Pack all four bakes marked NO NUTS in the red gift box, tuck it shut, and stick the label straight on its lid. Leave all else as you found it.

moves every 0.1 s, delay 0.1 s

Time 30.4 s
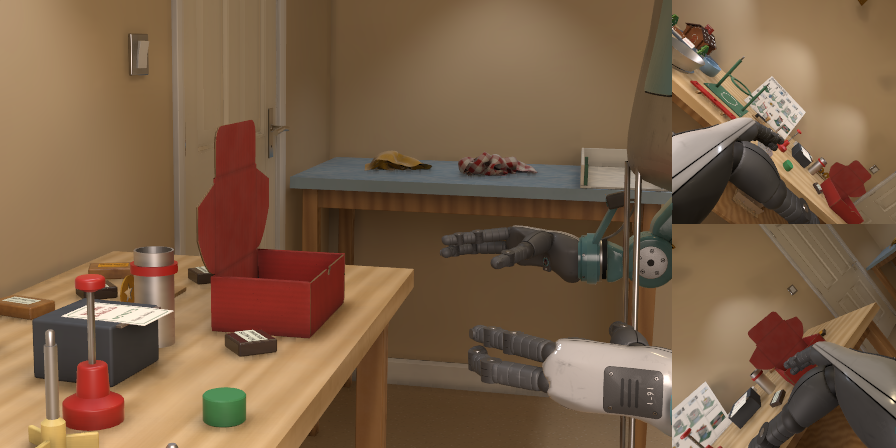C509 R547561580410507458458498591096t515488623i521606624m504606625e639503569 L546554453483501598598496517096t515512623i521394624m504394625e630508396

hold
R497496500501499499500 L498496498498500500500
R493490501502498497500 L495491495496500500500
R485478504503496493500 L491481489492500501500
R475466506504493488500 L485470484488500501500
R469457505506491485500 L481462480484500501500
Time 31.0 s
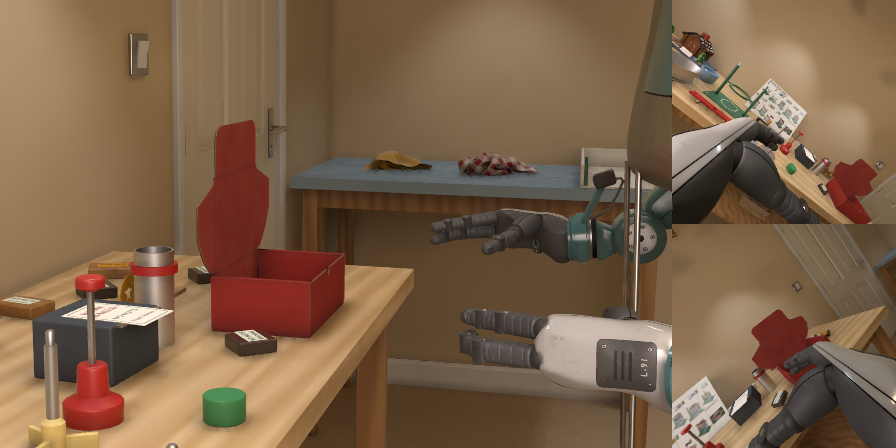C509 R541553581414518453452499588096t515488623i521606624m504606625e644498573 L542546448483512598598499518096t515512623i521394624m504394625e631503387

R467454505507491485500 L479458478483500501500
R466453505507490485500 L479457478483500502500
R465453505507490484500 L479458478483500502500
R465453505507490484500 L478458479482500501500
R465453506507491484500 L478458479482500501500
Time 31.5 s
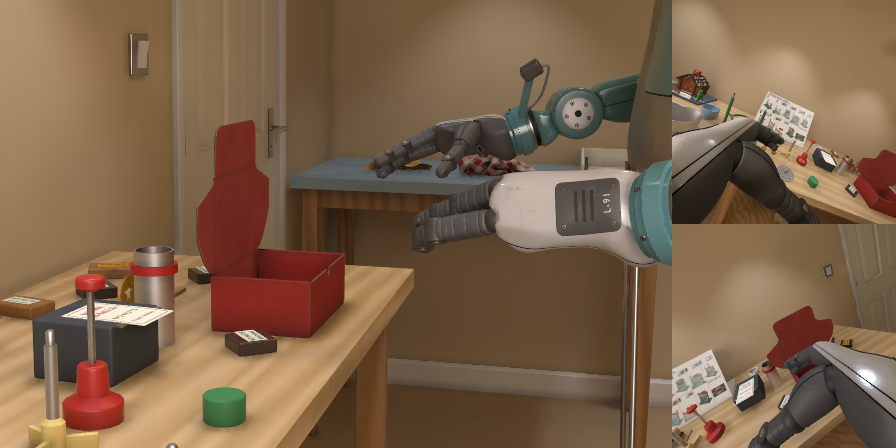C509 R523529583432547443438504578096t515488623i521606624m504606625e642492586 L531525437482542589598506516096t515512623i521394624m504394625e620481364

R470459505506492486500e466485545 L481463481485500501500
R477469504505494489500 L485471485488500501500
R481475503504495491500 L488477488490500501500
R482476503503495492500 L489478488491500501500
R482476502503495492500 L489478488491500501500
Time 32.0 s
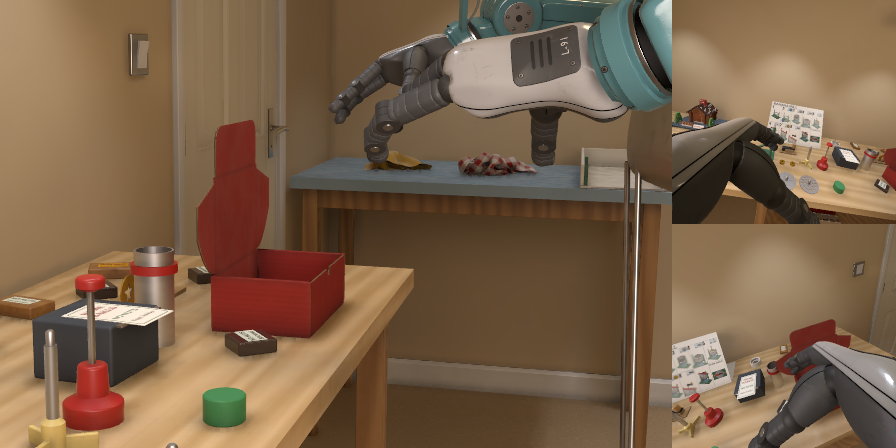C509 R511513585451564441430511571096t515488623i521606624m504606625e625483606 L523511428481561577598511515096t515512623i521394624m504394625e609457354

R481476503504495491500 L488478488491500501500
R481476503504495491500 L488477489491500501500
R480475503504495491500 L488476488490500501500
R478471503504494491500 L487473487489500501500
R476469503505493490500 L486472487488501501500
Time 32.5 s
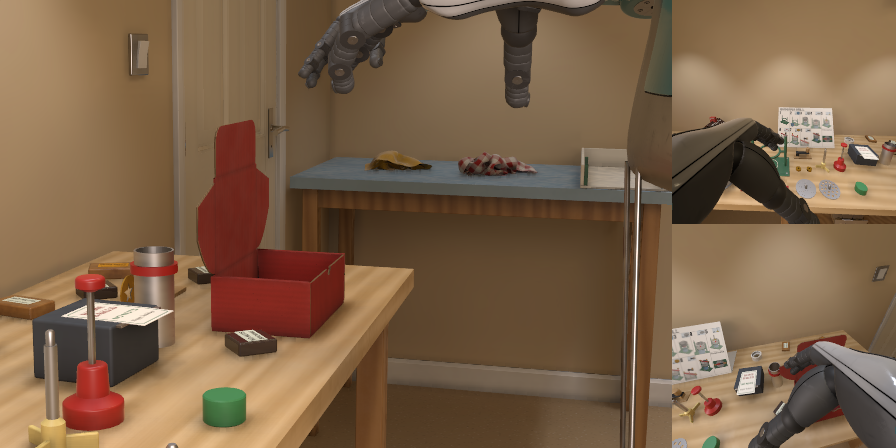C509 R500498587470576442425519564096t515488623i521606624m504606625e605468619 L516497420480575563598516512096t515512623i521394624m504394625e607448353

R481475502504495492500 L489478490490501500500
R488484502502497495500 L492486493494500500500
R495493501501499497500 L497493497
hold
R500500500500500500500 L500499500
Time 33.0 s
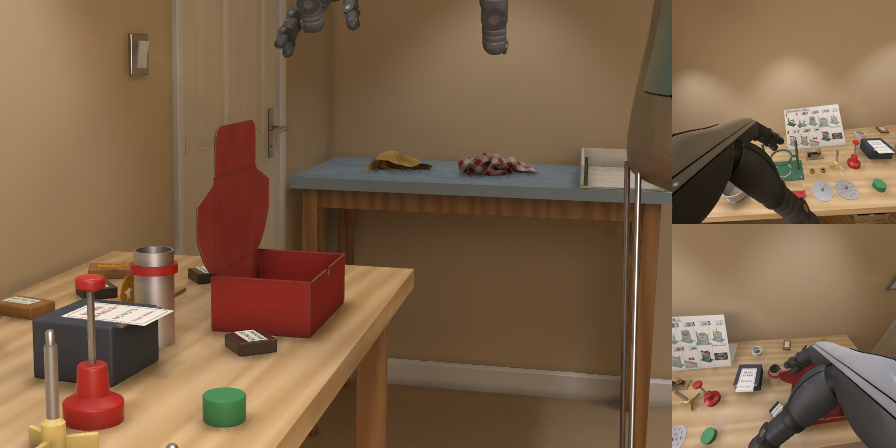C509 R496492587478580444425523562096t515488623i521606624m504606625e595457622 L514492418480580557598517511096t515512623i521394624m504394625e607446353

hold
hold
hold
Le502504501
Re501497501
Le502505501
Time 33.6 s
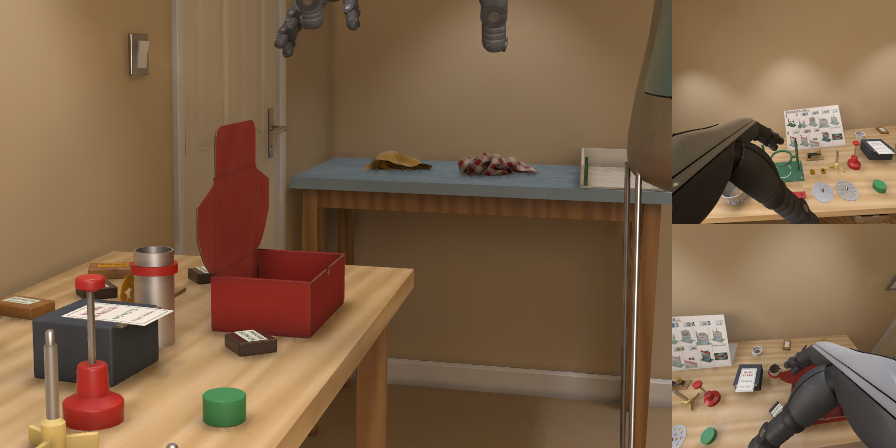C509 R496492587478580444424523561096t515488623i521606624m504606625e595457622 L513492417480580557598517511096t515512623i521394624m504394625e607447353

Le502506501
Le503508501
Le503509501
hold
Le502509501
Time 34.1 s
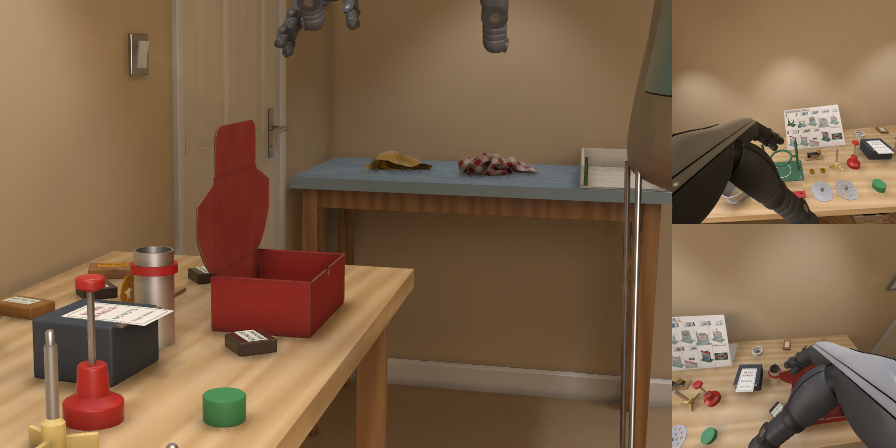C509 R496492587478580444424523561096t515488623i521606624m504606625e595455622 L514492417480580557598517511096t515512623i521394624m504394625e608451353

Le502514502
Le503515502
Le504515502
Le503519504
Le504523505
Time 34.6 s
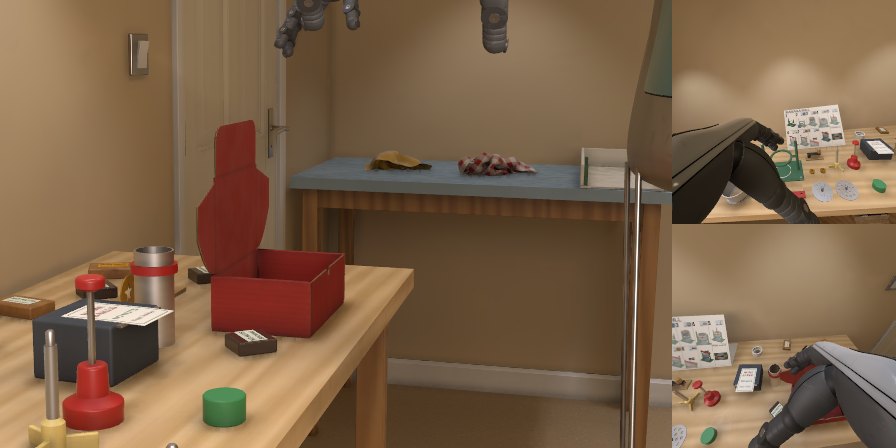C509 R496492587478580444424523561096t515488623i521606624m504606625e595456622 L513492417480580557598517511096t515512623i521394624m504394625e609459354

Le503529508
Le502536512
Le501539515
Le500540519
Le498541523
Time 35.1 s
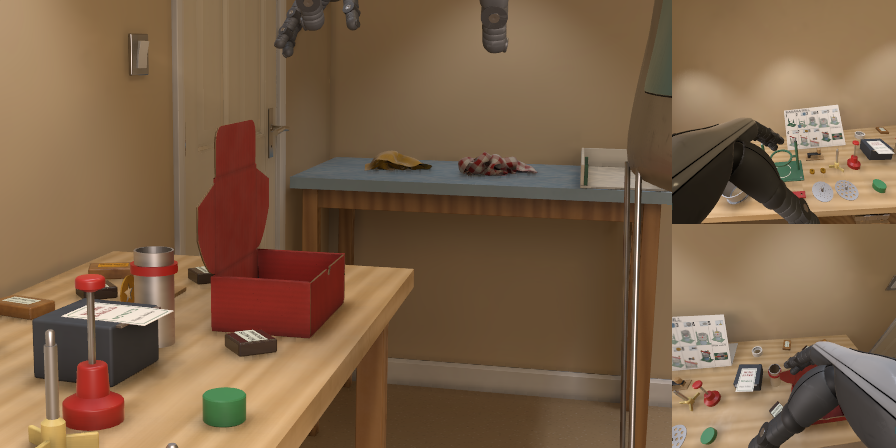C509 R496492587478580444424523561096t515488623i521606624m504606625e595456622 L513492417480579557598517511096t515512623i521394624m504394625e610477361

Le495542526
Le493537526
Le495522517
hold
hold
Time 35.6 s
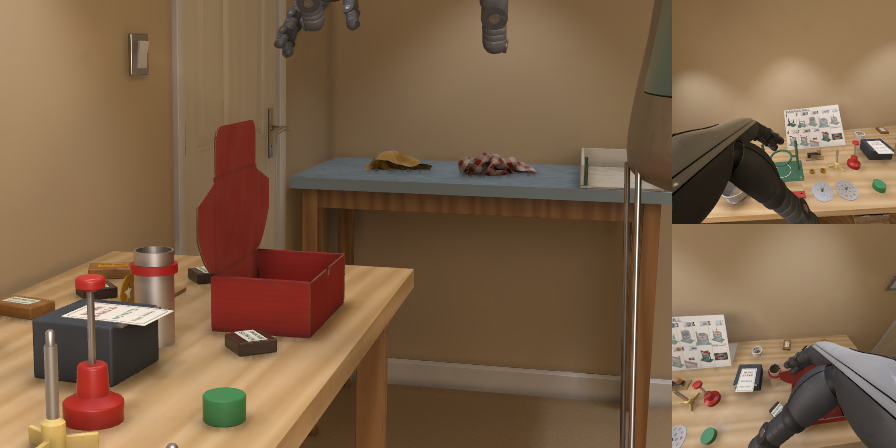C509 R496492587478580444424523561096t515488623i521606624m504606625e595456622 L513492417480579557598517511096t515512623i521394624m504394625e608492371

hold
B503498496
B508493487
B515486476
L498500503499501500500 B522480466
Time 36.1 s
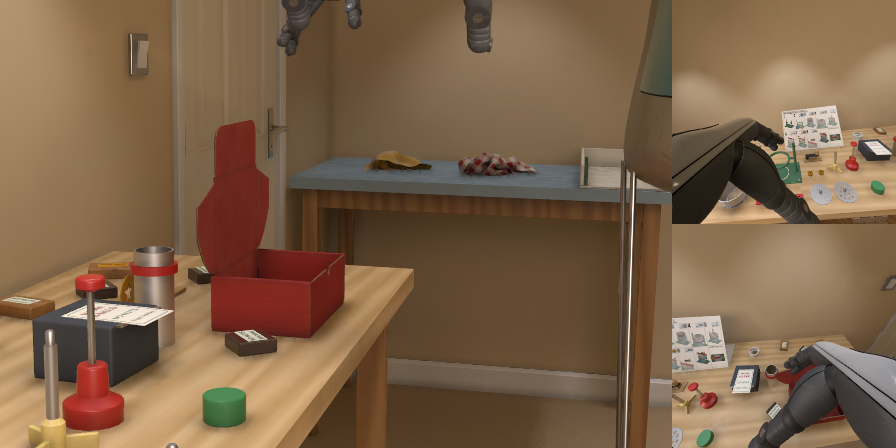C509 R497492596475580445428522565096t515488623i521606624m504606625e596456625 L505492426483579558598517506096t515512623i521394624m504394625e600491373

B528474457
L498500502500500500500 B533469449
B537464441
B541460434
B544457429
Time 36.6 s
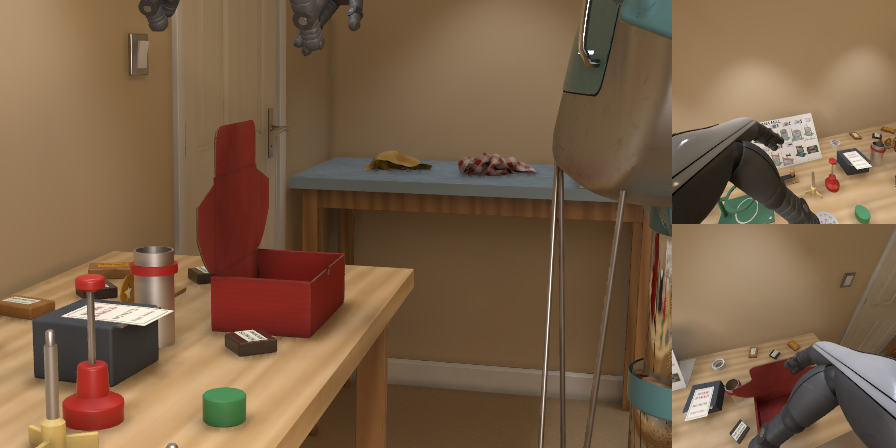C509 R501492633465580451442523578096t515488623i521606624m504606625e605456643 L476492464495579560597517486096t515512623i521394624m504394625e556491395

B546455426
B547453424
B547453423
B547453423
B546454426
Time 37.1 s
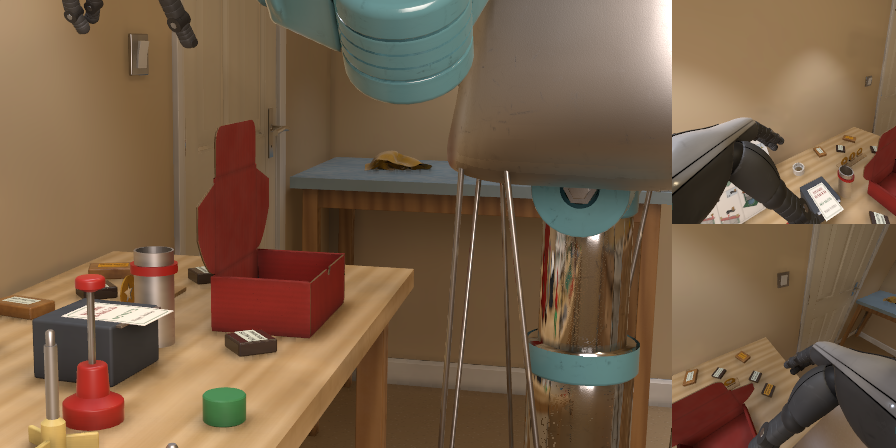C509 R524492689451580465470523593096t515488623i521606624m504606625e624456663 L446492537514580559588517455096t515512623i521394624m504394625e505491441

B543457430
L501500499 B540461435
B537465440
B533469448
B527474457
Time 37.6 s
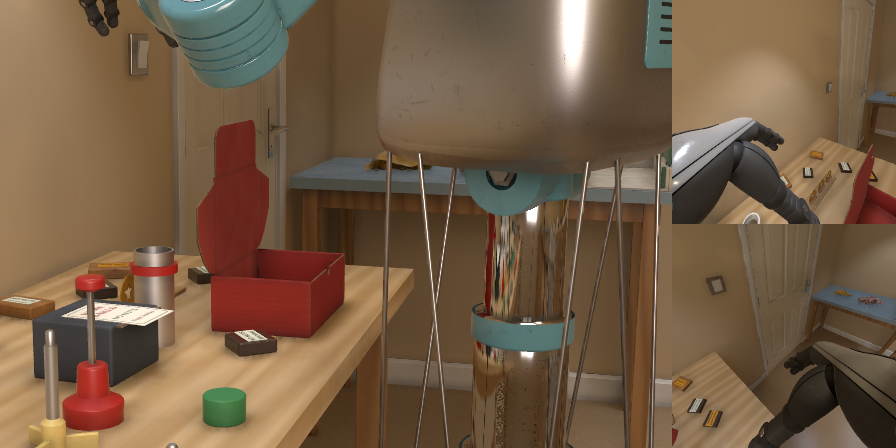C509 R549492721445580476490523597096t515488623i521606624m504606625e643456675 L440492589527580554576517438096t515512623i521394624m504394625e474491489

B521480466
B515486476
B509493487
hold
hold
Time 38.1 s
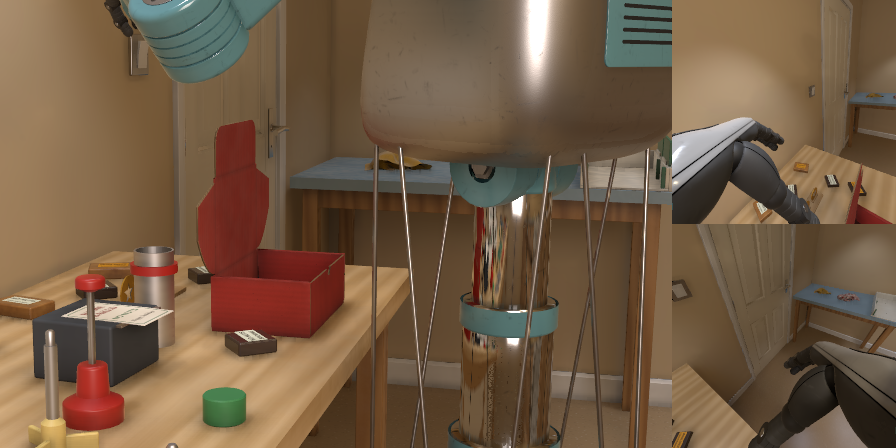C509 R560492732443580480498523597096t515488623i521606624m504606625e650456678 L441492609531580552571517432096t515512623i521394624m504394625e466491506

hold
hold
hold
hold
hold
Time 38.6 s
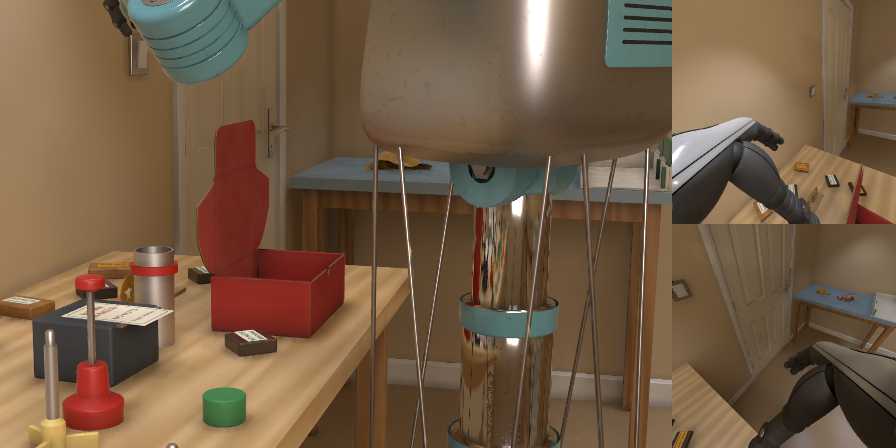C509 R559492731443580480498523597096t515488623i521606624m504606625e650456678 L441492608531580552571517432096t515512623i521394624m504394625e467491505

hold
hold
hold
R500500501501498500500 L497502502499502502500
R500498502501496501500t500501501i500498501m500498500 L494504503499503504500t500499500
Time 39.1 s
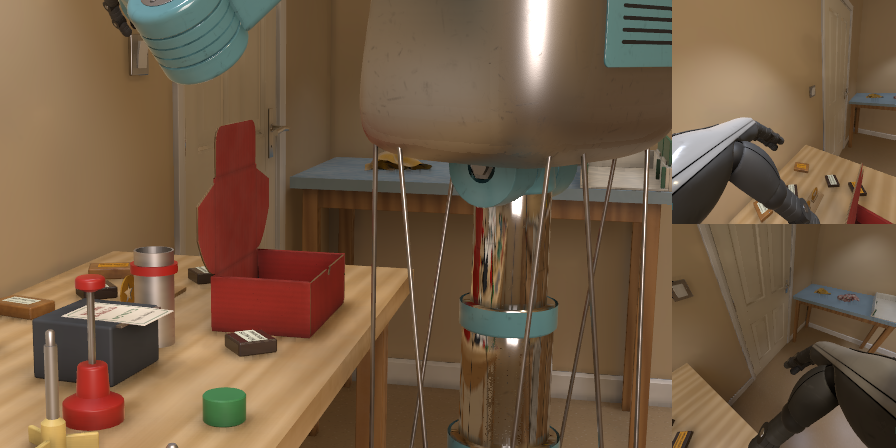C509 R560492731443580480496522597096t515488623i521606624m504606625e650456678 L440493609530581551570518430096t515512623i521394624m504394625e466491506

R500497504502493502500t500504501 L489508505498506508500i500501500m500501500
R501496506503489503500t500501501m500498500 L485512508497509512500m500502500
R501496507504487503500t500501501i500499501m500498500 L481513510496511514500i500501500
R501496508504486503500t500502501i500497501m500497500 L480514511496511514500t500499501i500501501m500502500
R500496508504486503500t500506501m500499500 L481515511496511515500
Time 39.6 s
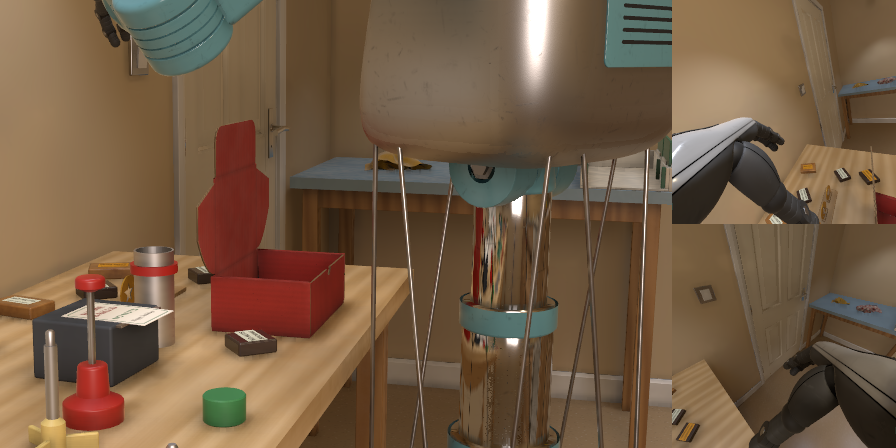C509 R560490734444578472475516595096t515491624i521602626m504603625e650456678 L431500613519589541551527418096t515511623i521396625m504396625e461489510

R500495508504487503500t500509502i500496501m500499500 L481515510496512515500t500498501i500502501m500502500
R501495507505487503500t500502500i500498500m500497500 L481514510496512515500m500501500
R501495507505486503500t500503501 L481514510496511515500
R501496507504486503500t500497499i500501499m500498500 L481515511496511515500t500496501i500504501m500501500
R500495508504486503500t500499500i500499500m500499500 L481515511496512515500t500498500i500501500m500502500
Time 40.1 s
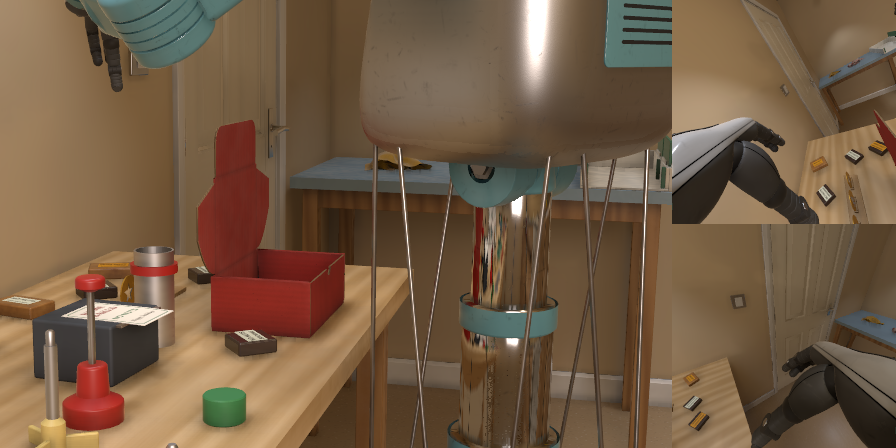C509 R560487738448578465451507587088t515496625i521599626m504600625e648454681 L420508618502595532524531408093t515507625i521400626m504398625e456488518

R500496507504487503500t500508501i500493501m500496500 L481515510496512515500t500497501
R500496506504489503500t500501499i500497500m500497500 L481515509496511515500t500493501i500501500m500503500
R501497504503492502500t500502500i500498500 L482515510496511515500t500499500i500501500m500501500
R501498503502495501500t500508500i500494500m500496500 L482515510496512515500t500496501i500503501m500501501
Rt500498499i500502499m500499500 L481515510496512515500t500503499i500500499m500501500
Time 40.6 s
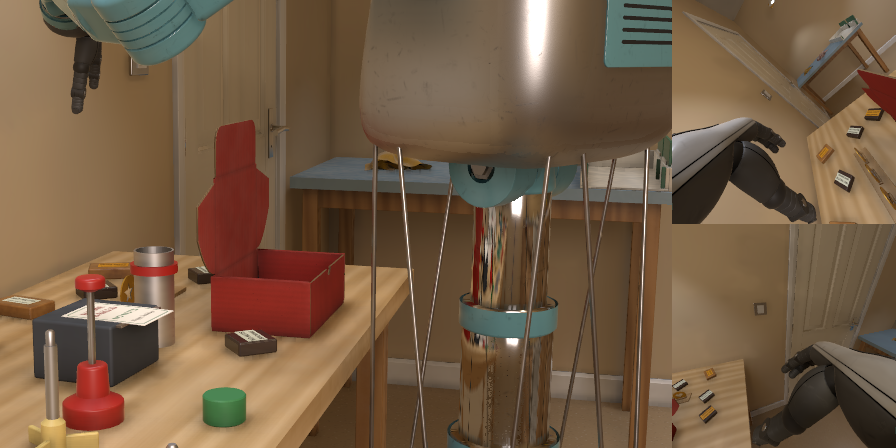C509 R561486740451578461438500579079t515501626i521593626m504596625e645447684 L411515623485595527498527404088t515503625i521401626m504400625e453487527

Rt500503500i500498500m500497500 L480515510496511515500t500497500i500502500m500503500
Rt500494499i500505499m500502500 L481516510496511515500t500503499i500498499m500499499
L482516509496512515500t500496501i500503501m500502500
Rm500502500 L481515509496512515500t500501499i500501500m500501500
Ri500501500 L482515509496511515500t500498500i500502500m500502500
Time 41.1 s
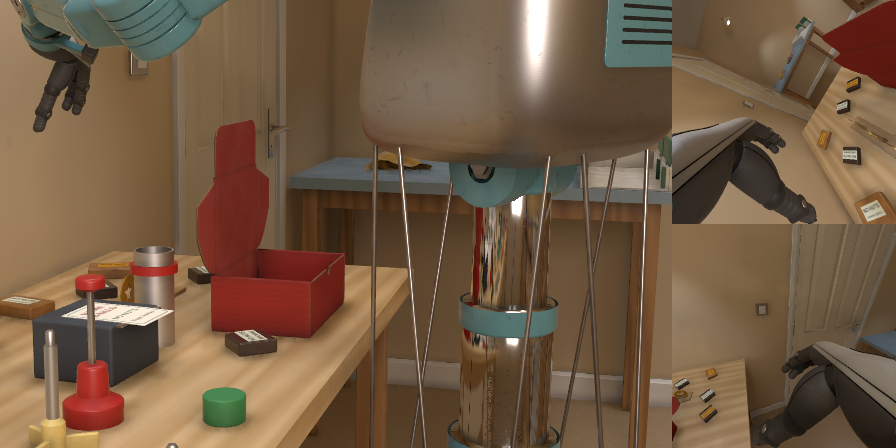C509 R561486740451578461438500579083t515498625i521596625m504596625e645447684 L400523628465590526472516406084t516501625i521403626m504402625e451486538

L483514508497510513500t499502499i500500499m500501500
L486512507497509511500t500498500i500501500m500502500
L490508505498506508500t500501500i500500499m500501500
L494505503499503505500i500499500
L498503501499502503500i500499500
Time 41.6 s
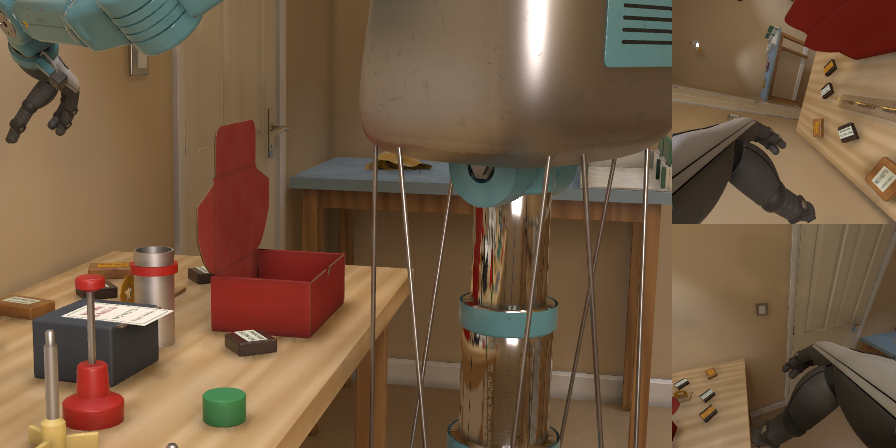C509 R561486740451578461438500579084t515498625i521596625m504596625e645447684 L393528631454584528457506410084t515502625i521404625m504404625e451485546

L499501500
L500500500500500500500
hold
L500500500
R500501500 L500501500
R500505500e500506500 L500505500e501507501
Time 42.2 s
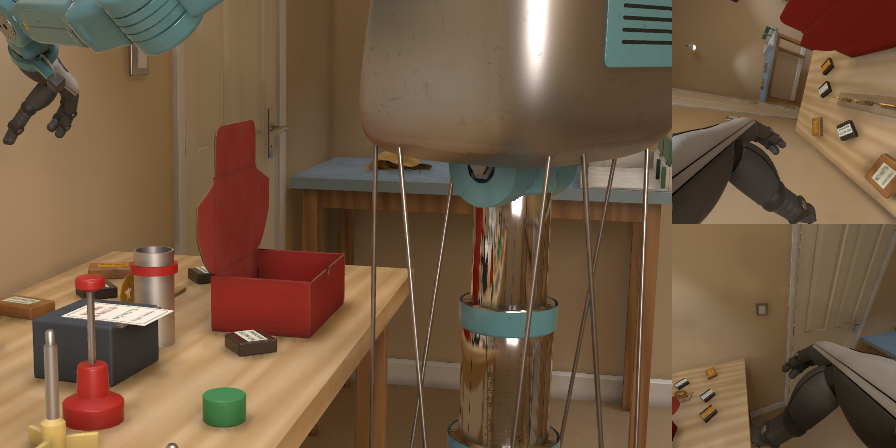C509 R561486740451578461438500579084t515498625i521596625m504596625e645447684 L393529631453584528456505410084t515503625i521403625m504404625e451485546

R500511500e500515500 L500511500e502514501
R499516500e500525500 L500517500e501520501
R499520500e499531500 L499521500e501523501
R500525500e499537499 L500526500e502526502
R500528500e498539499 L500527500e502526502
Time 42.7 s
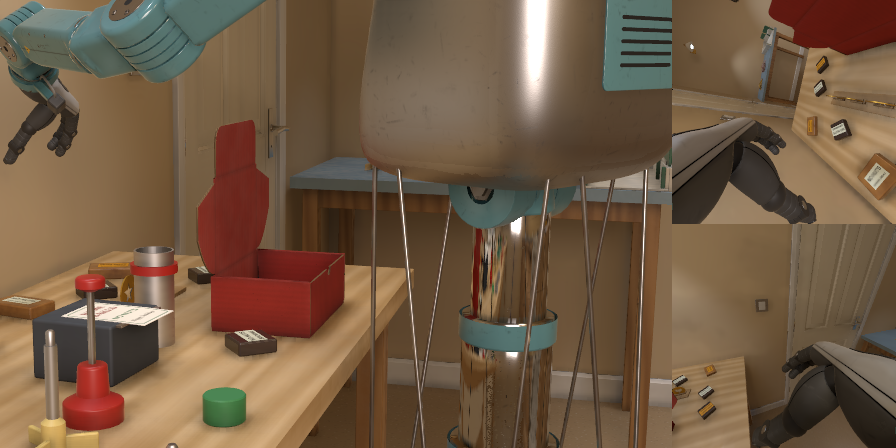C509 R561496740451578461438500579084t515498625i521596625m504596625e644460684 L393539631453584528456505410084t515503625i521403625m504404625e451495547

R500525500e497536499 L500524500e501524501
R500522500e497533500 L500522500e500522500
R500519500e498530500 L500519500e499521500
R499520500e497530500 L500520500e499522500
R500520500e497529500 L499520500e499522500
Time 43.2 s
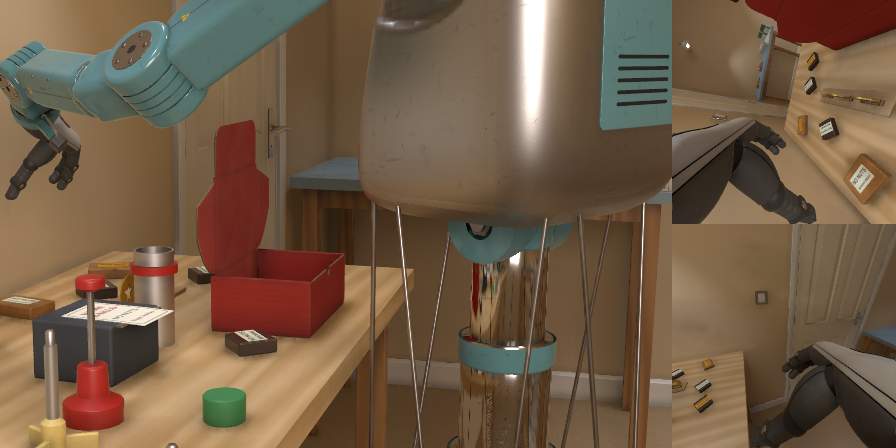C509 R560509740451578461438500579084t515498625i521596625m504596625e643478684 L393552631453584528456505410084t515503625i521403625m504404625e452508547

R500521500e497530500 L500522500e499523500
R500520500e497529500 L500520500e499523499
R500520500e497530500 L500521500e499523499
R500521500e497530500 L500521500e499523499
R500521500e496530500 L500522500e499523499
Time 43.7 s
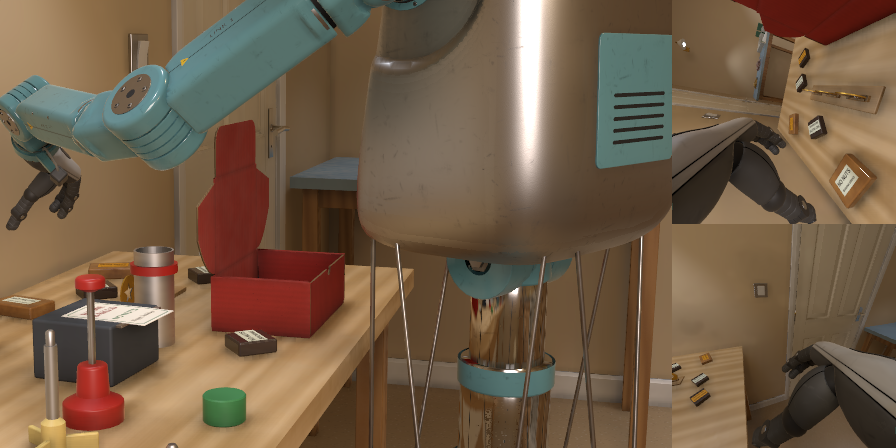C509 R560519740451578461438500579084t515498625i521596625m504596625e642494683 L393562631453584528457505410084t515503625i521403625m504404625e451520547

R500521500e496529500 L500521500e499523499
R500521500e496529500 L500521500e499523499
R500521500e496529500 L500520500e499523499
R500520500e496528500 L500519500e499523499
R500519500e495529500 L500519500e498522499
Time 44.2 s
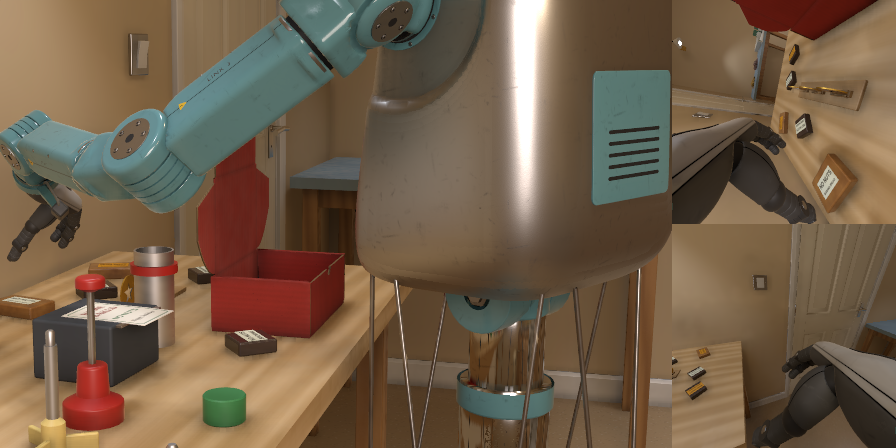C509 R560530740451578461438500579084t515498625i521596625m504596625e640510683 L393573631453584528456505410084t515503625i521403625m504404625e451532546

R500518500e495529500 L500519500e498522498
R500516500e495528501 L500515500e497522498
R500511500e495523501 L500510500e497517498
Re496515501 Le498509498
hold
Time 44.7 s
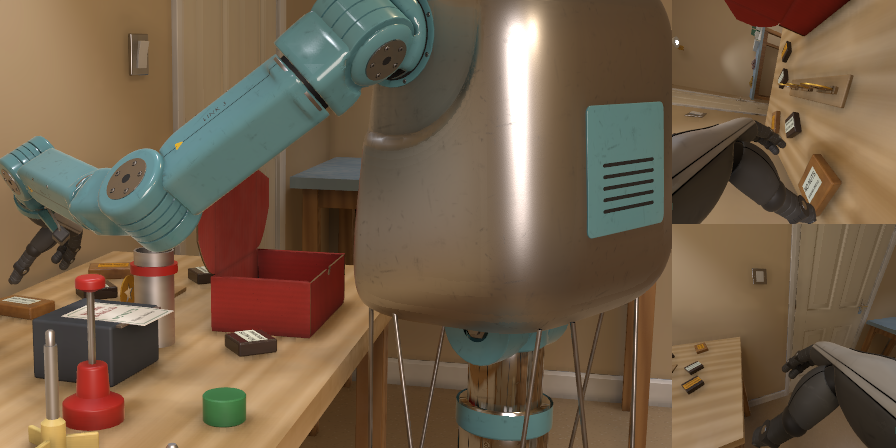C509 R560537740451578461438500579084t515498625i521596625m504596625e637522684 L393579631453584528457505410084t515503625i521403625m504404625e449541545

hold
hold
hold
L498505501i500502500m500501500
L496510501t500499500
L493516502t500495501i500504501m500503500
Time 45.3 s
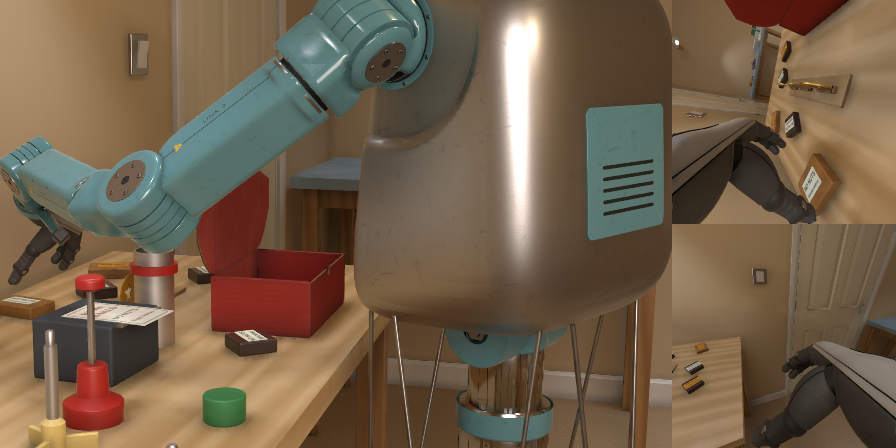C509 R561537740451578461438500579084t515498625i521596625m504596625e637523684 L392580631453584528456505410084t515503625i521404625m504404625e450541546

L490521503t500497500i500504500m500505500
L490522504i500504500
L491520505m500504500
L492516505t500499499i500502500
L494514504t500498499i500502500m500502500
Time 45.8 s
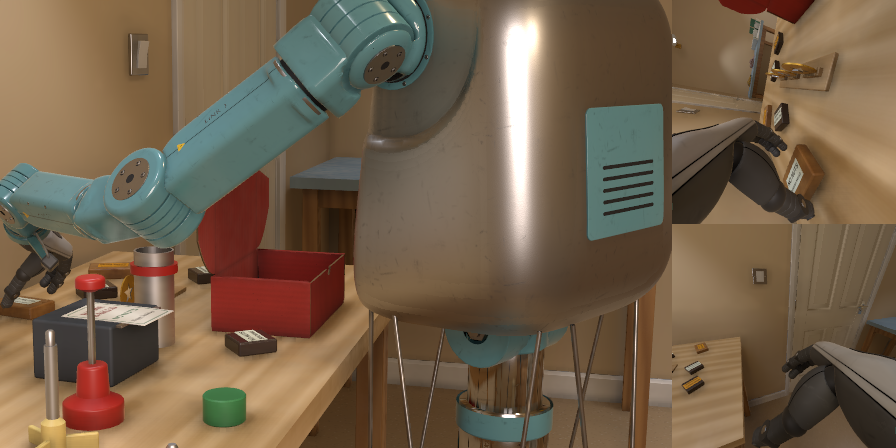C509 R560537740451578461438500579084t515498625i521596625m504596625e637523684 L387591633453584528456505410075t515499625i521409626m504410625e450540555

L496510502t500497500
L497506502i500501500m500502500
Lt500493501i500504500m500503500
Lt500492500i500505500
hold
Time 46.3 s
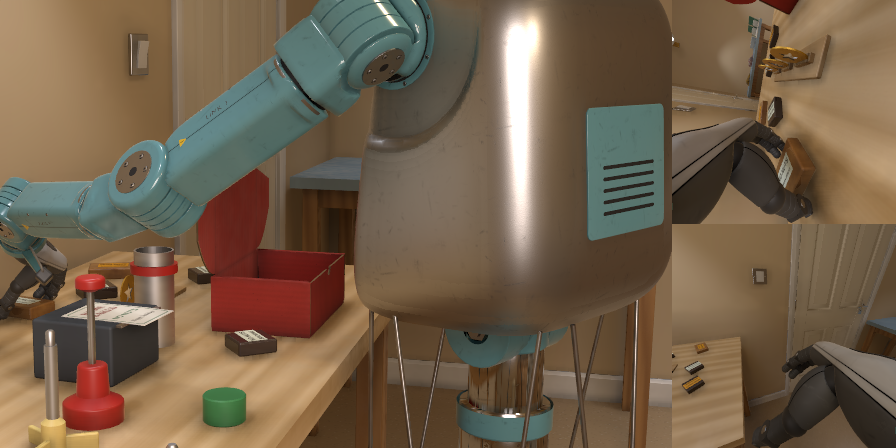C509 R561537740451578461438500579084t515498625i521596625m504596625e637522684 L386594634453584528456505410065t514494625i521414626m504413625e450539558

Lt501501500i500501500m500502500
Lt501498500i500504500m500505500
Lt501497500
Li500504500m500505500
Lt501496500i500505500m500505500
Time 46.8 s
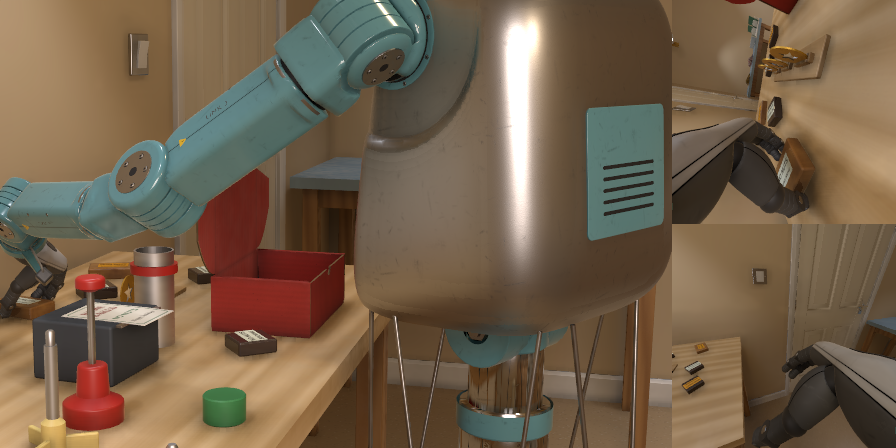C509 R561537740451578461438500579084t515498625i521596625m504596625e637523684 L386594634453584528456505410056t514490625i521418626m504419625e450539558

Lt501496500m500505500
Lt501500500i500505500m499500500
Li501505500m500499500
Lt501499500i501501500m500501500
Lt501494500i500502500m500503500
Lt501490499i500505499m500504499
hold
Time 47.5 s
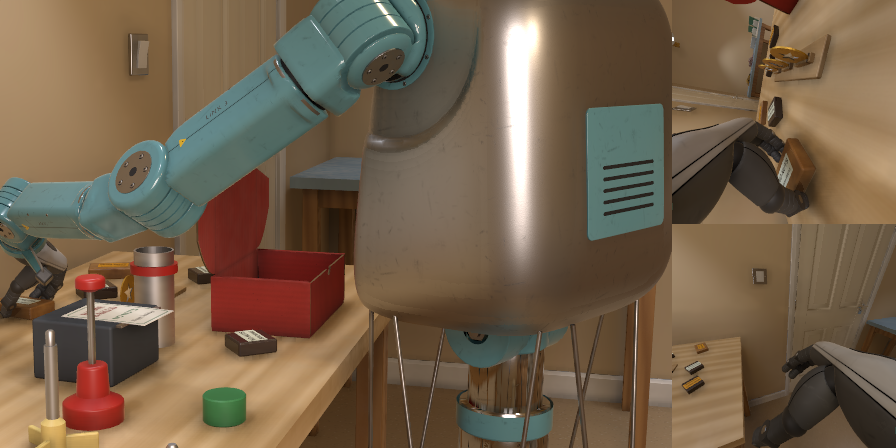C509 R561537740451578461438500579084t515498625i521596625m504596625e637523684 L386594634453584528456505410052t514489624i521422625m504421625e450539558

Li500506499m500504499
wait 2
L500498500
L500492500
L504479501
L511468502500502500500
L521462503500508500500
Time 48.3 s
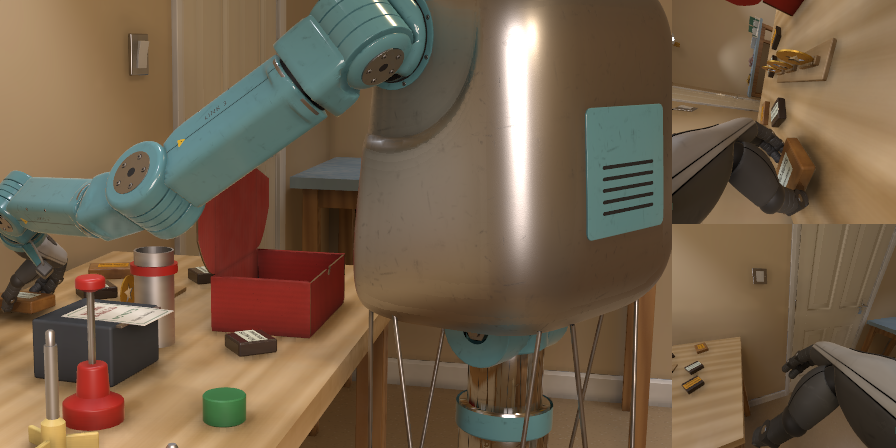C509 R560537740451578461438500579084t515498625i521596625m504596625e637523684 L388586635453584528456505411052t515489624i521422625m504422625e449540554

L528461504500514500500
L532462505500517500500
L532464505500517500500
L529468505500515499500
L524474504500513499500
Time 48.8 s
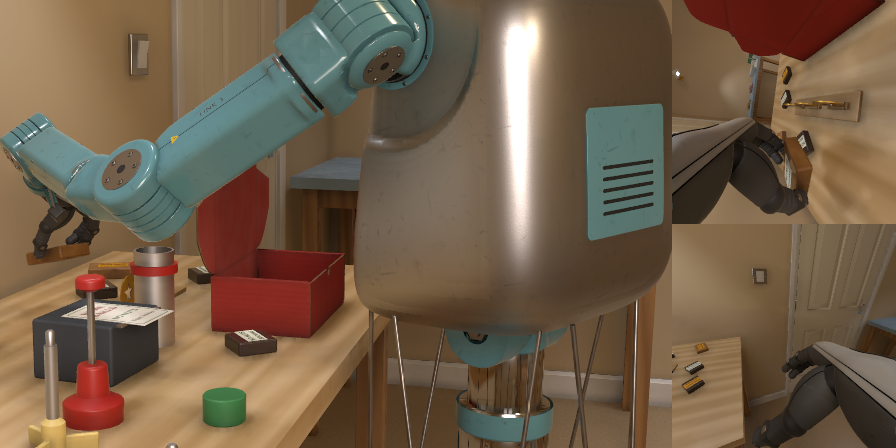C509 R561537740451578461438500579084t515498625i521596625m504596625e637523684 L402569637461584538435504424050t515488624i521422625m504424625e447538548

L517482503500510500500
L511489502500506500500
L505495502
L501498501501501499500
hold
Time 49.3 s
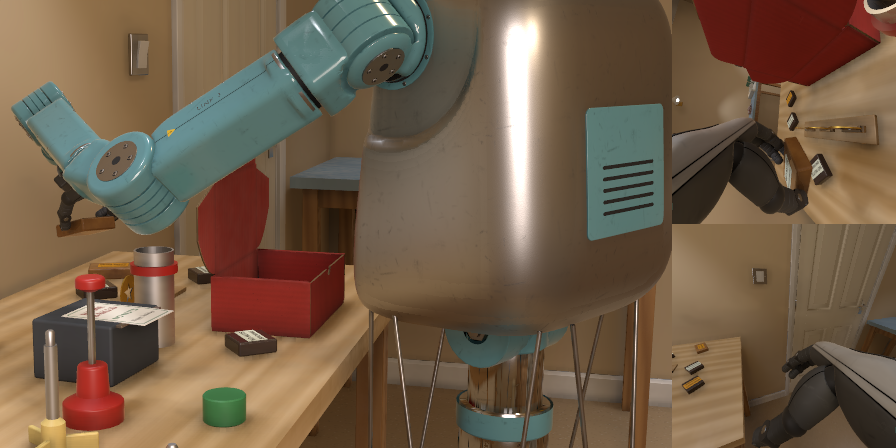C509 R561537740451578461438500579084t515498625i521596625m504596625e637523684 L409562639466584543427505432050t515488624i521422625m504424625e446536549

L500500500500500500500
Lt499492500
hold
B500499502
B500496507
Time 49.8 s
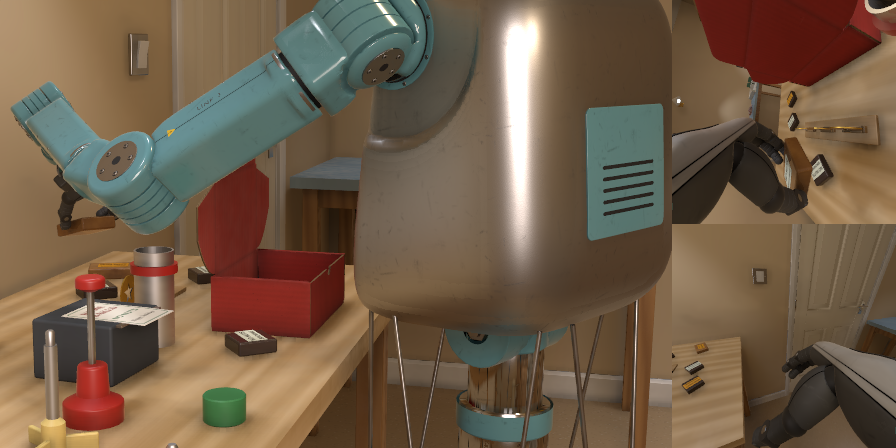C509 R560537740451578461438500578084t515498625i521596625m504596625e637523684 L409562638466584543427505432050t514488624i521422625m504424625e446536549

B499492515
B498488523
B498485530
B499481537
B499477545
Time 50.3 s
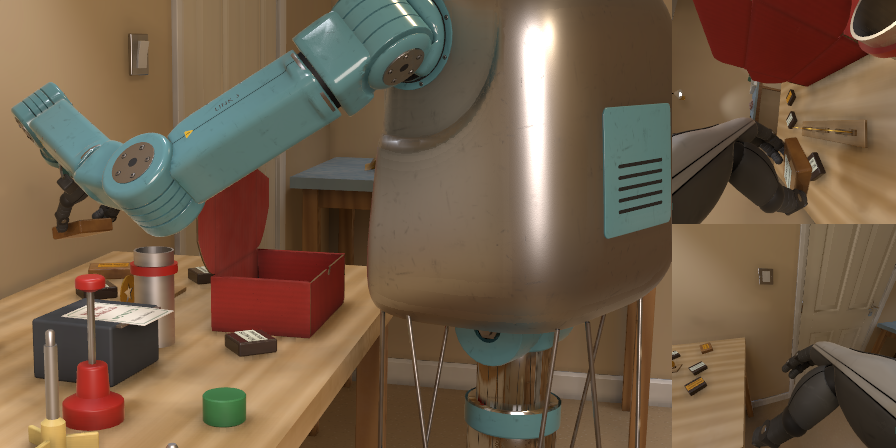C509 R552537744454578457432500573084t515498625i521596625m504596625e632522696 L409562630463584540432505427050t513488624i521422625m504424625e455536542

B498473551
B498470557
B498468562
B498466567
Lt502492500 B498463571
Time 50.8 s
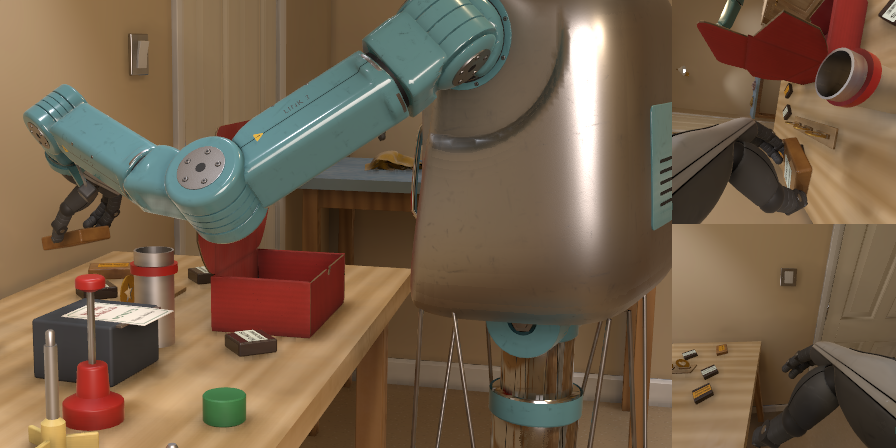C509 R524537751466578447416500554084t515498625i521596625m504596625e615522722 L414562605454584530452505412050t513488624i521422625m504424625e478536532

B498461574
B498460577
B498459579
B499459580
B499458581
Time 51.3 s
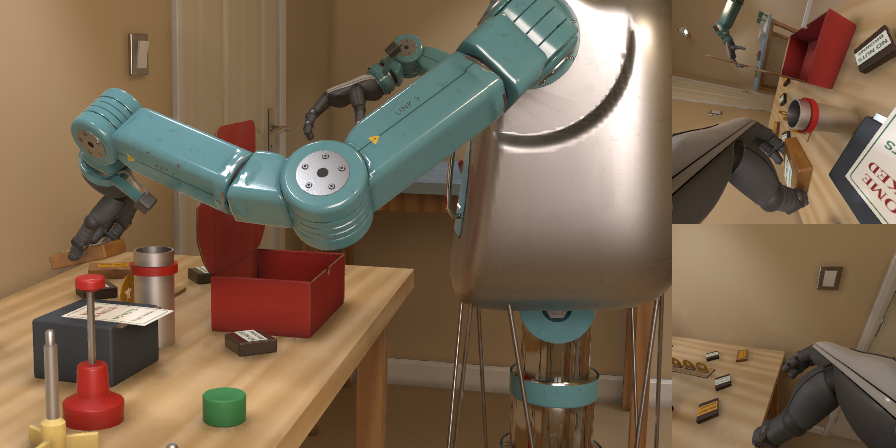C509 R490537749483578440404500527084t515498625i521596625m504596625e585522749 L428562578447584515480505402050t515488625i521421625m504424625e510536527

B498458581
B498459579
B498460577
B498461575
B498463572
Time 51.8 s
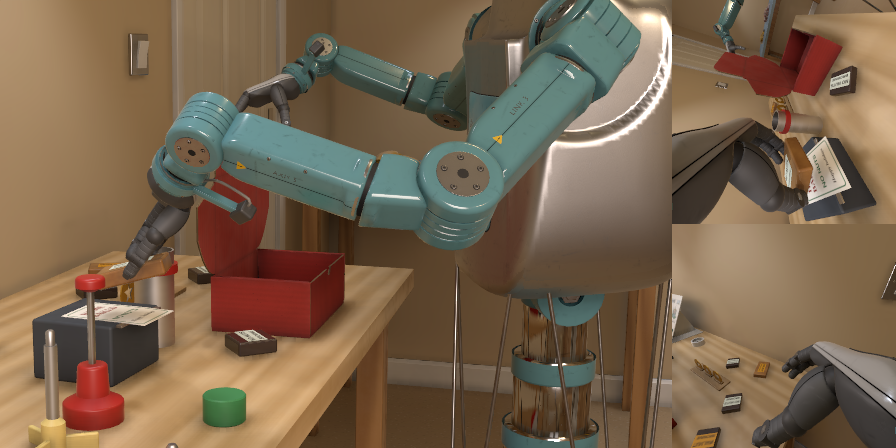C509 R460537739501578437400500499084t515498625i521596625m504596625e548522766 L447562557445584500508505400050t515488625i521421625m504424625e544536532

Lt500492499 B498465568
B498467564
B499470559
B499473553
B498476546
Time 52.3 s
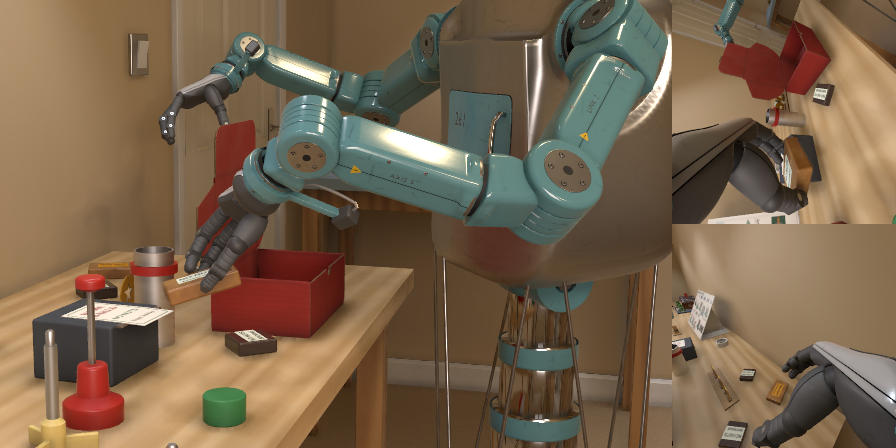C509 R436537723516578439403500474084t515498625i521596625m504596625e516522771 L469562544447584486533505406050t514488624i521421625m504424625e568536542

B498479539
B498483533
B499487526
B499491518
B499495509
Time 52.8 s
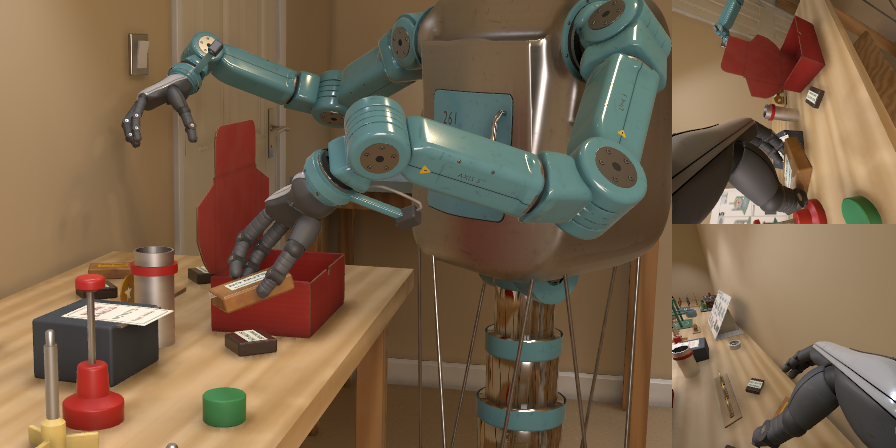C509 R424537712524578442408500461084t515498625i521596625m504596625e500522771 L482562539450584479545505411050t514488624i521421625m504424625e578536550

hold
hold
hold
hold
hold
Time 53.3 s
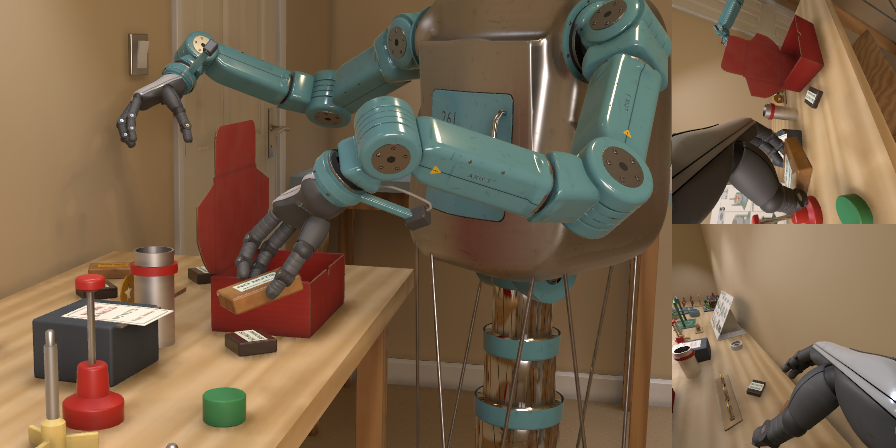C509 R424537711524578442408500461084t515498625i521596625m504596625e499523771 L482562539450584479546505411050t514488624i521421625m504424625e579536550

R498504497 L500500507500501500500
R496508492 L500501516500503500500
R492515485501499501500 L501501530500506500500
R488522479501498502500 L501501541500508500500
R486526475501498502500 L501502549500510500500
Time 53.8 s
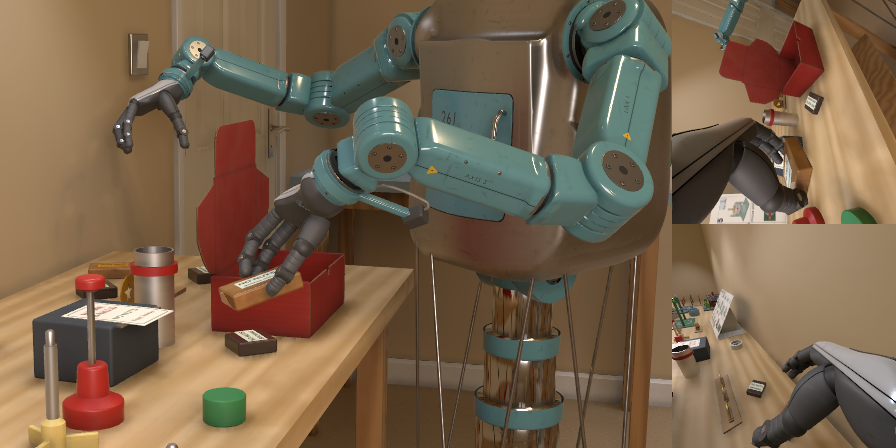C509 R422541707524579443408500460084t515498625i521596625m504596625e496523768 L482562548448584482540505409050t514488624i521421625m504424625e580539552

R485528474 L501502552500511500500
R484528474501499502500 L501502554500511500500
R484528473501498502500 L501503554501511500500
R485528473501498502500 L501503553501511500500
R485529473501498502500 L501503553500511500500
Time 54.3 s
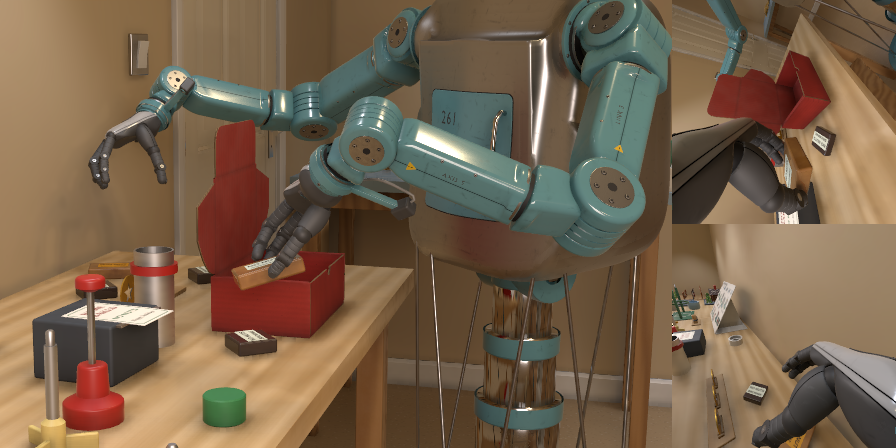C509 R413558692524580446410498456084t515498625i521596625m504596625e488531756 L483564579446584493520505402050t514488624i521421625m504424625e578544557

R485528473501499502500 L501502554500511500500
R485528473501499502500 L501502554501510500500
R486528473501498502500 L500503553501510500500
R486527474501498502500 L499504553500511500500
R487523478501499502500 L499504553500511500500
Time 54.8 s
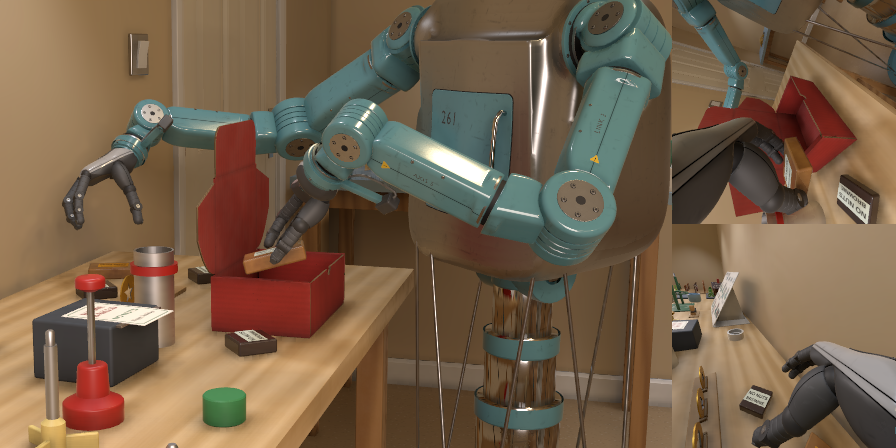C509 R406571679524582447412496453084t515498625i521596625m504596625e482536739 L483565605445584503503505400050t514488624i521421625m504424625e570548566

R490519483501500502500 L498504553500511500500
R493513489 L498505553500511500500
R496507493 L497505552500510500500
L497505545501509500500
R500501499500499500500 L497504537501507500500
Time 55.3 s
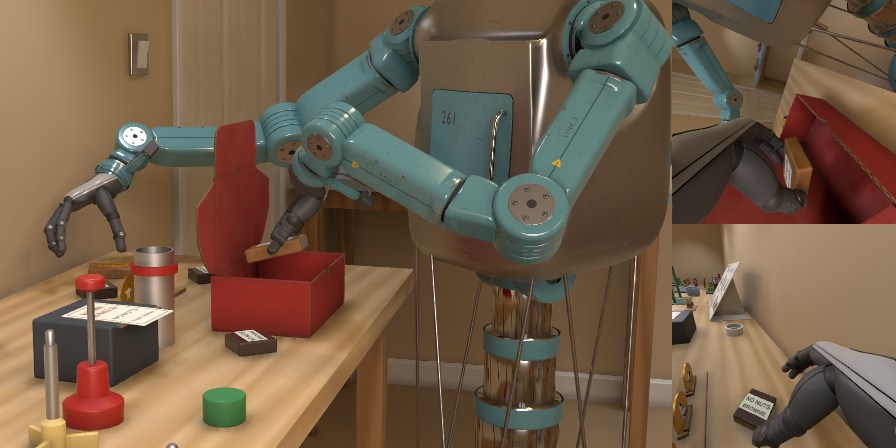C509 R402579672523583448412495453084t515498625i521596625m504596625e479537731 L482568633447584513484505401050t514488624i521421625m504424625e560550577

L498503524500505500500
R500500500500500500500 L499502514500503500500t500493499m501502499
L500501506
hold
L500500500
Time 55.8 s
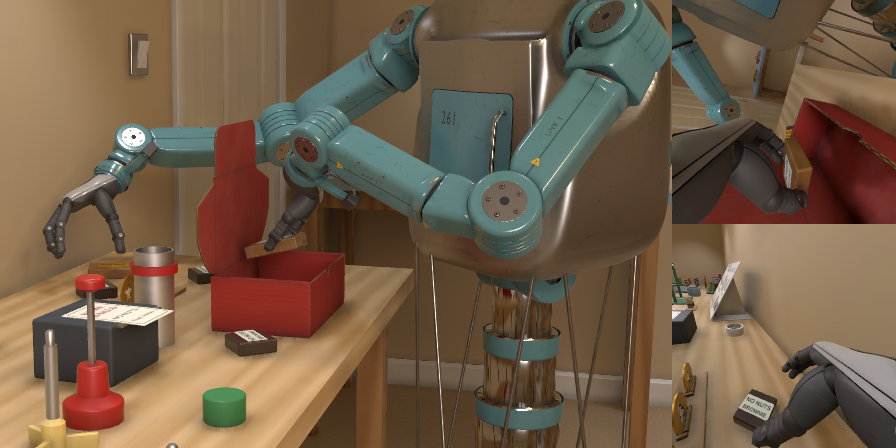C509 R402579672523583449412495452084t515498625i521596625m504596625e479537731 L481569643448584517477505403050t514488624i521422625m505424624e557550581

hold
hold
L500503498
L500508497
L501517496
L501525496
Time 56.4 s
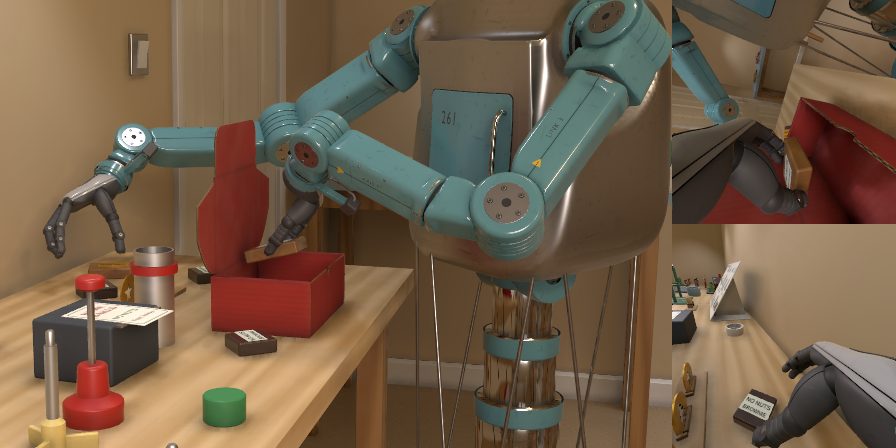C509 R402579672523583449412495452084t515498625i521596625m504596625e479537731 L481573642448584517477505403050t514488624i521422625m505424624e558551581

L500530498
L500533499
L500531500
L501527500
L500520500
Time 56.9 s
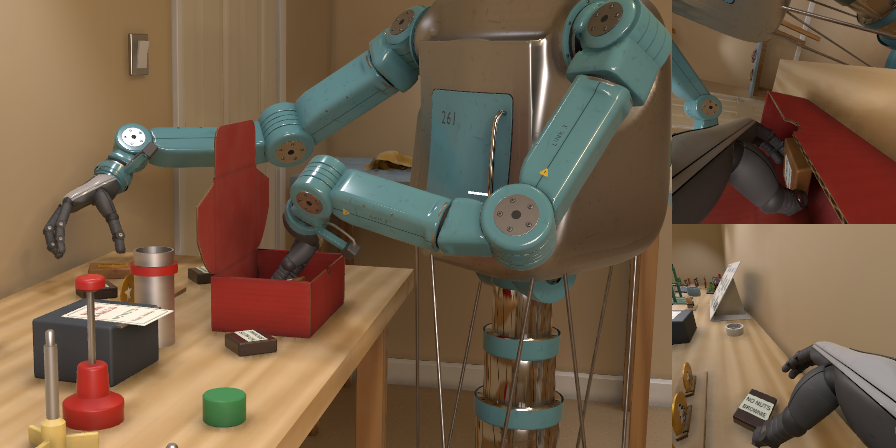C509 R402579672523583449412495453084t515498625i521596625m504596625e479537731 L481589641448584517477505403050t514488624i521422625m505424624e562554584

L500513500
L500507500
R500500500 L500506500t500494500i500504500m500501501
Lt500497500i500501500m500500501
Lt500499500i500499500m500499501
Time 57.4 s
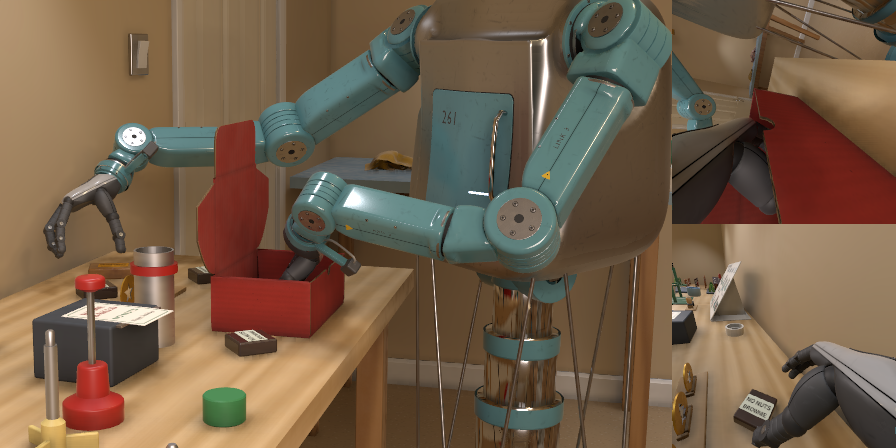C509 R402579672523583449412495452084t515498625i521596625m504596625e479537731 L481592641447583517477506403051t514490624i521422625m504425623e563555584

Lt500501500i500498500m501498501
Lt500501500i500497500m501497501
Lt500502500i500497500m501496501
Lt500504500i500493500m500493500
Lt501505500i500493500m499490500
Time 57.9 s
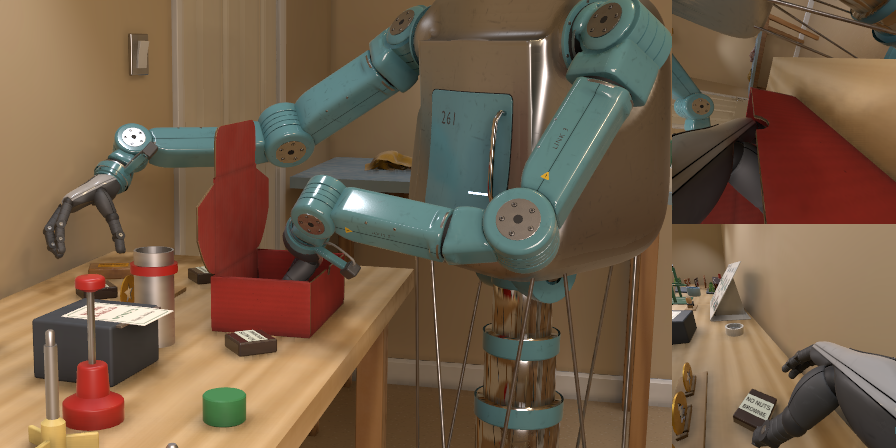C509 R402579672523583449412495453084t515498625i521596625m504596625e479537731 L481593641448584517477505403059t514493624i521417625m505420624e563555585

Lt501502500m499492501
Lm500496501
hold
hold
R501504498t500502500i500498500m500499500 L500496500
R503508496t500506501i500495501m500498500 L500490499
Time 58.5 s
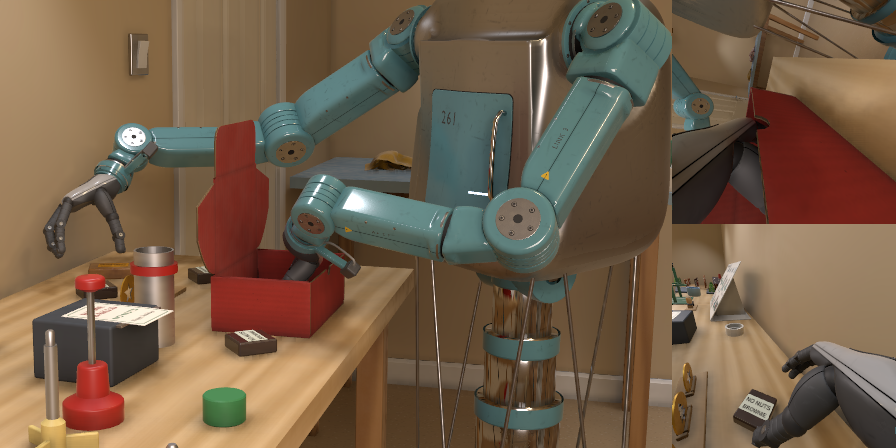C509 R402579672523583449412495453084t515498625i521596625m504596625e479537730 L481593641448584517477505403068t515495624i521413625m505412625e563555584

R505515492t500504500i500496500m500496500 L500478498
R506519490t500502500i500498500m500499500 L500467496501499500500i500499500e497496494
R506520489t500498499m500498500 L502460488503495498500
R504518490t499500500m500499500 L503458478507490496500t500502500i500498500m500498500
R504516491t500503500i500498500m500498500 L504461467509486496500
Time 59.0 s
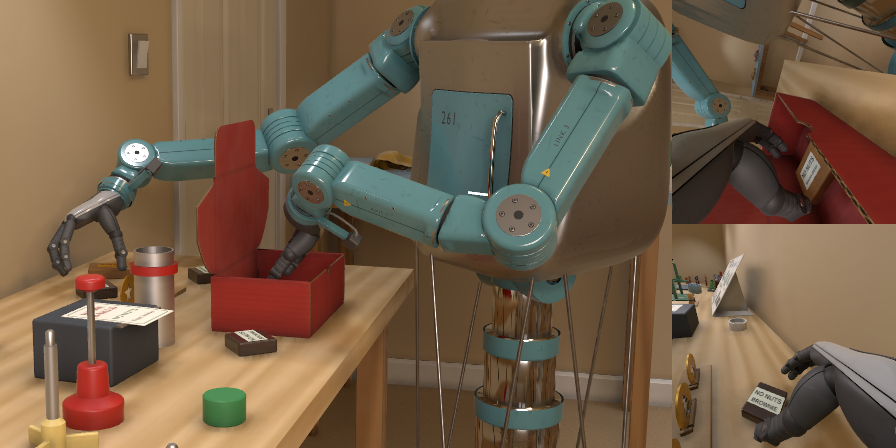C509 R404588667523583449412495452077t515501625i521592626m504593625e481541727 L482575636449584517485510402069t515495624i521411625m505411625e563553579

R503513492t500501500m500498500 L505467460510485495500i500498500
R503510495i500499500m500499500 L506471456510485495500m500499500
R502506497t500505500i500497500m500498500 L506473454510485495500t500502500i500498500m500498500
R501504499t500499500i501500500m500499500 L507476453510485495500i500498500
Rt500504500i500497500m500498500 L507477452511485495500
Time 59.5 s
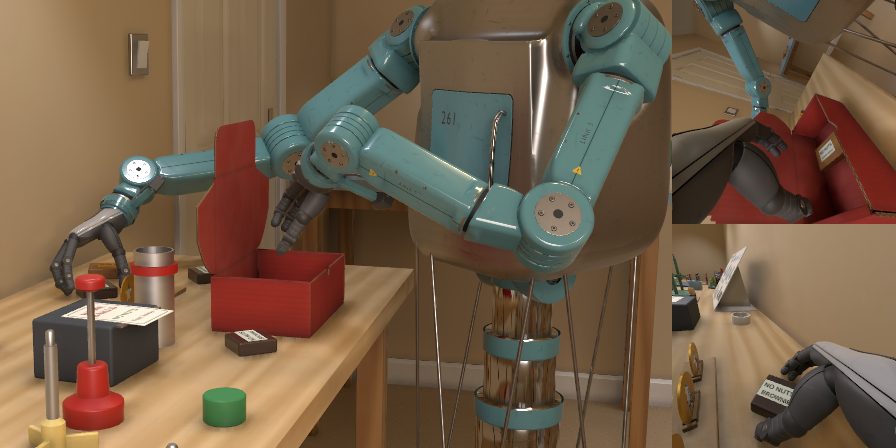C509 R406593664523583449412495452070t515505625i521589626m504591625e481542724 L485561615451585518511527404073t515497624i521409625m505409625e572551568

Rt500501500i500498500m500498500 L506478451510485495500t500502500i500498500m500498500
Rt500503500i500496500m500495500 L506479451510485495500t500502500
Rt500503500i500496500m500495500 L507481451510485495500t500502500i500498500m500498500
Rt500503500i500495500m500495500 L507484450510485495500t500502500m500498500
Rt500503500i500495500m500495500 L507486449510485495500t500502500i500498500
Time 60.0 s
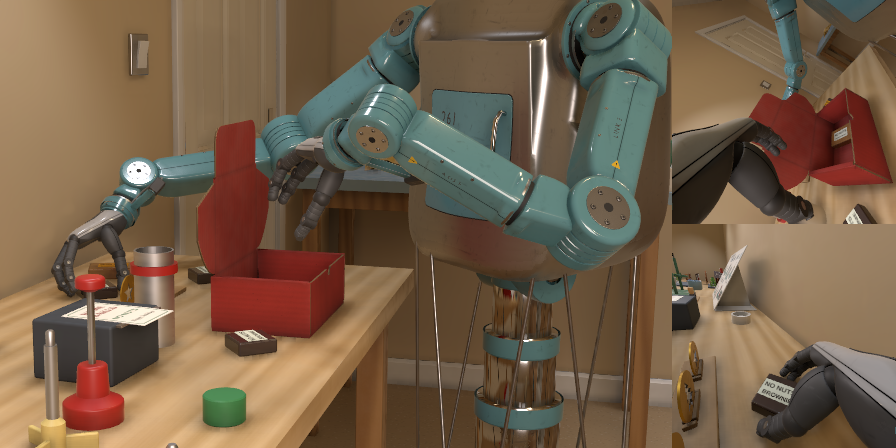C509 R406593664523583449412495452063t515507625i521585626m504586625e481542724 L488549590454586522539542418078t515500624i521406625m505406625e582547559

Rt500503500i500495500m500495500 L506489449510485495500t500502500i500498500m500498500e513494491
Rt500503500i500495500m500495500 L506491454508487496500
Rt500504500i500495500m500495500 L505494461507489497500t501501500i500499500
Rt500499500i500499500m500495500 L504496473505492498500
Rm499500500 L502498483503495498500t500501500
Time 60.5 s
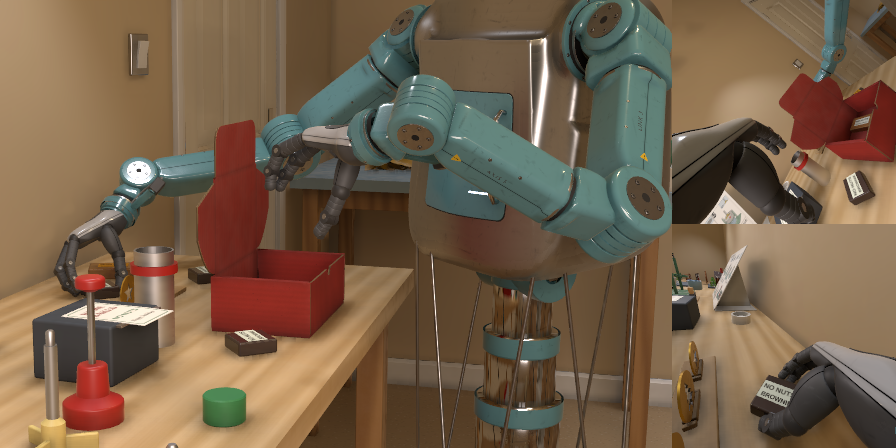C509 R406593664523583449412495453054t515510625i521579626m504579625e481542724 L492544566455586525560550437083t515502624i521404626m504404625e587544554

Rt500505500i500497500m500500499 L501499492
Rt500510499i500494499m500499499
Rt500509499i500495499
Rt500508499i500494499m500496500
hold
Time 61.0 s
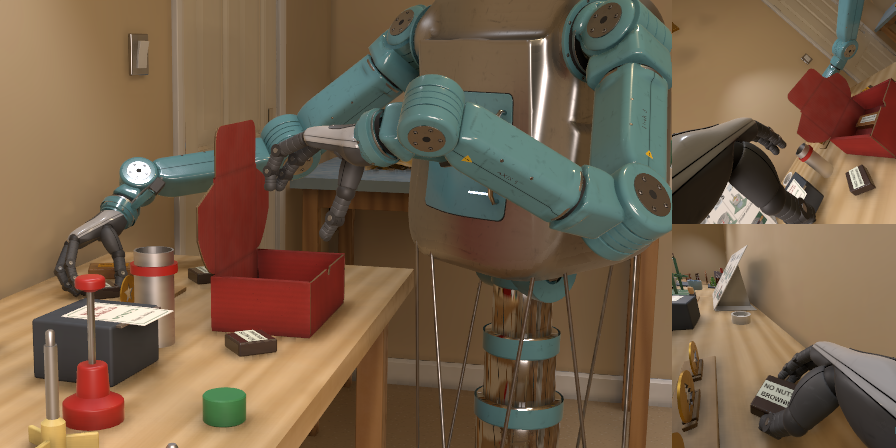C509 R406593664523583449412495452052t515511624i521578625m504579625e481542724 L492544563455586525562550440084t515503624i521404626m504404625e588544554

hold
R500495500
R501488500500501500500
R506474499500504500500
R513461497500507500500
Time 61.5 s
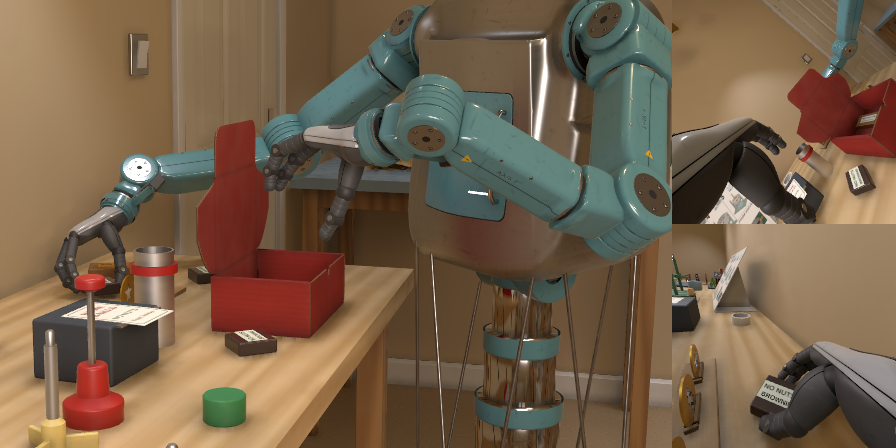C509 R406590664522583449412495454052t515511624i521578625m504578625e483542728 L492544563455586525562550440084t515503624i521404626m504404625e588544554

R523454494500511500500
R530454491500513500500
R531458490499513500500
R527464492499512500500
R519475494499509499500
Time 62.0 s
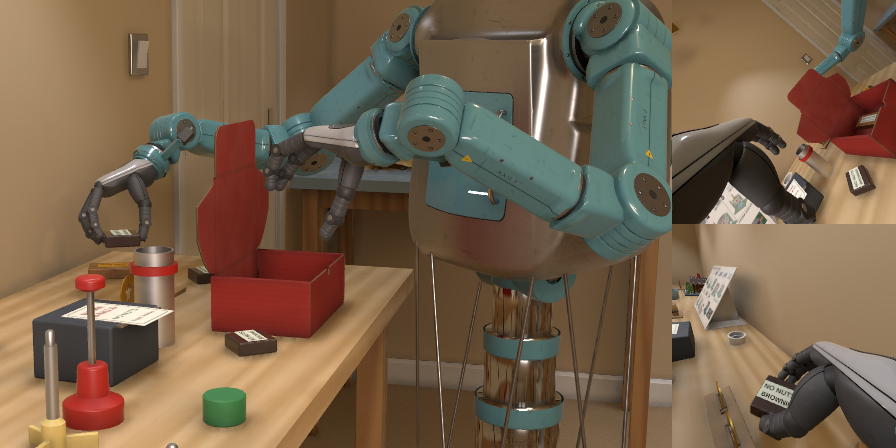C509 R418567661510583446404494473052t515511624i521578625m504578625e490543743 L492544563455586525562550440084t515503624i521404626m504404625e588544554

R512484496499505499500
hold
R502497499t502509500
R500499500
hold
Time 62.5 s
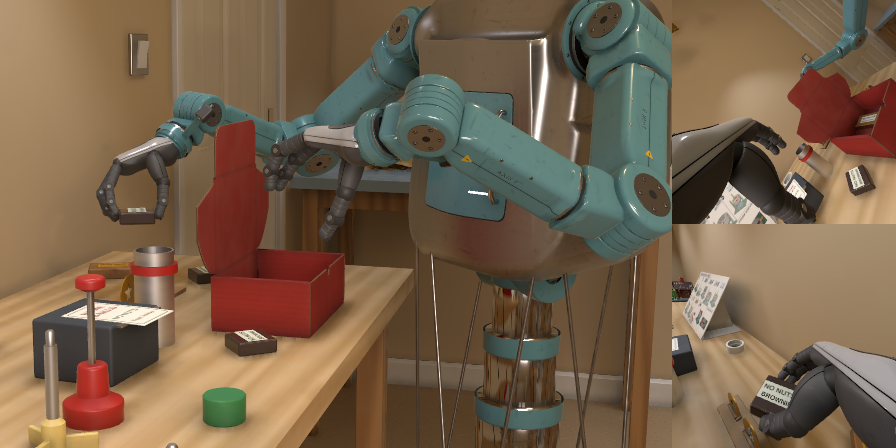C509 R423561659507583444402495479052t516511624i521578625m504578625e490543744 L492544563455586525562550440084t515503624i521404626m504404625e588544554

hold
B499503495
B497513482
B495526465
B493537451
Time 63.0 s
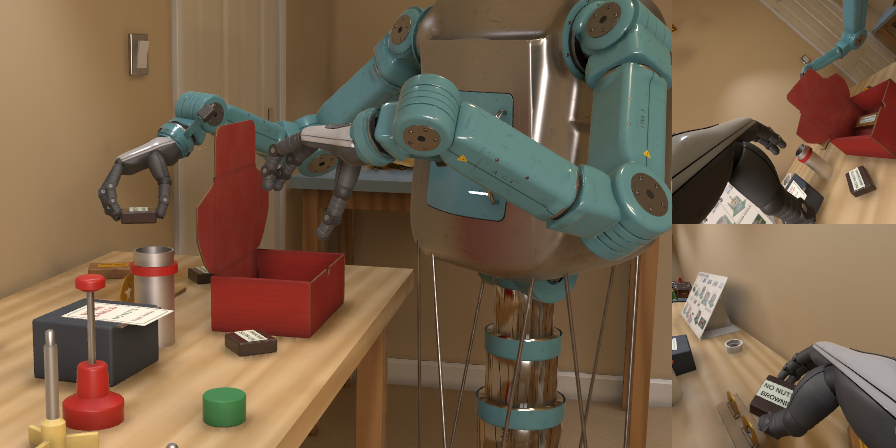C509 R425562663505583444402495483052t516511625i521578625m504578625e499543744 L490544564456586526560550437084t515503624i521404626m504404625e585544549

B491543442
R500500499500501500500t499509499 B491545439
B492542443
B493534453
B495522468
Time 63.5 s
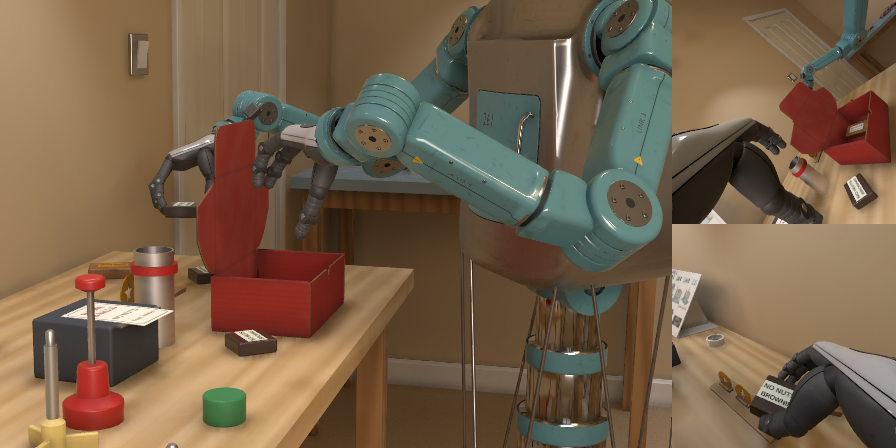C509 R444561678492583444400495507052t515511624i521578625m504578625e532543742 L485544566464586536544550425084t515503624i521404626m504404625e575544533

R500501502 B498509486
hold
hold
hold
Rt501508500
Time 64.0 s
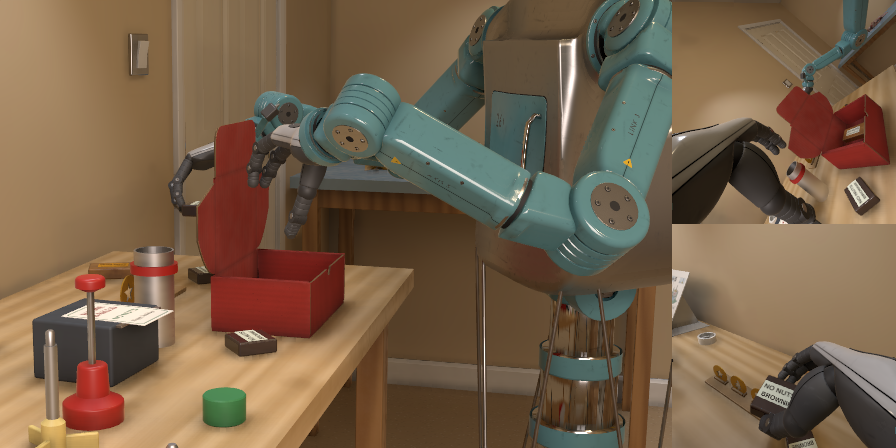C509 R446562680490583444401495509052t515511624i521578625m504578625e535543741 L484544568464586537542550424084t515503624i521404626m504404625e573544531

hold
hold
R504500506500499500500 L500502501501498499500
R509501513500498500500 L500504501502496498500
R517502524500496500500 L499507503504493496500
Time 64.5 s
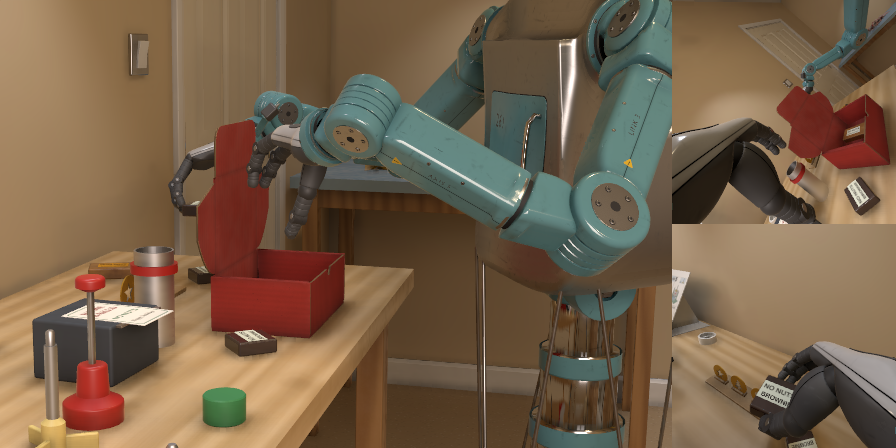C509 R448562683491583444400495508052t515510624i521577625m504578625e537542744 L484545568465586537545550426084t515503624i521404626m504404625e574544531

R524502533500494500500 L498511504506490494500
R532503535500493500500 L498513505507488493500
R537504531500492500500 L499513505507487492500
R543504522500492500500 L499513505507486492500
R546504513500493500500e541485520 L498514505507486493500
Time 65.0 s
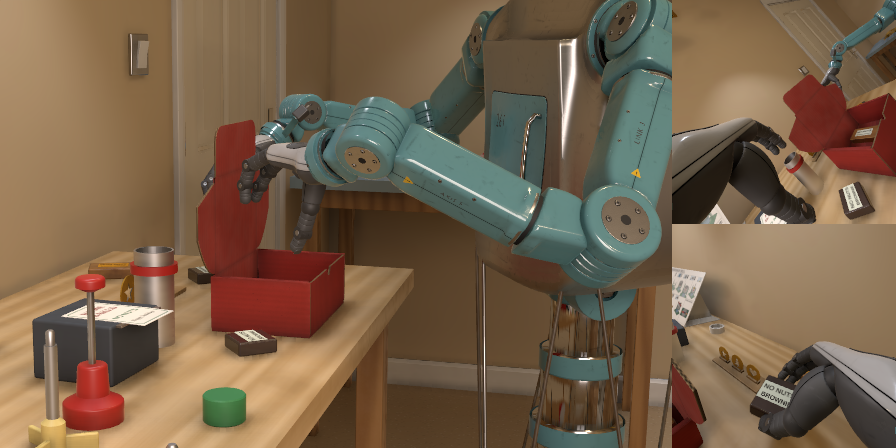C509 R465564698498583444400494496052t515510624i521577625m504578625e555531760 L483551570468586540566551444084t515503624i521404626m504404625e579549534

R548505503500493499500e540494511 L498514505508487493500
R546505494500493499500 L499514505508487492500
R543504483500494499500 L499514505507486492500
R539503473500494499500 L498514505507486492500
R532502464500495499500 L498514505507487493500
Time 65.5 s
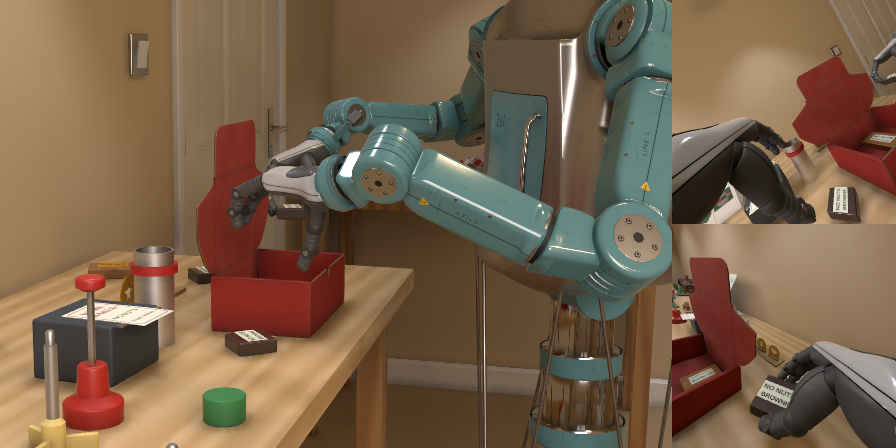C509 R487565695504583444401495485052t515510624i521577625m504578625e572531763 L483558573469584544582547467084t515503624i521404626m504404625e584554539

R524502458500497500500 L498514504507487493500
R513501454500500500500 L498514504507487492500
R505500452499503500500 L499514505507487492500
R496500451499506500500 L499514505507486492500
R490500450500508500500 L499514505508486493500
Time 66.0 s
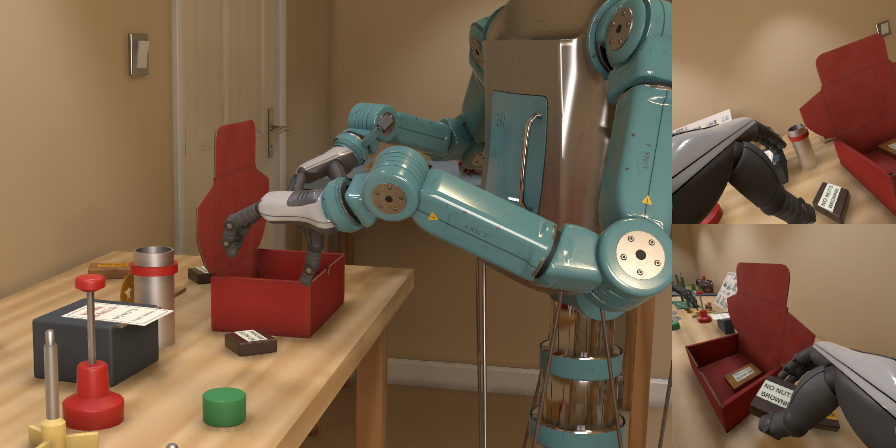C509 R496566671504583444401495485052t515510624i521577625m504578625e567547751 L482565576470583547593537494084t515503624i521404626m504404625e586559546

R488500449500510500500 L498514505508487493500
R487500450500510500500 L498514505507487492500
R487501453500510500500 L499514505507487492500
R486502455500511500500 L499514505507486492500
R486502456500511500500 L499514505507486492500
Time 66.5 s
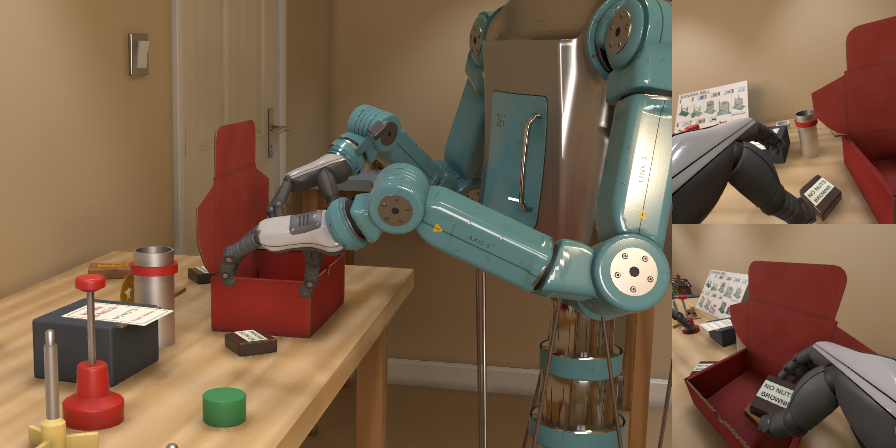C509 R488567643493583444400495505052t515510624i521577625m504578625e556564719 L481573579469580552595521525084t515503624i521404626m504404625e587564558

R486502458500511500500 L499513505507487493500e500505518
R488503463500510501500e486502462 L499512505506489493500e500503509
R490503469500508501500e480497477 L499510504505491494500e500501502
R492502479500506500500e482495488 L499507502504493496500e500500499
R495501488500504500500t502509500m500497499e488496493 L499504501502495498500e500499497
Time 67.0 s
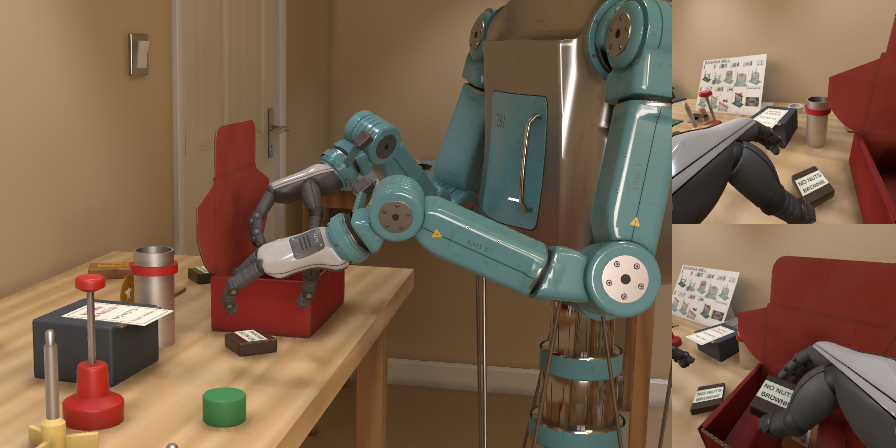C509 R482568626484583446402495520052t515510624i521577625m504578625e548565701 L481579581468578554590507543084t515503624i521404626m504404625e588566563

R498500495 L500502501
hold
R500500500
hold
hold
R500504501e498499504
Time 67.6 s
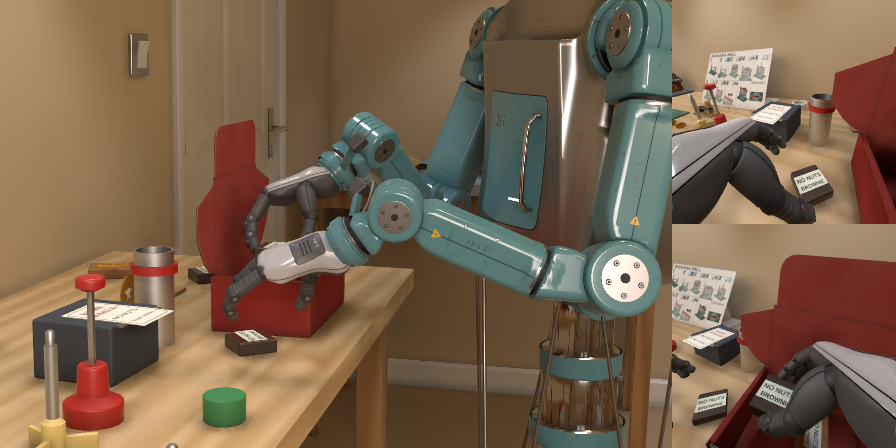C509 R481568624483583447403495523052t517511625i521578625m504577625e546565700 L480580581467578554589506546084t515503624i521404626m504404625e588566562

R500509501t500509499e498499508
R500517501e502500509
R500524501
R500531501
R501533500
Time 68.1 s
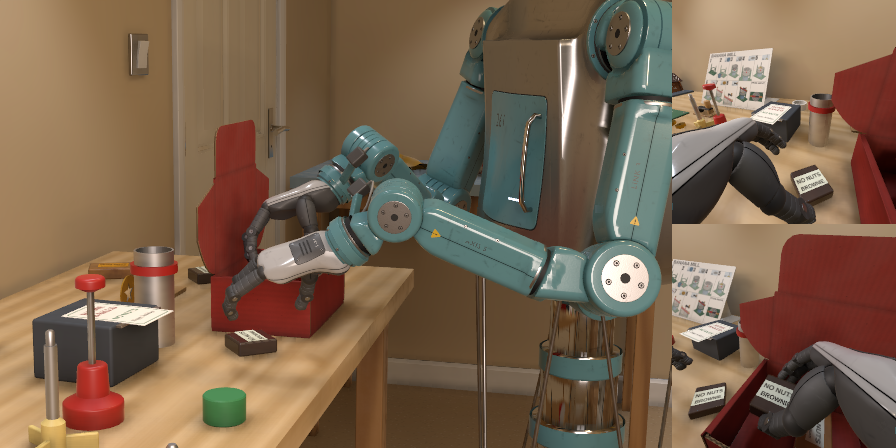C509 R481577624483583447403495523052t516511624i521578625m504577625e549565704 L480579581467578554589506546084t515503624i521404626m504404625e588566562

R501531500
R500526500
R500519500
R500512500t499508500
R500507500
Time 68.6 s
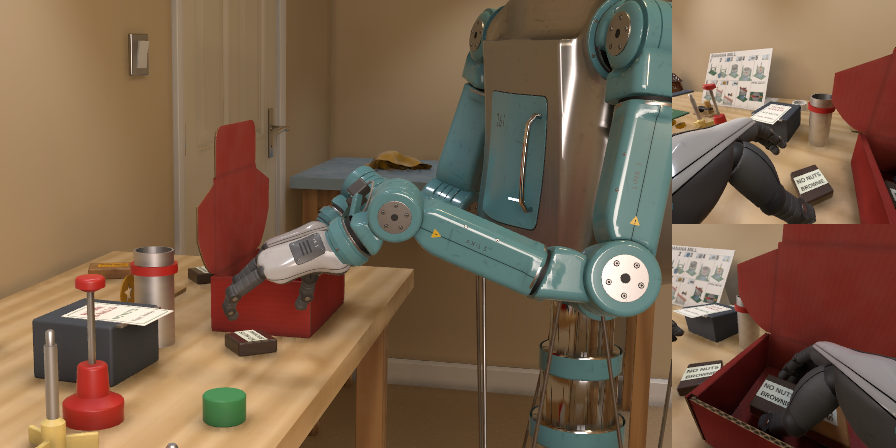C509 R481591624483583447403495522052t516511624i521578625m504577625e553566705 L480579581467578554589506546084t515503624i521404626m504404625e588566562

R500504500t499506500i500496500
R500502500t501502500i500499500m500499500
R500501500t501500500i500501500m500501500e497499502
Rt501499500i500502500m500502500
Rt501498500i500502500m500502500
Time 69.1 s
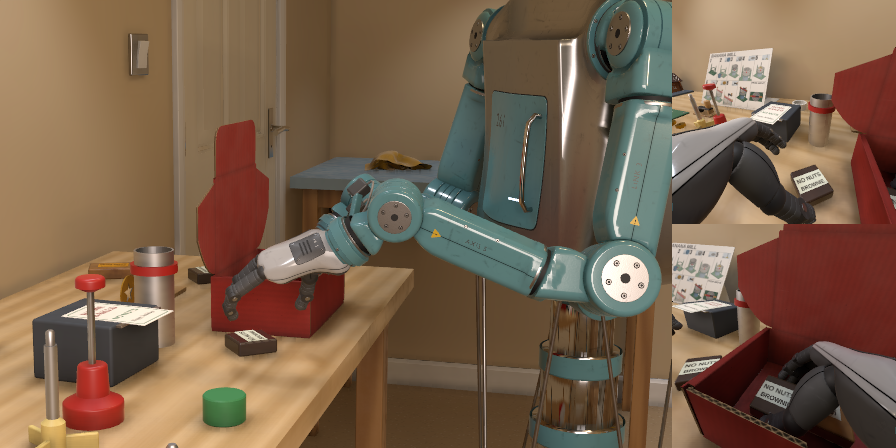C509 R481592624483583446403495523054t516509625i521579625m504578625e552566705 L480579581467578554589506546084t515503624i521404626m504404625e588566562

Rt500498500i500503500m500503500
Rt500495500i500507500m500507500
Rt499497500i500507500m500508500
Rt499499500i500505500
hold
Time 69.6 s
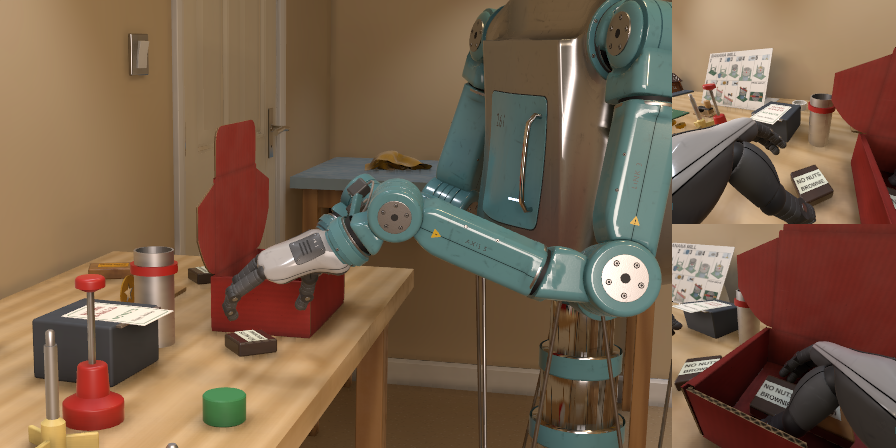C509 R481592624483583446403495523067t515505625i522587625m504588625e552566705 L480579581467578554589506546084t515503624i521404626m504404625e588566562

hold
hold
R500495500 L498504502t500498500i500501500m500501500
R500489500 L496508505t500496500i500502500m500503500
R500479500 L494514509t500496501i500501500m500501500e497499500
R500470500 L492518512t500492501i500504500m500503500e496498497
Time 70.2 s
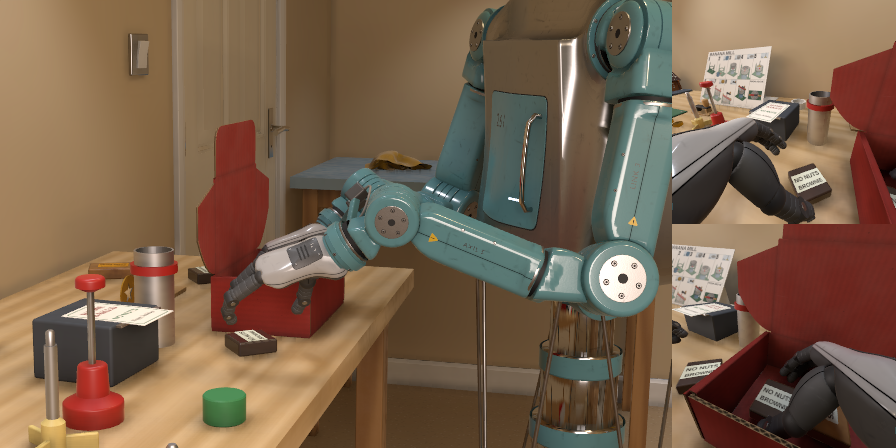C509 R481588624483583446403495523067t515506625i522587625m504588625e551566705 L479583583467578554589506546079t515500624i521405626m505406625e587566563

R502464501 L492520512t500497500i500504500m500503500e495499499
R505462504500499499500 L493518511t500498500i500501500m500501500e495500501
R513464510499496496500 L494515509t500501500i500501500m500502500e496500501
R522469518498493492500 L495513507t500499500i500501500m500501500e496499499
R526477528498490490500 L497509506t500494500i500504500m500502500
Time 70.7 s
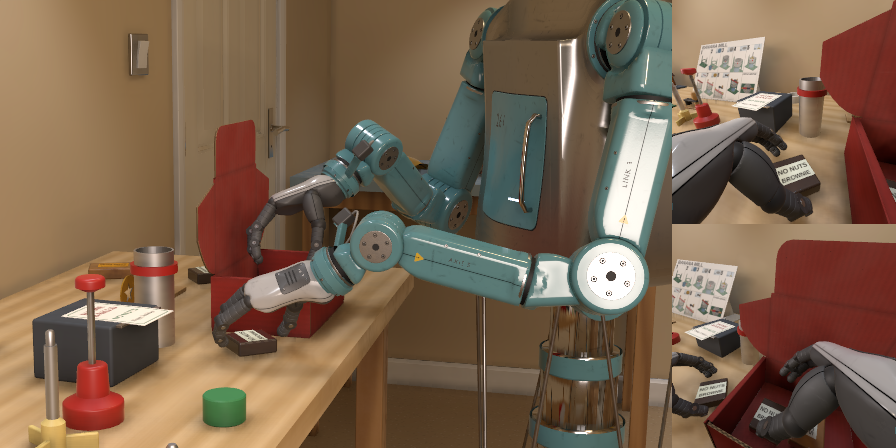C509 R488568630493583444401502516067t515506625i522587625m504588625e547564707 L475592589467578554589506546072t515496625i521409625m505409625e585565563

R525485536498488490500 L499505503t500497500i500504500m500504500
R519494544498489493500 L500502502t500497500i500505500m500505500
R512499550498490496500 Lt500497500i500505500m500505500
R508502554498490497500 Li500505500m500505500
R507502555498490497500 Lt500497500i500505500m500505500
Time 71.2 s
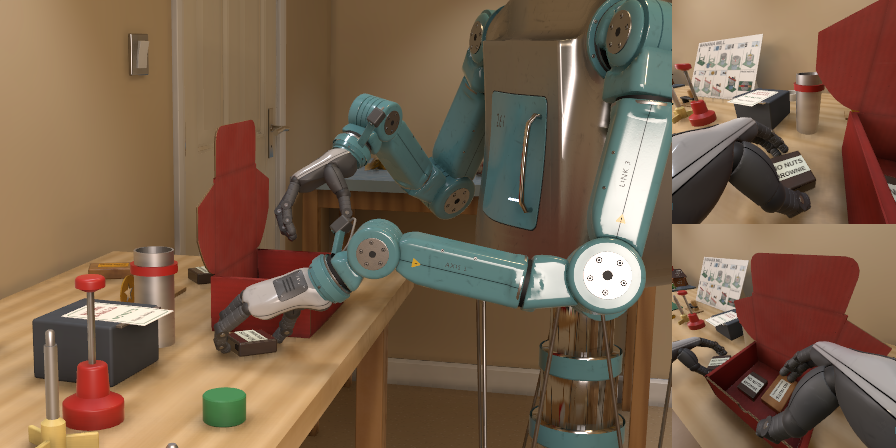C509 R496565652511581442401512498067t515506625i522587625m504588625e554557734 L475593590467578554589506546060t515491625i521416625m505415625e584565563

R507502554498491497500 Lt500497500i500505500m500505500
R505502553498491497500 Lt500497500i500505500m500505500
R500504550498492498500 Lt500497500i500505500m499505500
R492505547499493499500t500498500i500502500m500502500 Lt500501500i500499500m499505500
R482507542499494499500 Lt500497500i500502500m500500499
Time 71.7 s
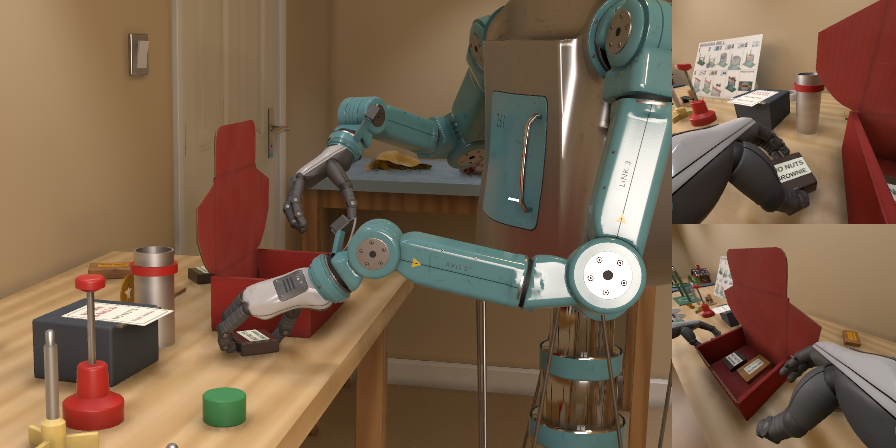C509 R496567681523578442403515481069t515505625i522588625m504589625e565536759 L475593589467578554589506546054t515490625i521420626m504422626e584565563

R474509538499495500500t500497500i500503500m500503500 Lt500492499i500504499m500500499
R466512534499497501500i500503500 Lt500490499i500505499
R460512531499498502500t500497500i500504500m500503500 Li500505499m500503500
R461512527500498502500 Li500506500m500504500
R467510522500498501500m500502500
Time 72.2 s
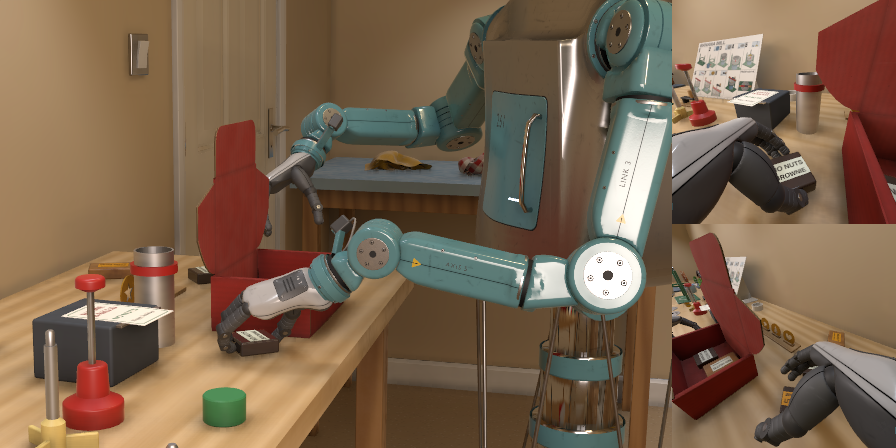C509 R478573698525578442404513476077t515501625i522593625m504592625e557533760 L475593589467578554589506546052t515488624i521421625m504421625e584565563

R477507515500499501500
R486505509
R494503504
R498501501
hold
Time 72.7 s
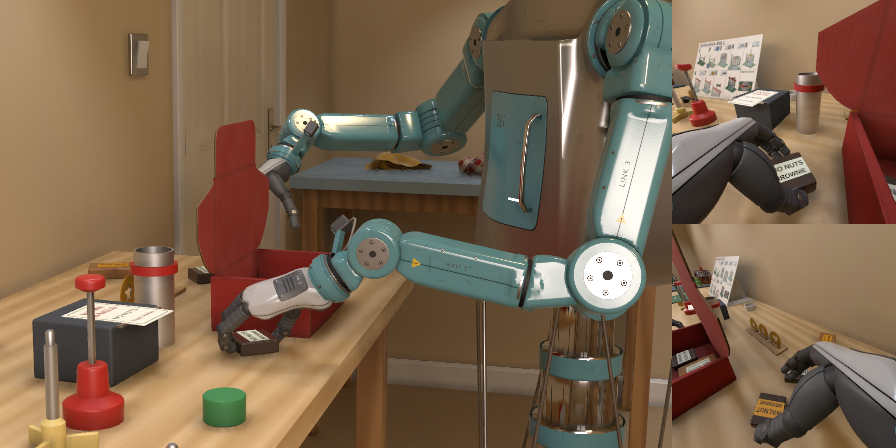C509 R472575701525578442404512475077t515501625i522593625m504593625e552535758 L475593589467578554589506546052t515488624i521421626m504421625e584565563

hold
R495501501 L500497500
R489502502500499501500t500499500i499501500m500501500 L500491500500501500500
R479503502499497502500 L499478501500504500500
R470505503498495504500t500498500i500502500m500502500 L500466502500507500500
R464506504497493506500 L502456506501510500500
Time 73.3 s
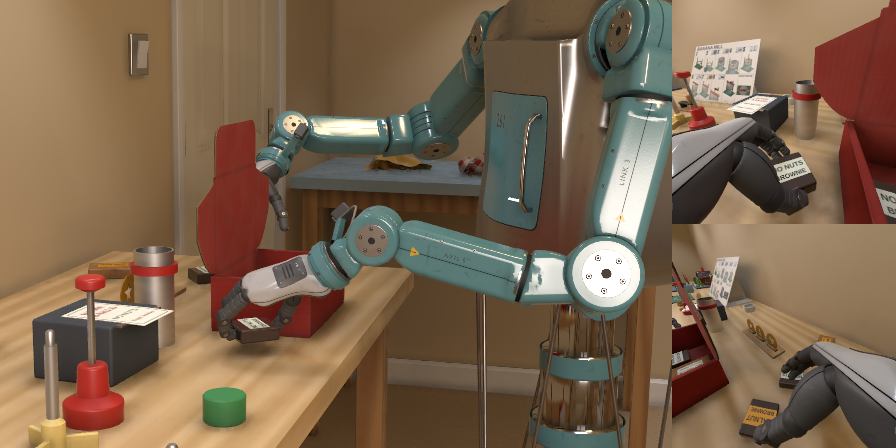C509 R464576702525577442405509471080t515499625i521594625m504594625e545537753 L475584590470578555591506541052t515488624i521421626m504421625e582564560

R462507504496492507500t500498500i500502500m500502500 L504453511501513499500
R463507504496492507500i500501500 L506456521500515500500
R465506503497492506500i500501500 L508463530500516500500
R472505503498494505500 L510476540500516500500
R479504502499496503500 L511486546500515500500
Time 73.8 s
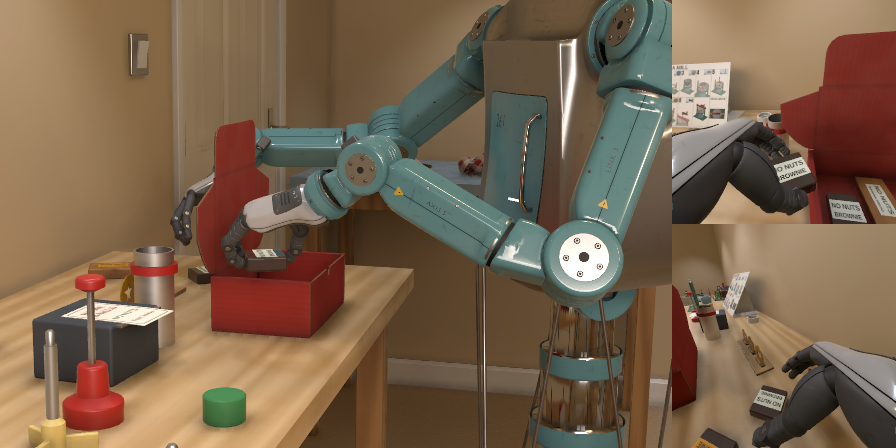C509 R446579704525576440410496457084t515497625i521596625m504596625e525537737 L479564603485578561598506516052t515488624i521421626m504421625e573559555

R488503502 L511496550500515500500
R495501502501500501500 L510501550501515500500e486498512
L508506550501515500500e483493506
L505507549500515500500e479489502
L502509542500513500500e477486500
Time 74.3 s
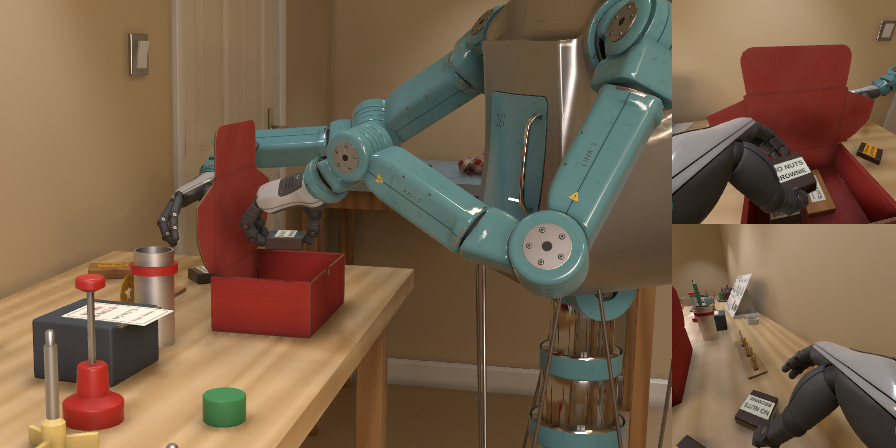C509 R443580705525577441410495456084t515497625i521596625m504596625e521535734 L485565630503578563599505489052t515488624i521421626m504421625e565557560

L500509534500510500500e479486499
L499507522500507500500e486491500
L499504513501504500500e492496503
hold
L500500501
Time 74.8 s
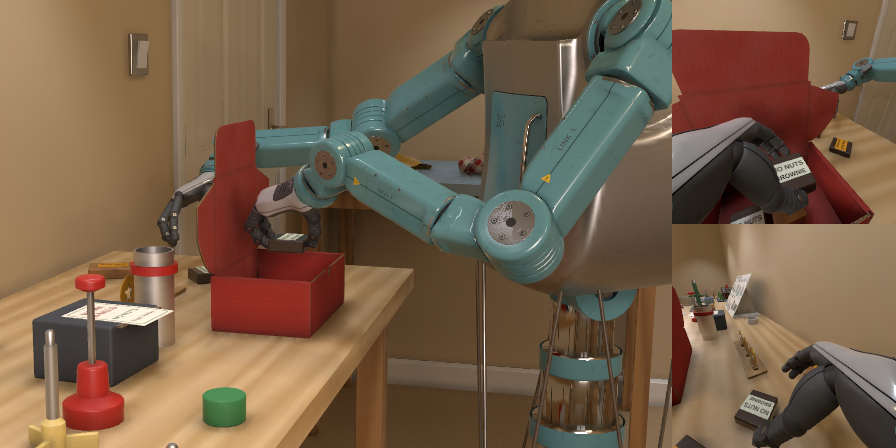C509 R443580705525577441410495456084t515497625i521596625m504596625e521535734 L485568641510577562597505477052t515488624i521421626m504421625e558553560

L500500500500500500500
hold
hold
L500504499
L500509498
L500519498t502492499i499506499
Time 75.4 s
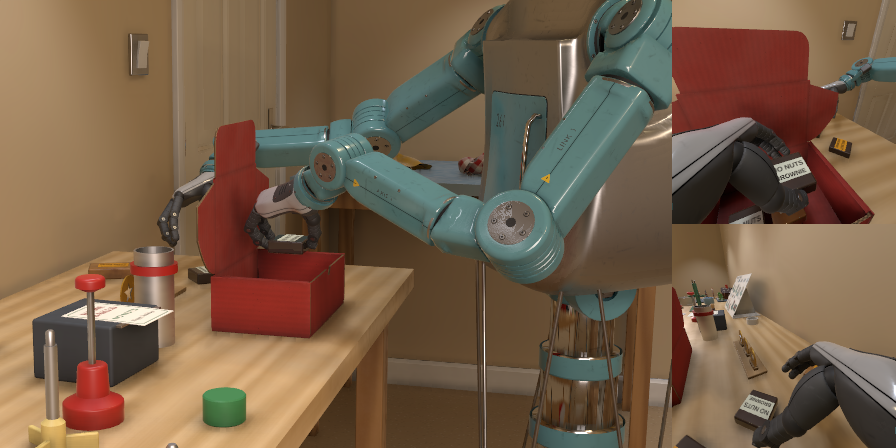C509 R443580705525577441410495456084t515497625i521596625m504596625e521535734 L485571640510577562597505477052t515488624i521421626m504421625e559553560

L499528499
L500532500
L500529500
L500523500
L500515500
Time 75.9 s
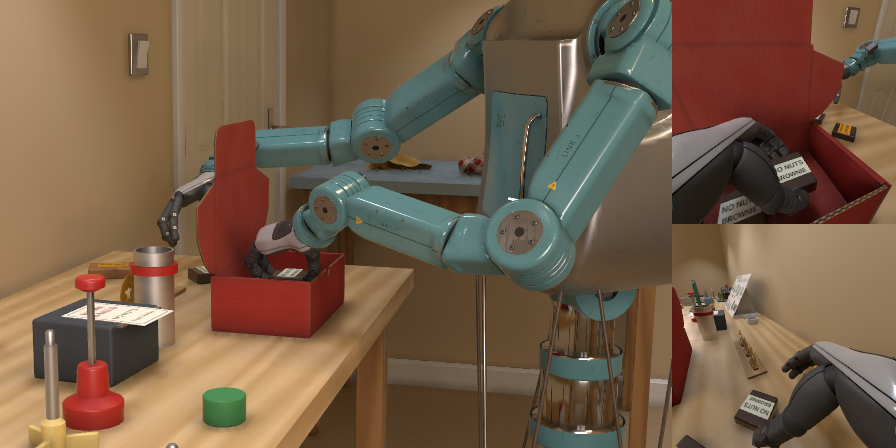C509 R443580705525577441410495456084t515497625i521596625m504596625e521535734 L485585640510577562597505477052t516489624i521422625m504422625e562556562

L500509500t500491500
L500505500t500493500i500504500m501502500
Lt500498500i500501500m500501500
Lt500501500i500499500m500499500
Lt500501500i500499500m500499500
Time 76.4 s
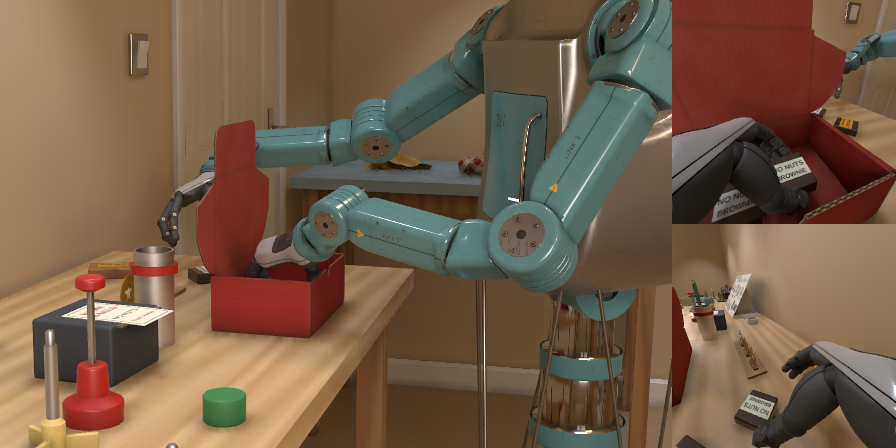C509 R443580705525577441410495456084t515497625i521596625m504596625e521535734 L485587640510577562597505477054t516490624i521420625m504421625e562556562

Lt500502500i500498500m500498500
Lt500502500i500498500m500497500
Lt500505500i500493500m500493500
Lt500504500i500493500m500493500
Lt500502500
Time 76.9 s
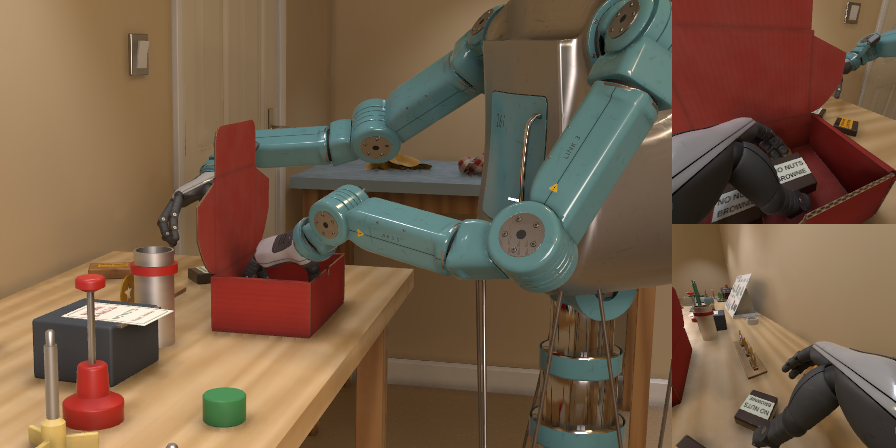C509 R443580705525577441410495456084t515497625i521596625m504596625e521535734 L485587640510577562597505477065t516494624i521414626m504414626e562556562

hold
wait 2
R501503498t500501500i500499500m500499500 L500496500
R502508495t500505500i500496500m500498500 L500490500
R504514490t500504500i500496500m500496500 L500480498
R505518488i500498500m500498500 L500470496500499502500t500497500i500502500m500502500
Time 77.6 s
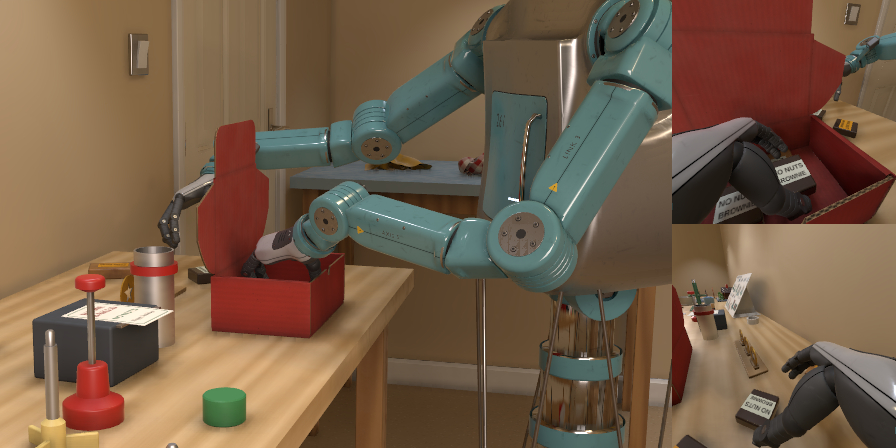C509 R443582703525577441410495456079t515500625i521594625m504595625e522537733 L485584640510577562597505477067t515495624i521412625m504413625e562556562

R506518487i500499500m500498500 L501462489500494505500t500495500m500501500
R505517488t500501500i500499500 L503460482499490508500t500497500m500502500
R504515490t500505500i500496500m500498500 L503460474499488510500t500498500
R504513492t500503500m500497500 L502461468500487511500t500495500i500504500m500503500
R503509494t500503500m500498500 L501462465500486512500t499496500m500505500
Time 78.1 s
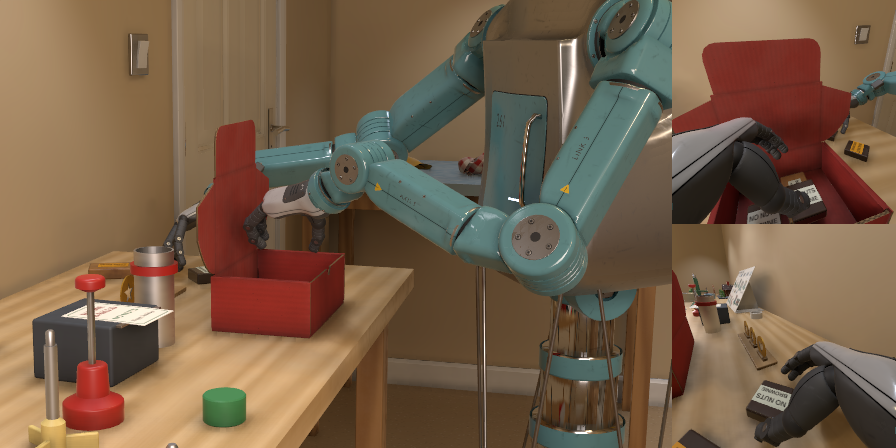C509 R446592697525577441410495456070t515505625i521590625m504591625e524541731 L485562629488578562598520494060t516490624i521415625m504415626e568557555

R502505496t500500499m500498500 L499463465499486512500t499495500i500505500m500505500
R501503498t500502500i500498500 L496464465499486512500t500496500i500505500m500505500
Rt500501500m500498500 L493464466500486511500t500496500i500505500m500505500
Rt500505500i500495500m500495500 L490464465500489509500t500499500i500501500m500501500
Ri500495500m500495500 L488464465500492507500t500494499i500504499m500502499
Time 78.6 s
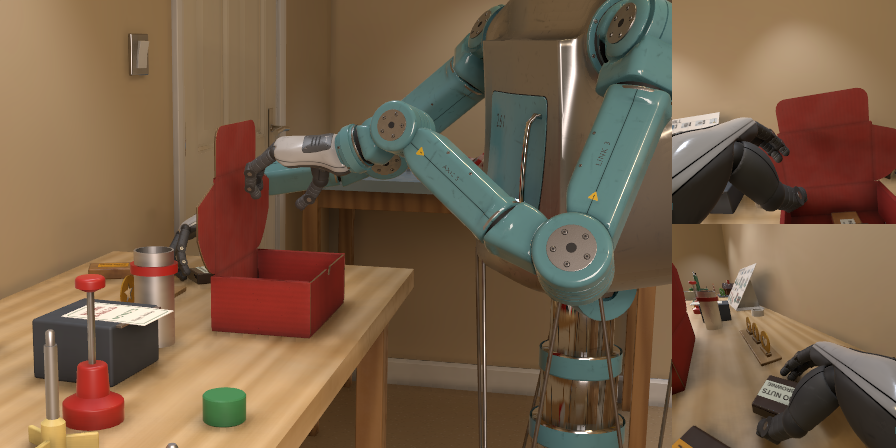C509 R447593696525577441410495456066t515506624i521587625m504588625e524542730 L482544612460573555591538516047t515484624i521422625m504422626e573557551

Rt500504500i500495500m500495500 L485464465t500500499i500501500m500501500
Rt500505500i500495500m500495500 L483464465500498501500t500497500i500503500m500503500
Ri500495500m500495500 L482464465t500501500i501500500m500501500
Rt500504500i500495500m500495500 L483466466t500501501
Rt500499500i500501500m500495500 L485469469i500499500e486474479
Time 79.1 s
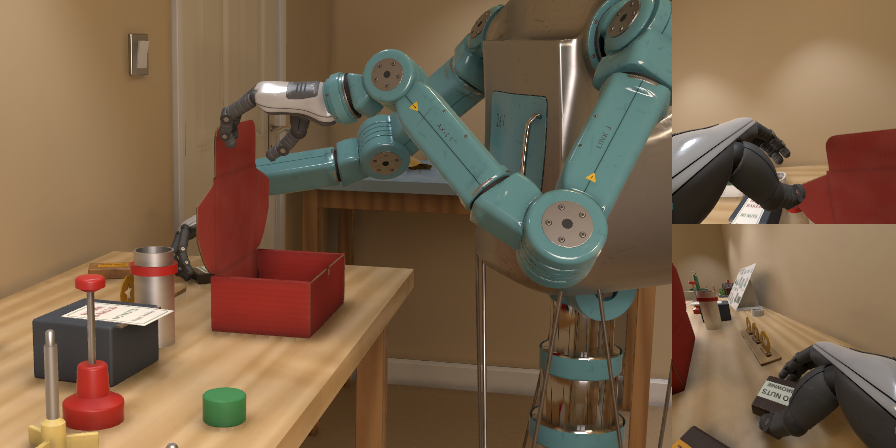C509 R447593696525577441410495456054t515512624i521580626m504581625e524542730 L473525593453571552588542521042t515482624i521424625m504424625e564546540

Rt500502500i500499500m500500499 L488474474
Rt500507500i500496500m500500499 L491482481
Rt500510499i500494499 L495489488
Ri500495499m500498500 L498495495
Ri500494499m500497500
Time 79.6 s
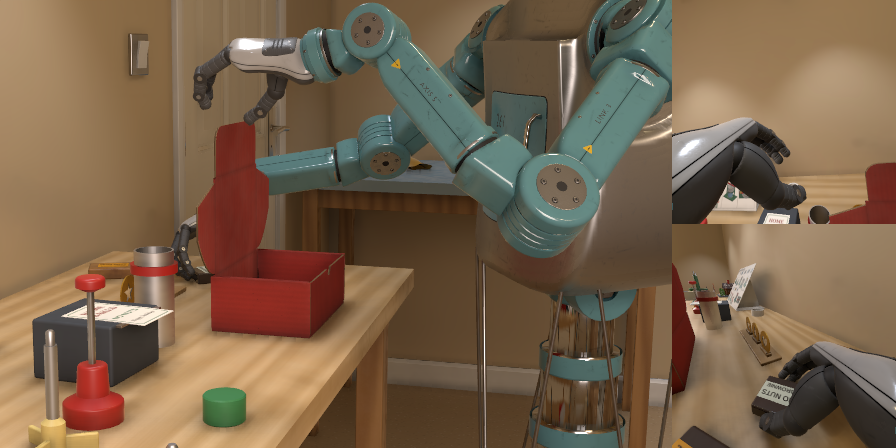C509 R447593696525577441410495456052t515513624i521580625m504581625e524542730 L468515582453571552588542521044t515483625i521424625m504424625e561539535

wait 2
L500500500
hold
R500497500
R499492499
R497480496
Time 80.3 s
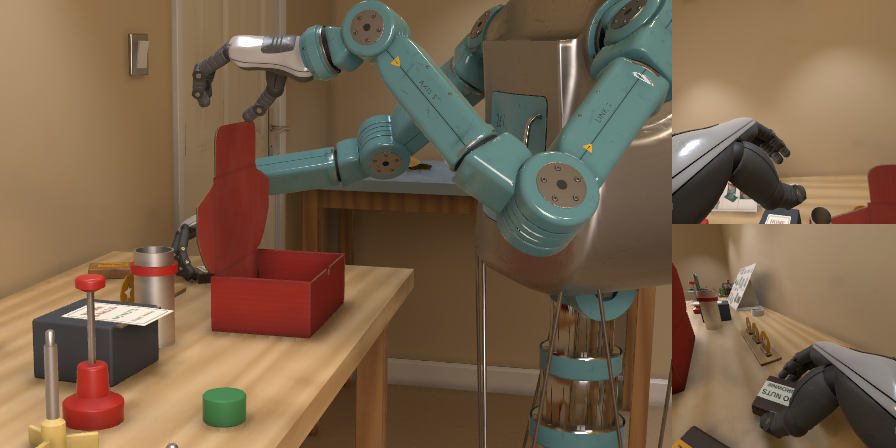C509 R447592696525577441410495456052t515513624i521580625m504580625e524542731 L468515582453571552588542521044t515483625i521424625m504424625e561539535

R495470492500501500500
R491464484500504500500
R487462477499506500500
R484461474499507500500
R484464474500507500500
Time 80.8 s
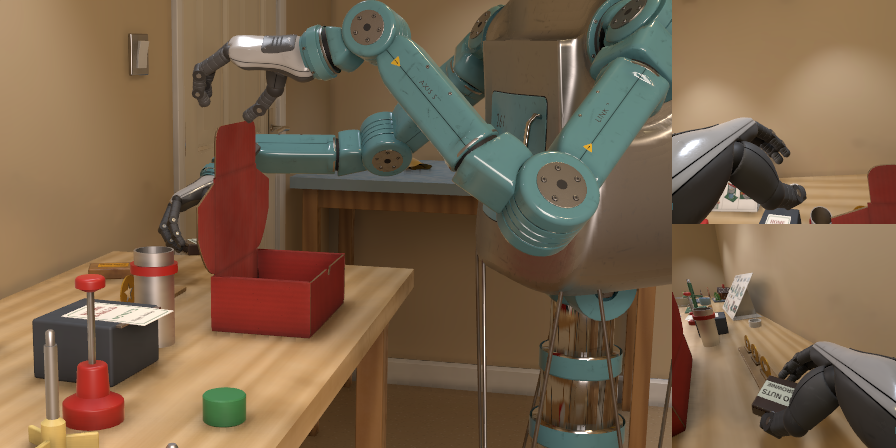C509 R442575688521576439408495462052t515513624i521580625m504580625e524540733 L468515582453571552588542521044t515483625i521424625m504424625e561539535

R486470476500506500500
R488475480499505500500
R492483486499503500500
R495490491500502500500
R497496496
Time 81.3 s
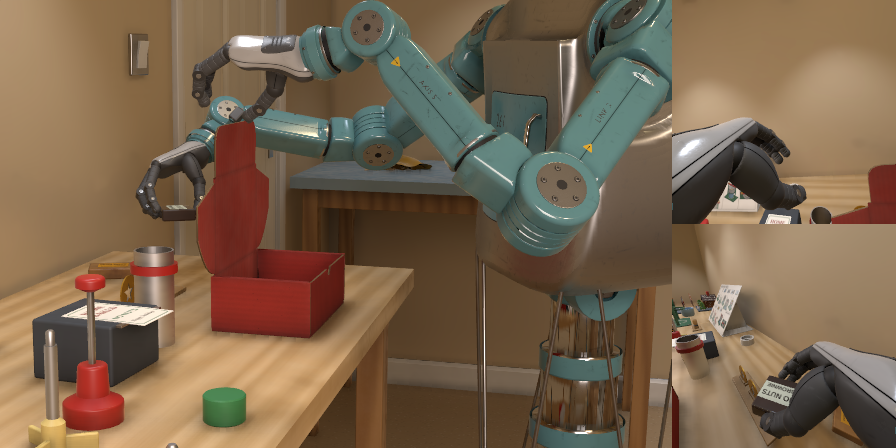C509 R435562677516576437405495470052t515513624i521580625m504580625e520538730 L468515582453571552588542521044t515483625i521424625m504424625e561539535

hold
hold
hold
B499502497
Rt502508500 B498508486
B495517471
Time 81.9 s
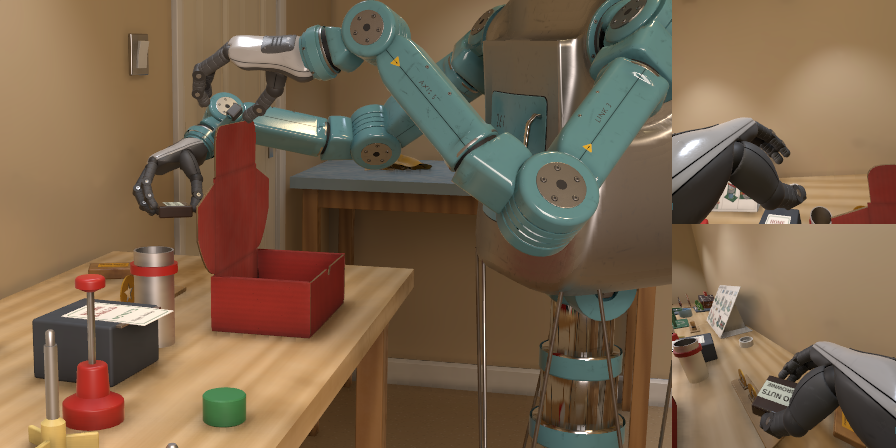C509 R436562679514576437404495472052t515513624i521580625m504580625e522537730 L468515584454571553589542520044t515483625i521424625m504424625e559539534

R501499499 B493525456
B491532445
B490537437
B490540432
B490541430
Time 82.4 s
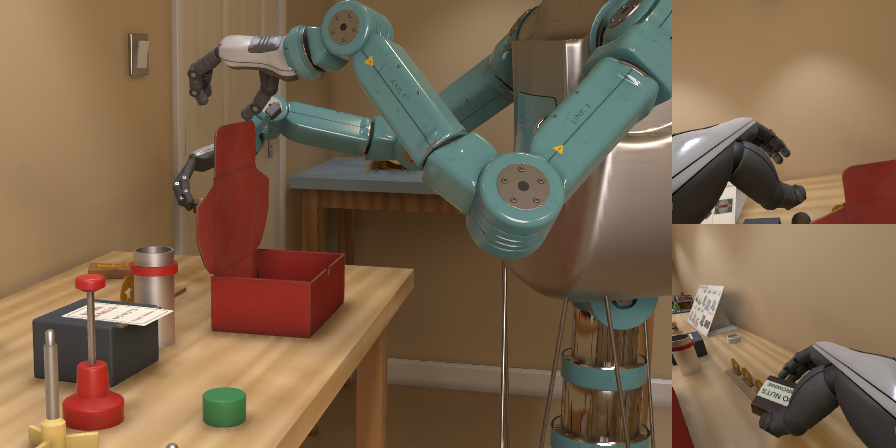C509 R456562696500576435400495494052t516513625i521580625m504580625e551537728 L467515596467571562591542500044t515483625i521424625m504424625e545539528

B490539433
B491535439
B492530448
Rt500508499 B494523460
B496515474
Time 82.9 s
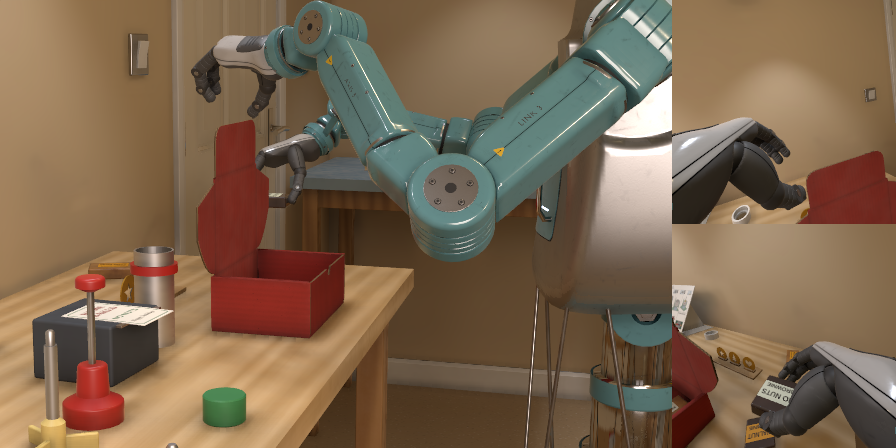C509 R478562707487576437401495514052t516513625i521580625m504580625e579538719 L468515608480571567589542482044t515483625i521424625m504424625e530539525

B498506489
hold
hold
hold
hold
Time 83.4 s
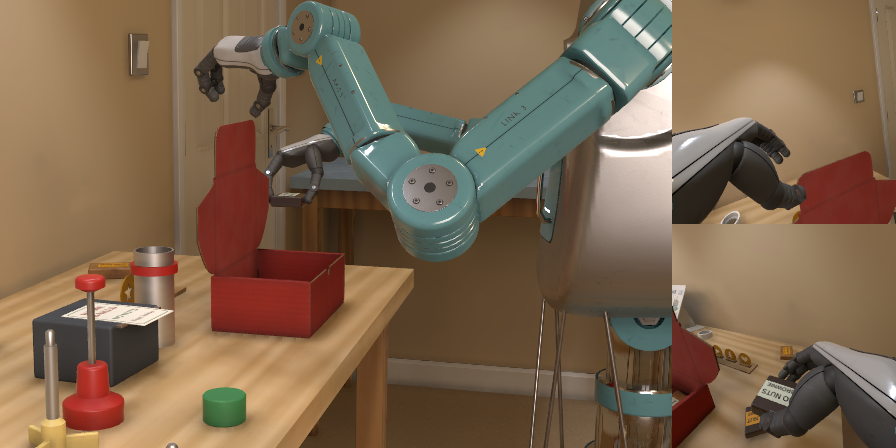C509 R482562709485576437402495517052t516513624i521580625m504580625e581537718 L468515610482571568588542479044t515483625i521424625m504424625e529539525

hold
hold
R503500494 L494503505
R507501486 L487505511500499500500
R513502474 L483507514
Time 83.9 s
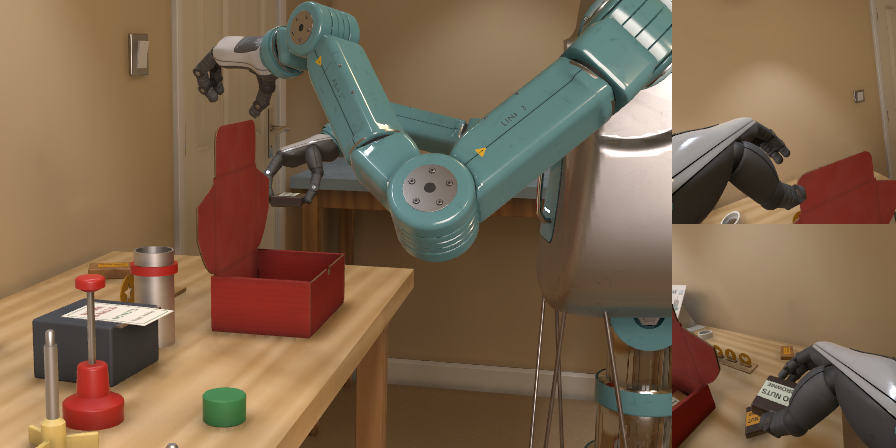C509 R483562706485576437402495517052t516513624i521580625m504580625e583539718 L465516612482571568588542479044t515483625i521424625m504424625e528539528

R518502464 L484507514500499500500
R521502455500501500500 L490504509
R520502452 L496501503
R517503449499501500500
R514503448
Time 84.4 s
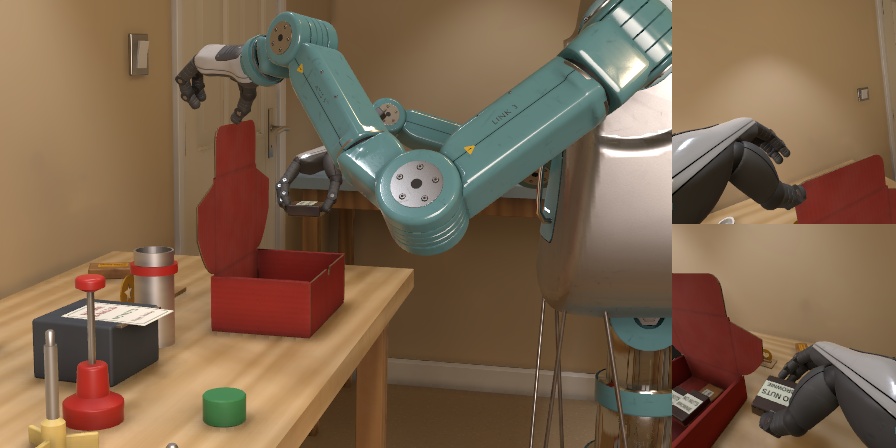C509 R492563686484577438402495519052t516513624i521580625m504580625e594546716 L461517616481571568588542480044t515483625i521424625m504424625e526539532

R509503447500501500500
R504503447500501500500 L500500500
R499504447
R494504448500501500500
R489504448
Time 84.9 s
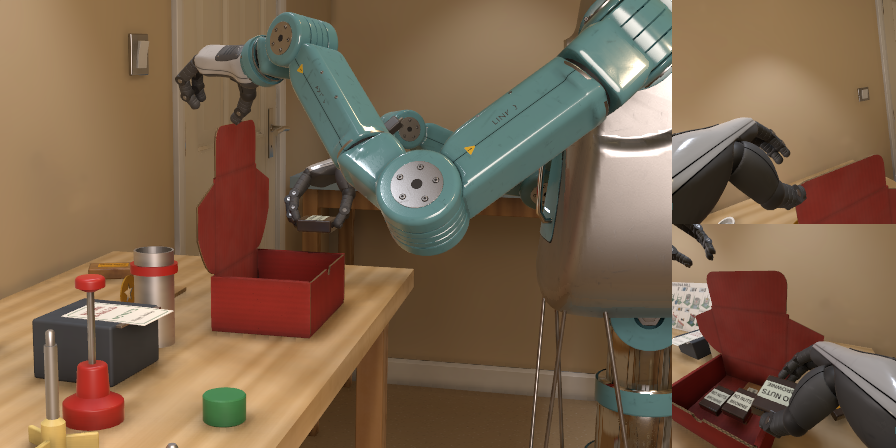C509 R494565655483577438402495521052t516513624i521580625m504580625e591555704 L461518616481571568588542480044t515483625i521424625m504424625e526539532

R485504449500501500500t499508499i500495500
R482504450
R480504453
R481504459
R483503467e479494483
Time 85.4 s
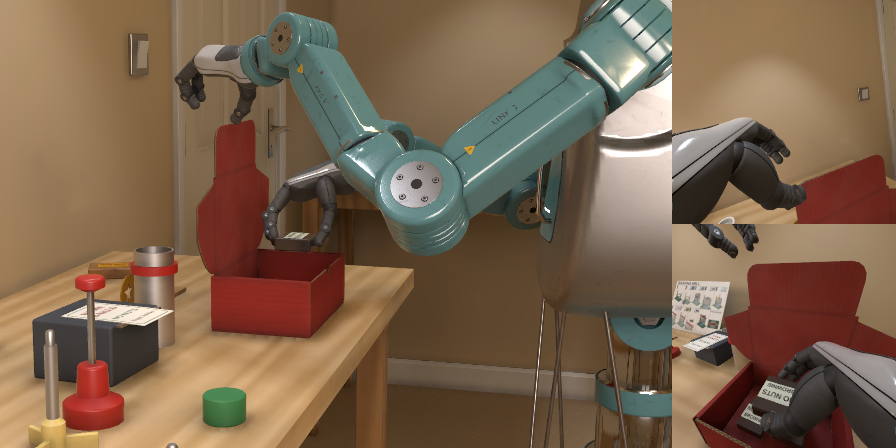C509 R485567632482577438402495522052t514513624i521580625m504580625e579558685 L461518616481571568588542480044t515483625i521424625m504424625e526539532

R488502478e483492496
R492501488e489494500
R497501495e495497500
R499500498 L500500500
hold
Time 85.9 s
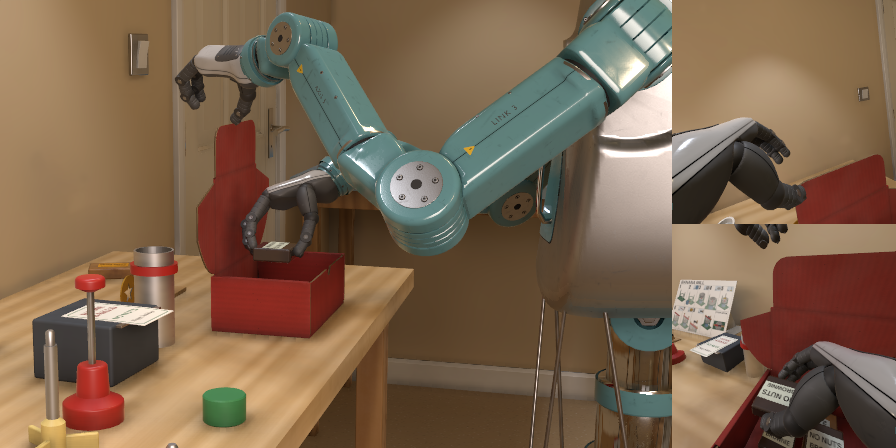C509 R481568623482577438403495522052t514513624i521580625m504580625e573555683 L461517616481571568588542480044t515483625i521424625m504424625e526539532

Rt502508500
hold
R500502501
R501506502e502499505
R501514502500501500500e502498509
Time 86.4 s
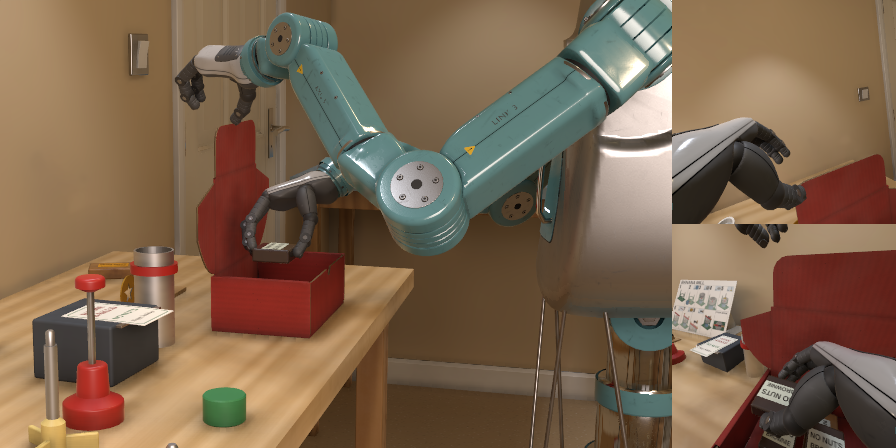C509 R481570623482576438403495522052t516513625i521580625m504580625e574555684 L461518616481571568588542480044t515483625i521424625m504424625e526539532

R500524502e504500507
R500530502
R500531501
R500527500
R500519500
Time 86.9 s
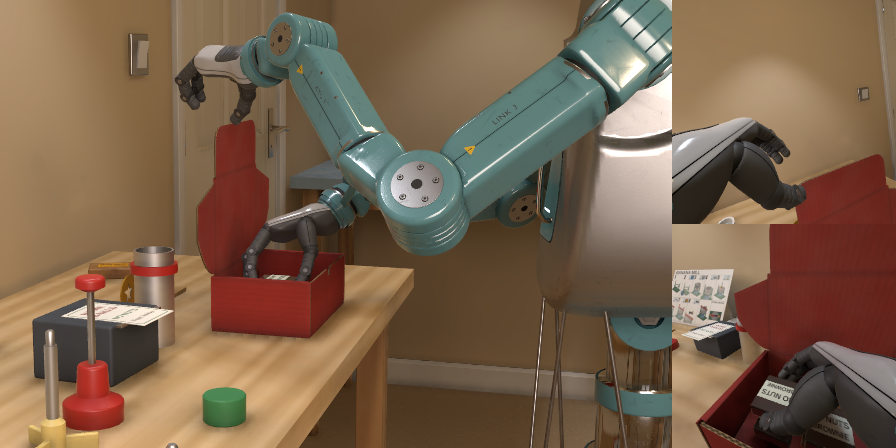C509 R481584624482577438403495522052t516513625i521580625m504580625e576557685 L461518616481571568588542480044t515483625i521424625m504424625e526539532

R500511500
R500506500
R500503500t500504500i500497500m500499500
Rt499500500i500499500m500499500
R500500500t500499500i500501500m500501500
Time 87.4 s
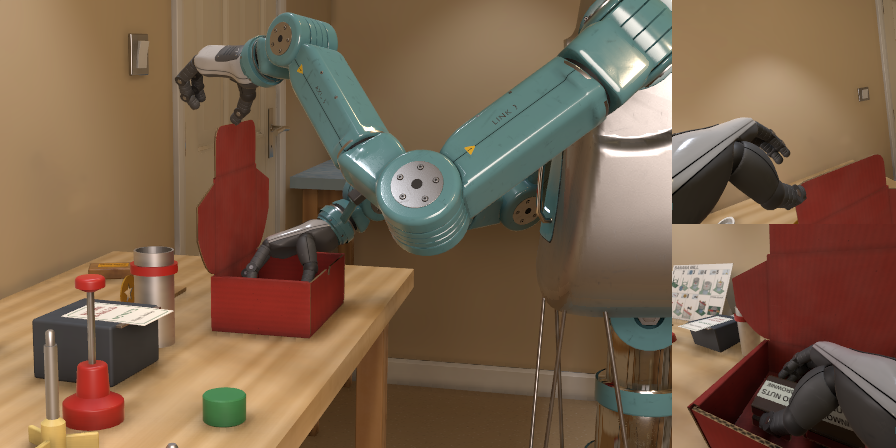C509 R481587624482577438403495522054t515511625i521580626m504580625e577557684 L461518616481571568588542480044t515483625i521424625m504424625e526539532

Rt500499500i500502500m500502500
Rt501498500i500503500m500503500
Rt501497500i500503500m500503500
Rt500495500i500506500m500506500
hold
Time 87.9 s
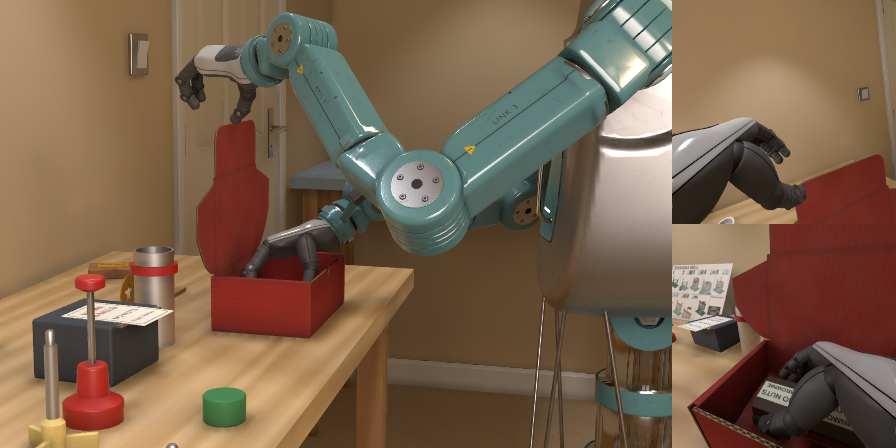C509 R481587624482577438403495523063t516507625i521586626m504586625e577557684 L461518616481571568588542480044t515483625i521424625m504424625e526539532

hold
hold
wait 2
R500495500
R500489500t500501500
R501478502t500500499
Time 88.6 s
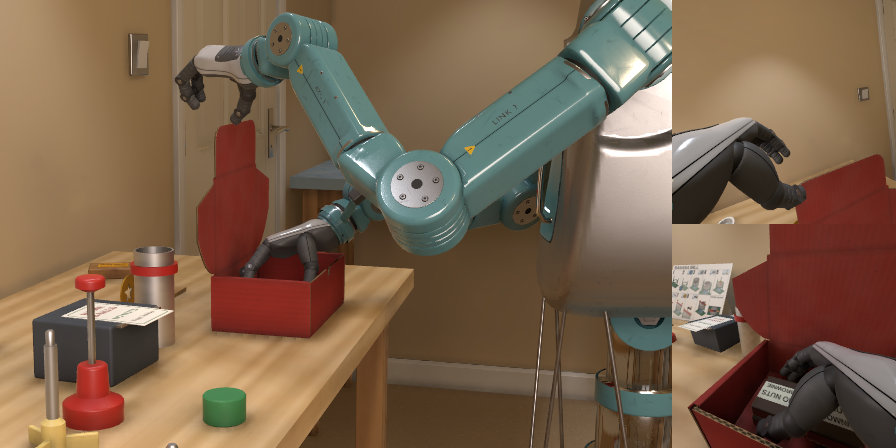C509 R481585624482577438403495523067t515506625i521588626m504588625e577557684 L461518616481571568588542480044t515483625i521424625m504424625e526539532

R503470506499502500500t500502500i500498500m500497500
R508467516496505501500t500503500m500499500
R513468527494509502500t500507500i500496500m500497500
R517472537493511502500t500504500i500496500m500496500e524503523
R518476543492512501500i500498500m500498500 Lt500499500
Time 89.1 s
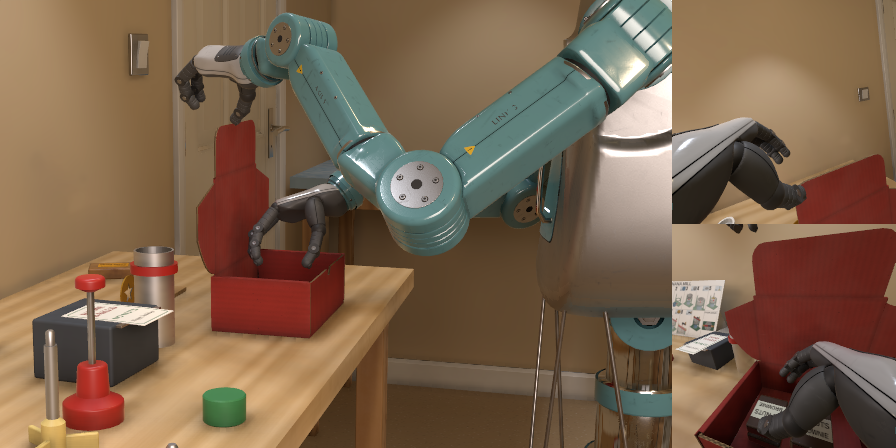C509 R485568634472571436406495534058t516512624i521584626m504584625e583558692 L461518616481571568588542480044t515483625i521424625m504424625e526539532

R517480546492512501500t500506500i500495500m500497500 L500503502t500495499i500502500m500501500
R516482547492512502500t500504500m500496500 L500507504t500497500m500502500
R513484549492512502500t500504500i500495500m500495500 L501513507501501500500i500501500m500501500
R509485550493511502500t499503500i500495500m500495500 L501518509503501500500t500495500i500503500m500502500
R504486551494510502500t499503500i500495500m500495500 L501521511503501499500t500496500i500504500m500504500
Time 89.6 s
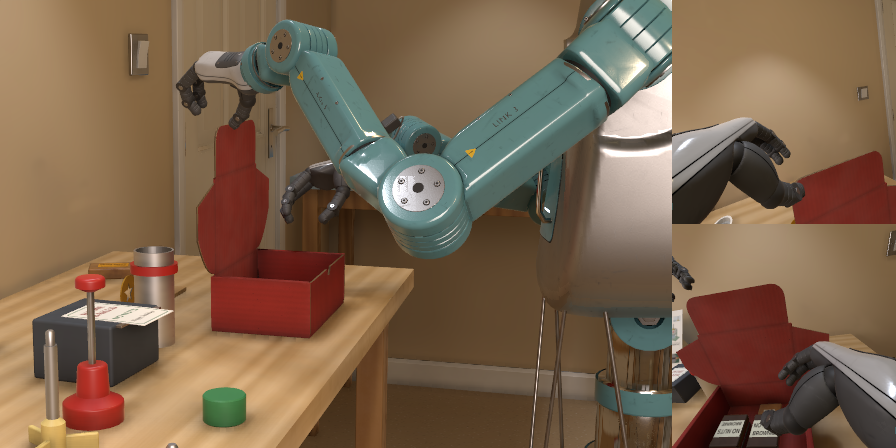C509 R492559657457562434415498553048t516516624i521578626m504579625e598557703 L461521618482570569588542480039t515480624i521425625m504425625e528542533

R499487551495507501500t500501500i500498500m500499500e512486525 L501521511503502499500t500496500i500504500m500505500
R491486549497504500500t500506499i500496499m500498499e501480528 L501517509t500496500i500504500m500505500
R482484546t501500500i500499500m500499500 L501513506502501500500i500504500m500505500
R472483535t500504500i500497500m500498500 L500508504t500499500i500501500m499500500
R466484522t500499500i500501500 Lt500495499i500503500m500501500
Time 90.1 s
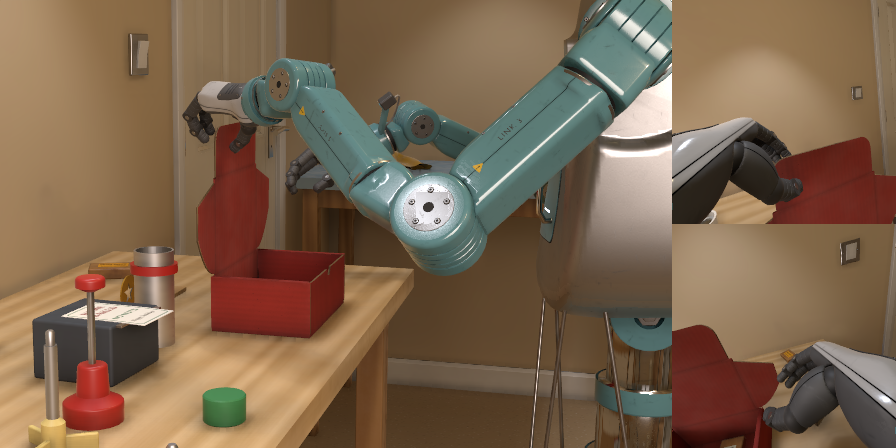C509 R487551683451557434420501560039t515520624i521573625m504575625e597548715 L462530623484568572588542480026t515474624i521432625m504432625e532546535

R470489510i500501500 Lt500499500i501500500
R480493502 Lt500496499i500502499m500502499
R490497499 Lt500502500i500501500m500501500
hold
R500500500
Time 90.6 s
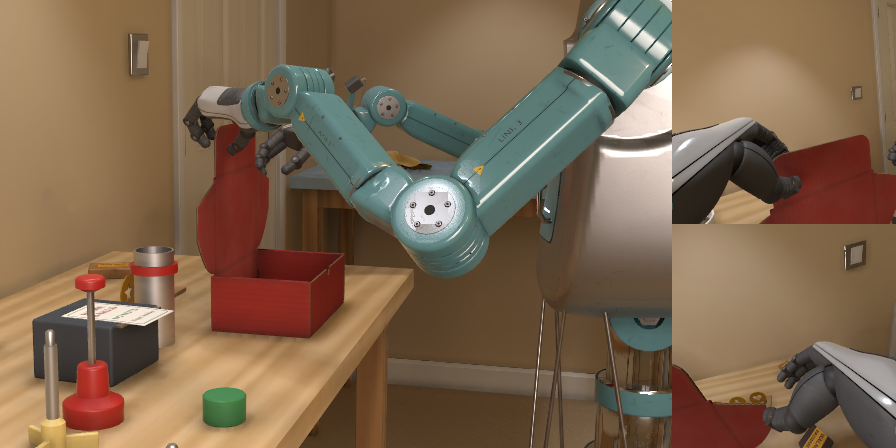C509 R476547687451557434420500560040t515519624i521574625m504574625e587545714 L462531623484567572588542480024t515472624i521434625m504433625e532546535

hold
hold
Lt500497500i500504500m500504500
hold
Lt500497500i500504500m500505500
Lt500497500i500505500m500505500
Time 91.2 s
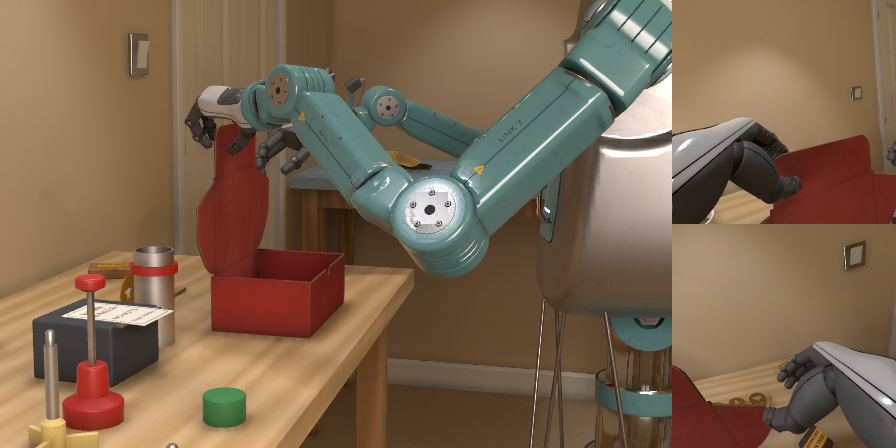C509 R476547687451557434420500560040t515519624i521574625m504574625e588545714 L462531623484567572588542480018t515470624i521437625m504437625e532546535

Lt500497500m500505500
Lt500497500i500505500m500505500
Lt500497500i500505500m500505500
Lt500497500i500505500m500505500
Lt499497500i500505500m500505500
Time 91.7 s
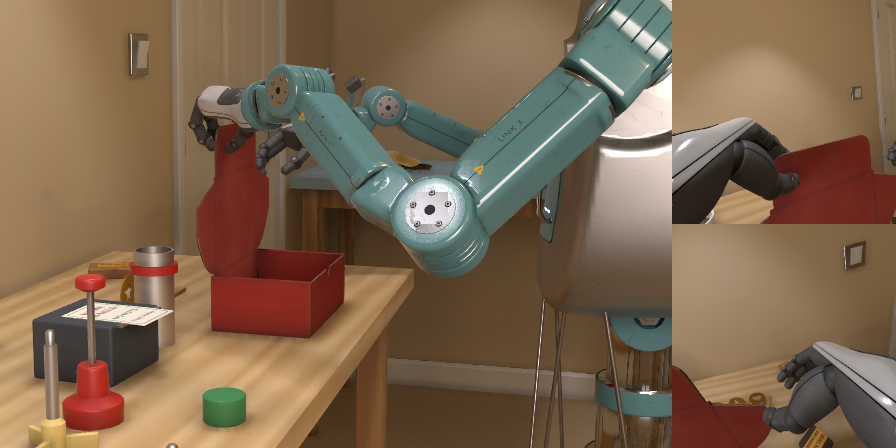C509 R476547687451557434420500560040t515519624i521574625m504574625e588545714 L462531623484567572588542480006t516466624i521444626m504445625e532546535

Lt499497501i500505500m500505500
Lt500496501i500501500
Lt500496498i500504498m500501499
Lt501490496i499508496m500501498
Lt501486494i499512495m500503498
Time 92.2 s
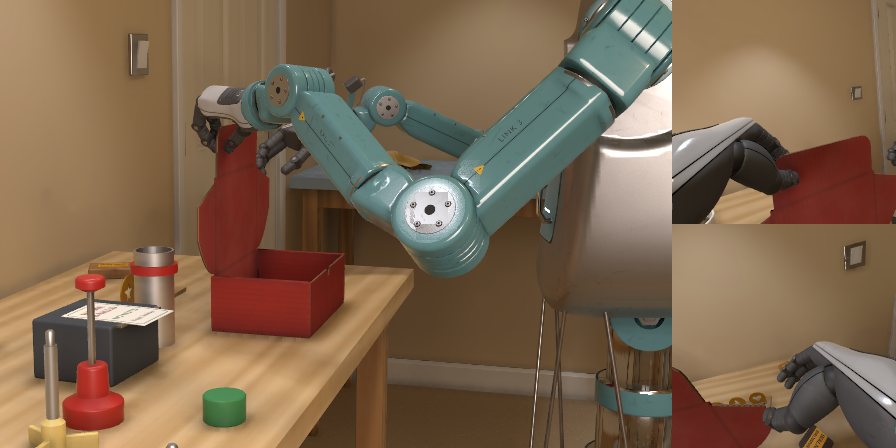C509 R476547687451557434420500560040t515519624i521574625m504574625e588545714 L462531623484567572588542480000t515463624i521447625m504450624e532546535

L501500500501500502500
L503501499501500505500t501486495m500503499
L506502498502500509500
L509503498503500513500
L511504497504500516500i499512496
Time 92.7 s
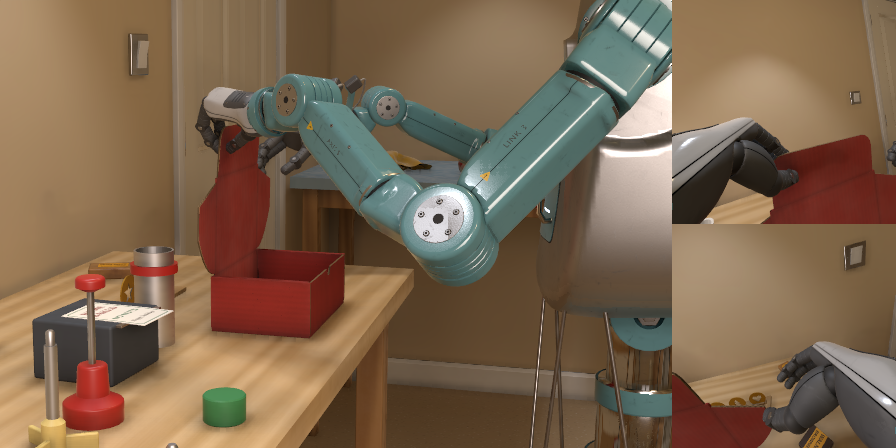C509 R476547687451557434420500560040t515519624i521574625m504574625e588545714 L464531622476563574582553481000t516462624i522447625m504451624e536549533

L512506497504500518500
L511508498504500518500
L510510498504500517500
L509513498504500517500
L508515499503500518500
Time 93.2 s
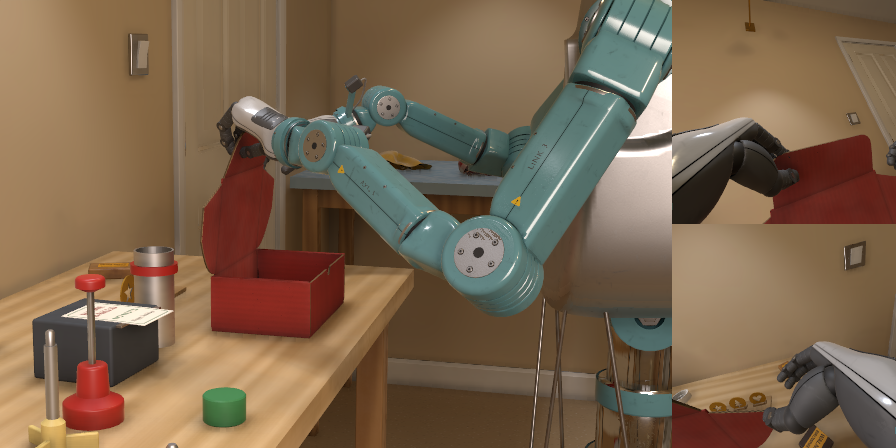C509 R476547687451557434420500560040t515519624i521574625m504574625e588545714 L470533621457544579559580487000t517461623i523446626m504451624e548557530

L507517499503500518500t499488496i497513494
L506519499503500517500
L504521500504499517500t498490497i498514494m501505498
L502522500503499516500
L500523500503500516500t497493498i498516494m501508496
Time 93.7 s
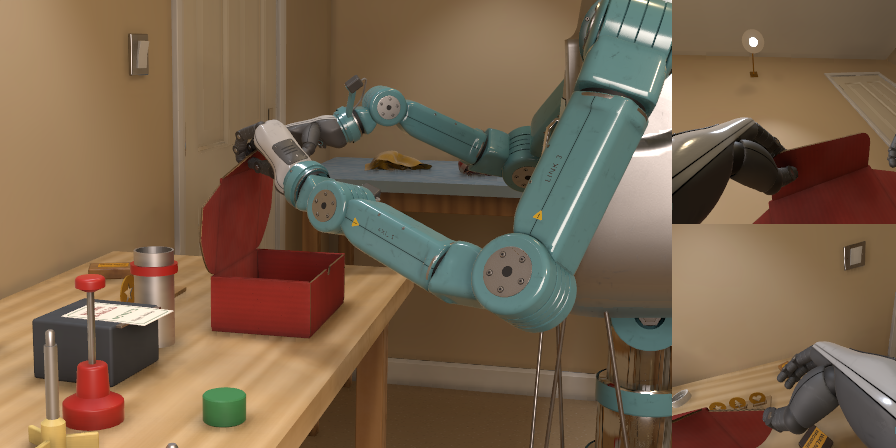C509 R477547687451557434420500560040t515519624i521574625m504574625e588545714 L472538620447525581533594493000t517459623i523446626m504447626e555561530

L499523501503500516500
L499521501503500514500t498491496i498512495
L499516501502500511500
L498511500501500507500t500488495i500509496m501510495
hold
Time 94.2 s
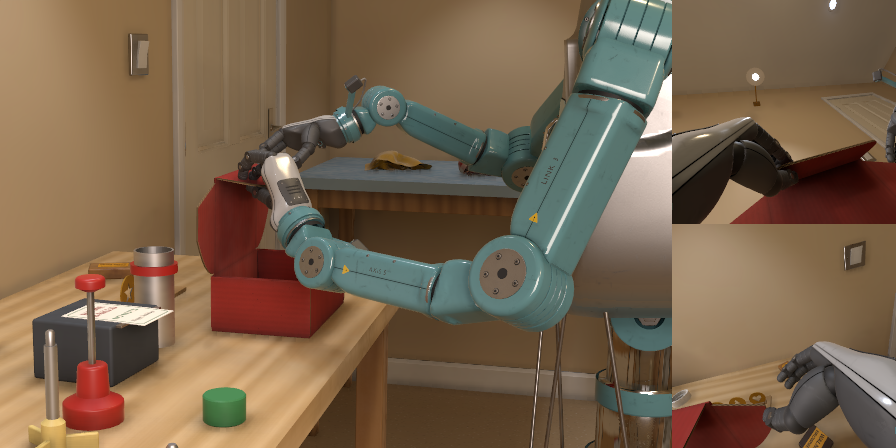C509 R476547687451557434420500560040t515519624i521574625m504574625e588545714 L473544620443507582509600499000t515463624i520450625m504447626e554561534

hold
hold
L499501500498500494500t500494498i500504498m500505497
L499497500497500489500t500501500i500501500m500501500
L499494500496500487500i500499500m500499500
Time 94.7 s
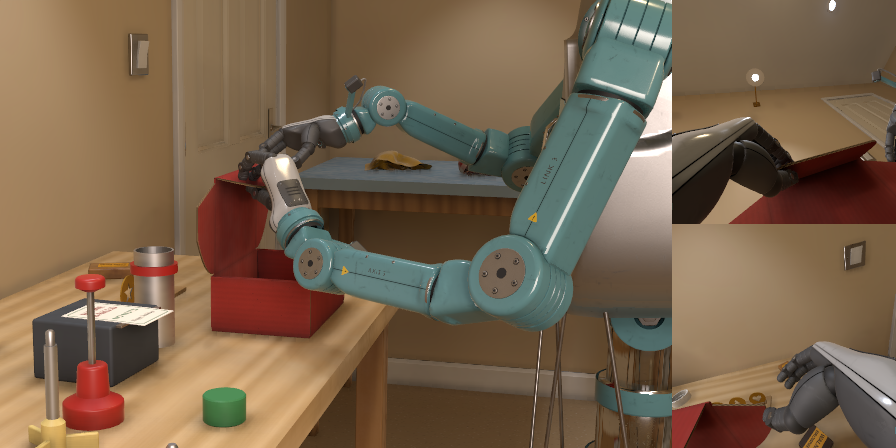C509 R476547687451557434420500560040t515519624i521574625m504574625e588545714 L473543620443511582516599497001t515463624i521449625m505446626e554561532

L498491500496500486500t500502500i500499500m500499500
L498490501496500485500t500502500i500498500m500498500
L498490501497500485500t500503500i500498500m500497500
L497491500497500486500t500508500i500489499m500489499
L496491500497500486500t500511501i499484500m500487499
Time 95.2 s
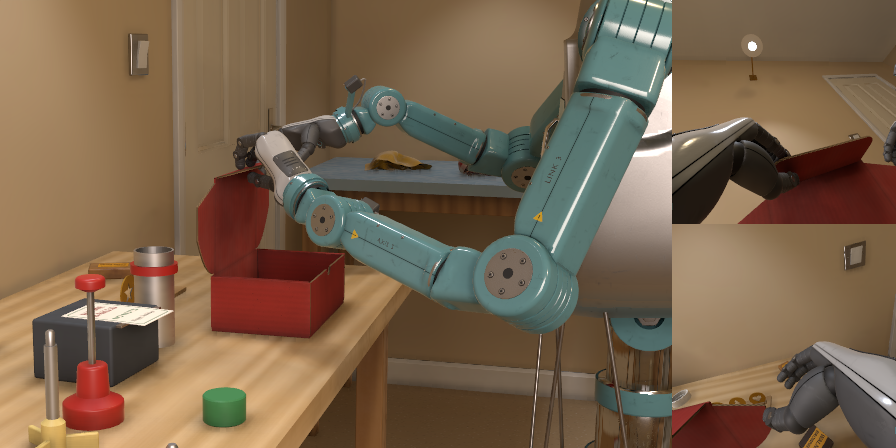C509 R476547687451557434420500560040t515519624i521574625m504574625e588545714 L472539620449531580540591491011t515467624i521443626m505441626e554560529

L495490498497500487500t500508500i500483498m500491499
L495490493497500487500t500503500i500493500
L493493481497500486500i501500500
L490495469497500486500t500501500
L489496464498499487500
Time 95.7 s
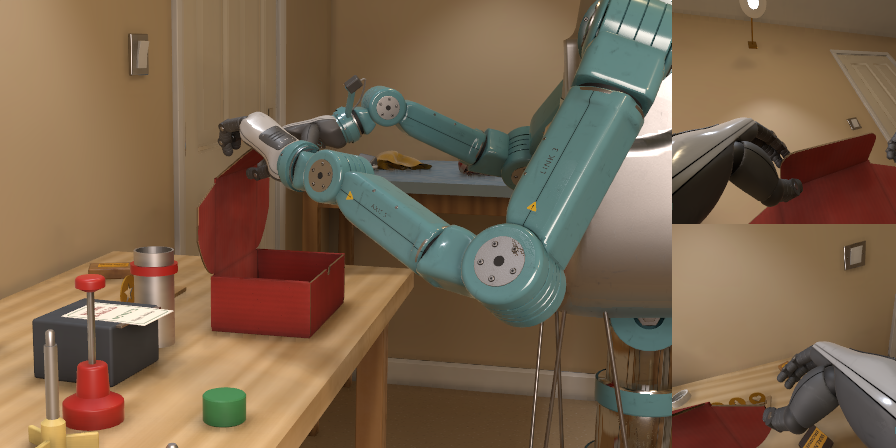C509 R476547687451557434420500560040t515519624i521574625m504574625e588545714 L468535611460548578563576486029t515475624i521431625m505432625e549555521

L489498465500498487500m500499500
L490500474502496485500
L491502482503494484500t500502500i500499500m500498500
L491504486504493483500
L490505487504493482500t500502500i500498500m500498500
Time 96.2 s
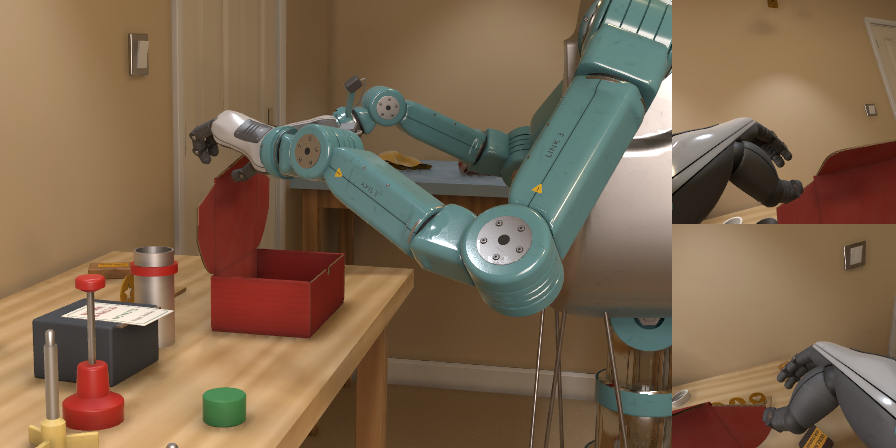C509 R476547687451557434420500560040t515519624i521574625m504574625e588545714 L463537599468555577584555496032t515477624i521430625m504430625e548551515

L490506489504494482500
L489507490504494483500t500502500i500498500m500498500
L489509491504493483500e494499505
L490511492504493483500t500502500i500498500m500498500
L490511493504493483500
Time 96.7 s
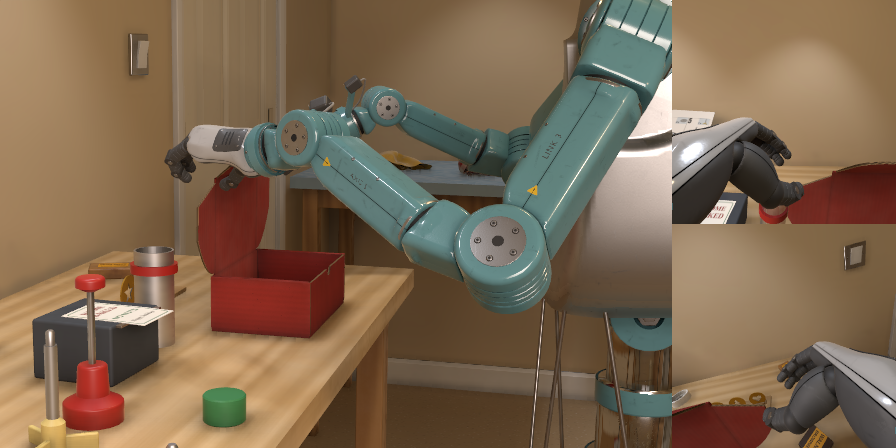C509 R476547687451557434420500560040t515519624i521574625m504574625e588545714 L459541595476557578596528508036t515479624i521428625m504427625e546551517

L490512494504494483500t501502500i500498500
L492512496504494484500m500499500
L493510497503495487500
L495507498502496491500
L497504499501498495500
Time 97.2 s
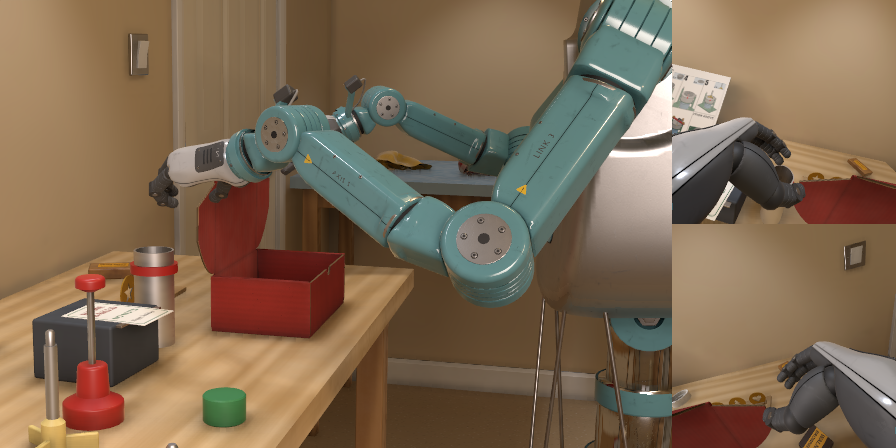C509 R476547687451557434420500560040t515519624i521574625m504574625e588545714 L455546593484557580598502519040t515481624i521426625m504426625e542550521

hold
L500501500500500499500
hold
hold
R500502497 L501501503
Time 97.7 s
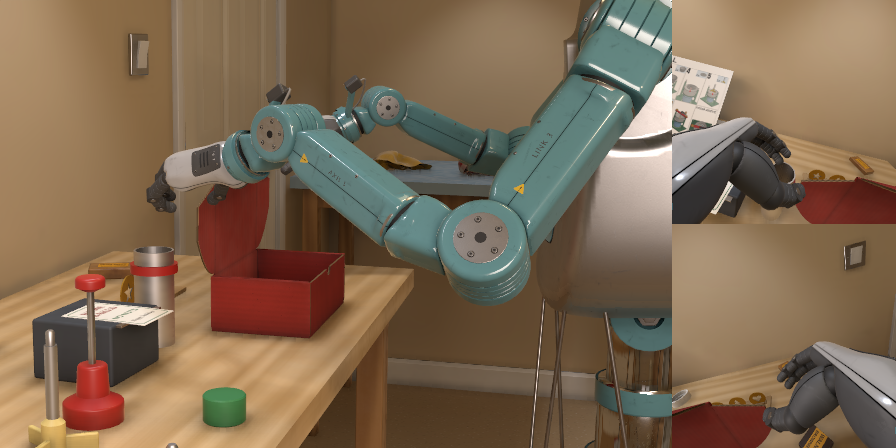C509 R476547687451557434420500560040t515519624i521574625m504574625e588545714 L455547592484557580598500519040t515481624i521426625m504426625e542550522

R499504494t500504500i500497500m500499500 L502503506t500496500i500502500m500501500
R498507489t500502500i500498500m500498500 L504507510t500498500m500502500
R498509485m500499500 L505509513t500498500i500501500m500501500
R497509483t500505500i500497500m500498500 L505510515t500494499i499504499m500502499
R497509483t500503500i500495500m500496500 L504509516t500496500i500504500m500504500
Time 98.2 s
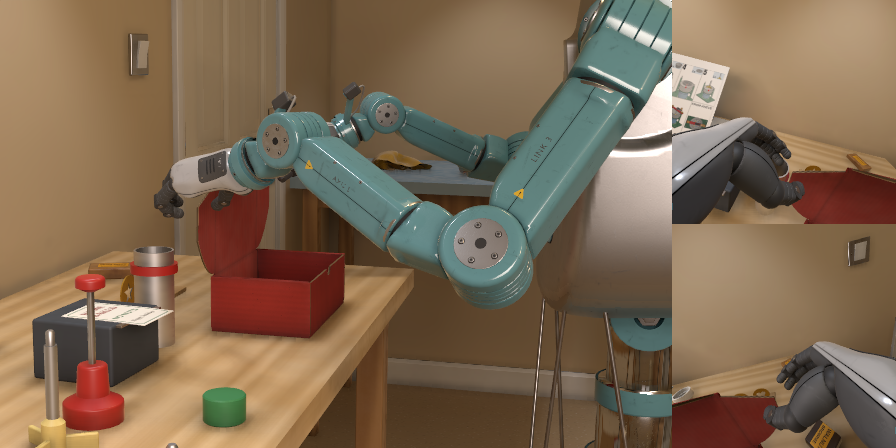C509 R475550680451557434420500560035t515522624i521571625m504573625e586548710 L457550598485557580598500519034t516477624i521428625m504428625e543553525

R497509485t500503500m500496500 L503509515
R497508488t500503500i500495500m500496500 L503508513t499498501i500503501m500504501
R498505491m500496500 L503505509i500504500m500504500
R499503494t500503500m500496500 L502503506t500499500i500502500m500501500
Ri500498500m500499500 Lt500495499i500503499m500502499
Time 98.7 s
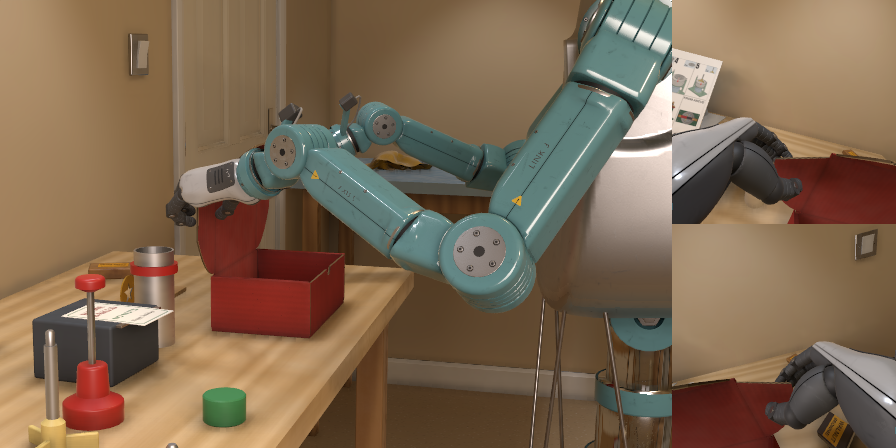C509 R474554675451557434420500560023t516527624i521565625m504566625e585551706 L458553604484557580598500519025t515473624i521434625m504433625e544555530

Rt500501500i500500501m500499500 Lt500498500i500501500m500502500
Rt500501500i500499500 Lt500496499i500502500m500501500
Rt500506499i500496499m500498500 Lt501492498i500505499m500502500
Rt500501500i500500499m500499500 Lt500501500i500500501m500501500
Rt499503500i500495500m500496500 Lt500499500i500501500
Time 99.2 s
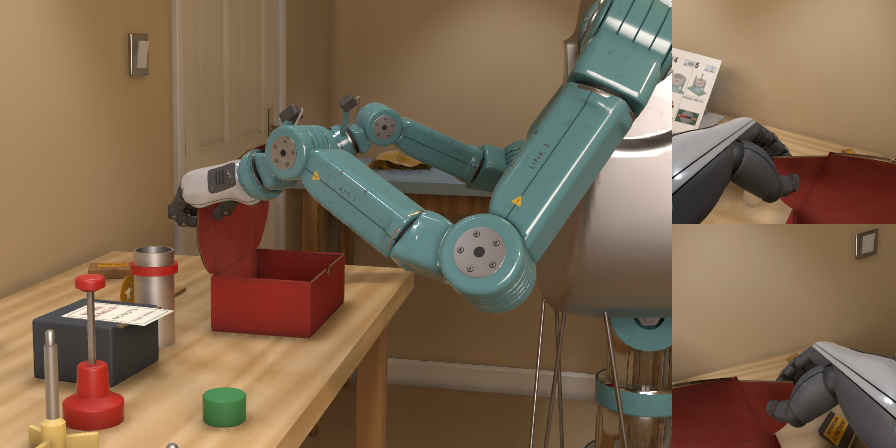C509 R474554674451557434420500560018t516531624i521563625m504564625e585551706 L458554604484557580598500519017t515468623i521437625m505436625e544555530

Rt499502500m500496500 Lt499501501i500502500m500504500
Rt500503500m500496500 Lt500498501i500505500
Rt500503500i500495500m500496500 Lt500498501m500504500
Rt500503500i500495500m500495500 Lt500497500i500504500m500504500
R500500499t500503500i500494500m500495500 Lt500496500i500505500m500504500
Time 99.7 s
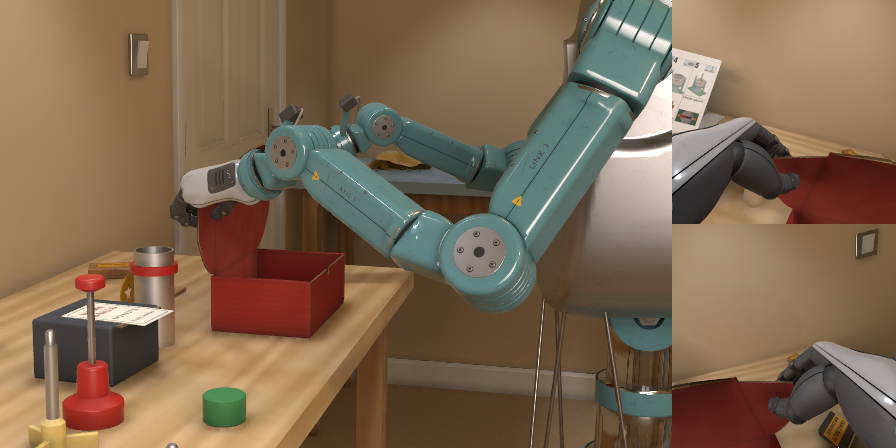C509 R474554675451557434420500560007t515535624i521555626m504558625e585551706 L458554604484557580598500519009t515465624i521442625m505441625e544555530

Rt500503501i500495500m500495500 Lt500496500i500505500m500505500
Rt500503501m500495500 Lt500496500i500505500m500505500
R500500500t500499500m500499500 Lt500496500i500505500m499500500
Rt501506497i499495498m500498498 Lt500496499i500503499m500501499
Rt501512495i499492496m500496497 Lt501491496i499505497m500503498
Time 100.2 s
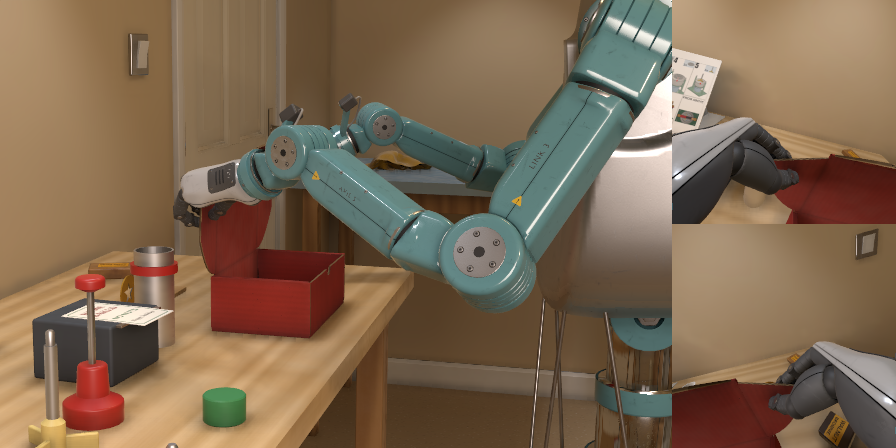C509 R474554674451557434420500560002t515536624i521551626m504555626e585551706 L458553604484557580598500519002t515462625i521448626m504443626e544555530

Rt502515494i499491495m500495497 L500501500t502486494i499508495m500506497
R501500500500501500500t502514495i499492496 L501501500500498500500i499508496
R503500499500504500500i499491497 L503500500500495500500m500506498
R505500498500508500500 L506500500500492500500
R508500497500512500500 L508500500500488500500
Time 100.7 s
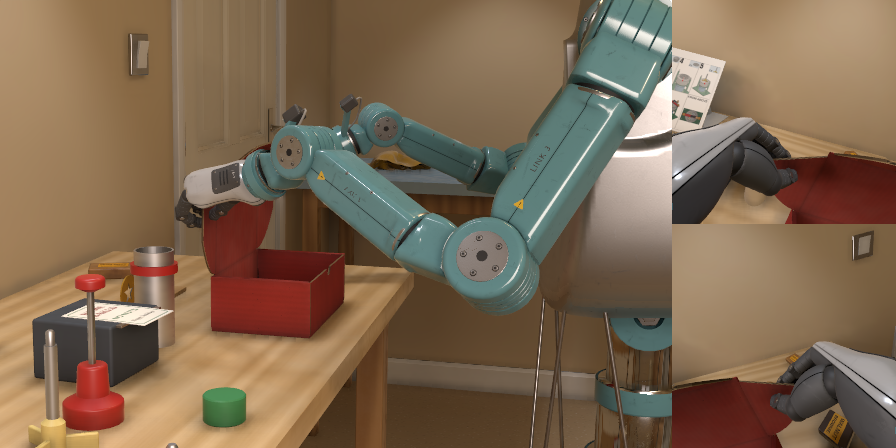C509 R475554674447557437424500564000t515538623i520550625m504555625e586553703 L459554604479557579597500525000t515460623i521448624m504444625e547557532

R509501495500514500500 L510501500500486500500m501506497
R509501494500515500500 L511501501500485500500
R508501493500516500500 L511501502500484500500e515510520
R508500491500517500500 L511500504500483500500e510506517
R508500489500517500500 L511500506500484500500e506504516
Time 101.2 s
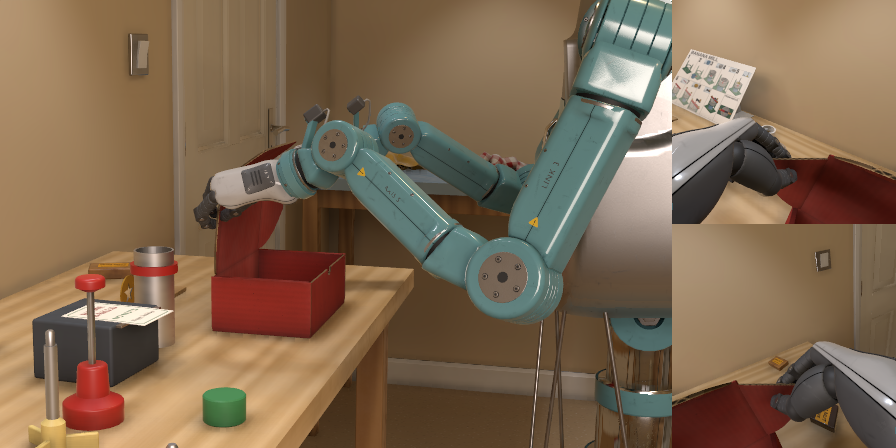C509 R479554672430557457447500585000t514538623i520550625m504556625e589561690 L464554604456558569584500554000t514460623i521448624m505443625e554563542

R507500488500516500500e498508474 L511500508500485500500e504502515
R507500486500513500500e496503483 L512500510500486500500e501501513
R506500483500510500500e494500490 L513500513501489500500e498499511
R505500481500508500500e492499494 L513500515501492500500e495498509
R502500479500506500500i500488495e490497497 L511500517500495500500e492496507
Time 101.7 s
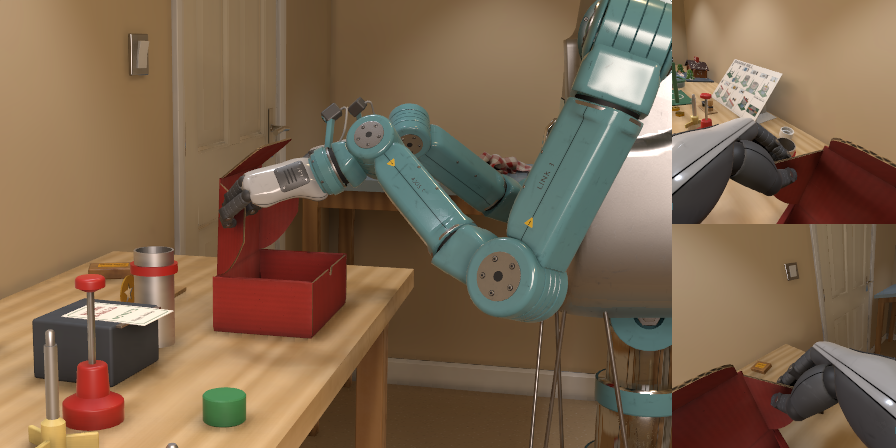C509 R482554667423557472465500594000t515539623i520552626m504553624e587563682 L469554608442557559571500570000t516460623i521447625m505446624e555563547

R499501479500504500500e488496498 L508500518500496500500e489494507
R497501480500503500500e486494498 L506500519500497499500t500488496m500502499e487493508
R496500482500502499500t499512496i498487495m500500501e486494499 L504501518500498499500e487493508
R496500484m500499500e488495499 L503501516e489494506
R496501487e492497500 L502502514500501500500e493497504
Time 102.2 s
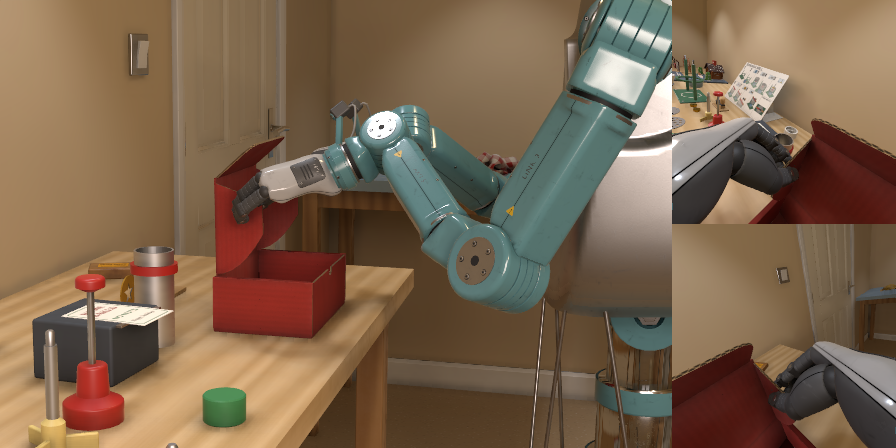C509 R482554660421557479474499597001t518539624i523557627m504552624e581560681 L471553613437557553564501576001t518459623i521441626m504444624e549560550

R497501489499497500500t497511496i497483493m500497498e496498500 Lt497490496i500515495
R498501491499497500500
Rt496510497
L502502509501505499500t496491496
hold
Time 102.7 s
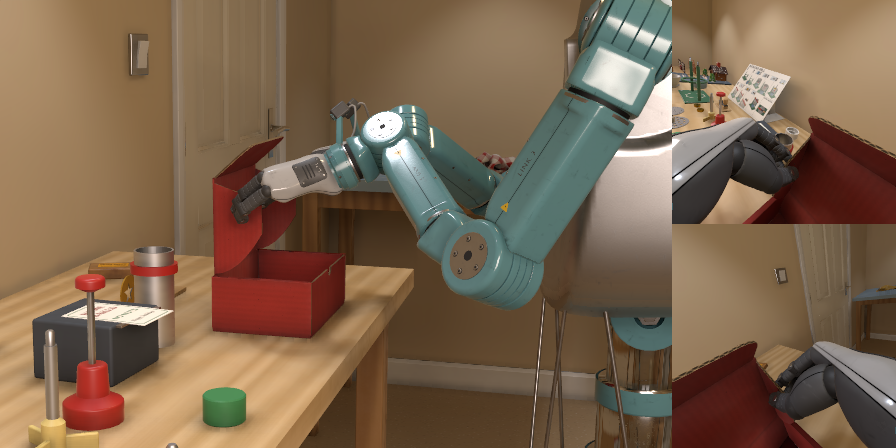C509 R482554660421557480475499597002t517539624i521558627m503553624e580560681 L471554614436557552564501577002t518459623i522440627m504444625e549560551

hold
R501504491e501500504 L505504507t495491497e499500496
R505507490e504501507 L509507506e499500491
R510512488t497509496m501495497e509503506 L514511504e500501487
R513515487 L517515503e505503486
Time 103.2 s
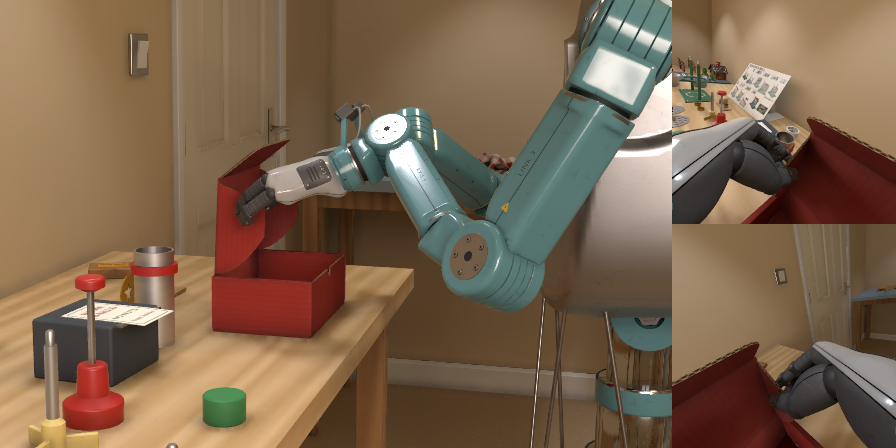C509 R485556658420556480475499597003t515538624i522559627m504554624e582560683 L475556613436557552564501577003t516460623i523440627m504444625e549560548

R514519487499495499500 L517518503
R512520489499494500500 L515520503501505499500
R510521490 L512522503501505499500e517508490
R509522492498495500500 L510522502501505500500i497518494m500503499e517507489
R507522494498494500500m500497500 L508522501501505500500
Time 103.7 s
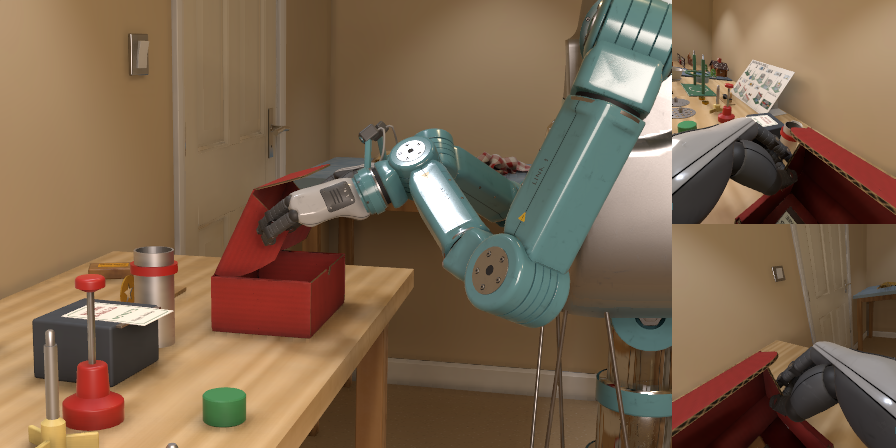C509 R492564656419554477472499596004t515536624i522558627m504552623e591563684 L482564611437554555566501575003t514461624i522440627m504446624e556563542

R506521496499494501500 L507521500501506500500
R505519499499494501500 L505519498501506500500t500488496m500501500
R504516500499494500500 L503516497501505500500
R502510502 L501511497500504499500
R501506502t501513496m500498498 L499506497500504499500
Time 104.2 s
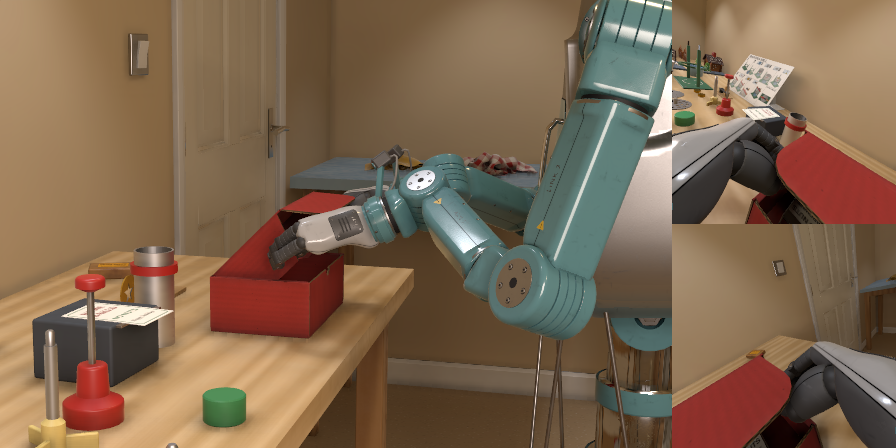C509 R495570658419552473468499595003t514536624i521556627m504551624e598564688 L484570609438552559569501572002t513461624i521443626m504446625e561564536

R500503500500497499500
R499503498 Lt502487495i500515494
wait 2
Lt501488496i498515494m500502499
Rt501507498i499492497m500499499 Lt501491497i498513495
Rt500501500i500499500m500500501 Lt501492498i498512496m500501500
Rt500499500i500501500m500501500 Lt501494499i498511496m500500499
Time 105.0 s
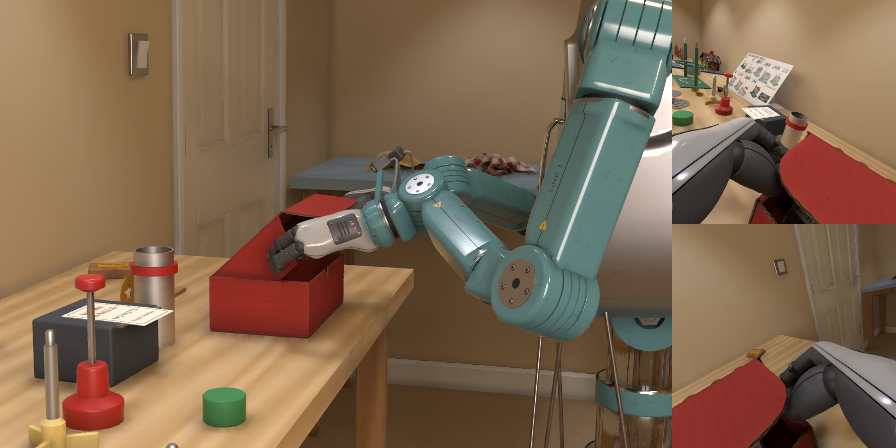C509 R495570658419552472467499594003t514536624i521556627m504551623e599564689 L484570608439552560570500571002t515462624i522443626m504447624e561564534

Rt500498500i500501500m500502500 Lt501494499i498510497m500499500
Rt500498500i500501500m500503500 Lt501495498
Rt500497500i500502499m500503500 Lt501495499i499509497
Rt500495500i500510499m500507501 Li499508497
Rt501496500i499510499m500507501 Lt501495499
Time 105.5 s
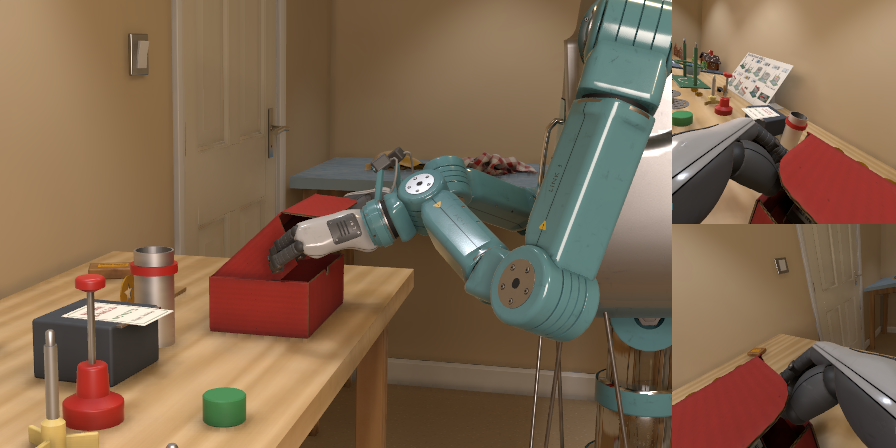C509 R495571657420553471466500594010t514532624i522560627m504555623e599564690 L484570608439552560570500571004t514464625i521444626m504446624e561564534

Rt501499500i499505498m500506501
Rt501501500i500498499m500503501
R502500500t501496500i500502500m500508501
R505499500t501494500i500504500m500509500
R514498498m500507500e508500505
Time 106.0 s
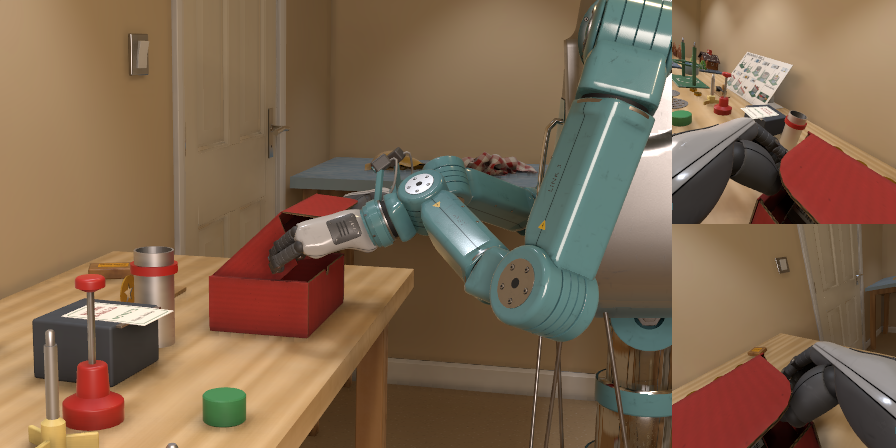C509 R496571657420553471465500594023t515528624i521567625m504566625e599564690 L484570609440552560571500571003t515463625i521444626m504446624e561564534

R525498496t500497500i500502500e517500506 Lm500499500
R533498498e524500507
R534496504
R525489513501496498500t500497500i500503500m500503500
R511480521503491494500
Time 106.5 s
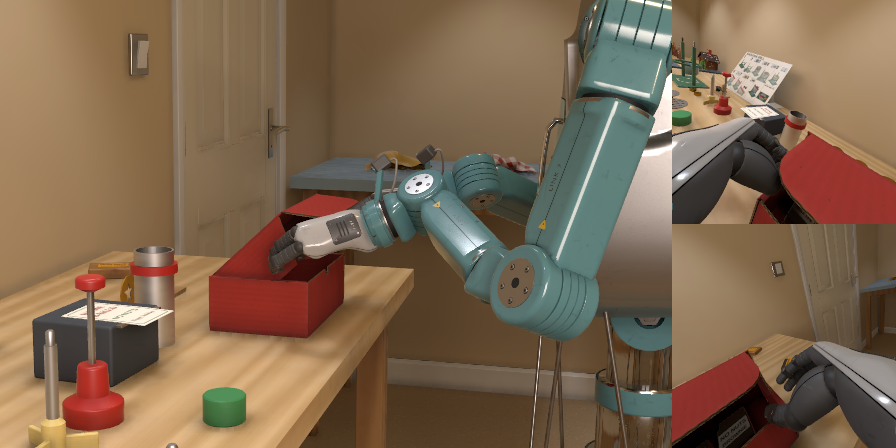C509 R510569658421553470465500594032t515524624i521570625m504570625e610562696 L484570609440552560571500570004t515463625i521444626m504445624e561564534

R498472522505487492500t500495500i500505500m500505500e487477540
R490467517506485491500
R486465508506484490500t500495500i500505500m500505500
R483466498506484490500t500496500
R481469489506484491500t500495500i500504500m500504500
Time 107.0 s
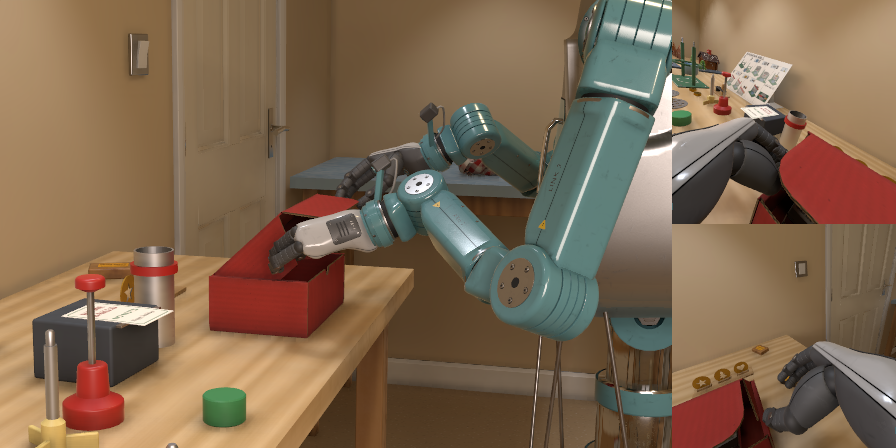C509 R508553665439568458442498582044t515518624i521577625m504577625e597551711 L484570609440553560571500570004t515463625i521444626m504445624e561564534

R480474481506484491500t500496500i500503500m500503500
R481478475506485490500t500495500i500504500m500504500
R482483471507485490500t500496500i500504500m500504500e452482488
R484489468506484491500t500496500i500504500m500504500e457482485
R485495466506484491500t500496500i500504500m500504500e463485481
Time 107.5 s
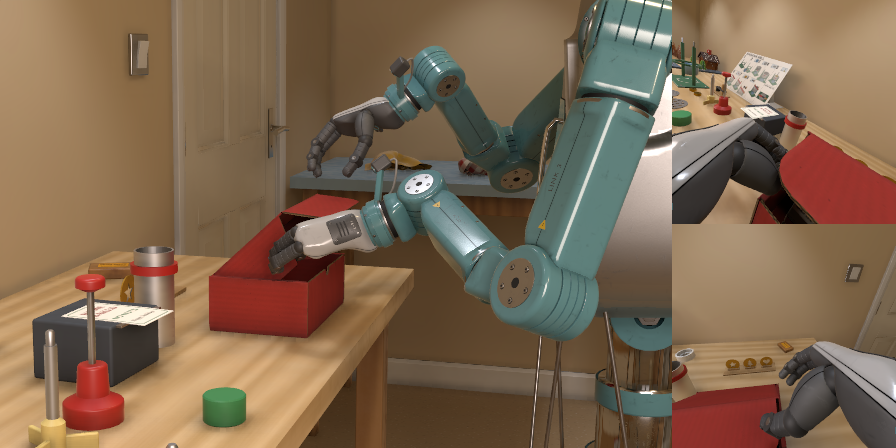C509 R498542651468582453420502560058t515511624i521583625m504583625e572542707 L484570609440553560571500570004t515463625i521444626m504445624e561564534

R486500464506485491500t500496500i500504500m500504500e466486477
R487503463506485491500t500495500i500504500m500504500
R489506464506485491500i500503500m501503500
R490507465506485491500t500495500i500504500m501504500
R491508467505486491500i500504500m500504500e478485478
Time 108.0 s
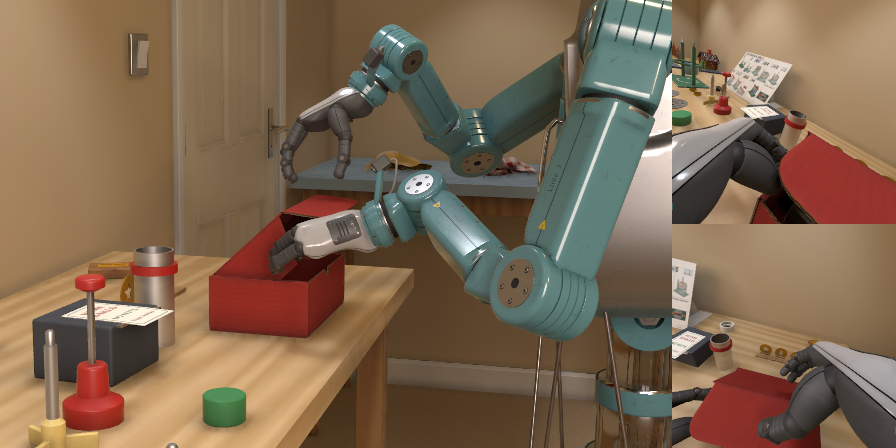C509 R493544632495591458408512536070t515504624i521589625m504589625e556535693 L484570609440553560571500570004t515463625i521444626m504445624e561564534

R493509470504487493500t500496500i500504500m500504500e481482484
R495508478504490495500t500497500i500503500m500504500e486484489 Lt499496499i500507498
R497505486502494496500i500502500e491491491
R498502493501497498500m500501500
R499501497
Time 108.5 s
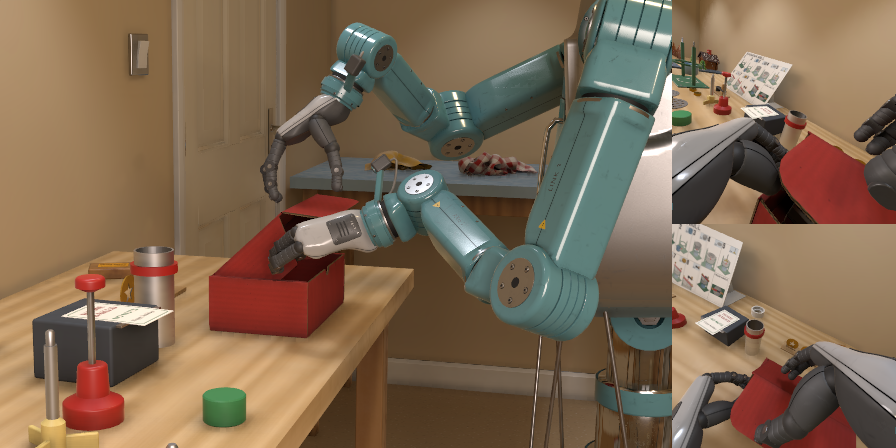C509 R491547622510593464405519522078t515500624i521593625m504594625e550528687 L484570609440553560571500570004t515464625i521444626m504445624e561564534

hold
hold
R499503501 Lt499496499i500505498
R498507501 Lt500499499i500502499
R497513502500501501500 Lt500501500i500499500
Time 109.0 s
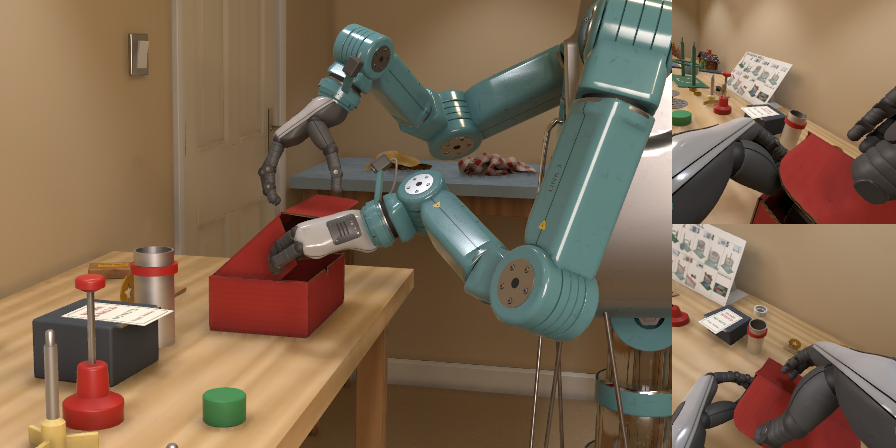C509 R491548621510593464404519522079t515500624i521594625m504594625e550529687 L484570609440553560571500570005t515464625i522444626m504445624e561564534

R497516502500501502500 L500500501t500501500i500499500m500498500
R498513502 Lt500502500i500498500m500497500
R499507501500500501500 Lt500503500i500498500m500497500
R500504500501500501500 L500499500t500506500i499494499m500494500
Lt500510500i500486499m500489501
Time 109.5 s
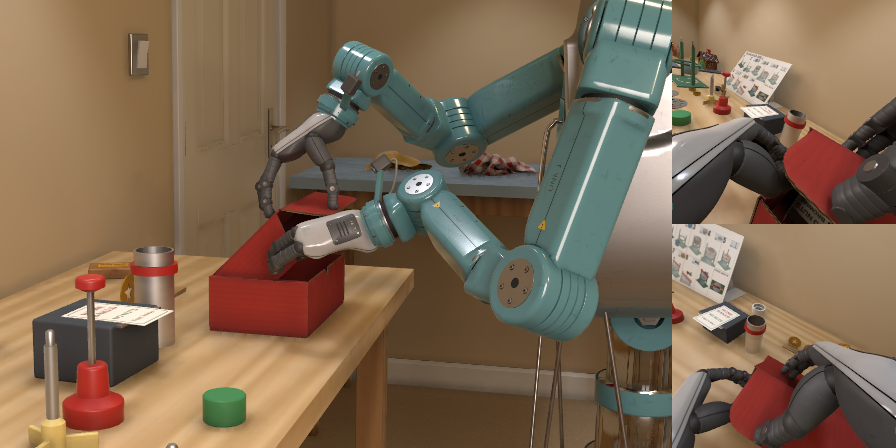C509 R490553622508593465404517523079t515500624i521594625m504594625e552532688 L484570609440553561571500570012t515468625i521440626m504441624e561564534

R500502500500500501500t501500500 L500499500t500509500i500488499m500488501
L502499499i500494500m500493501
L513499496m500497500
R501501500t500500501 L524500493m500499500e513502489
R501501500500500501500m499499501 L529500490500501500500e515501485
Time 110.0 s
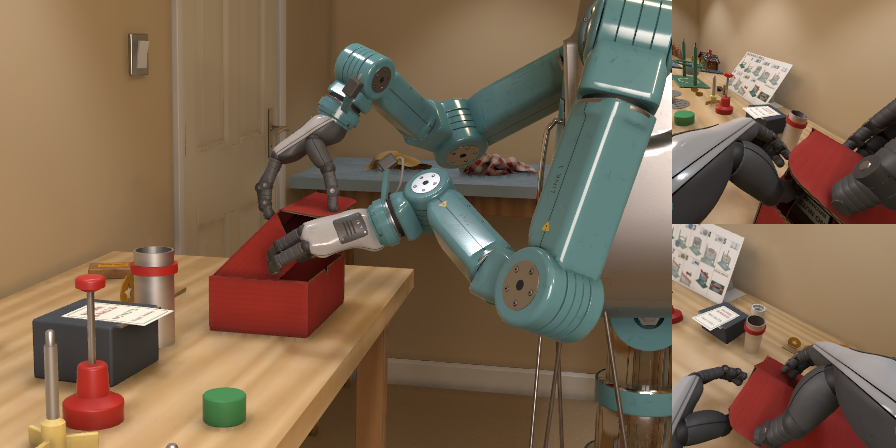C509 R490554622506593465404515523080t515499625i521594625m504595625e552532688 L491570607441553561571500570032t515477625i521429626m504430625e564564532

Rt500501501 L526500488499502499500e514499480
R500501500501500501500 L510501484498508499500
R500502500501500501500t500505500i500497500m500498499 L491503481497513498500
R500503499501501504500t500506500i500496500 L479504483497514498500
R501504500501501507500m500498500 L474503489498513498500
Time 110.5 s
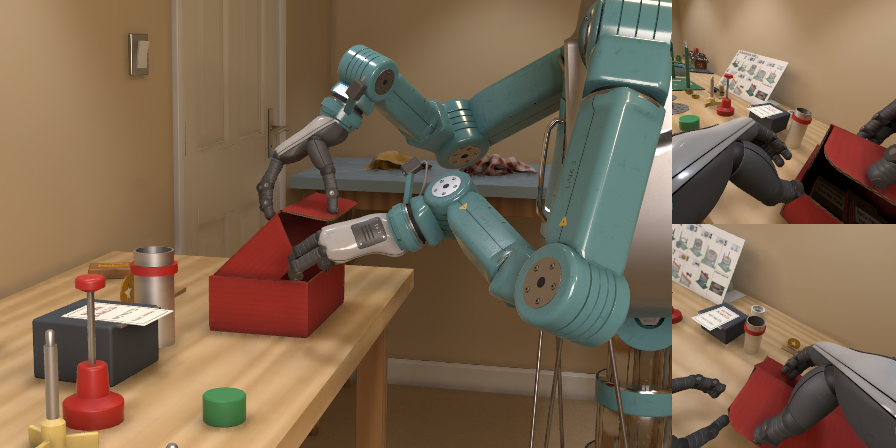C509 R490554622503594466403511523075t516502625i521591625m504594625e553533689 L492571600452556567581501558032t515477625i521429626m504430625e563559516

R502505500502500511500 L471503500
R501506500503500513500 L471504508e480496508
R500507500504500514500t499504500i500497500m500496500 L476507511500501500500
R500507500504500515500t499505500i500496500 L483510509
R501507499504500517500t499506500i500495500m500496500 L491510505500500500500
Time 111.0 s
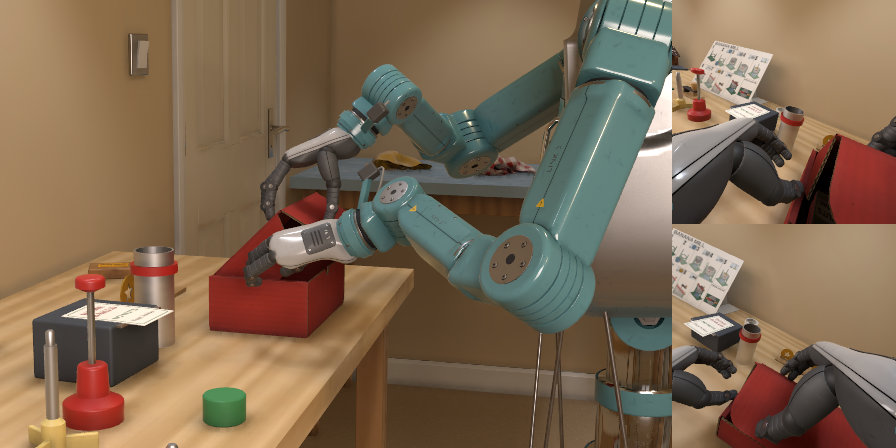C509 R489557622478593472404484523067t516506625i521587625m504590625e557538691 L479575603457557570586500552032t516477625i521429626m504430625e555556518

R501508500504500518500m500497500e513511507 L497507502
R500509500504500518500t500504500i500497500m500496500e513511506 L499506501
R499510500504500518500t500504500i500497500m500496500e513512504 L499506501t497500499
R499510500505500519500t500505500i500496500m500496500
R499509500505500519500m500497500 Lt494501500
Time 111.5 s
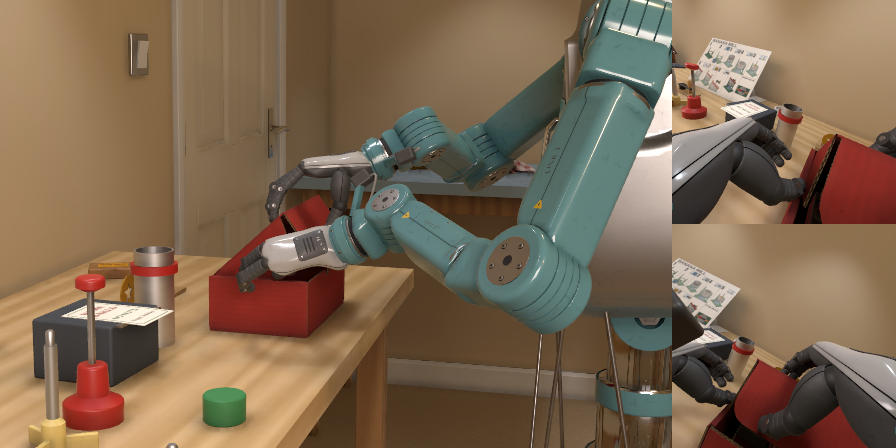C509 R489561622448583479415452521057t516511625i521582625m504585625e564544694 L478575603457557570585500552031t519476624i521429626m504430625e555557519

R499509500504500518500t499505500i500496500m500497500 Lt493501500
R498509501504500517500t499505500i500496500m500496500 Lt492502500
R498507501503500513500t500505499i500496499
R498505500502500508500t500505499i500495499m500496499 Lt491502500
R498504500501500504500t500505499i500494499m500496499 Lt491502500
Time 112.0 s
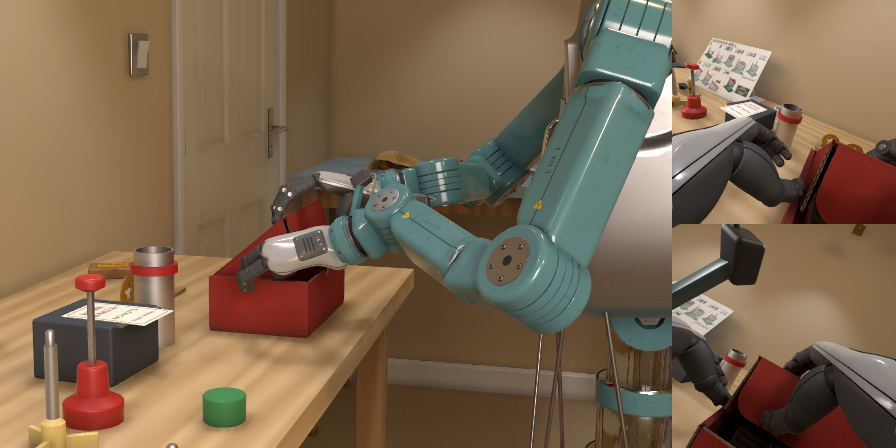C509 R488563622431570483428433517049t516516624i521579625m504580625e570549693 L478575603457556571585500552031t518476624i521429626m504430625e555557519

Ri500495500 Lt490502500
Rm500497500 Lt490502500
Lt489502500
Rt500502500i500497500m500498500
R499502501t499500500i500498500m500499500 Lt489502500
R501504501500501501500i500499500 Lt488503500
R502506500501501502500
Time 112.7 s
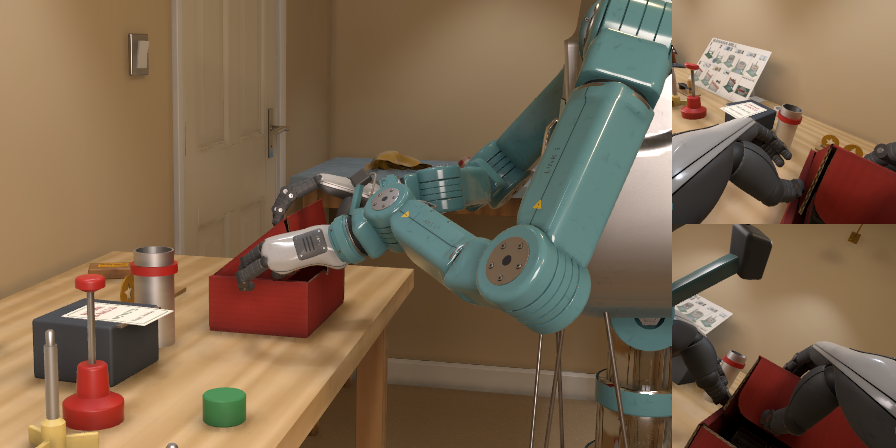C509 R488564623430570483428432517049t516515624i521578625m504580625e571550693 L478575603457556571585500552031t517476624i521429626m504430625e554557519

R504509500501500502500t500501500i500499500m500499500e503502500
R504509501500500499500t500506500i500497500m500498500e502501501 Lt488503499
R504508501499501494500t500512499i500493499m500496499e501500501 Lt487503499
R504507500497501489500t500506500i500496500m500498500e498499500 L500501494497501501500
R505505498496500485500t500497500i500501500m499500500e496497500 L497491485494503503500
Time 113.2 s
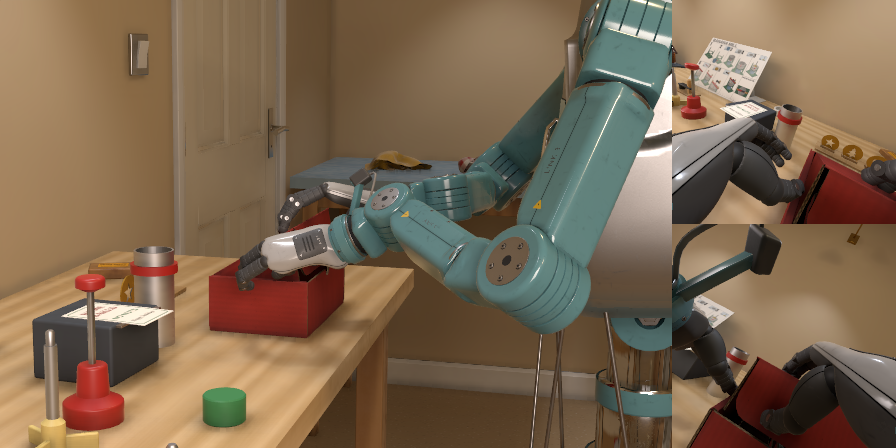C509 R491568622434573482425437519044t516519624i522577625m504580625e571550693 L478574603457556571586500552033t515477625i521429626m504430625e554556518

R506504498496500483500m500501500e494495500 L494485477491506506500
R507505497496500482500t500495500i500502500 L491481474490509510500t503500500
R507509497496500481500t500499500i500499500m500496500 L489484473489510512500t509498500
R506510497495500481500t500499500i500499500m500496500 L488487472488510512500t509498500
R506511498496500483500t500493500i500506500m500502500 L488490471488510512500i500501500
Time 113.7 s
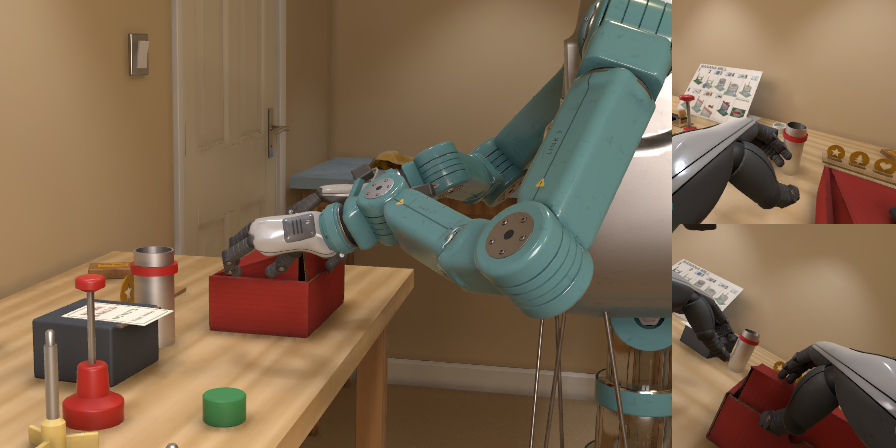C509 R495571621457587477410462522053t516514624i522580625m504585626e568548693 L474567591457562566590521538033t511477624i521429626m504430625e552545503

R505513498497500487500t499490500i499510500m500506499 L488492471488511512500e499472472
R503513499498500491500m500506499 L488494471488511511500t501500500
R501511500m500504500 L487495471488510511500
R500508500i500501500 L487497471488510512500
L487498471488510512500
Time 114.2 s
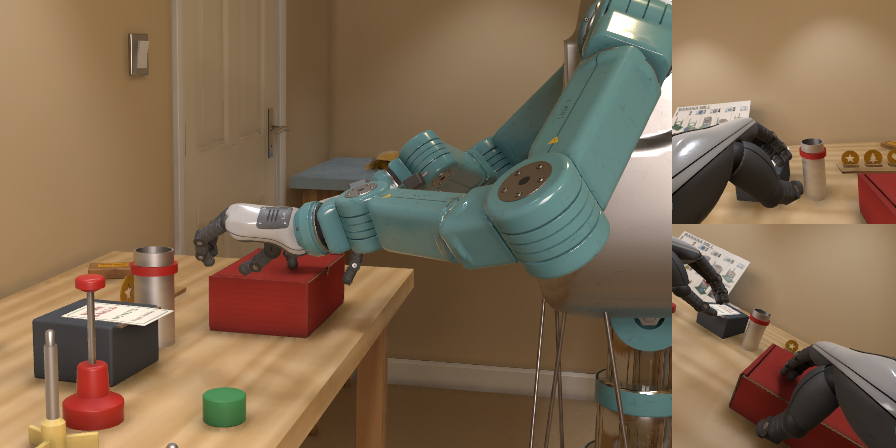C509 R497576620473592473405479523070t515505624i521589625m504591625e568548692 L467564575456566560588546513032t515477624i521430626m504430625e553533491

L487498471488510512500
L486499471488510511500
L487500473489510510500
Rm499500501 L488500476490509510500
L491501482492507508500
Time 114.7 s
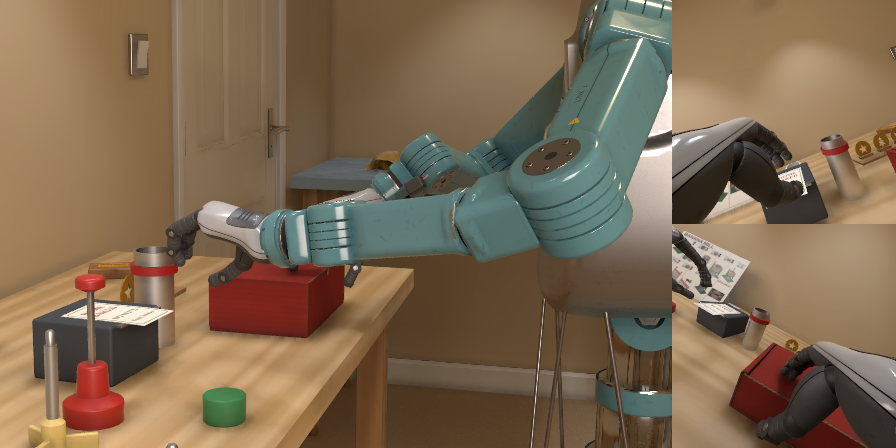C509 R497576620472592474405478523071t515505624i521589625m504591625e568549692 L460563560452569554576563486032t515477624i521430626m504430625e558531488

L494502487495504505500
L497501493497502502500
hold
Rm500499501
L499500500
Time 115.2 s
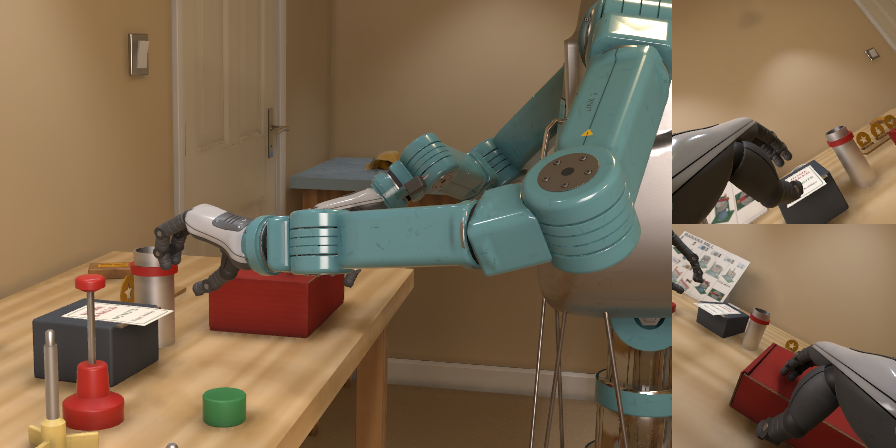C509 R497576620472592474405478523071t515504624i521589625m504591625e568549692 L458563555451570552571567477032t515477624i521430626m504430625e559533488

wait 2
Rm499499501
R499501500 L499503500
R499497500e496495502 L497508501
R496487505498499499500t500501500 L495516502
R491475514497498499500t500505500i500497500m500498499 L493524503
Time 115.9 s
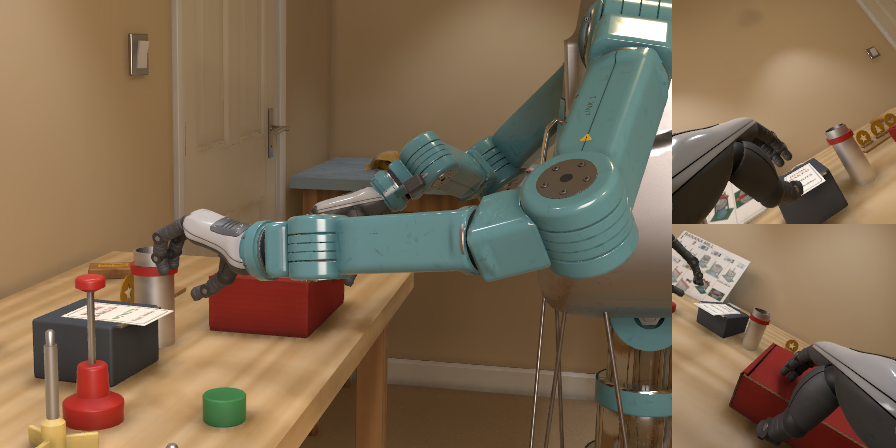C509 R497574621473592473405479523070t515505624i521589625m503590626e567547693 L457567555451570552571567477032t515477624i521430626m504430625e559536491

R485471526494496499500t500510500i500494500m501497499 L491527504
R478475538489493499500t500502500i500498500m501498500 L489523505
R473481548485491499500t500504500i500495500m500494500 L487516507
R472486552484490500500t500508500i500491500m500489500e515472544 L485508508e489511518
R474491549485490500500t500511500i500488500m500488500 L484503508e488507515
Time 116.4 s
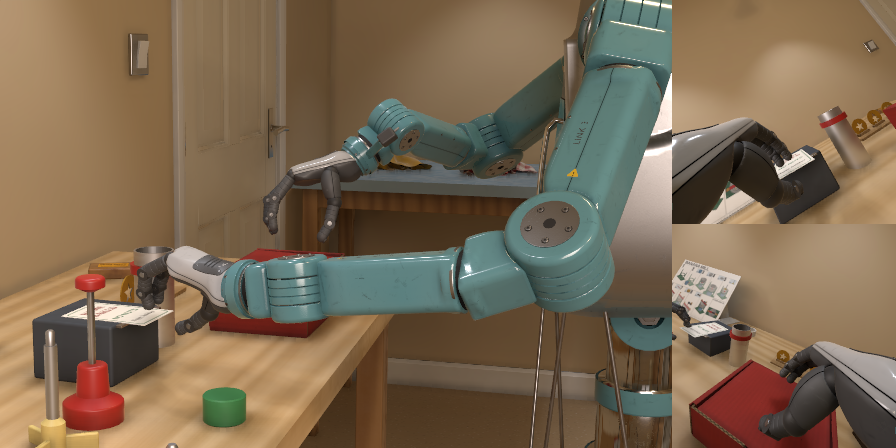C509 R486563640479585452402484514054t515513624i521581625m504582625e571536712 L451577558451570552571567477032t515477624i521430626m504430625e556546502

R477495543486491500500t500510500i500488500m500488500 L486501507e488502511
R482497533489494500500t500503500i500495500m500495500 L489500505e490500507
R488498521493497500500t500503500i500495500m500495500 L493500503e493500505
R494500510496498500500t500503500i500495500m500495500 L496500501e496500503
Rt500504500i500495500m500495500 L498500500e499500501
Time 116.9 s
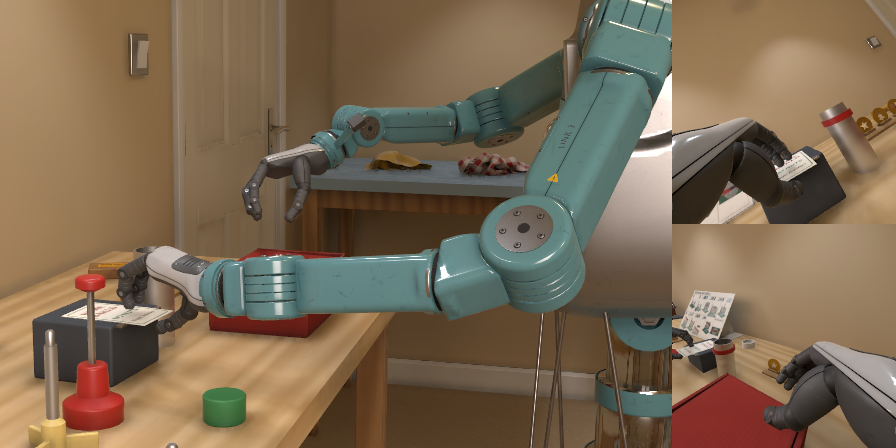C509 R478560655485576437401486506032t515522625i521569626m504570625e572527719 L446577561451570552571567477032t515477624i521430626m504430625e552547506

R500500501t500505500i500494500m500495500
Rt500505500i500494500m500495500
Rt500505500i500494500m500495500
Rt500505500i500494500m500495500
Rt500505500i500494500m500495500
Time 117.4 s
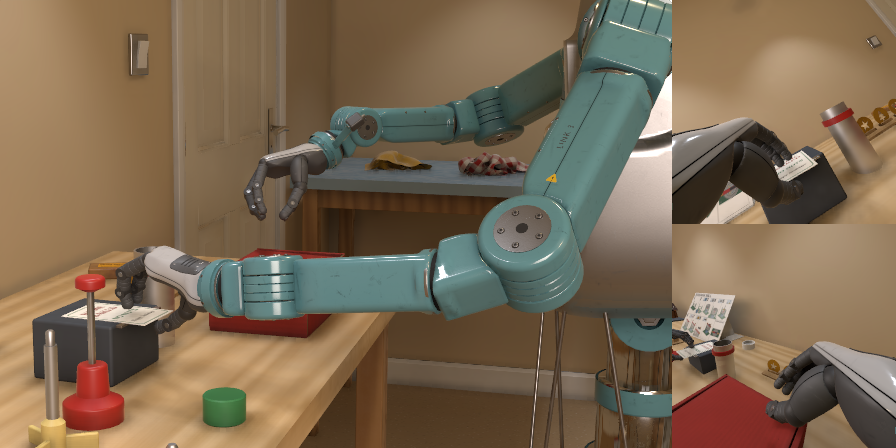C509 R477560656485576436401486506017t515529625i521560626m504562625e573527720 L446577561451570552571567477032t515477624i521430626m504430625e551547506

Rt500505500i500494500m500495500
Rt500505500i500494500m500495500
Rt500505500i500494500m500495500
Rt500505500m500495500 Li500502500m500501500
Rt499506500m500495500 L500499500t500496500i500506500m500505500
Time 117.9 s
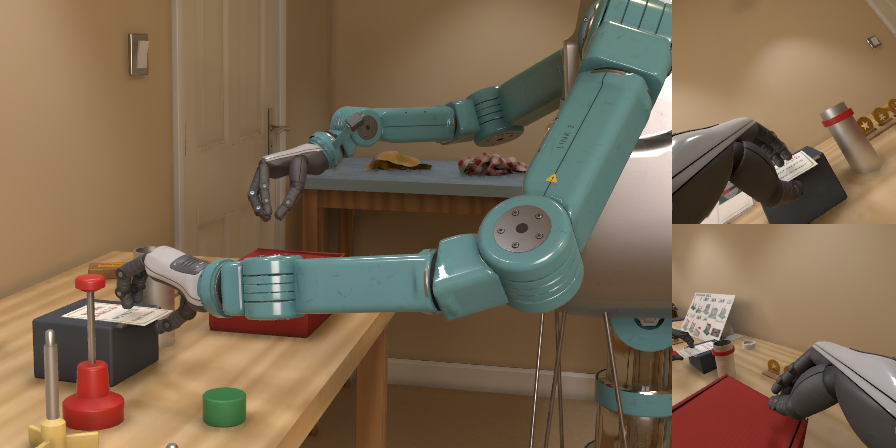C509 R478560655485576436401486506001t516537625i521552626m504554626e573527720 L446577561451570552571567477031t515477624i521431626m504430625e551547506

Rt499506500 L500498500
Rt500504499i500497499m500498499 L500497500i500506499m500505500
Rt501507498i500495498m500497499 L499497500t500497500i500506499m500505500
Rt501509496i499494497m500497498 L499497500t500497500i500505500m500505500
Rt501504499i500497499m500499500 L499497500t500497500m500505500
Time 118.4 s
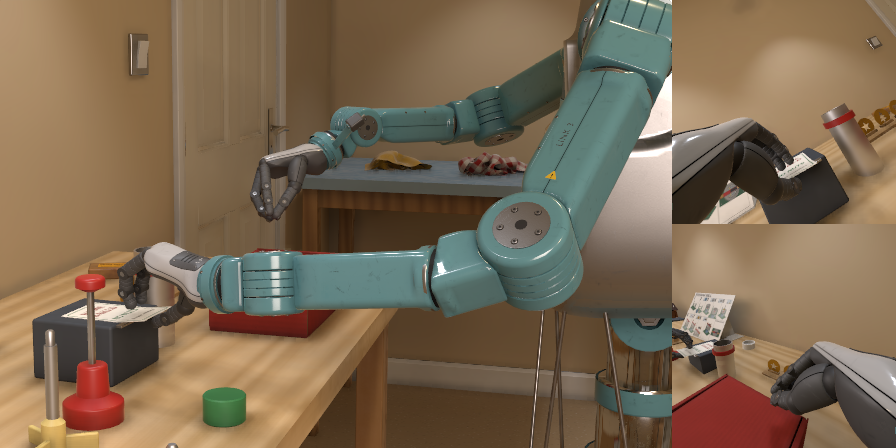C509 R478560655485576436401486506000t515541624i521550625m504550625e573527720 L445576561451570552571567477018t515472624i521440625m504438625e551546505

Rt501503499 L499497501t500496500i500504500m500505500
L499497501t500496500i500505500m500505500
L499497501t500496500i500505500m500505500
Ri499497499 L499497500t500496500i500505500m500505500
L499497500t500496500i500505500m500505500
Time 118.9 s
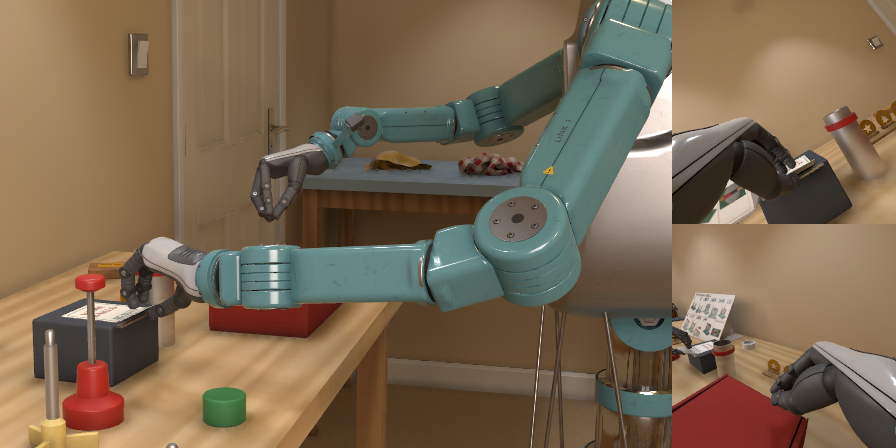C509 R478560655485576436401486506000t515541624i522551626m504550625e573527720 L445574561451570552571567477005t515466624i521446626m504446625e550545504

L499497500t500496500m500504500
L499498500t500496500
L499498500t500496501
L500499500t500495500
L500499500t500494500
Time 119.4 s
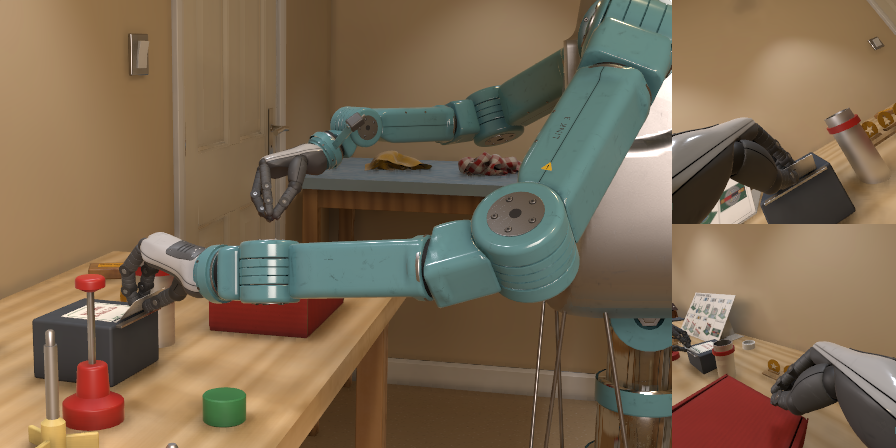C509 R478560655485576436401486506000t515541624i521551626m504550625e573527720 L444573561451570552571567477000t515462625i521448626m504448626e549544503

Rt500503499 L500499501t500495498i499505498m500503499
Ri500498499 L500497501t501492497i499508497m500504498
L500493501t501489495i499510496m500505497
Ri500498499 L499488500
Ri500497499 L499483500i499508497
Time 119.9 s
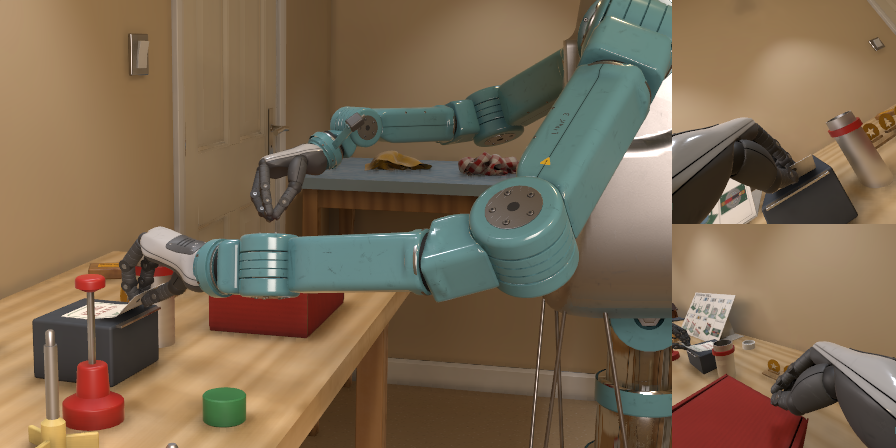C509 R477560655485576436401486506000t515541624i521551626m504550625e573527720 L444569561451570552571567477000t515461624i521451625m504449625e548541501

L499479500
Rt501504499 L499474500
L499470500
Ri499497499 L499467500
L499466500
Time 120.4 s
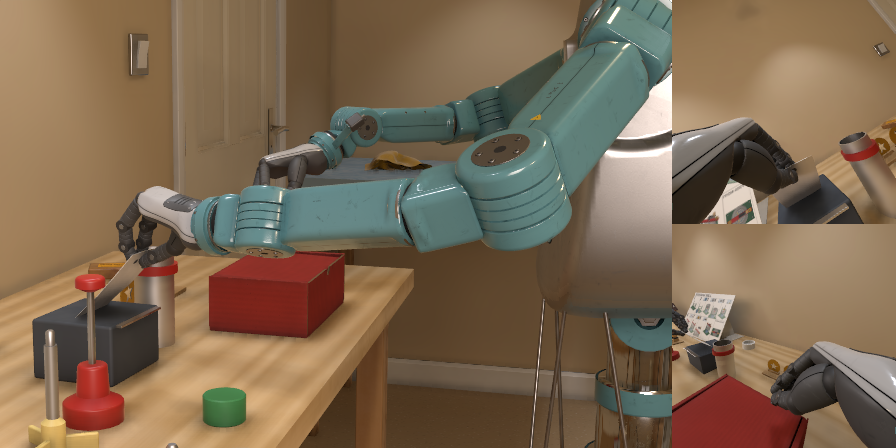C509 R477560655485576436401486506000t515541624i521551626m504550625e573527720 L444554562451570552571567477000t515461624i521451625m504450625e543525493

L510470505
Rt501503499 L524477510
R500500500 L537484518
Ri500497499 L543489525
L543493533501500501500
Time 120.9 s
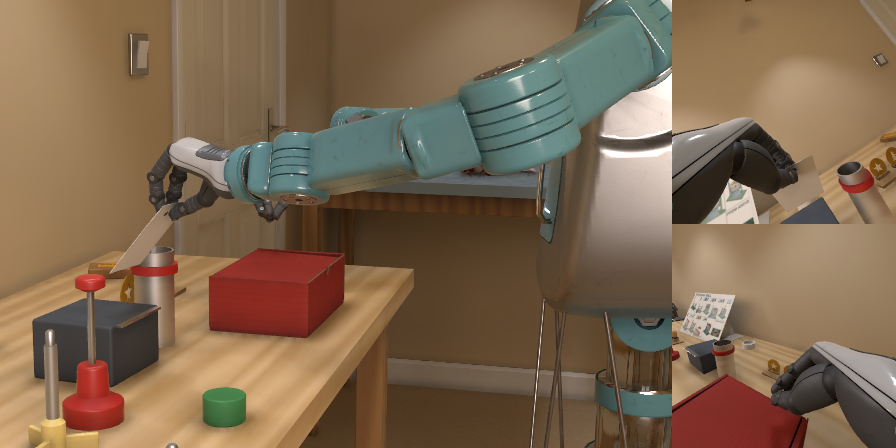C509 R477560655485576436401486506000t515541624i521551626m504550625e572527720 L459544570450570552571567477000t515461624i521451625m504450625e544510486

L540496539502499501500
Rt500503499 L535500544504497502500
L530502547506494504500
L526504550508492505500e479536533
L523506552508492505500e478541542
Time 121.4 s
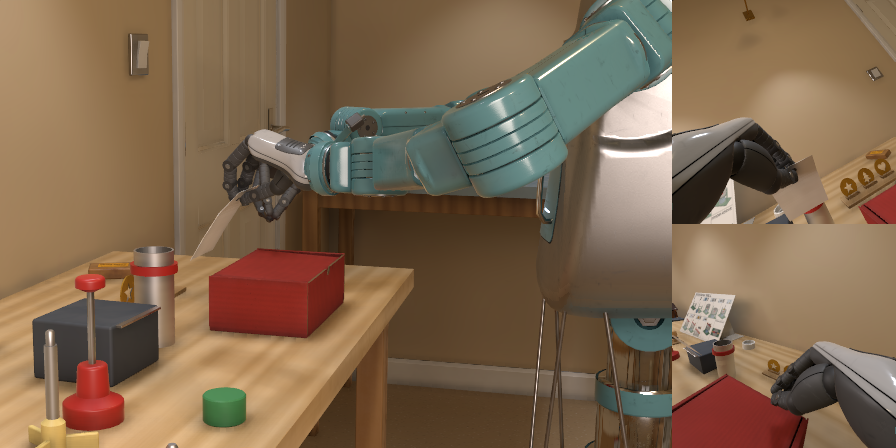C509 R477560655485576437401486506000t515541624i522551626m504550625e572527719 L476544595441561553568573491000t515461624i521451625m504450625e539520494

L520509552508492505500e482545550
L517512552507492504500e488546555
Rt501504499i499497499 L515513553505495503500e492539557
L514514553e494530555
L512513548501499501500e497521549
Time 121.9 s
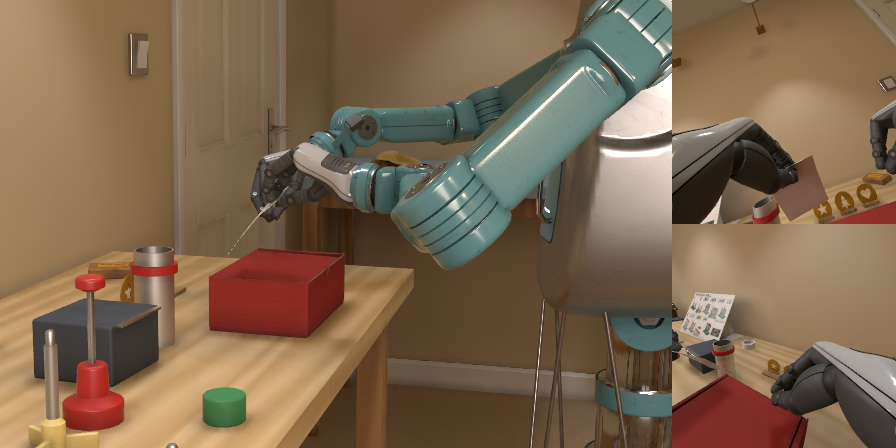C509 R477560655485576437401486506000t515541624i521551626m504550625e572527719 L484550620434553552564577504000t515461624i521451625m504450625e532541522

Rt501503499i500497499 L510512542e499516542
L507509530e501510531
L504507519e501506518
L502503509
hold
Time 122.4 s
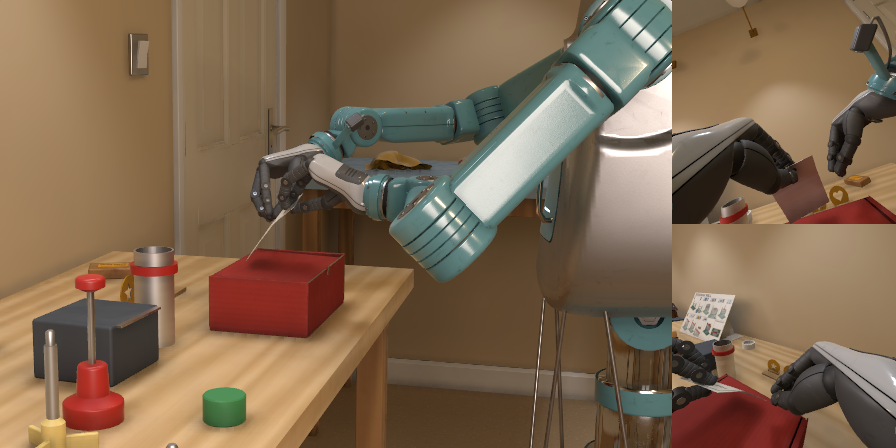C509 R477560655485576436401486506000t515541624i521551626m504550625e572527719 L487554634433553552564577504000t515461624i521451625m504450625e532547537

hold
L499501499498502501500m500503499
L499501499497503504500
L499503499495506507500
L498505500494507509500
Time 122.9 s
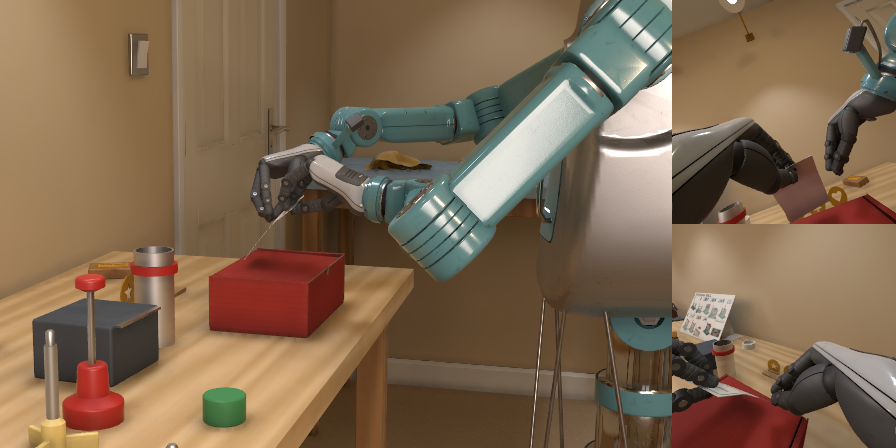C509 R477560655485576436401486506000t515541624i521551626m504550625e572527719 L487554634433551553560580498000t515461624i521451625m504450625e532546535

L498508500495506507500
L500512500497503504500
L502514499
R500501498 L504514499
R498503491 L507514499
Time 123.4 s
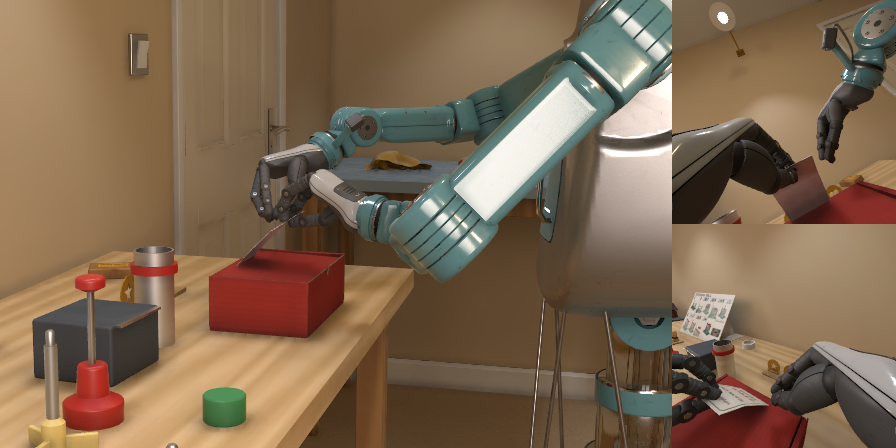C509 R477561655485576436401486506000t515541624i521551626m504550625e572527719 L487560634432549554553584491000t515461624i521451625m504450625e533546533

R497507483 L509513498e503503499
R495511474 L508514497
R494513469500501500500 L507514498
R494514469 L506514499
R495514473 L504512499
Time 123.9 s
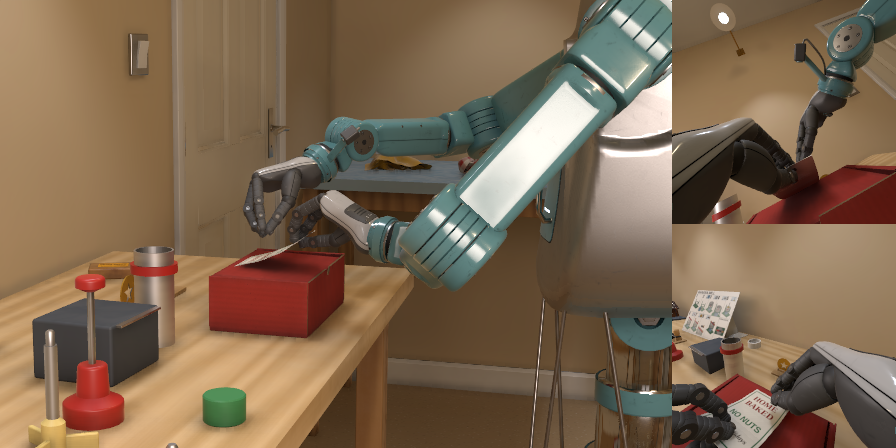C509 R475567641485576436401486507000t515541624i521551626m504550625e567533711 L491568633432549554553584491000t515461624i521451625m504450625e535549533

R497515482 L503510499
R498516490 L502507500
R499515497
R500513499 L500501500
R500509500
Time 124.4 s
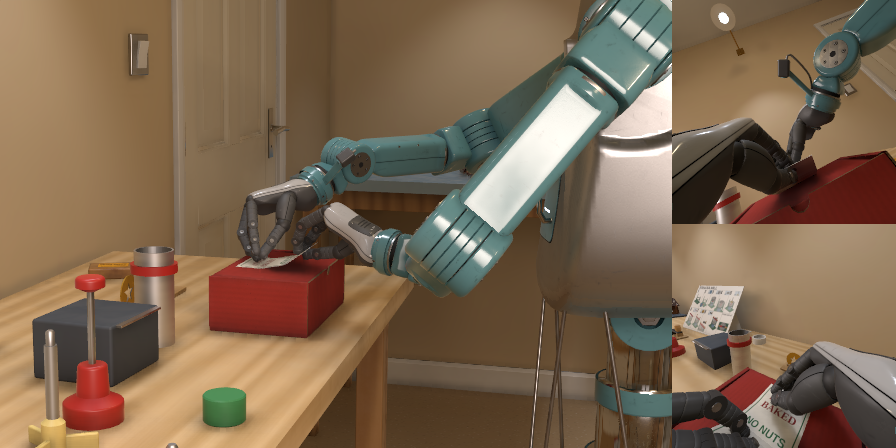C509 R474573637484575436401485507000t515541624i521551626m504549624e566537705 L492571633432549554554584491000t515461624i521451625m504450625e536550534

R501510500
hold
hold
Lt501492497i500505498m501502499
Ri499497499 Lt500497499i500502499m500501499
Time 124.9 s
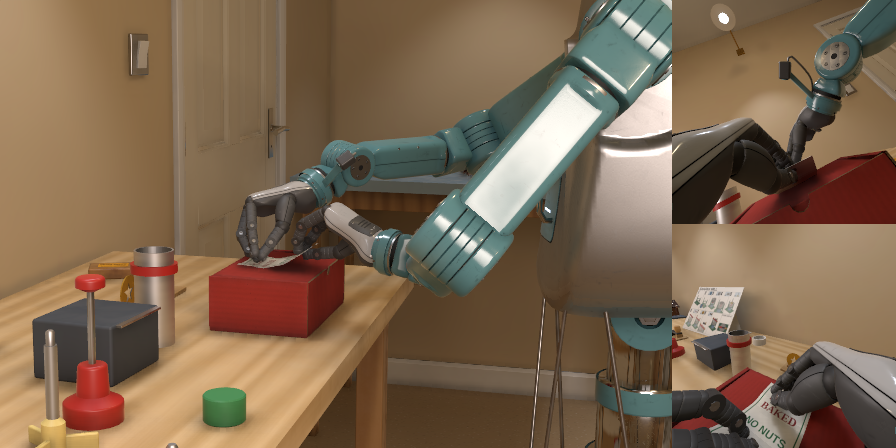C509 R473573636484575436401485507000t515541624i521551626m504548623e566537705 L492571633432549554553584491000t515461624i521451625m504449625e536550534

Lt500501500i500499500m500499500
Lt500501500i500499500
Lt500502500i500498500m500498500
Lt500502500i500497500m500497500
Ri500497499 Lt500506500i500492500m500492500
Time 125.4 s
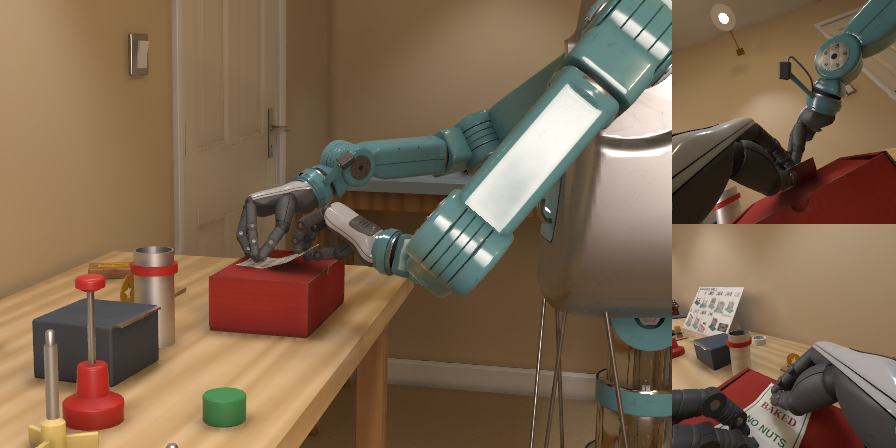C509 R473573636484575436401485507000t515541624i521551626m504548623e566537705 L492571633432549554553584491001t514464624i521449625m504447625e536550534

Lt501510500i500489500m500490500
Lt501509500
Lt501507499
hold
hold
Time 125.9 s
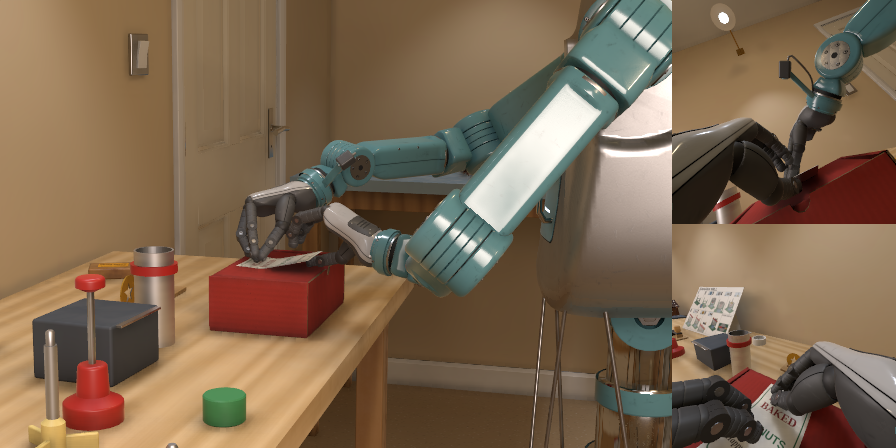C509 R473573636484575436401485507000t515541624i521551626m504548623e566537705 L491571633432549554553584491022t515474624i521438625m504437625e536550534

Lt501501500
Lt501500500
Lt501499501
Lt501498501
Lt502497501
hold
L500500500t502498500
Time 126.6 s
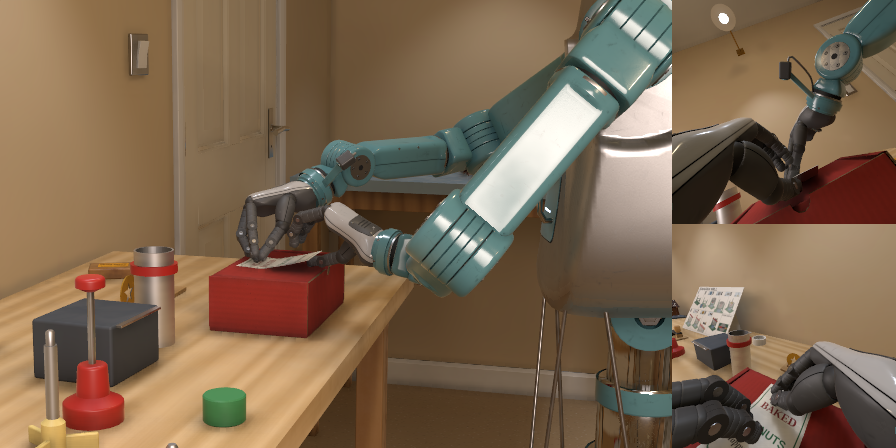C509 R473573636484575436401485507000t515541624i521551626m504548623e566537705 L492571632432549554553584491020t515473625i521438625m504437625e536550533

L501500500
L503500500t501499500
L507499499t500499500
L510498497t499498500
L513496496t499498500
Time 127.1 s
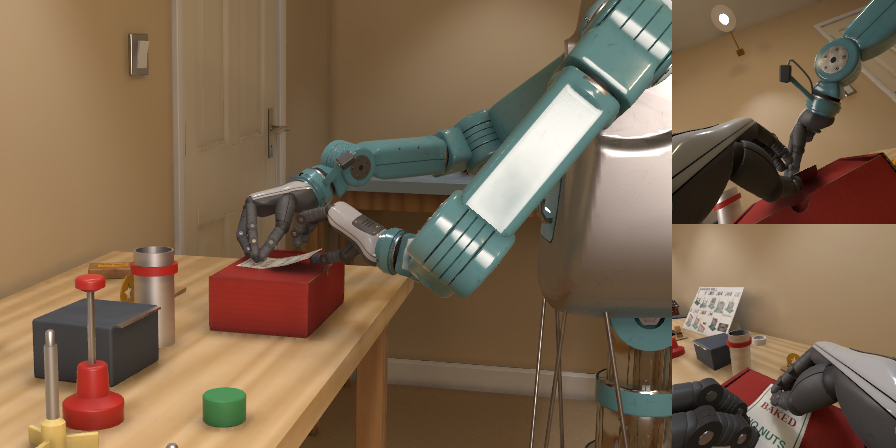C509 R473573636484575436401485507000t515541624i521551626m504548623e566537705 L494570632432549554554584491018t516471625i521438625m504437625e537550532

L515496496
L515496497e502500496
L511497497
L507498498
L504500499
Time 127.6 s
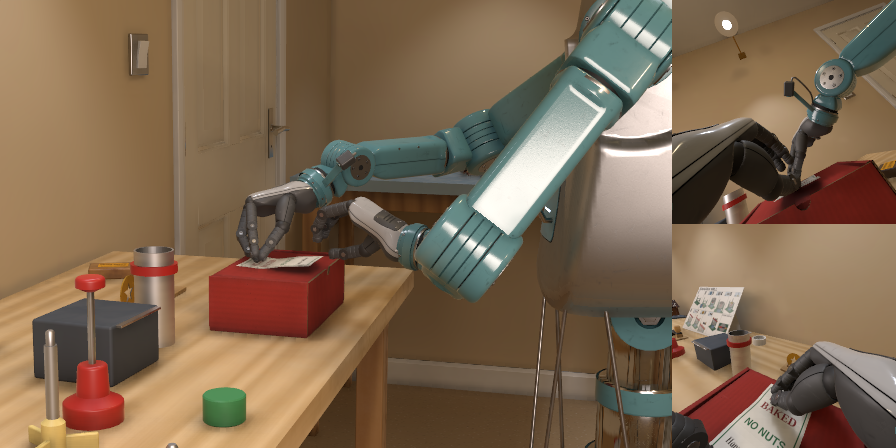C509 R473573636484575436401485507000t515541624i521551626m504548623e566537705 L501568630432549554554584491017t515469625i521438625m504437625e539551531

hold
hold
hold
hold
hold
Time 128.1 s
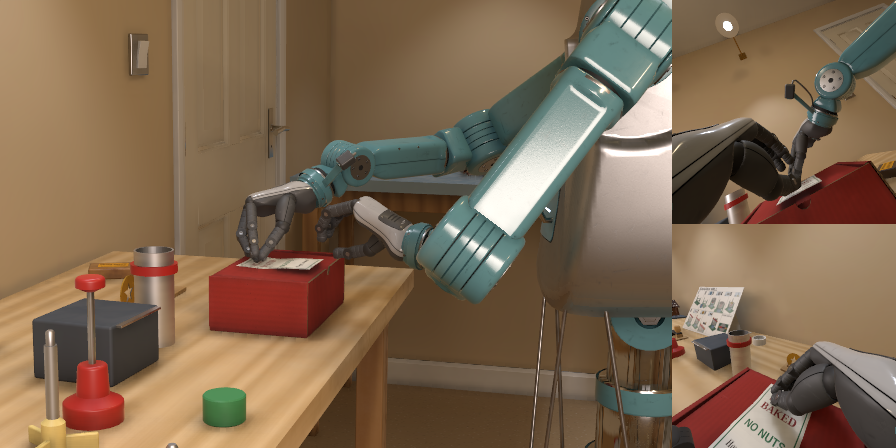C509 R473573636484575436401485507000t515541624i521551626m504548623e566537705 L502568630432549554554584491017t515469625i521438625m504437625e539551530

hold
L498500501
hold
hold
L500501500
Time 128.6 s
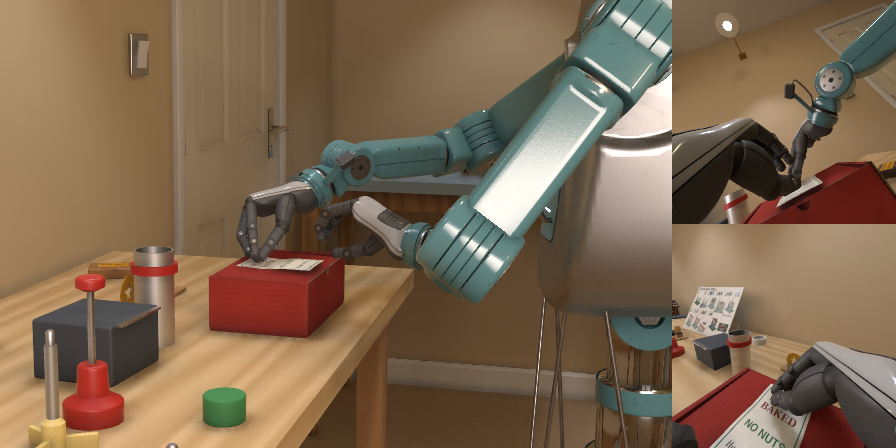C509 R473573636484575436401485507000t515541624i521551626m504548623e566537705 L502568630432549554554584491017t515469625i521438625m504437625e539551531

hold
R502506501 L500497499
R502503501i500498499 L501490498
R505497500 L499481489500500498500t500502500i500498500m500498500
R512490498 L495474475501500496500
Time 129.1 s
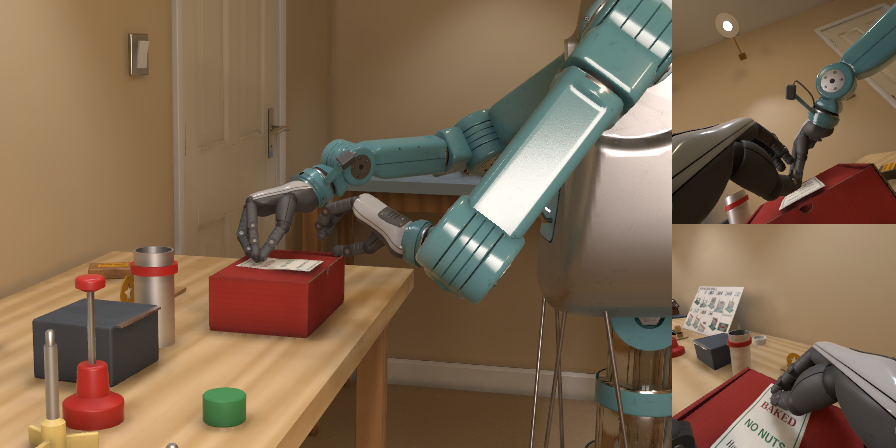C509 R474573637484576436401485507000t515541624i521551626m504549625e567537706 L502565629432550554554584491017t515469625i521438625m504437625e539550528

R518489495t500503499 L489474461502500492500t500505500i500495500m500495500e494475458
R521499493 L483480452502500487500t500507500i500493500m500493500e495467451
R517509495 L479486449503499484500t500504500i500496500m500496500e500463448
R509515498 L478491448504499483500t500508500i500493500m500493500e506460449
R502511499 L477495448503499483500t500503500i500497500m500497500e511457452
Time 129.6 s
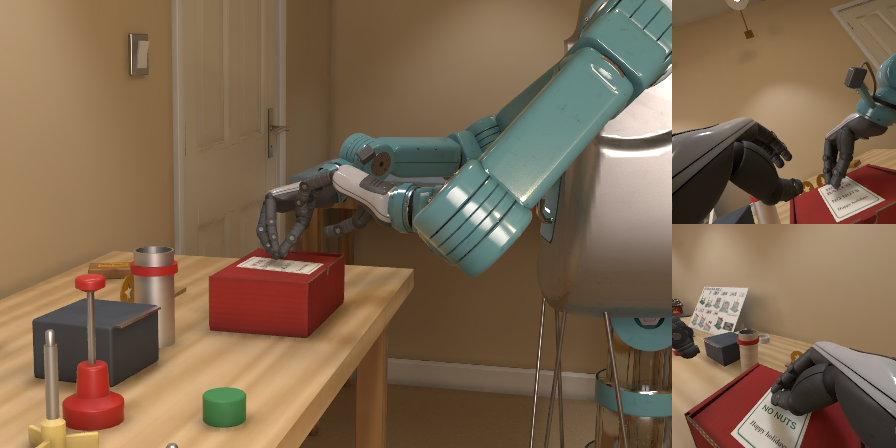C509 R482572634484576437401486507000t515541624i521551626m504550625e572541708 L495555607444561556570571494030t515476625i521431625m504430625e538533503

R501505499i500497499 L477497449503499483500t500508500i500492500m500492500e516456456
R504499499 L479498454503499486500t500503500i500497500m500497500e517461465
R510490498 L482500462502500491500t500507500i500493500m500493500
R517488496 L488501473500500496500t500509500i500492500m501492500
R524496494e512504507 L493500484
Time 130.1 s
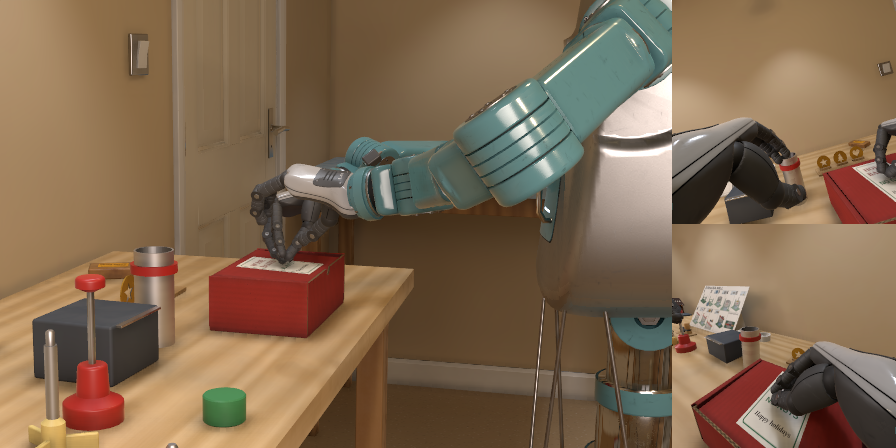C509 R485571634484576437401486507000t515541624i522551626m504550625e574541709 L485554583459570559585552497048t515484625i521422625m504421625e546515486

R521508495e513506504 L497500493m500496500
R511515497 L499500498500500500500
R503514499
hold
R499502500
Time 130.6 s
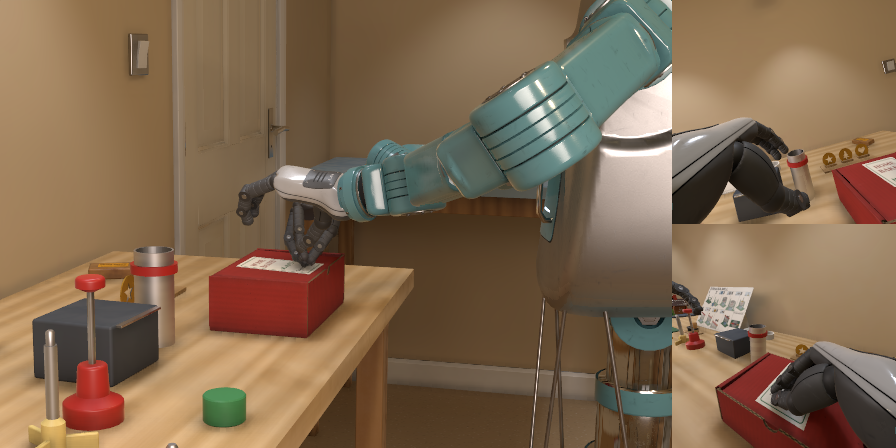C509 R492574632484575436401485507000t515541624i522551626m504549624e578544709 L484554580459570559585552497060t515491625i521416625m504416625e547514485

R494493501i499497499
R484487504
R472487507
R465493509
R463499509
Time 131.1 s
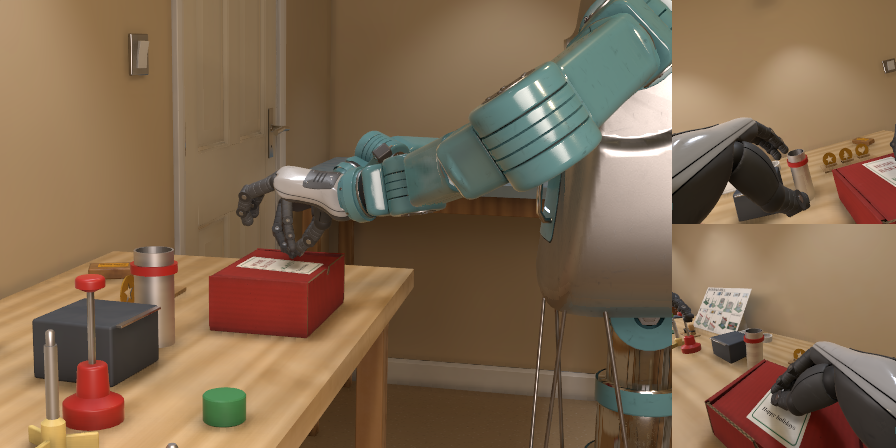C509 R484569634485576436401486507000t515541624i521551626m504550625e571539708 L484554580459570558585552497060t515491625i521416625m504416625e547514485

R469505508
R479510506
R489512503
R495511501
R499504500
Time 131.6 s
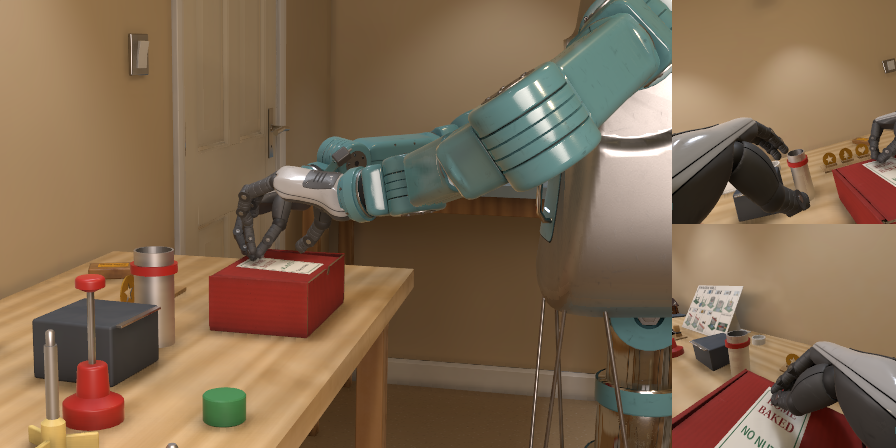C509 R472573637485575436401486507000t515541624i521551626m504548624e565536704 L484554581459570558585552497060t515491625i521416625m504416625e547514485

R501497501 L499501500
R505488509i500498499m500502501
R511477522500502500500t500500499i500501499m500503500
R517473535500504499500t500496500i500508501m500507500e519485533
R521476544500505499500t500490500i501513501m500508500
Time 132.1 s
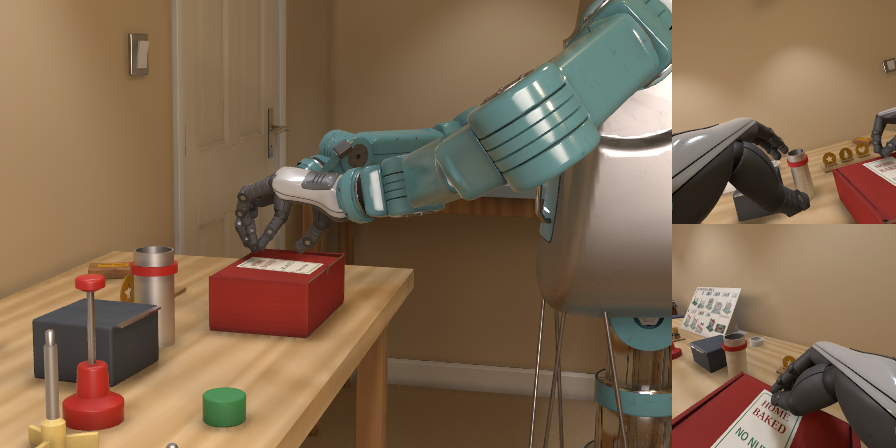C509 R475567643483576437401486509000t515541624i521552625m504551625e569533713 L484554580459570559585552497060t515491625i521416625m504416625e547514485

R522480548500506499500t501495501i500505500m500506501
R523483548499507499500t501492500i500506499m500509500
R524485548499507499500t500497500i499502499m500505500
R524488549500506499500t500492500i500508500m500509500
R523490547500506499500t500497500i500503500m500503500
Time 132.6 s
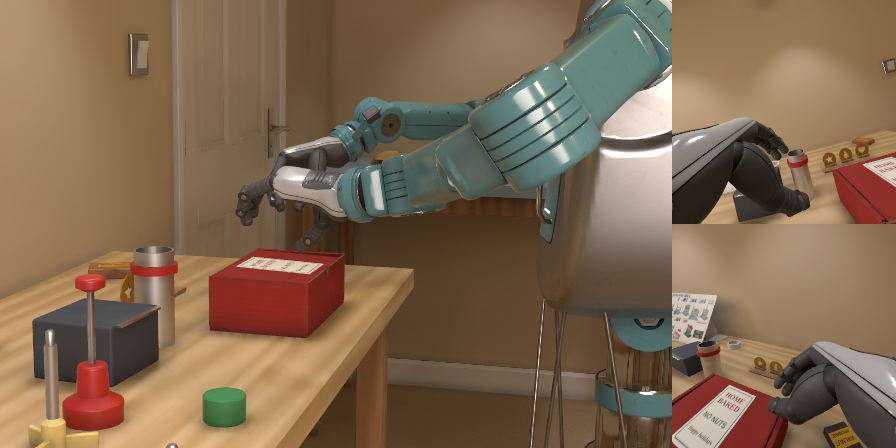C509 R486557669477576439403487521016t515531624i521563625m504563625e587524729 L484554581459570559585552497060t515491625i521416625m504416625e547514485

R520494542500506499500t500492500i500507500m500507500
R516497532500504499500t500496500i500503500m500504500
R510499521t500491500i500508500m500508500 L500500500
R505499512500501500500t500492500i500508500m500508500
hold
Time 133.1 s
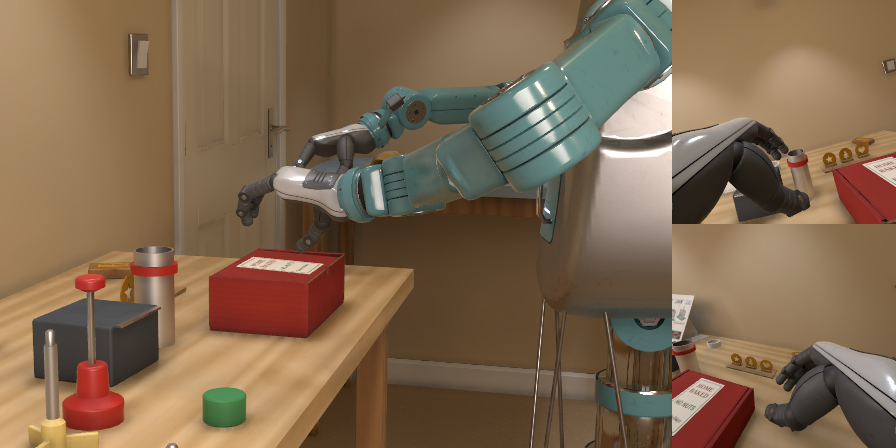C509 R495554686473576441405489528036t515521624i521572625m504572625e599518735 L484554581459570558585552497060t515491625i521416625m504416625e547514485

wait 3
R500500500
hold
hold
L501500500
hold
hold
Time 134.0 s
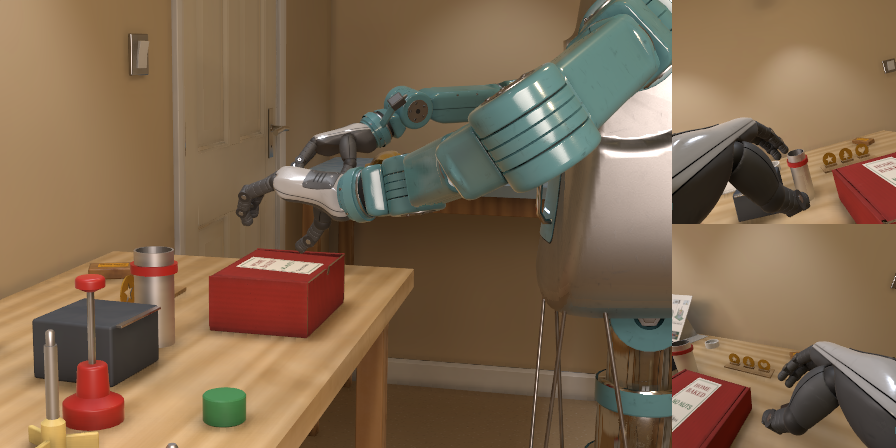C509 R495554687473576441405488529045t515517624i521577625m504577625e599518735 L484554581459570559585552497060t515491625i521416625m504416625e547514485

hold
hold
hold
hold
hold
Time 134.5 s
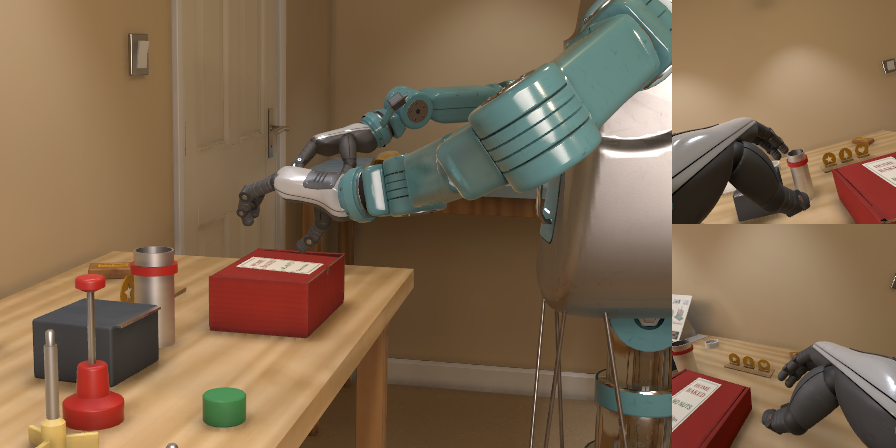C509 R495554687473576441405488529045t515517624i521577625m504577625e599518735 L484554581459570558585552497060t515491625i521416625m504416625e547514485

hold
hold
hold
hold
hold
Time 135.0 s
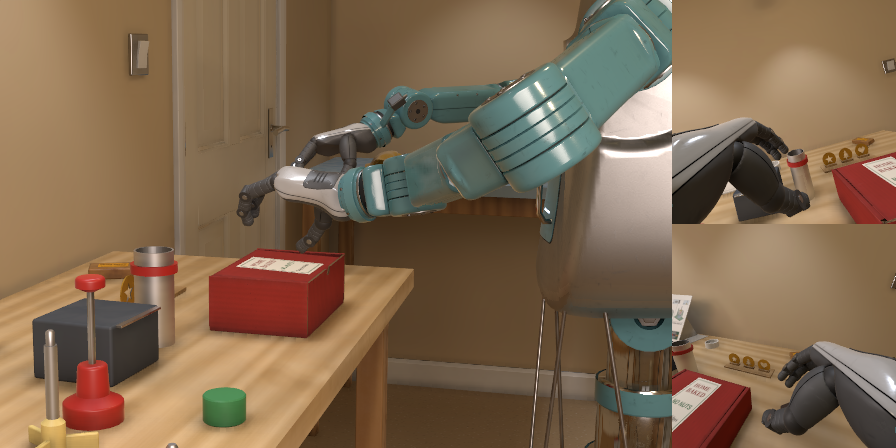C509 R495554687473576441405488529045t515517624i521577625m504577625e599518735 L484554581459570558585552497060t515491625i521416625m504416625e547514485

done
